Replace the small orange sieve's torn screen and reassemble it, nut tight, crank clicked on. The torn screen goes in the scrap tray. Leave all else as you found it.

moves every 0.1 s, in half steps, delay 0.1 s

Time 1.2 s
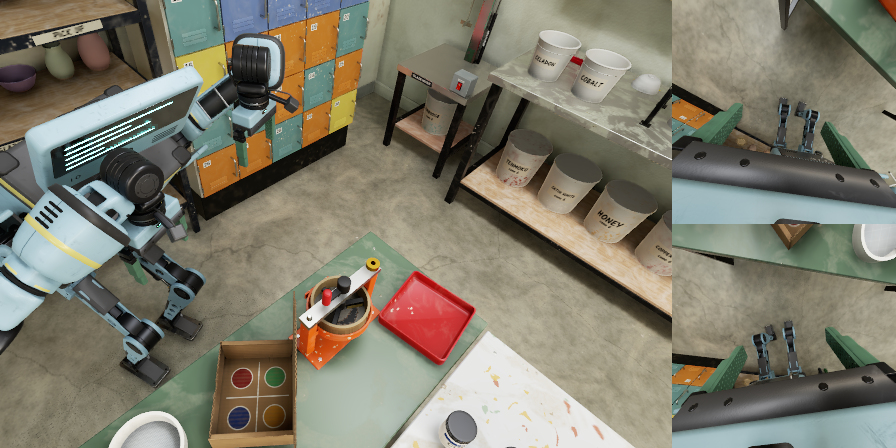C548 R431668372500600500459500409110e384643319 L469657446499600500459500409110e464638515

hold
R500498500 L500496500
R500490500e513508498 L500488500e500492500
R497478501e524510497 L497478501e497480501
R499470502e521500501 L497470501e495470503
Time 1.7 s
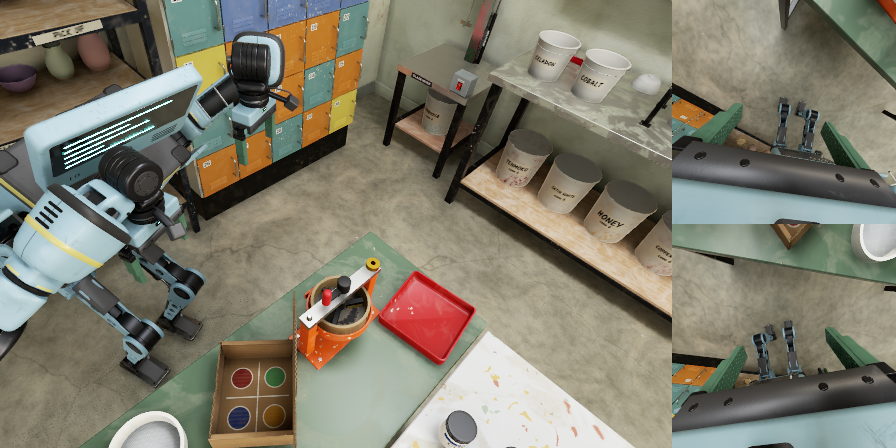C548 R431666372500600500459500409110e385644319 L469655446499600500459500409110e464638514

R500462500e514484503 L500464500e493462502
R500452500e504468506 L500454500e492456499
R500446500e497456508 L500446500e491452497
R498450499e494454506 L500448500e491454497
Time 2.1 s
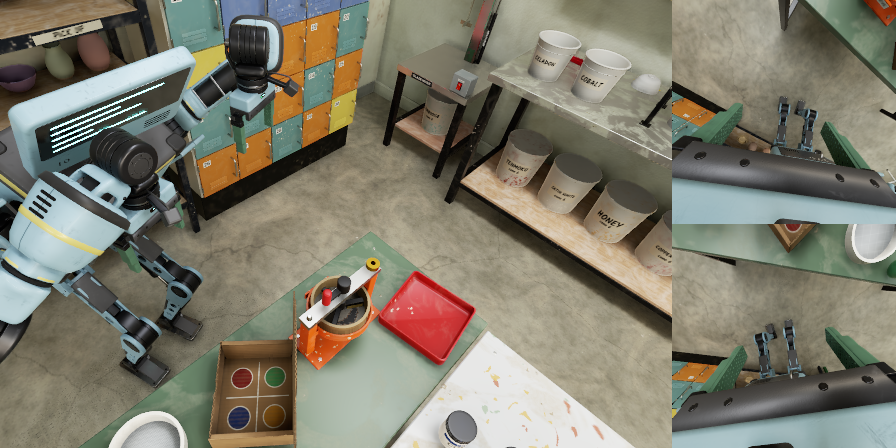C548 R431658372500600500459500409110e388640320 L469647447499600500459500409110e462629514

R500456500e494456504 L498456499499500497500e492456499
R500456500499500497500e494456504 L498456499e492458499
R500458500e494458504 L500458500500500500500e494458500
R500458500e494458504 L500458500e494458500
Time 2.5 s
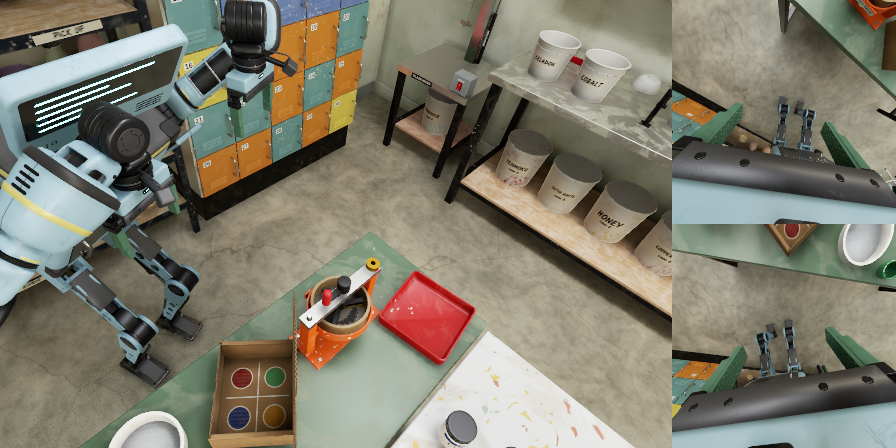C548 R431647372501600499459500409110e387631321 L468635447501600500459500409110e460620514

R500458500e494456504 L500458500e492456499
R500458500e494458504 L500458500e494458500
R499456502e494458504 L500456500e494458500
R500454500e494456504 L500454500e492456499
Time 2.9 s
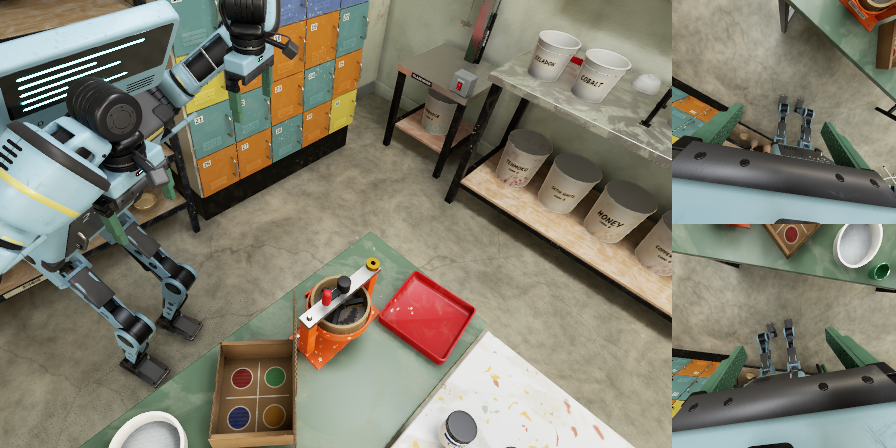C548 R430637372501600499459500409110e386621322 L468626447500600500460500409110e459610514

R500458500e494456504 L500458500e494458500
R500458500e494456504 L497458501e494458500
R499456502e494456504 L497456501e493456502
R497452501e494454506 L500452500499500497500e491452501
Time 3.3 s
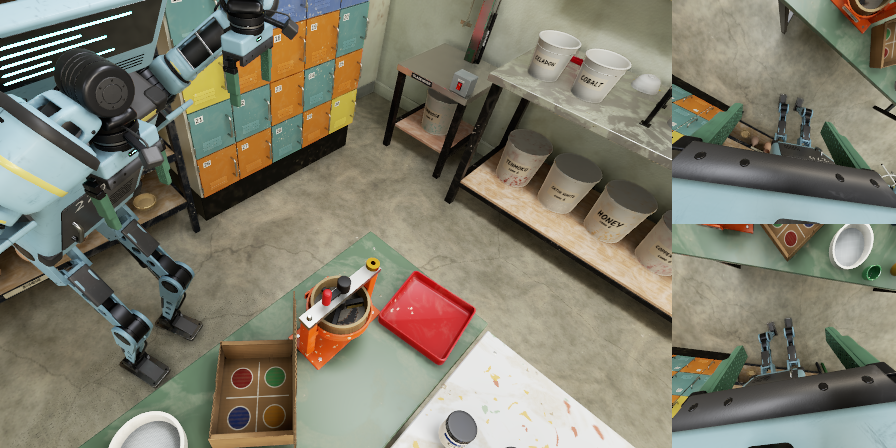C548 R430628372501600499459500409110e385612323 L468616447500600500459500409110e457601514

R498452499e492454506 L500452500e490452499
R500456500e492456506 L500456500e492456499
R500458500e491456508 L500458500e492456499
R502458501e491456508 L500456500e490456499
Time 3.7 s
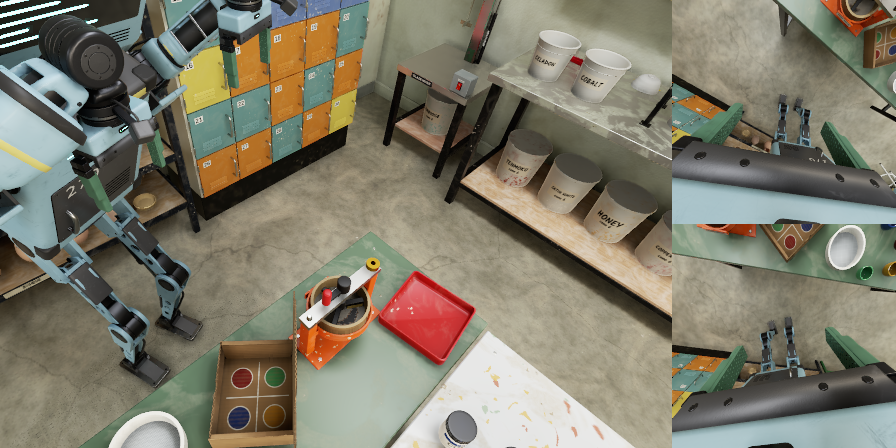C548 R430618372501600499459500409110e383602324 L468606447501600499459500409110e455591514

R500460500e491458509 L500458500e490458499
R500464500e489462509 L500464500e491462497
R503472499e489466509 L503472499e490466499
R504484499e487472506 L505484497501500503500e490470499
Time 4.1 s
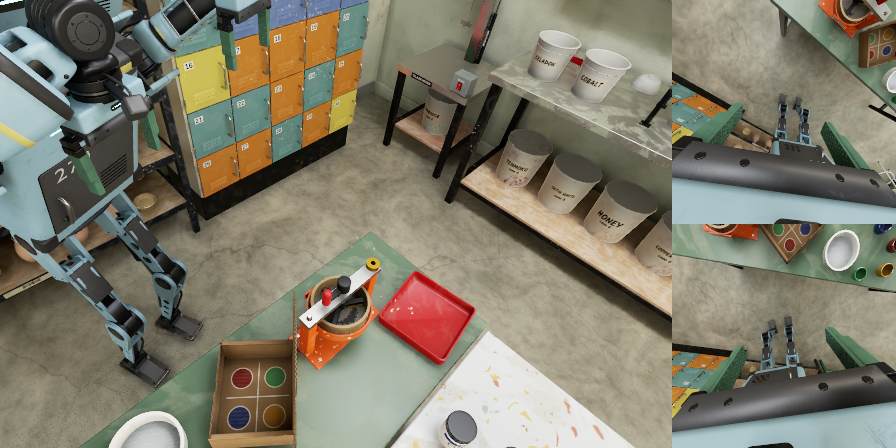C548 R430609372501600499459500409110e381593326 L468598447501600499459500409110e453582514

R504494499502500501500e492484506 L505494497e494484498
R503502497501500503500 L505504497501500503500e501498496
R503506497 Le503504497
hold
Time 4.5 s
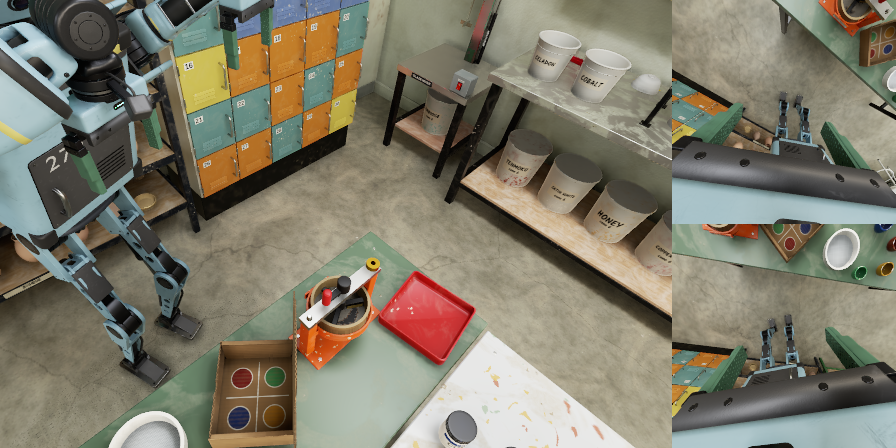C548 R431609372500600500459500409110e380589327 L469598446499600501460500409110e452578513

hold
hold
hold
B503503498
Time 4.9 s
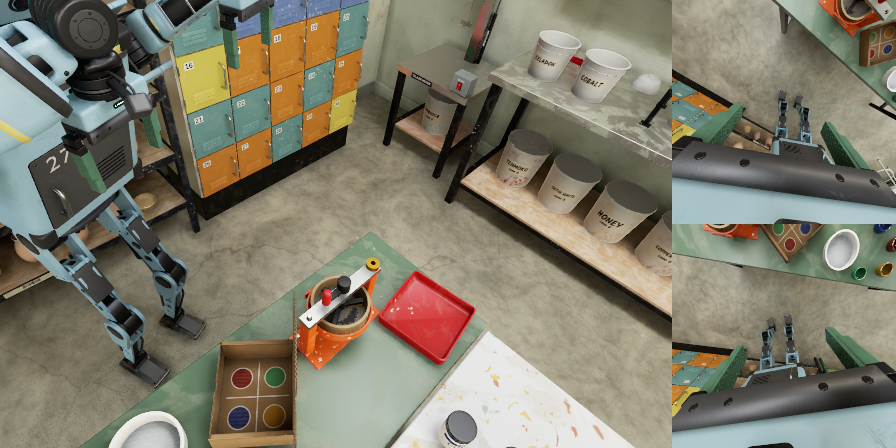C548 R431609372500600500459500409110e380589327 L469597446499600500459500409110e452578513

B507506496
B511510494
B514514492
B518518489
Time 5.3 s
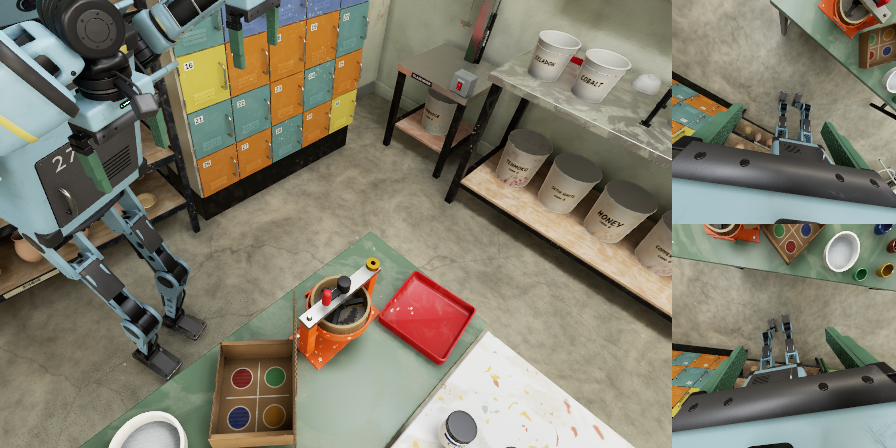C548 R434608372500600500458500409110e382589328 L473597446499600500458500409110e456578513

B522521487
B525524485
B528527484
B531529482
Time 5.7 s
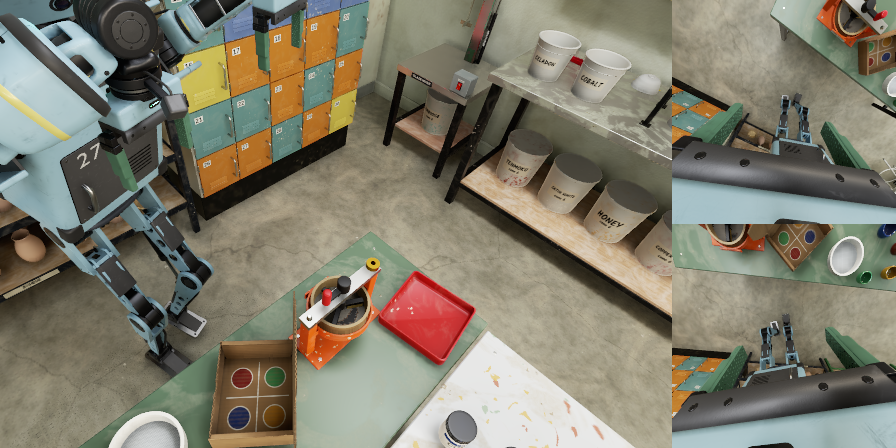C548 R444608374500600500454500411110e389589331 L486597446499600500455500411110e470578513

B533531480
B535533479
B537535478
B539536478
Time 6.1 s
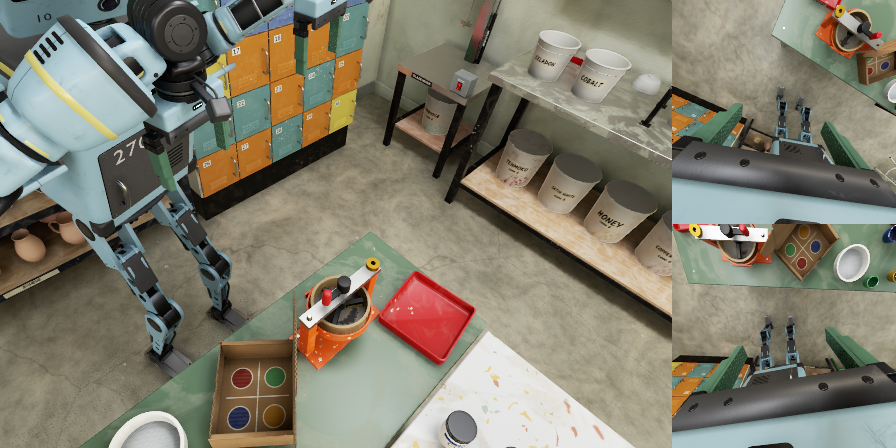C548 R458608375500600500449500414110e401589336 L504597444499600500449500414110e492578513

B540537477
B540538476
B540538476
B540538476
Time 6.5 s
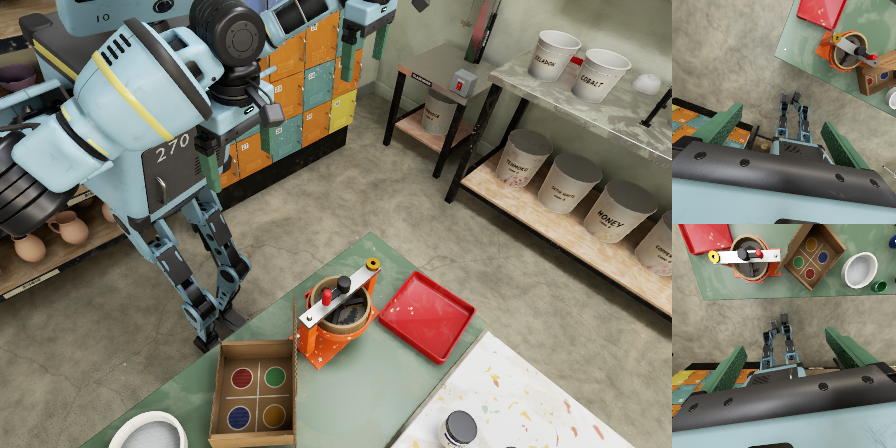C548 R476608375500600500443500418110e415589340 L527597441499600501443500418110e519578510

B540538477
B539537477
B538535478
B536534479
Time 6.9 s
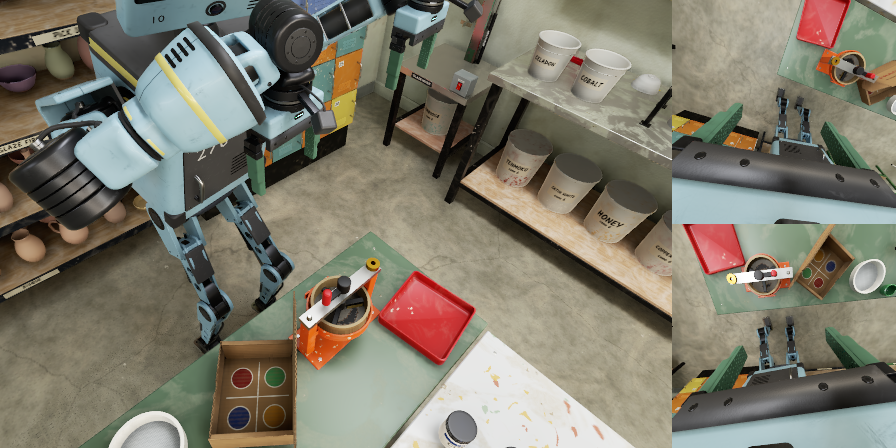C548 R491608374500600500438500422110e430589343 L546597437499600500438500421110e546578506

B534532480
B531530481
B529527483
B526525485
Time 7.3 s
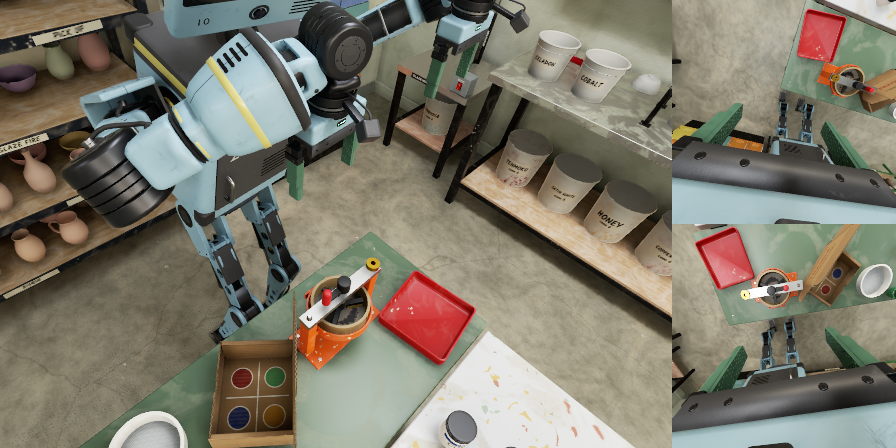C548 R507608372500600500433500426110e443589345 L566597431499600501433500426110e568578500

B523522486
B519519488
B516515491
B512511493
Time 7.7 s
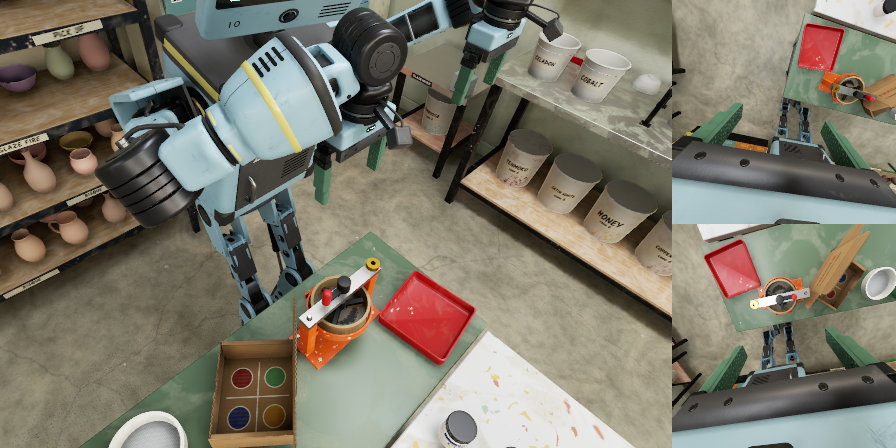C548 R516608371500600500430500429110e452589346 L577597427499600501431500428110e584578496

B508508495
B504504497
hold
hold
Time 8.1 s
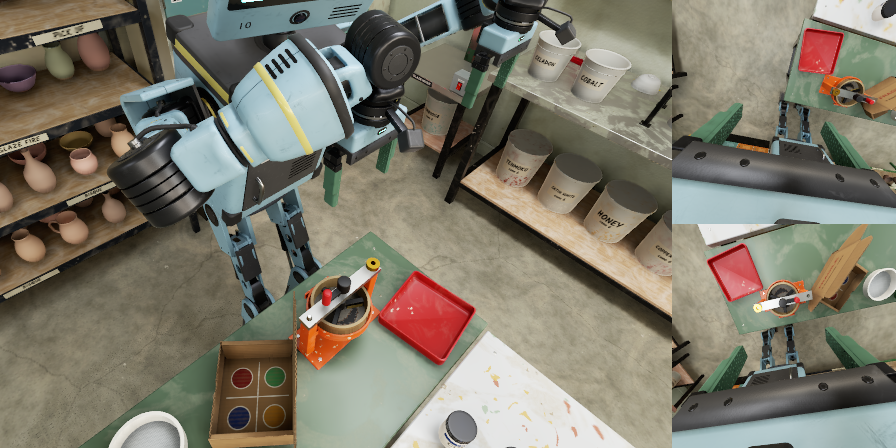C548 R519608370500600500429500430110e455589347 L581597426499600501429500429110e589578494

hold
hold
hold
hold
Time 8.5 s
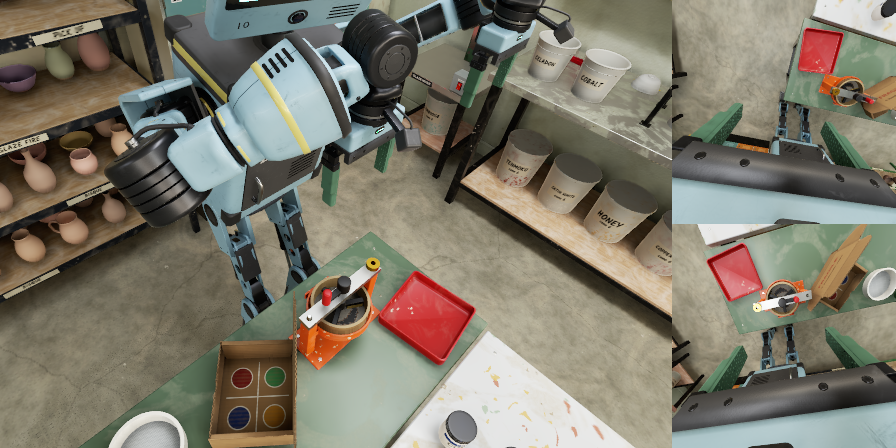C548 R519608370500600500429500430110e455589347 L581597426500600501429500429110e589578494

hold
hold
R502504501500510500460e492490504 L499510502500492500460e499496510
R503512503500522500460e485478508 L498524506500480500460e502498520
R506520506500542500460e477466511 L497542514500464500460
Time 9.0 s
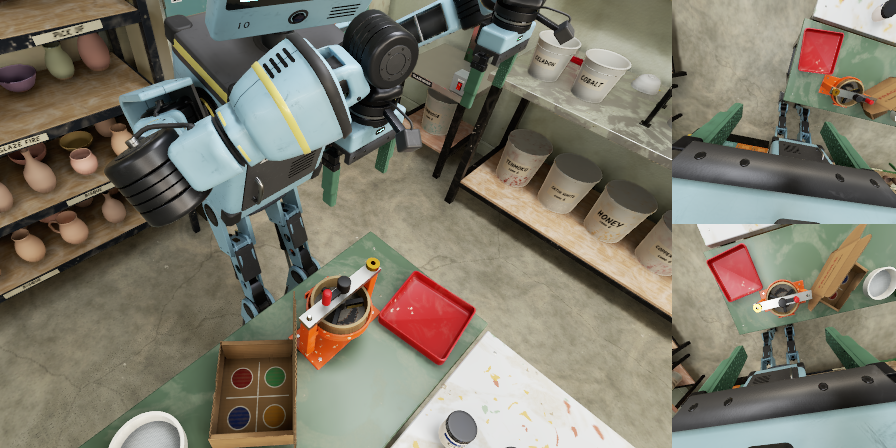C548 R519609370500600500427500432104e455588347 L581598426500600501431500428103e589578495

R509528509500560500460e477458518 L496564520500448500461
R511534510500572500470e486468516 L496584526500430500500e511508525
R513536511500578500500e494480511 L494594530500420500500e519526551
R514544509502582501500 L494606532499414502500e525540544
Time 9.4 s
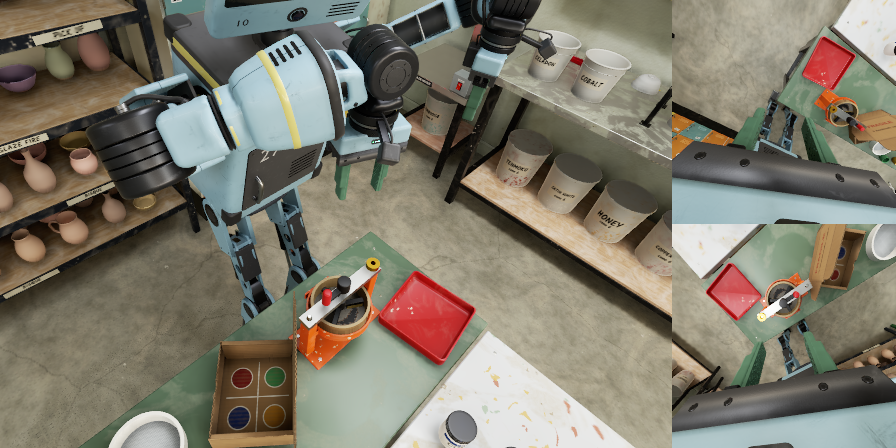C548 R521614372500600499406500466047e450580350 L580610430500600501462501407050e591579502

R515530511499582497500 L492594529498414499500e516528546
R511538512500582500500 L492602531500412500500e512524540
R511540510500582500500 L492600531500414500500e511524537
R513538511500582500500e510502501 L494584525498424499500
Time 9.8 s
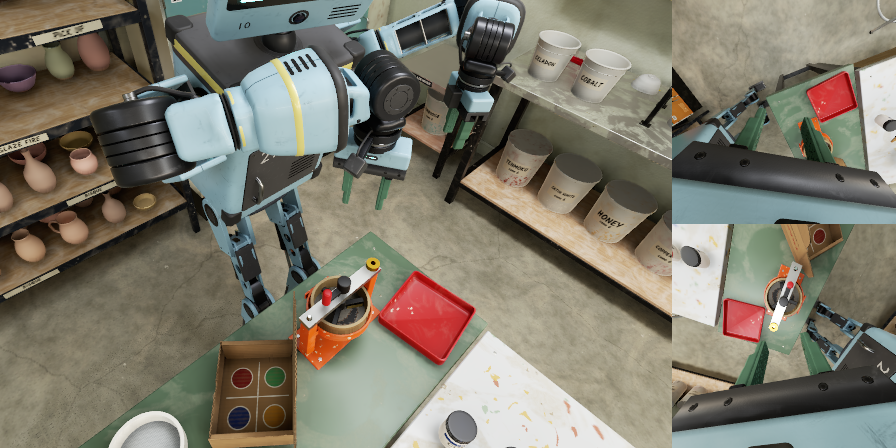C548 R524623374500600500404500527046e451579351 L578633436500600501525501403050e595586511

R513538511500582500500e512502502 L495572522500438500500
R511538510500582500500e510494508 L497550514499456502500
R511542510500584500500e512494508 L499532510499472502500
R513538511500584500500e511488512 L499512504
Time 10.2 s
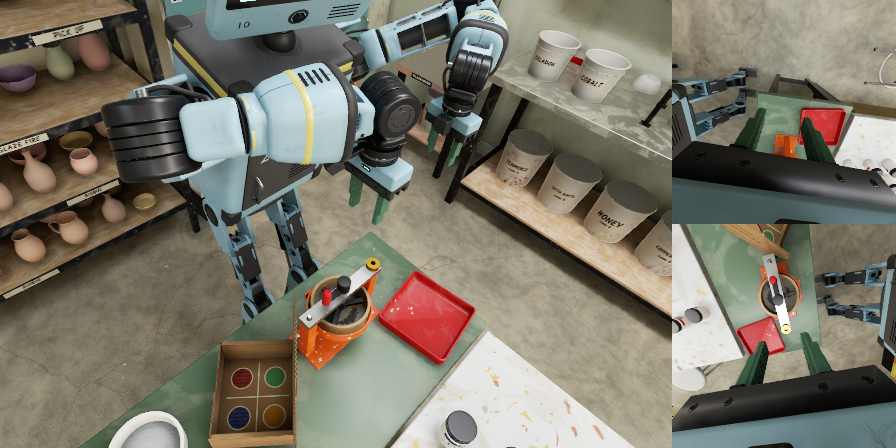C548 R526631376500600500436500577046e454578353 L577649441500600500566500425050e597590516

R513536511500582500500
R511540510500582500500 L500502500
R511540510500582500500
R514536509500582500500
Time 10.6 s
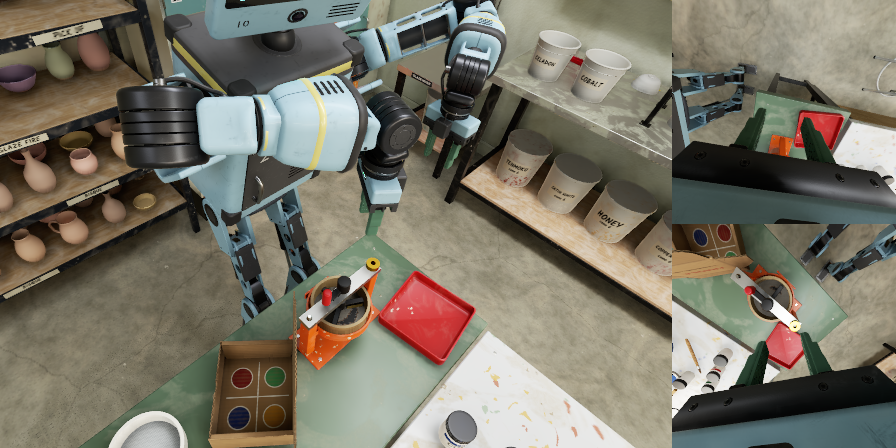C548 R529640378500600500493500600046e457576355 L577651442500600500570500429050e597590517

R513538511500582500500e518484521
R513538511500584500500
R511538510500582500500
R511540510500582500500
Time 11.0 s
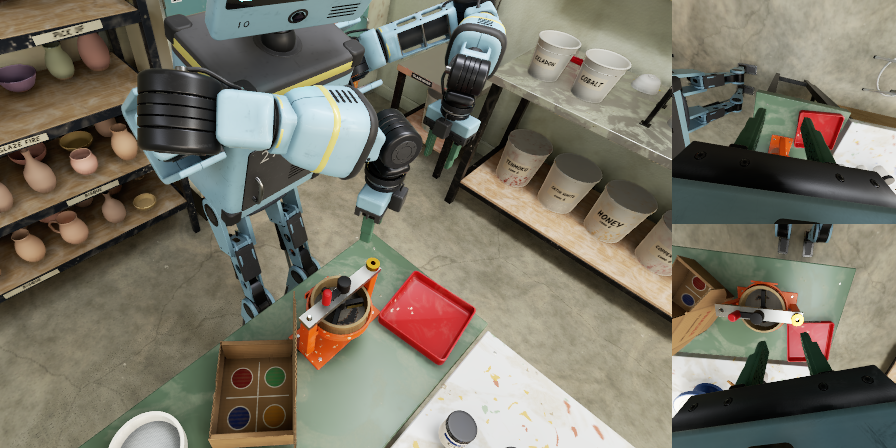C548 R532647380500600500545500589046e461574359 L577651442500600500570500429050e597591517

R511540510500582500500e522496516
R513538511500582500500e525502513
R513538511500582500500e527502515
R513536511500582500500e528510510
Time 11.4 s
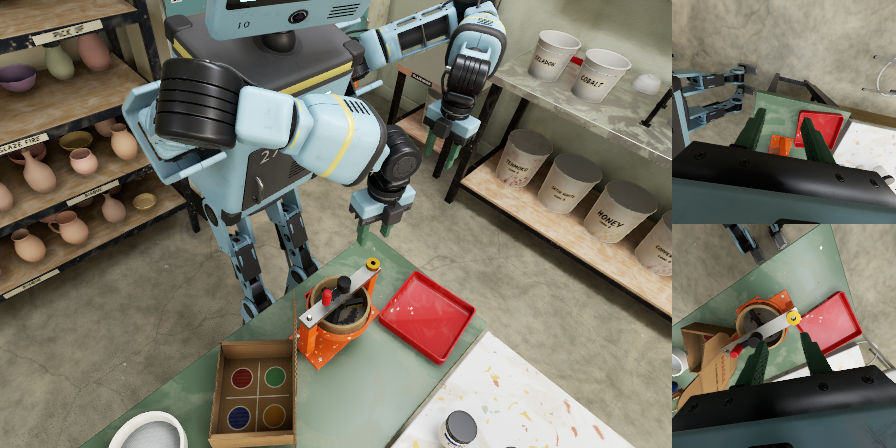C548 R535657383500600500591500540046e467573363 L577651442500600500570500429050e597591517

R511538512499582502500e527512507
R511534510500578500500e525510508
R510532508500570500500e523506512
R506526506500550500500
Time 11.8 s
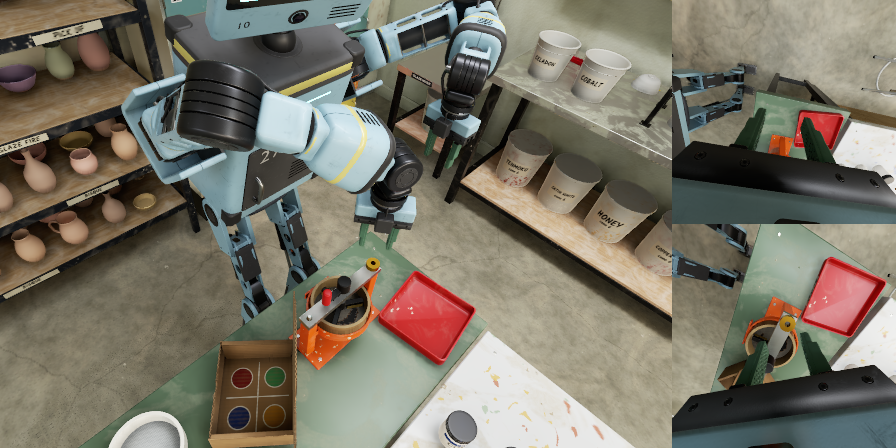C548 R538664385500600500598500482046e472575365 L577650442500600500570500429050e597591517

R505512504500530500500
R501506503500514500500
hold
hold
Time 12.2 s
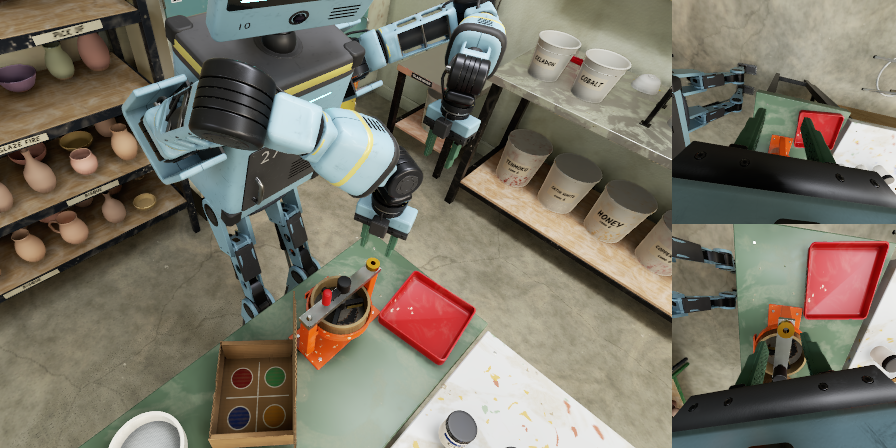C548 R539668386500600500590500456046e475575367 L577650442500600500570500429050e597591517

R501504498500508500500
R501508498500520500500
R501516498500538500500
R499522496500554500500
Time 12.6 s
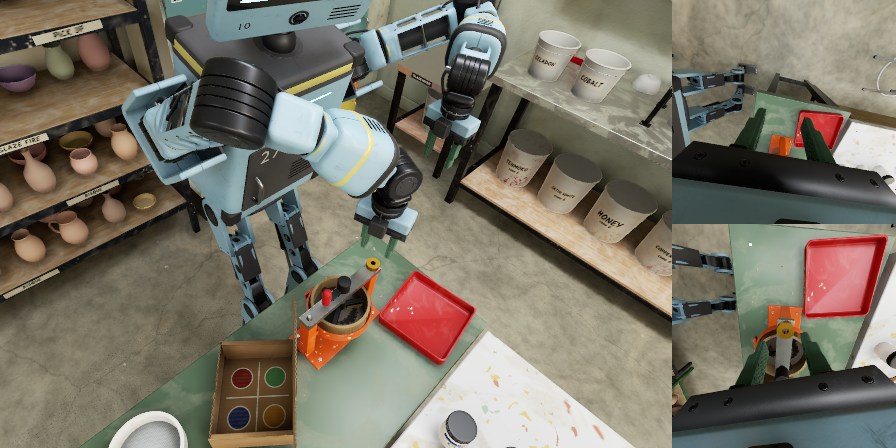C548 R539669386500600500587500450046e475575368 L577650442500600500570500429050e597591517

R499526496499560502500
R499528496499556502500
R501536498500538500500
R500544500500520500500
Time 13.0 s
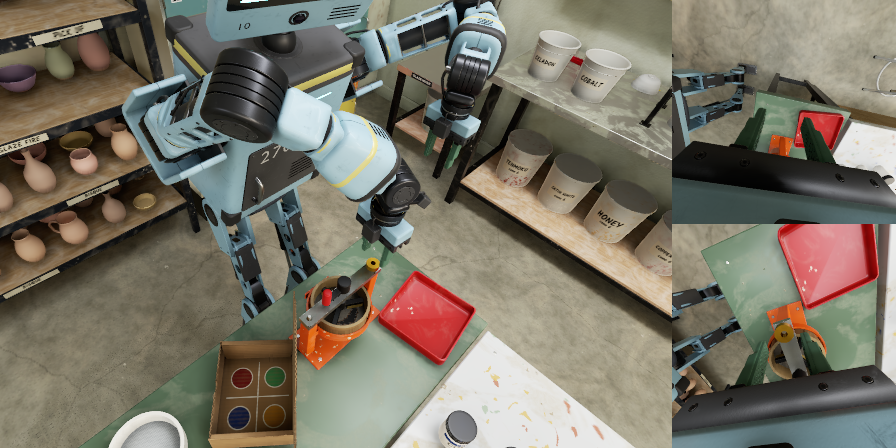C548 R539674385500600500559500420046e479574371 L577650442500600500570500429050e597591517

R500538500
R501526498
R500514500
R499508502500500500460
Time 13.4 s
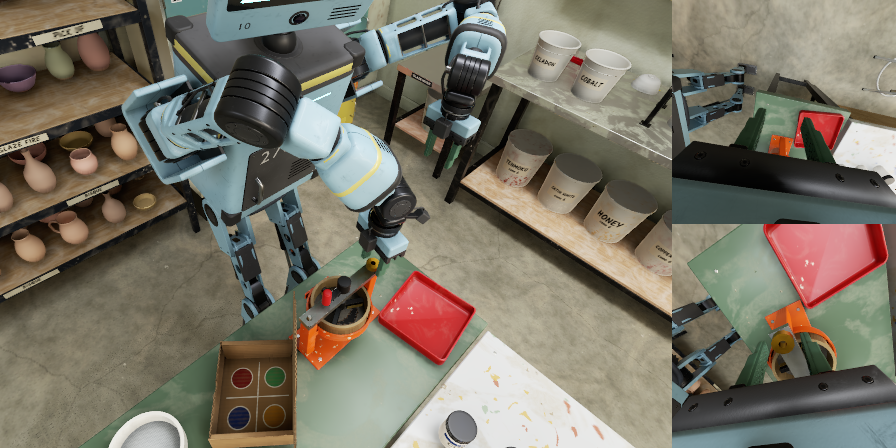C548 R539681385500600500552500415046e483577372 L577651442500600500570500429050e597591517

R500502500500500500460
R500502500500500500460
R501500498500500500470
hold
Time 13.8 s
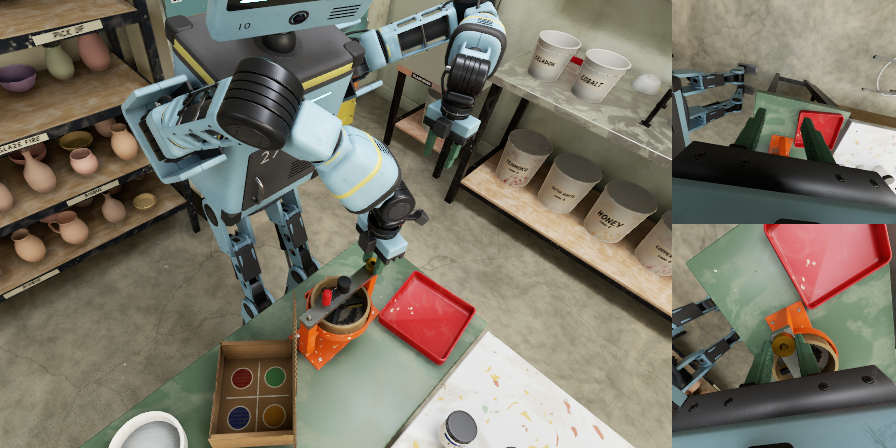C548 R539683385500600500552500415030e483577372 L577650442500600500570500429050e597591517

hold
R501500498500488500500
R501500498501470498500
R501500498501434498500
R500500500501400498500
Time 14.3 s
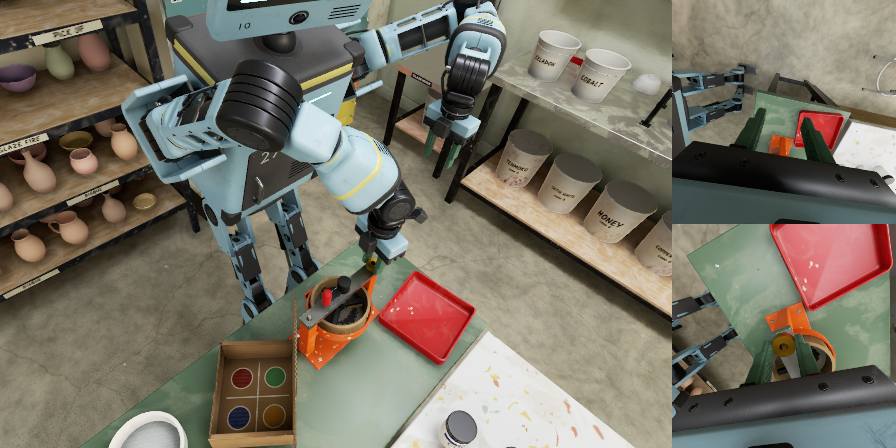C548 R539683385500600500560500420029e483578371 L577650442500600500570500429050e597591517

R500500500501382498500e479548442
R500500500501380498500
R500500500503380499500
R500500500503380499500
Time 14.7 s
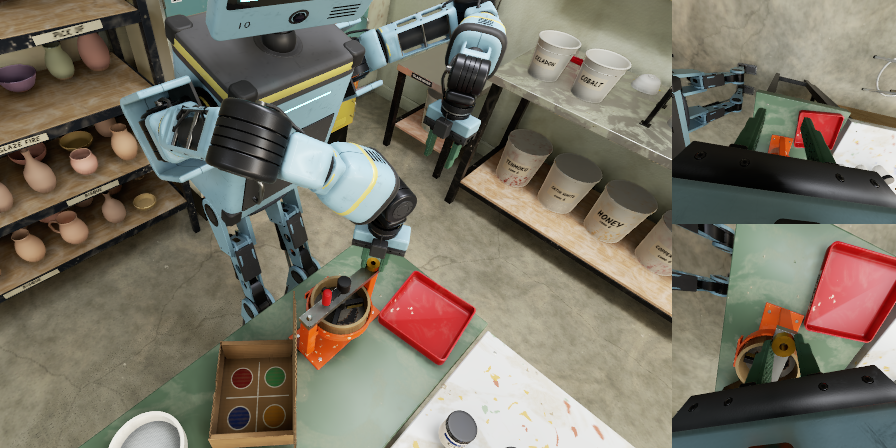C548 R539683385499600499599501489029e480586362 L577650442500600500570500429050e597590517

R498500499503378499500
R497498501503380499500
R497498501503380499500e489528477
R498498499503380499500
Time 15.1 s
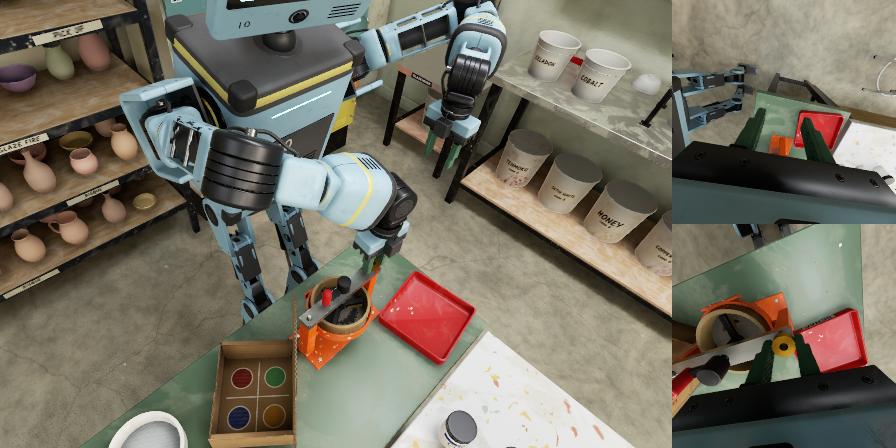C548 R539683385499600499578501562029e478593356 L577651442500600500570500429050e597591517

R498498499504378499500e491524482
R496498499504378499500
R496498499504380499500
R496498499504380501500e492522487
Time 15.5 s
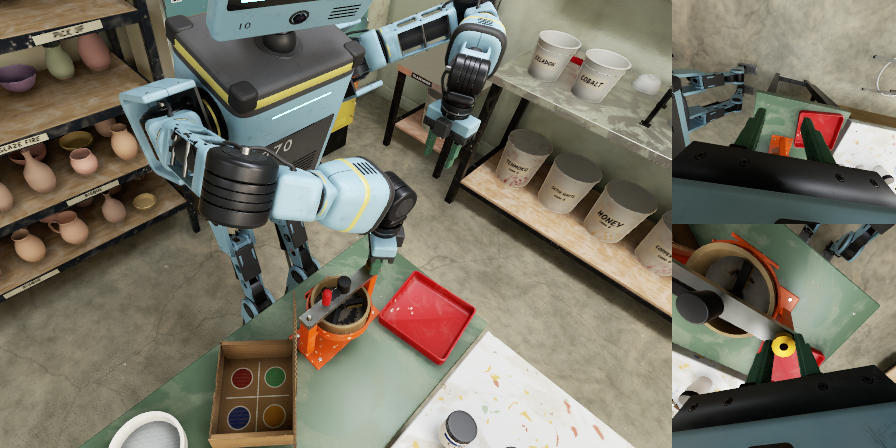C548 R539683385500600499489501599029e477598353 L577651442500600500570500429050e597591517

R496498499502380501500
R497498497502380501500
R497498497502380501500e493520489
R497498497502378501500
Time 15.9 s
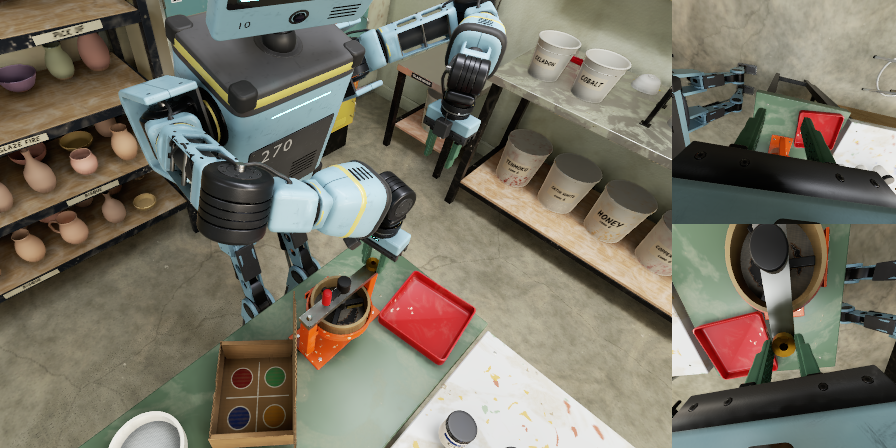C548 R539683385501600499416501554029e475603350 L577650442500600500570500429050e597591517

R499498497502378501500
R499498497502380501500e497514495
R499498496500380500500
R499498496500380500500
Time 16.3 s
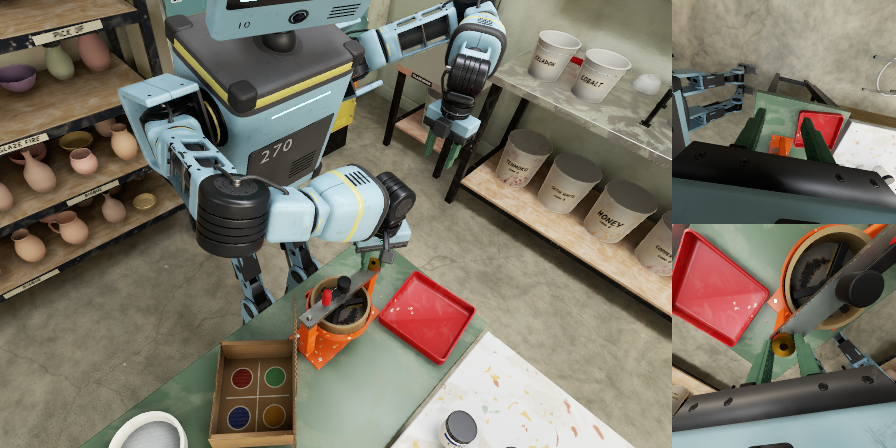C548 R539683385501600500402500478029e475607349 L577650442500600500570500429050e597591517

R499498496500380500500e497512495
R501498498500380500500
R501498498500378500500
R501498498501386498500e499508497
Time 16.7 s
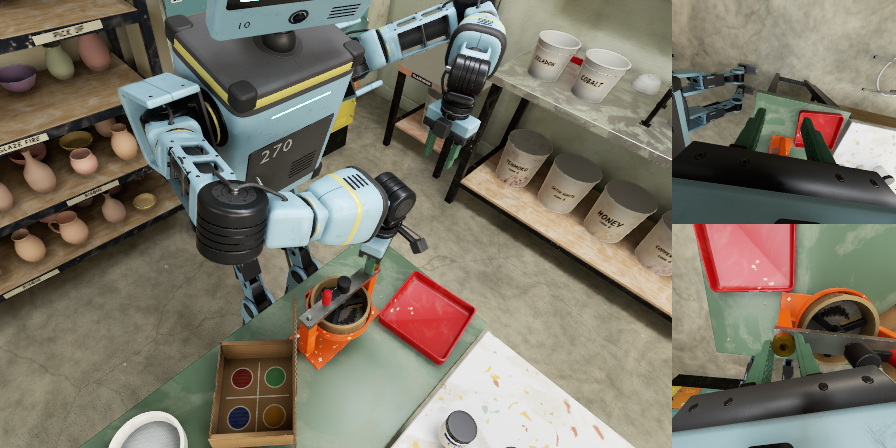C548 R539683385500600500466500406029e474610348 L577651442500600500570500429050e597591517

R501498498501430498500
R501498498501474498500
hold
hold
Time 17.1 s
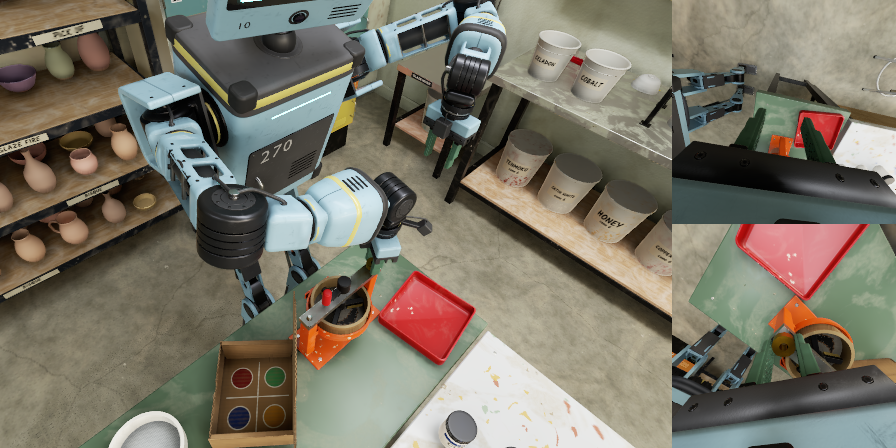C548 R539683385500600500519500402029e474611347 L577650442500600500570500429050e597591517

R500500500500500500500
hold
hold
hold
R500500500500500500500
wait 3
R500500500500502500512
R500500500500512500500
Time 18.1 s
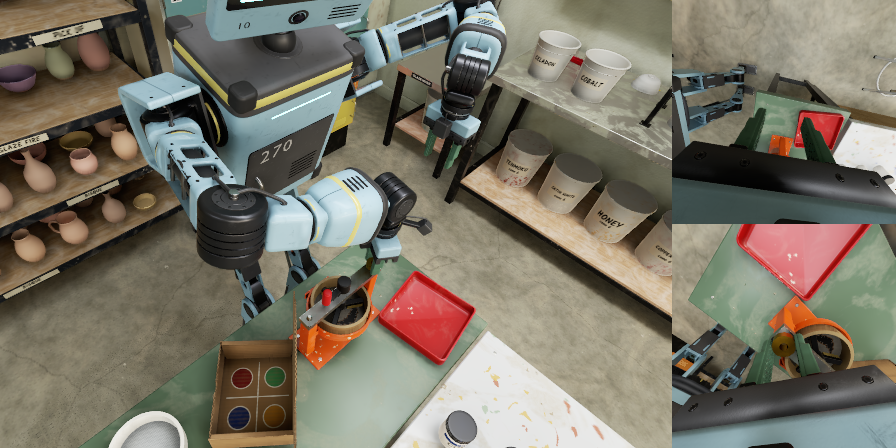C548 R539683385500600500521500402030e474611347 L577651442500600500570500429050e597591517

R501500498500526500500
R500500500500562500500
R500500500500596500500
R500500500500612500500e501486504
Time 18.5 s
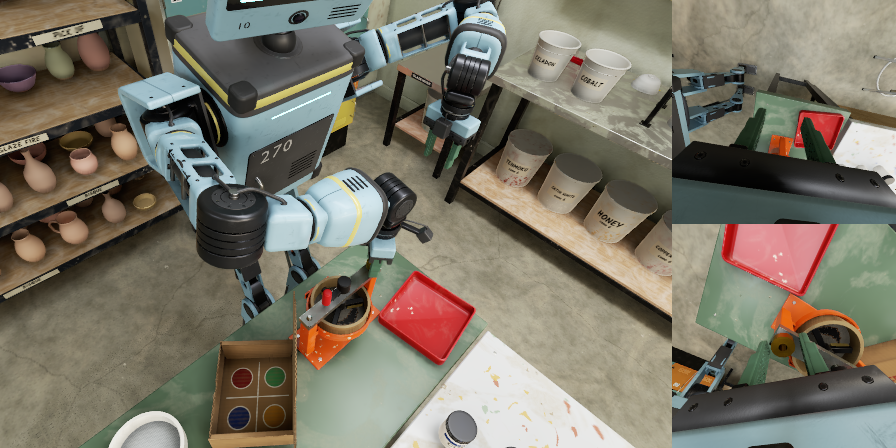C548 R539683385500600500487500401041e474611347 L577651442500600500570500429050e597591517

R500500500500614500500
R500498500500616500500
R500502500502620501500e501488503
R500500500501620503500
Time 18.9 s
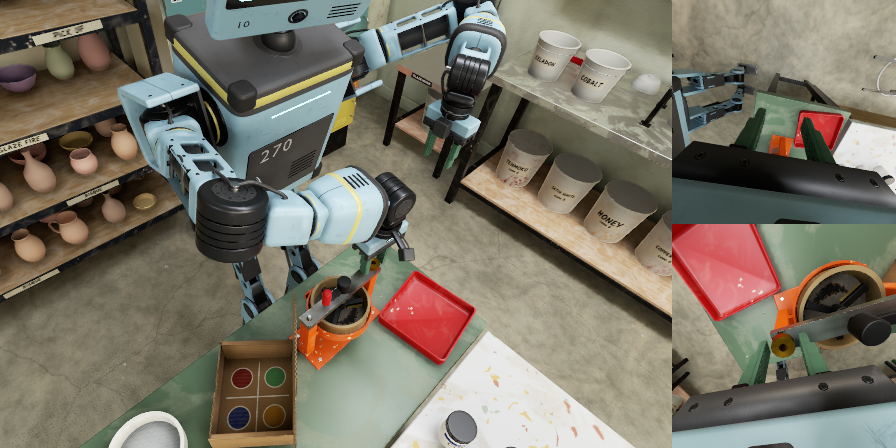C548 R539683385500600500417500445041e474608348 L577651442500600500570500429050e597591517

R500500500499620502500
R500498500500622500500e502480507
R500500500500622500500
R500500500500622500500
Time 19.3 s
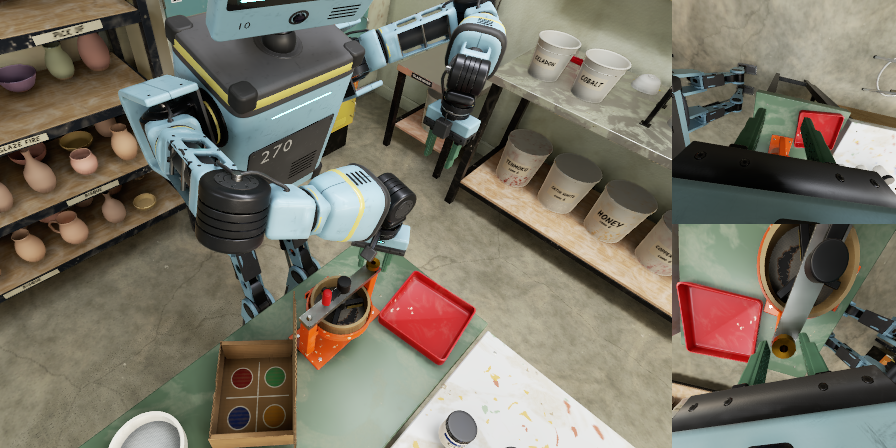C548 R539683385500600500402500520041e475605349 L577650442500600500570500429050e597591517

R500500500499622502500e503480509
R500498500499620502500
R500500500500620500500
R500502500500622500500e505480510
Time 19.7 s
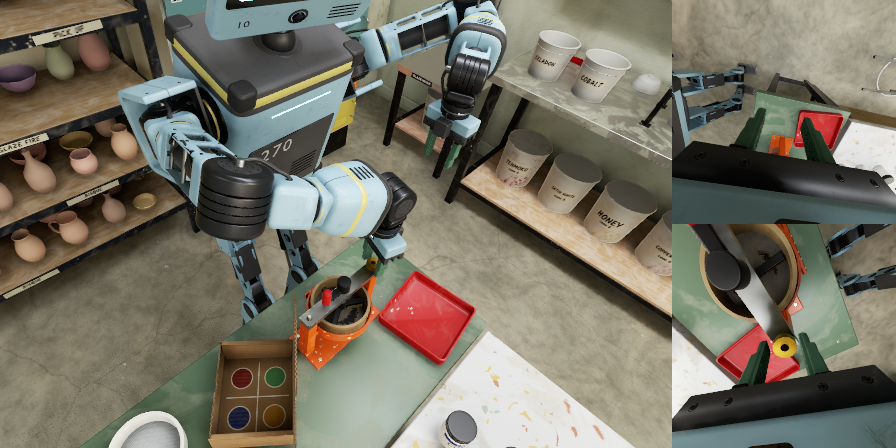C548 R539683385500600500465500594041e476601351 L577650442500600500570500429050e597590517

R500500500500622500500
R500500500500622500500e506474515
R500498500501620503500
R500500500501620503500
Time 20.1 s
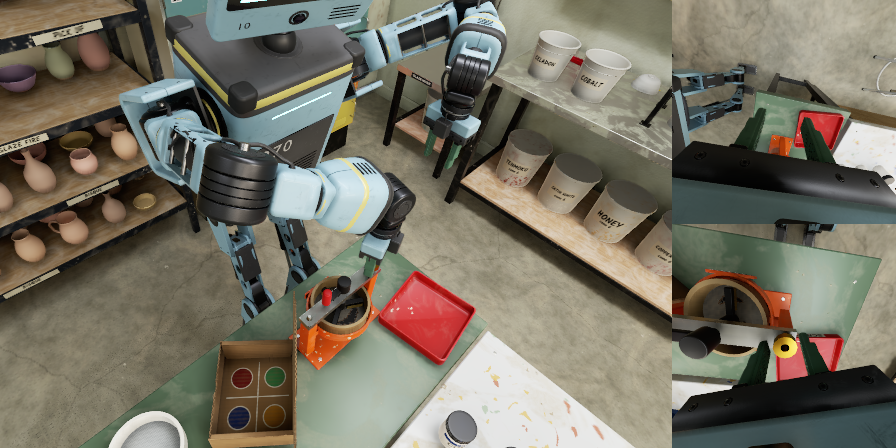C548 R539683385500600500552500585041e476596354 L577650442500600500570500429050e597591517

R500500500499622502500e508470522
R500500500500622500500
R500500500500620500500
R497502501499620502500
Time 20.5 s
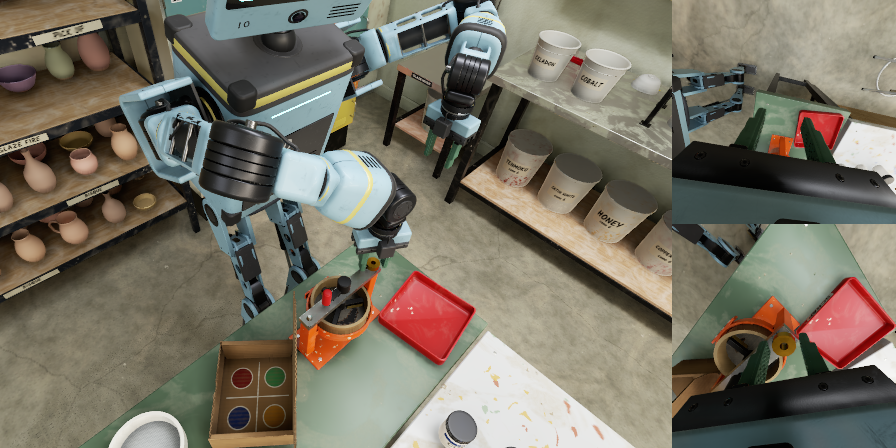C548 R539683385500600500599499512041e478590358 L577650442500600500570500429050e597590517

R500498500499620502500e510462533
R500500500499622502500
R500500500499618502460
R502498501500572500500
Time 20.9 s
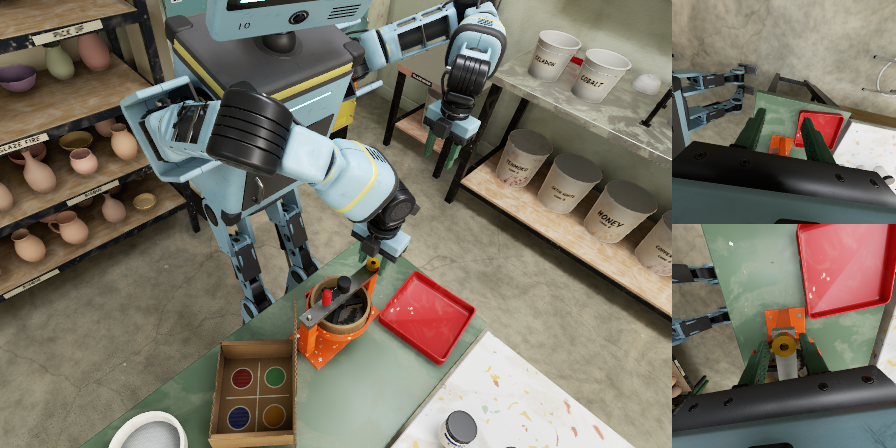C548 R539683385500600500572500430041e480583364 L577651442500600500570500429050e597591517

R500500500500514500500
R500502500500452500500
R500502500500404500500
R500500500501382498500
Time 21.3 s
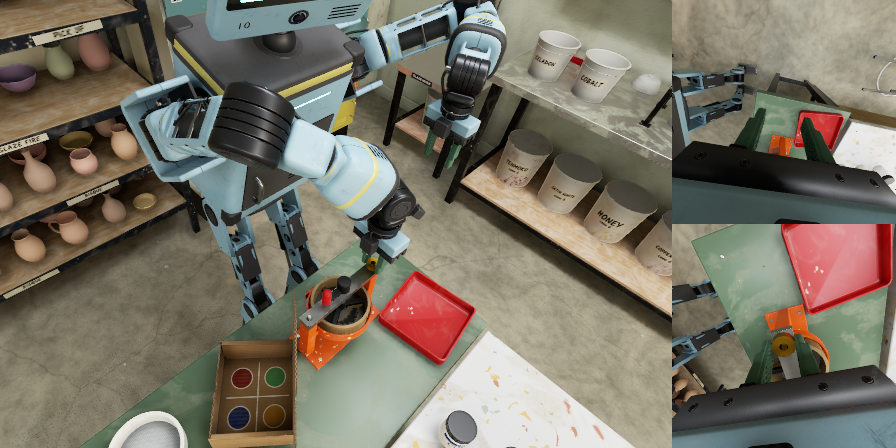C548 R539683385500600500574500433029e481582366 L577650442500600500570500429050e597591517

R500500500501378498500
R500500500501378498500
R500500500501378498500
R498500499501378498500
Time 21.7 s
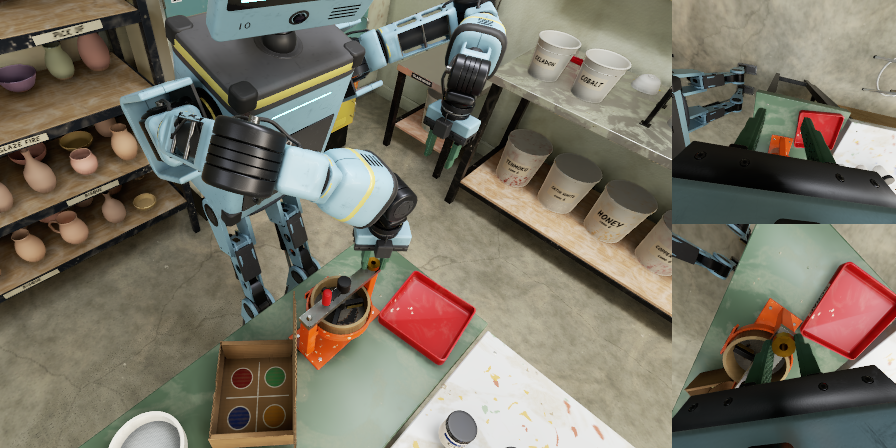C548 R539683385499600500599501516029e479589359 L577650442500600500570500429050e597591517

R497500501501378498500e492526480
R497500501503380499500
R497500501503380499500
R498500499503378499500e491526482
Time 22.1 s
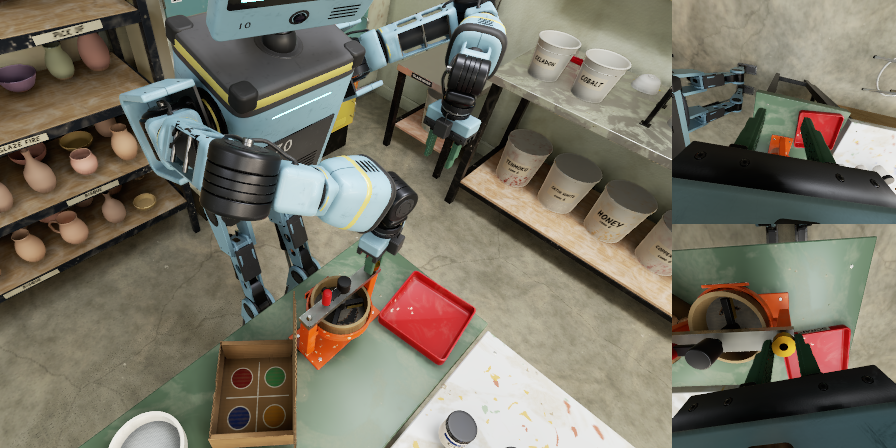C548 R539683385499600499549501587029e477595355 L577650442500600500570500429050e597591517

R496500499503378499500
R496498499503380499500
R496498499503380499500e492520487
R496498499503378499500
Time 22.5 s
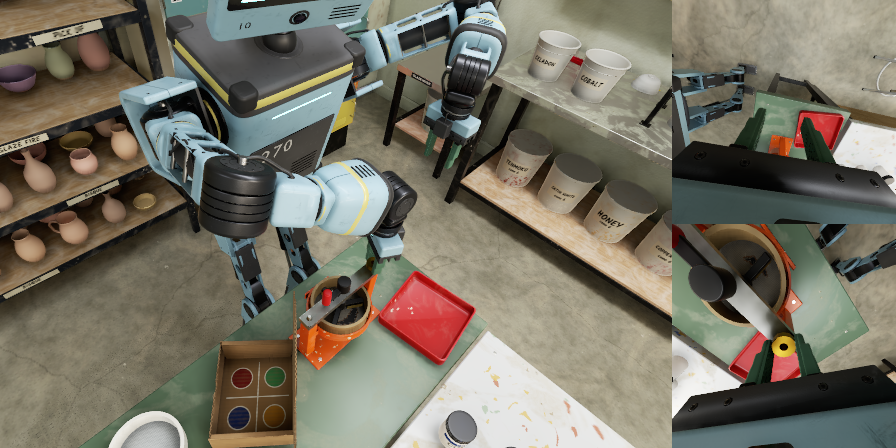C548 R539683385500600499462501593029e476600352 L577651442500600500570500429050e597591517

R497498497502378501500
R497498497502380501500e492516491
R497496497502380501500
R499496497502380501500
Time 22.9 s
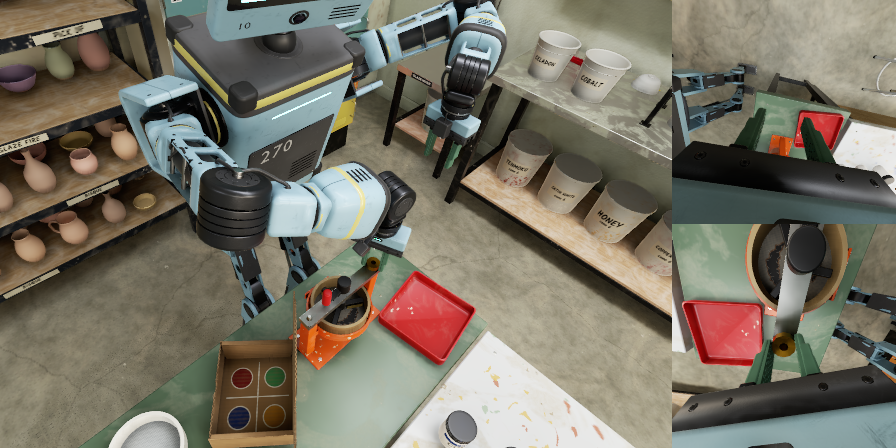C548 R539683385501600499404501528029e475604350 L577650442500600500570500429050e597591517

R499496497502378501500e496514492
R499496497500380500500
R499494497500380500500
R499494497500382500500
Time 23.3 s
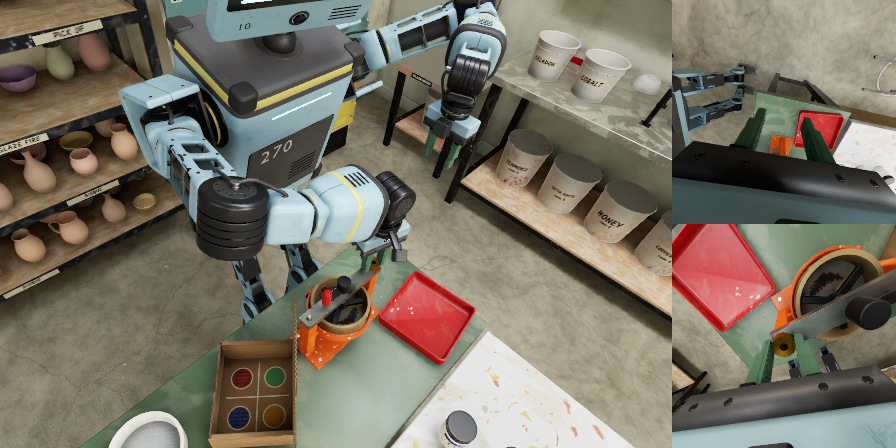C548 R539683385500600500418500442029e474608348 L577651442500600500570500429050e597591517

R501494498500382500500e498506499
R501494498500384500500
R501494498501384498500
R501494498501414498500
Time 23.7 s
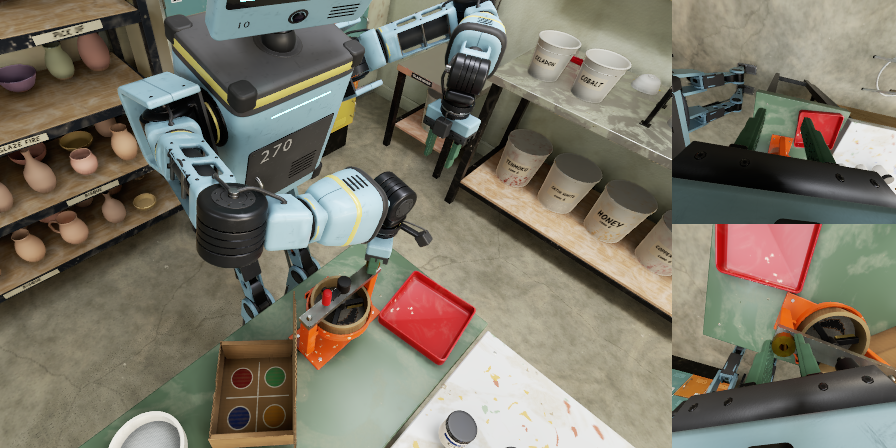C548 R539683385500600500492500400029e474610348 L577650442500600500570500429050e597590517

R501494498501460498500
hold
hold
R501496498500512500511
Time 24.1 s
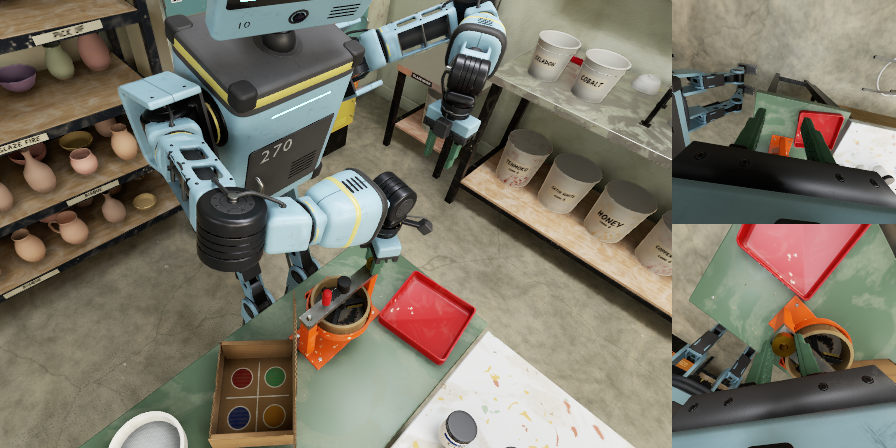C548 R539683385500600500520500402029e474612347 L577650442500600500570500429050e597591517

R501496498500528500500
R499500502500562500500e499488502
R499502502500596500500
R499502502500612500500
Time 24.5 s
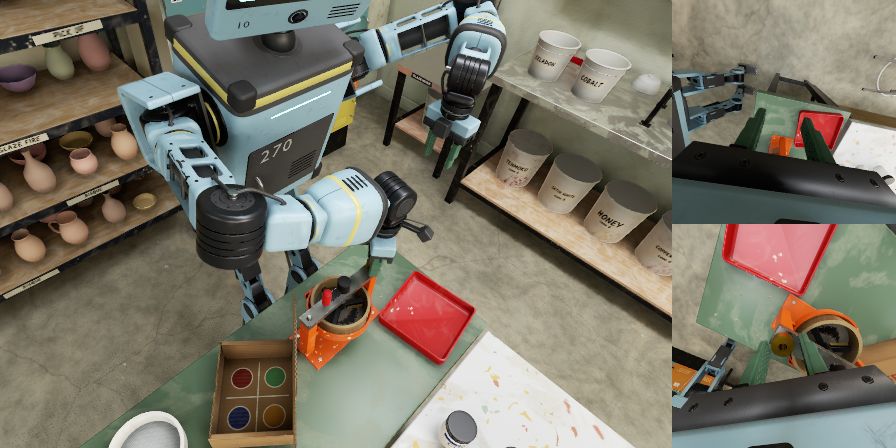C548 R539682384500600499487499401040e474611347 L577651442500600500570500429050e597591517

R500500500502614501500e501486503
R500500500502616501500
R500500500500620500500
R500500500500622500500
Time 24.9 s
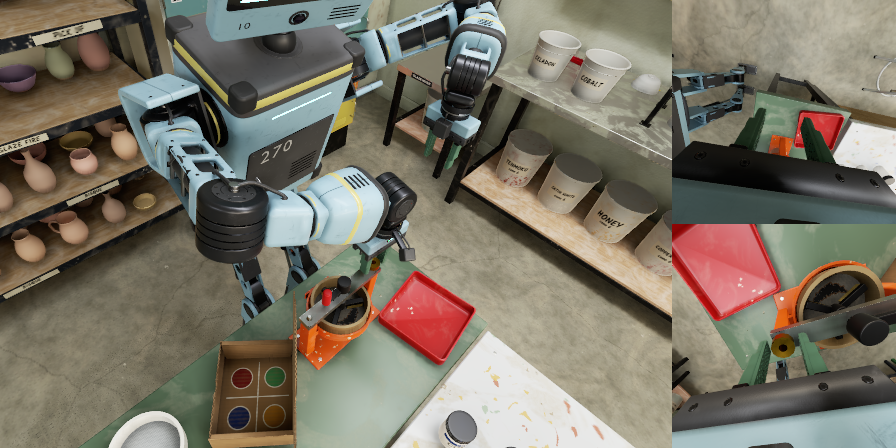C548 R539682385500600500417500445040e474608348 L577651442500600500570500429050e597591517

R500500500499620502500e504480508
R500500500499620502500
R500500500500622500500
R500500500500622500500e502482507
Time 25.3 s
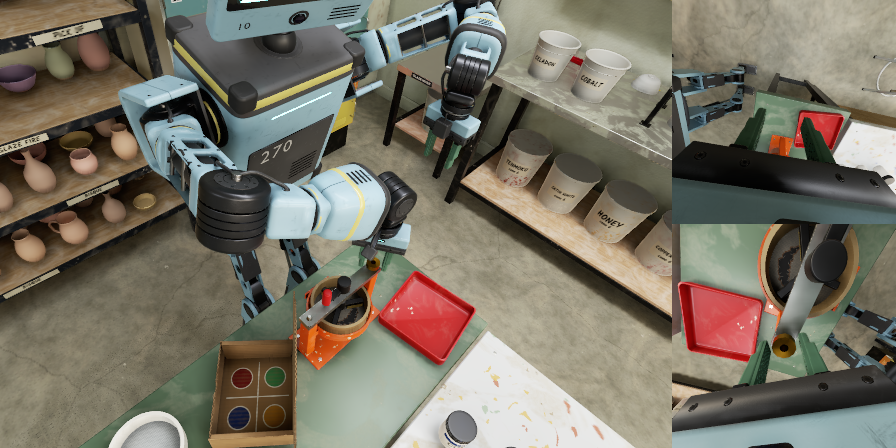C548 R539682385500600500405500531040e475605349 L577651442500600500570500429050e597591517

R500500500500622500500
R500498500499620502500
R500502500501620503500e503480509
R501500498500620500500
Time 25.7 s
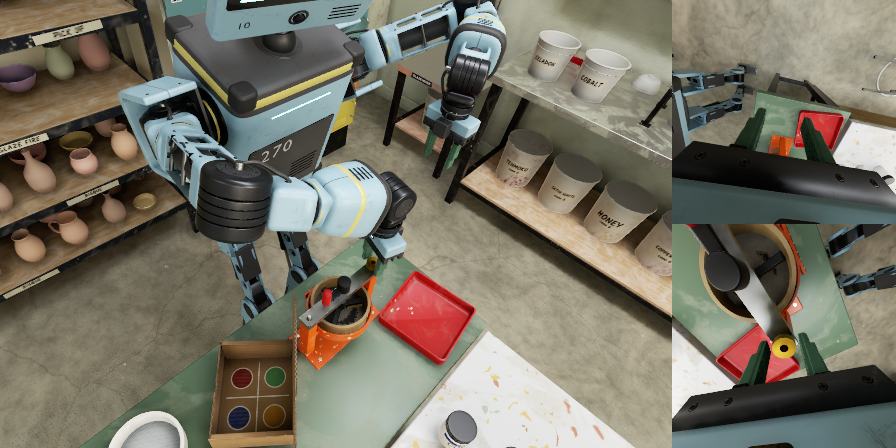C548 R539683385500600500455500589040e475602351 L577651442500600500570500429050e597591517

R500500500500622500500
R499500502499622502500e508476515
R500500500499620502500
R500500500500620500500
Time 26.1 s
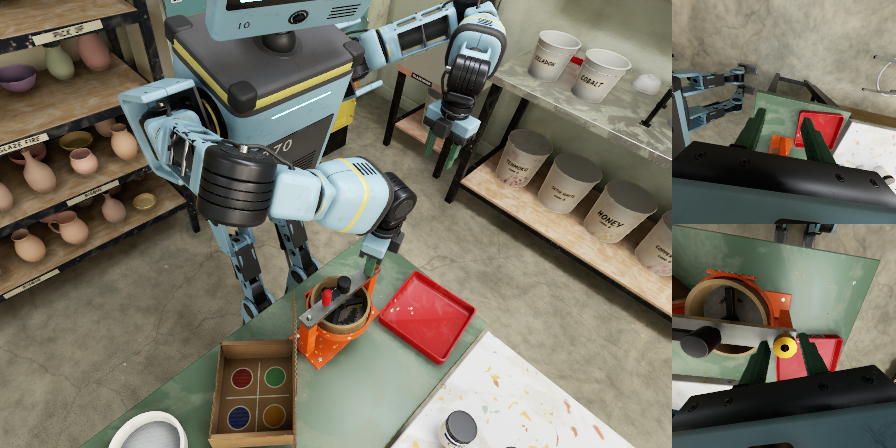C548 R539683385500600500552500586040e476597353 L577651442500600500570500429050e597591517

R500500500500622500500e506472519
R500500500499622502500
R500500500499620502500
R500502500499620502500
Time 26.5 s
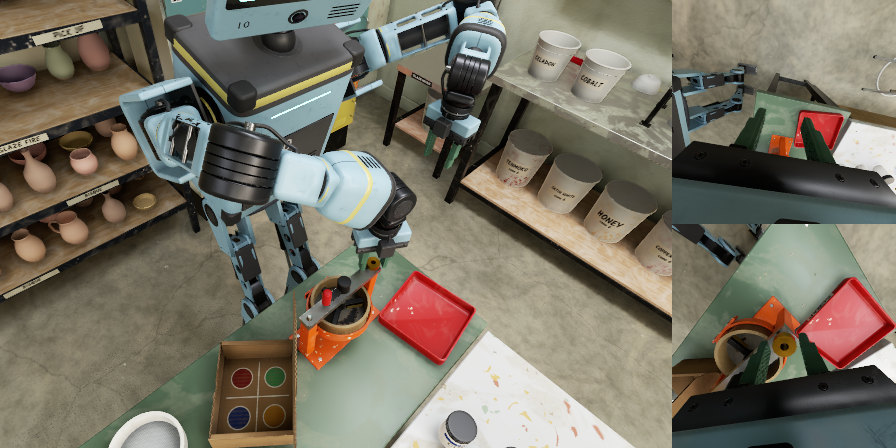C548 R539682385500600500597500524040e478591357 L577650442500600500570500429050e597591517

R500498500500622500500
R500500500500622500500e510464533
R500500500500618500460
R500500500499572502500
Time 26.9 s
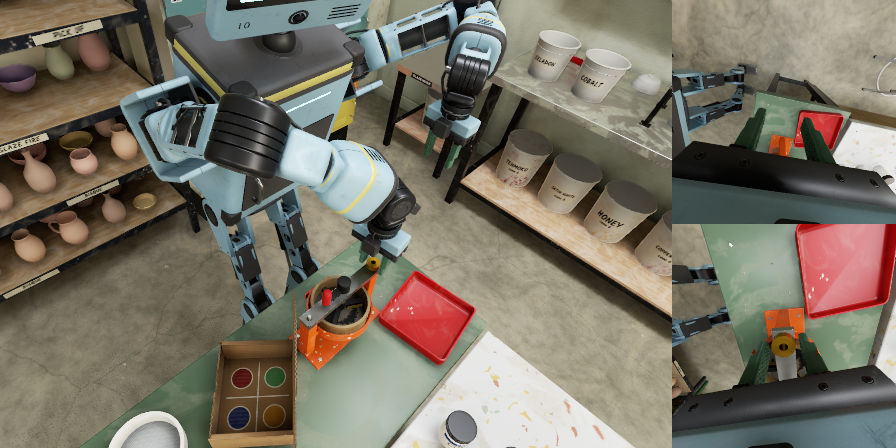C548 R539683385500600500572500430040e480584363 L577651442500600500570500429050e597591517

R500498500500514500500
R500498500500452500500
R500498500500404500500
R500498500501382498500
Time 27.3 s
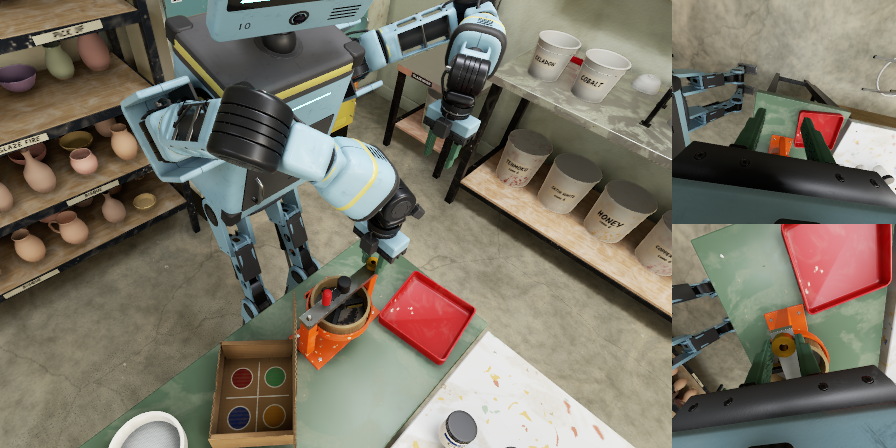C548 R539683385500600500574500433030e480583365 L577650442500600500570500429050e597591517

R500498500500380500500
R500498500500380500500
R499498502503380499500
R497498501503378499500e492526480
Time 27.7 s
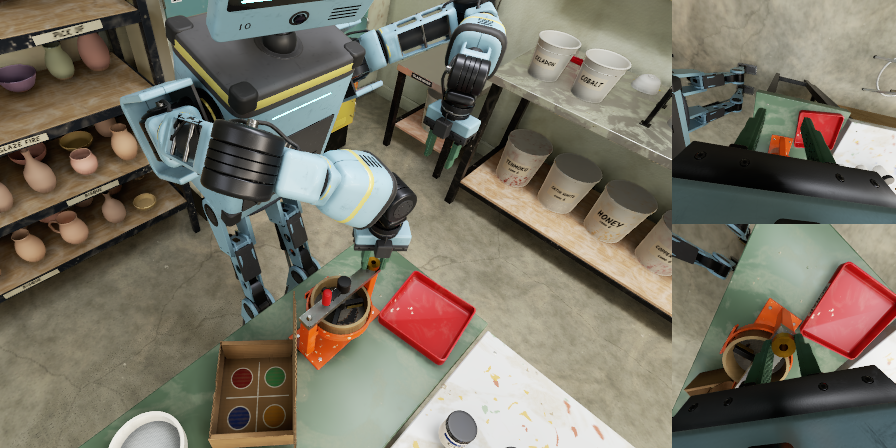C548 R539683385500600499599500516030e478590358 L577650442500600500570500429050e597591517

R497498501501378498500
R497498501501378498500
R497498501503380499500
R497498501503380499500
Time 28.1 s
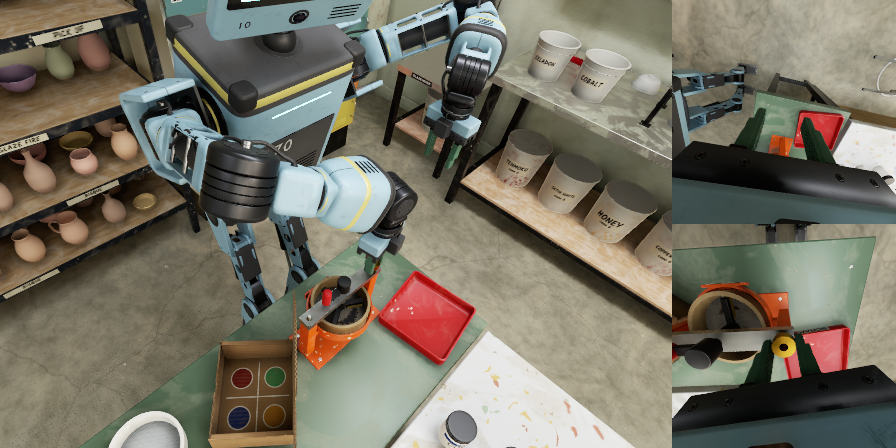C548 R539683385500600499549501587030e477595354 L577651442499600500570500429050e597591517

R496498499503378499500e492520487
R496496499503378499500
R496496499503378499500
R496496499503380499500
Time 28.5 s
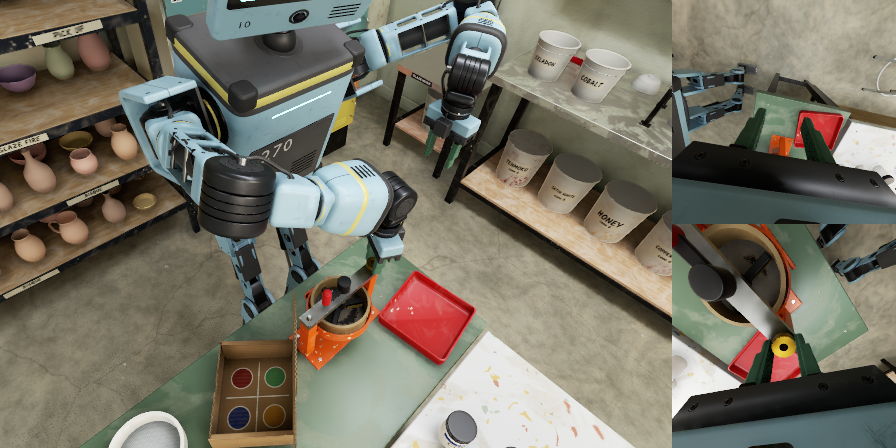C548 R539683385500600499462501592030e476600352 L577651442500600500570500429050e597591517

R497496497502380501500e493516489
R497494497502380501500
R497494497502380501500
R497494497502378501500e494512494
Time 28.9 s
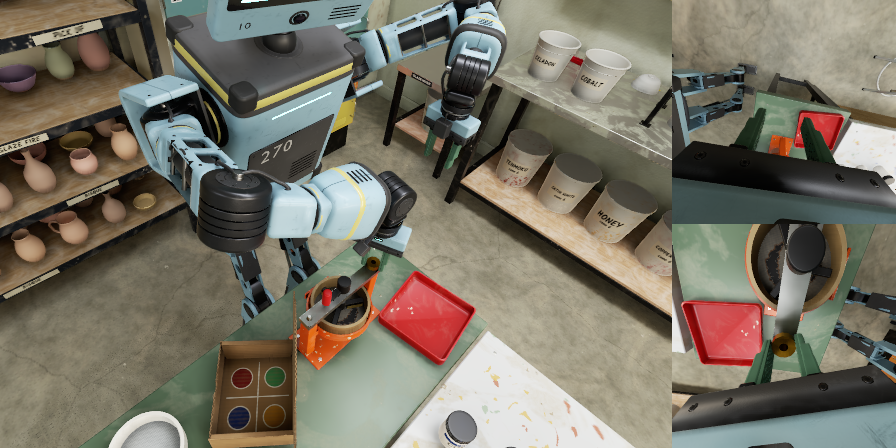C548 R539683385500600499408500538030e475605349 L577651442500600500570500429050e597591517

R499494496500378500500
R499494496500380500500
R499492496500380500500e496510494
R499492496501380498500e495506496
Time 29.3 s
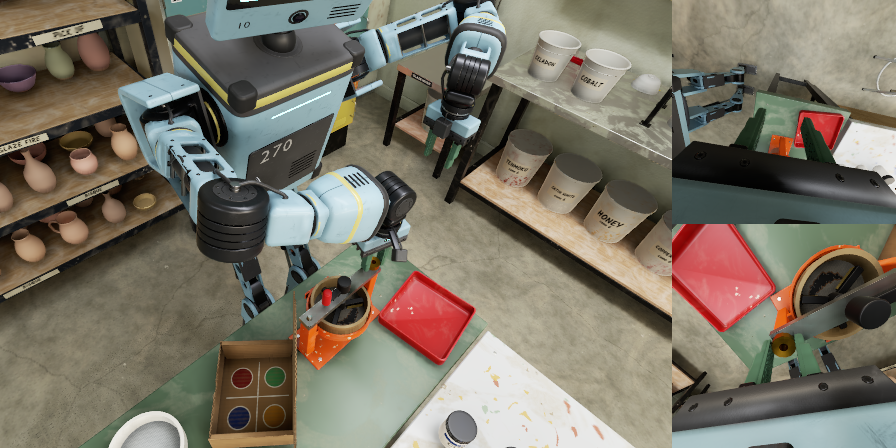C548 R539683385500600500418500442030e474609348 L577650442500600500570500429050e597591517

R501492496501384498500e497506497
R501492496501386498500e497508497
R501492498501386498500e497508497
R501492498501414498500
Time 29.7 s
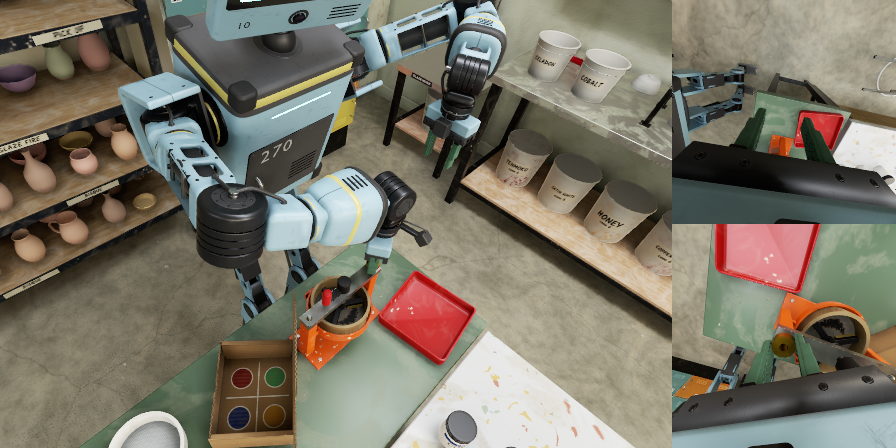C548 R539683385500600499491499400030e474611347 L577650442500600500570500429050e597591517

R503492499501460498500
hold
hold
R503492499503502499511
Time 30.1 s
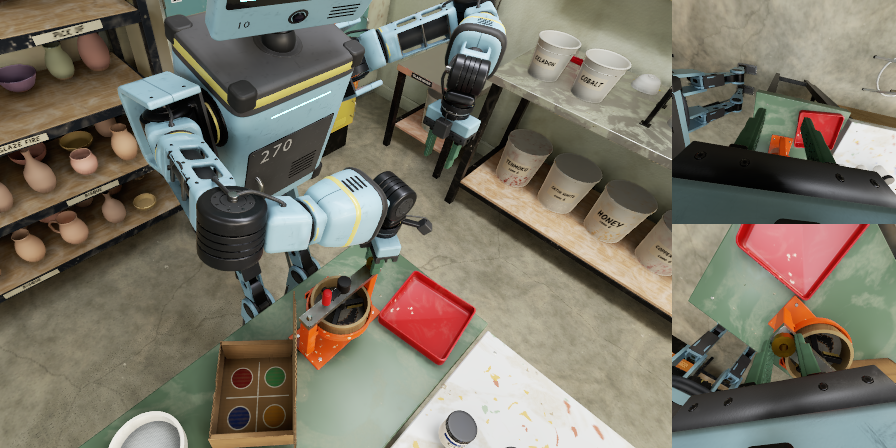C548 R539683385500600499520499402030e474612347 L577650442500600500570500429050e597591517

R503494499503510499500
R500496500500526500500
R497504501500560500500
R499502502500596500500
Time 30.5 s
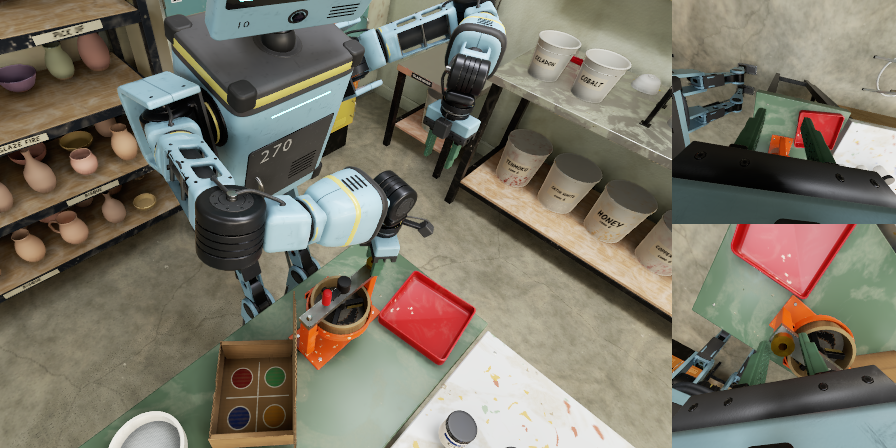C548 R539682385500600500505500400041e474611347 L577651442500600500570500429050e597591517

R500500500502612501500e503486503
R500500500501616503500
R500500500499616502500
R500498500500620500500
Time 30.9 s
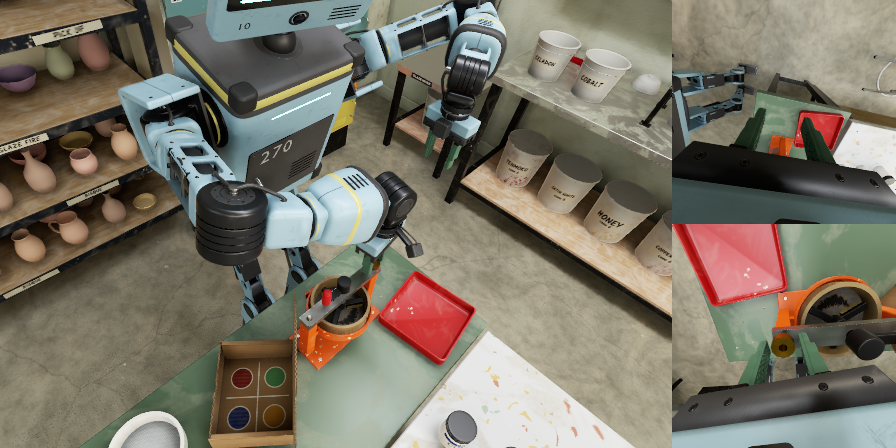C548 R539682385500600500430500428041e474609348 L577651442500600500570500429050e597591517

R499500502500620500500e500482506
R500500500500620500500
R500500500500620500500
R500502500502622501500e503484505
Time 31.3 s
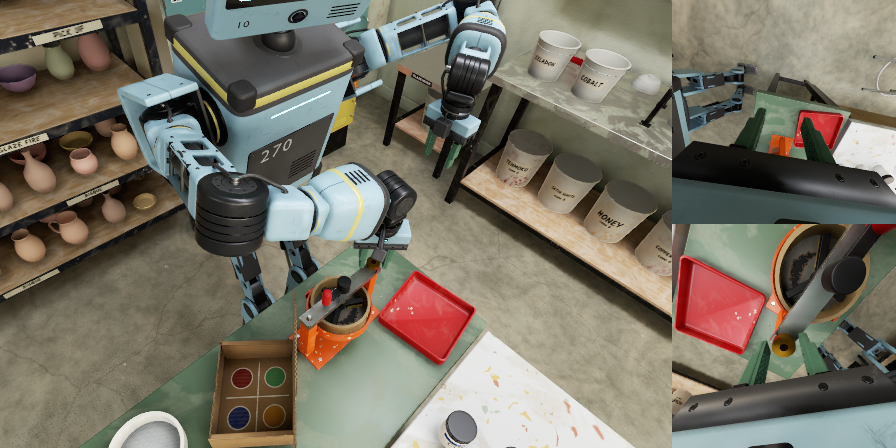C548 R539682385500600500400500509041e474606349 L577650442500600500570500429050e597590517

R500498500501622503500
R500498500499622502500
R500500500499620502500
R500500500500620500500e501478509
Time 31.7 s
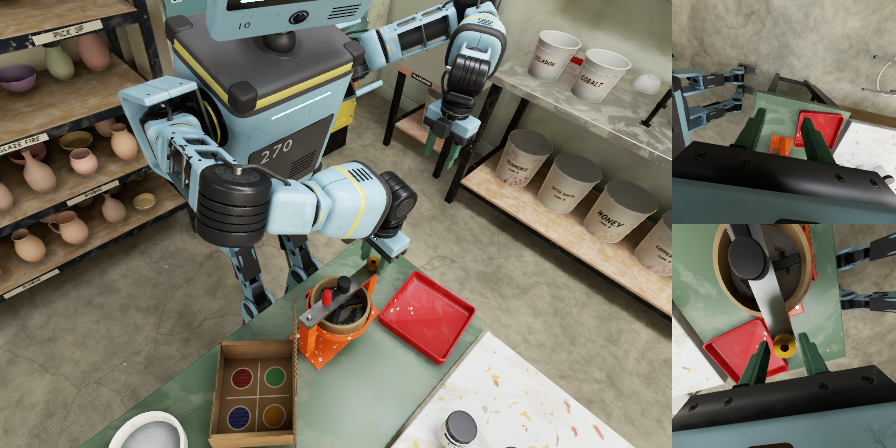C548 R539682385500600500445500584041e475603350 L577650442500600500570500429050e597591517

R500500500500622500500
R500500500499622502500
R500502500499620502500e506474515
R500500500500620500500
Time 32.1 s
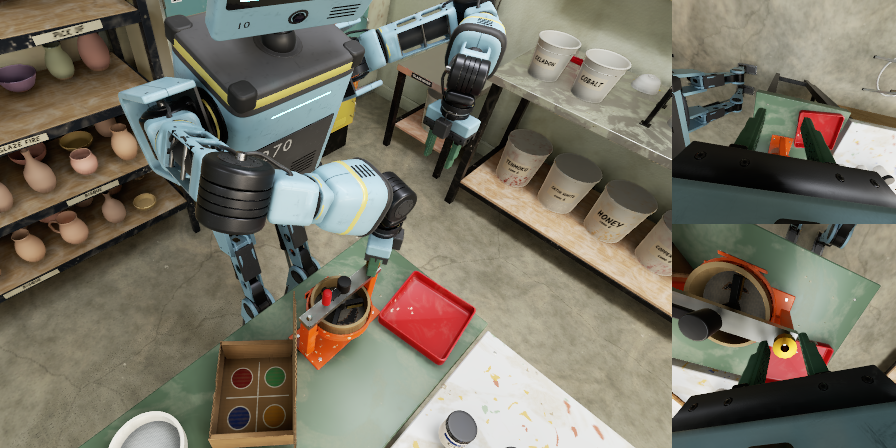C548 R539682385500600500521500598041e476599352 L577651442500600500570500429050e597591517

R500498500500622500500
R500500500499622502500
R500500500499620502500e509470522
R500500500499620502500
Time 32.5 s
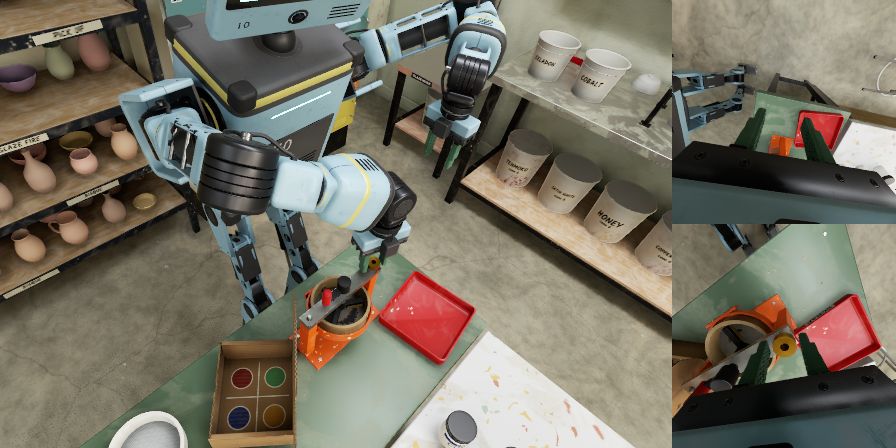C548 R539682385500600500590500545041e477593355 L577651442500600500570500429050e597591517

R500500500500622500500
R500500500500622500500
R498500499499622502500
R500500500499616502460
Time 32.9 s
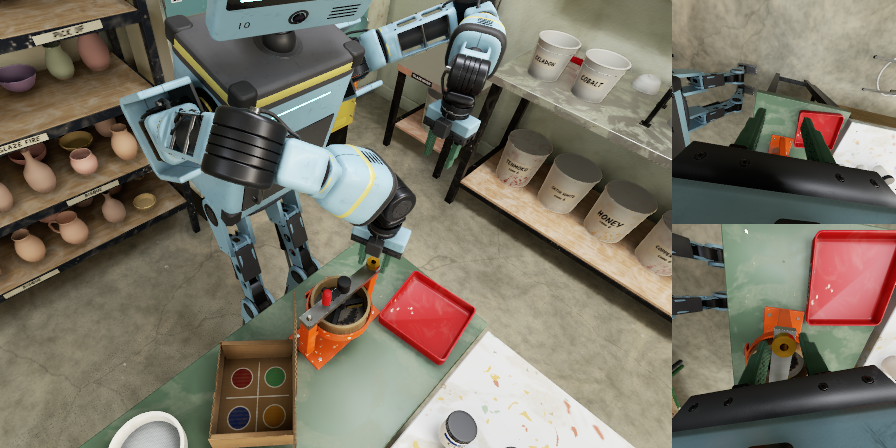C548 R539682385500600500585500448041e479587360 L577650442500600500570500429050e597591517

R500500500500572500500e509478524
R500500500500514500500
R500498500500452500500
R500498500501404498500
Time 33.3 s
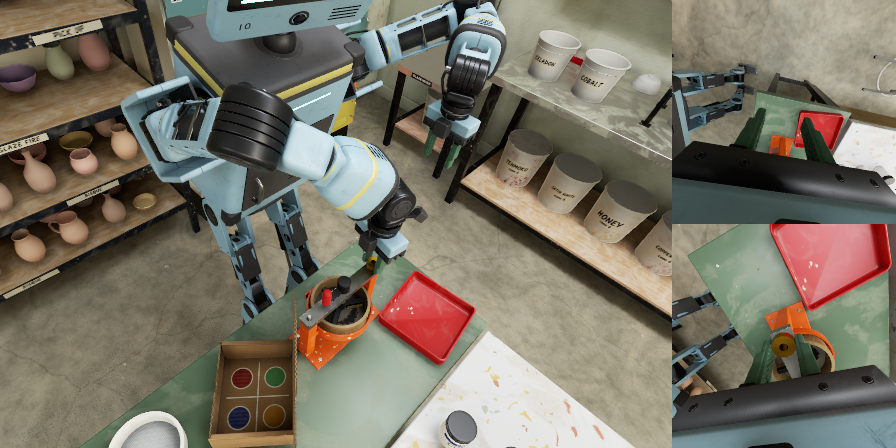C548 R539682385500600500561500421030e480582365 L577651442500600500570500429050e597591517

R500500500501384498500
R500500500500380500500
R500500500500378500500
R499500502500378500500e492524480
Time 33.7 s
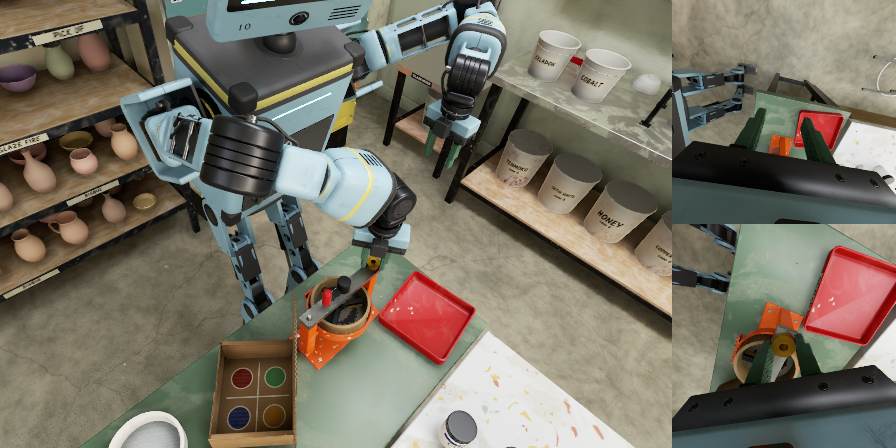C548 R539682385500600500600500494030e478589359 L577650442500600500570500429050e597591517

R499498502501380498500
R499498502500380500500
R497502501500378500500
R498500499500378500500
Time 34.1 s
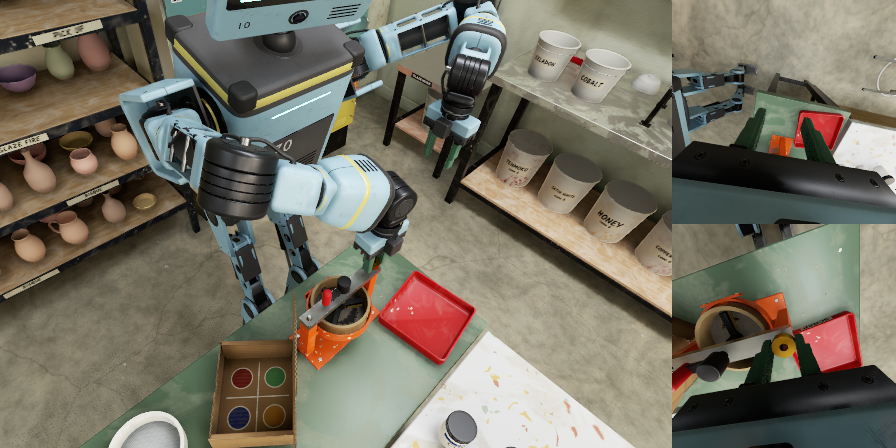C548 R539682385500600500575500566030e477595354 L577651442500600500570500429050e597591517

R498498499500380500500e496520488
R498498499500380500500
R498500499500378500500
R496498499500378500500e494516492
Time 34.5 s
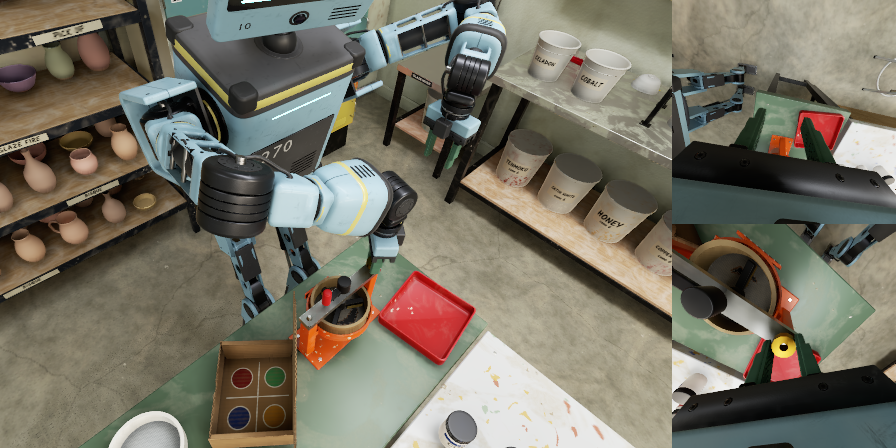C548 R539682385500600500484500599030e476600351 L577651442500600500570500429050e597591517

R498498499501378498500
R500498500501380498500
R500502500500380500500e498518493
R500498500501378498500
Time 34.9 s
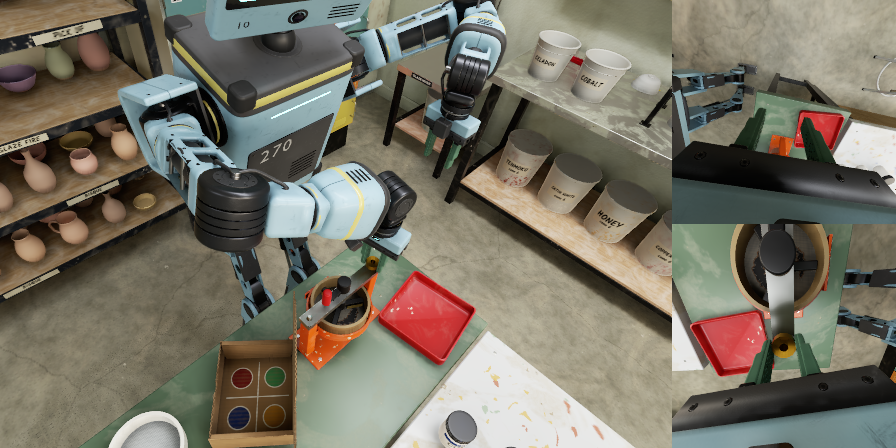C548 R539682385500600500413500549030e475604349 L577651442500600500570500429050e597591517

R500498500501378498500
R500498500500380500500e499512496
R500498500498382499500
R502498501500382500500
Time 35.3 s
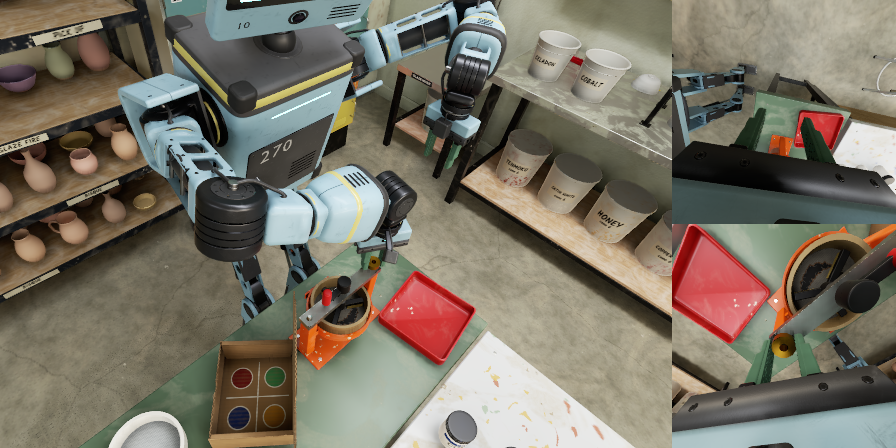C548 R539682385500600500407500462030e474608348 L577651442500600500570500429050e597591517

R500498500501384498500e499510497
R500500500501384498500
R500498500501384498500
R500500500500384500500e501510498
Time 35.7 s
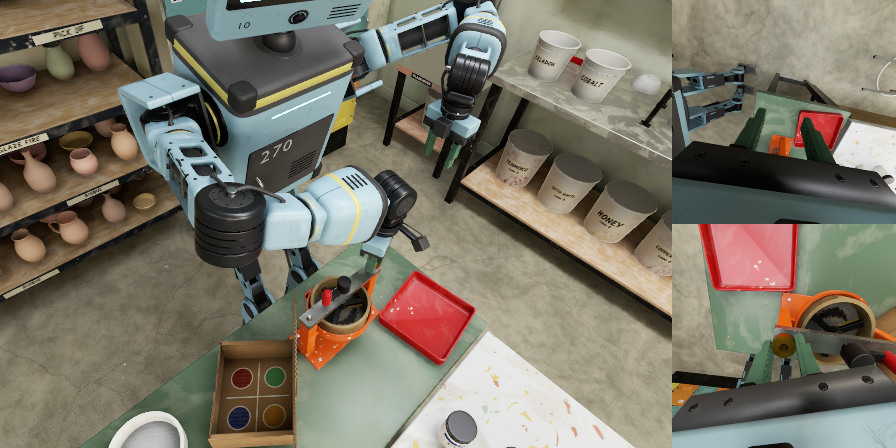C548 R539681385500600500469500405030e474610347 L577650442500600500570500429050e597591517

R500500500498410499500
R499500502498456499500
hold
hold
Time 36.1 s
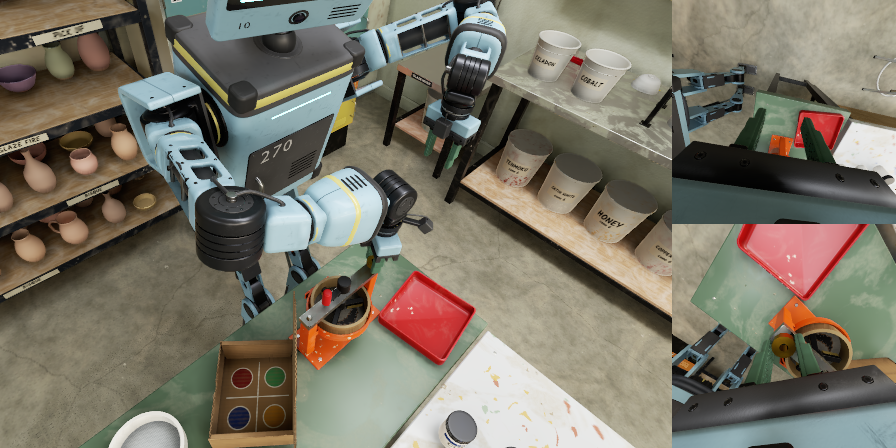C548 R539681385500600500520500402030e474612347 L577650442500600500570500429050e597591517

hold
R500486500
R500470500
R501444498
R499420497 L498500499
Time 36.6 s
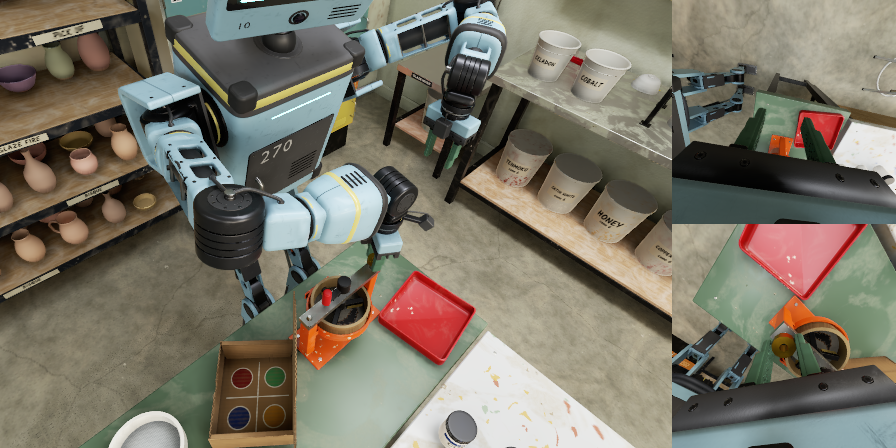C548 R539678385500600500520500402031e473610347 L577650442500600500570500429050e597591517

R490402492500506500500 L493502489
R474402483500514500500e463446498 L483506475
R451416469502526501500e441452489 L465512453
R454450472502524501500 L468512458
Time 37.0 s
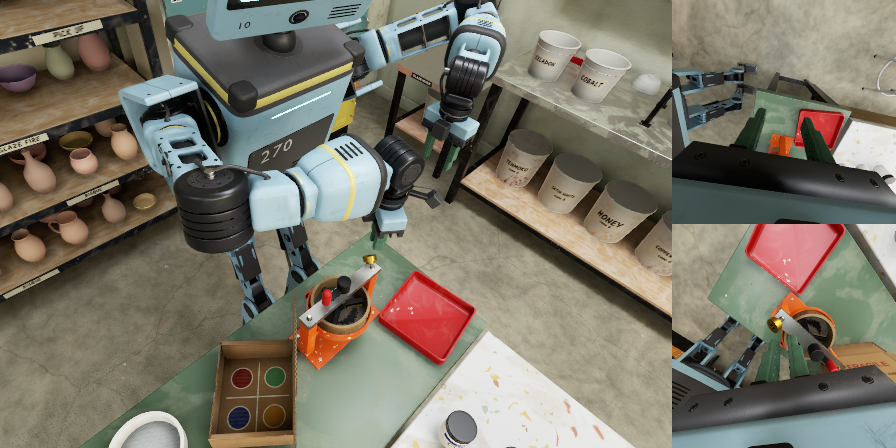C548 R536659383500600500515499401006e468601347 L576651439500600500570500429050e597590514

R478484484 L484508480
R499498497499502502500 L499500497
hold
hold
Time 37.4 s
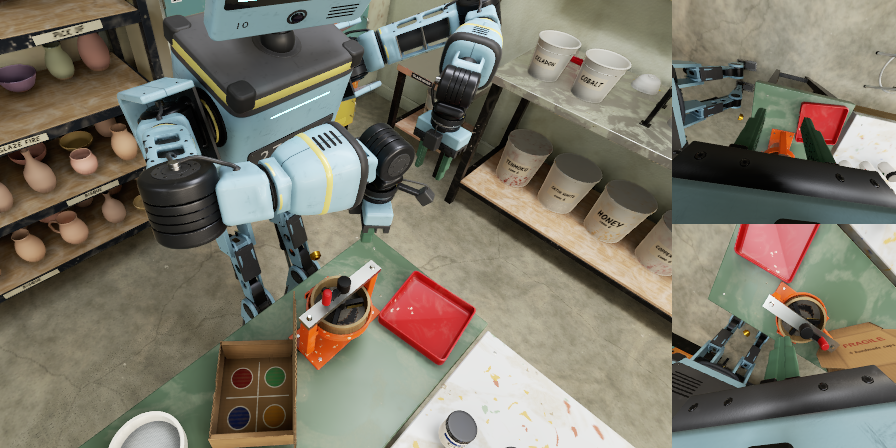C548 R530653379500600500504500400000e461597345 L571653434500600500570500429050e596588507

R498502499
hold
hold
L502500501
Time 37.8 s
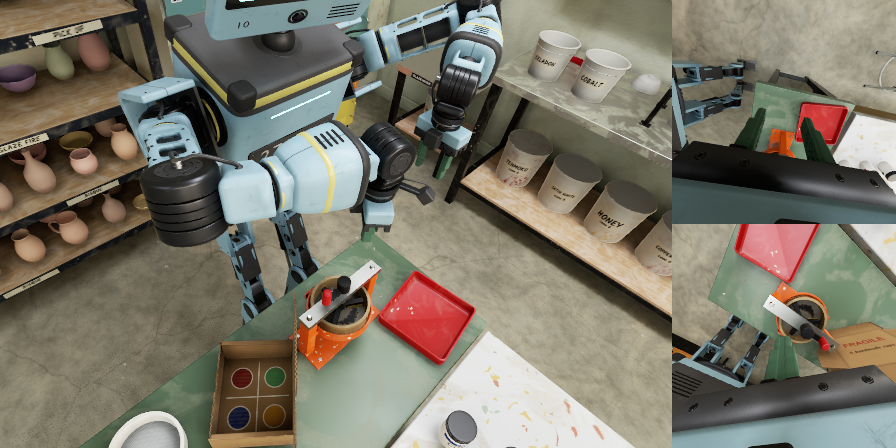C548 R530653379500600500504500400000e462597345 L571653434500600500570500429050e596588507

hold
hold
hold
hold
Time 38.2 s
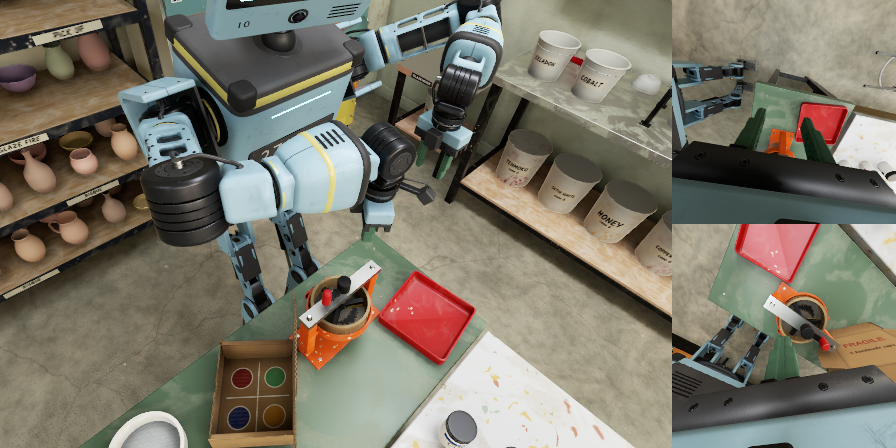C548 R530653379500600500504500400000e462597345 L571653434500600500570500429050e597588507

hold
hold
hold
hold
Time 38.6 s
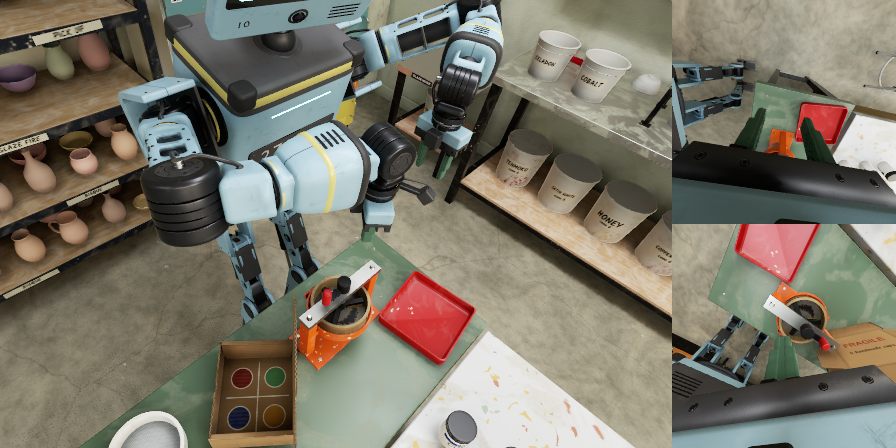C548 R530653379500600500504500400000e462597345 L571653434500600500570500429050e597588507

R490500499500506500540
R478500497500512500540
R460500493500524500540
R442500491500536500528
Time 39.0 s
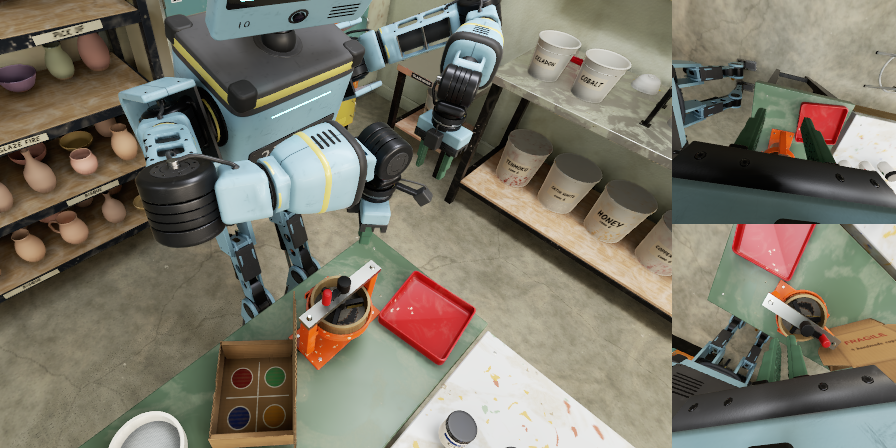C548 R528653379500600500500500400018e460597345 L572653434500600500570500429050e597588507

R420500488500546500500
R406498485499554502500e408490484
R399498485499560502500
R401498486499558502500
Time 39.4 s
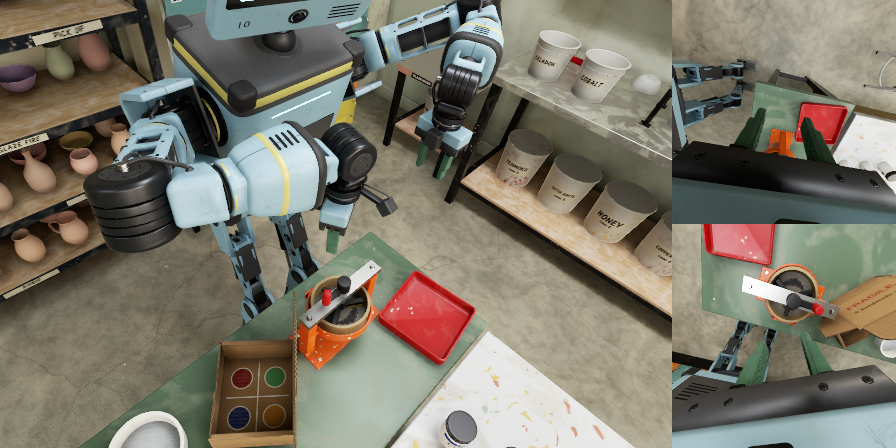C548 R512653377500600500467500405046e444596341 L571653434500600500570500429050e597588507

R415500489500550500500
R432500490500542500500
R454500493501530503500 L500500500
R472500497501518503500
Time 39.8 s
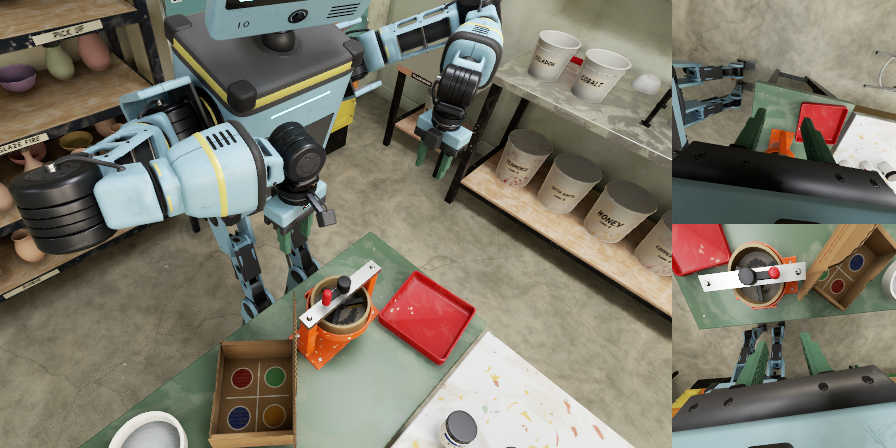C548 R494653374501600500435500424046e425598340 L571653434500600500570500429050e597588507

R488500498
R496500499
hold
hold
R508500496500508500500
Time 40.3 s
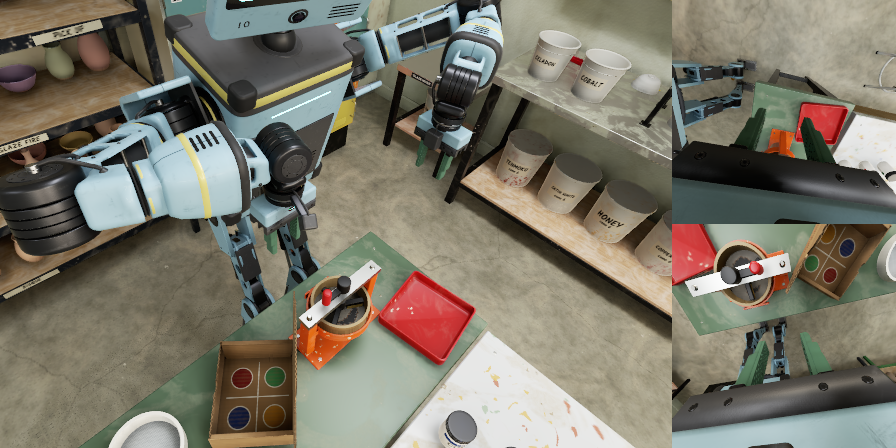C548 R490653374500600500429500430046e421599340 L571653434500600500570500429050e597588507

R516498489500520500500e510492501
R528498480500538500500e520484504
R541496472500556500500
R552498465500570500500
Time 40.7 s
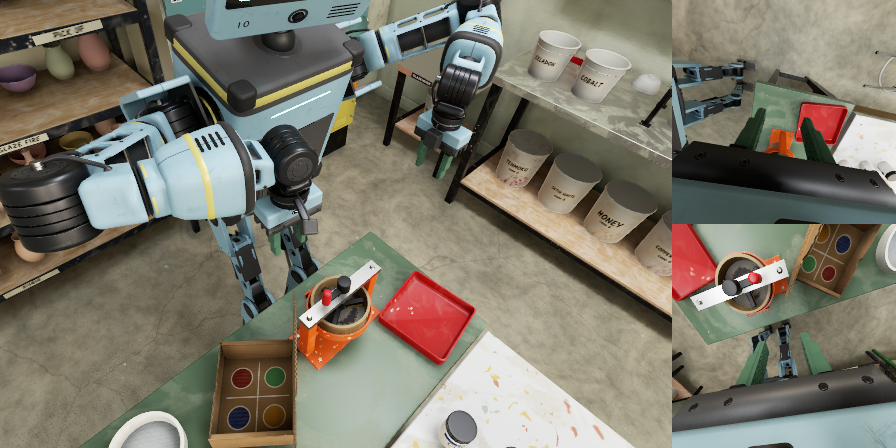C548 R493652371500600500419500442046e423597340 L571652434500600500570500429050e596588507

R558496458498578499500
R561496457498582499500e546480507
R561496457500584500500
R561496457500584500500
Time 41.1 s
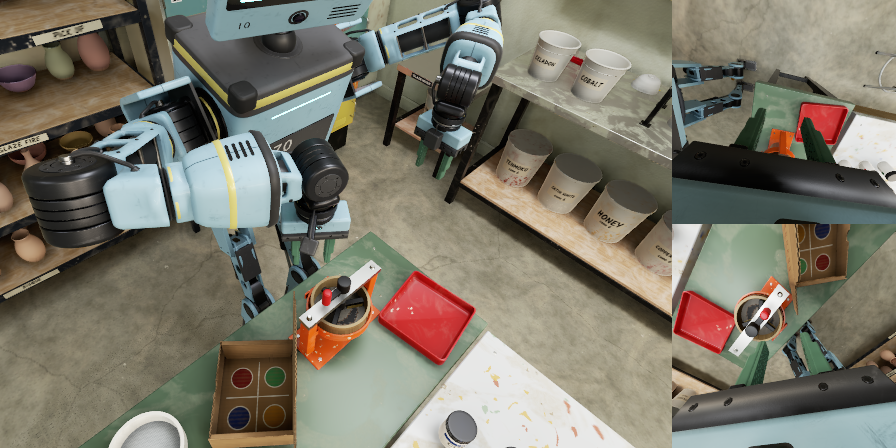C548 R505652363500600500400500494046e432594341 L571653434500600500570500429050e597588507

R560498459500582500500
R560496459498582499500e547484511
R560496459498582499500e552482515
R561496457498584499500
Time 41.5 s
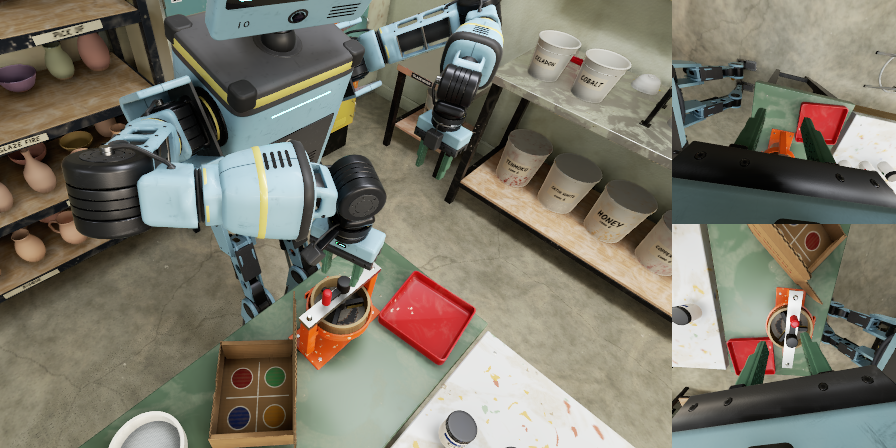C548 R518651354499600500416499554046e443591343 L571653434500600500570500429050e596588507

R561496457500582500500
R554498463500574500500
R547498467498564499500
R533496477498546499500
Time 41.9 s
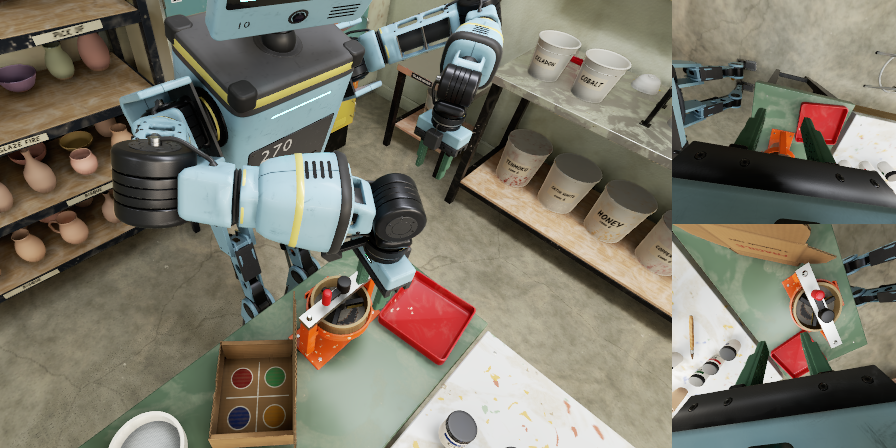C548 R531650345499600500460499592046e455590346 L571653434500600500570500429050e597588507

R519498487500528500500
R506500494
hold
R501500498498500499500
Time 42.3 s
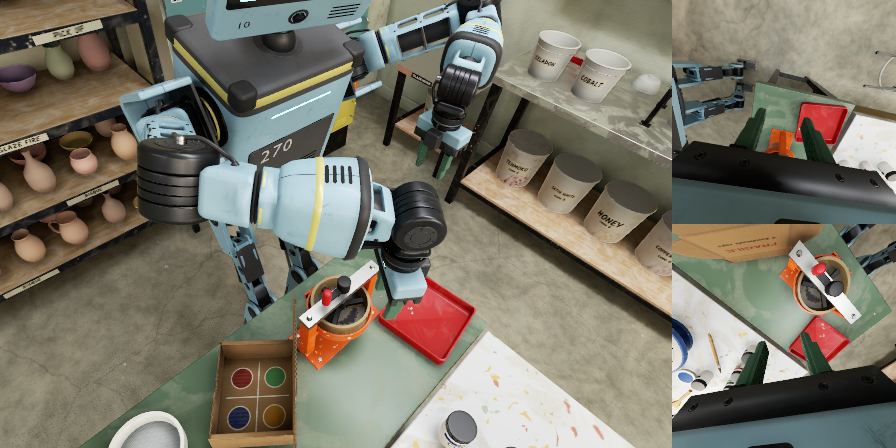C548 R536649342499600500484500599046e460590347 L571652434500600500570500429050e597588507

hold
hold
hold
B500503500
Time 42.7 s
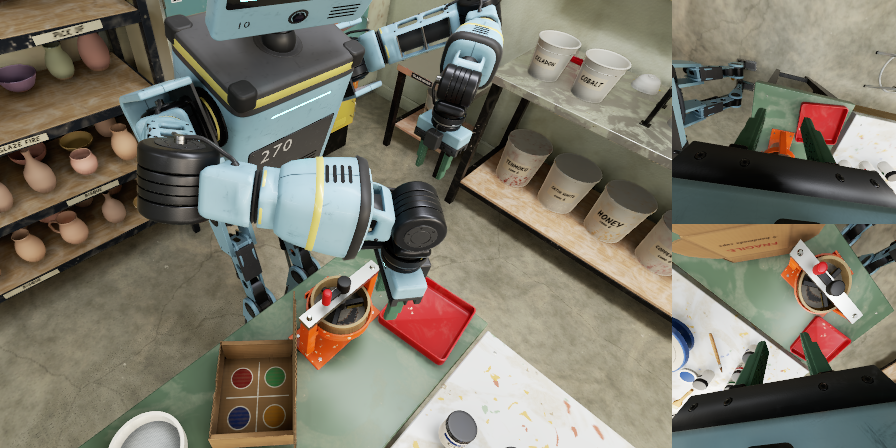C548 R536649341500600500484500599046e460590348 L571653434500600500570500429050e597588507

B500510500
R501500503 B500517500
R504500506500500500500 B500523500
B500528500
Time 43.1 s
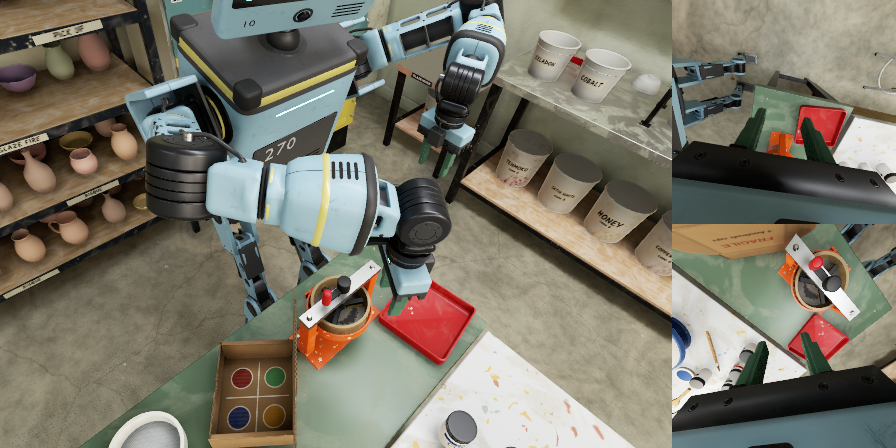C548 R538650343500600500484500599046e462590350 L573652436500600500570500429050e599588510

B500531500
B500533500
B500534500
B500534500
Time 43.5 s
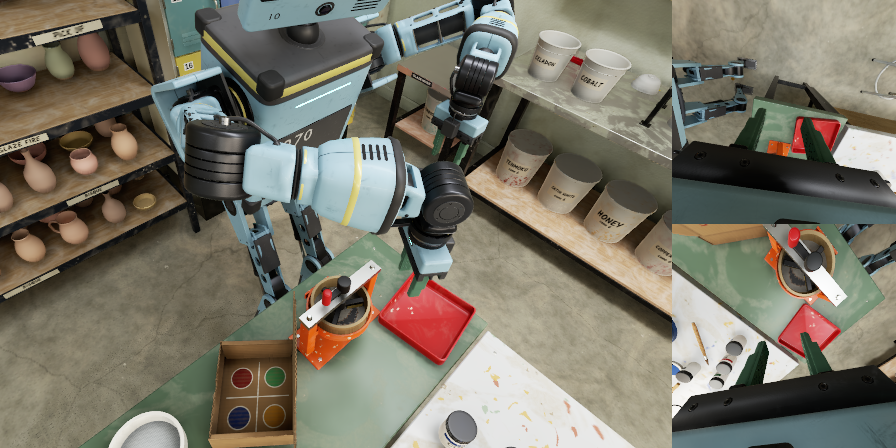C548 R549650354500600500484500599046e471590359 L584652447500600500570500429050e608588519

B500531500
B500527500
B500522500
R497500497 B500516500
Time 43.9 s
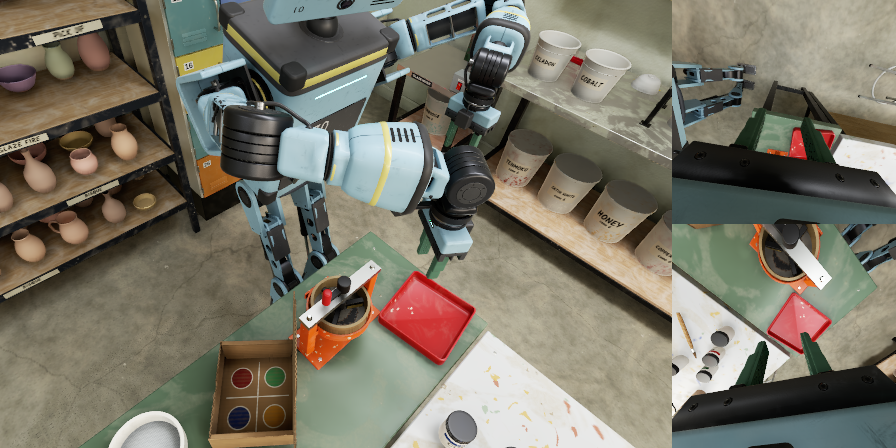C548 R558650364500600500484500599046e481590369 L594653456500600500570500429050e618588529

B500510500
B499504500
B493504496
B484509490
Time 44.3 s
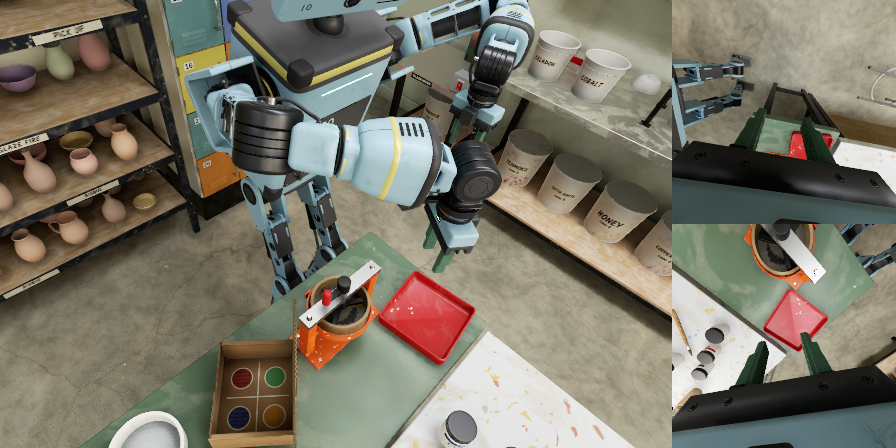C548 R561650367500600500484500599046e484590372 L596653459499600500570500429050e621588532

B475515483
B466521477
B458527472
B452531468
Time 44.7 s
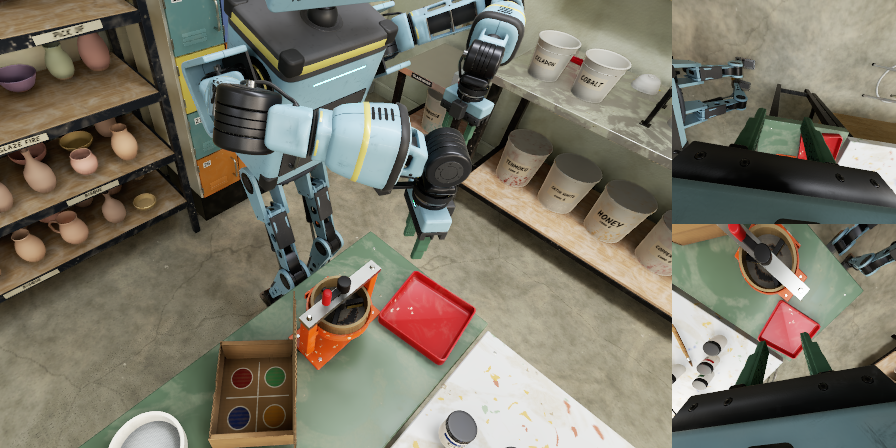C548 R552650374500600500488500599046e476590384 L592653465500600500567500425050e620588537

B447533465
B444535462
B444536461
B445535462
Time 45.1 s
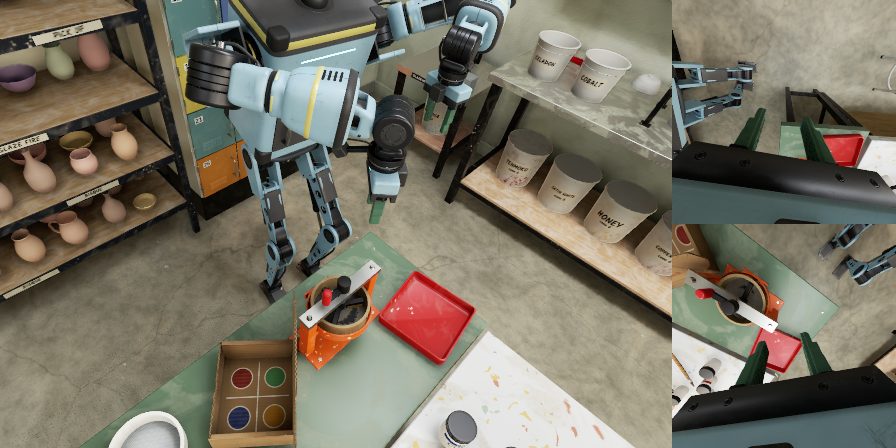C548 R531650398500600500500500600046e459590413 L582652484500600500557500418050e619588550

B447533464
B451531467
B457527471
B464522476
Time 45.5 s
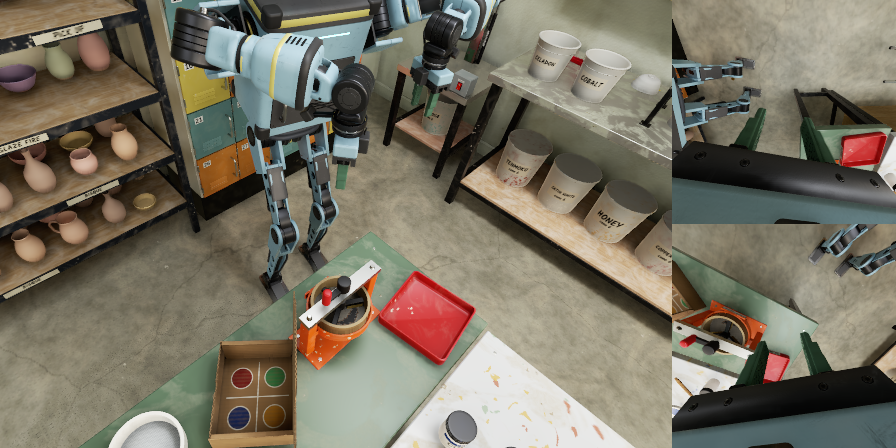C548 R516649422500600500511500599046e445590444 L575652501500600500548500413050e619588563

B472517481
B481512487
B491506494
hold
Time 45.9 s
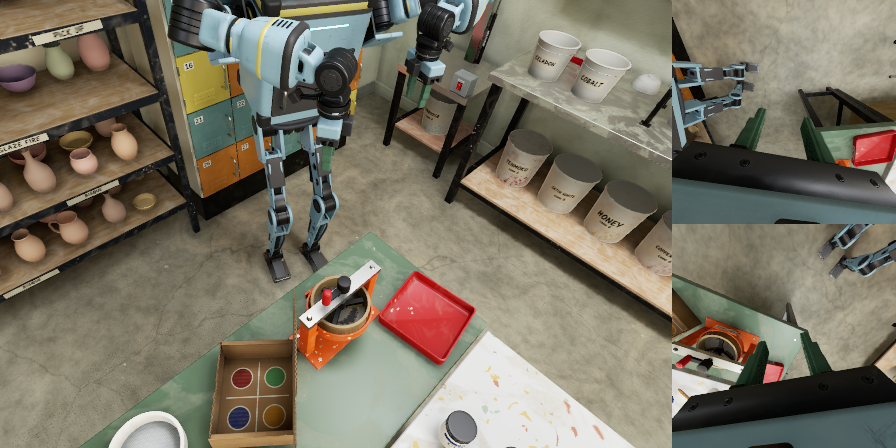C548 R510649433500600500516500599046e439590462 L573652510500600500544500410050e620588570

hold
hold
hold
hold
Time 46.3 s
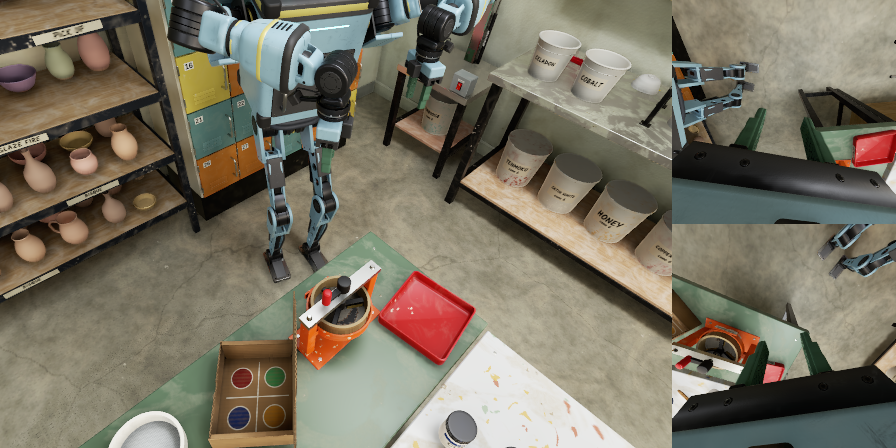C548 R510650432500600500516500599046e439590462 L573653509500600500544500410050e620588571

hold
hold
R496512501499500496500 L513502500
R492524506499498491500 L529506501
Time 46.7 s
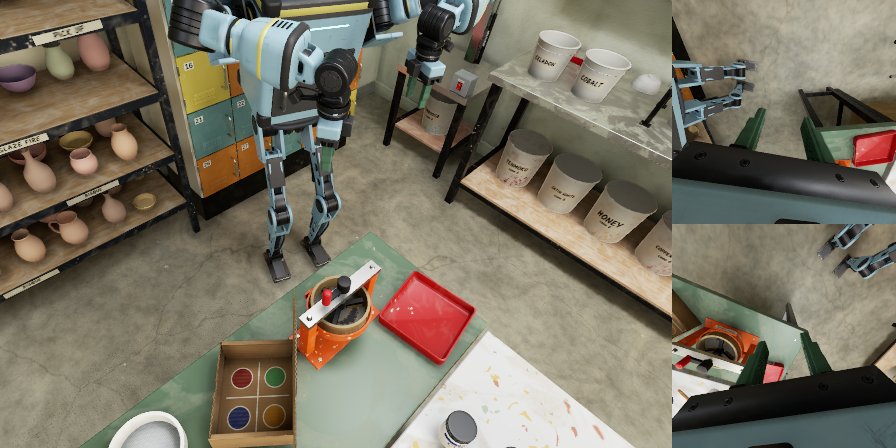C548 R510650433500600500516500599046e439590463 L573653509500600500544500410050e620588571

R486546510499496485500 L546510503
R480566515497494478500 L560512503
R471584518494494473500 L566514505
R468594521494492468500 L566514505
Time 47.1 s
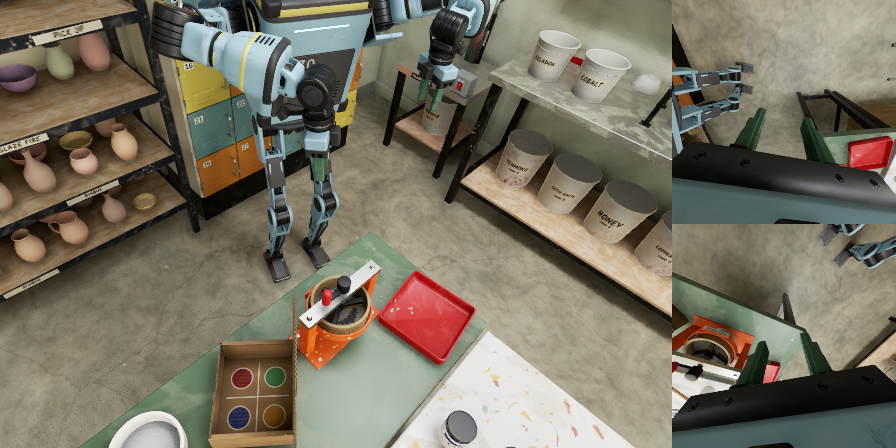C548 R507659435510599498513500599046e429595461 L582654510499600500544500410050e623592576

R468596521494492466500e413556502 L566512503e515516530
R468598521492492466500e415558509 L566512503e509514528
R470596521492492466500e420562513 L566512503
R469596523492492466500 L566514503
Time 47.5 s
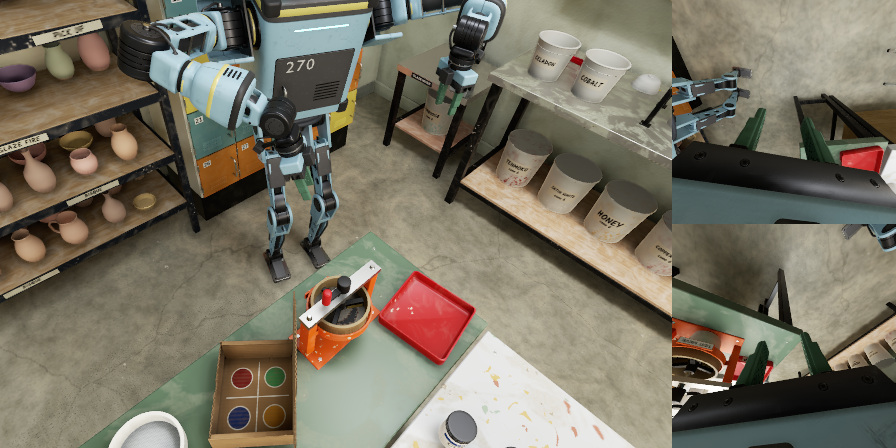C548 R500680439534594494508503600046e410607461 L597657511499600500544500410050e626597583

R467598523490494467500 L568516504
R468592521490494467500 L566512503
R468594521490494467500e444578530 L566514505
R468596521490494467500 L564514504
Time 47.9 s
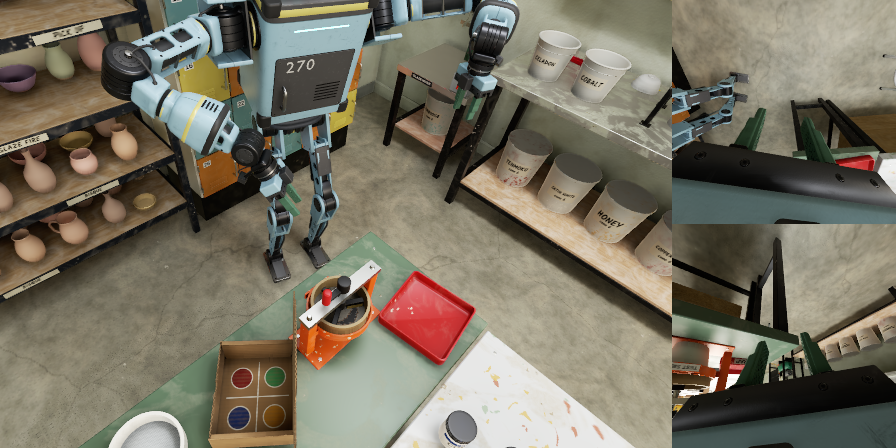C548 R492703444559580490503510599046e396622465 L613660512499600500544500410050e629602587

R465594522490494467500 L552510503e501504509
R465592522488494466500 L535506501
R464592526489496469500 L519502500
R460592531491496472500e487572525
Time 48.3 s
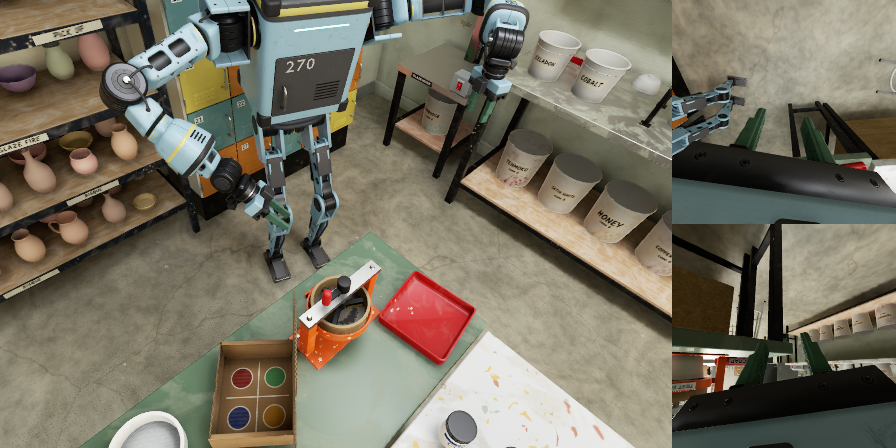C548 R485724449576563488501517598046e388636471 L623662512500600500544500410050e629603590

R457586534490496473500e495568522
R454586542492496478500
R453580546494498481500
R451576551495498484500
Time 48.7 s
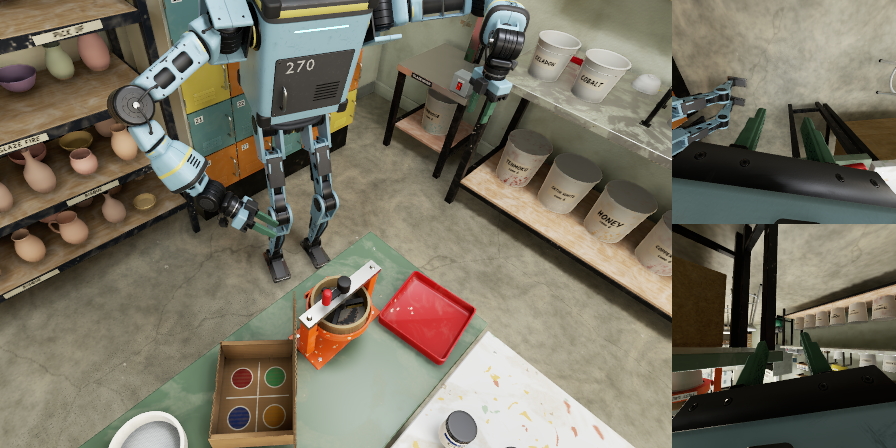C548 R475743458587548487502523597046e387651476 L623662512500600500544500410050e630604590

R447574558497498491500
R445570564500498494500
R445564570501498498500
R441558575501498503500
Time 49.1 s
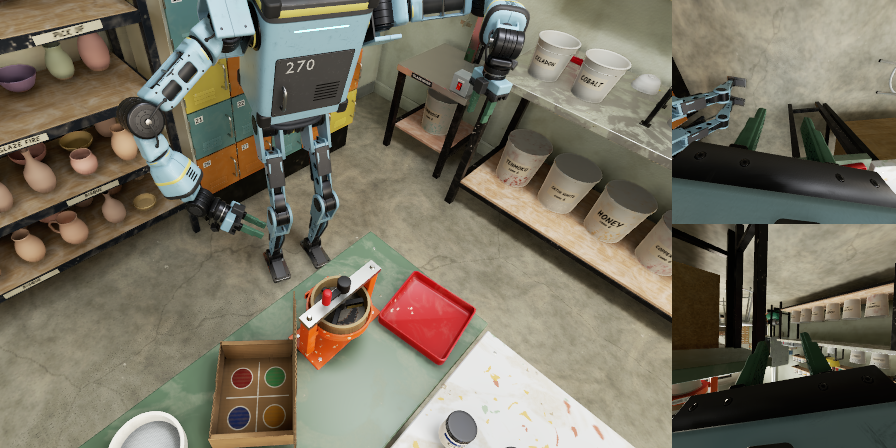C548 R464759471590542488502525597046e389662480 L623662512500600500544500410050e630604590

R440552579504498508500
R439546583506498513500
R439540587509498516500
R438534591510498520500
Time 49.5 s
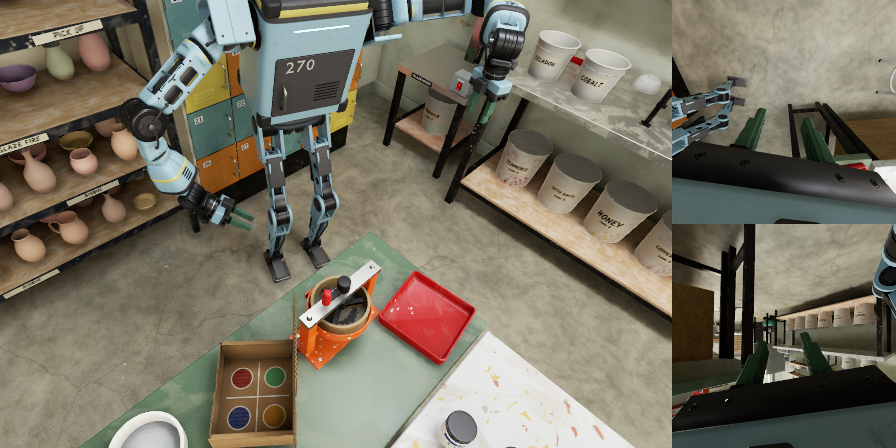C548 R451769488587548491498521598046e386668487 L623662512500600500544500410050e630604590

R437528593511498523500e479494518
R439522594513498525500
R439516595514498528500
R439512595515498530500
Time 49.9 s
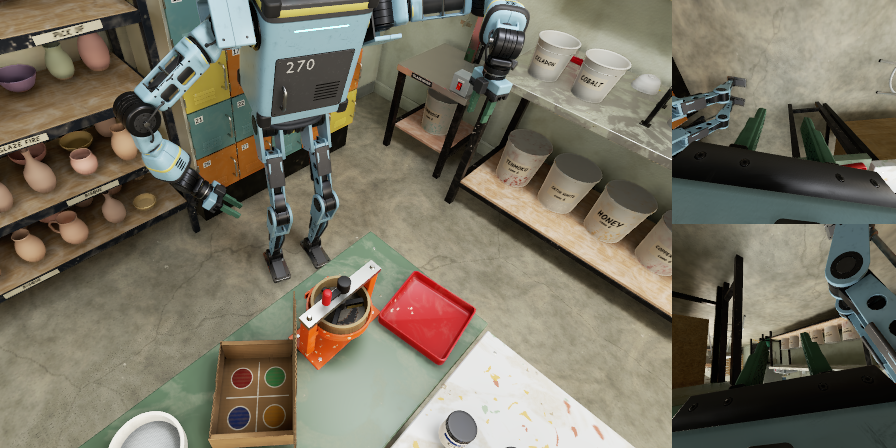C548 R437775508578563497494512599046e381667491 L623662512500600500544500410050e629604590

R444510587513498530500
R452508575511498525500
R467504554509500518500
R478502533505500510500
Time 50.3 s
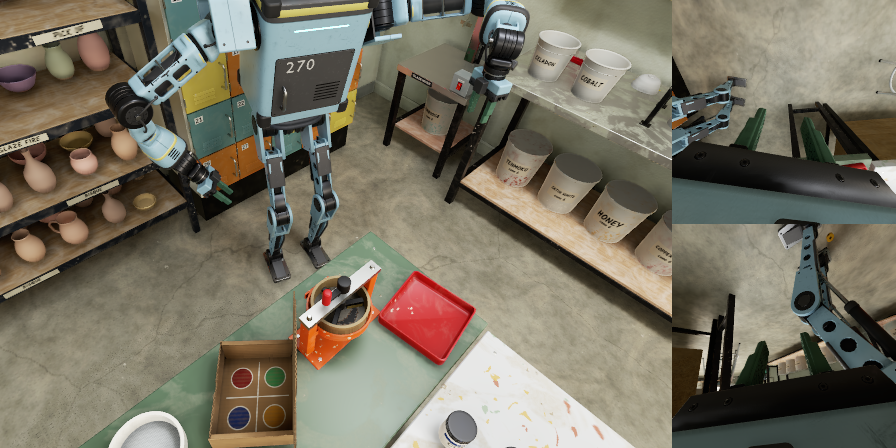C548 R427777524565576503492503600046e376665497 L623663512500600500544500410050e629604590

R491502514503500505500
hold
hold
hold
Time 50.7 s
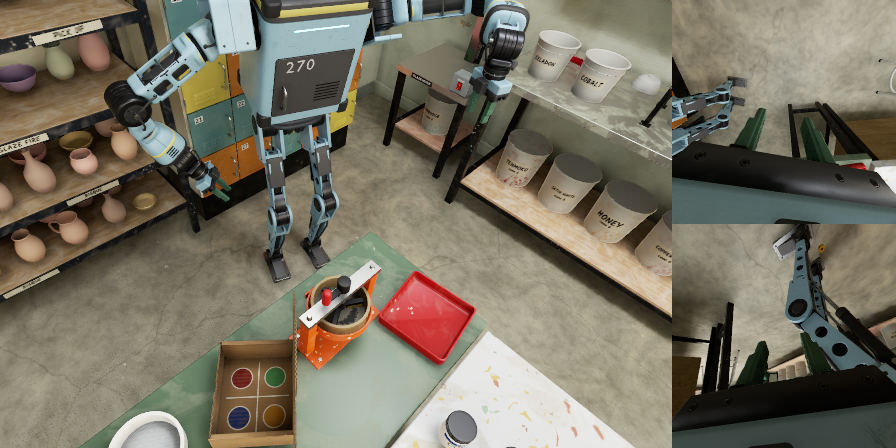C548 R424777529561579505492500600046e374664498 L623663512500600500544500410050e629604590

R500500500
hold
R497504501 L500506500
R497510503e500510500 L500514500e506522496
R498516506502500501500e497518501 L500522500502500501500e512542496
R499522504e496524501 L502530501e514554496
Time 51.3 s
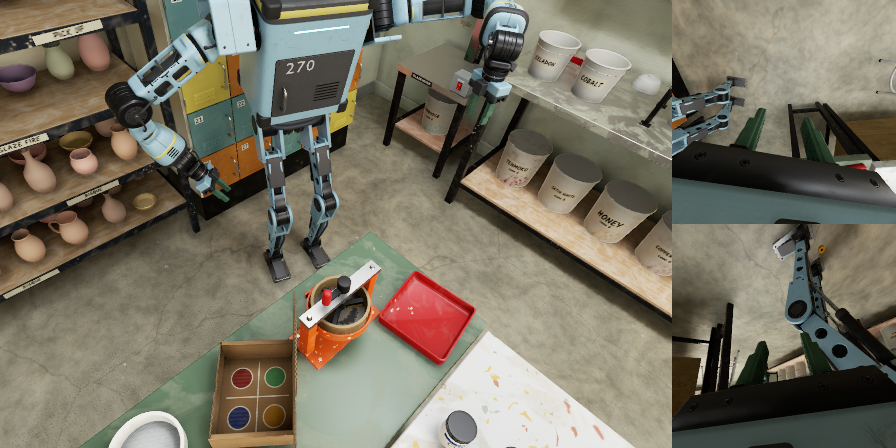C548 R424779530561579506492499600046e375665498 L623665512500600501544501410050e630605590

R499528502e496528499 L502530501e513556498
R499536504500500500500e496536499 L500538500e514562496
R500540500e496542499 L500542500e514566496
R501544498e499546497 L500544500500500500500e512568496
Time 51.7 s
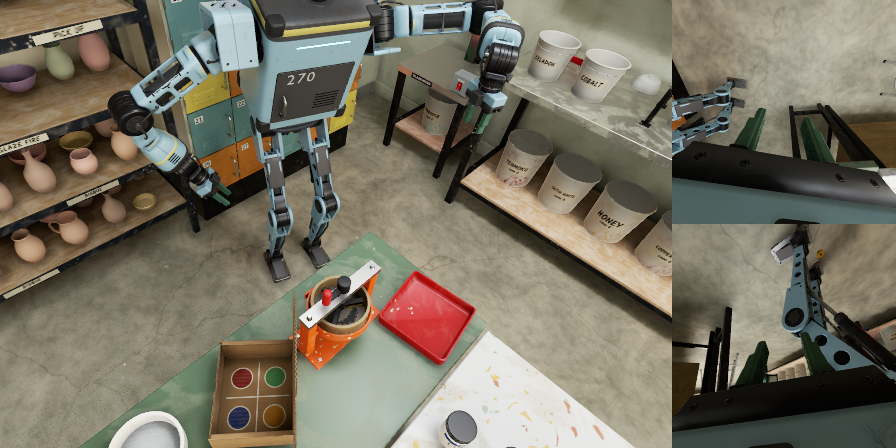C548 R423786531561579506492498600046e374672498 L623673512499600501544501410050e633618589

R501550498e501550498 L500548500e511570497
R501552498e500550500 L502550501e509568497
R501546498e498546499 L499544502e508564496
R499544497e498544499 L499540502e507560498
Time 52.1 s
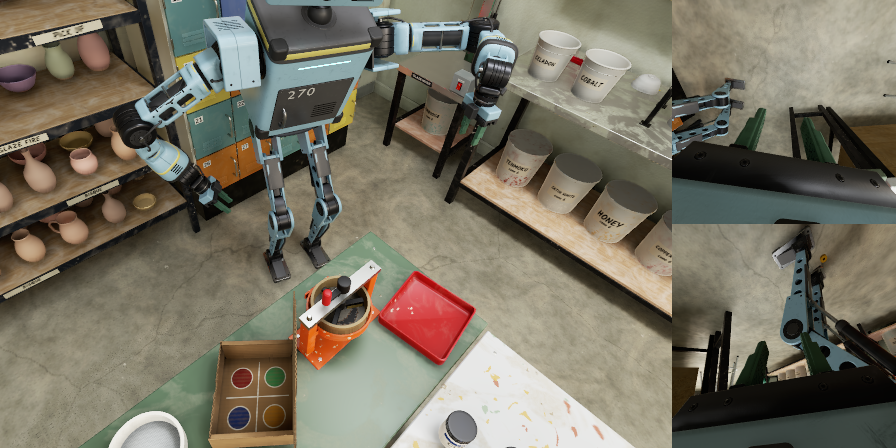C548 R423795531561579506492498600046e374683498 L623683512499600501544502410050e635633588

R501542498e498542499 L500540500e506558496
R501540498e498540499 L500540500e506554496
R501540498e500540500 L500540500e505552497
R500540500e500540500 L502538501e503548497
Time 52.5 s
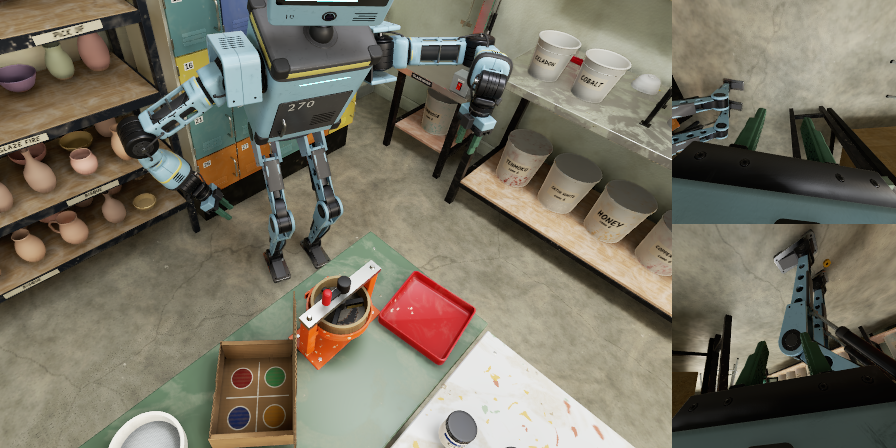C548 R423806530561579506492498600046e374692498 L623692512499600501544501410050e637646588

R501542498e500542500 L502540501501500498500e503548497
R501540498e498540499 L500538500e503550497
R501540498e500540500 L498540499e503552497
R501540498e502540501 L500540500e503548499
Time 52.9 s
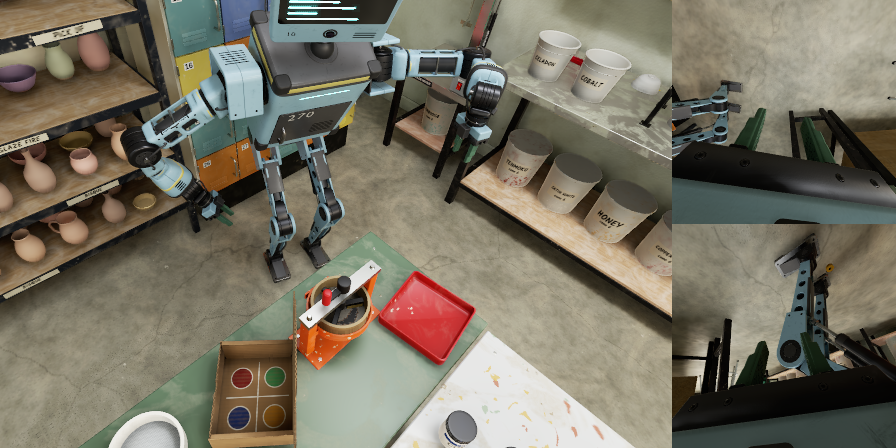C548 R423814530561579506492498600046e374701498 L623701512500600501544501410050e637656587

R501540498e502540501 L500540500e503544499
R500540500e500540500 L500540500e503546499
R500544500e502544501 L500542500e503550499
R500542500e502542501 L500542500e503548499
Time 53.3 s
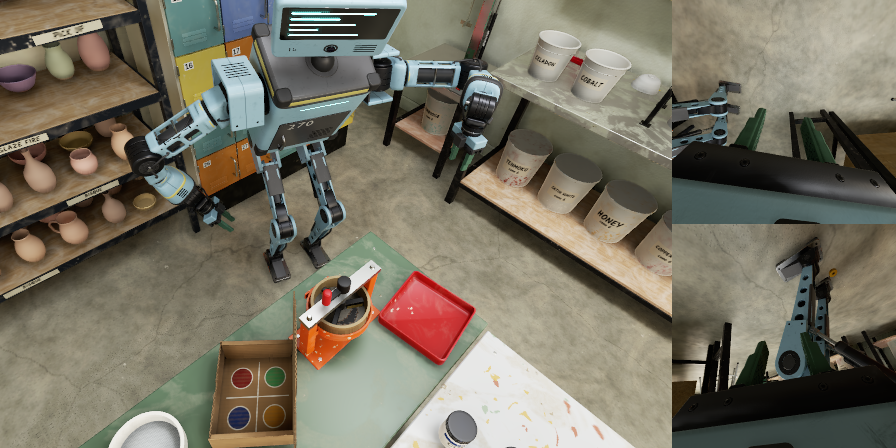C548 R424822530561579506492498600046e374709498 L623709512500600501544501410050e638666587

R501540498e502540501 L501540498e503546499
R501540498e502540501 L502540501e503544499
R500540500e502540501 L502540501e502544501
R499540502e502540501 L500540500e503544499
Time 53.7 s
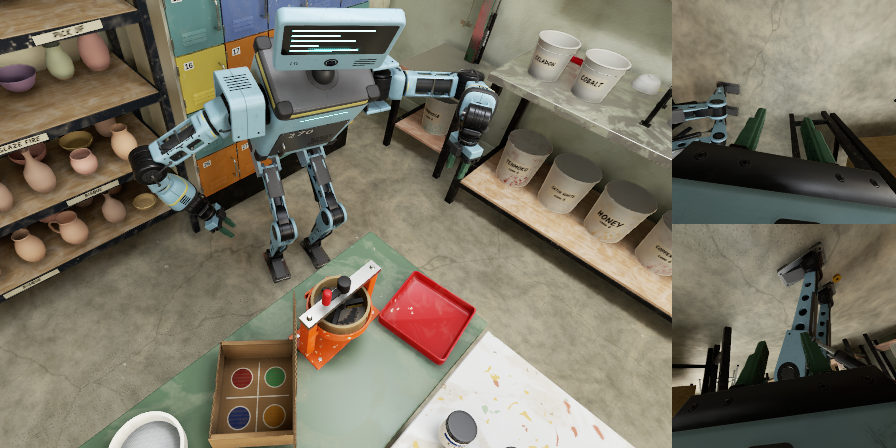C548 R424832529561579506492499600046e374718498 L623719512500600501544501410050e639677587

R500538500e502540501 L498540499e503544499
R501536498e501536498 L500536500e503544499
R500536500e501538498 L501536498e503544499
R500540500e503542499 L501540498e503546499
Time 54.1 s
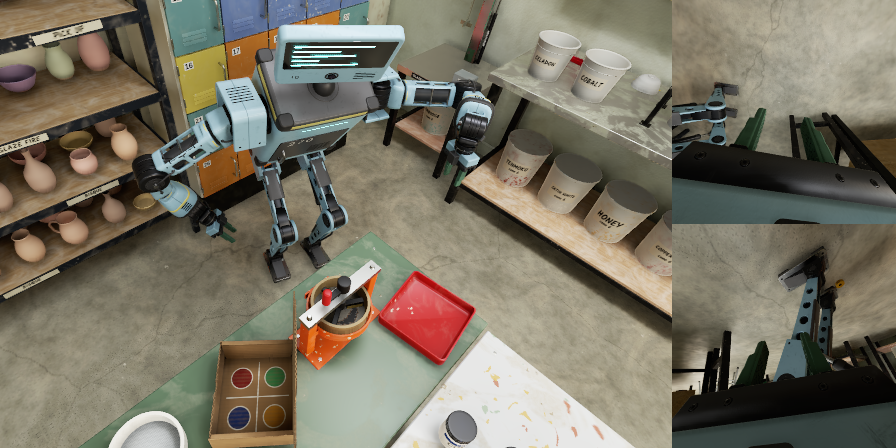C548 R424840529561579506492499600046e375726498 L623727512500600501544501410050e639686586

R500542500e502542501 L500542500e504546499
R500538500e501540498 L500538500e504546499
R499538502e501540498 L500540500e505548497
R501542498e501542496 L500542500e505550497
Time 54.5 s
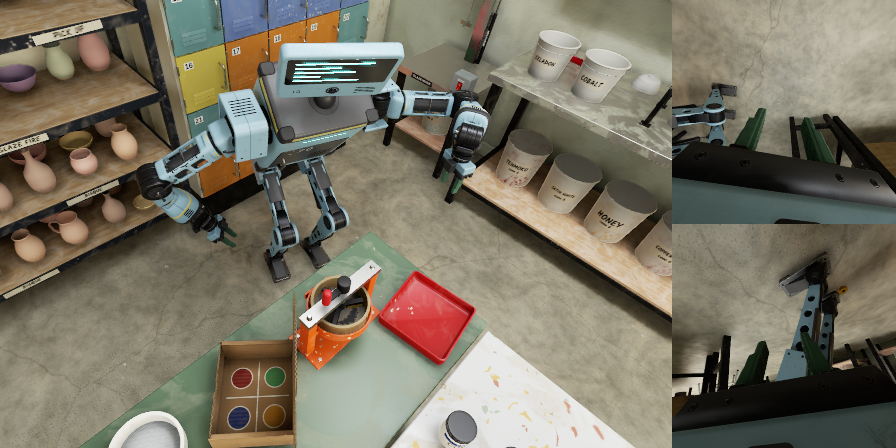C548 R424849530561579506492498600046e375735497 L623735512500600501544501410050e640696586

R501546498e503546497 L500544500e505552497
R501542498e503544497 L500542500e505552497
R500538500e501540496 L500540500e505548497
R500538500e501540496 L500538500e505548497
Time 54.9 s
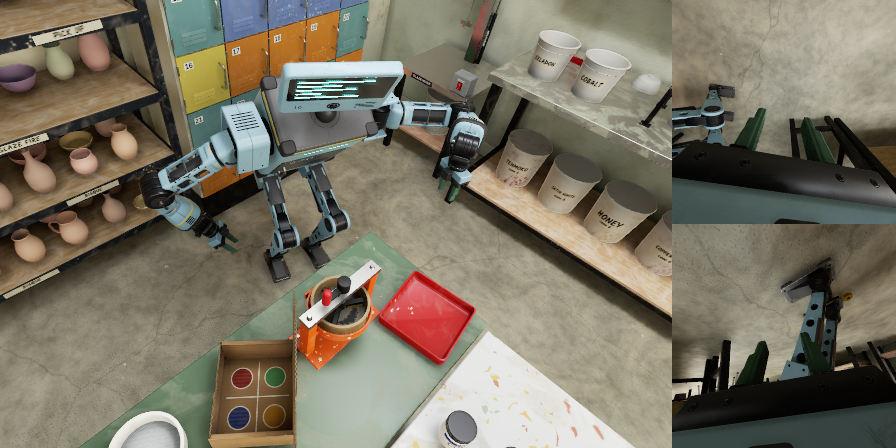C548 R424858529561579506492499600046e375744497 L623745512499600501544501410050e641707585

R500540500e501542496 L500538500e505548497
R500540500498500499500e501542496 L500540500e505550497
R501542498e501544496 L500540500498498499500e505552497
R501542498e501544496 L500540500e506554496
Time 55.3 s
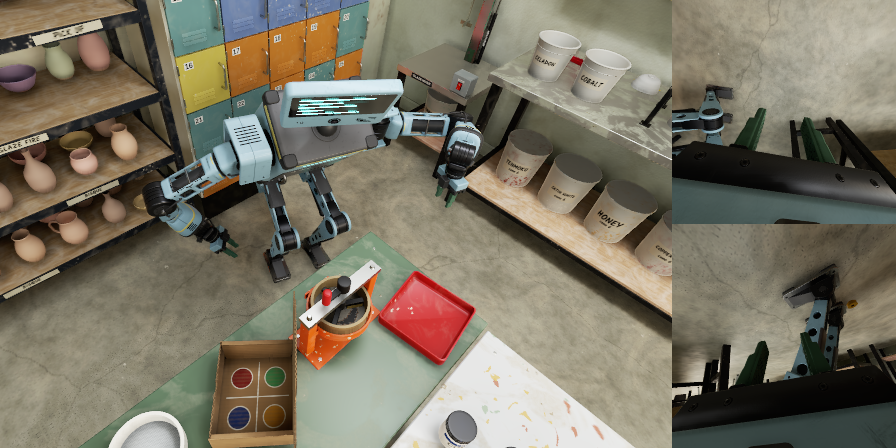C548 R424866529561579506492499600046e376753496 L623752512499600501543501410050e642717584

R501538498e499540496 L500538500e504554493
R501532498e498534493 L500532500e505550491
R500526500e497530495 L500524500e504542493
R501520498e499522497 L500518500e501532496
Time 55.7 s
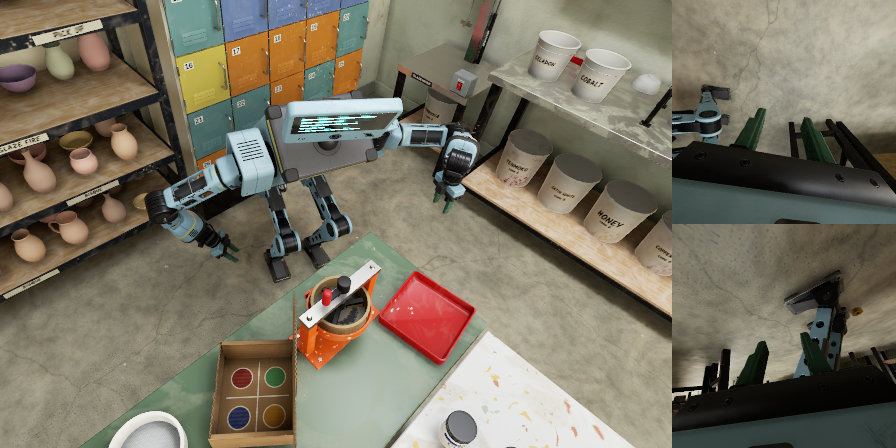C548 R424875529561579506492499600046e376762495 L623761512499600500544501410050e643729583

R498514499e499512502 L500512500e501522496
Re501506504 L499508502501502498500e501514498
Le501510498
L500502500500500500500
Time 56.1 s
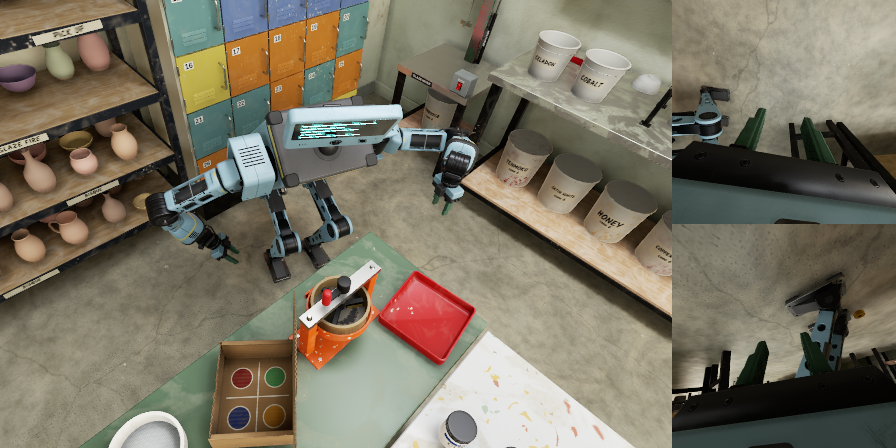C548 R424877529561579505492499600046e375765495 L623762513500600500544500410050e644734582

hold
hold
R505504510
R511506525
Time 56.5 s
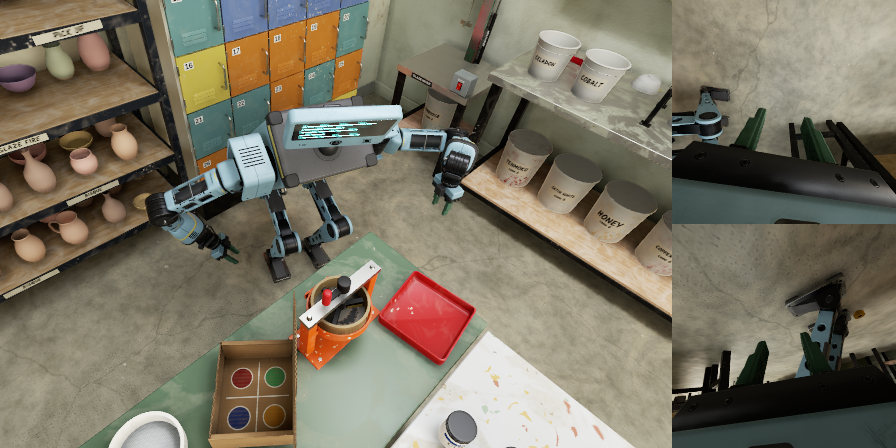C548 R424877529561579505492499600046e375765494 L623762512500600500544500410050e644734582

R521510545499500502500
R531516565
R540520583
R542520590499498502500
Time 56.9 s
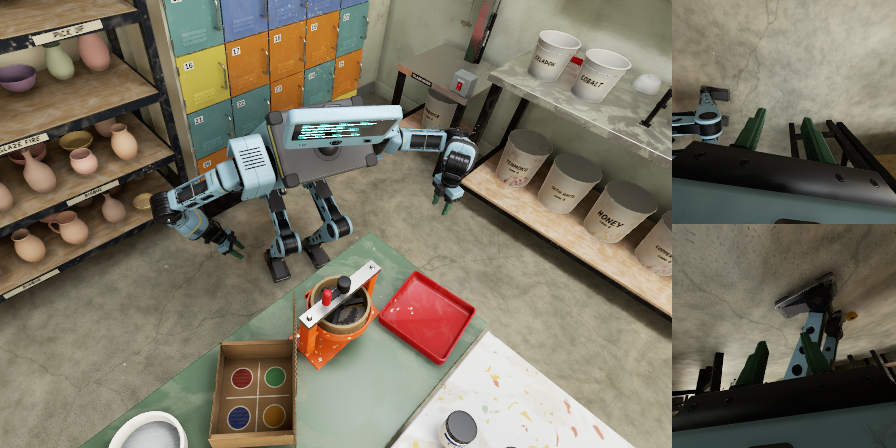C548 R429880540561579505492500600046e376769501 L623763512500600500544500410050e644734582

R543520592
R544522595499498502500
R544522595
R544522595499498502500
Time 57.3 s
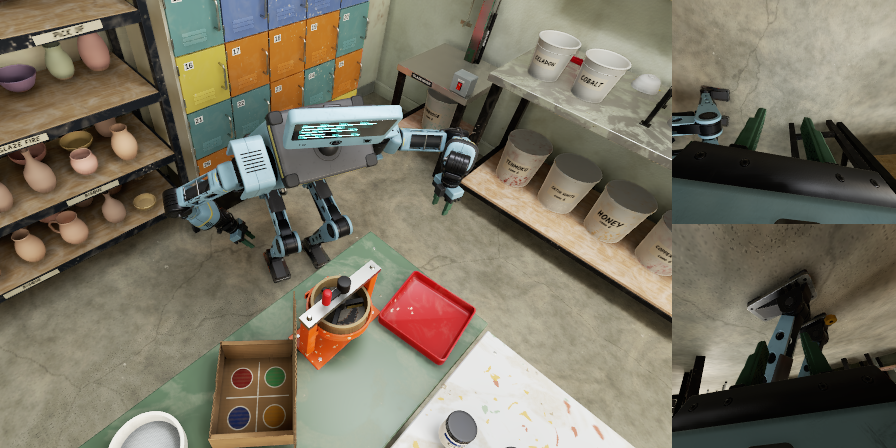C548 R438884558560580506490500600046e380778516 L623763512500600500544500410050e644734582

R547522594
R551524589501498504500
R550526578
R551528563
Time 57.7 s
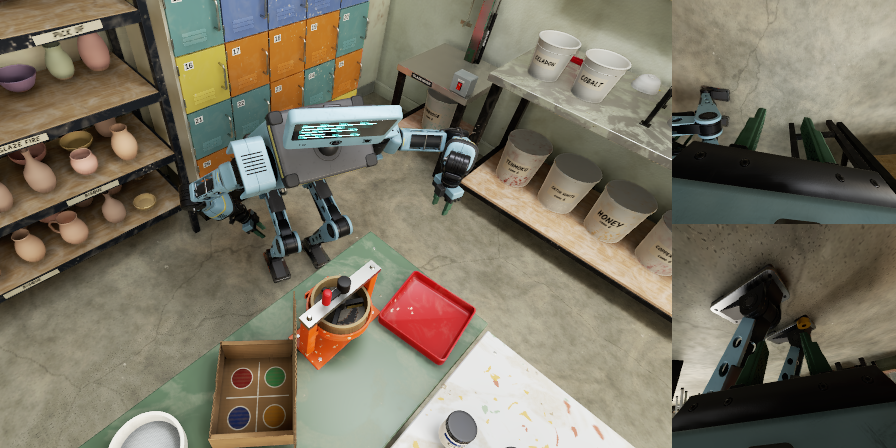C548 R449889580559581506489500599046e389786532 L623763512500600500544500410050e644734582

R552530547
R550528534
R540522520
R528516511
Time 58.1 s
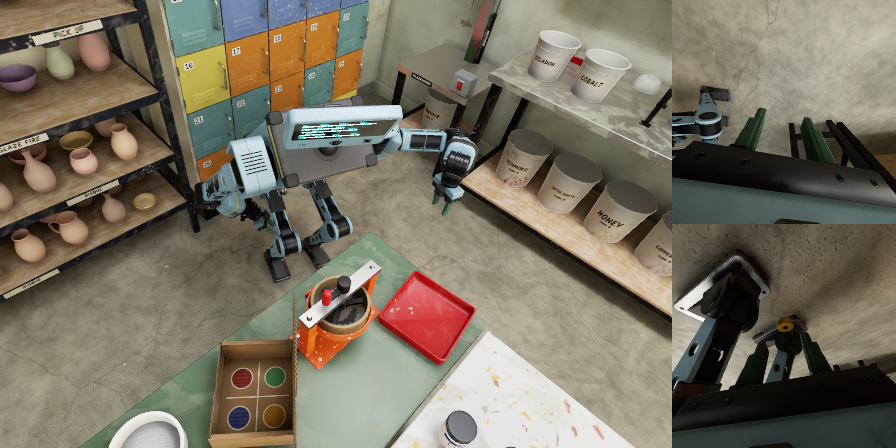C548 R460895589559581506489500599046e401792542 L623763512500600500544500410050e644734582

R513510504
hold
hold
hold
R504508499
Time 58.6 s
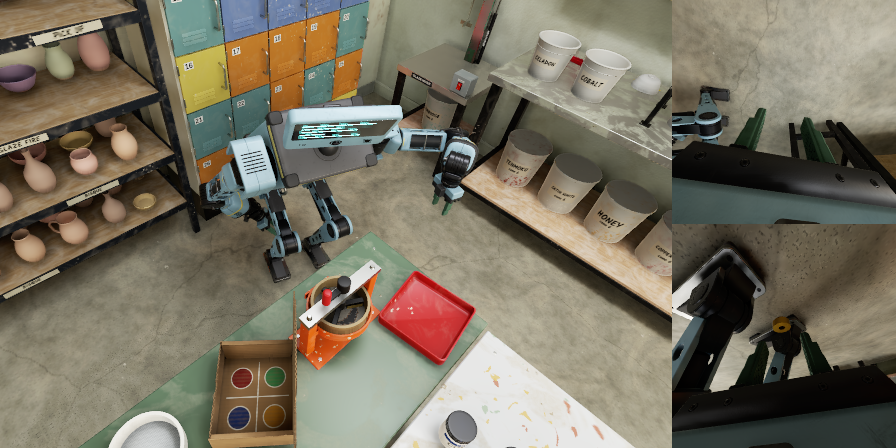C548 R463897590558581506489500599046e404794544 L623763512500600500544500410050e644734582

R511518499
R518528497
R520534498
R522532499
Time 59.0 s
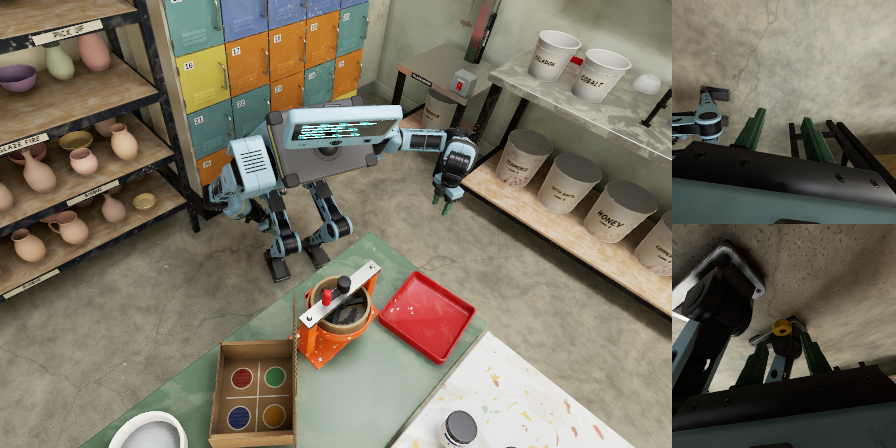C548 R465900590559581506489500599046e408796544 L623763512500600500544500410050e644734582

R518526502500498500500
R515522501
R512518502
R510512501
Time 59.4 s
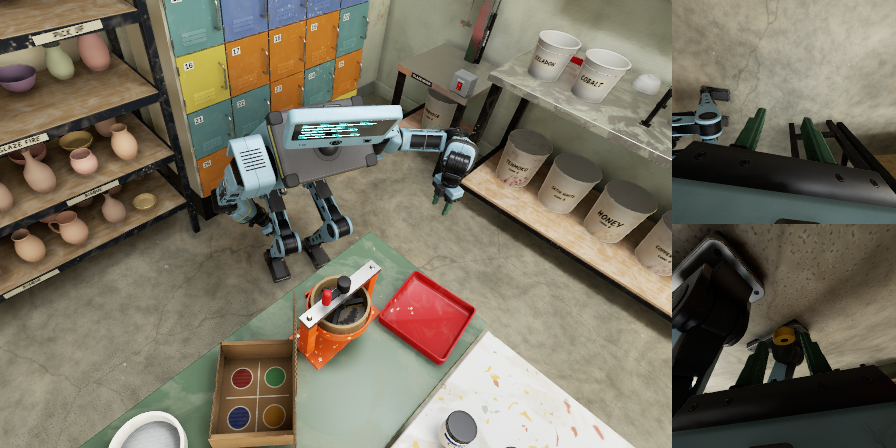C548 R469907590559581507488500599046e416800545 L623763512500600500544500410050e644734582

R506508502
hold
R502504501
hold
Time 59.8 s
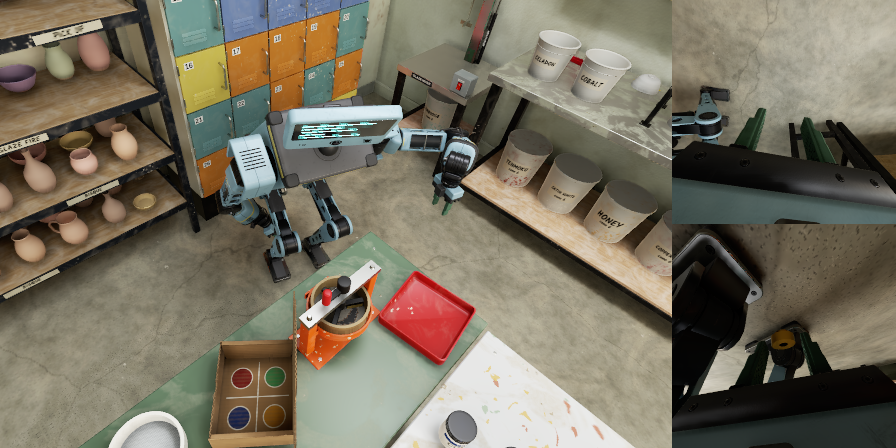C548 R470908590558581507488500599046e420802545 L623763512500600500544500410050e644734582

hold
hold
R500500500500500500460
R500500500500500500460
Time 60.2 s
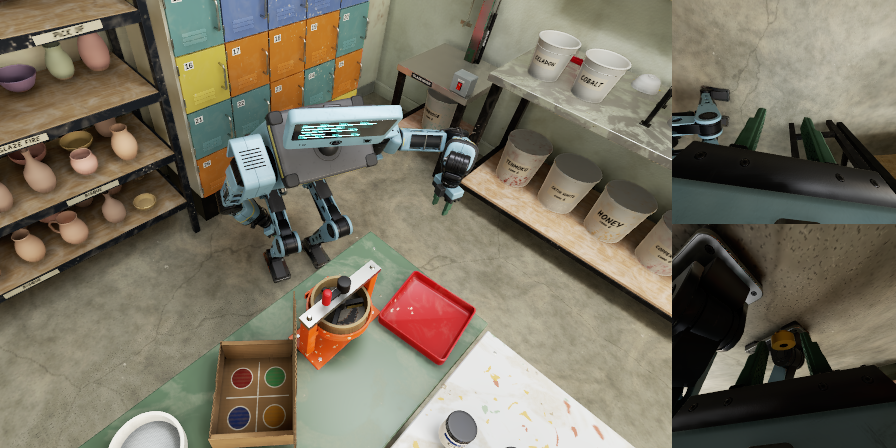C548 R470909590558581507488500599046e420802545 L623763512500600500544500410050e644734582

R500500500500500500463
hold
hold
hold
R496490501
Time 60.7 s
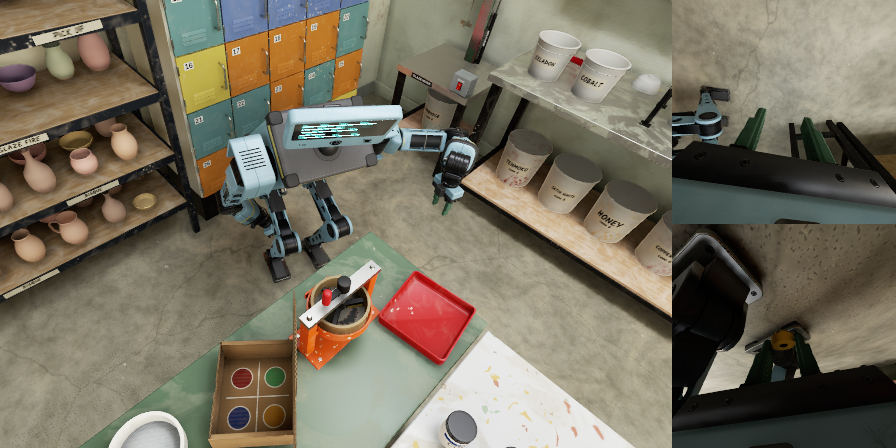C548 R470909590558581507488500599029e420802545 L623763512500600500544500410050e644734582

R492478499
R480468497
R468462494
R449454483
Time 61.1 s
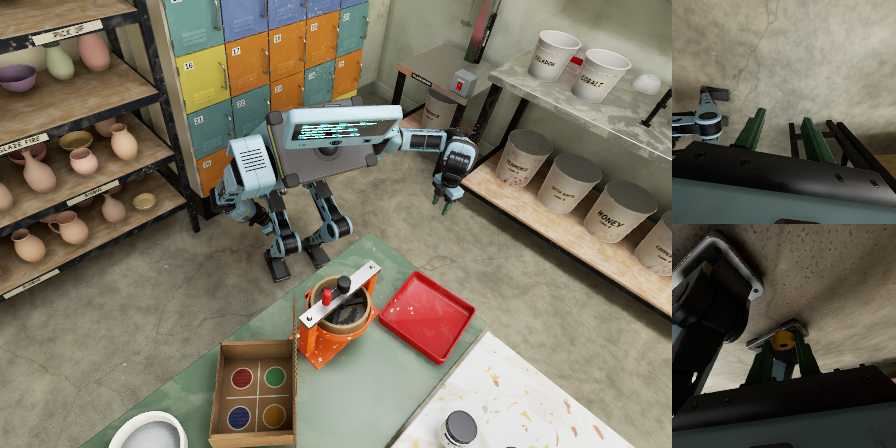C548 R467904590558581507488500599029e414799545 L623763512500600500544500410050e644734582

R434446471
R426446456
R430450443
R436460426e432458431
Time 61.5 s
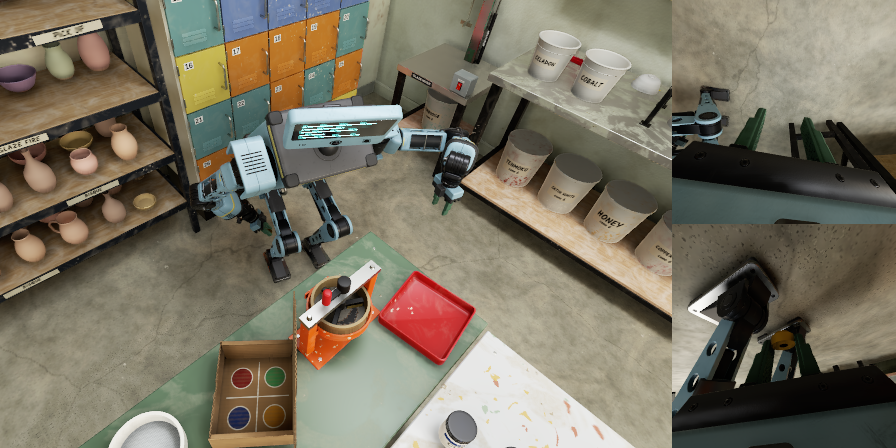C548 R455894584558581507488500599029e397790539 L623763512500600500544500410050e644734582

R441466417e443462424
R448472409e454464423
R453476406
R456478405
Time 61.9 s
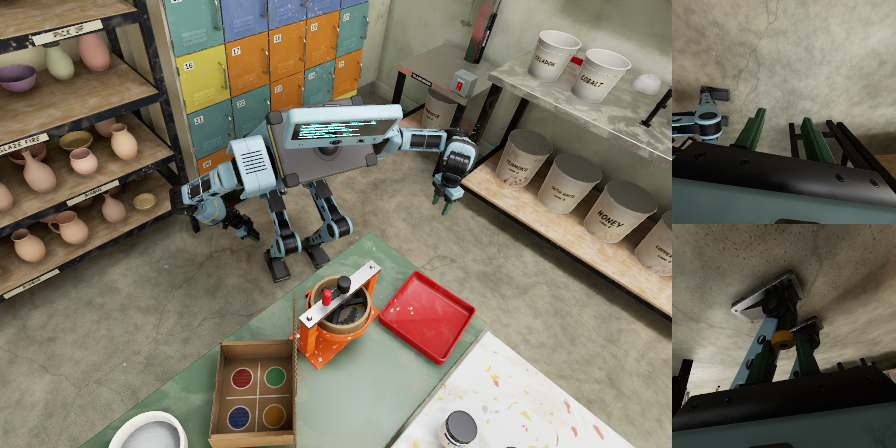C548 R441885565558581507488500599029e384781523 L623763512500600500544500410050e644734582

R456478405
R454478404
R455480407
R459480415
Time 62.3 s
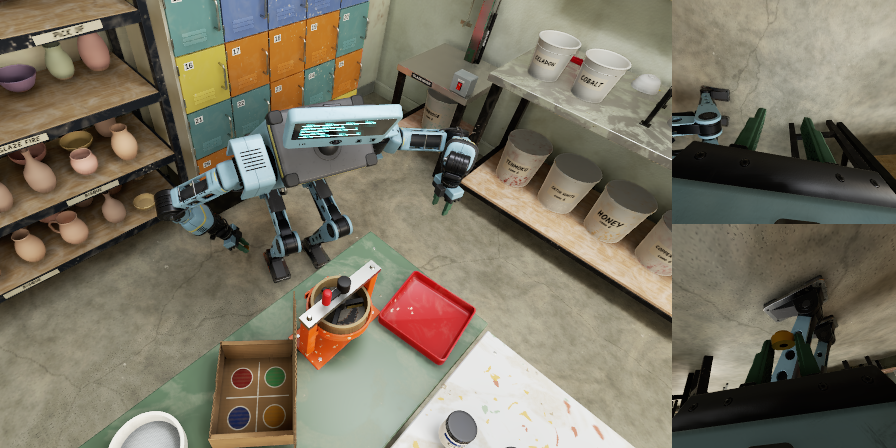C548 R431881544558581507488500599029e377772507 L623763512500600500544500410050e644734582

R464482425
R473488447
R485494468
R494496485
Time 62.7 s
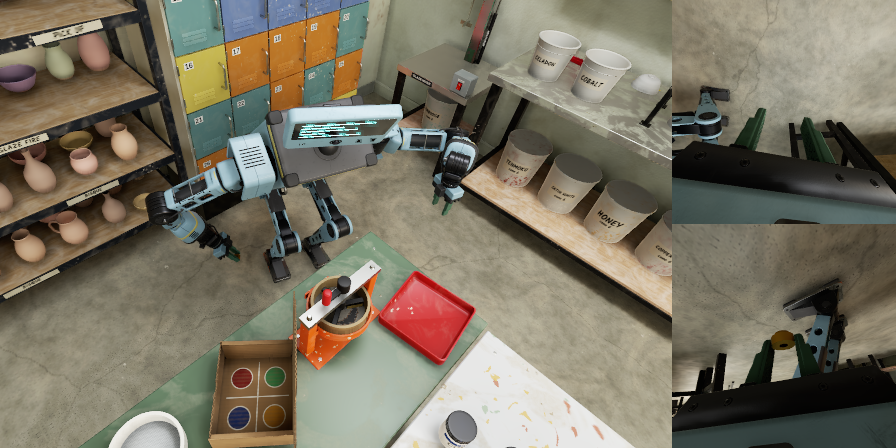C548 R424877530558581507488500599029e375765496 L623763512500600500544500410050e644734582

hold
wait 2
L500498500
R500494500 L500492500
R500488500e499486504 L500486500e499494497
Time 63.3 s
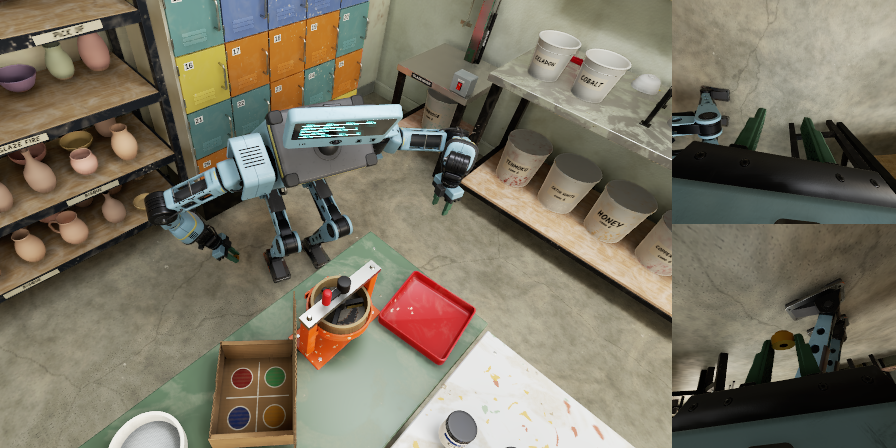C548 R424877529558581507488500599029e375764495 L623762512500600500544500410050e644734582

R498480499e498478506 L500480500e498488499
R500474500e497472508 L499472502e496478501
R500468500e497466509 L500468500e496474501
R500462500e496460511 L500460500498500499500e496466501
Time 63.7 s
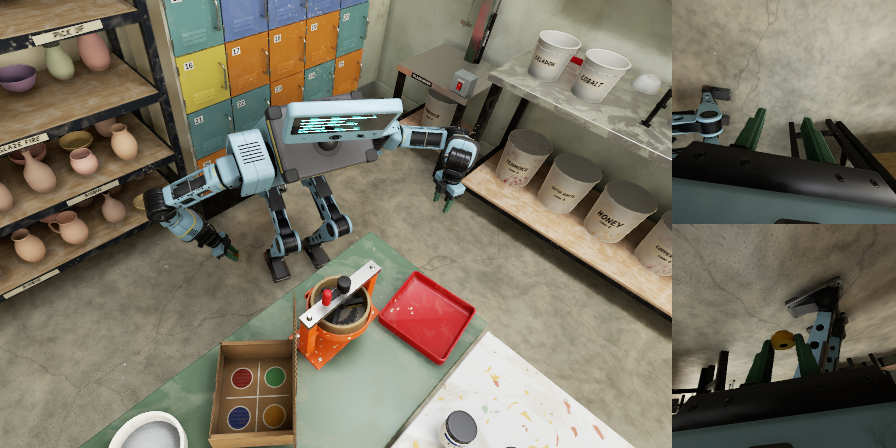C548 R424874528558581506489500599029e374759496 L623759513500600500544500410050e643731582

R500458500498500499500e494456511 L500456500e496464501
R503450499e494452506 L500450500e495462496
R501450498e494450506 L500450500e495462496
R500454500e496452507 L500454500e494462498
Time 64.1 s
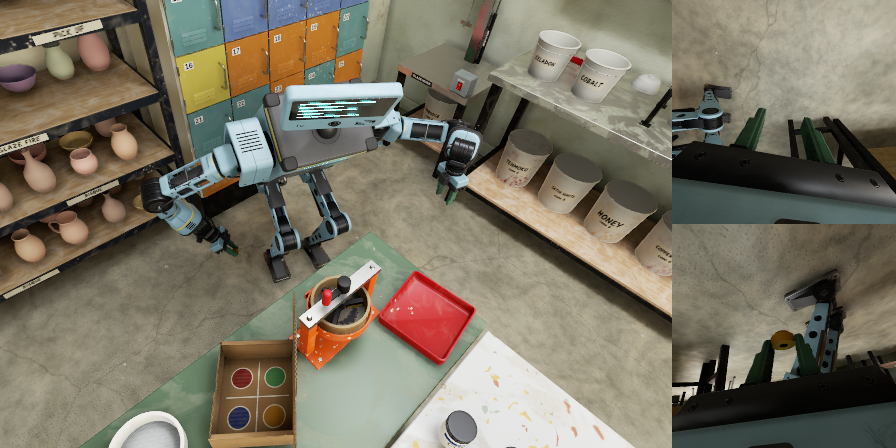C548 R424863528558581506489501599029e373750497 L623748513500600499544499410050e642724581

R500456500e495454509 L500456500e494458500
R500458500e497456509 L500458500e494458500
R500456500e496456507 L500456500e494460500
R501460498e497458508 L500458500e496460501
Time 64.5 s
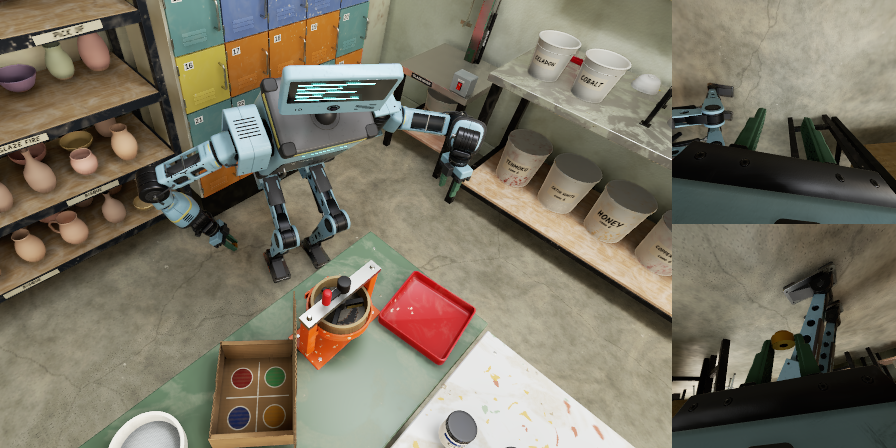C548 R424854528558581506488501599029e372740499 L623738513500600500544500410050e641715581

R500460500e497458508 L500460500e496460501
R500458500e497458508 L500458500e496460501
R500458500e498458506 L500460500e496460501
R500458500e496458505 L500460500e496460501
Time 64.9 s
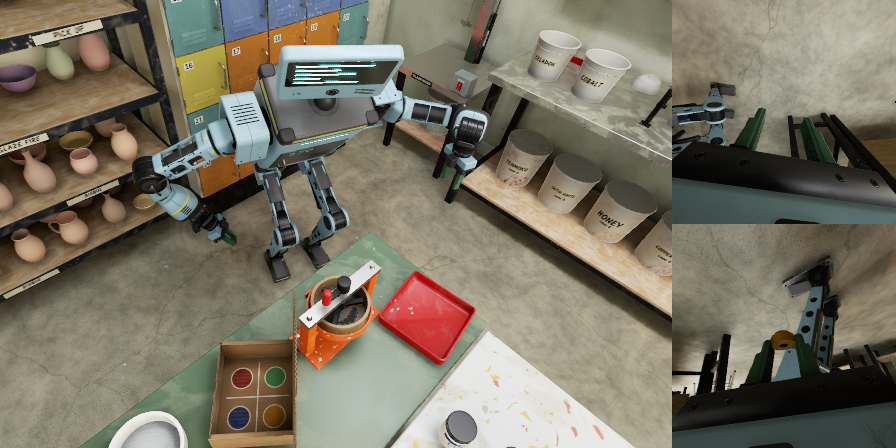C548 R424844528558581506489501599029e371730501 L623729513500600499544499410050e640706581

R500460500e496460505 L501460498e496462499
R500464500e498464506 L500464500e496466501
R501460498e499460504 L500462500e496464501
R500456500e497456503 L502456501e496460499
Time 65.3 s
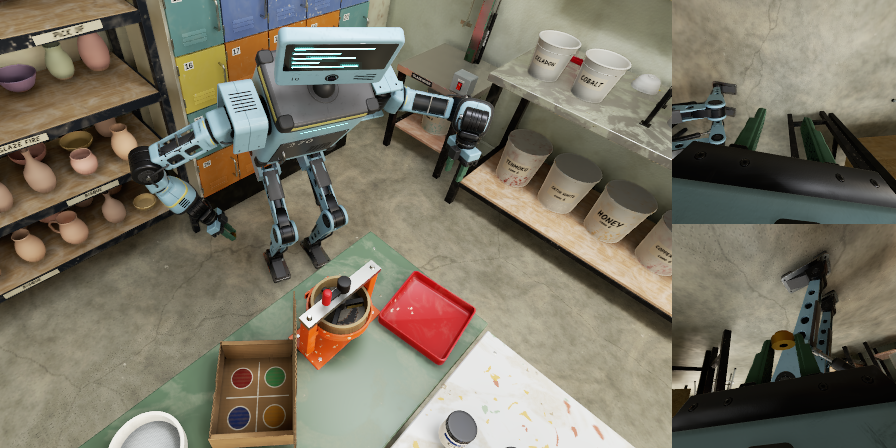C548 R424836528558581506489501599029e370721502 L623721513500600500544500410050e639698581

R500460500e497460503 L501458498e496460501
R500460500e497460503 L500460500e496462499
R500458500e497458503 L500458500e496462499
R500458500e497458503 L500460500e496462501
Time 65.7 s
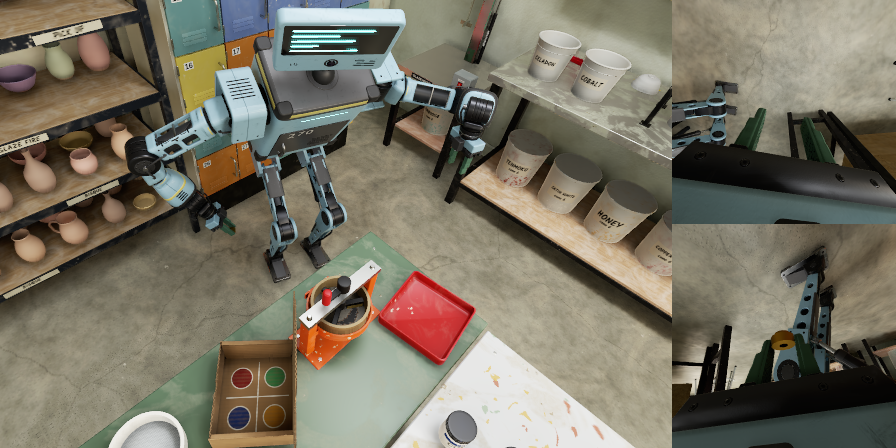C548 R424828528558581506489501599029e370712503 L623713512500600500544500410050e638690581

R502456501501500498500e497458503 L500458500e498458499
R500462500e497462503 L500462500e497462501
R501464498e499464504 L501462498e498464499
R503458499e497460501 L501458498e498460499
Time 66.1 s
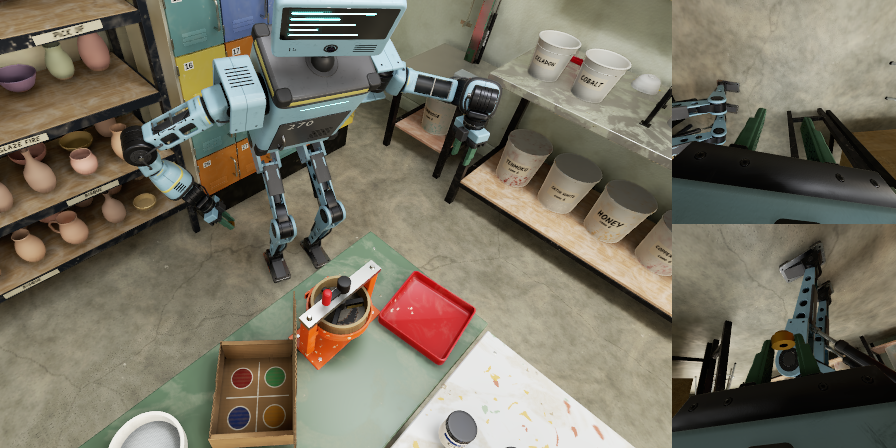C548 R424818528559581506488501599029e369703503 L623703513500600499544499410050e637681581

R502456501e497458501 L500458500e497458501
R500458500e497458503 L500456500e497458501
R498460499e497460503 L500458500e497460501
R500462500e497462501 L500462500e497462501
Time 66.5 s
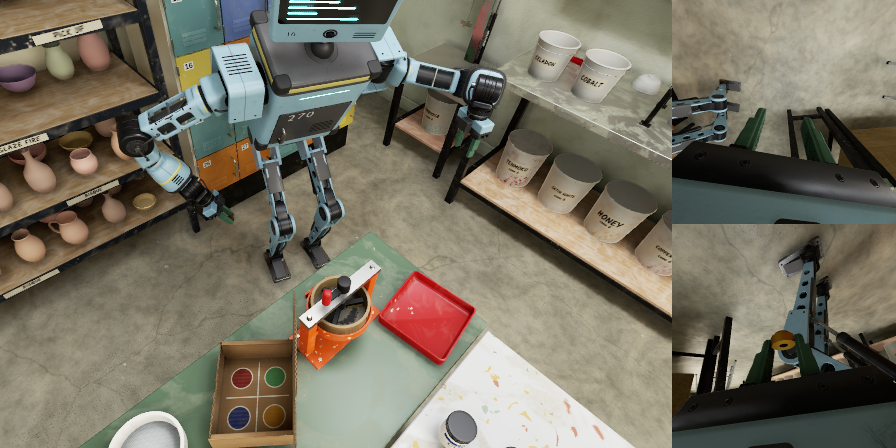C548 R424809528559581506489501599029e369695504 L623694512500600500544499410050e637672581

R500464500e499464502 L500464500e497464501
R501462498e499460504 L500460500e497462501
R501460498e499458504 L500458500498500499500e495460503
R501456498e499456504 L500456500e495458503
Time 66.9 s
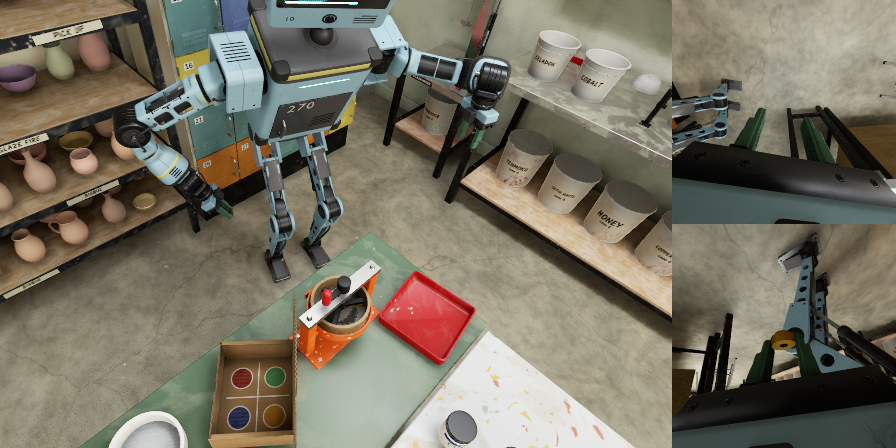C548 R424802527559581506489501599029e368686504 L623686512500600499544499410050e636664581

R500456500e498456506 L500456500e495454503
R499458502e497458508 L500458500e495454503
R500458500e497458508 L500458500e493454502
R501456498e497456508 L500456500e493454502
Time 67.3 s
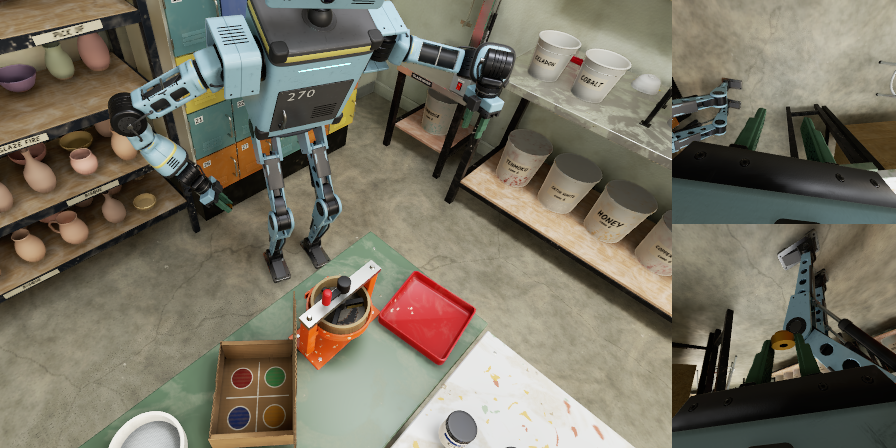C548 R424792527559581506489501599029e368677506 L623676512501600499544499410050e635654582

R500458500e497456508 L500456500e492452504
R499460502e497460508 L500462500e490454505
R499464502e499464510 L500466500e489456507
R499470504e500468513 L500472500e489456509
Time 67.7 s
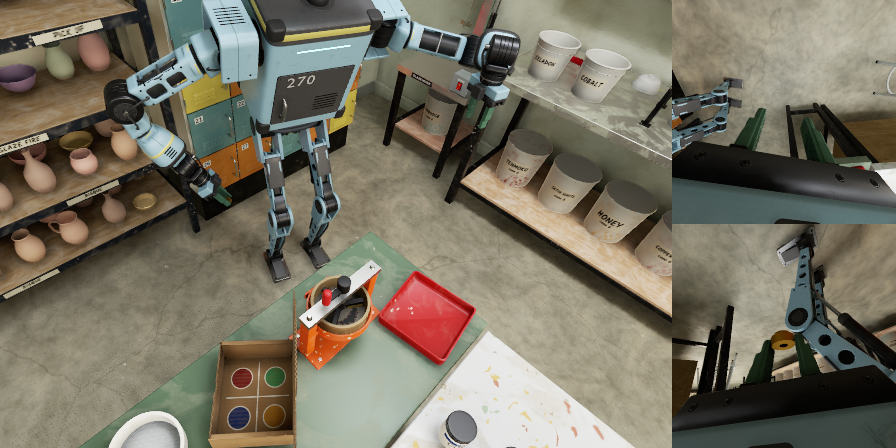C548 R424783527559581506489501599029e367668507 L623667512501600499544499410050e633644583

R501478504e501476511 L500480500502500501500e489464507
R499484504e500482506 L500490500e491480503
R499490504502500501500 L500498500e496494501
R499494504 L500498500500500500500
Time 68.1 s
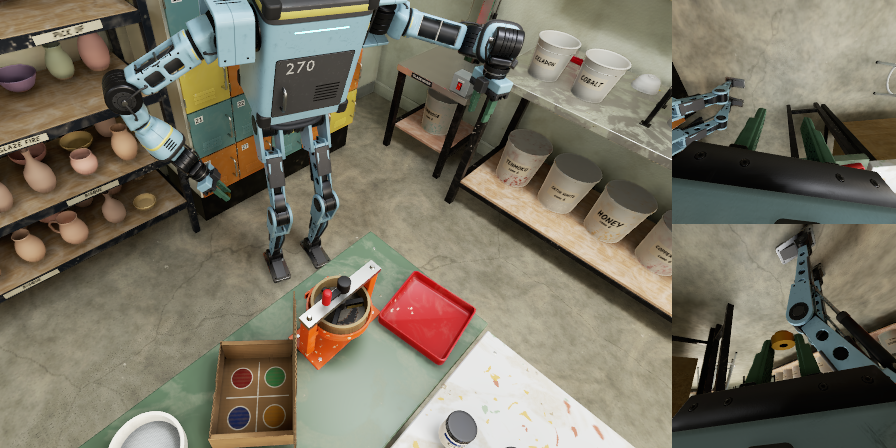C548 R424778528559581506489501599029e367662509 L623663512500600500544500410050e631637584

hold
L500496500
hold
hold
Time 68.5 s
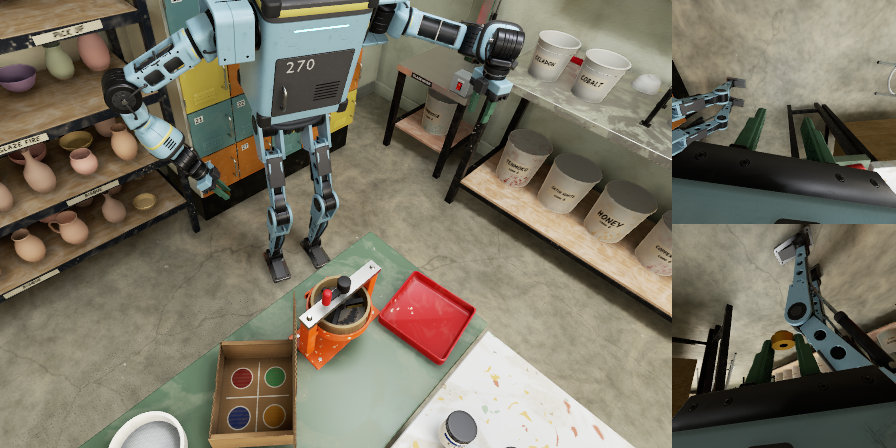C548 R424777529559581507489500599029e367662509 L623663512500600500544500410050e631637584

hold
R501500496
R503500491499500502500
R503500484
R505498478499500502500
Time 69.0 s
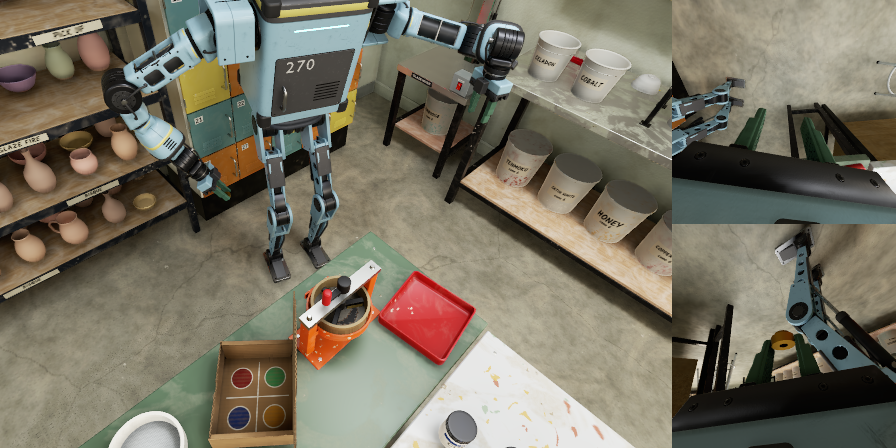C548 R424777528558581506489500599029e367662509 L623663512500600500544500410050e631637584

R508498469499500502500
R511498461499500504500
R510496451500500506500
R514492439500502506500
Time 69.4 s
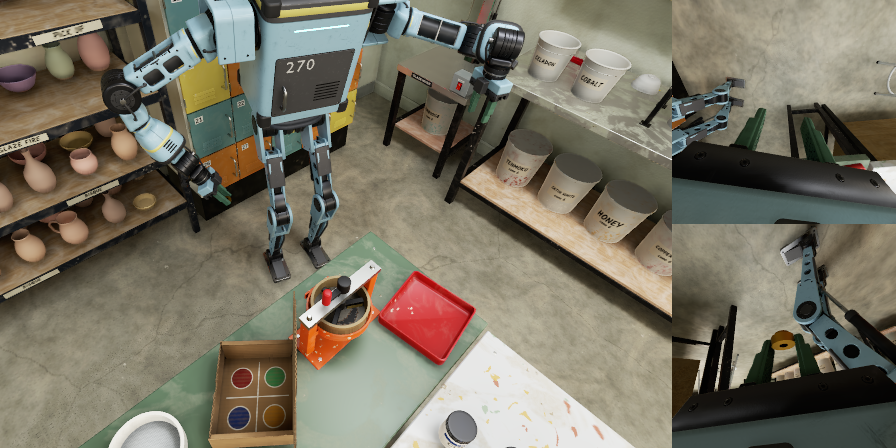C548 R426777521556583506489500599029e367661507 L623663512500600500544500410050e631637584

R517488423499502508500
R517484417499502510500 L500498500
R515482425499504508500
R511482441500504506500
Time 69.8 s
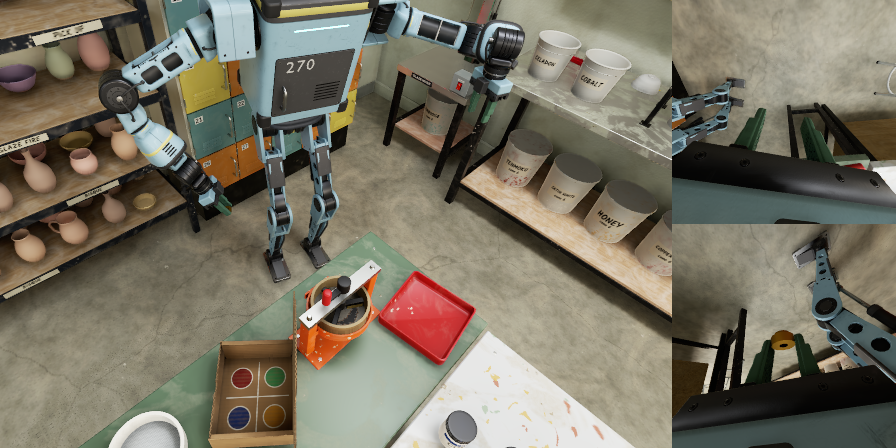C548 R429774505550586505490500600029e368658503 L623663512500600500544500410050e631637584

R509482448498504506500e505484478
R505482453498504506500e506482477
R505480453498504506500
R507478454500504506500
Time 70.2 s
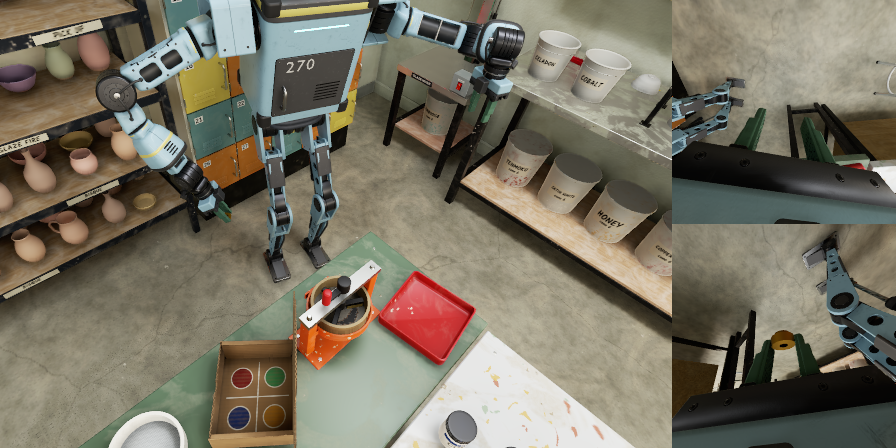C548 R431770494547588502494501600029e369655498 L623663512500600500544500410050e631637584

R506476449500504506500e506478475
R505472447500506506500e506474475
R506466443499508508500e504474480
R505460441499508508500e501470484
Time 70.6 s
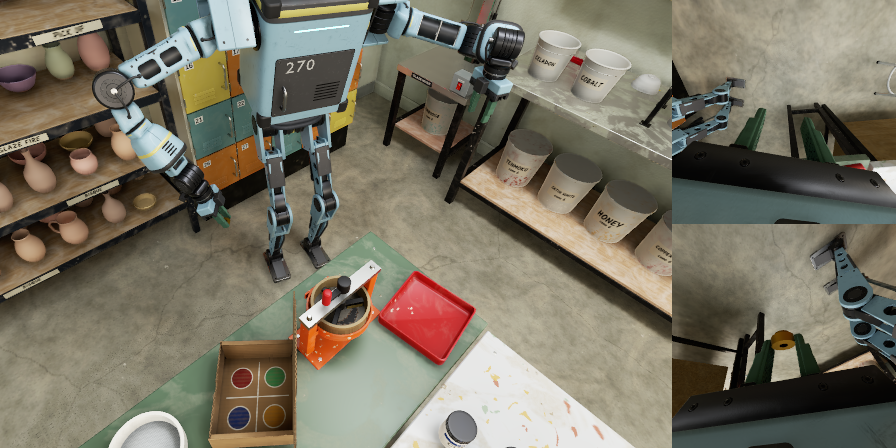C548 R432765483542591500498501600029e370650493 L623663512500600500544500410050e631637584

R501456439501508509500e501470485
R501452439501510509500e497466489
R501446439501512511500e496468492
R500444443501512511500e495470496
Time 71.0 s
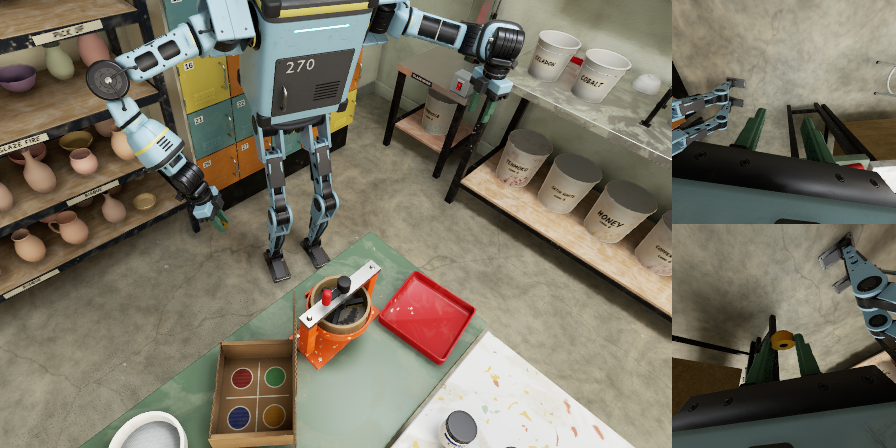C548 R433755469536593498505500600029e370643490 L623663512500600500544500410050e631637584

R497438446501512511500e494468498
R496436450501514511500e494468500
R496436454501514511500e492472504
R495436458501514511500e494478504
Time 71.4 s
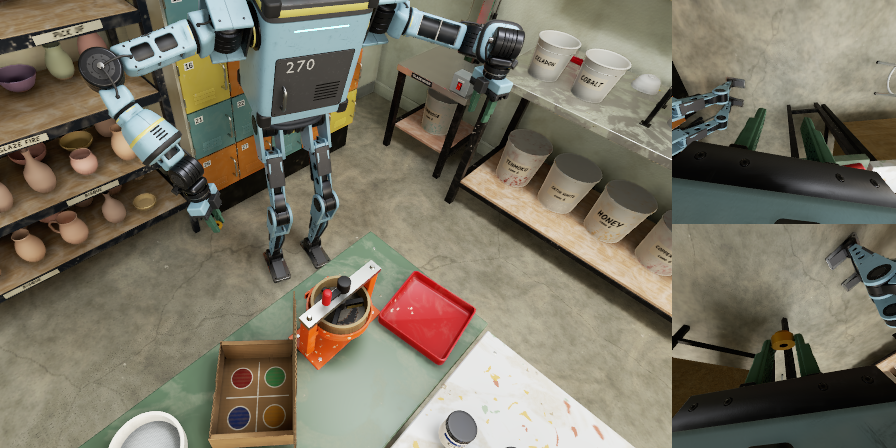C548 R432742458528596495516500599029e369637490 L623663512500600500544500410050e631637584

R493436464503516509500e494478504
R491436470503516509500e494478504
R492434474503514509500
R491436478503514509500
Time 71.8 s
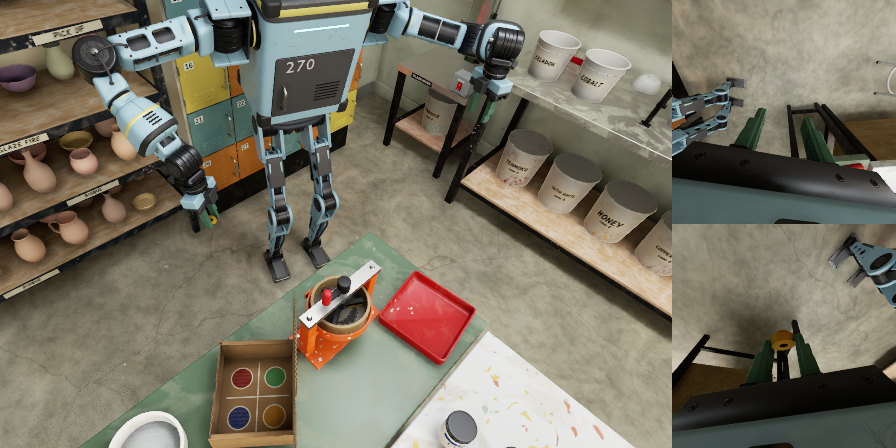C548 R431729452521598494525500597029e368632491 L623663512500600500544500410050e631637584

R491440482503514509500
R491440484503514509500
R491442489503514509500
R492444493502512507500
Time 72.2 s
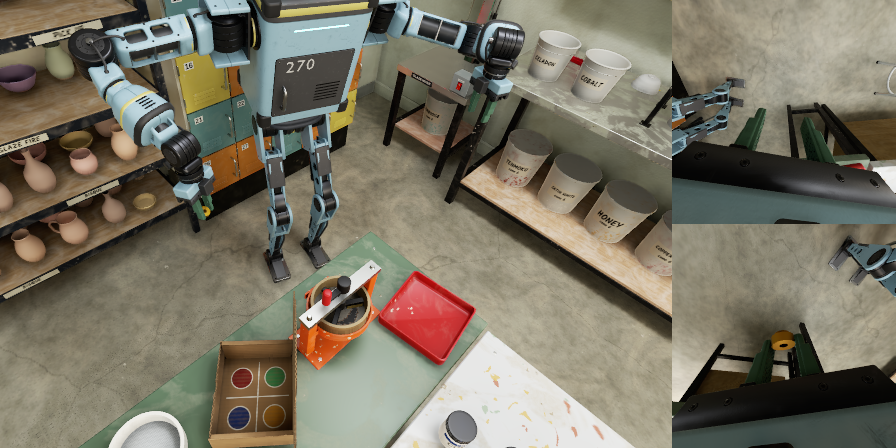C548 R428714447513599495537500593029e366629493 L623663512500600500544500410050e631637584

R491448495502512507500
R491450497504512508500
R492454499504510508500
R491458501504508506500
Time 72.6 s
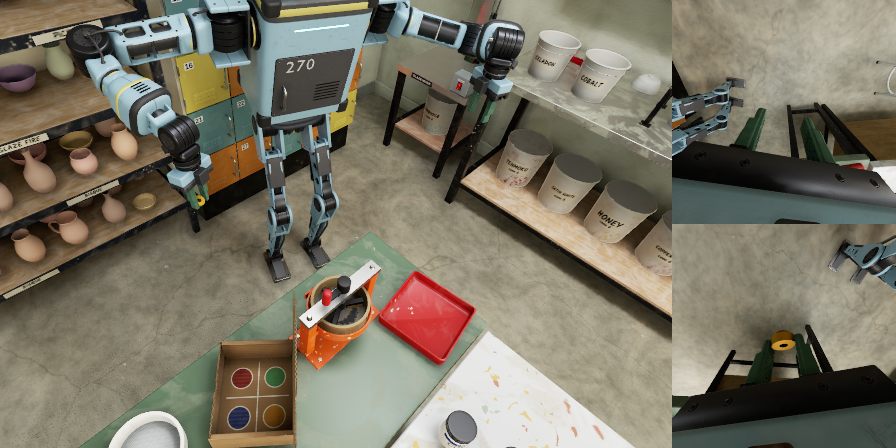C548 R427703447507600496545501589029e365627495 L623663512500600500544500410050e631637584

R491460501503508505500
R493462502503508505500
R494468504503508505500
R494472504503506503500
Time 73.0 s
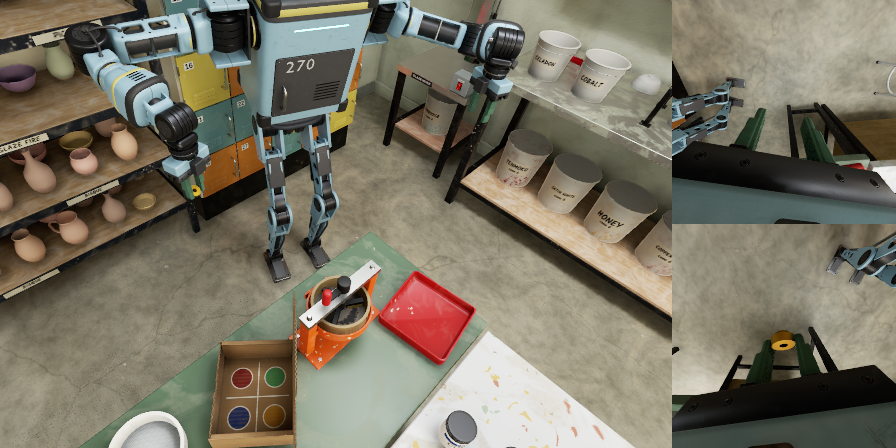C548 R425695447503600497550500587029e364626496 L623663512500600500544500410050e631637584

R494476504503506503500e499500504
R495478503e500500500
R497484503501504503500e499500502
R497486503501504503500e499500502
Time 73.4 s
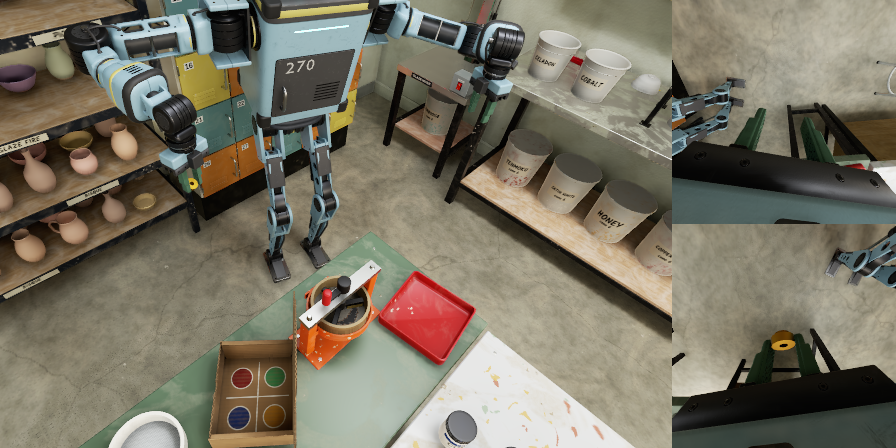C548 R424690448501600499553500585029e364626496 L623663512500600500544500410050e631637584

R499492504e502500501
R499494502e502500501
Re502500501
hold
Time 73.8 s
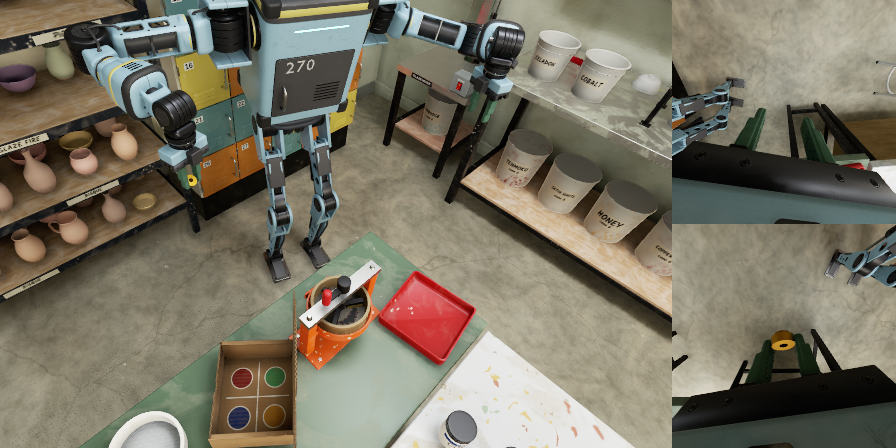C548 R423688449500600500555500584029e364626497 L623662512500600500544500410050e631637584

hold
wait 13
Re502502501
Re502504501
hold
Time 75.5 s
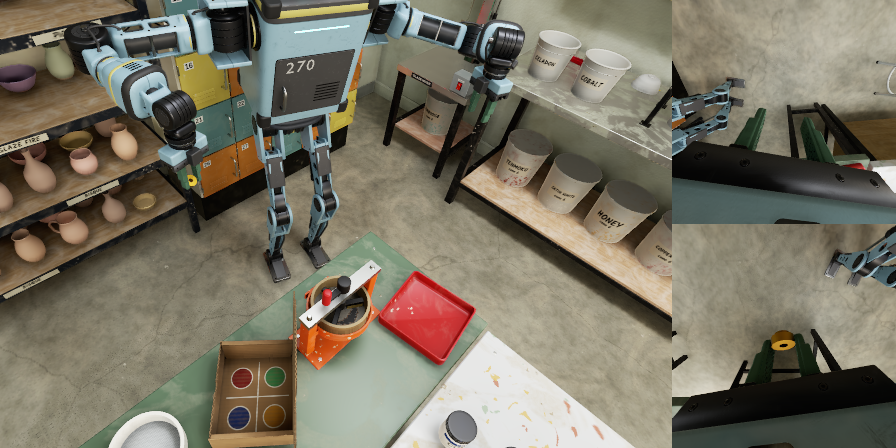C548 R423688449500600500555500584029e364626497 L623663512500600500544500410050e631637584

hold
hold
hold
hold
B502498501
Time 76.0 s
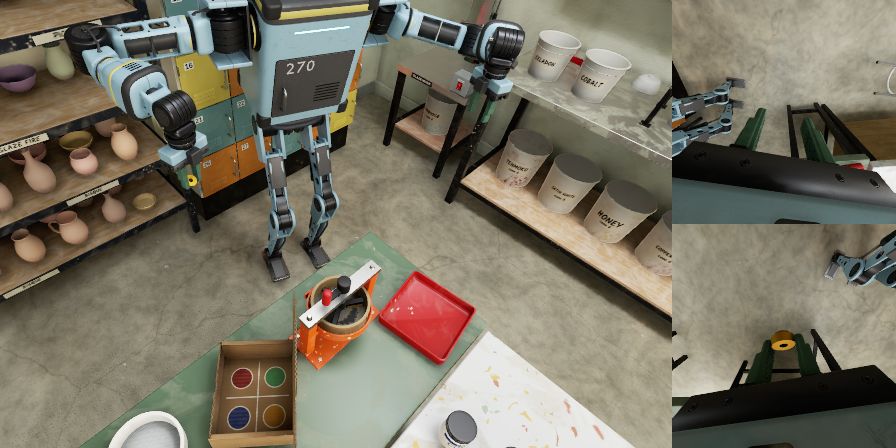C548 R423688449500600500555500584029e364627497 L623662512500600500544500410050e631637583

B505495503
B509491505
B513487507
B516483510
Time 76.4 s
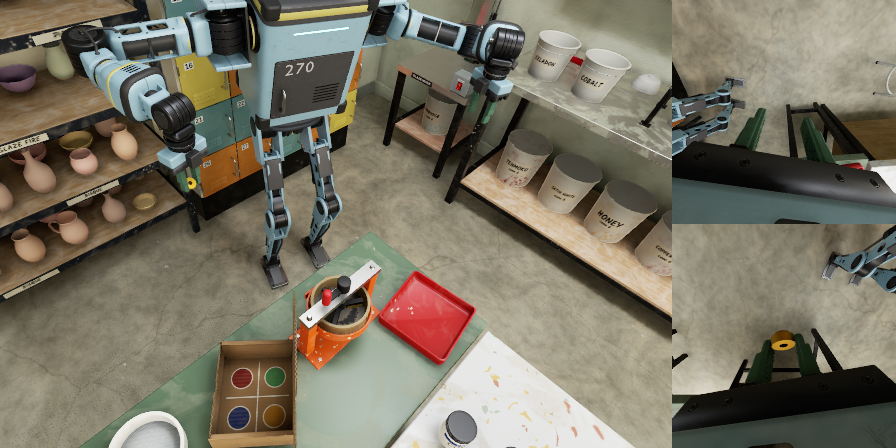C548 R424688445500600500554500584029e364627493 L622662510500600500545500411050e630638582

B520479512
R499500497 B524476514
B527473515
B529471517
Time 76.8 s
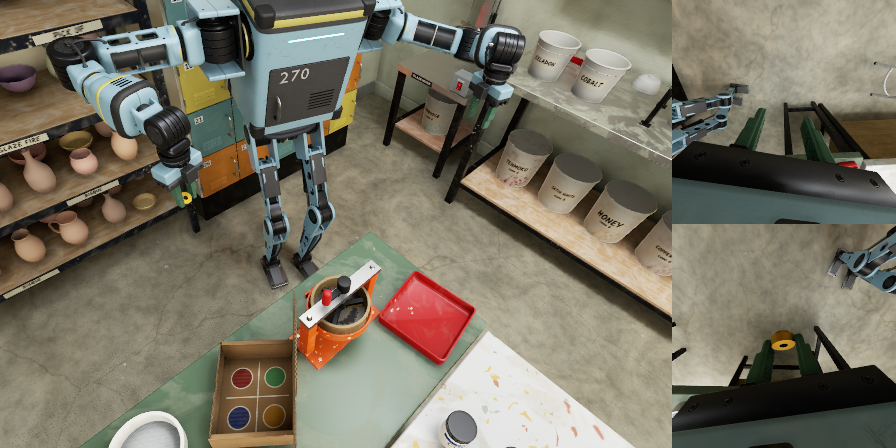C548 R424688432500600500551500586029e363627477 L621662504500600500548500412050e626638575

B532469518
B534466520
B535464521
B537463521
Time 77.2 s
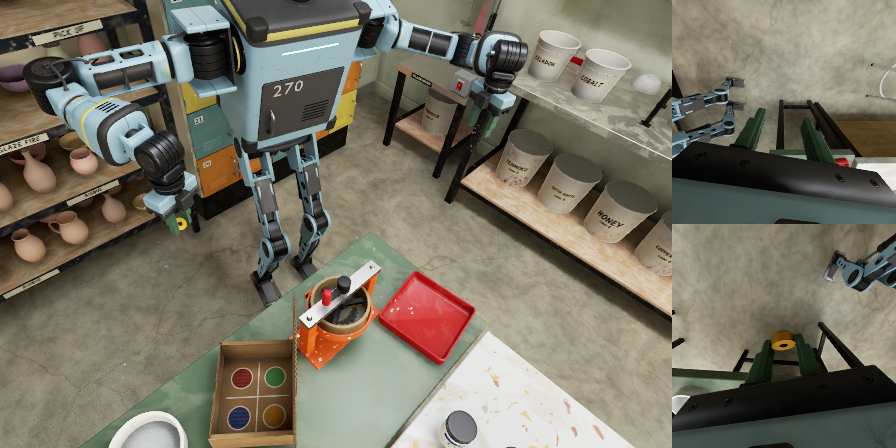C548 R426688407500600500546500589029e362627452 L618663492500600500553500415050e620638565

B538463522
B538463522
B537463522
B537463521
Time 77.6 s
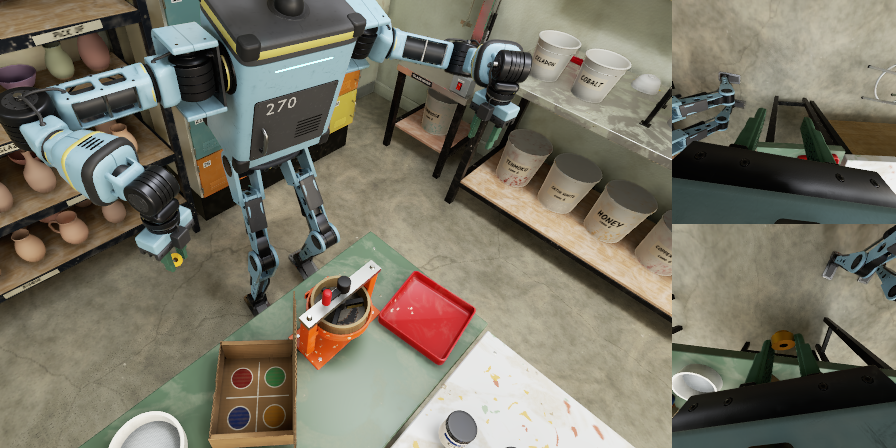C548 R431688381500600500540500592029e363627423 L616663478500600500558500419050e613638552

B536463521
B535465520
B533467519
B531469518
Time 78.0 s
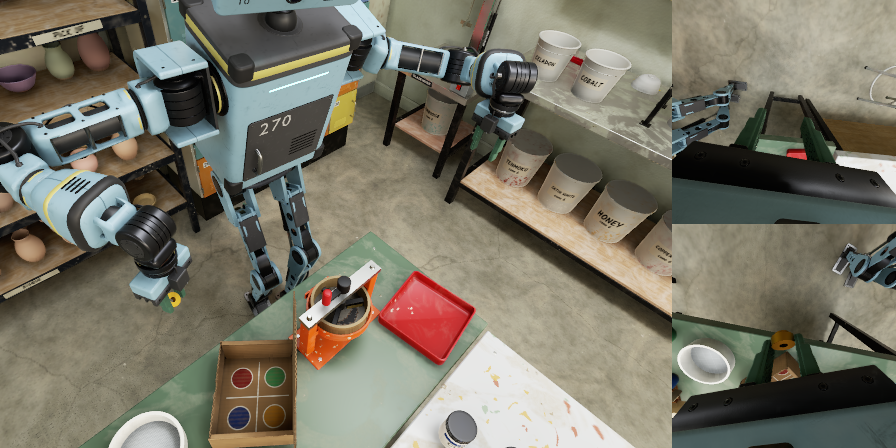C548 R436688357500600500534500594029e366627394 L615662465500600500563500423050e607638538

B528472517
B526475515
B522477513
B519481511
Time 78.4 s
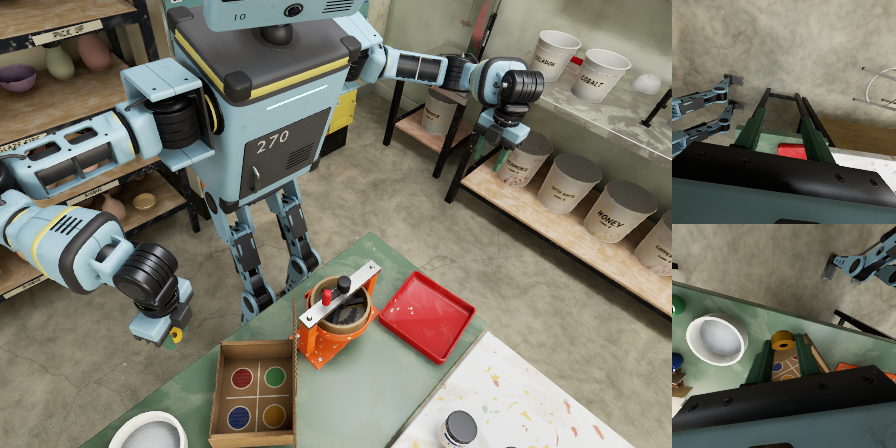C548 R441688339500600500529500596029e370627371 L615662455500600500567500426050e604638527

B515485509
B511489507
B507492504
hold
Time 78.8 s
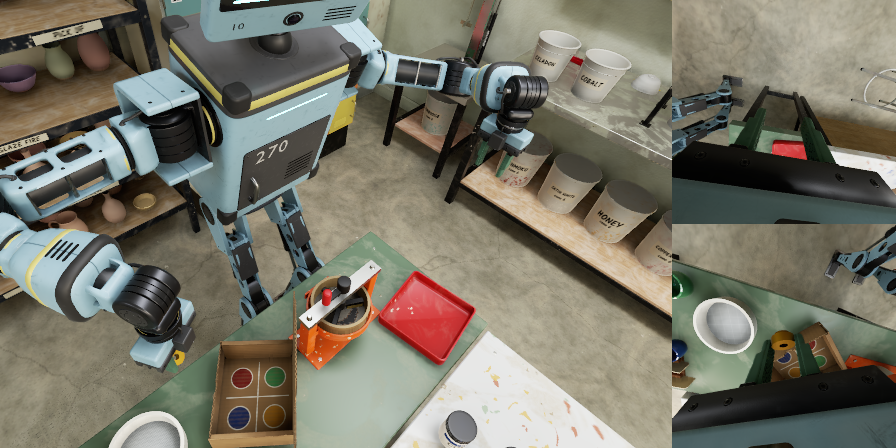C548 R444688330500600500527500596029e373627358 L615663451500600500569500427050e602638521

hold
hold
hold
hold
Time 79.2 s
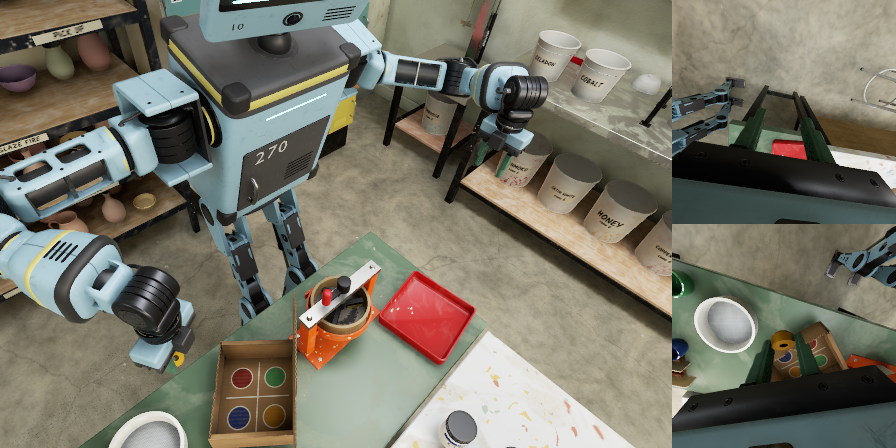C548 R444688329500600500527500596029e373627357 L615662450500600500569500428050e601638521

hold
hold
hold
R501508498498500493500 L490500492e501492496
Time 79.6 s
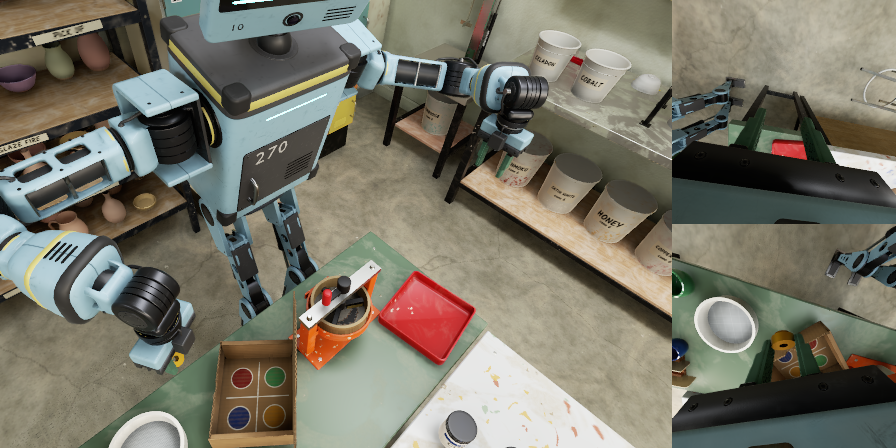C548 R444688329500600500527500596029e373627357 L615662450500600500569500428050e601638521

R501518496496500486500 L477498480e503484491
R501524496494500479500 L456496460e508474477
R502528494492500474500 L440496446e508466465
R502532494492500472500 L425496433e508460450
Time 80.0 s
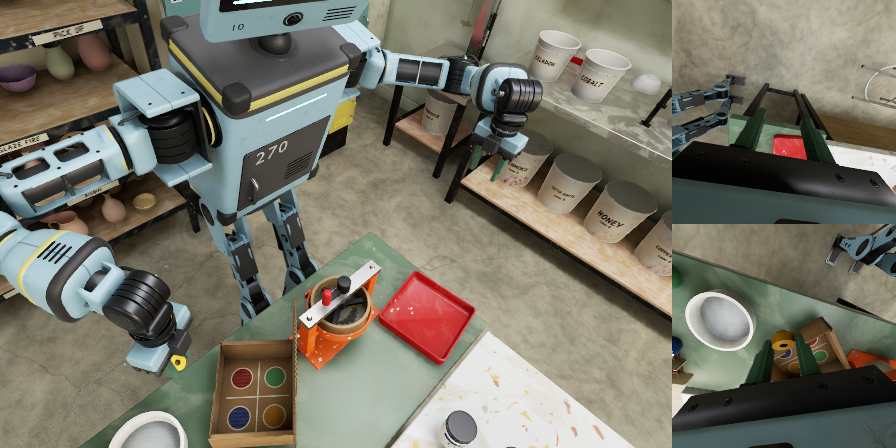C548 R445691329509600497527500596029e370627360 L610662446500600500569500428050e602634518

R503530492491500470500 L419492427e506454439
R502534494493500470500 L415498425e503456429
R502528494492500472500 L418492424e498466423
R502530494492500472500 L418494424499500502500e494470418
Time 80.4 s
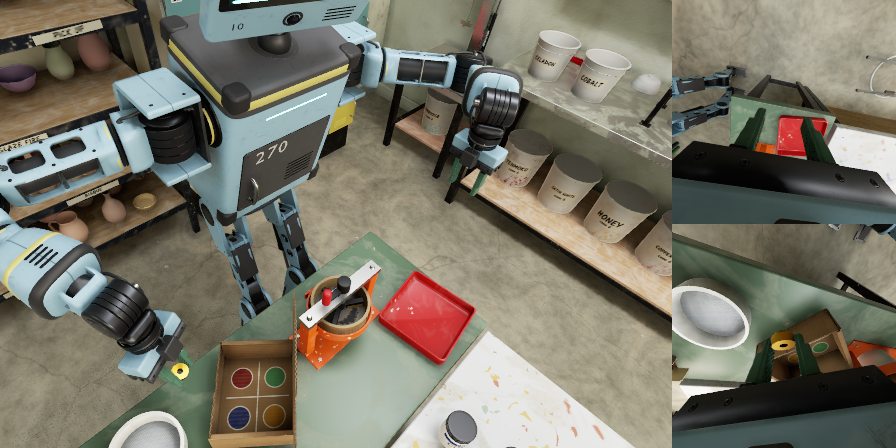C548 R445699327533594491527500596029e363628368 L591661429501600500569500428050e603625505

R502530494492500472500 L417494426e488470416
R502528494492502474500 L417492426e481476411
R502528494493502477500 L416494423e474486407
R499532496496500482500 L416496423e468490405
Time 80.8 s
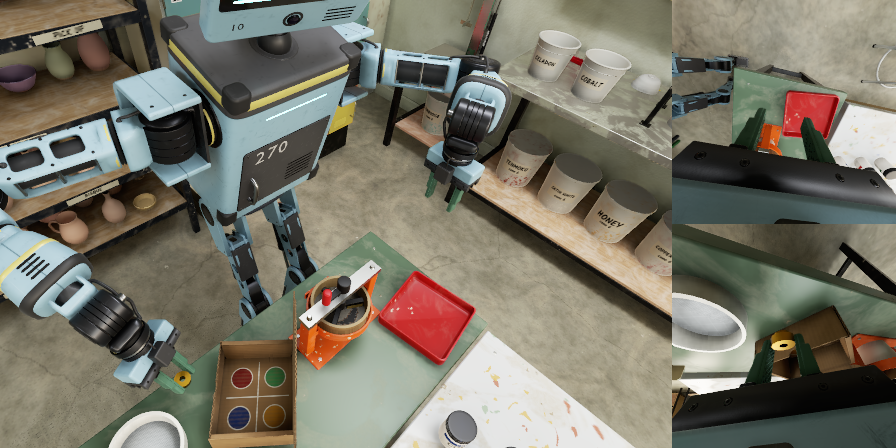C548 R446706326550585486527500596029e360628373 L573659413500600500569500428050e601619487

R499534496496500486500 L418494424
R501538498 L417496426
R500538500499500497500 L417498426499498502500
R499534502 L418502424
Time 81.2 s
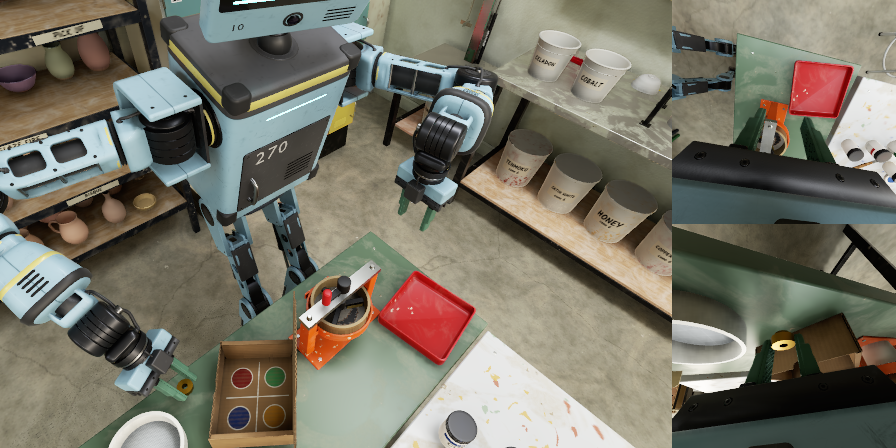C548 R446713325557581484527500596029e360629372 L555658396500600500569500428050e593617466

R500526500 L418506424
R500516500 L415510425
L417516428
L427526435
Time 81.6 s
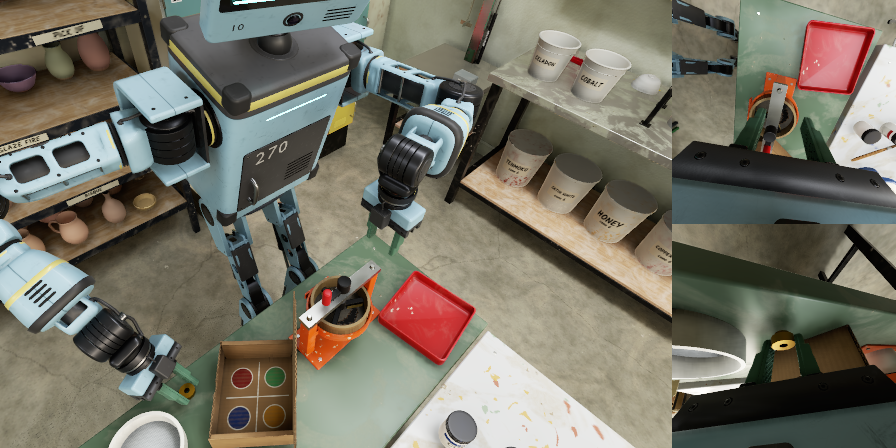C548 R446718325557580484527500596029e362629369 L537660380500600501570501428050e579616448

L440536446
L465536465
L484530484
L497516495
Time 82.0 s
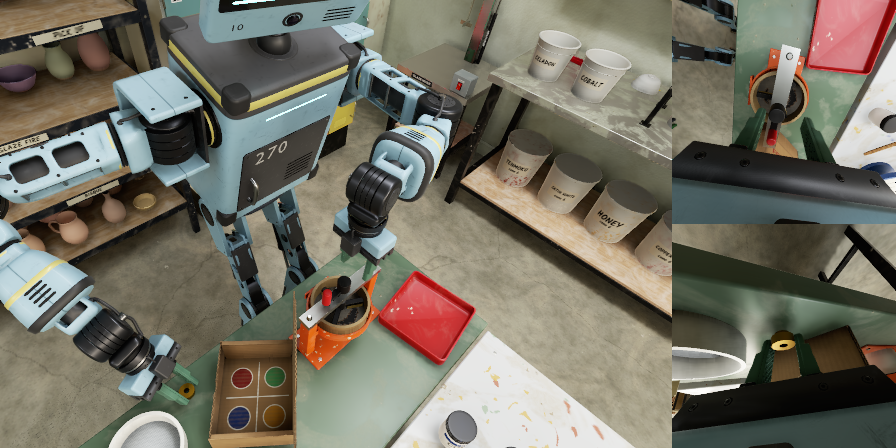C548 R446718325557580484527500596029e363629369 L526667370500600501570500428050e566619437

L500506500
hold
hold
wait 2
R500504500
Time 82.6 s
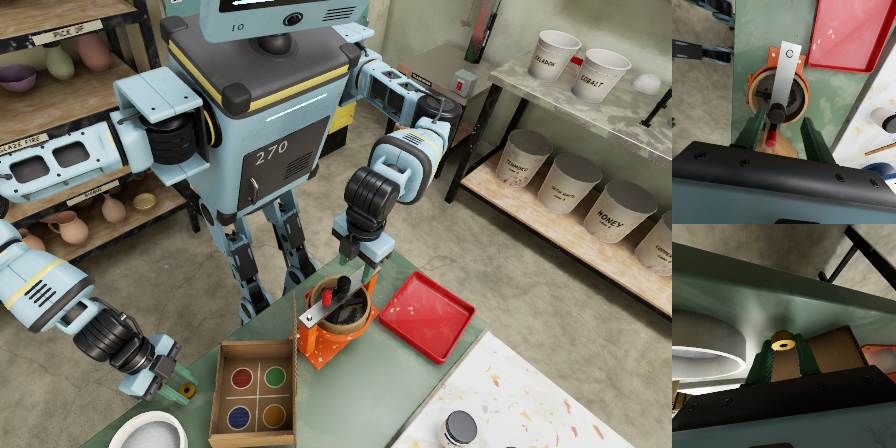C548 R446718325557580484527500596029e362629369 L526669370500600500570500428050e566620436

R500508500
R500508500
R500508500
R500508500
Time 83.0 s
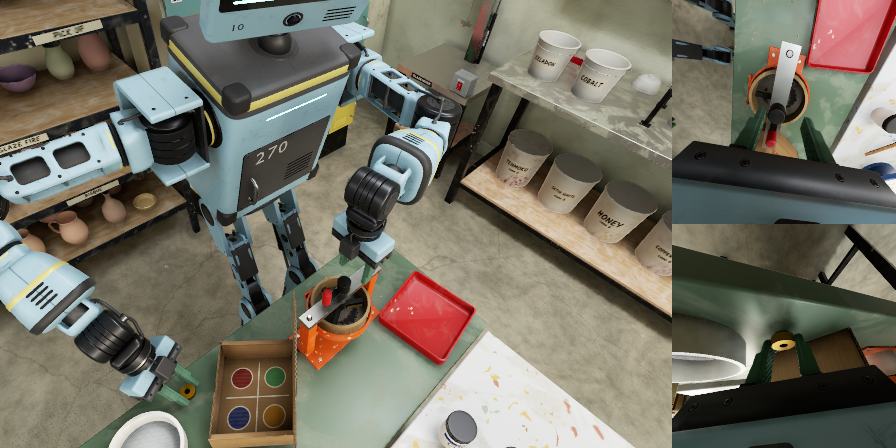C548 R446720325557580484527500596029e363629368 L526669370500600500570500428050e566620436

R500506500
R500506500
R500506500
R500500500
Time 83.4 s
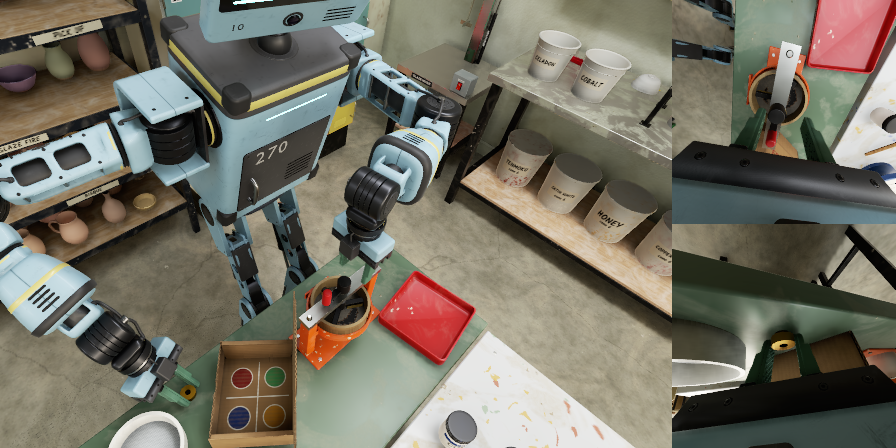C548 R446721325557580484527500596029e364629367 L526668370500600500570500428050e566620436

hold
hold
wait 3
R500500500500500500512 L499510502
L496526505
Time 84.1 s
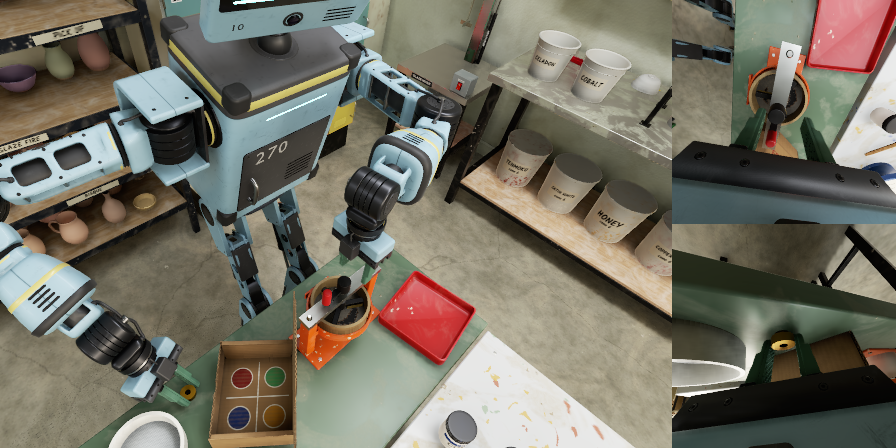C548 R446721325557580484527500596029e364629367 L526669370500600500570500428050e566620436

L494550511
R500498500 L492566510
R500486500 L496574507
R500470500 L497568503
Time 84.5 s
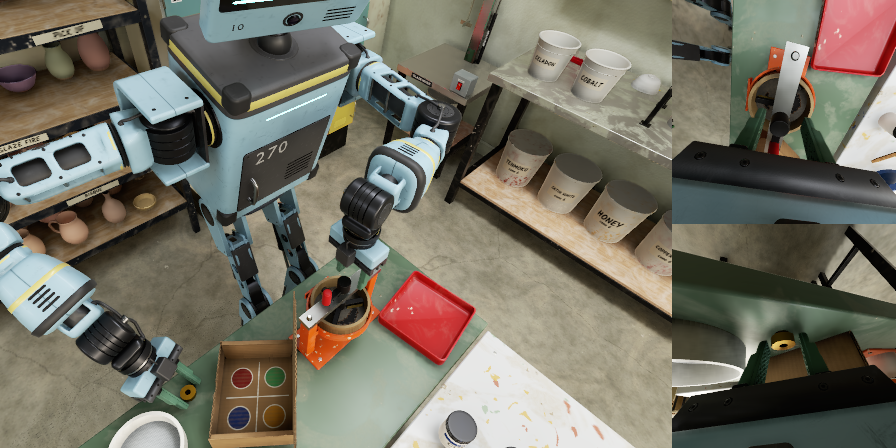C548 R446721325557581484527500596041e364629367 L525678372500600500570500428050e567625437

R500448500497494503500 L499550502
R500432500493486508500 L500528500
R499440502485468520500 L501514498
R497458501477450532500 L500510500500502500460
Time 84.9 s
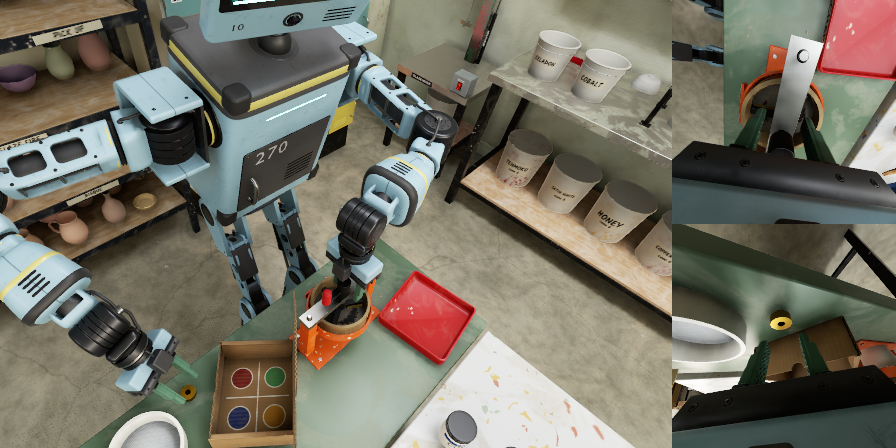C548 R446710325556582484523503597041e360628372 L525689372500600500570500428050e567631437

R498470499475436538500 L500504500500502500460
R498472499475430538500 L500500500500500500460
R497472501479426537500 L500498500500500500469
R497472501483426539500
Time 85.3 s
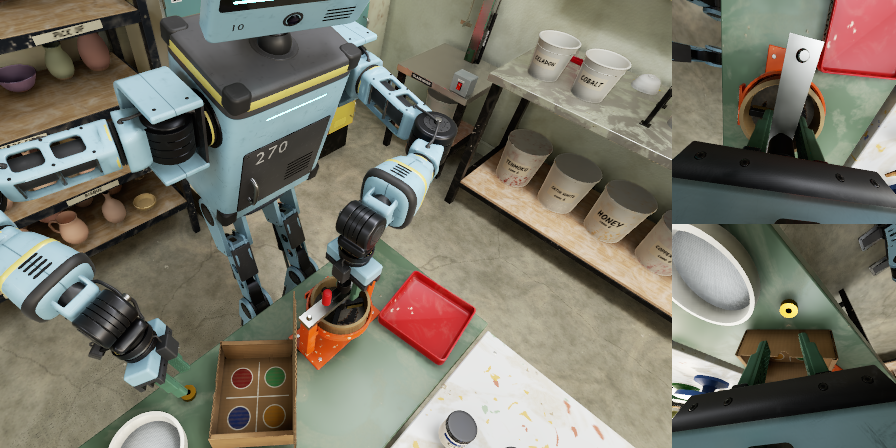C548 R445702325539592490476521595041e362626369 L524690372500600500569500428031e567632437

R497470501488424536500
R497470501492424535500
R496472501496426532500
R497474501499432529500
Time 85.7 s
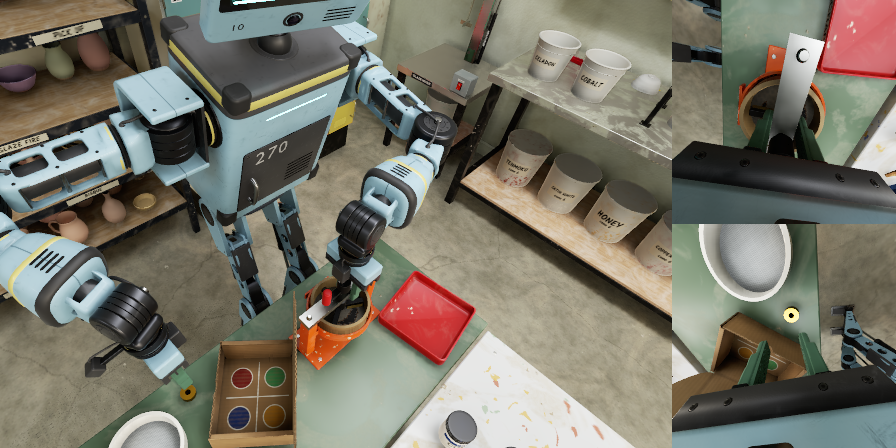C548 R445696326516599496424515564041e368626362 L524690372500600500569500428031e567632437

R498480499501448522500
R498488499502468513500
R498494499503486505500
hold
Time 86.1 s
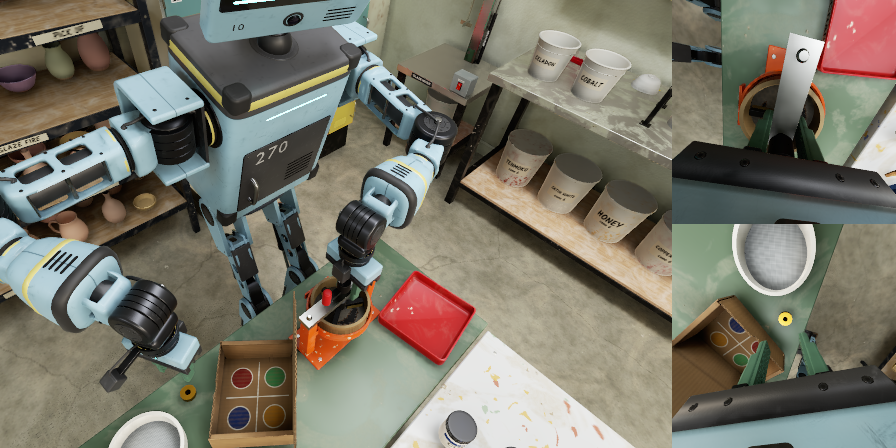C548 R444691325501600499404501530041e374627356 L525690372500600500569500428031e567632437

hold
hold
R503488503 L500486500
R508474507499502502500 L500472500
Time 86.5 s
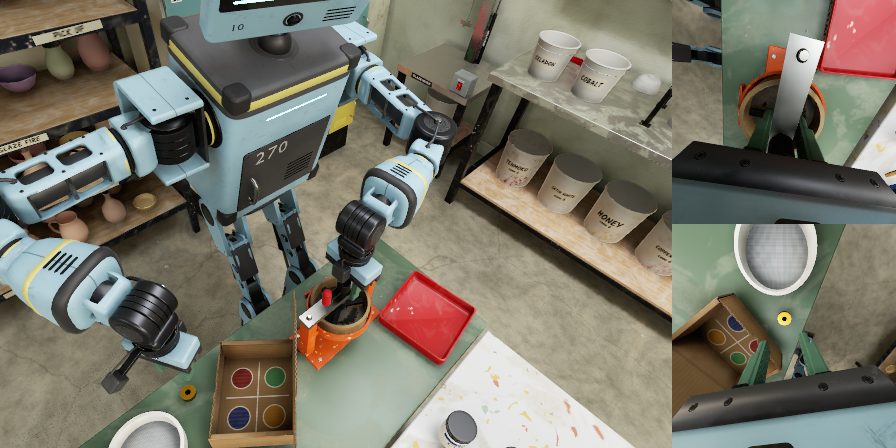C548 R444691326500600500404500528041e374627356 L524690372500600500569500428031e567632437

R525456521499510502500 L500452500
R543444535500518500485 L501438503
R561442552500526500500 L508414509
R574450563500532500500e549490461 L516402520
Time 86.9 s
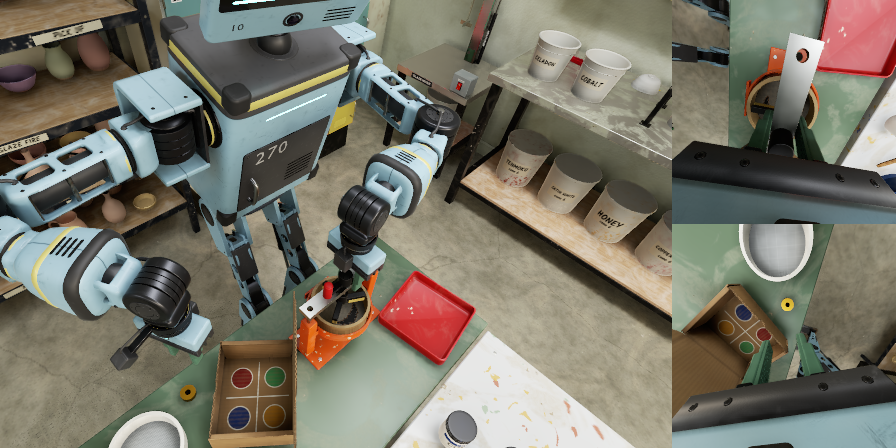C548 R451681331500600500407500537027e376626354 L525679373500600500569500428031e567627437

R581456567502534501500e563484456 L535410541
R583460568502534501500e574478455 L551432563
R586466571502534501500e585482455 L564458578
R586468571500536500500e596482458 L570478587
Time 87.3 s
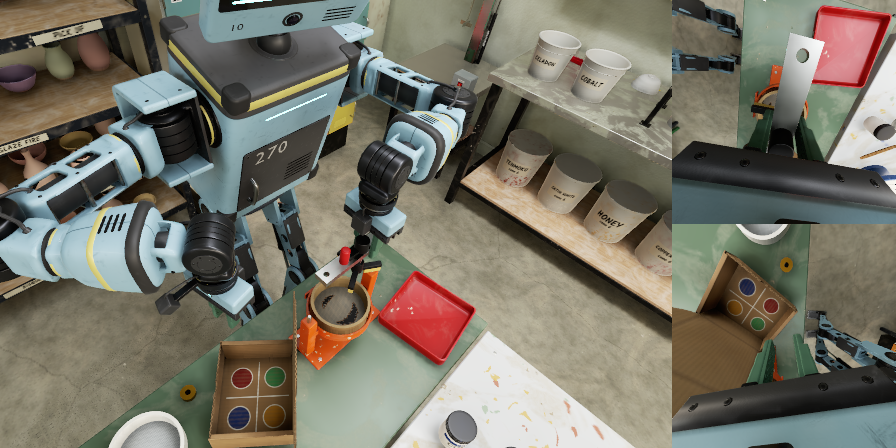C548 R468671345500600500419500559026e389623345 L533662383500600500569500428031e575618444

R586474571500536500500e603482463 L573496590
R586472571501536498500e609478471 L573498590500500500500
R585480573502536501500e611474478 L573502590
R585484573502538501500 L573502592
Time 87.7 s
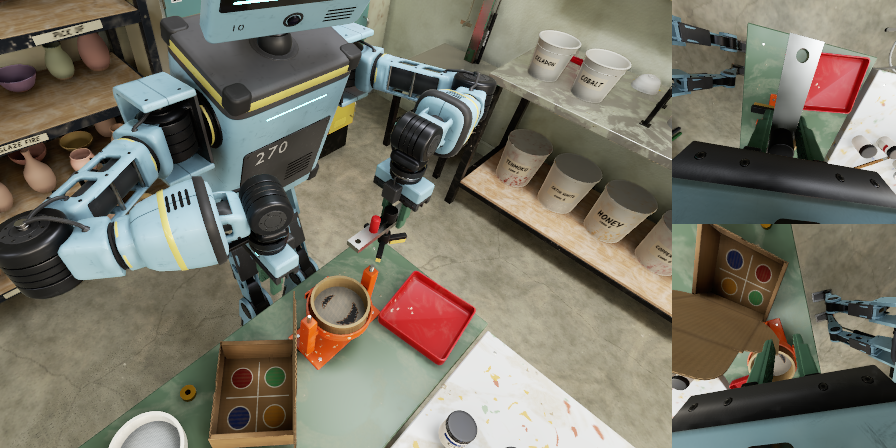C548 R487666361500600500437500578026e411619337 L549661402500600500569500428031e591618462

R587492573500538500500 L573498590
R587506573500536500500 L571502589
R583524568501534498500 L571500589
R576542563501532498500e600506517 L571500589
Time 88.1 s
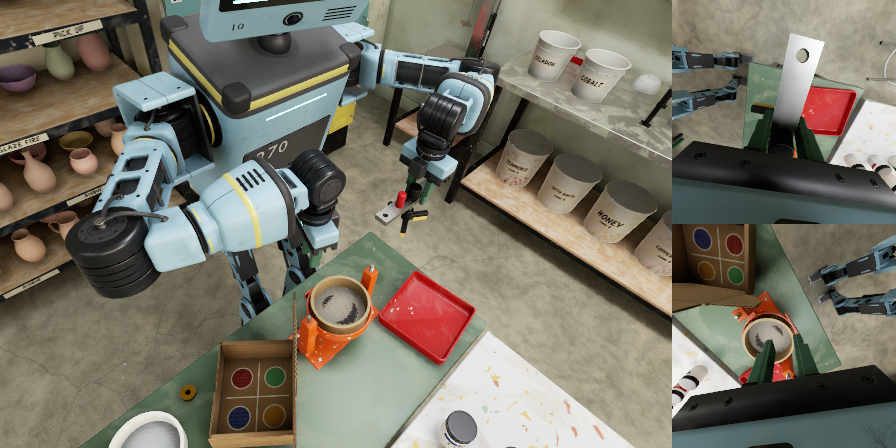C548 R506665376499600500460500592026e437615336 L564661421500600500569500428031e600620485

R556562548500526500500e577520515 L571500589
R536570531501516498500e549532510 L570498587
R516562514501508498500e522532503 L565498583
R505540504 L556498572
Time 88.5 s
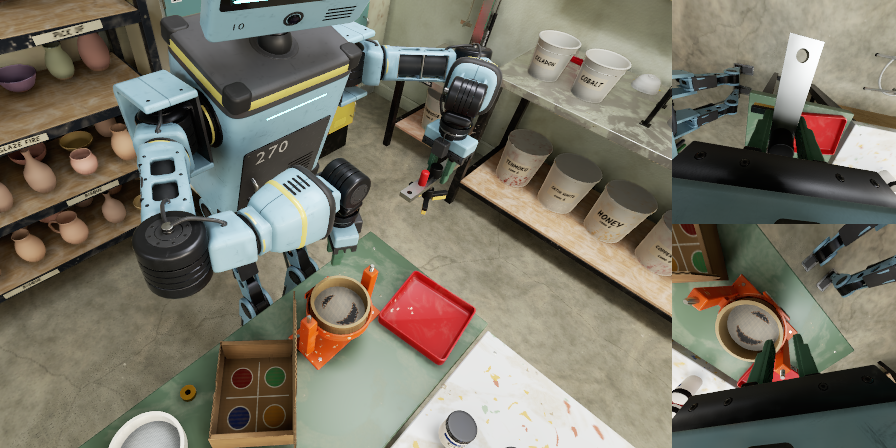C548 R517678385500600500475500597026e455619339 L580661440499600500569500428031e603622510

R500518500 L540498551
L525500532
L512498515
hold
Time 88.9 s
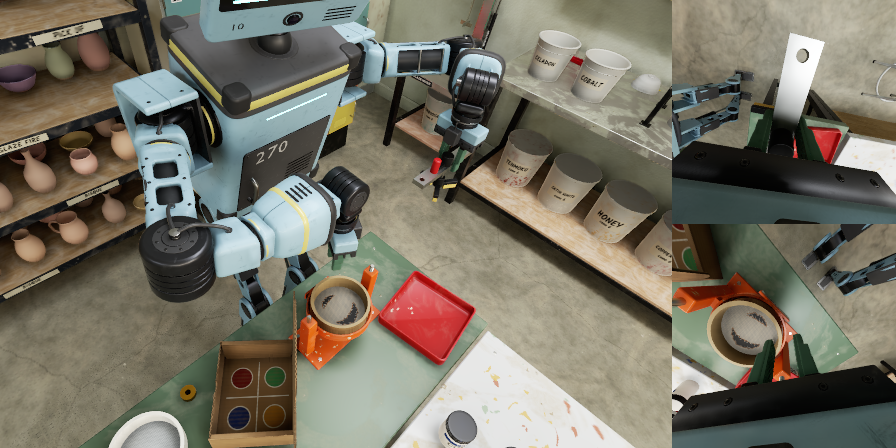C548 R517682385500600500476500597026e456622339 L588661450499600500569500428031e601623524

hold
hold
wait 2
R498498499
hold
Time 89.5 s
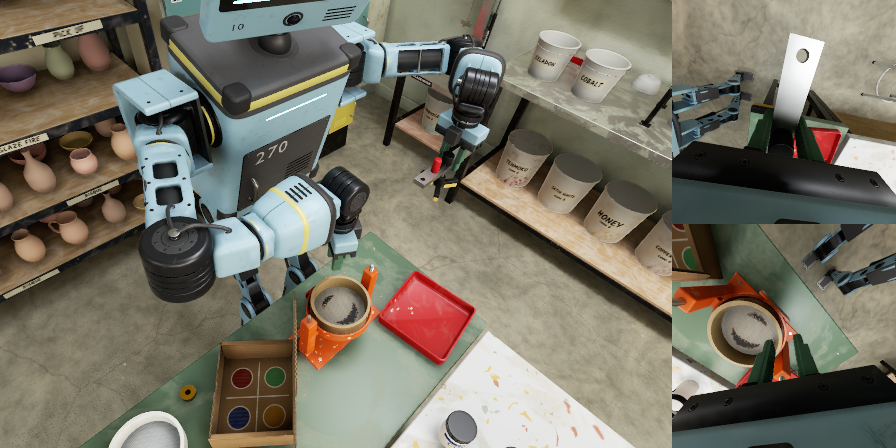C548 R517682385500600500476500597026e456622339 L588661450499600500569500428031e601623525

hold
hold
Re500486500
Re501462503
Re504444508
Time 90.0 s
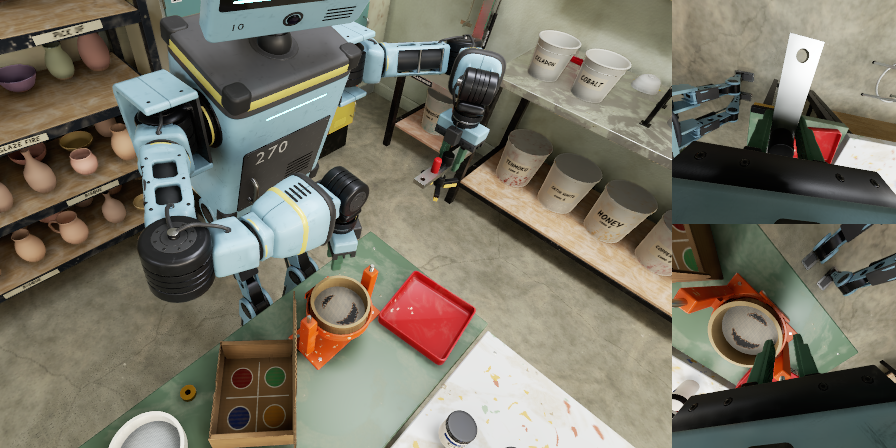C548 R517682385500600500476500597026e456620339 L588661450499600500569500428031e601623525

R500500500e504438512
Re506440515
Re509440518
Re510442520
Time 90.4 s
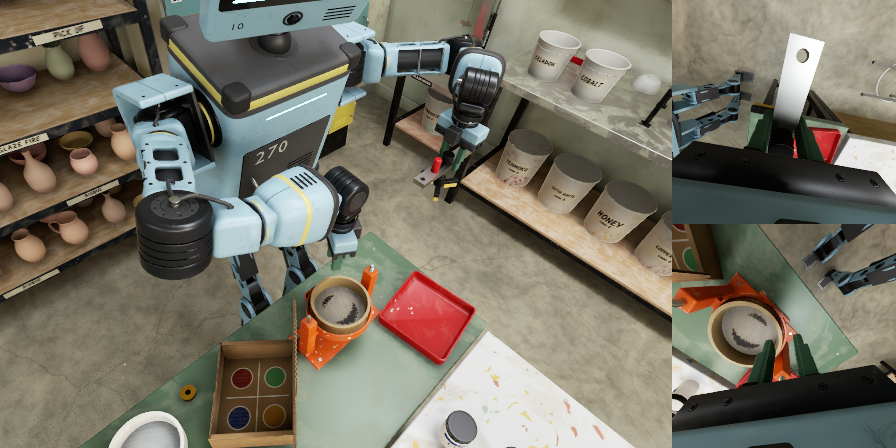C548 R517682385500600500476500597026e457608341 L588661450499600500569500428031e601623525

Re505452516
hold
hold
hold
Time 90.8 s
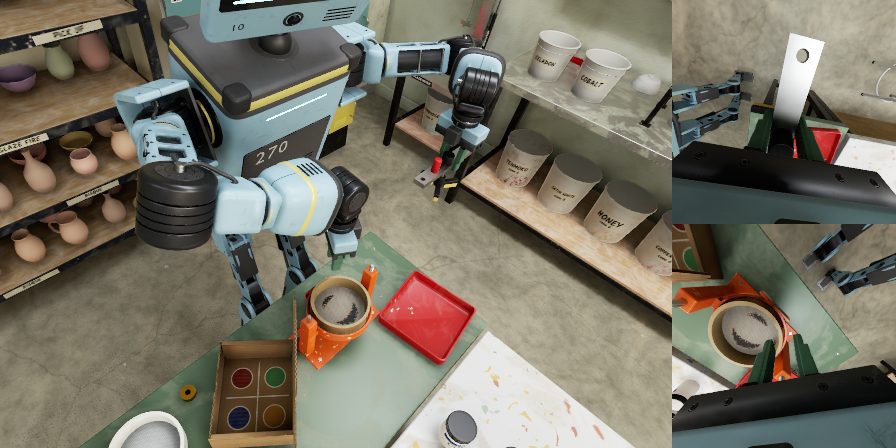C548 R517682385500600500476500597026e458599345 L588661450499600500569500428031e601623525

R501508496
R502520494
R503538491
R506550489e515524499
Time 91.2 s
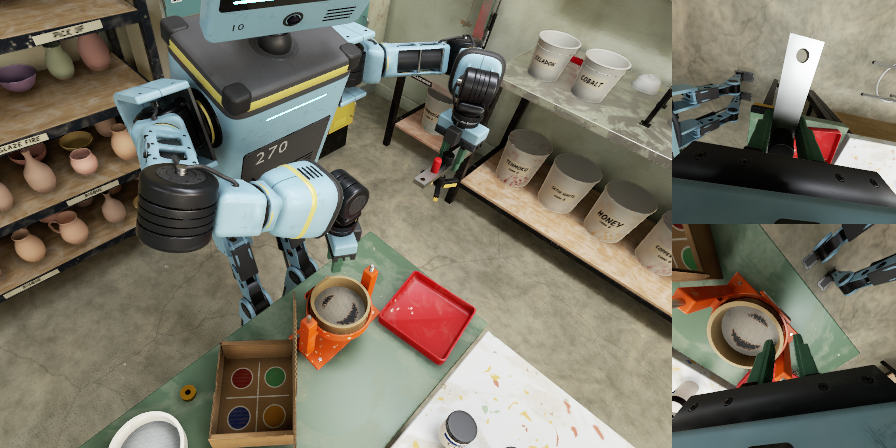C548 R517684385500600500476500597026e458600344 L588661450499600500569500428031e601623525

R504552493501500503500e517524499
R501546496
R498534499
R499522502
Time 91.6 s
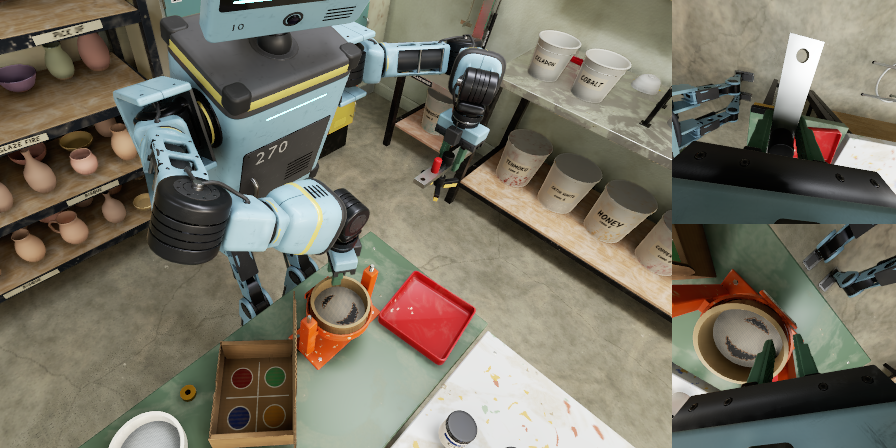C548 R518694383499600500476499597026e462606344 L588661450499600500569500428031e601623525

R500512500
R500508500
hold
hold
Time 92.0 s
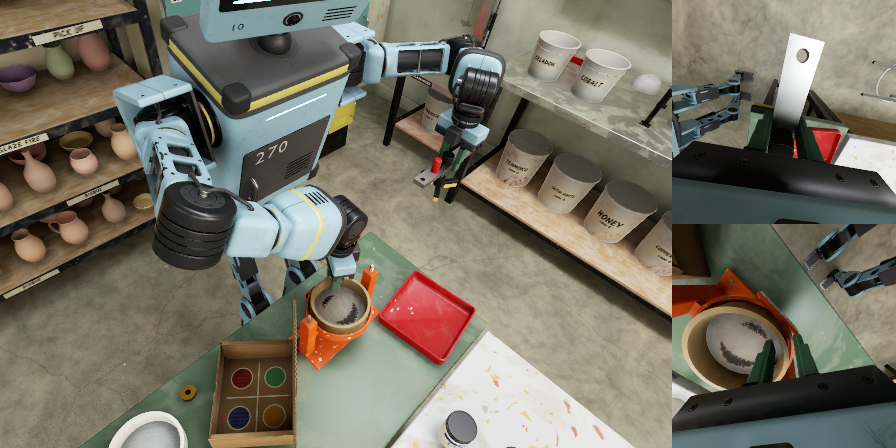C548 R518698383499600500476500597026e462608344 L588661450499600500569500428031e601623525

R500500500501500498474
hold
hold
hold
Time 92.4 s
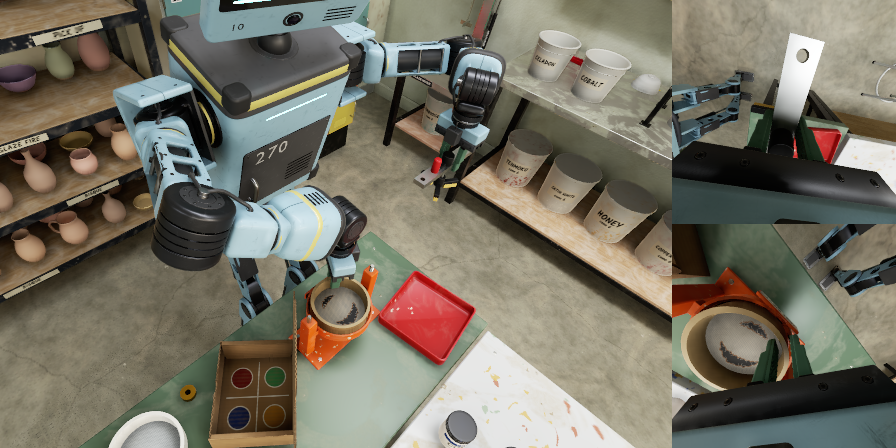C548 R518698383500600500476500597011e462608344 L588661450499600500569500428031e601623525

hold
hold
R498486499
R498470499
R500450500
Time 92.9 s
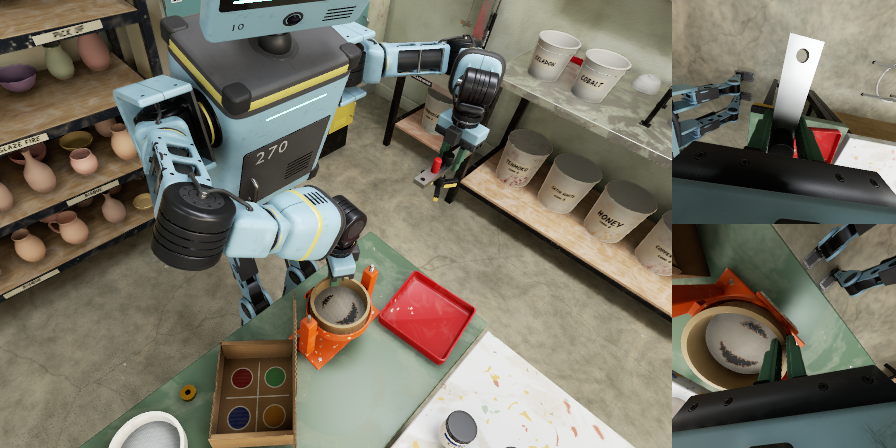C548 R518697383500600501476499597008e462607344 L588661450499600500569500428031e601623525

R502432501
R513412500e486450510
R525402500497498501500 L500498500
R549412504497492501500
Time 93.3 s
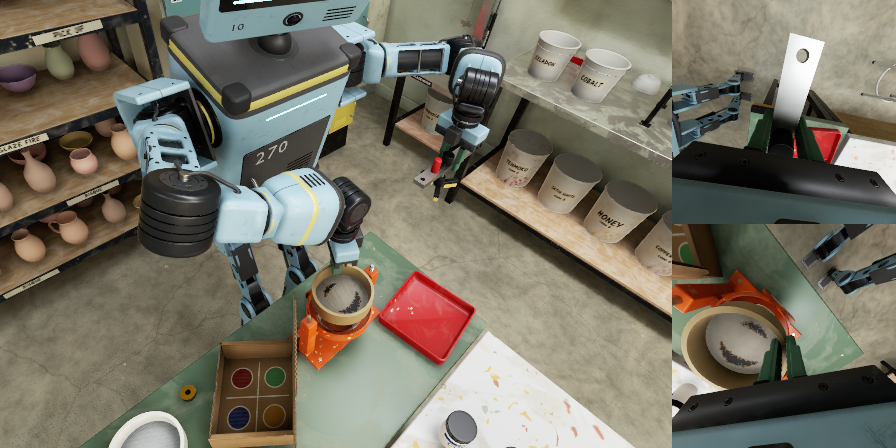C548 R519683383500600501476499597008e458600344 L588661450499600500569500428031e601623525

R574436506500488500500
R597472507500486500500
R607502508500486500500
R609526509500486500500
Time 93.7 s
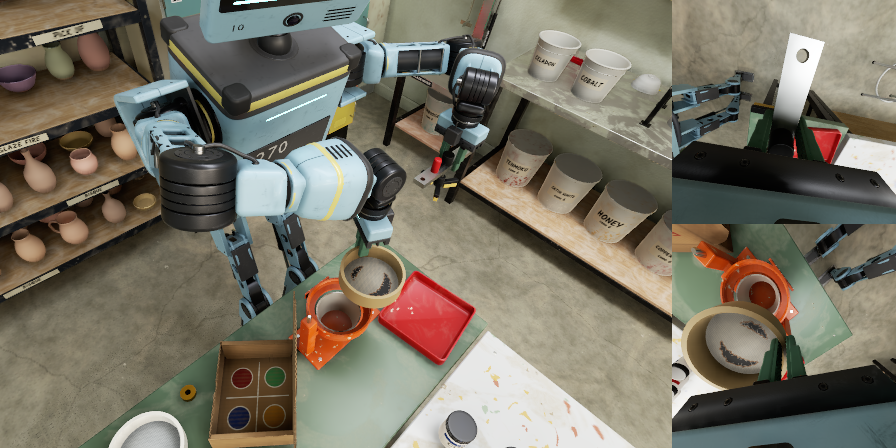C548 R533669384499600500469499595008e467596350 L588661450500600500569500428031e601623525

R607540508499486497500
R599556508499486497500
R592570508499486497500
R578586505499490497500e564562553
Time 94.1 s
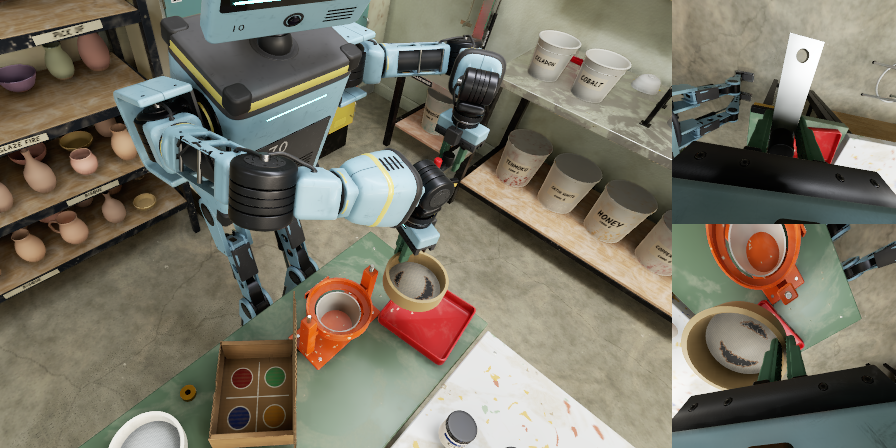C548 R556676386499600501459499591008e486606360 L588661450499600500569500428031e601623525

R562596504499492497500e551568549
R542596501499494497500e536570537
R525592502e525564527
R511572499
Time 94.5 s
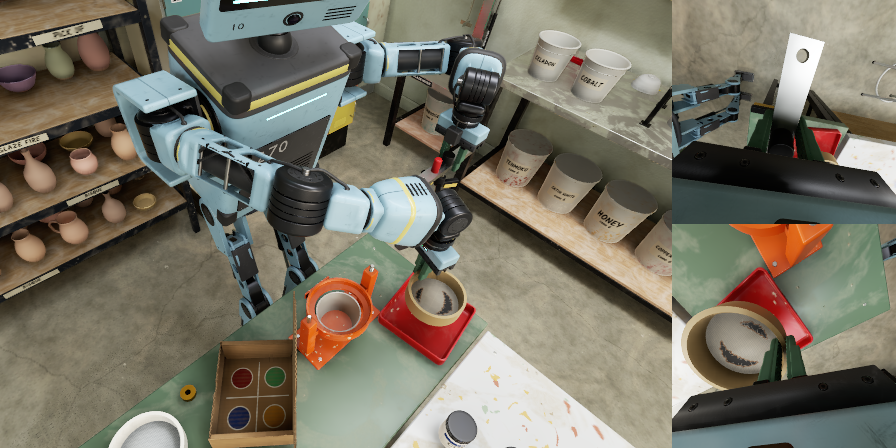C548 R569693387499600501453499588008e498620371 L588661450499600500569500428031e601623525

R503544499
R501518498
hold
hold
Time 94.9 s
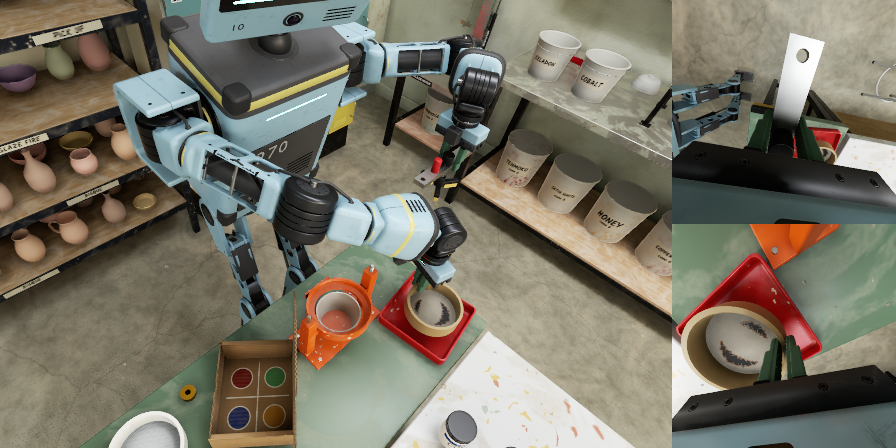C548 R571706387500600500453499588008e500627373 L588661450499600500569500428031e601623525

hold
R500512500
R500526500
R499538502
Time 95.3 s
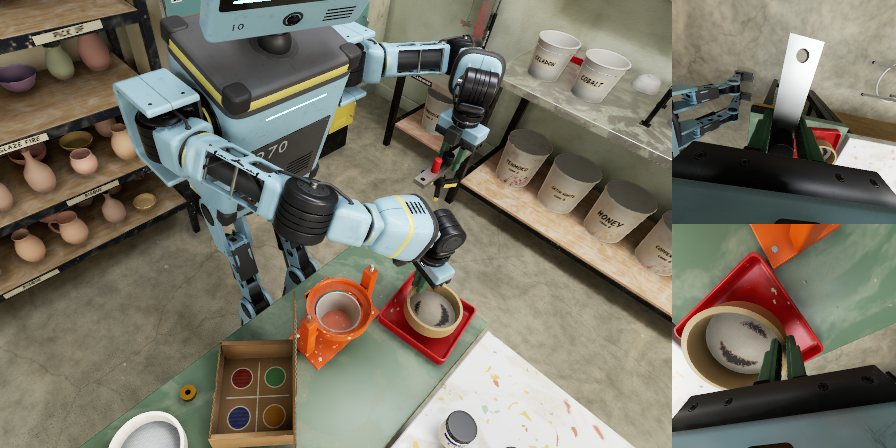C548 R571708387499600500453499588008e500628373 L588661450499600500569500428031e601623525

R500540500
R499536502
R499526502
R500514500498498499500
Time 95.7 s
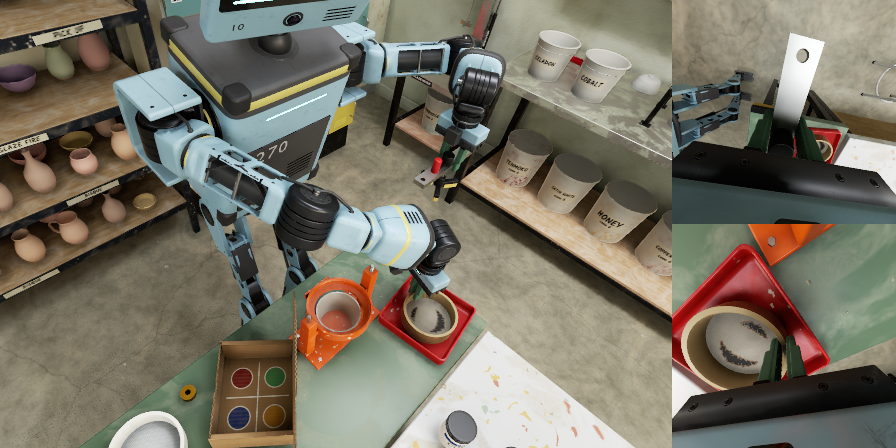C548 R571716387499600500453499588008e500633375 L588661450499600500569500428031e601623525

hold
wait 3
R500500500
hold
hold
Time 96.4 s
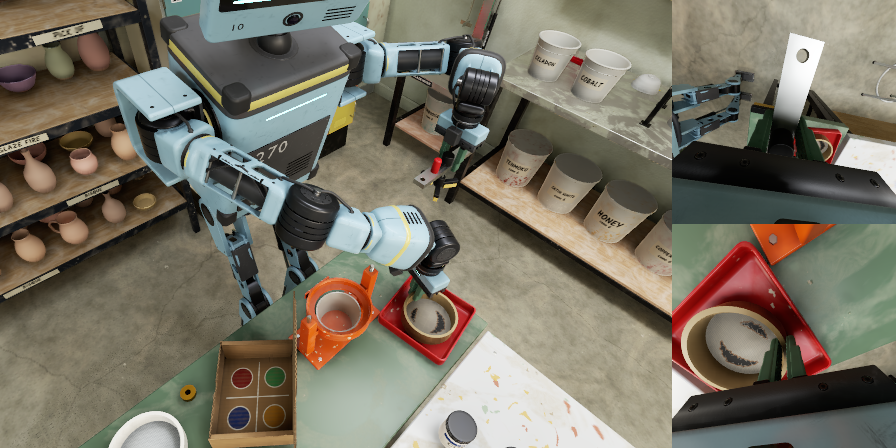C548 R571716387500600500452500588008e501634375 L588661450499600500569501428031e601623525

hold
R500500500500500500511
hold
hold
hold
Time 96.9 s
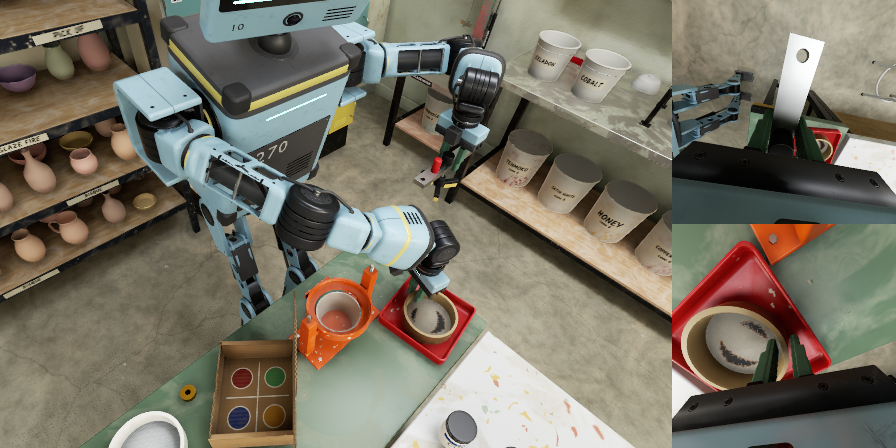C548 R571716387500600500452500588019e501634375 L588661450499600500569500428031e601623525

hold
R498492499
R498480499
R500450500
R500422500
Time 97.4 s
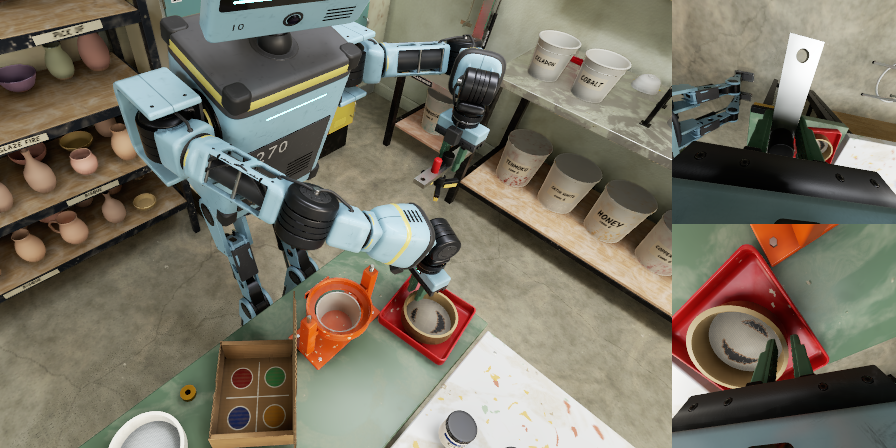C548 R571713387500600500452500588019e500633374 L588661450499600500569500428031e601623525

R500400500
R498390499
R500384500
R500386500
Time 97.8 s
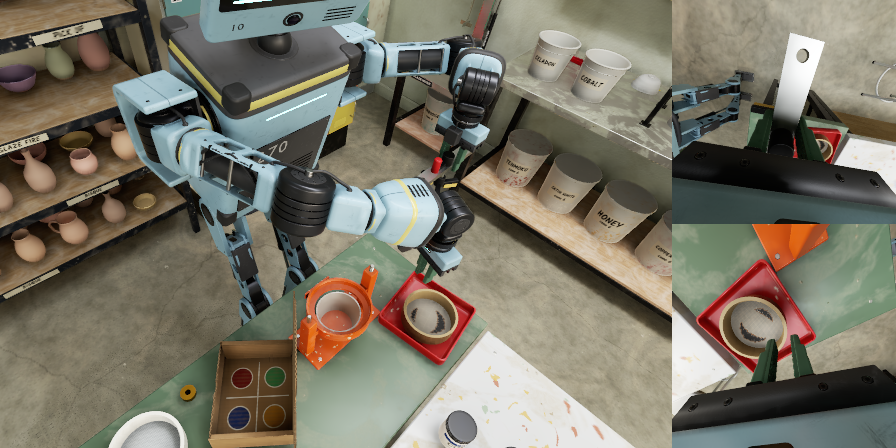C548 R571691387500600500452500588019e498620371 L588661450499600500569500428031e601623525

R501386498
R499386497
R493388496
R484392492
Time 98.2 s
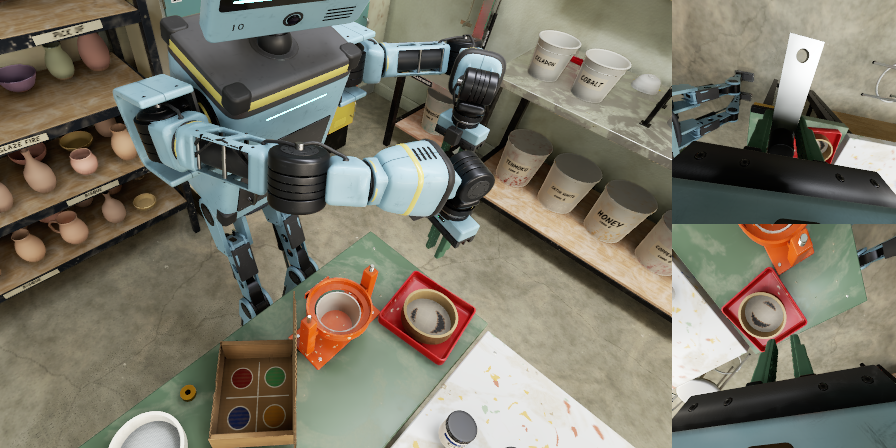C548 R571666387500600500452500588019e496608371 L588661450499600500569500428031e601623525

R461408478500498500500e461442478
R434426463500496500500e437442456
R412448454500496500500
R403464449501496503511
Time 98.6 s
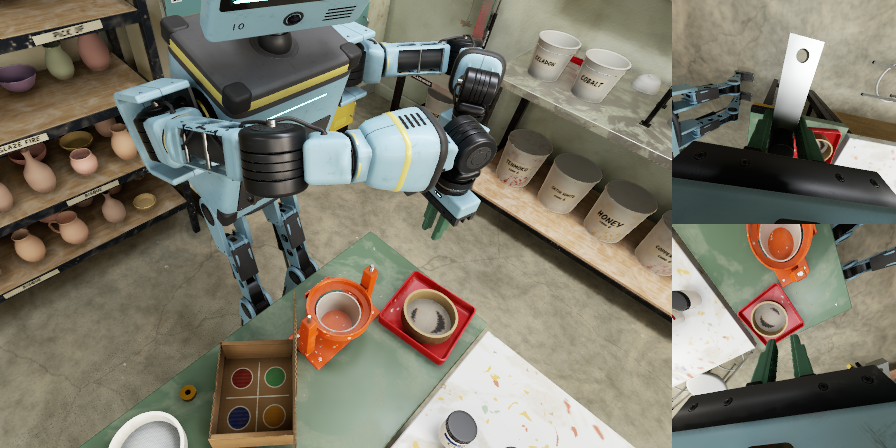C548 R563649383500600500451501587019e488595367 L588661450499600500569500428031e601623525

R398478445501494503500
R398486447500494500500
R398494447500496500500
R398498445499496502500
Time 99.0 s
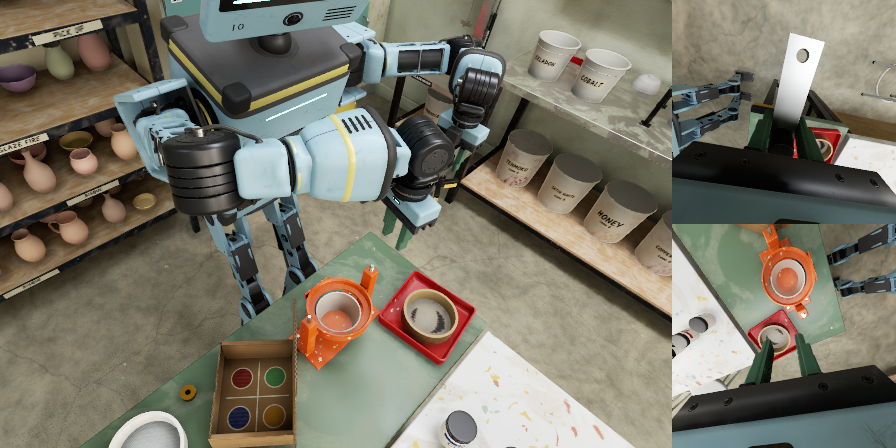C548 R539643370501600500447501585030e467591353 L588661450499600500569500428031e601623525

R396502444499494502500e395504461
R398504445500494500500e395510467
R398506447502494501500e393516473
R398510447501496503500e397520480
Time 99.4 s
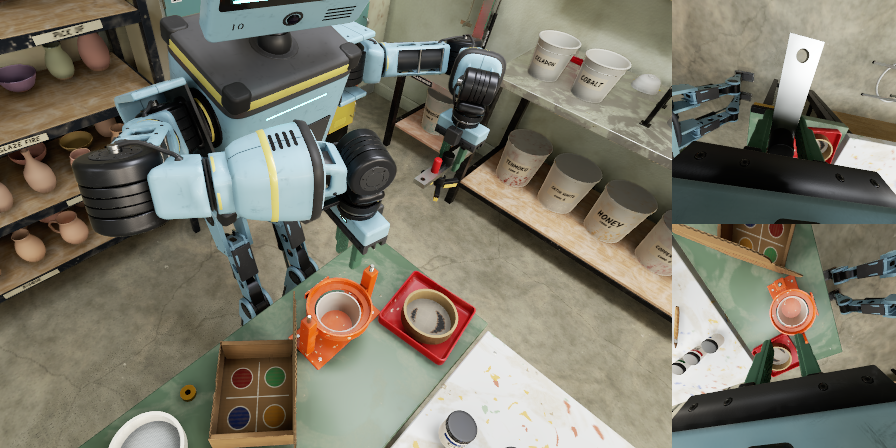C548 R517644359501600500444501583030e444592343 L588661450499600500569500428031e601623525

R398512447499496502500
R400510446500494500500
R398512445499494502500
R398516447499496502500
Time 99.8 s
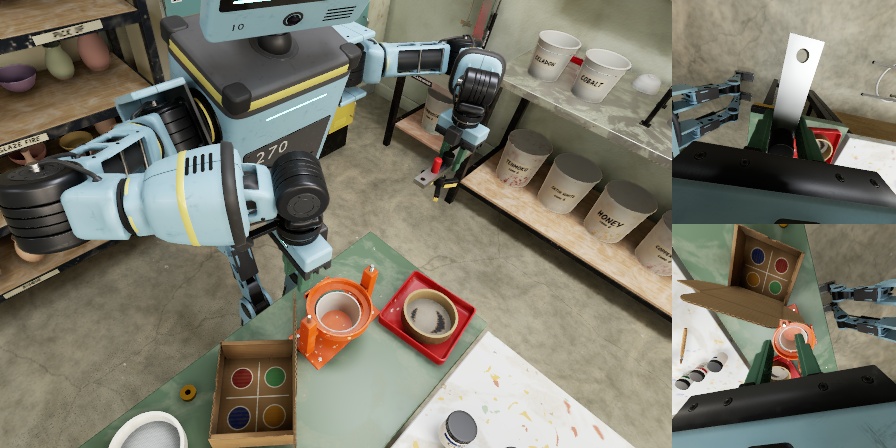C548 R495646347501600500441500580030e421598340 L588661450499600500569500428031e601623525

R399516447500496500500e403538514
R399518447500494500500e404538521
R399520447
R399524447499496502500
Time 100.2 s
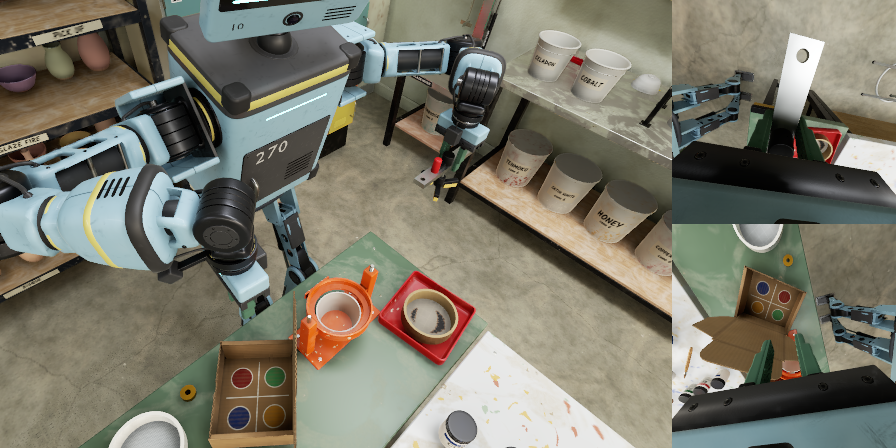C548 R473650336501600500437500578030e400607343 L588661450499600500569500428031e601623525

R400524446499494502500
R402526446499494502500
R401532448499496502500
R403536449500496500500
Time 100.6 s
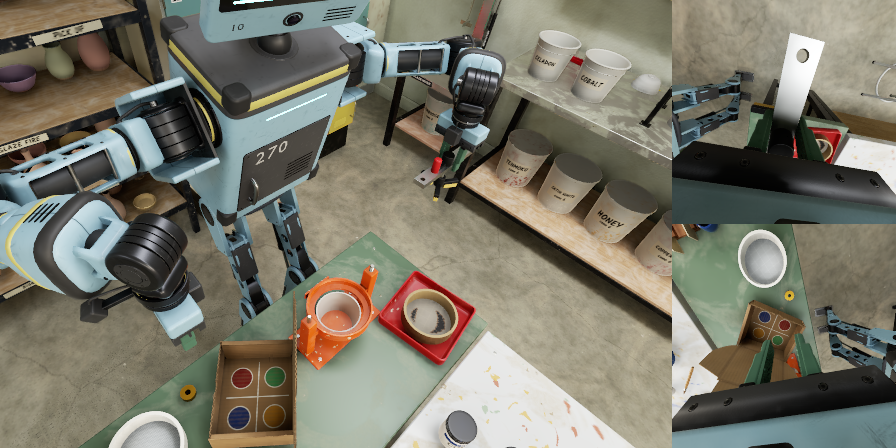C548 R451656324500600500435500576030e383618349 L588661450499600500569500428031e601623525

R407544450498496499500
R409552451497496501500
R418564456499496502500
R426576463500496500500
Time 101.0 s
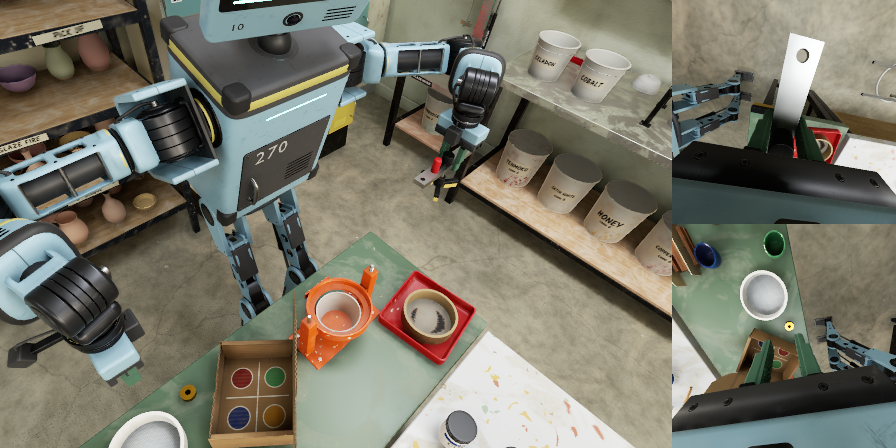C548 R431666314500600500432500574030e372626358 L588661450499600500569500428031e601623525

R448592474e480526527
R471604486e491520514
R490604492e499510504
R499596497e503502499
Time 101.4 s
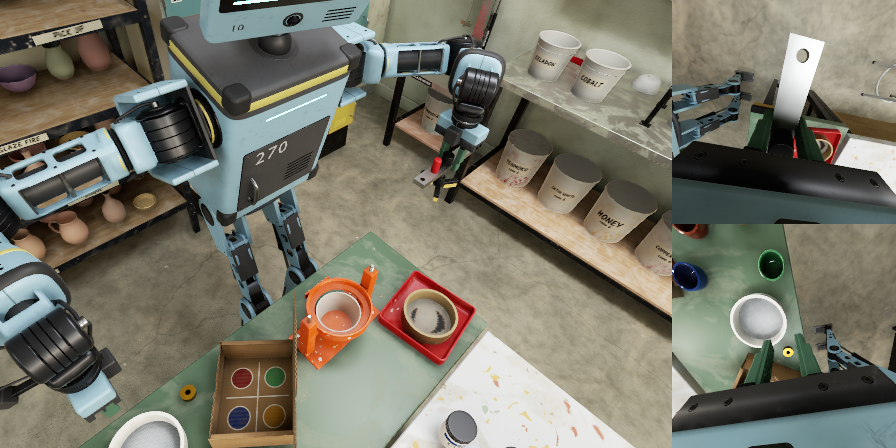C548 R421687309500600500431500573030e367632363 L588661450500600500569500428031e601623525

R500576500 L500500500500500500500
R500548500
R499522502500498500500
hold
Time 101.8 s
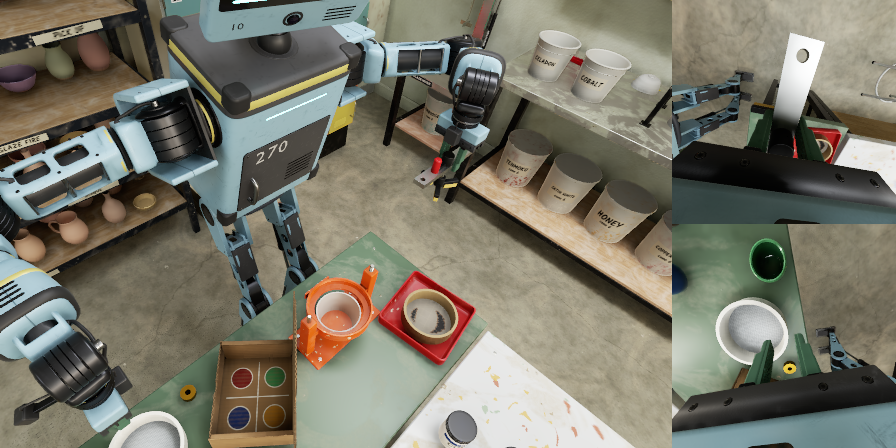C548 R421701309500600500431500573030e368631362 L588661450500600500569500428031e601623525

R502500501
hold
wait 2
R500508500
R499522502
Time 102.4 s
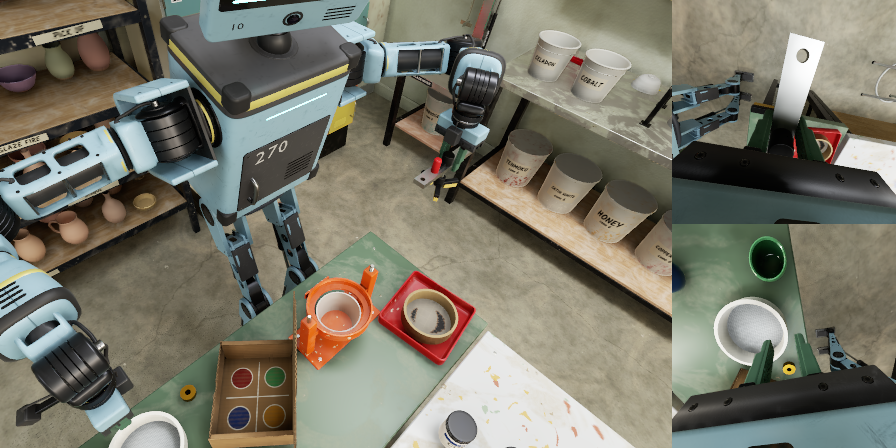C548 R422701309500600500431500572030e368631362 L588661450500600500569500428031e601623525

R501542503
R501554503
R501556503
R499548502
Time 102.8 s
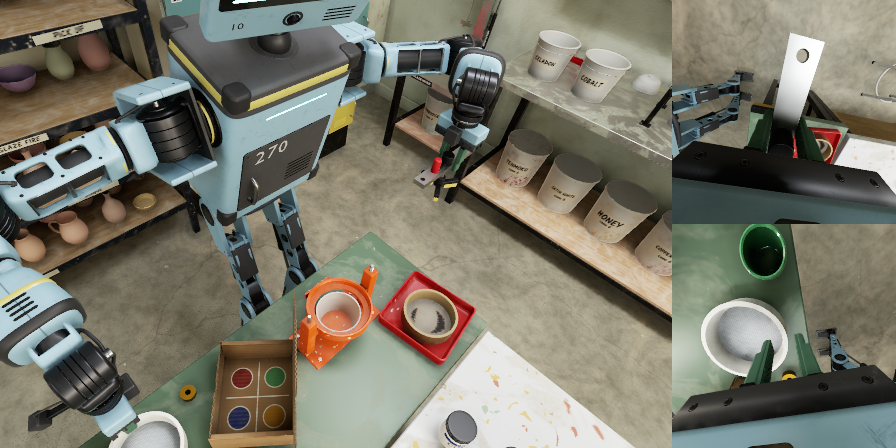C548 R422711309500600500431499572030e370631360 L588661450500600500569500428031e601623525

R500534500
R500520500
R500512500
R500508500
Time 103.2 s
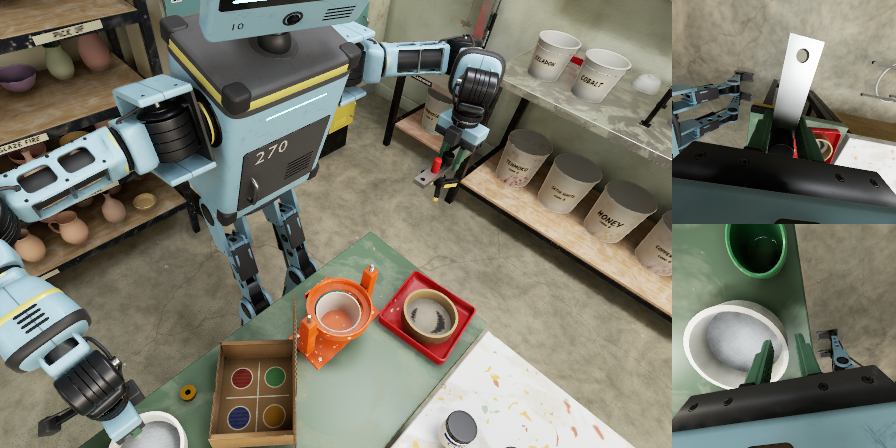C548 R422717310500600500431500572030e372630358 L588661450500600500569500428031e601623525

hold
hold
R500500500500502500470
hold
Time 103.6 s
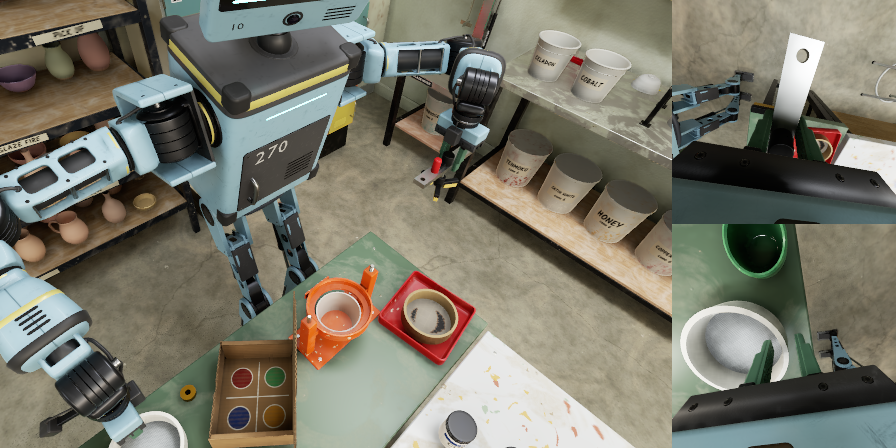C548 R422718309500600500431500572030e372630358 L588661450500600500569500428031e601623525

hold
hold
hold
hold
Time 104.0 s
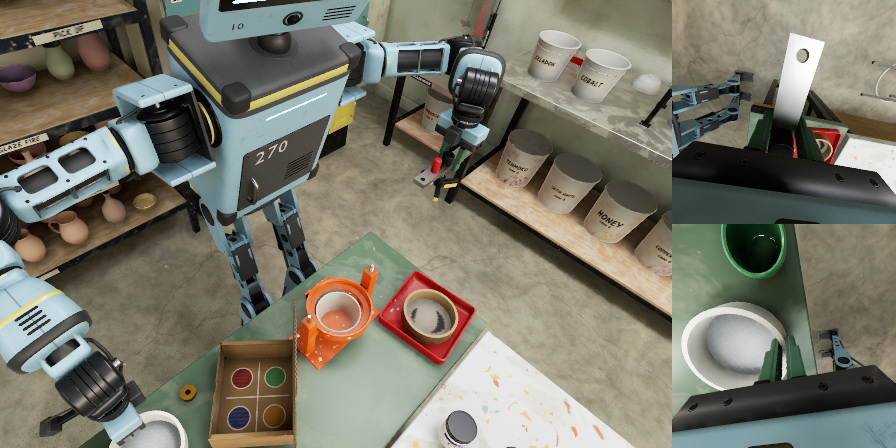C548 R422718309500600500431500573007e372630358 L588661450500600500569500428031e601623525

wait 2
R500486500
R500468500
R500438500
R500414500
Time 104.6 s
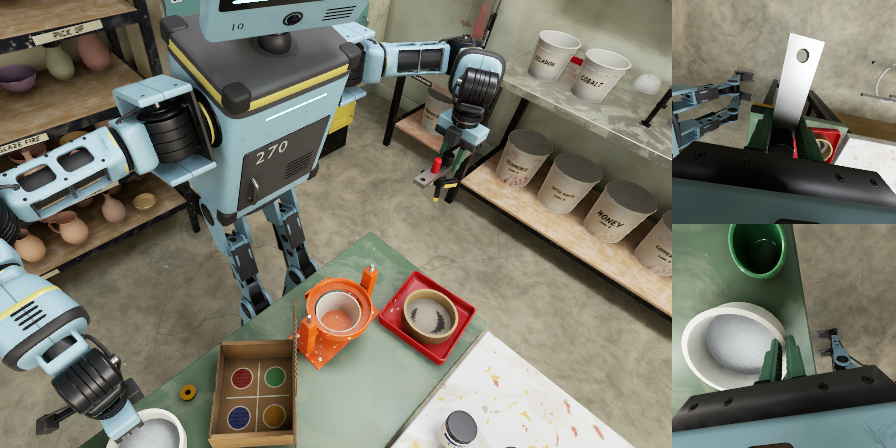C548 R422713310500600500431499573007e371630359 L588661450500600500569500428031e601623525

R500396500
R500386500
R500384500
R502384501
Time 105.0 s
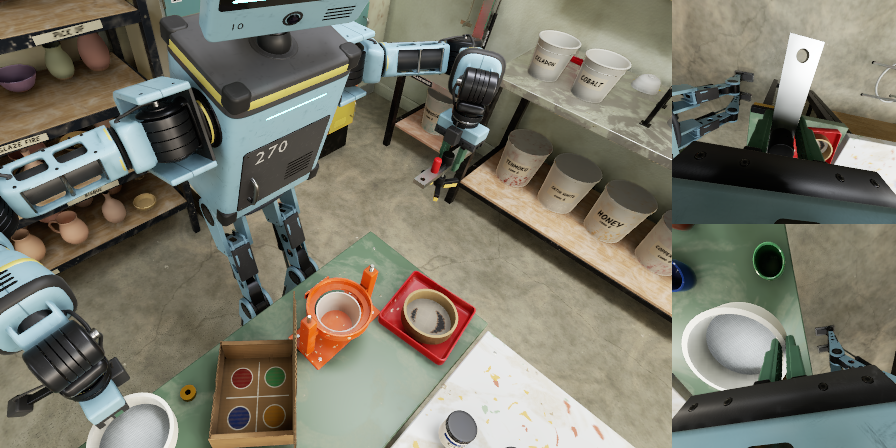C548 R422690309500600500431500573007e367630363 L588661450500600500569500428031e601623525

R510386508500500500500
R522390516500502500500
R540402530500506500500
R559414545500510500500
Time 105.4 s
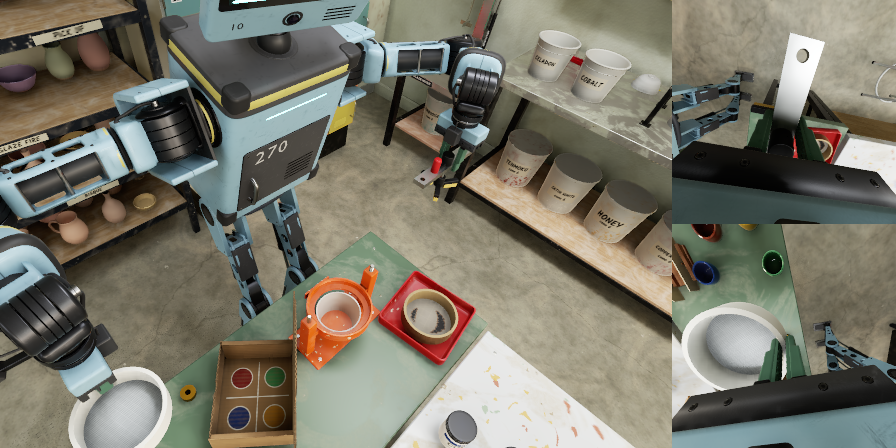C548 R425666312500600500432500574007e368628362 L588661450500600500569500428031e601623525

R570428555500512500500
R579440560500512500500
R584450564500512500500
R586458565503512499500
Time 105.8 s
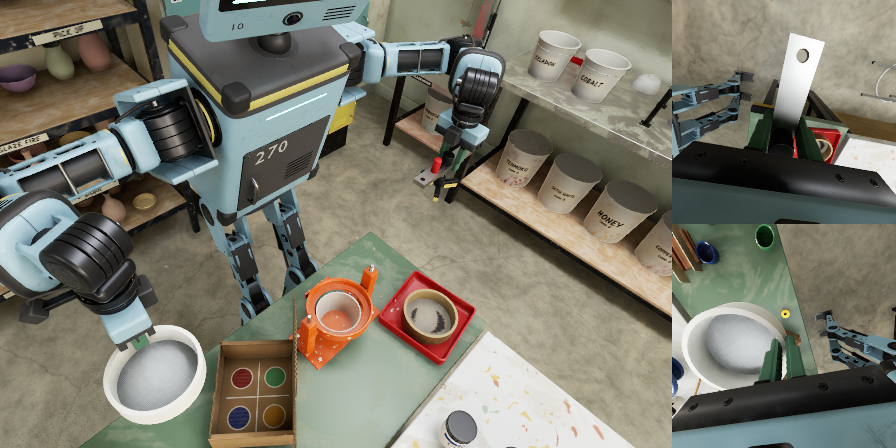C548 R441651324499600499439500579007e374623356 L588661450500600500569500428031e601623525

R587464567503514499500e552456465
R587470569501514498500e555450468
R589472570501514498500e563446468
R590480570502514501500e576450468
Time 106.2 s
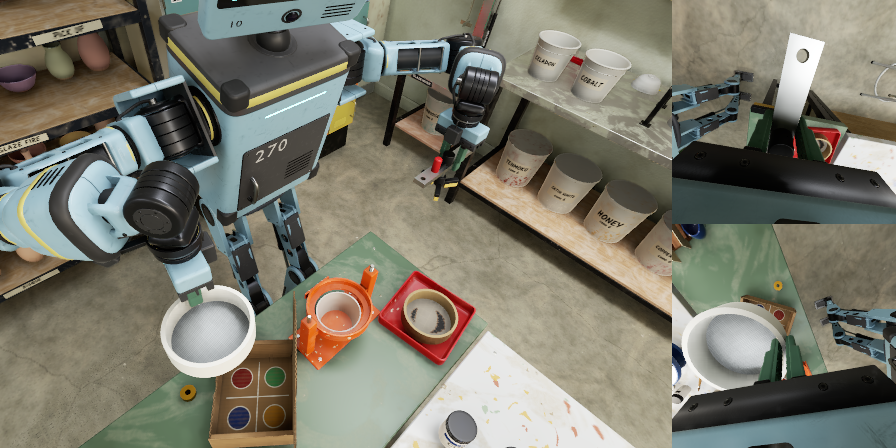C548 R460644338500600500447500585007e386614348 L588661450500600500569500428031e601622525

R593478569500516500500e583448473
R592480571501516498500e585446478
R590486570501514498500e589448486
R590490570501514498500e596452490
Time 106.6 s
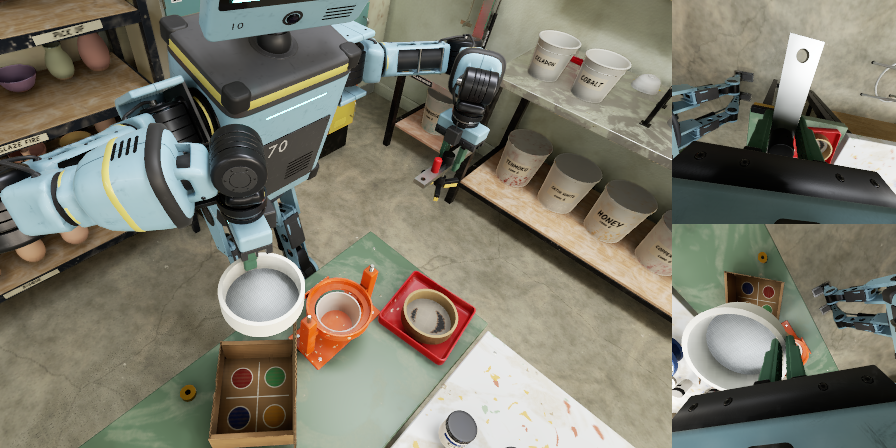C548 R477640352499600500456500590007e403603343 L588661450500600500569500428031e601623525

R592492571501514498500e600456498
R592502571500514500500e604458503
R592510571500516500500
R589522568501514498500
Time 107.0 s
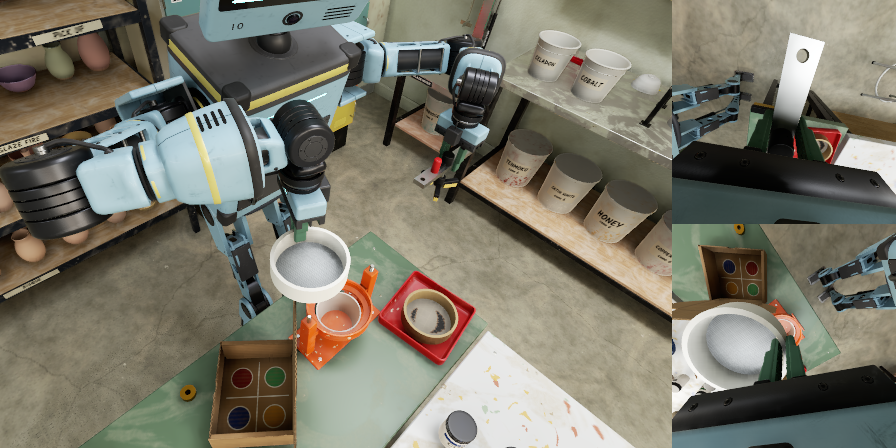C548 R499639369499600500467500594007e425593342 L588661450500600500569500428031e601623525

R581542561501512498500
R571564553501512498500
R547588535501508498500
R524606516
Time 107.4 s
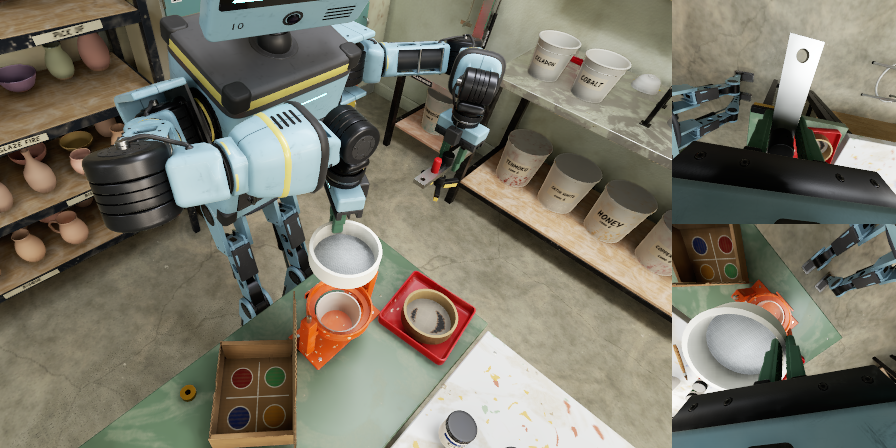C548 R515647381499600500475500597007e447591345 L588661450500600500569500428031e601623525

R507616504
R500616500
R498606499
R497594501
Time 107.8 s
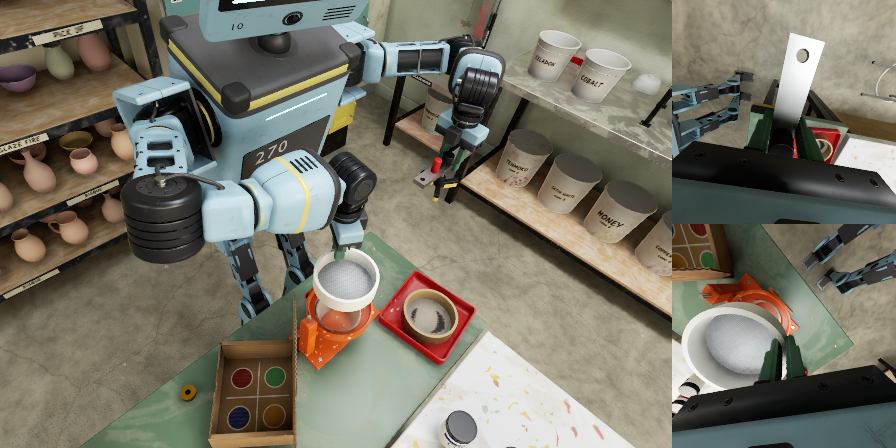C548 R518671383500600500476500597007e454602342 L588661450500600500569500428031e601623525

R500568500
R500542500
R500518500
R498506499
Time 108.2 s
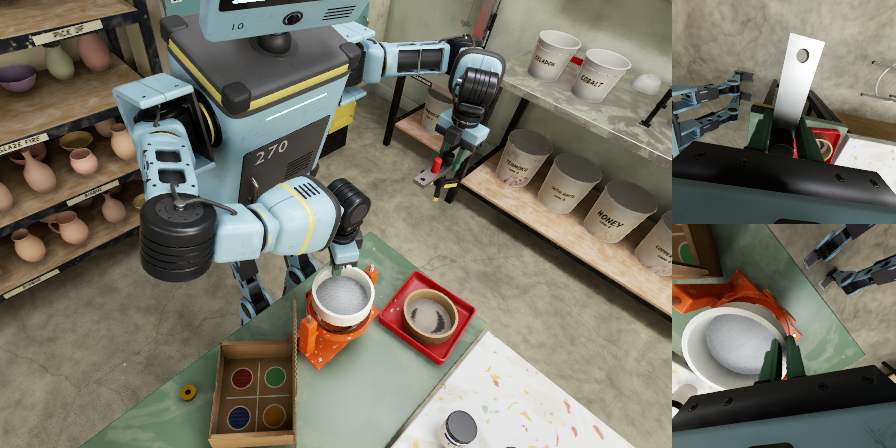C548 R518687383500600500476500597007e457611341 L588661450500600500569500428031e601623525

hold
hold
R500512500500502500500e506500502
R500524500
R500536500
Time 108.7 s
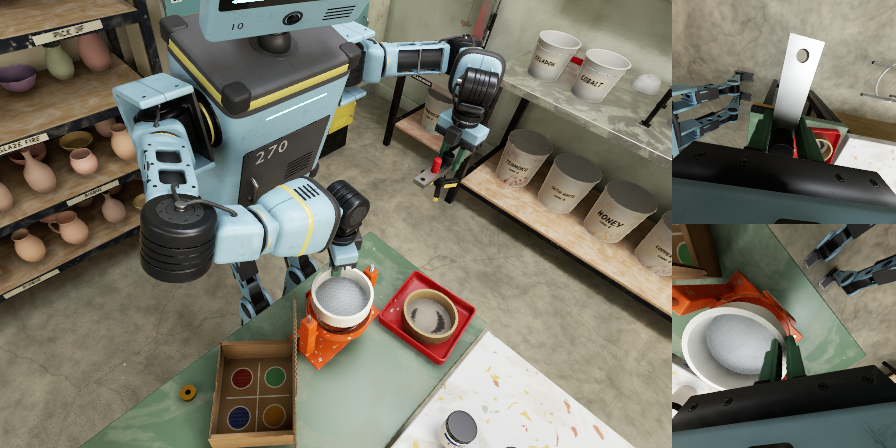C548 R518688383500600500476500597007e457611341 L588661450500600500569500428031e601623525

R500540500
R500536500
R499528502
R500514500
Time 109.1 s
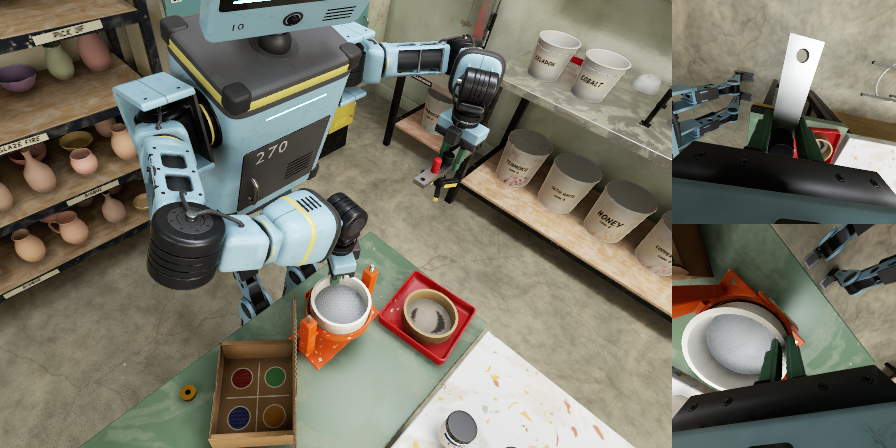C548 R518696383500600500477500597007e459616341 L588661450500600500569500428031e601623525

R500504500
hold
hold
R497502501502500501512
hold
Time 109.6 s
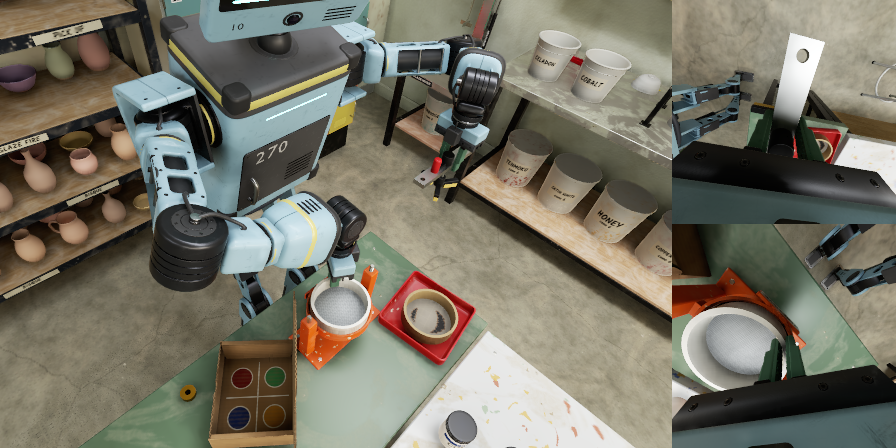C548 R518698383500600499477501597007e460617341 L588661450500600500569500428031e601623525

hold
hold
R502492501
R502480501
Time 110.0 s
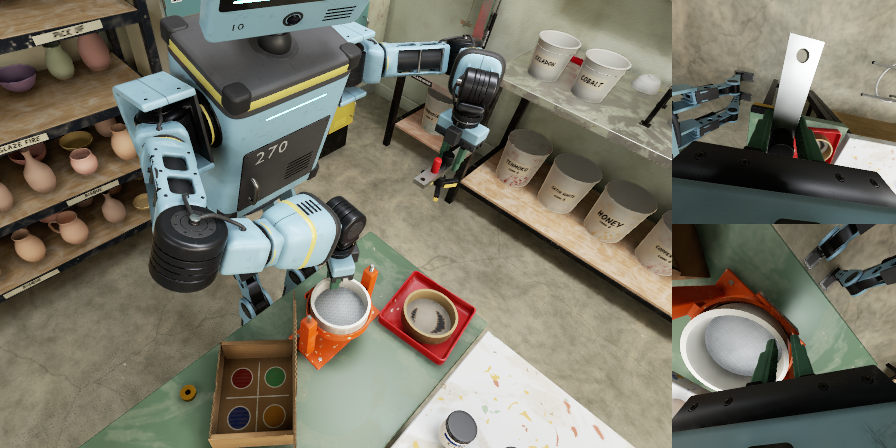C548 R518698383500600500477500597019e459617341 L588661450500600500569500428031e601623525

R501456498 L496498494
R499428497 L488498485
R500406500e482444504 L473496468
R500394500e482438509 L456494447
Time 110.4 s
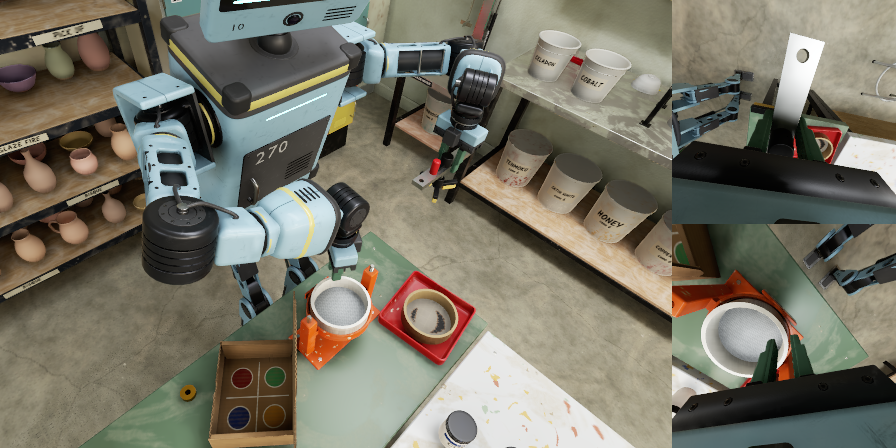C548 R518687383500600500477500597019e457612341 L586661448500600500569500428031e602623523

R496388494500498500500e474440508 L444494428
R487388489500494500500 L435494417
R473400478500486500527 L428492413
R457420465500478500500 L426492412
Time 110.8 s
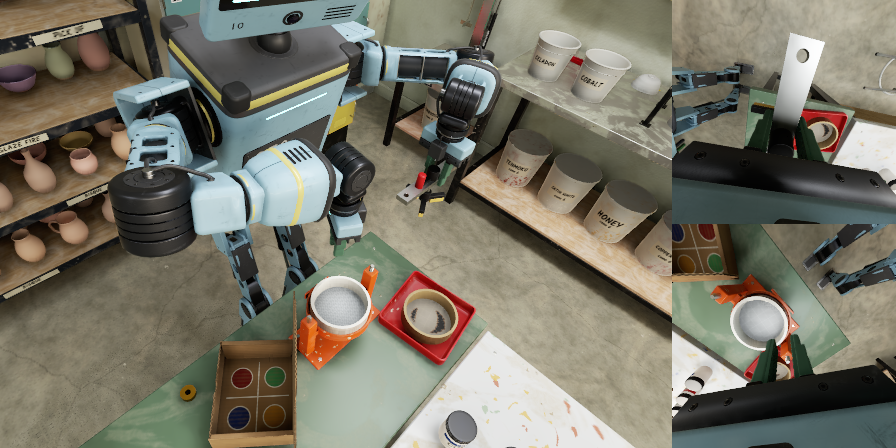C548 R516663381501600500473500596022e452600342 L574660432500600500569500428031e603622505

R438452452499468502500 L428492413
R421486440499460502500 L428492413
R413512433500456500500e389532484 L428492413e465484398
R411526430500456500500e387540490 L430494413e459482402
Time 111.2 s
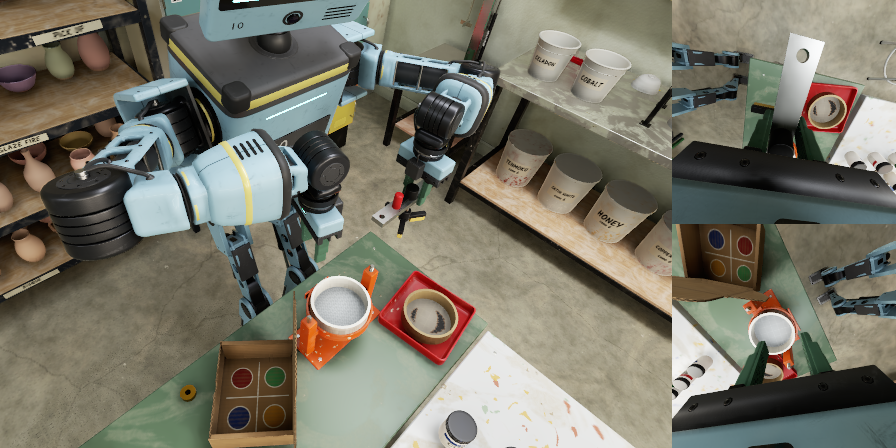C548 R502655370500600500450500587046e435599340 L558659414500600501569500428031e599620481

R411530430500456500500e389544499 L430492413
R413532433500454500500e392546508 L430496413
R413530433498454499500 L428496413
R413532433497456501500 L430506413
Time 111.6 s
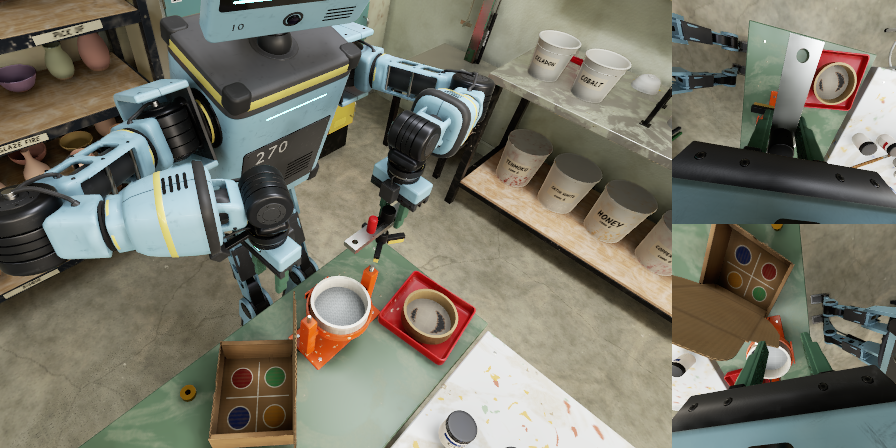C548 R483661356501600500424500565046e410608339 L543658395500600501569500428031e589617459

R413534433499456502500 L431522416
R413530431500454500500 L436536420
R413530431500454500500 L446552434
R413530431497456501500 L463566452
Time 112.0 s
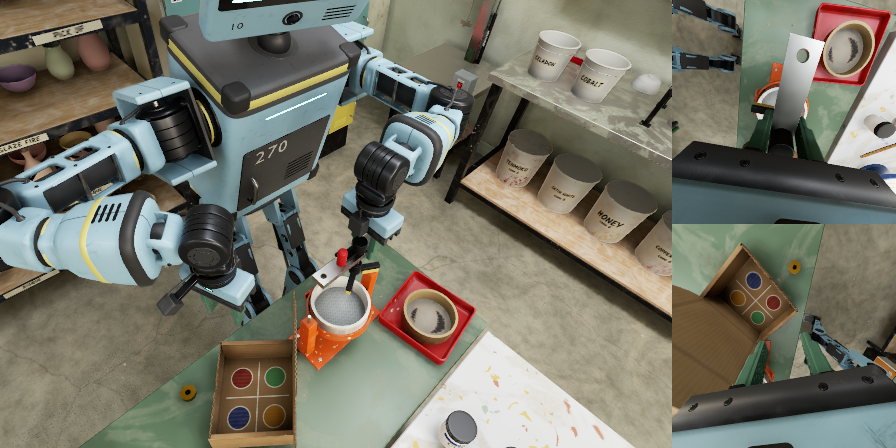C548 R466667343500600500409500541046e389618346 L530662379500600501569500428031e573617442

R420538437497458501500 L482566473
R430554445500462500500 L495550490
R447574457500470500500 L500528500
R467594472498482499500
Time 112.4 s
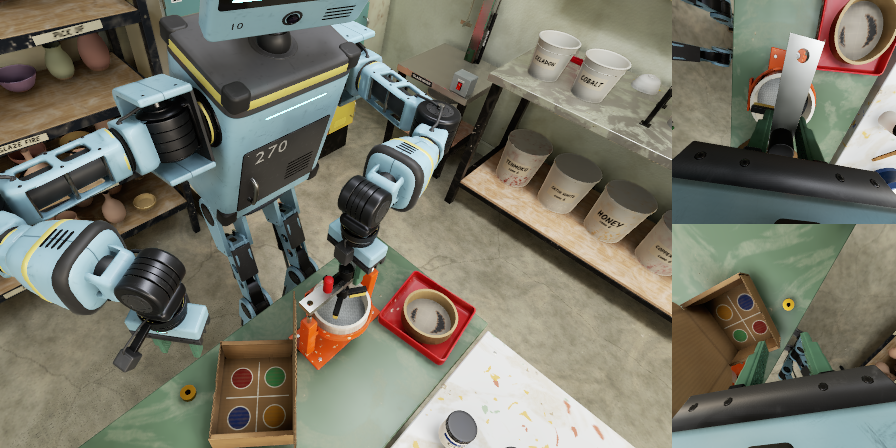C548 R447678328500600501400500509046e376625354 L524676372501600500569500428031e566624437

R483604488498490499500
R493600496
R498580499
R500554500
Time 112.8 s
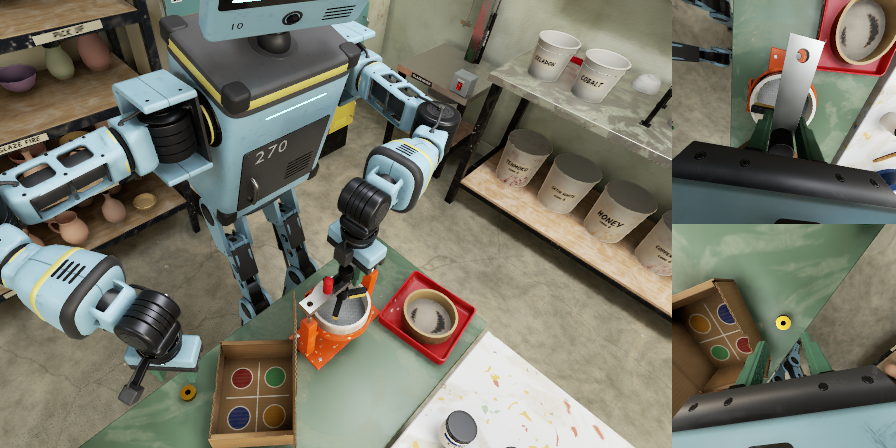C548 R443700325500600500400500502046e375627356 L524677372501600500569500428031e567625437

R502530501 L500498500
hold
hold
hold
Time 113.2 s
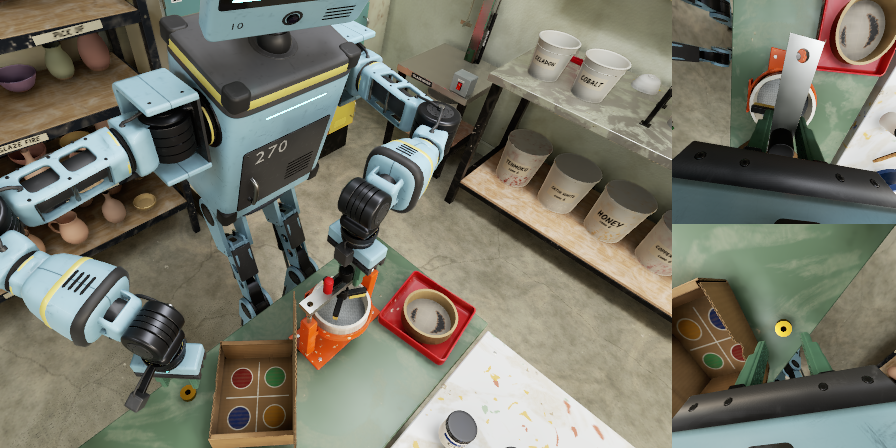C548 R444705325500600500400500502046e376628354 L524677372501600500569500428031e567625437

R499508502 L500512500
R499522502 L500528500
R500540500 L500538500
R502554501 L500538500
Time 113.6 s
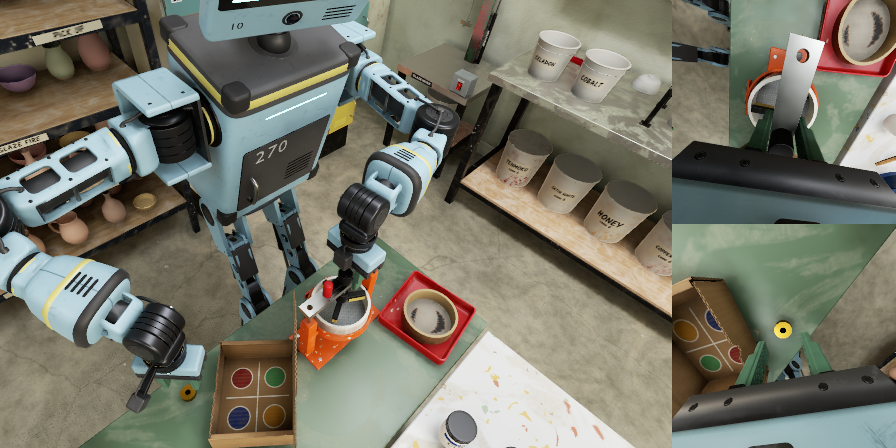C548 R444707326500600500400500503046e376628354 L524680372501600500569500428031e567626437

R502560501 L500536500
R500554500 L501530498
R499538502 L500524500
R498522499 L499522502
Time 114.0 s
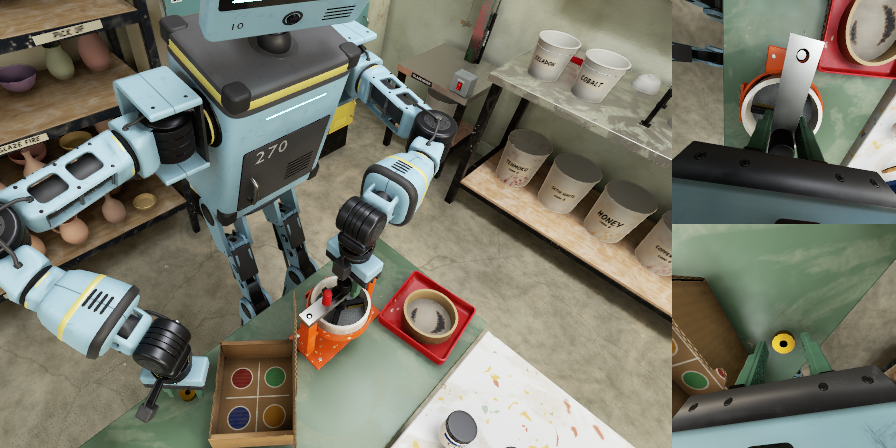C548 R444720325500600500400500503046e380630351 L525688372500600500569500428031e567631437

R500510500 L500512500
R500506500
L500502500
hold
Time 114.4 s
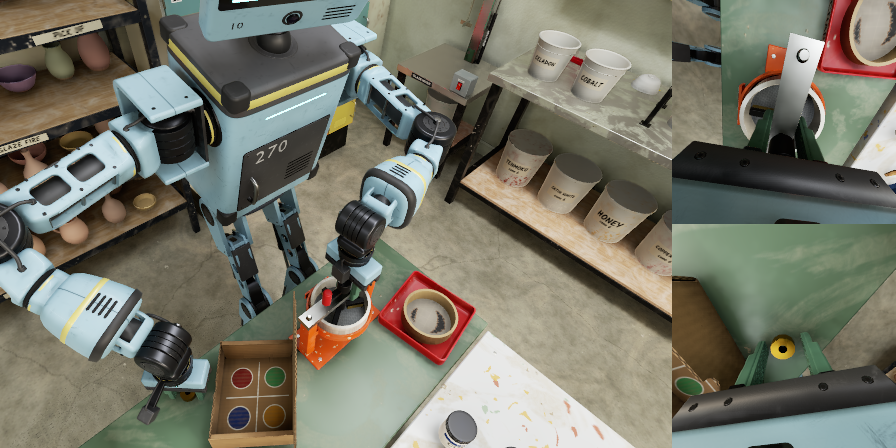C548 R444723325500600500400500502046e381630351 L524690372500600500569500428031e566632437

R500500500500500500460
R500500500500500500460
R500500500500500500460
R500500500500500500469
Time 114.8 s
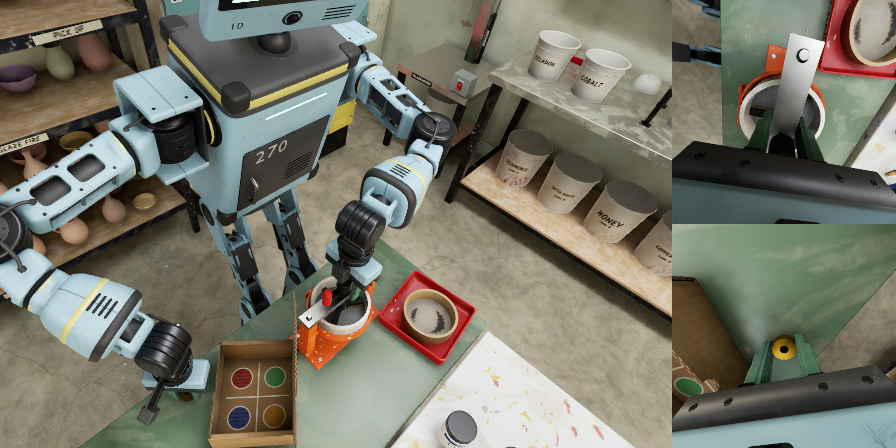C548 R444723325500600500400500502031e381630351 L524690372500600500569500428031e567632437

hold
hold
L500498500
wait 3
R500486500 L500500500500500500513
R500468500 L500498500
R502438501 L500490500
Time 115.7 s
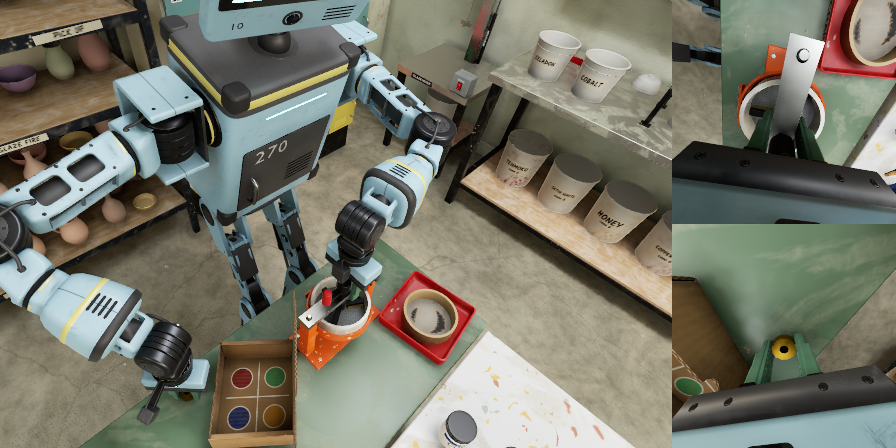C548 R444722325500600500400500502030e381630351 L524690372500600500569500428032e567632437

R502412501 L500476500
R500396500 L499450502
R498388499 L501430503
R500384500 L504422508
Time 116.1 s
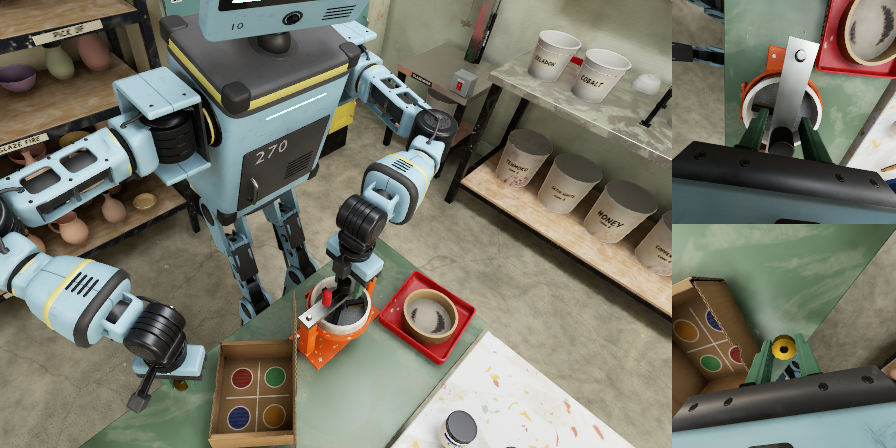C548 R444705326501600500400501503030e376628355 L524685372500600500569500428044e567629437

R502384501 L511424516
R511386506501494503500 L530436537
R523390512501488503500 L547450560
R544402525499478502500 L561466577
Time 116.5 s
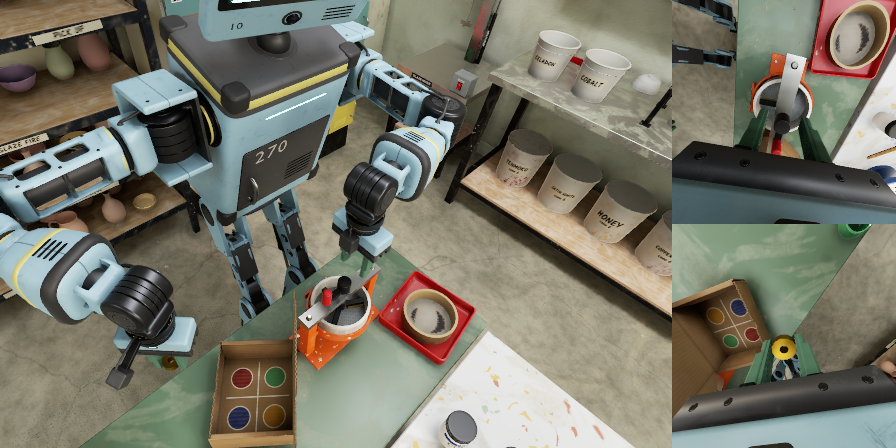C548 R444683326501600500400501502030e374626356 L526670375500600500569500428044e571621440

R563414538500466500500 L564476585
R576428549500458500500e561470457 L566486587
R583442553500454500500e571464456 L566492585
R589454555500452500500e580466457 L566496585
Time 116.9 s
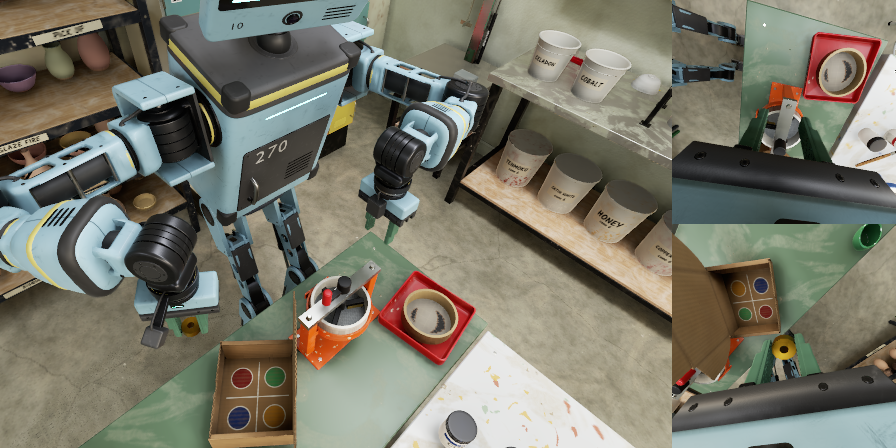C548 R457661334500600500402500478030e383621349 L541663393500600499569499428044e586619456

R592464558502450501500e587466460 L566502587
R596466560502448501500 L566500587
R596472560501448498500 L566498585
R596478560501448498500 L566500585
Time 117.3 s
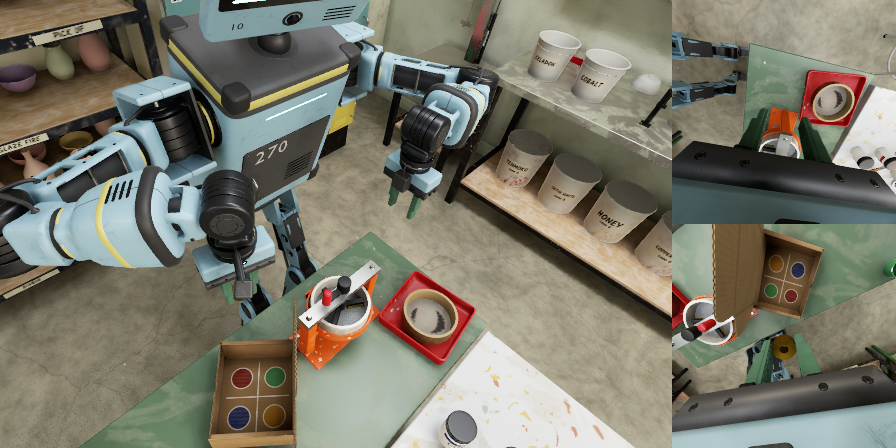C548 R476652346499600500417499444030e402613340 L555662412500600500569500428044e598620476

R598482560500448500500e606468485 L564500585
R600484561500446500500 L560500579
R597488562501446498500 L553500568501500498500
R597494562503448499500 L537500548
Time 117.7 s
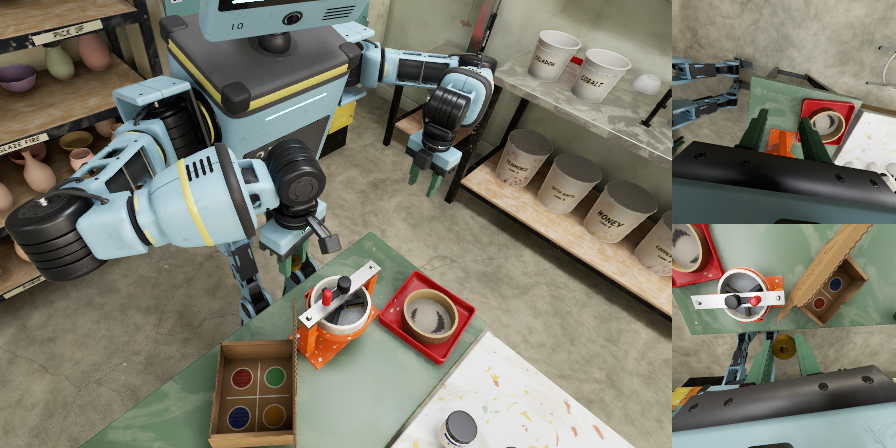C548 R498647359499600499446499416030e426607337 L569662430500600499569500428044e603622499

R598498560500448500500 L522498528
R598506560500446500500e610492524 L511500512
R596518560501446498500e604502529
R591534556501450498500e595512532 L500500500
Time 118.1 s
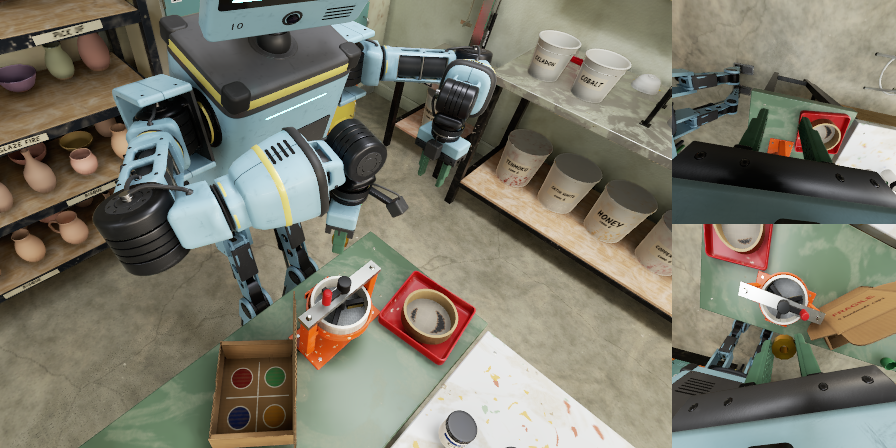C548 R519647372499600500483500401030e451605340 L575662437500600500569500428044e603623508

R584552551501454498500
R563572538499466497500
R542596527501478498500
R520602511501490498500
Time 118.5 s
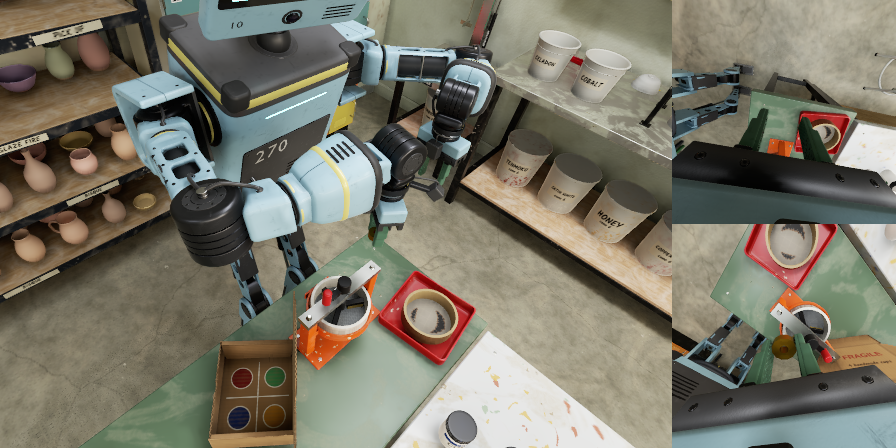C548 R537658383499600500516500401030e470610347 L575662438500600500569500428044e603622508

R504594501
R498570499
R498542499500500500500
R500518500
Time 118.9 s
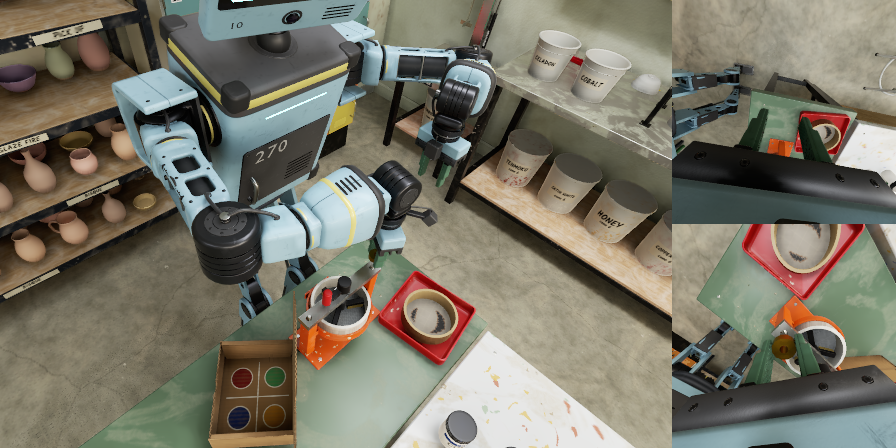C548 R539677384500600500521500402030e472621347 L575662437500600500569500428044e603623508

hold
hold
R498500499
Re500490500
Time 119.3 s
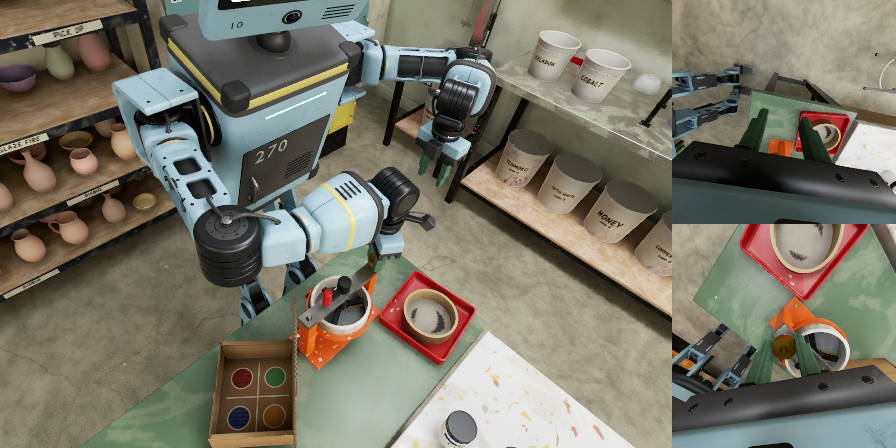C548 R539679384500600500521500402030e472622347 L575662437500600500569500428044e603622508

Re502474501
Re503460503
Re502456507 Le499494502
R500498500e501458509
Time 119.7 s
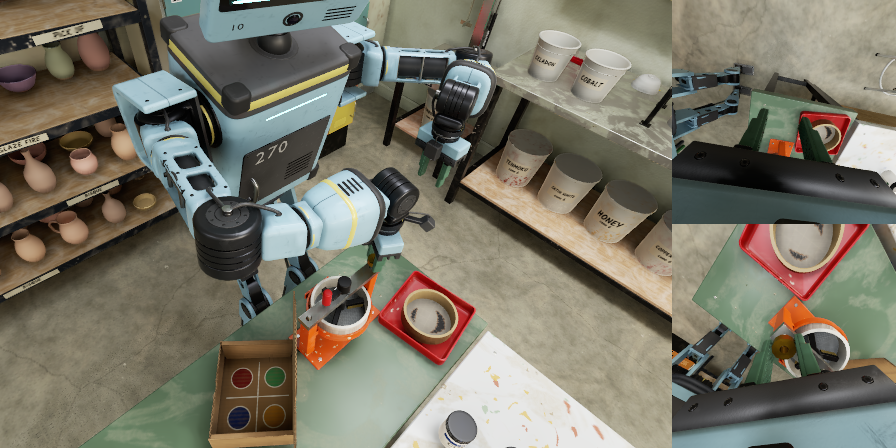C548 R539680384500600500521500402030e473618347 L575662437500600500569500428044e603623508

Re502472507
hold
hold
hold
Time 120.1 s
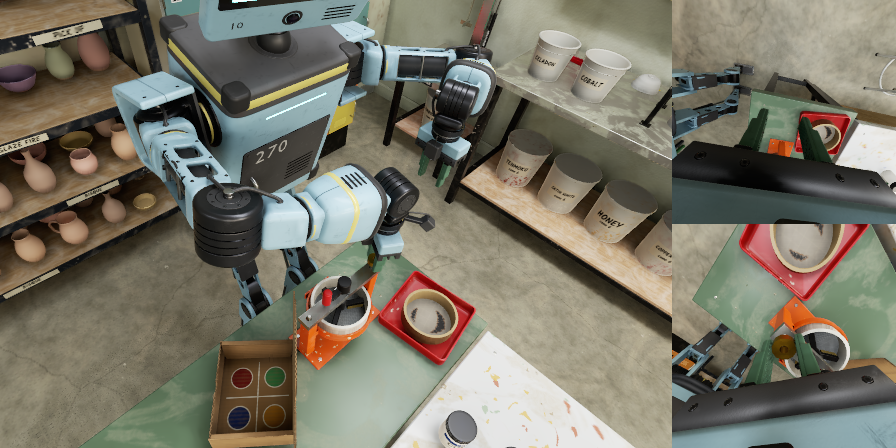C548 R539680384500600500521500402030e473612349 L575662437500600500569500428044e603622508

hold
R499502502500490500500
R497504501500480500500
R497506501500474500500
R497508501500472500500
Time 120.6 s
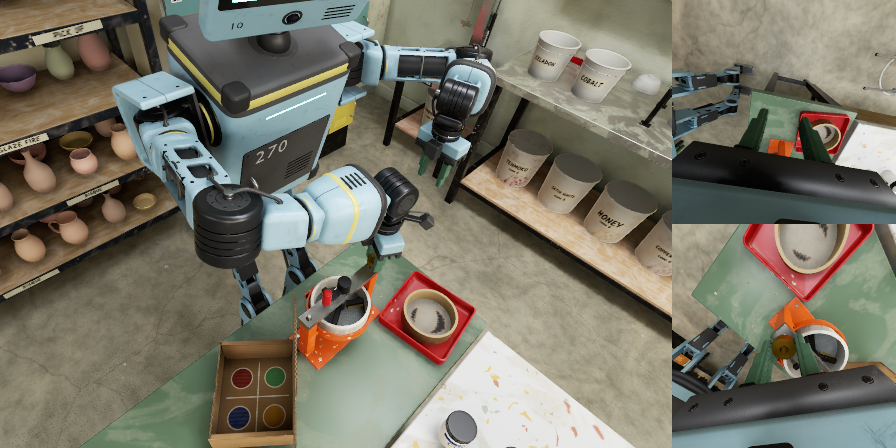C548 R539680385500600500528500404030e473612348 L575662437500600500569500428044e603622508

R497512501500482500500
R498514499
R500510500500510500500
R500504500500528500500
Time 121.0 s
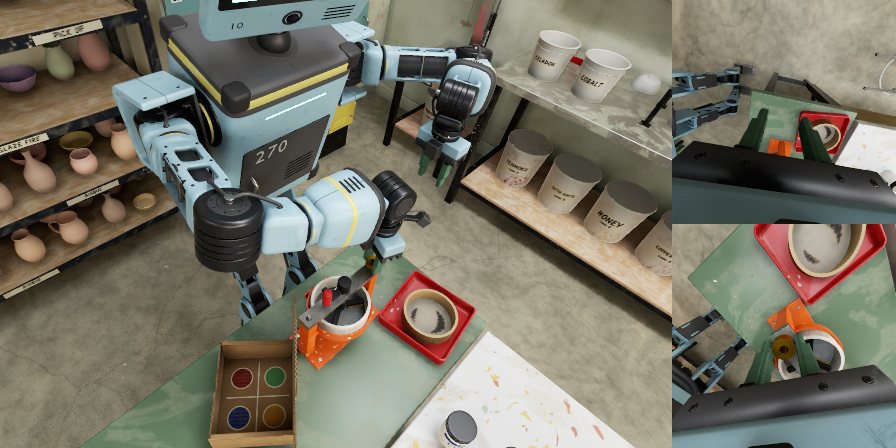C548 R538682385500600500540500409030e473614348 L575662437500600500569500428044e603622508

R500502500500564500500
R500502500500598500500
R500502500500614500500e501488503
R500502500499618502500
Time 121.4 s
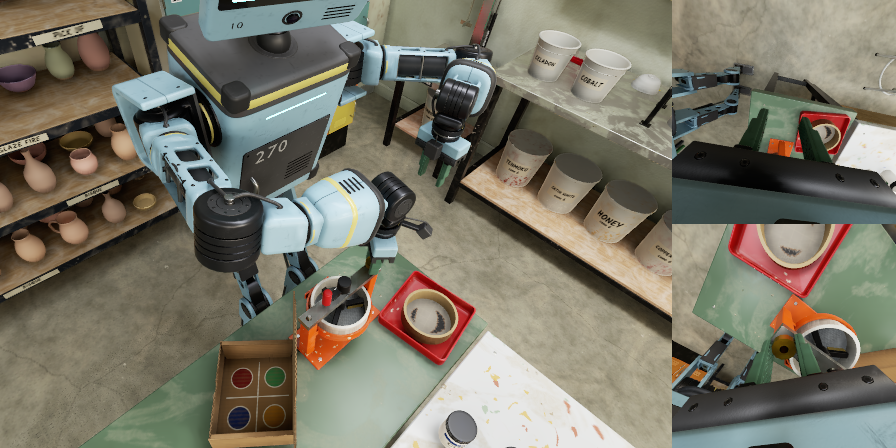C548 R538683385500600500497500400030e473614348 L575662437500600500569500428044e603622508

R500502500499620502500
R500502500500622500500e501488503
R495504496501622503500
R496502499499620502500
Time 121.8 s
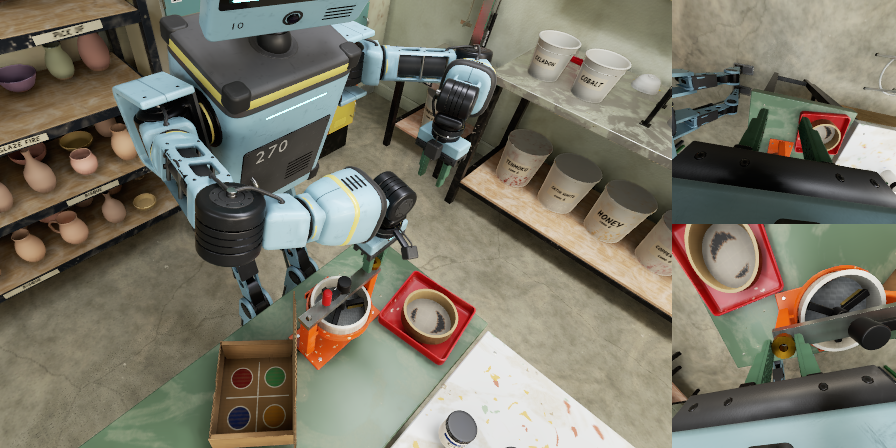C548 R539683385500600500421500439029e473611349 L575662437500600500569500428044e603622508

R496502499499620502500e503484505
R496502499499622502500
R496502499501622503500
R496500499501622503500e502482507
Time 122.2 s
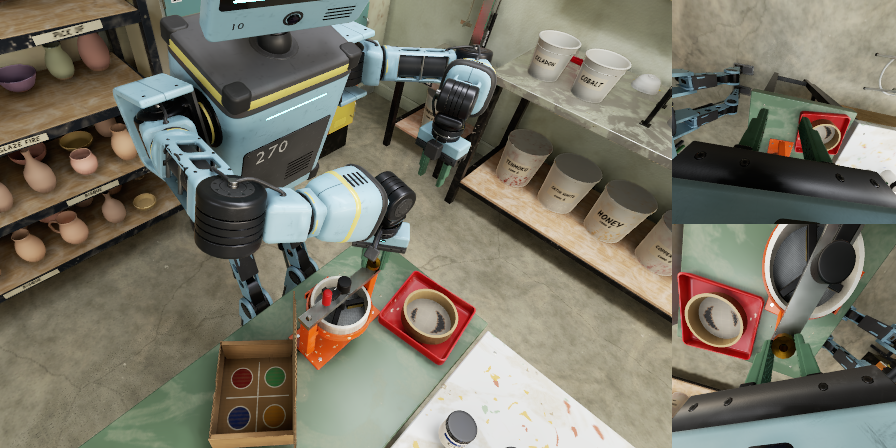C548 R539683385501600499403501524029e473608350 L575662437500600500569500428044e603622508

R496500499501620503500
R496500499499620502500
R496500499499620502500
R496498499499622502500e501476509
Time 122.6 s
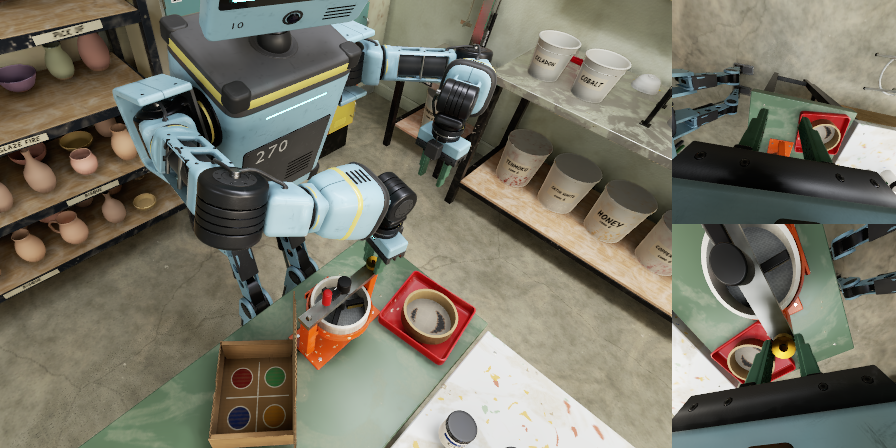C548 R539683385500600500458500591029e474605351 L575662437500600500569500428044e603622508

R496498499499622502500
R496498501499620502500
R496498501499620502500e503474511
R496498501499620502500
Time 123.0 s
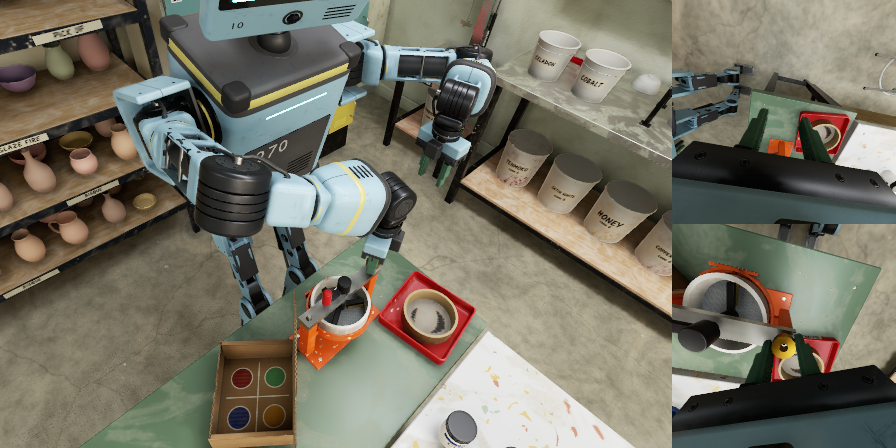C548 R539683385500600500545500589029e475600353 L575662437500600500569500428044e603622508

R496496501499622502500
R496496501500620500500e503472516
R500498500500620500500
R500498500502620501500e509468524
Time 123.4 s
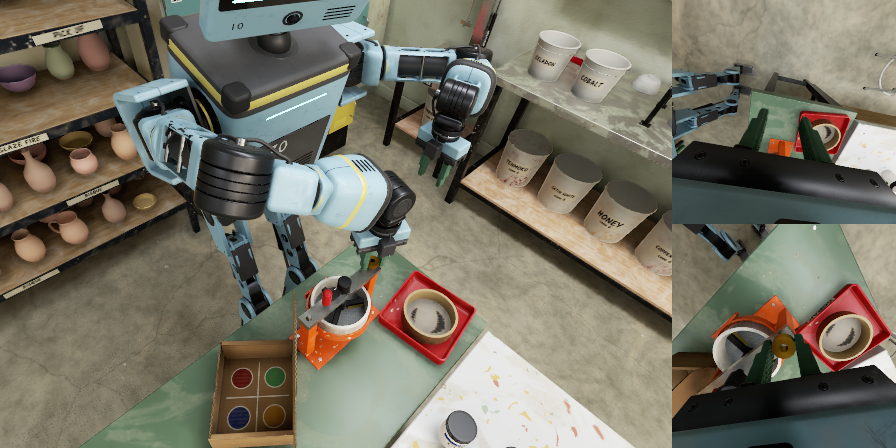C548 R538682385500600500595500531029e475595356 L575662437500600500569500428044e603622508

R500498500501620503500
R500498500499616502500
R500500500500576500500
R500500500500530500500
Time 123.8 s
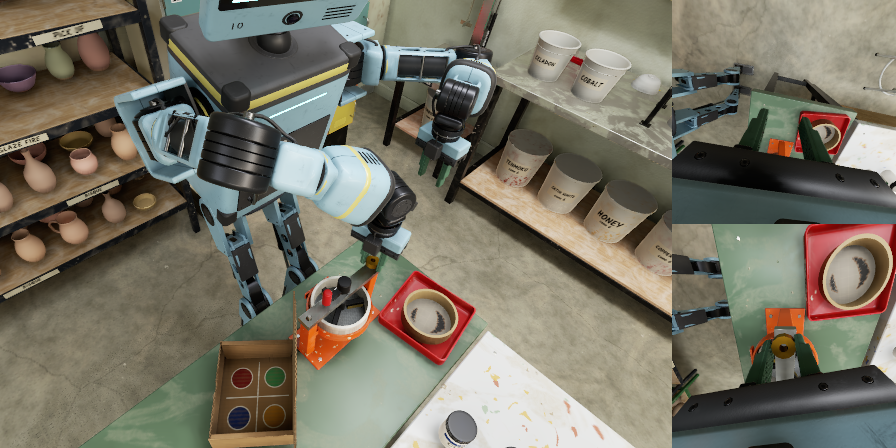C548 R538682385500600500578500438029e477588361 L575662437500600500569500428044e603622508

hold
hold
R500500500500488500500
R500500500500470500500
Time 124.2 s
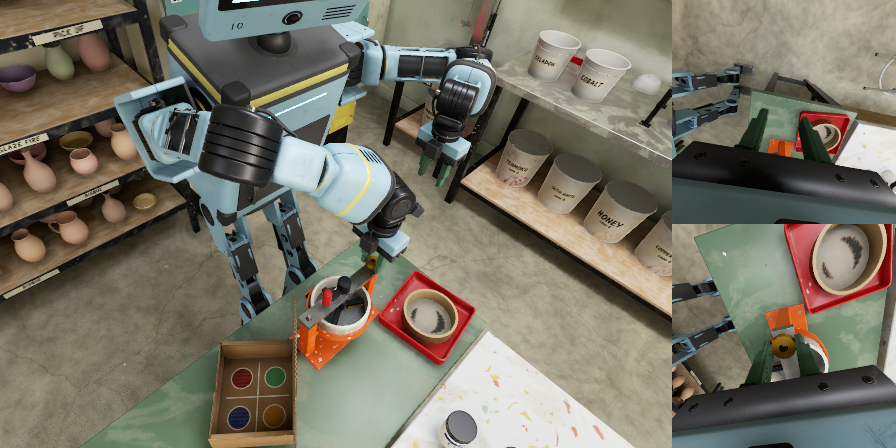C548 R538682385500600500569500428029e477587362 L575662437500600500569500428044e603622508

R500500500501434498500
R502500501501400498500
R500500500500382500500
R500500500500378500500
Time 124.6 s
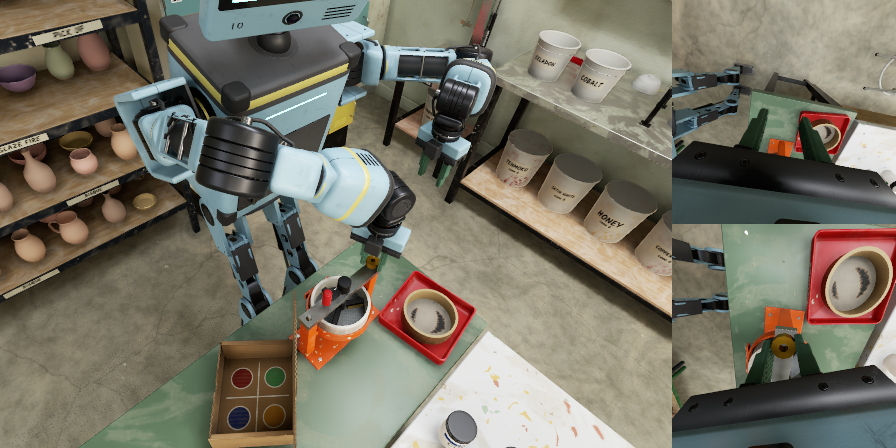C548 R538682385500600500590500456029e476591359 L575662437500600500569500428044e603622508

R500500500501380498500
R500500500501380498500
R500500500501380498500e496520488
R500500500501380498500
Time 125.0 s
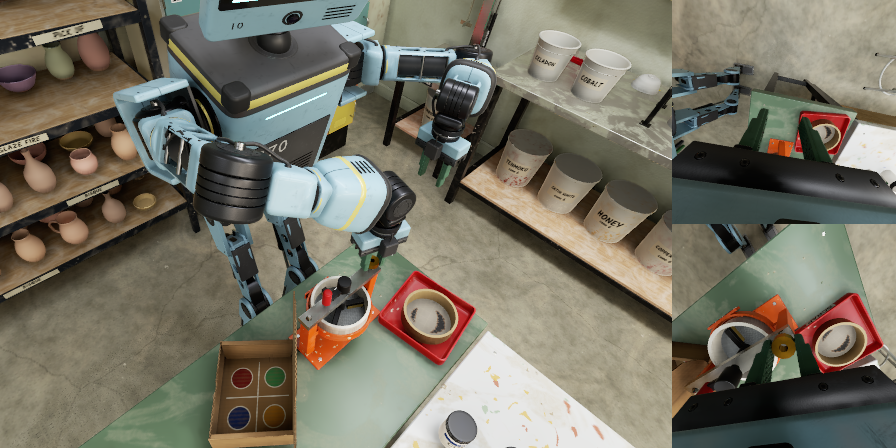C548 R538682385500600500585500553029e475597354 L575662437500600500569500428044e603622508

R500500500501380498500
R500500500500380500500
R500502500498378499500e500518494
R502502501501380498500
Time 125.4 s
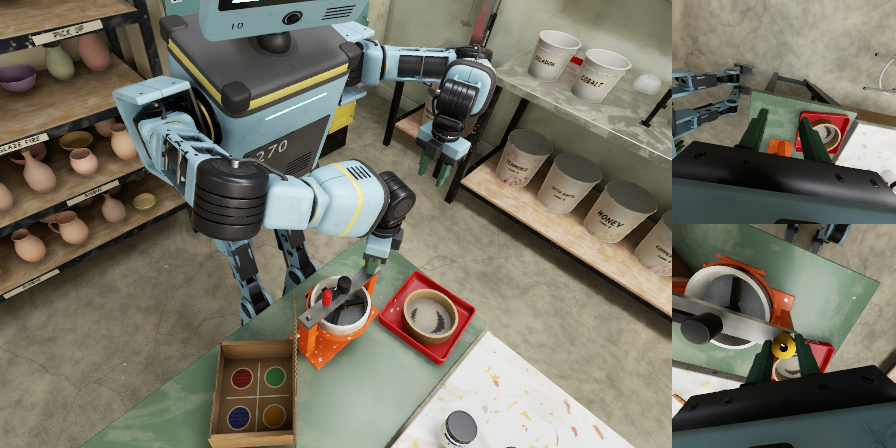C548 R538682385500600500524500597029e474602352 L575662437500600500569500428044e603622508

R502500501501380498500
R500500500500378500500e498516493
R500500500500378500500
R499500502500380500500
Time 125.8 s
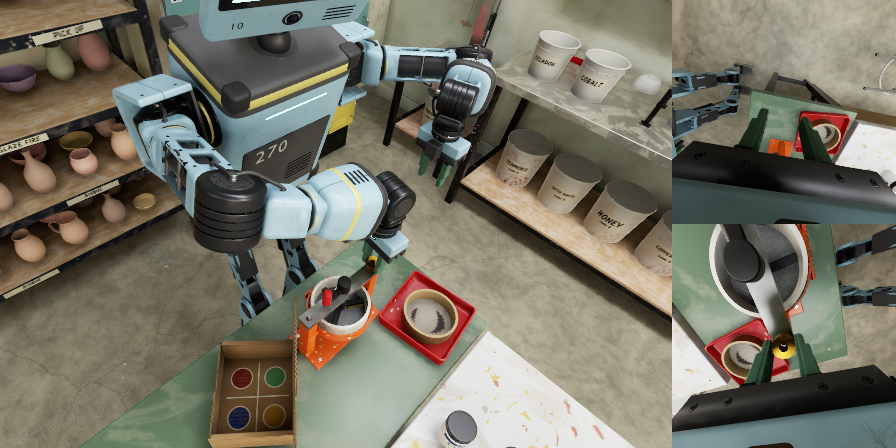C548 R539682385500600500430500571029e473606350 L575662437500600500569500428044e603622508

R500500500501380498500e497512497
R500502500501380498500
R500500500501380498500
R500502500500380500500
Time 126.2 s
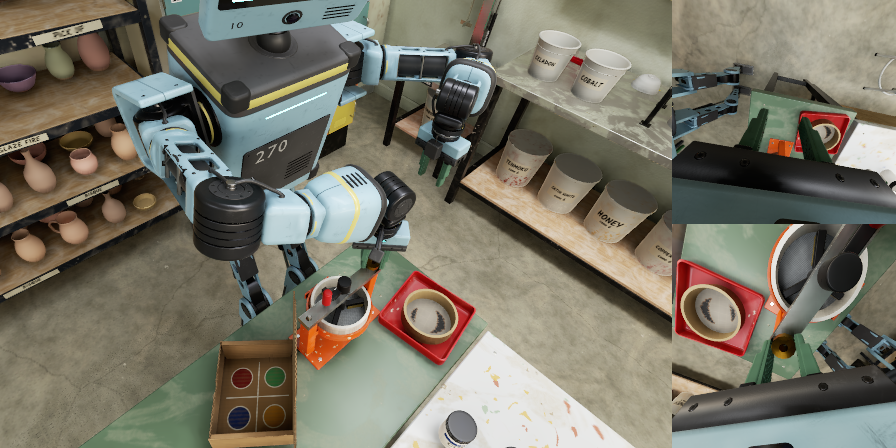C548 R539682385500600500400500490029e473609349 L575662437501600500569499428044e603622508

R501502498498378499500e501508498
R500502500500378500500
R496500499498382499500
R496500499500384500500
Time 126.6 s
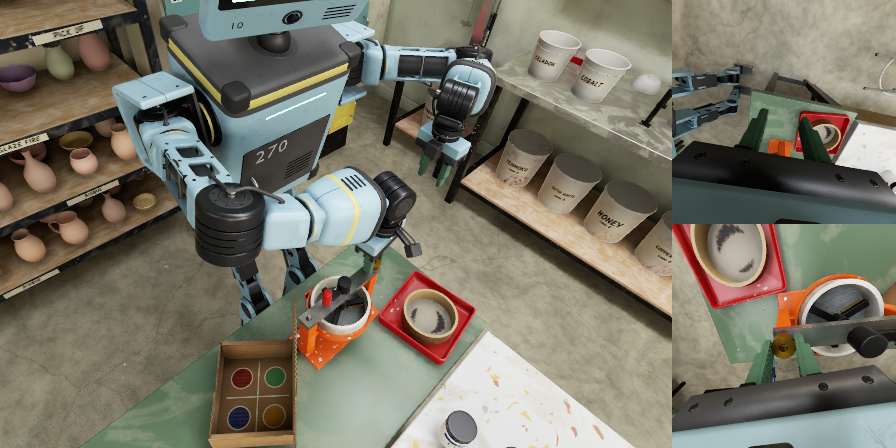C548 R539683385500600500446500416029e473612349 L575662437500600500569500428044e603622508

R498500499500384500500e501506498
R498502499500390500500
R498502499500434500500
R498500499499490502500
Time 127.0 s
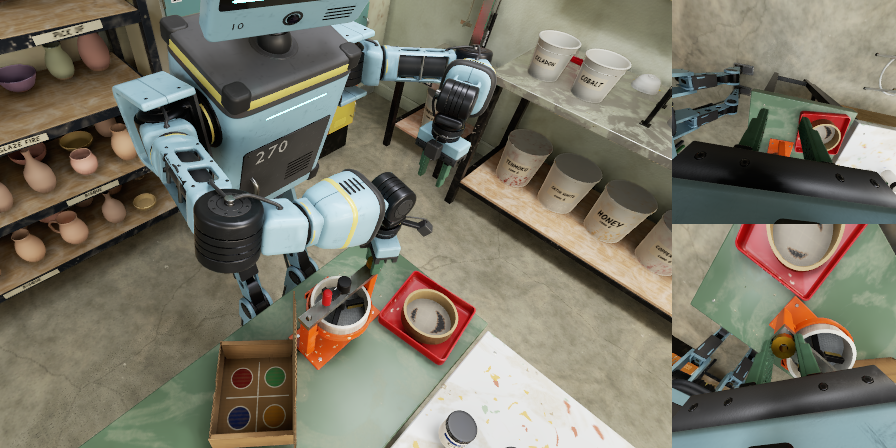C548 R539683385500600500527500404029e473615348 L575662437500600500569500428044e603622508

R498500499499548502500
R498500499499592502500
R498500499499612502500e501486504
R496500499499616502500
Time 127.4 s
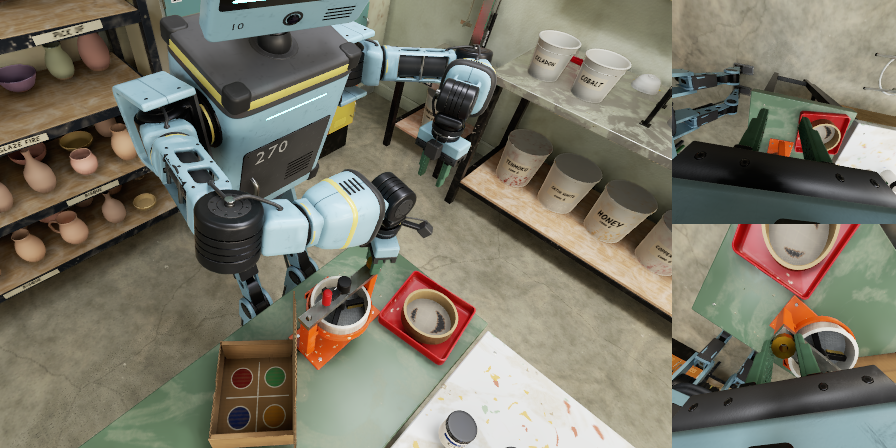C548 R539683385500600500502500400029e473614348 L575662437500600500569500428044e603622508

R496500499499618502500
R496502499499622502500e501488503
R498502499499622502500
R496502499501622503500
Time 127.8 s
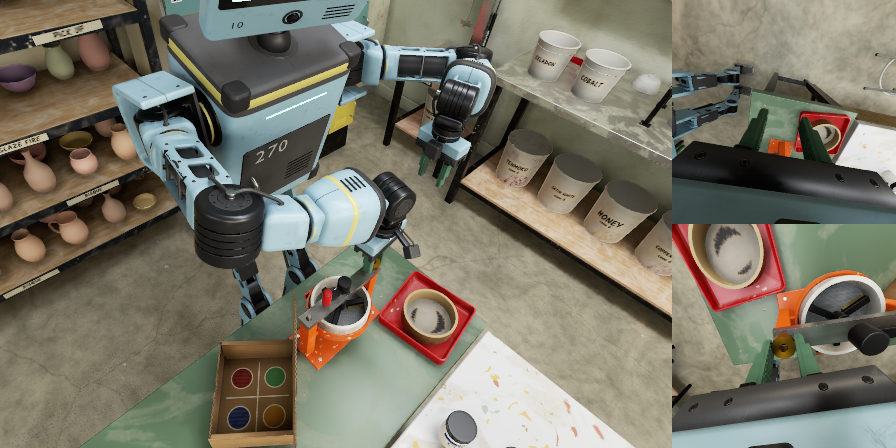C548 R539683385500600500425500434029e473612349 L575662437500600500569500428044e603622508

R496502499501624503500e499486502
R496502499499624502500
R496502499499624502500
R496500499501622503500e502482507
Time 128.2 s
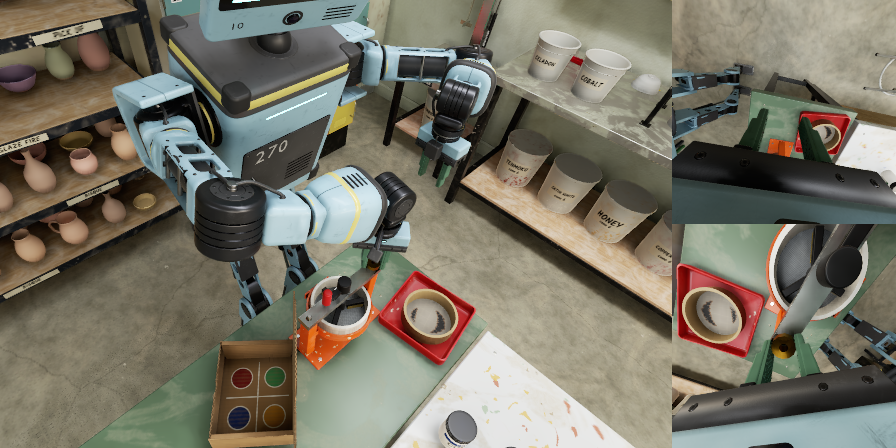C548 R539683385500600500400500506029e473609349 L575662437500600500569500428044e603622508

R496500499501622503500
R496500499499624502500
R496500499499624502500
R496498499499622502500e503476509
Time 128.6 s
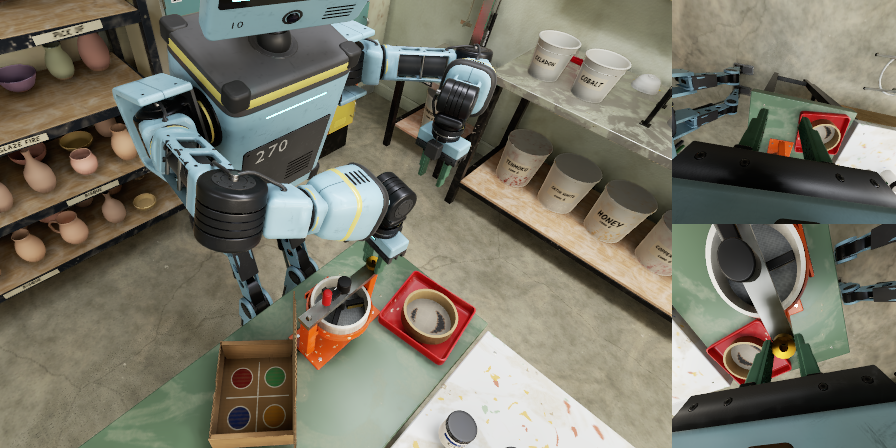C548 R539683385500600500442500581029e474606351 L575662437500600500569500428044e603622508

R496498499499622502500
R496498499499624502500
R496498501499624502500e504474512
R498498499499622502500
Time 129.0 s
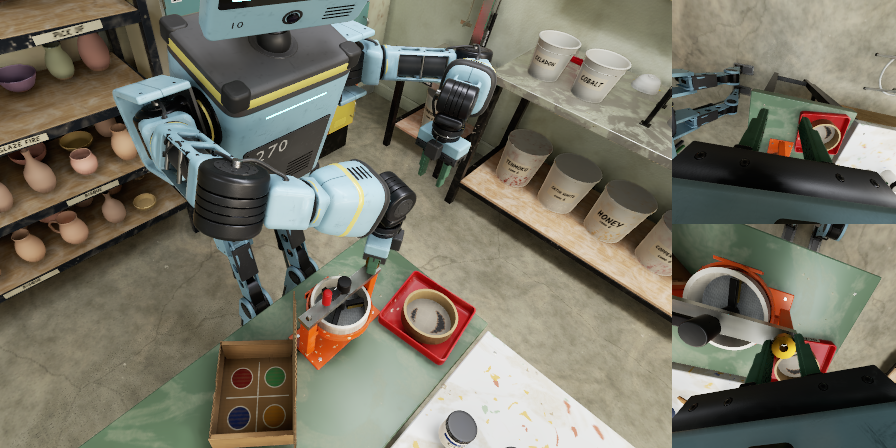C548 R539682385500600500538500592030e474601352 L575662437500600500569500428044e603622508

R500498500500622500500
R500496500500620500500e504474514
R500498500500620500500
R500498500500620500500
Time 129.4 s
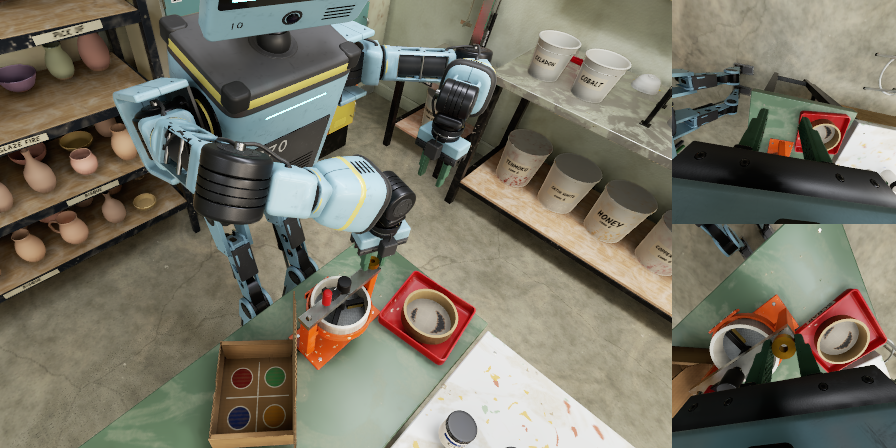C548 R538682385500600500596500527029e475596355 L575662437500600500569500428044e603622508

R500498500499620502500e509468524
R500500500499620502500
R500500500500590500500
R500500500500542500500
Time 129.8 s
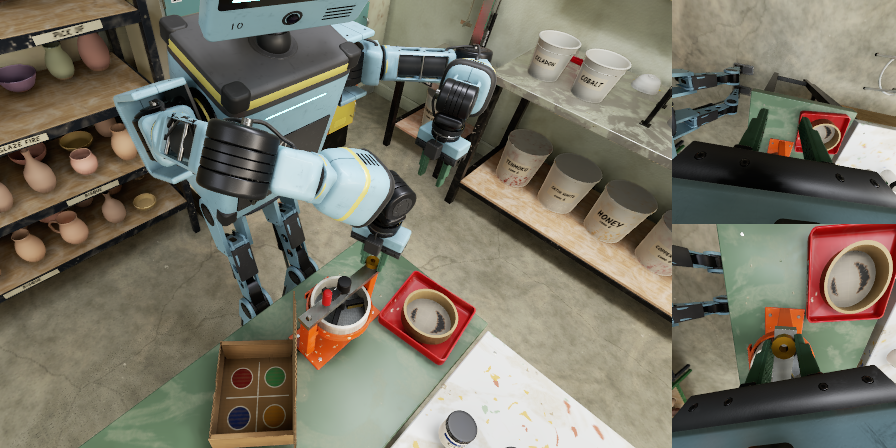C548 R538682385500600499582500442029e477589360 L575662437501600500569499428044e603622508

hold
hold
R500498500501498498500
R500498500501488498500
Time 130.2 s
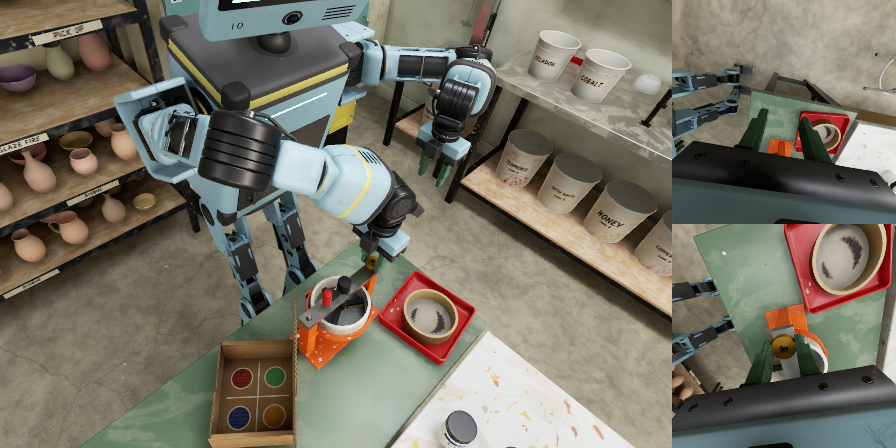C548 R538682385500600499569500428029e477588361 L575662437500600500569500428044e603622508

R500500500500472500500
R500502500500434500500
R500502500500400500500
R500500500500384500500
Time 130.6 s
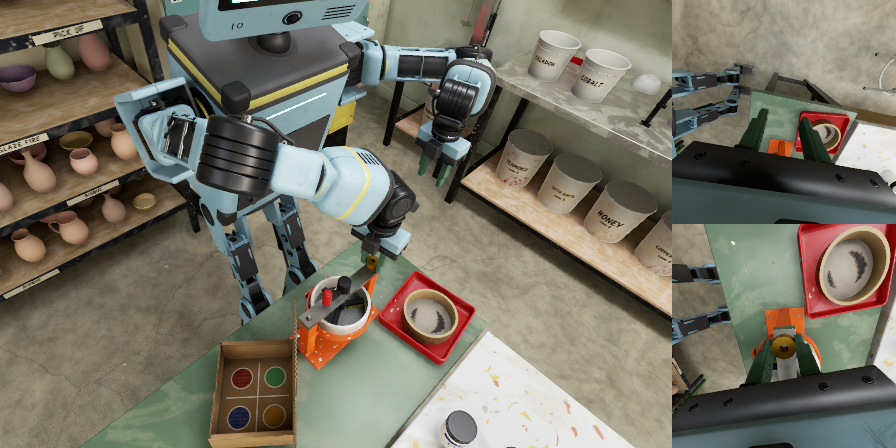C548 R538682385500600500585500448029e476590359 L575662437500600500569500428044e603622508

R500500500500380500500
R500500500501378498500e495526484
R500500500501380498500
R500500500500380500500
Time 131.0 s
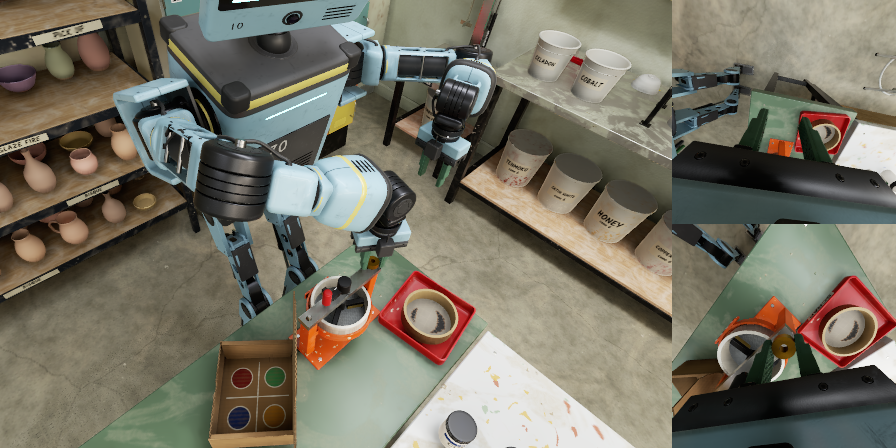C548 R538682385500600500595500532029e475596355 L575662437500600500569500428044e603622508

R500500500500380500500e497520491
R500502500501380498500
R502500501501380498500
R499502502500378500500
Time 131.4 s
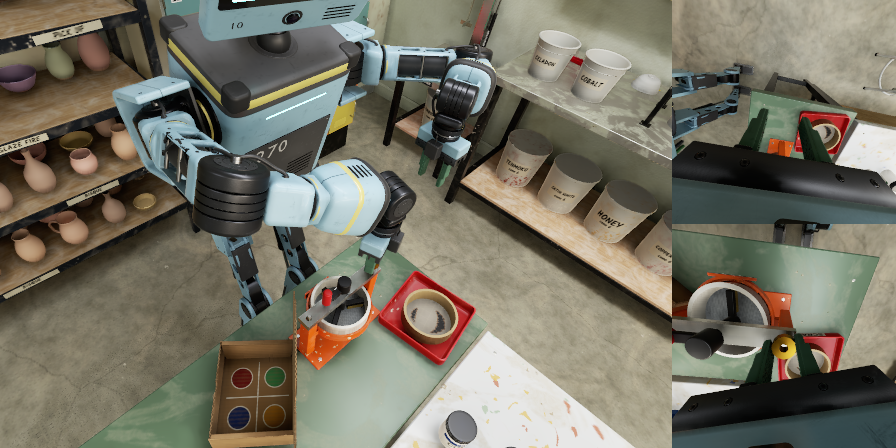C548 R539682385500600500534500594029e474601352 L575662437501600500569499428044e603622508

R500500500501378498500e498516493
R500500500501380498500
R500500500501380498500
R500500500498378499500
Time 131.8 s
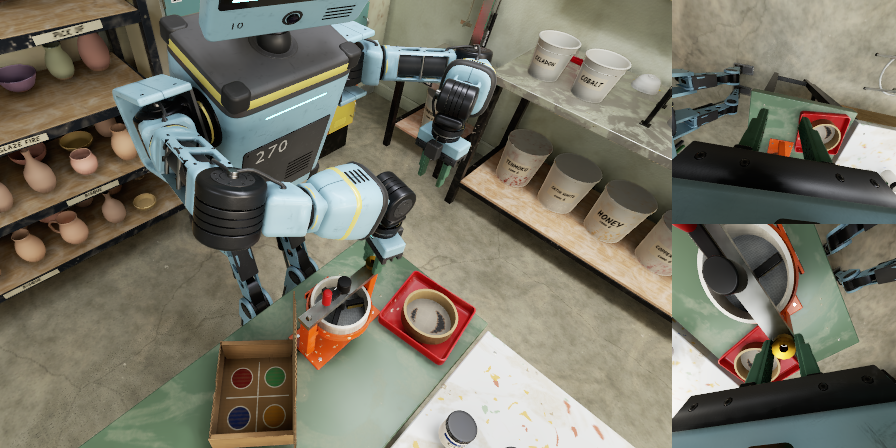C548 R539682385500600500448500585029e473606350 L575662437500600500569500428044e603622508

R500500500500380500500e501512498
R500500500500380500500
R500500500501380498500
R500502500501380498500
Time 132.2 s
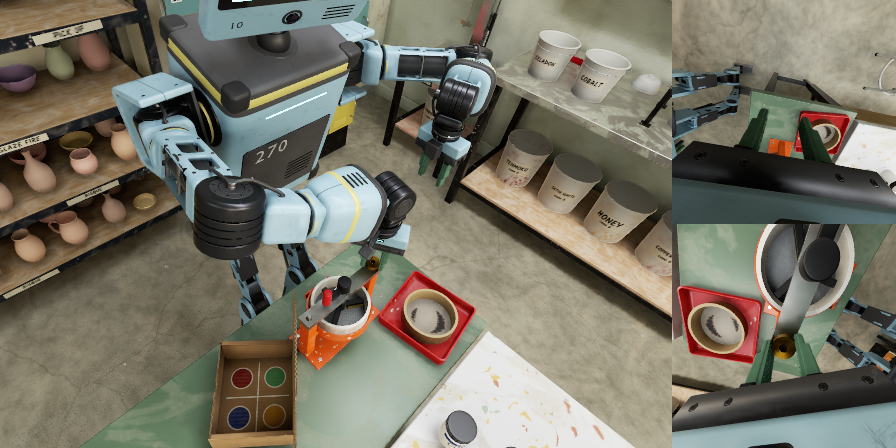C548 R539682385500600500401500513029e473609349 L575662437501600500569499428044e603622508

R500500500500378500500e501508498
R500502500500378500500
R500502500498380499500
R500502500501382498500
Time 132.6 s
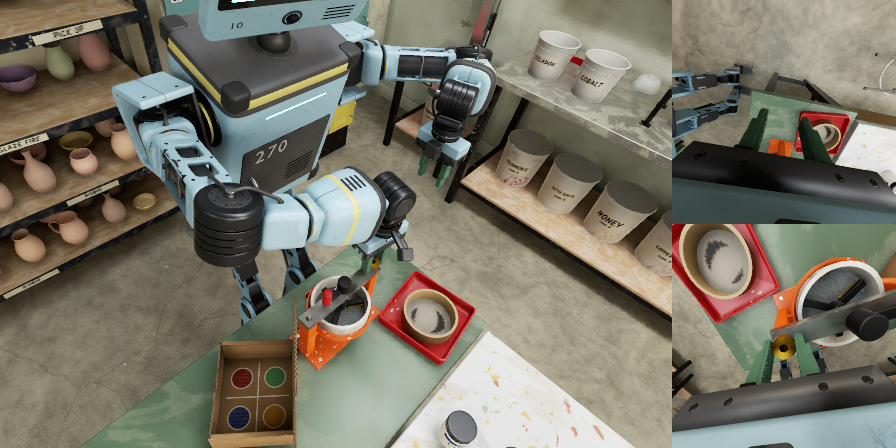C548 R539682385500600500428500430029e473612349 L575662437500600500569500428044e603622508

R500502500500384500500e501508498
R500502500500384500500
R499502502500388500500
R500502500500432500500
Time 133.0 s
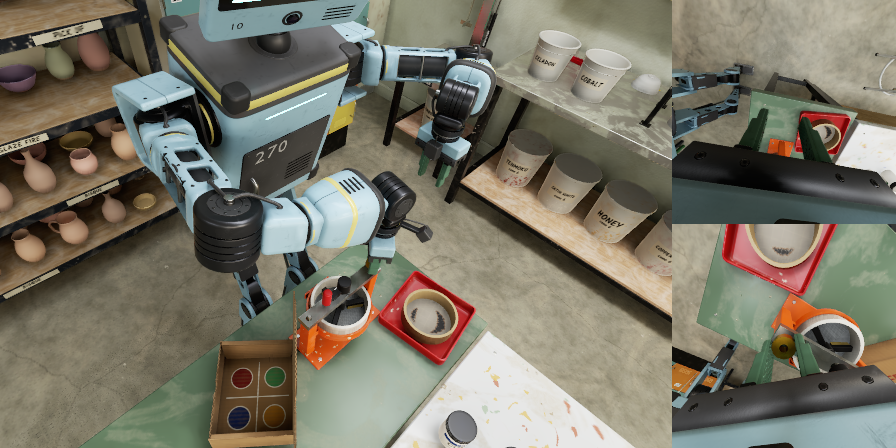C548 R539682385500600500507500400029e473614348 L575662437500600500569500428044e603622508

R500502500500490500500
R500502500500550500500e501490503
R500502500500592500500
R500504500499610502500
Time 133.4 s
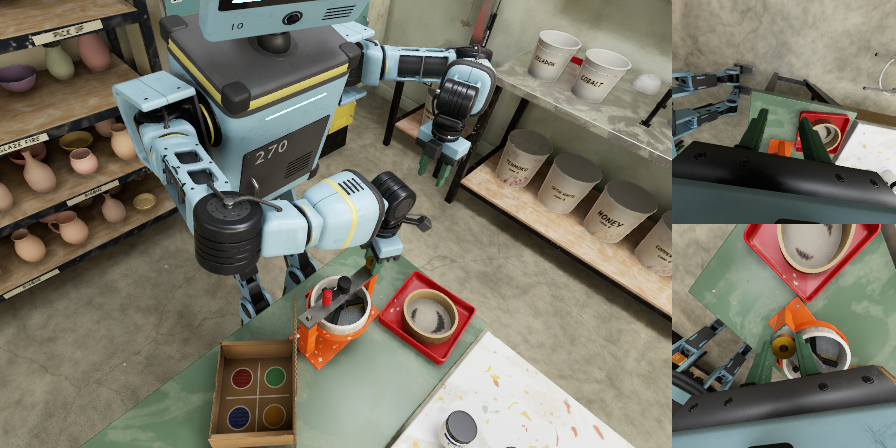C548 R539682385500600500521500402029e473615348 L575662437500600500569500428044e603622508

R500504500499614502500
R500504500500618500500e501488503
R498504499500620500500
R498504499501620503500
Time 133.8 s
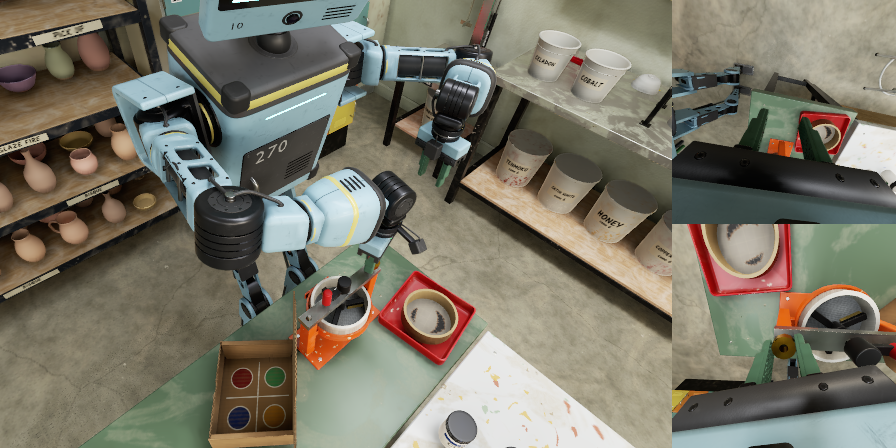C548 R539682385500600500441500419029e473612348 L575662437500600500569500428044e603622508

R500504500501622503500
R500504500500622500500e503484505
R500504500500622500500
R498504499499622502500
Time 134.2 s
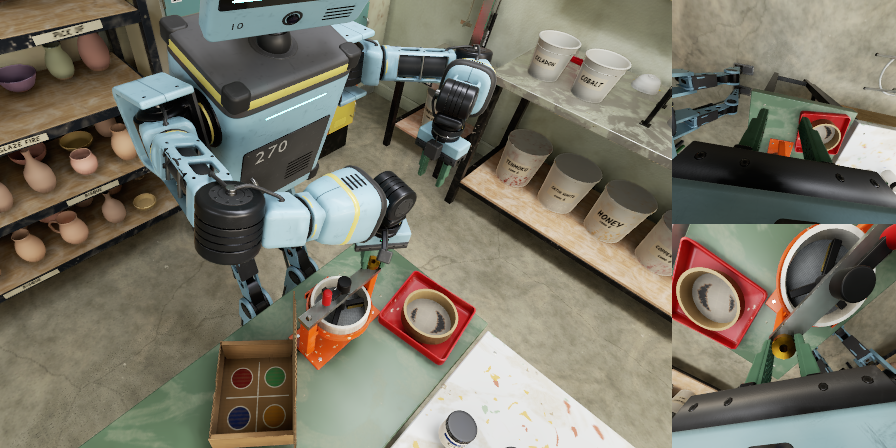C548 R539682385500600500400500495029e473610349 L575662437500600500569500428044e603622508

R498502499501620503500
R501502498500620500500e502482507
R502500501500622500500
R499500502500622500500
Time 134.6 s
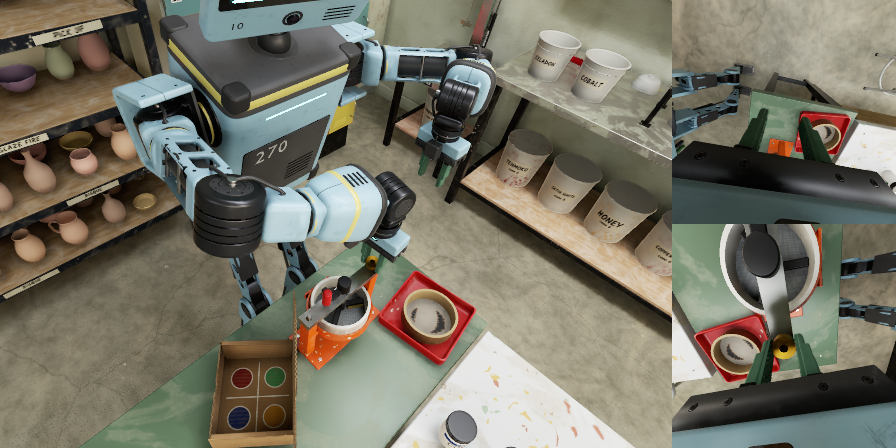C548 R539682385500600500434500575030e473607350 L575662437500600500569500428044e603622508

R498498499500620500500e502480507
R498496499499620502500
R498496499499622502500
R498494499499622502500
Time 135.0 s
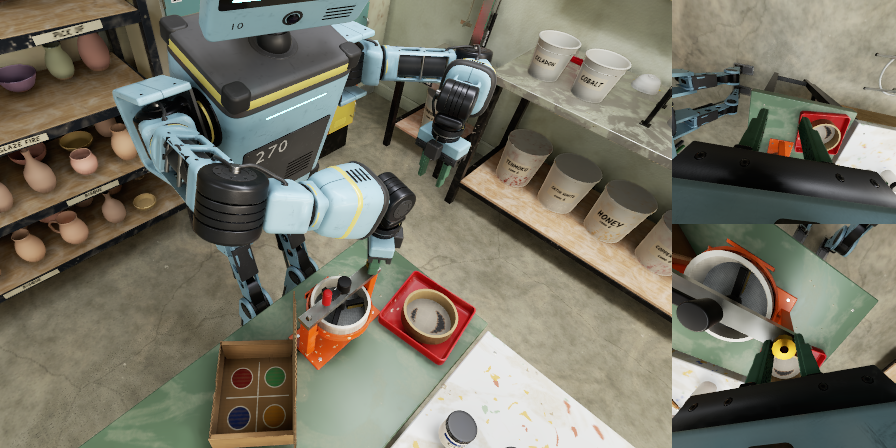C548 R539683385500600500506500600029e474603351 L575662437500600500569500428044e603622508

R499494497499620502500e504472514
R499492497499622502500
R497492497501622503500
R497492497501622503500e505470516
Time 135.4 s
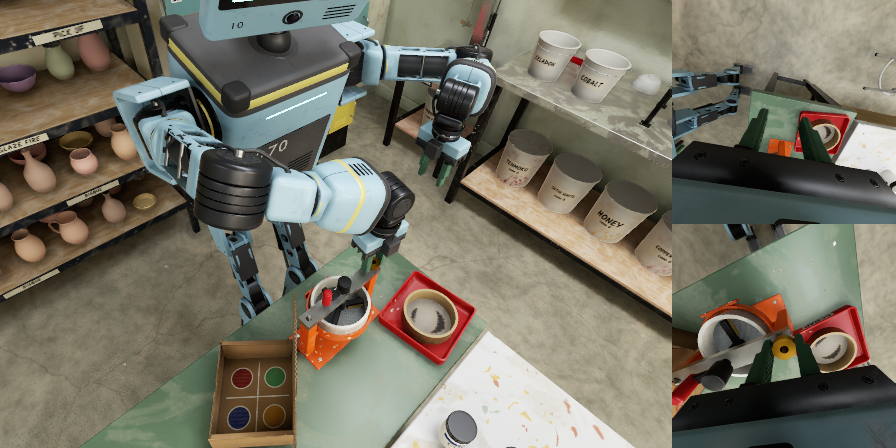C548 R539683385501600500582499558029e475598354 L575662437500600500569499428044e603622508

R497490497501620503500e508466522
R497490497501622503500
R495490496501622503500
R495490496501590503500
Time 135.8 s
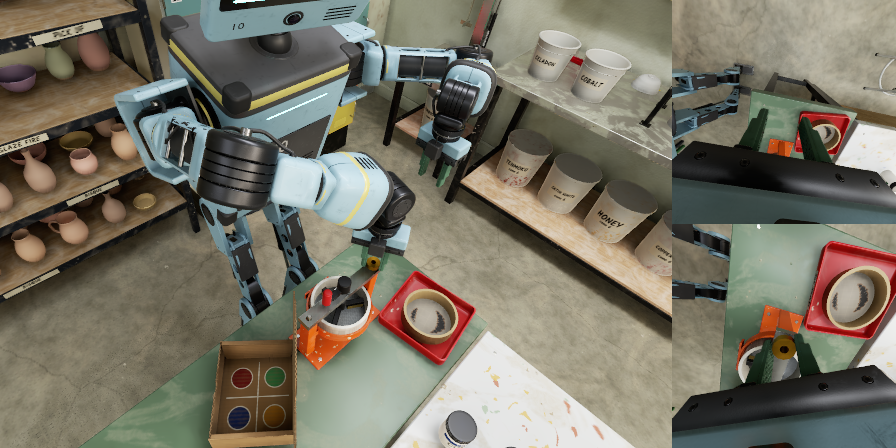C548 R539683385501600500596499472029e476592358 L575662437500600500569500428044e603622508

R495490496501542503500
hold
hold
R495492496501490503512
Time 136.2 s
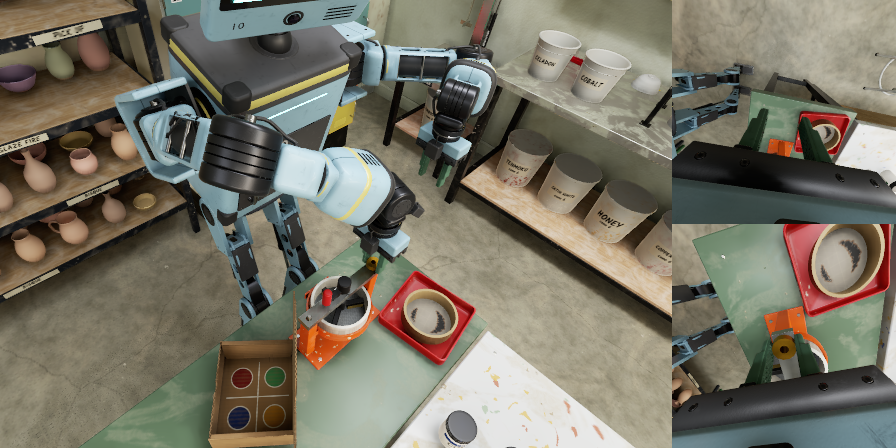C548 R539683385501600500569499428029e477589360 L575662437500600500569500428044e603622508

R497494497501474503500
R498496499501436503500
R501502503500398500500
R502500501500382500500
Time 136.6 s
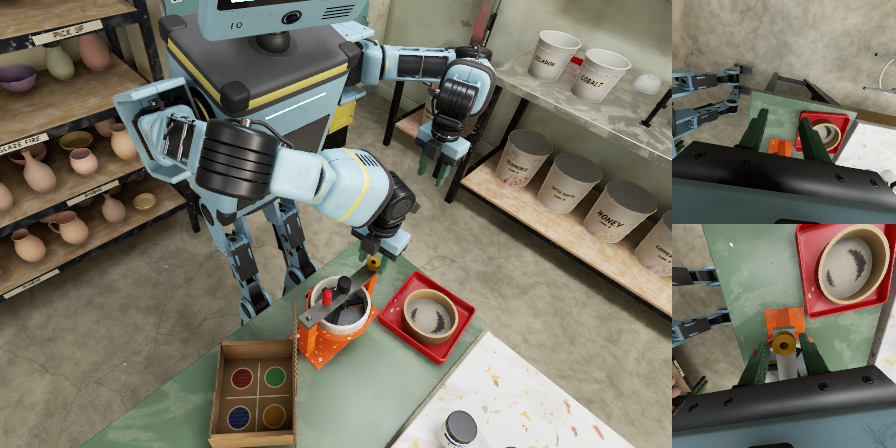C548 R539682385500600500584500446041e476591358 L574662437501600500569500428044e603622508

R500500500500378500500
R500500500500378500500e494522485
R500500500501380498500
R502498501501380498500
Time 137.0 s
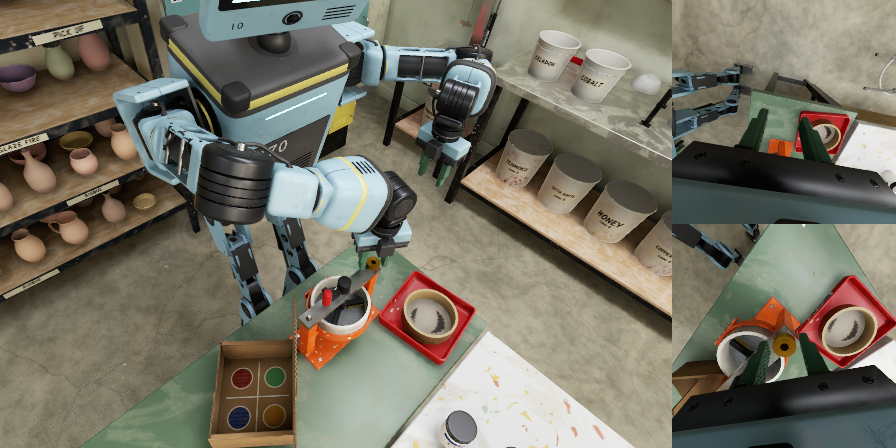C548 R539682385500600500595500531041e475597355 L575662437500600500569500428044e603622508

R500500500501378498500
R500500500501378498500e497520491
R500500500498378499500
R500500500498380499500
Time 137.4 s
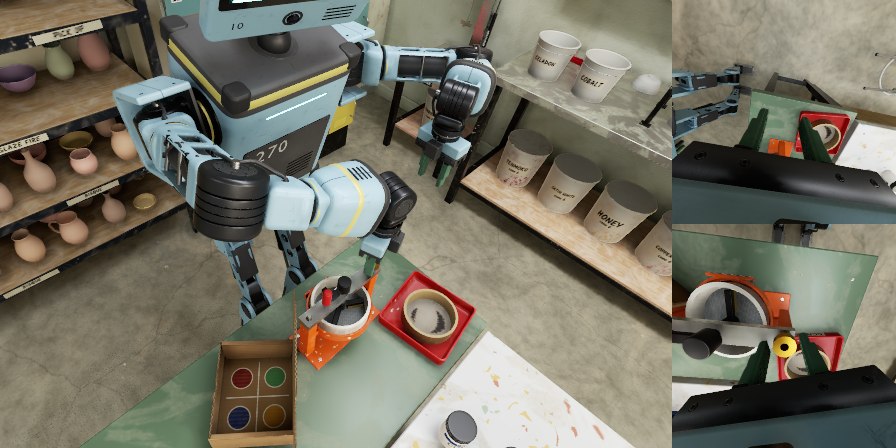C548 R539682385500600500535500594041e474602352 L575662437500600500569500428044e603622508

R500500500500380500500e498516493 L500500500
R500500500501378498500
R500500500501378498500
R500500500500380500500e497516495
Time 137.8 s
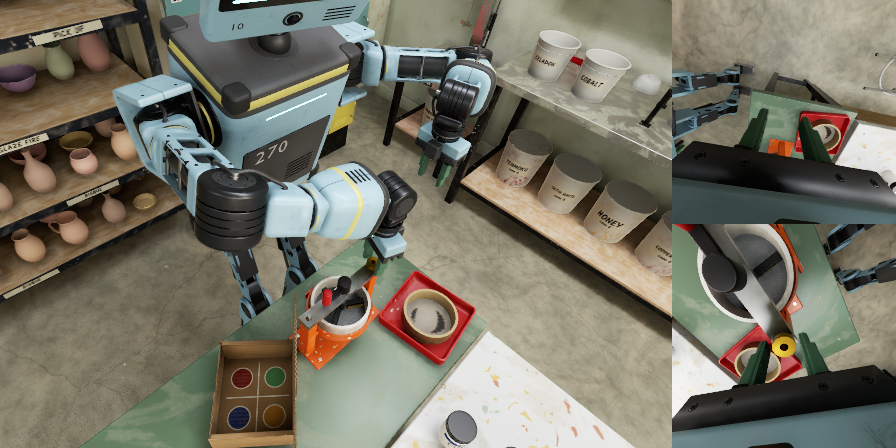C548 R539682385500600500458500591041e474606350 L575662437500600500569500428044e603622508

R502500501500380500500
R502500501500378500500
R500500500501378498500e499510497
R498500499501382498500
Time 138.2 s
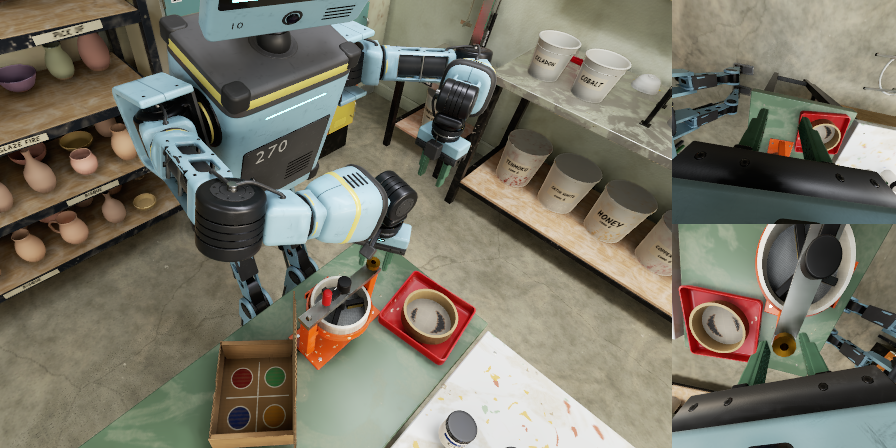C548 R539682385500600500401500513041e473610349 L575662437500600500569500428044e603622508

R500498500501384498500
R500500500500384500500
R500500500498384499500e501508498
R500500500498384499500
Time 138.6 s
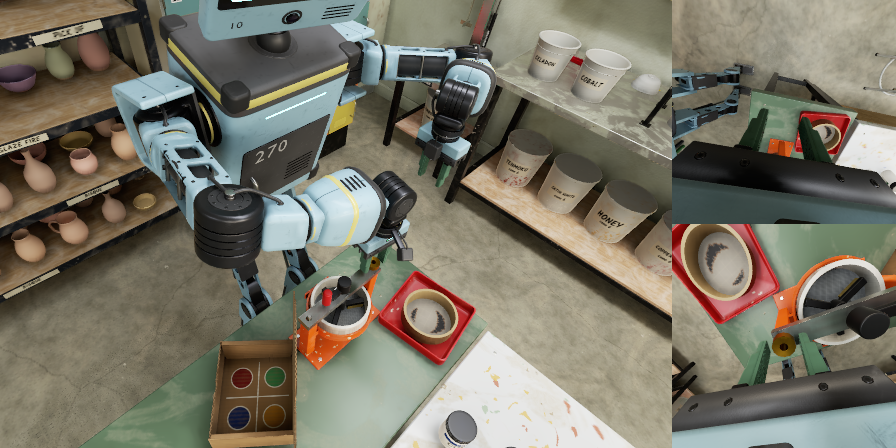C548 R539682385500600500426500432041e473613348 L575662437500600500569500428044e603622508

R500500500500384500500
R500500500500386500500e499506497
R500500500501386498460
R500500500500420500500
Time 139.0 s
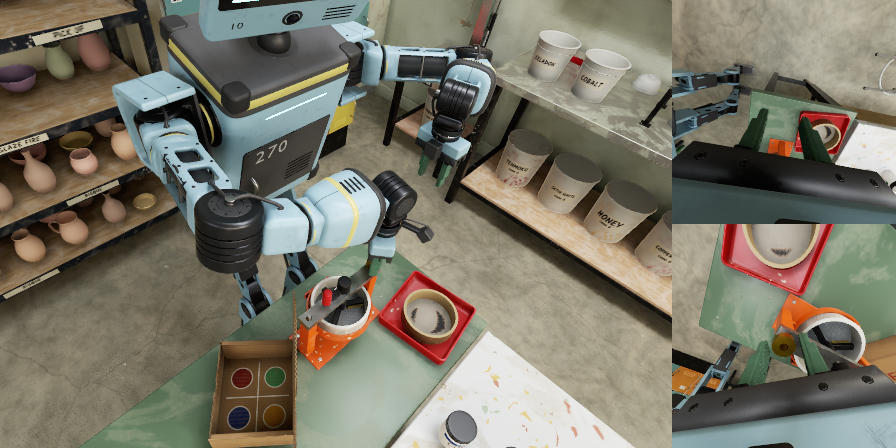C548 R539682385500600500492500400041e473614348 L575662437500600500569500428044e603622508

R500500500500476500500
R500500500500536500500
R500500500500584500500
R500500500499608502500e501486504
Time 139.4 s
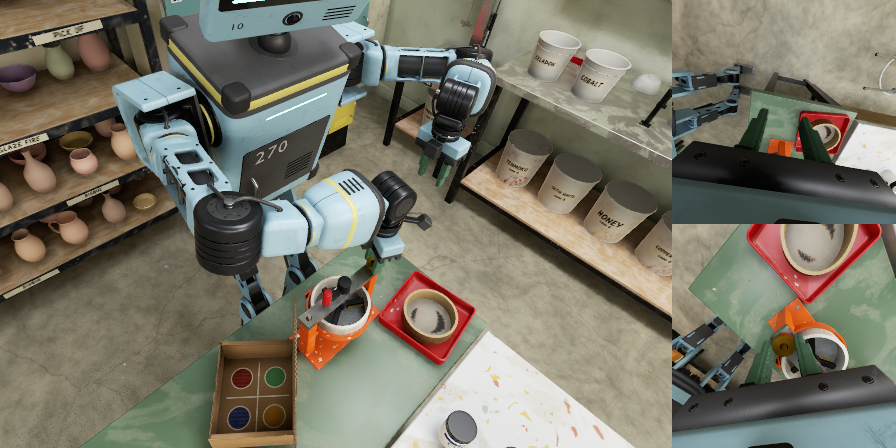C548 R539682385500600500532500405030e473615348 L575662437500600500569500428044e603622508

R500500500499614502500
R500500500499614502500
R500500500501616503500
R500500500501616503500e503486503
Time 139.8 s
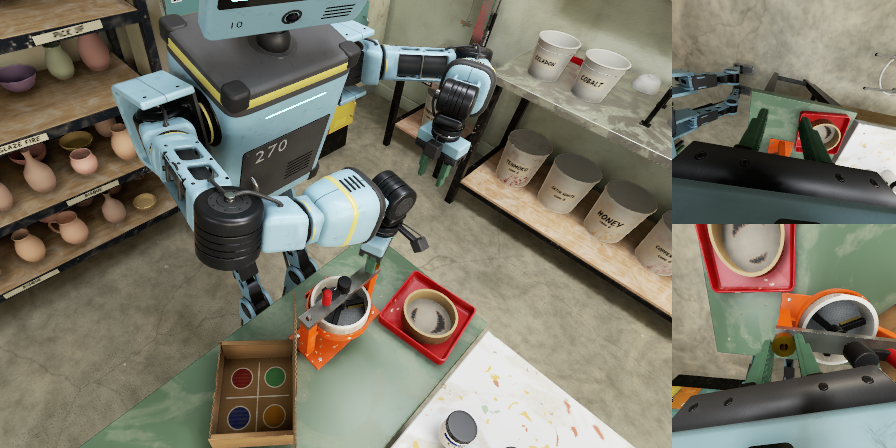C548 R539682385500600500447500415030e473613348 L575662437500600500569500428044e603622508

R500500500501616503500
R500500500501616503500
R500500500501618503500
R500500500501620503500e503484505
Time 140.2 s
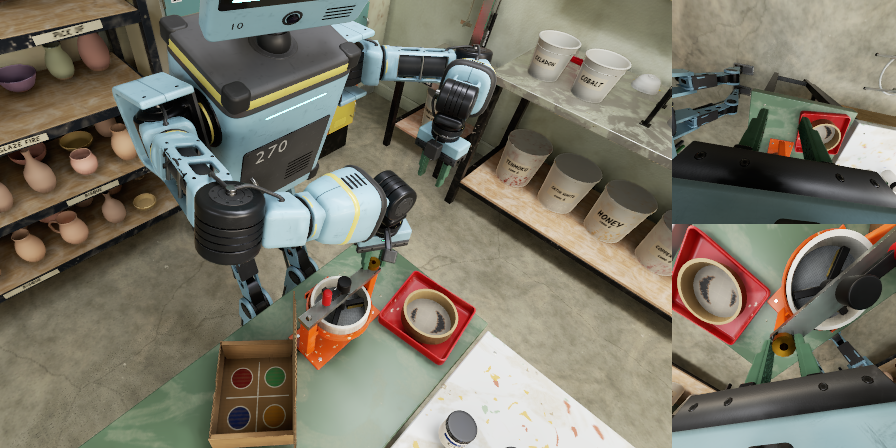C548 R539682385500600500401500485030e473611349 L575662437500600500569500428044e603622508

R500500500501622503500
R500500500501622503500
R500500500501622503500
R500500500501622503500e502482507
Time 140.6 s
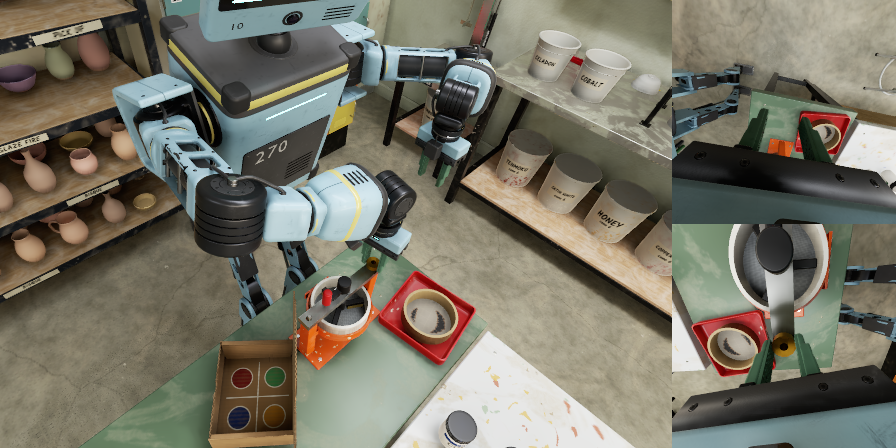C548 R539682385501600499427501568030e474607350 L575662437500600500569500428044e603622508

R500500500502622501500
R500500500502622501500
R500500500502620501500e502482507
R500500500502620501500
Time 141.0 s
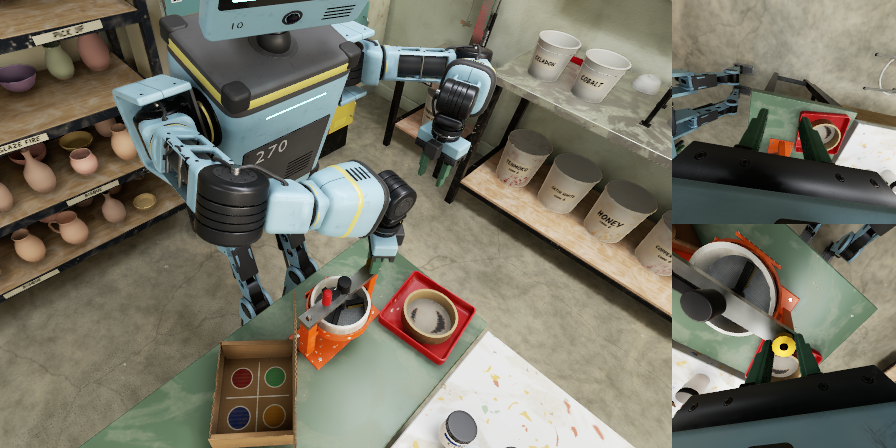C548 R539682385500600499497501600030e474604351 L575662437500600500569500428044e603622508

R500500500502622501500
R500500500502622501500e503480509
R500502500502622501500
R500502500502622501500e502474513
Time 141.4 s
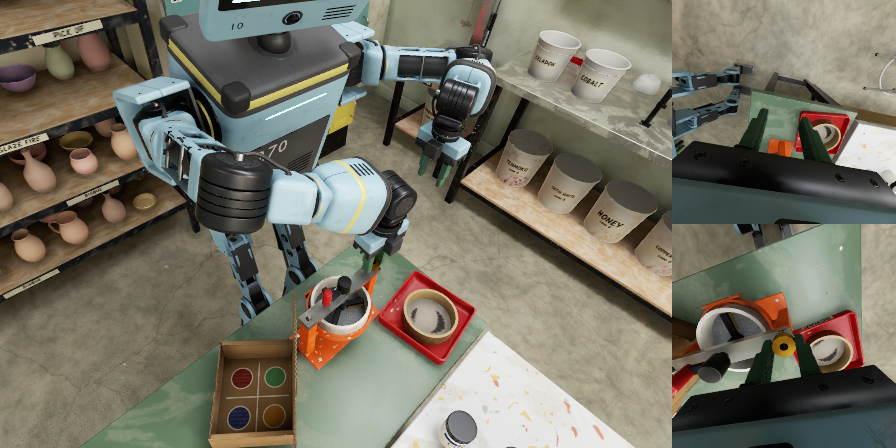C548 R539682385500600499576501565030e475599354 L575662437500600500569500428044e603622508

R500502500503620499500
R500502500503620499500
R500502500502622501500
R500502500500606500500
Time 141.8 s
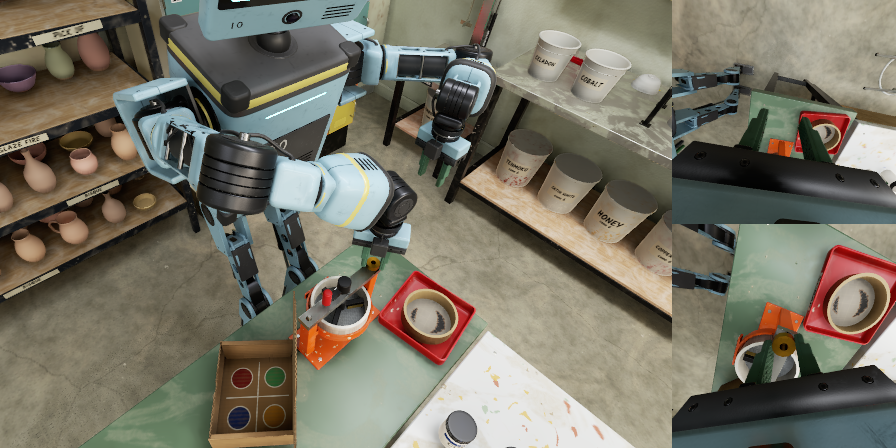C548 R539682385500600499595500470030e476594357 L575662437500600500569500428044e603622508

R500502500500562500500
hold
hold
R500502500500488500511
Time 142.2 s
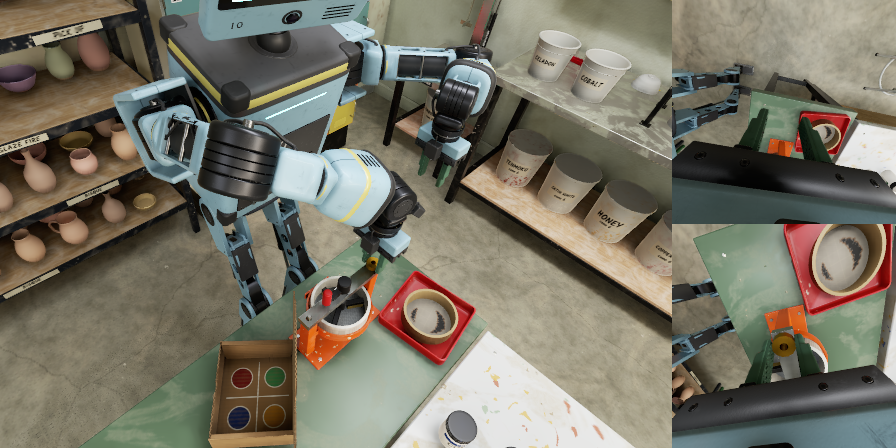C548 R539682385500600500569500428030e477591359 L575662437500600500569500428044e603622508

R500502500500472500500
R500500500501436498500
R500498500501400498500
R500500500500382500500e495524484
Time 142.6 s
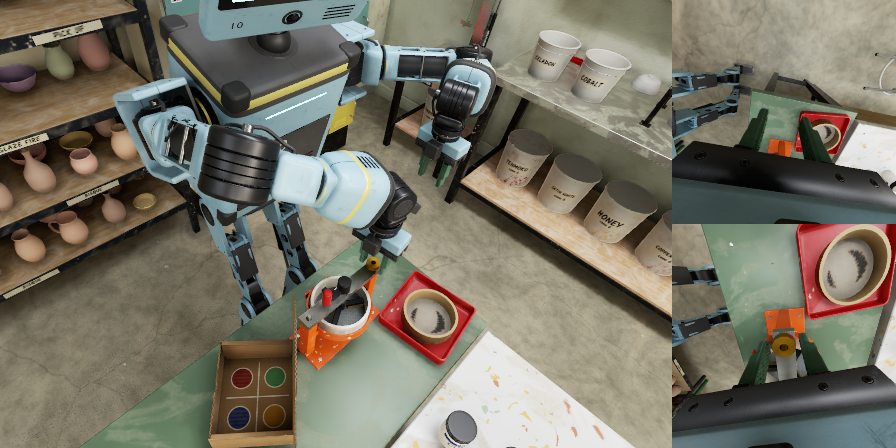C548 R539683385500600500579500439041e476593358 L575662437500600500569500428044e603622508

R500500500500380500500
R500500500501378498500
R500498500501378498500e494520487
R500500500500378500500
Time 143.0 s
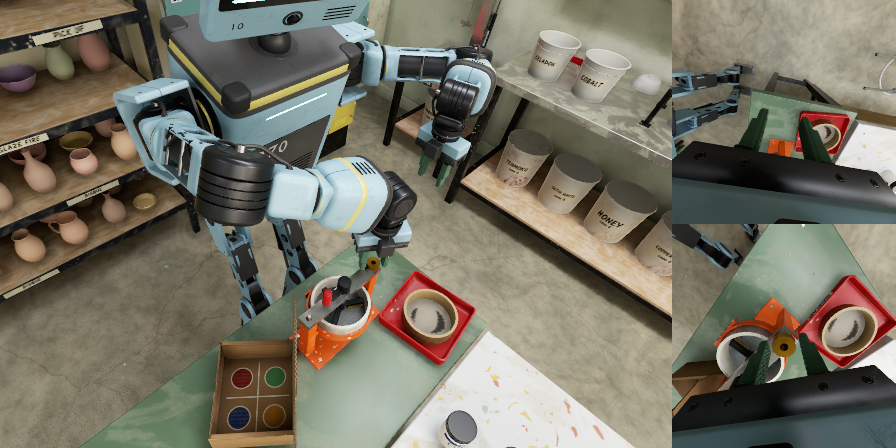C548 R539682385500600500595500531041e475598354 L575662437500600500569500428044e603622508

R501500498498380499500
R500502500501380498500
R500500500501378498500e496516492
R500500500500378500500
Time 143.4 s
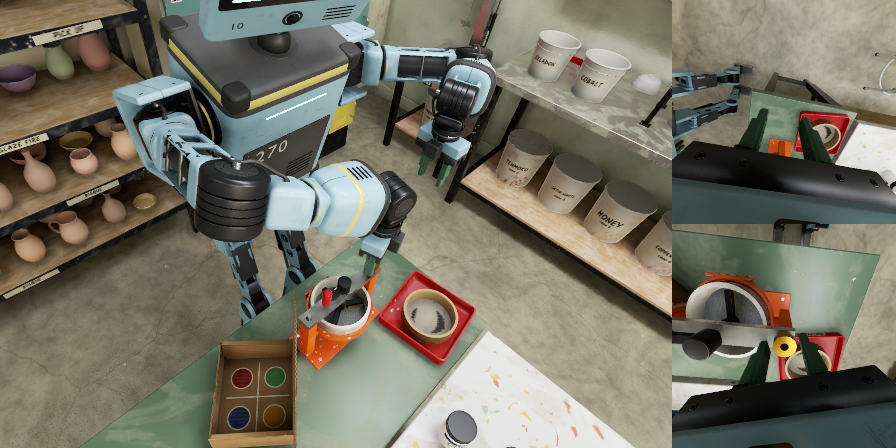C548 R539682385500600500535500594041e474603352 L575662437500600500569500428044e603622508

R500500500500378500500
R500502500501378498500
R500500500501378498500e497514495
R500500500500380500500
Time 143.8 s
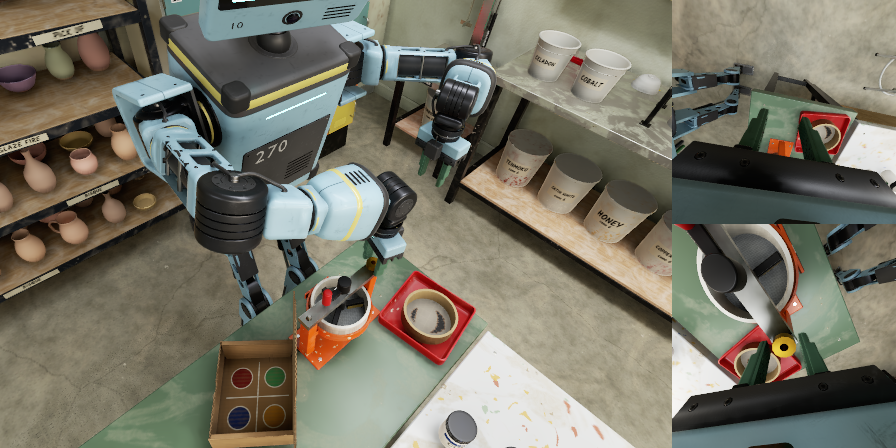C548 R539682385500600500448500585041e474607350 L575662437500600500569500428044e603622508

R502500501500380500500
R500500500501382498500
R500500500501382498500e497510495
R500500500500384500500
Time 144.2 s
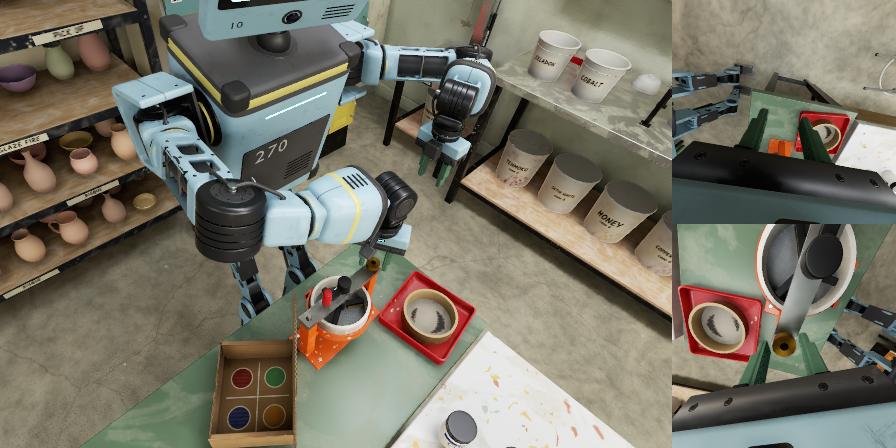C548 R539682385500600500401500513041e473611349 L575662437500600500569500428044e603622508

R500500500500386500500
R500498500501386498500
R500502500501384498500e499506497
R500500500499384497500
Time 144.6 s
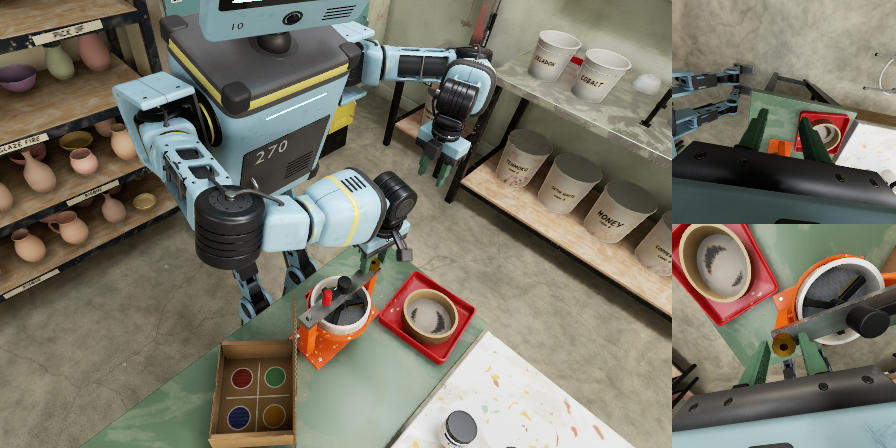C548 R539682385500600500425500434041e473613348 L575662437500600500569500428044e603622508

R500500500498384499500
R500500500500384500500
R500500500500386500500e500508500
R500500500500416500460
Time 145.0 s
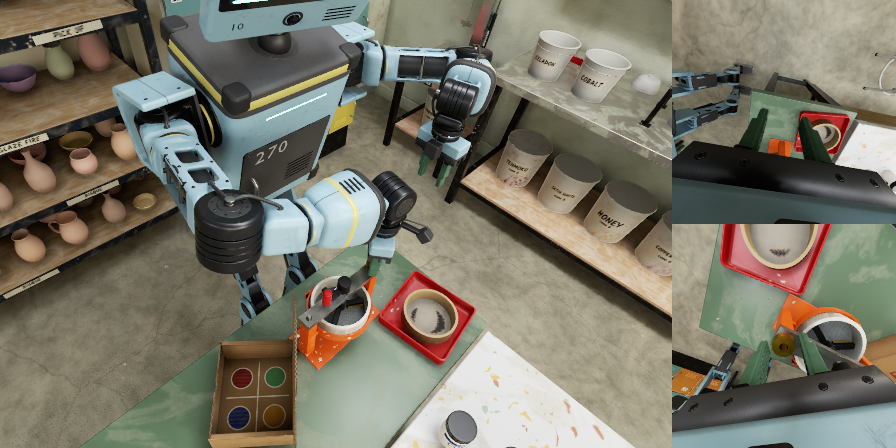C548 R539682385500600500501500400041e473615348 L575662437500600500569500428044e603622508

R500500500500470500500
R500502500500530500500
R500502500500580500500
R500502500500608500500e501488503
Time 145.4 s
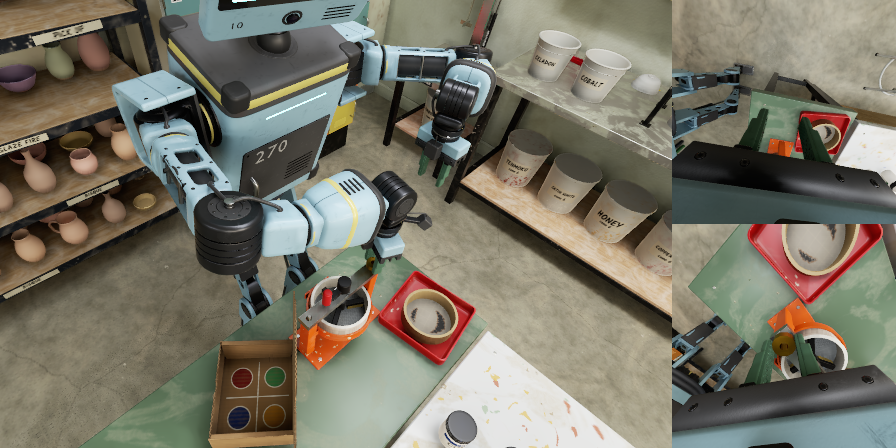C548 R539682385500600500527500404030e473615348 L575662437500600500569500428044e603622508

R500502500499614502500
R500502500499616502500
R500502500499616502500
R500502500499616502500e503488503
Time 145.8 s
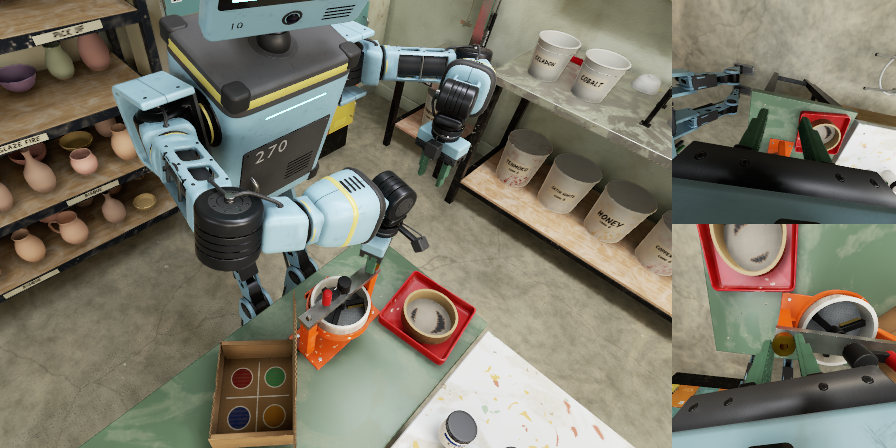C548 R539682385500600500448500414030e473613348 L575662437500600500569500428044e603622508

R500502500501616503500
R500502500501616503500
R500502500501616503500e503486505
R500502500501614503500
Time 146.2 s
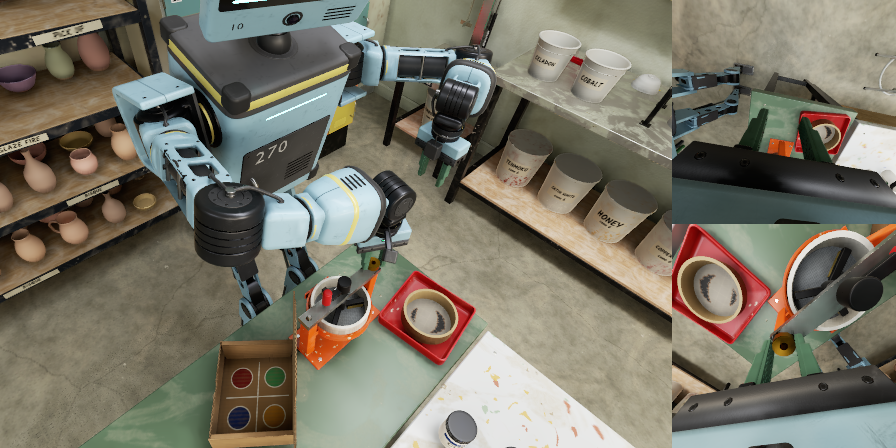C548 R539682385501600500404501473030e473611349 L575662437500600500569500428044e603622508

R500502500501618503500
R500502500501620503500
R500502500501620503500e501486504
R500502500504622501500
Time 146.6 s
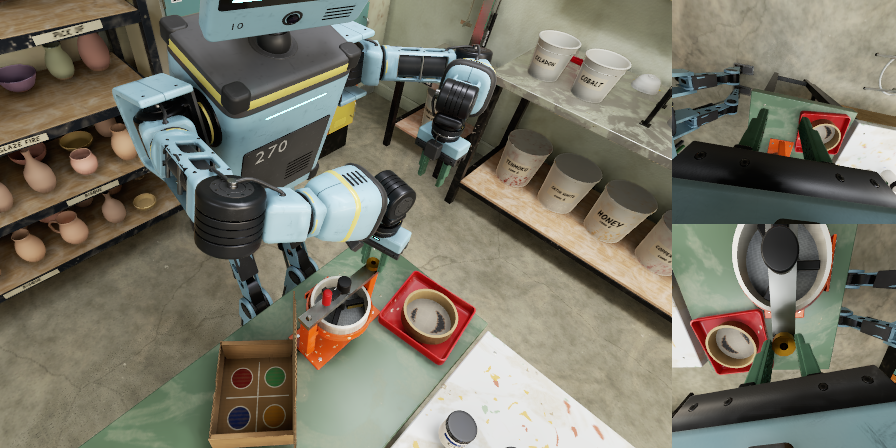C548 R539682385501600499417501556030e474608350 L575662437500600500569500428044e603622508

R500502500504622501500e502482507
R500502500504620501500
R500502500504622501500
R500502500504622501500
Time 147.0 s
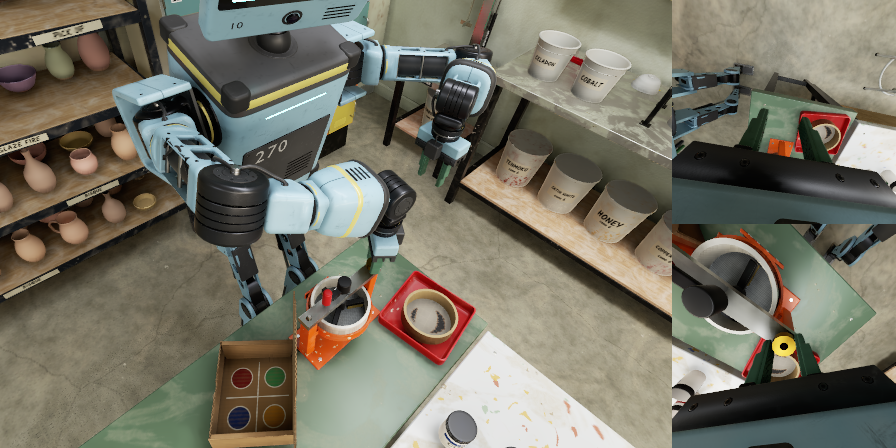C548 R539682385500600498503502600030e474604351 L575662437500600500569500428044e603622508

R500504500504622501500e502482507
R500504500504620501500
R500504500503622499500
R500504500503622499500
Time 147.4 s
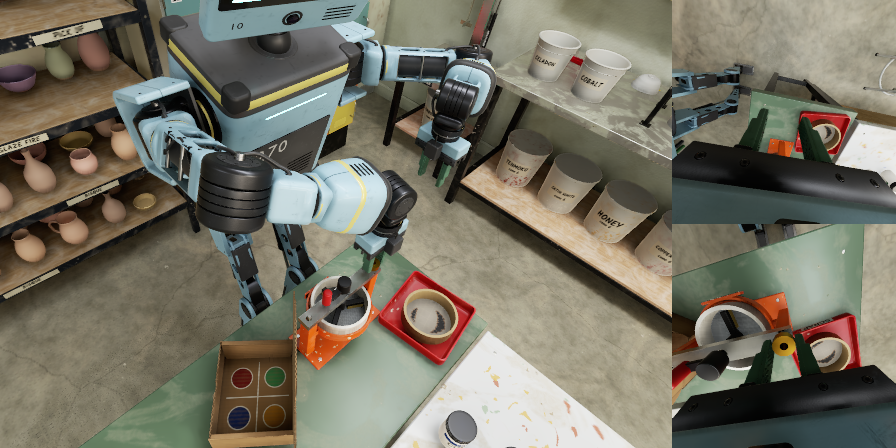C548 R539682385500600499580501560030e475600354 L575662437500600500569500428044e603622508

R500504500503622499500
R500504500503620499500e503472516
R500504500501620498500
R500504500500612500500
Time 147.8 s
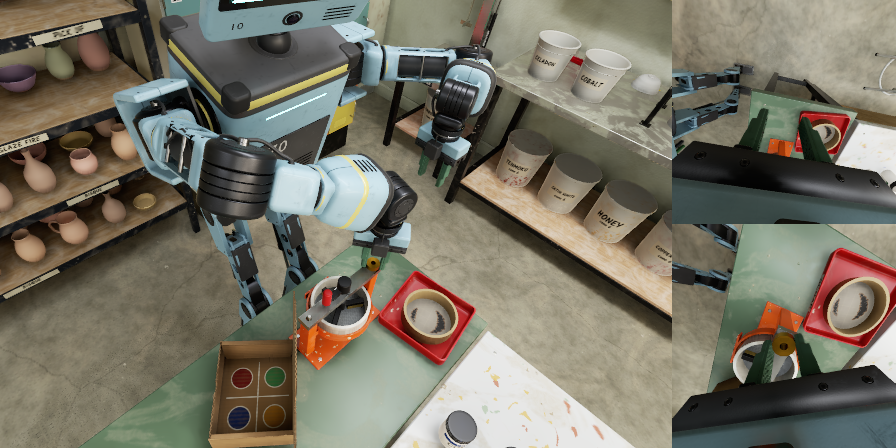C548 R539682385499600499599500485030e476595356 L575662437500600500569500428044e603622508

R500504500500572500500
hold
R500504500500504500500
hold
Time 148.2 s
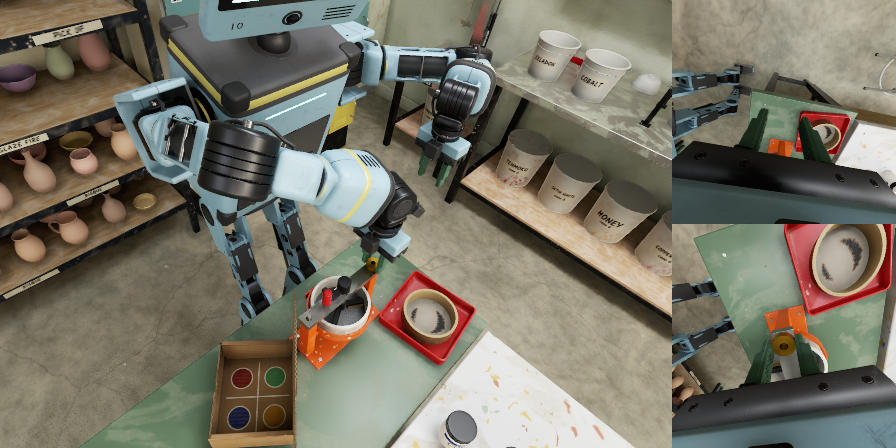C548 R539682385500600500569500428030e477591359 L575662437500600500569500428044e603622508

R500500500
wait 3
R500502500500490500511
R500502500500474500500
R500502500500436500500
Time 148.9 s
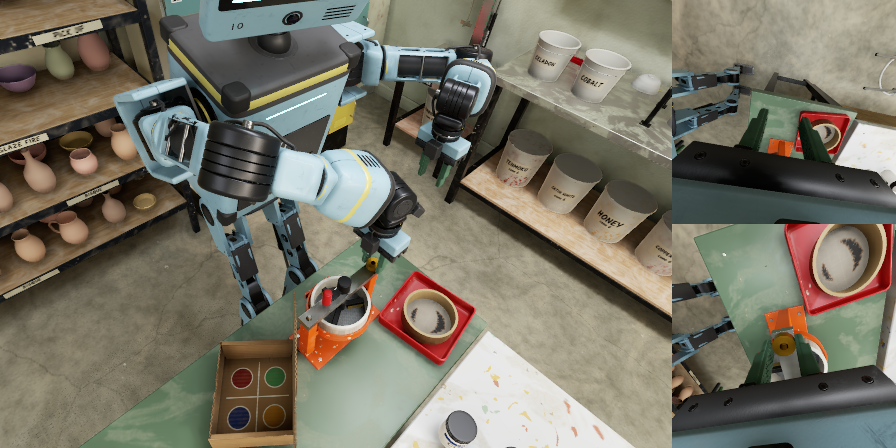C548 R539682385500600500571500430035e477591359 L575662437500600500569500428044e603622508

R500500500501400498500
R500500500501382498500
R500500500500378500500
R500500500500380500500e496520488
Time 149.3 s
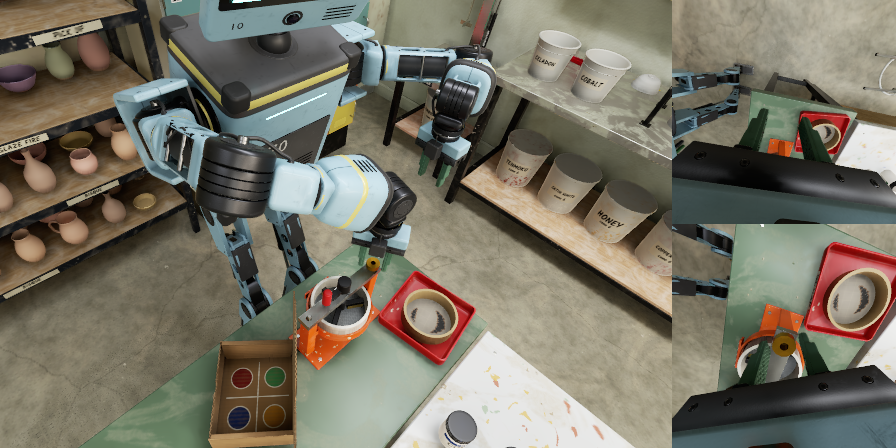C548 R539683385500600500599500487041e476596355 L575662437500600500569500428044e603622508

R500500500501380498500
R500502500501378498500
R500502500501378498500
R500500500500378500500
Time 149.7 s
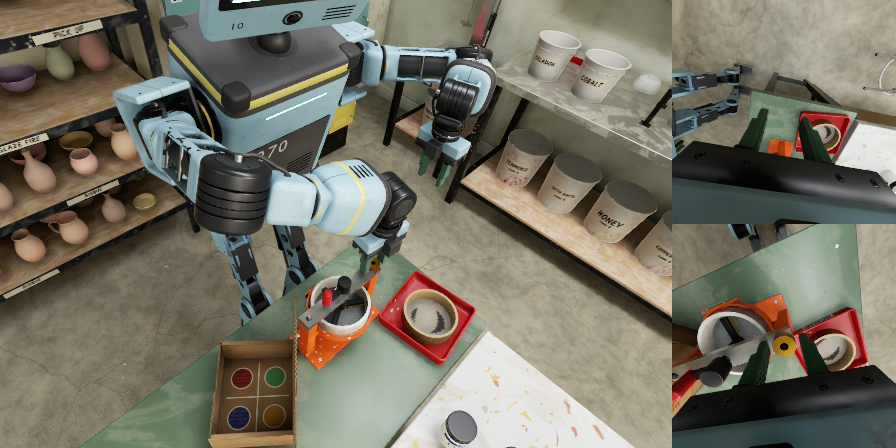C548 R539683385500600500580500561041e475601353 L575662437500600500569500428044e603622508

R500500500498380499500e499514496
R500500500499378497500
R500500500501378498500
R500502500500380500500
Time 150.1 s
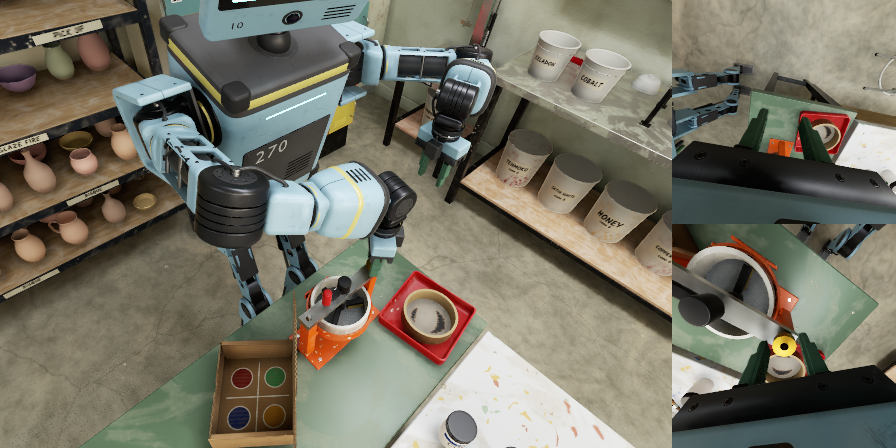C548 R539682385500600499490501600041e474605351 L575662437501600500569499428044e603622508

R500500500500380500500e499512496
R500500500500380500500
R500500500500378500500
R500500500501380498500e499512497
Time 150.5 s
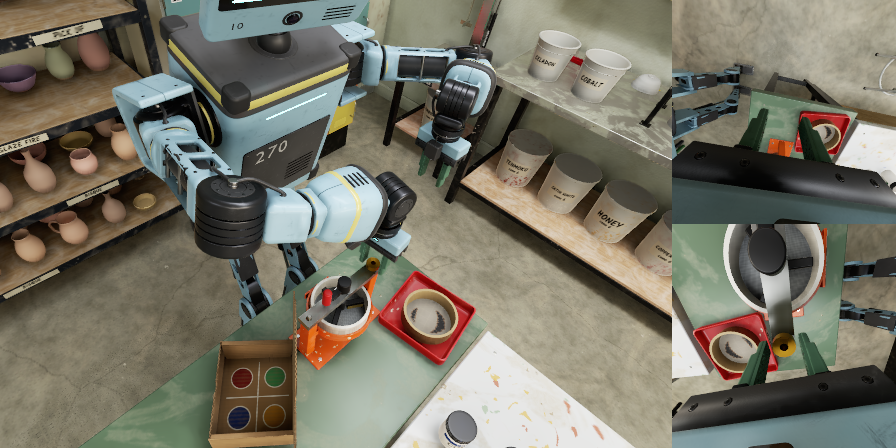C548 R539683385500600500416500555041e474609350 L575662437500600500569500428044e603622508

R500500500501384498500
R500500500500384500500
R500502500500384500500
R502500501500386500500e501508498
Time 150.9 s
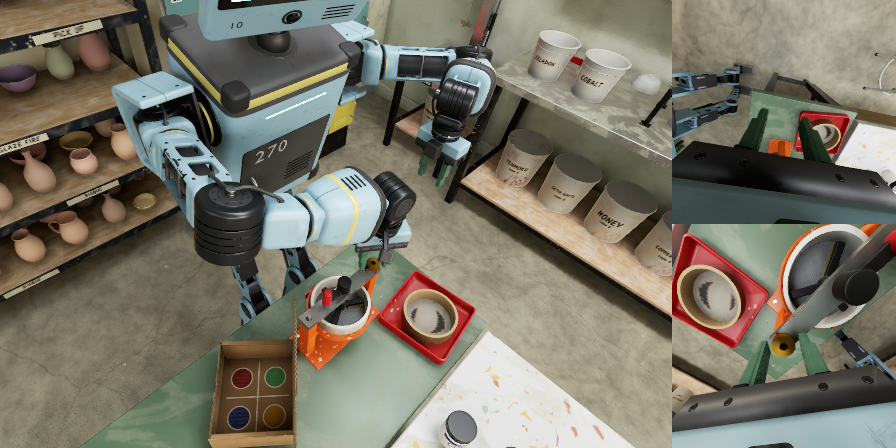C548 R539683385500600500404500471041e473612349 L575662437500600500569500428044e603622508

R500500500500386500500
R500500500501384498500
R500500500501384498500
R500500500498384499500e500504500
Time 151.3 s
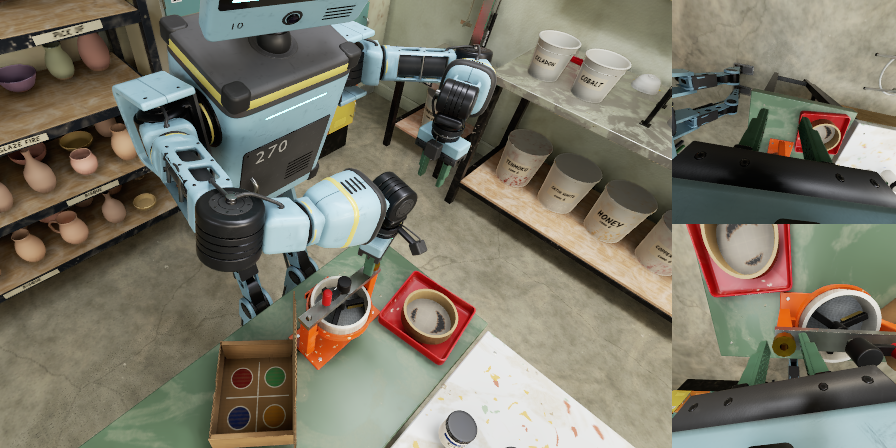C548 R539683385500600500459500409041e473614348 L575662437500600500569500428044e603622508

R500500500498386499500
R500500500500416500460
R500502500500470500500
R500500500500522500500
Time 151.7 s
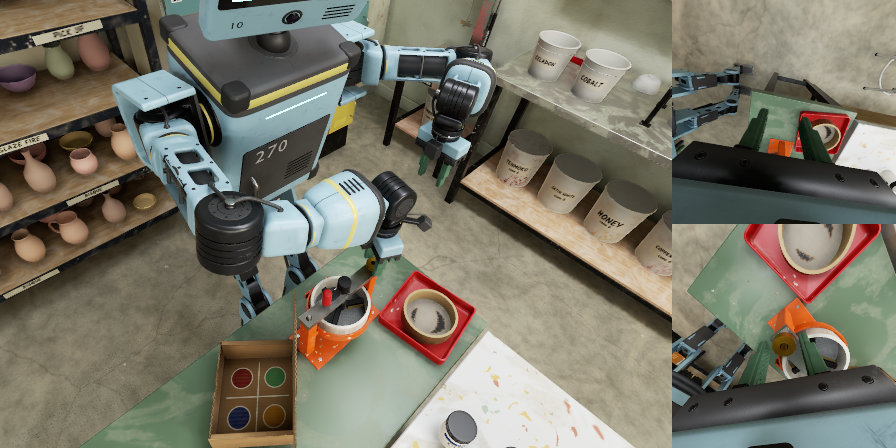C548 R539683385500600500535500406037e473616348 L575662437500600500569500428044e603622508

R500500500500556500500
R500500500500574500500e500488500
R500500500500578500500
R500500500500578500500
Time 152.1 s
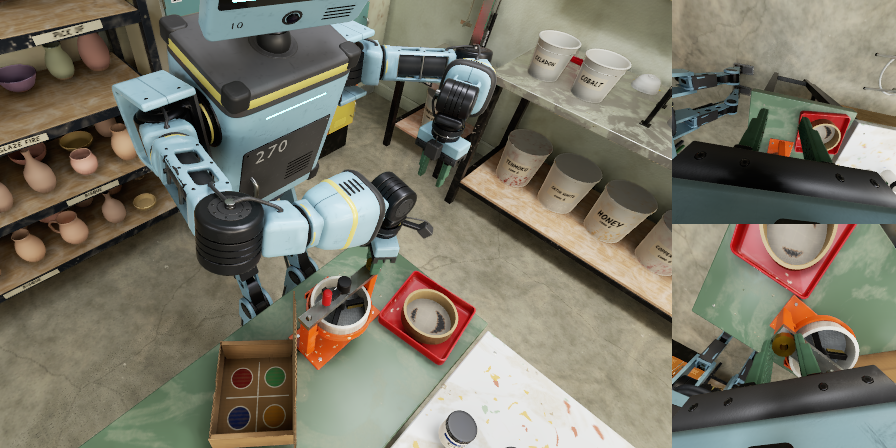C548 R539683385500600500503500400030e473615348 L575662437500600500569500428044e603622508

R500500500500580500500
R500500500500580500500
R500500500502578501500
R500500500501578503500e501488504
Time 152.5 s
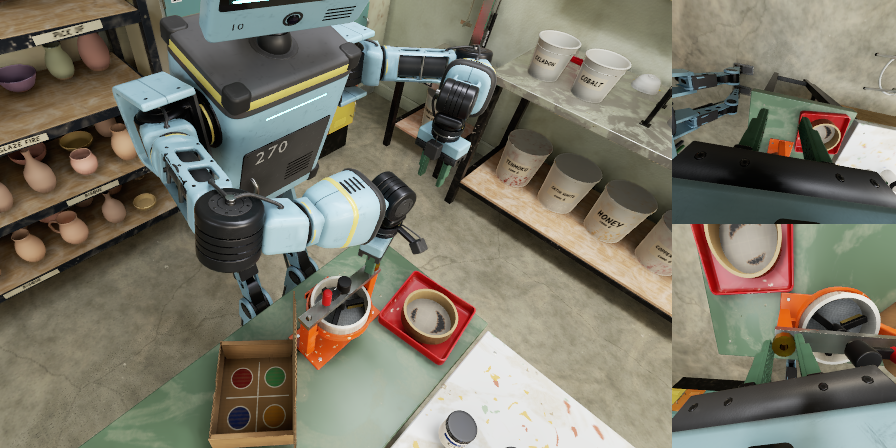C548 R539683385500600500447500415030e473614348 L575662437500600500569500428044e603622508

R500500500501578503500
R500500500501578503500
R500500500501578503500
R500498500501578503500
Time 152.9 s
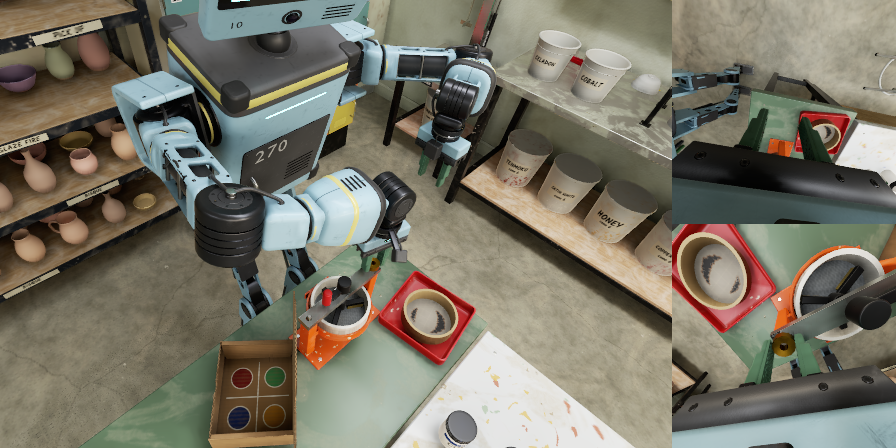C548 R539683385500600500409500458030e473612349 L575662437500600500569500428044e603622508

R500498500501580503500
R500498500501580503500e503486503
R500498500501578503500
R500498500501578503500
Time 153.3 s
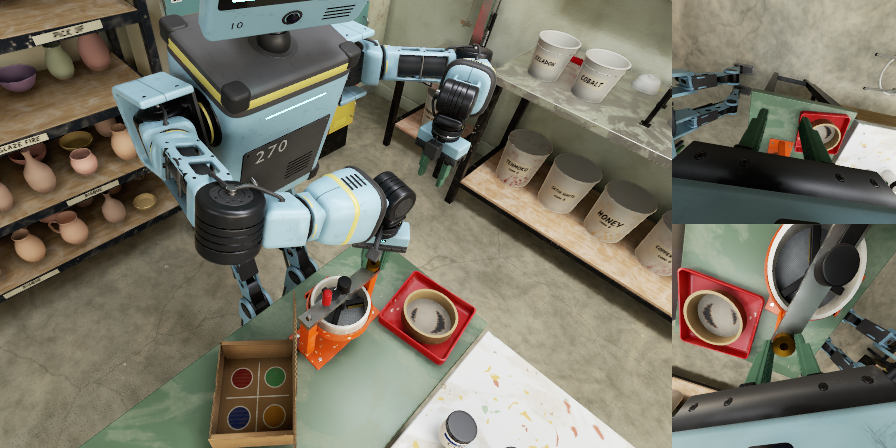C548 R539683385501600499400501509030e473610349 L575662437500600500569500428044e603622508

R500498500501578503500
R500498500502578501500
R500498500502580501500
R500498500502578501500e501486504
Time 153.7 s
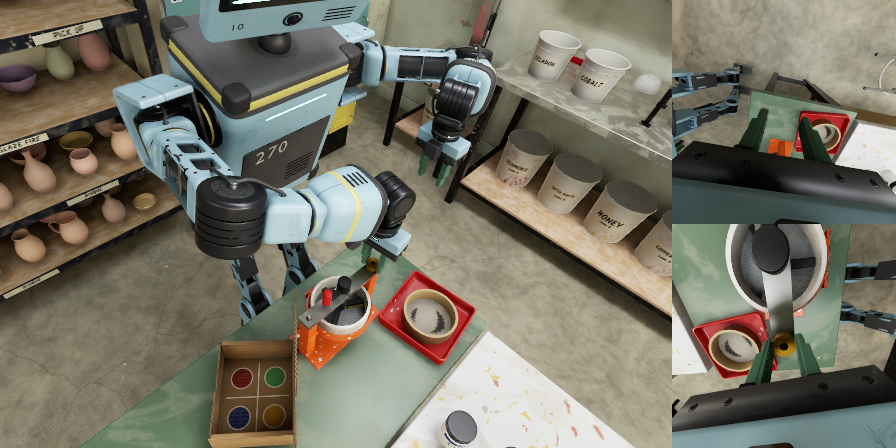C548 R539683385501600499426501567030e474608350 L575662437500600500569500428044e603622508

R500498500502578501500
R500498500502578501500
R500498500504578501500
R500498500504580501500
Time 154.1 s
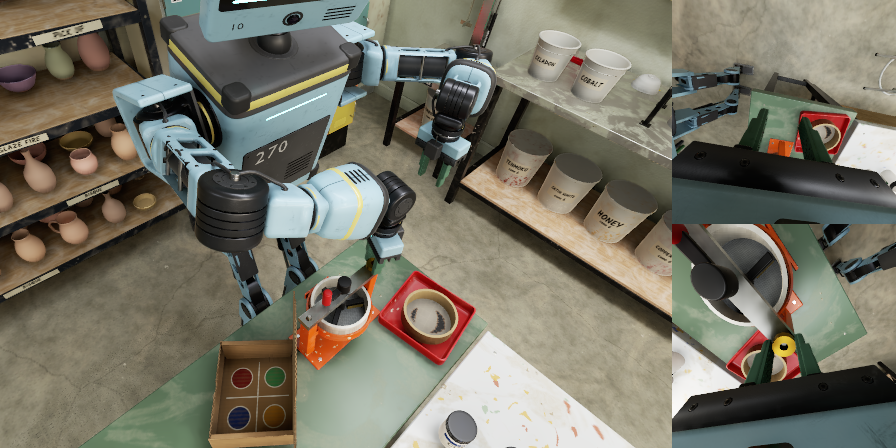C548 R539683385500600499476501597030e474606351 L575662437500600500569500428044e603622508

R500498500504580501500e501486504
R500500500500496500500
hold
hold
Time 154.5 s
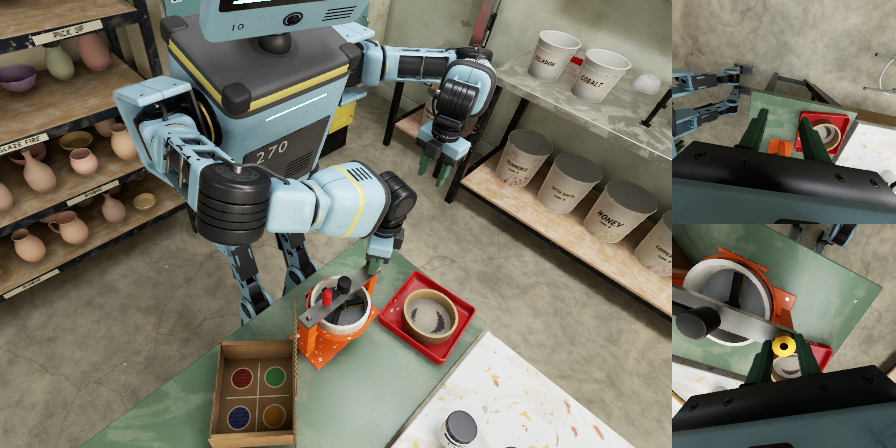C548 R539683385500600499511501599030e475604351 L575662437500600500569500428044e603622508

hold
hold
R500500500500510500500
R500500500500522500500
R500500500500522500500
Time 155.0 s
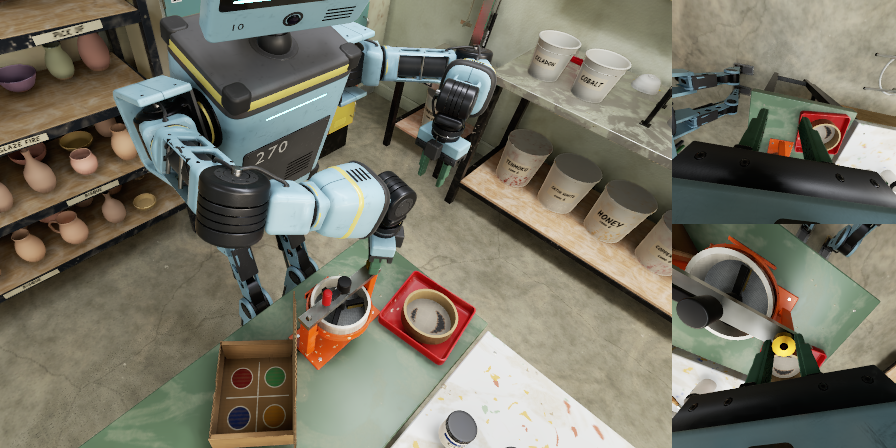C548 R539683385500600499506501600029e474605351 L575662437500600500569500428044e603622508

hold
hold
R500500500500510500512
hold
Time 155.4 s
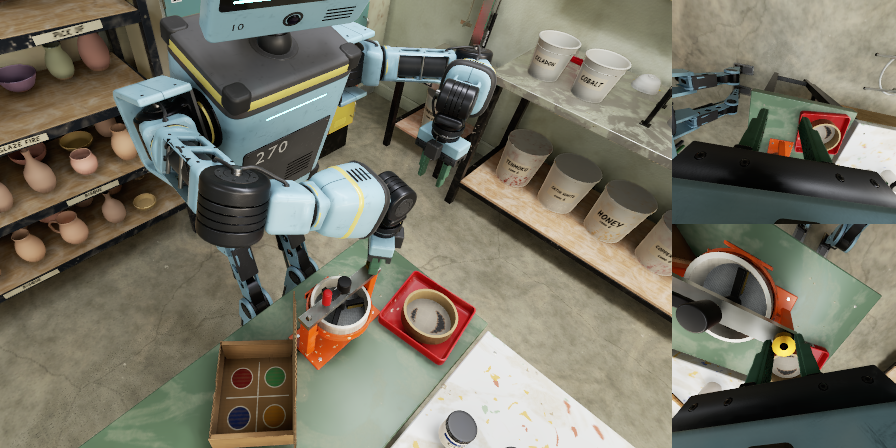C548 R539683385500600499510501599029e475604351 L575662437500600500569500428044e603622508

hold
hold
R500498500
R500490500
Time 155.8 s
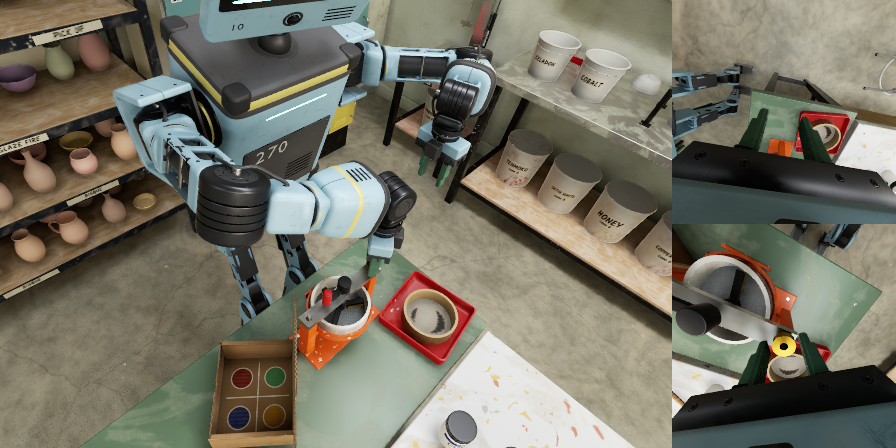C548 R539683385500600499514501599041e475604351 L575662437500600500569500428044e603622508

R500476500
R500452500
R500432500
R501422498
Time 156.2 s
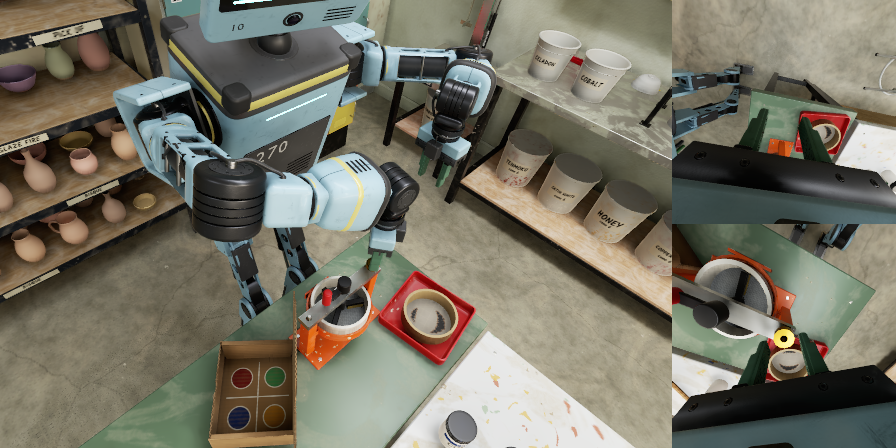C548 R539677385500600499514501599041e473602352 L575662437500600500569500428044e603622508

R500426500
R500444500
R500466500
R500486500
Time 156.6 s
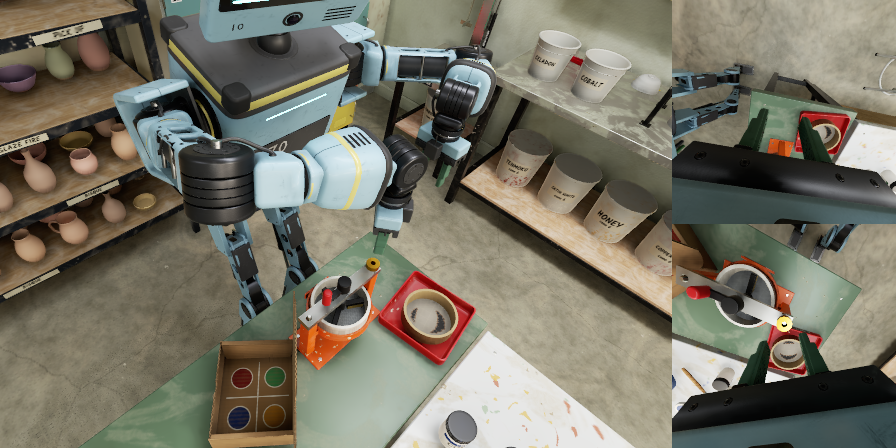C548 R539661385500600499514501599041e471595353 L575662437500600500569500428044e603622508

hold
hold
hold
R500500500
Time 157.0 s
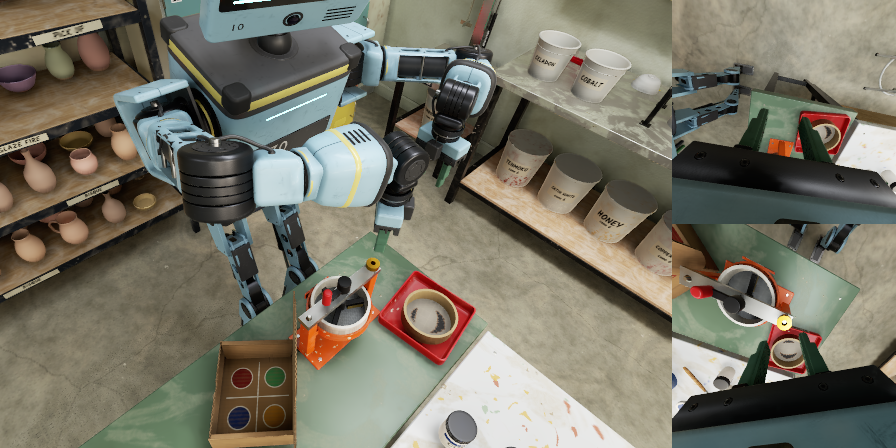C548 R539660385500600499514501599041e470594353 L575662437500600500569500428044e603622508

hold
hold
hold
hold
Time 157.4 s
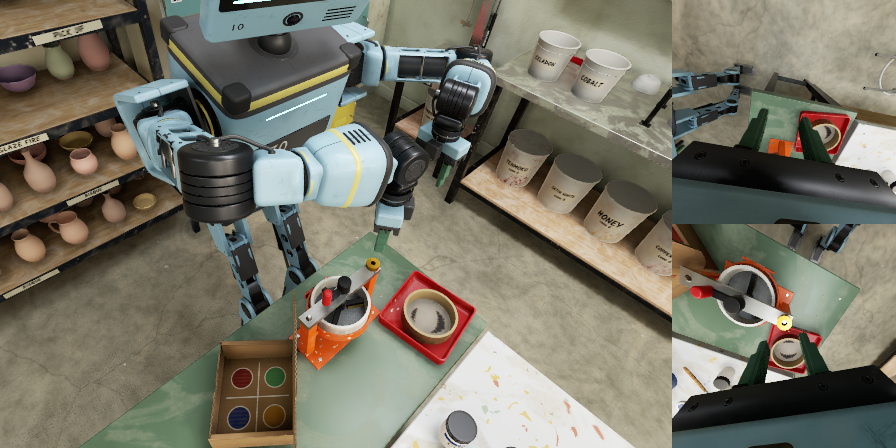C548 R539660385500600499514501599041e470594353 L575662437500600500569500428044e603622508

done
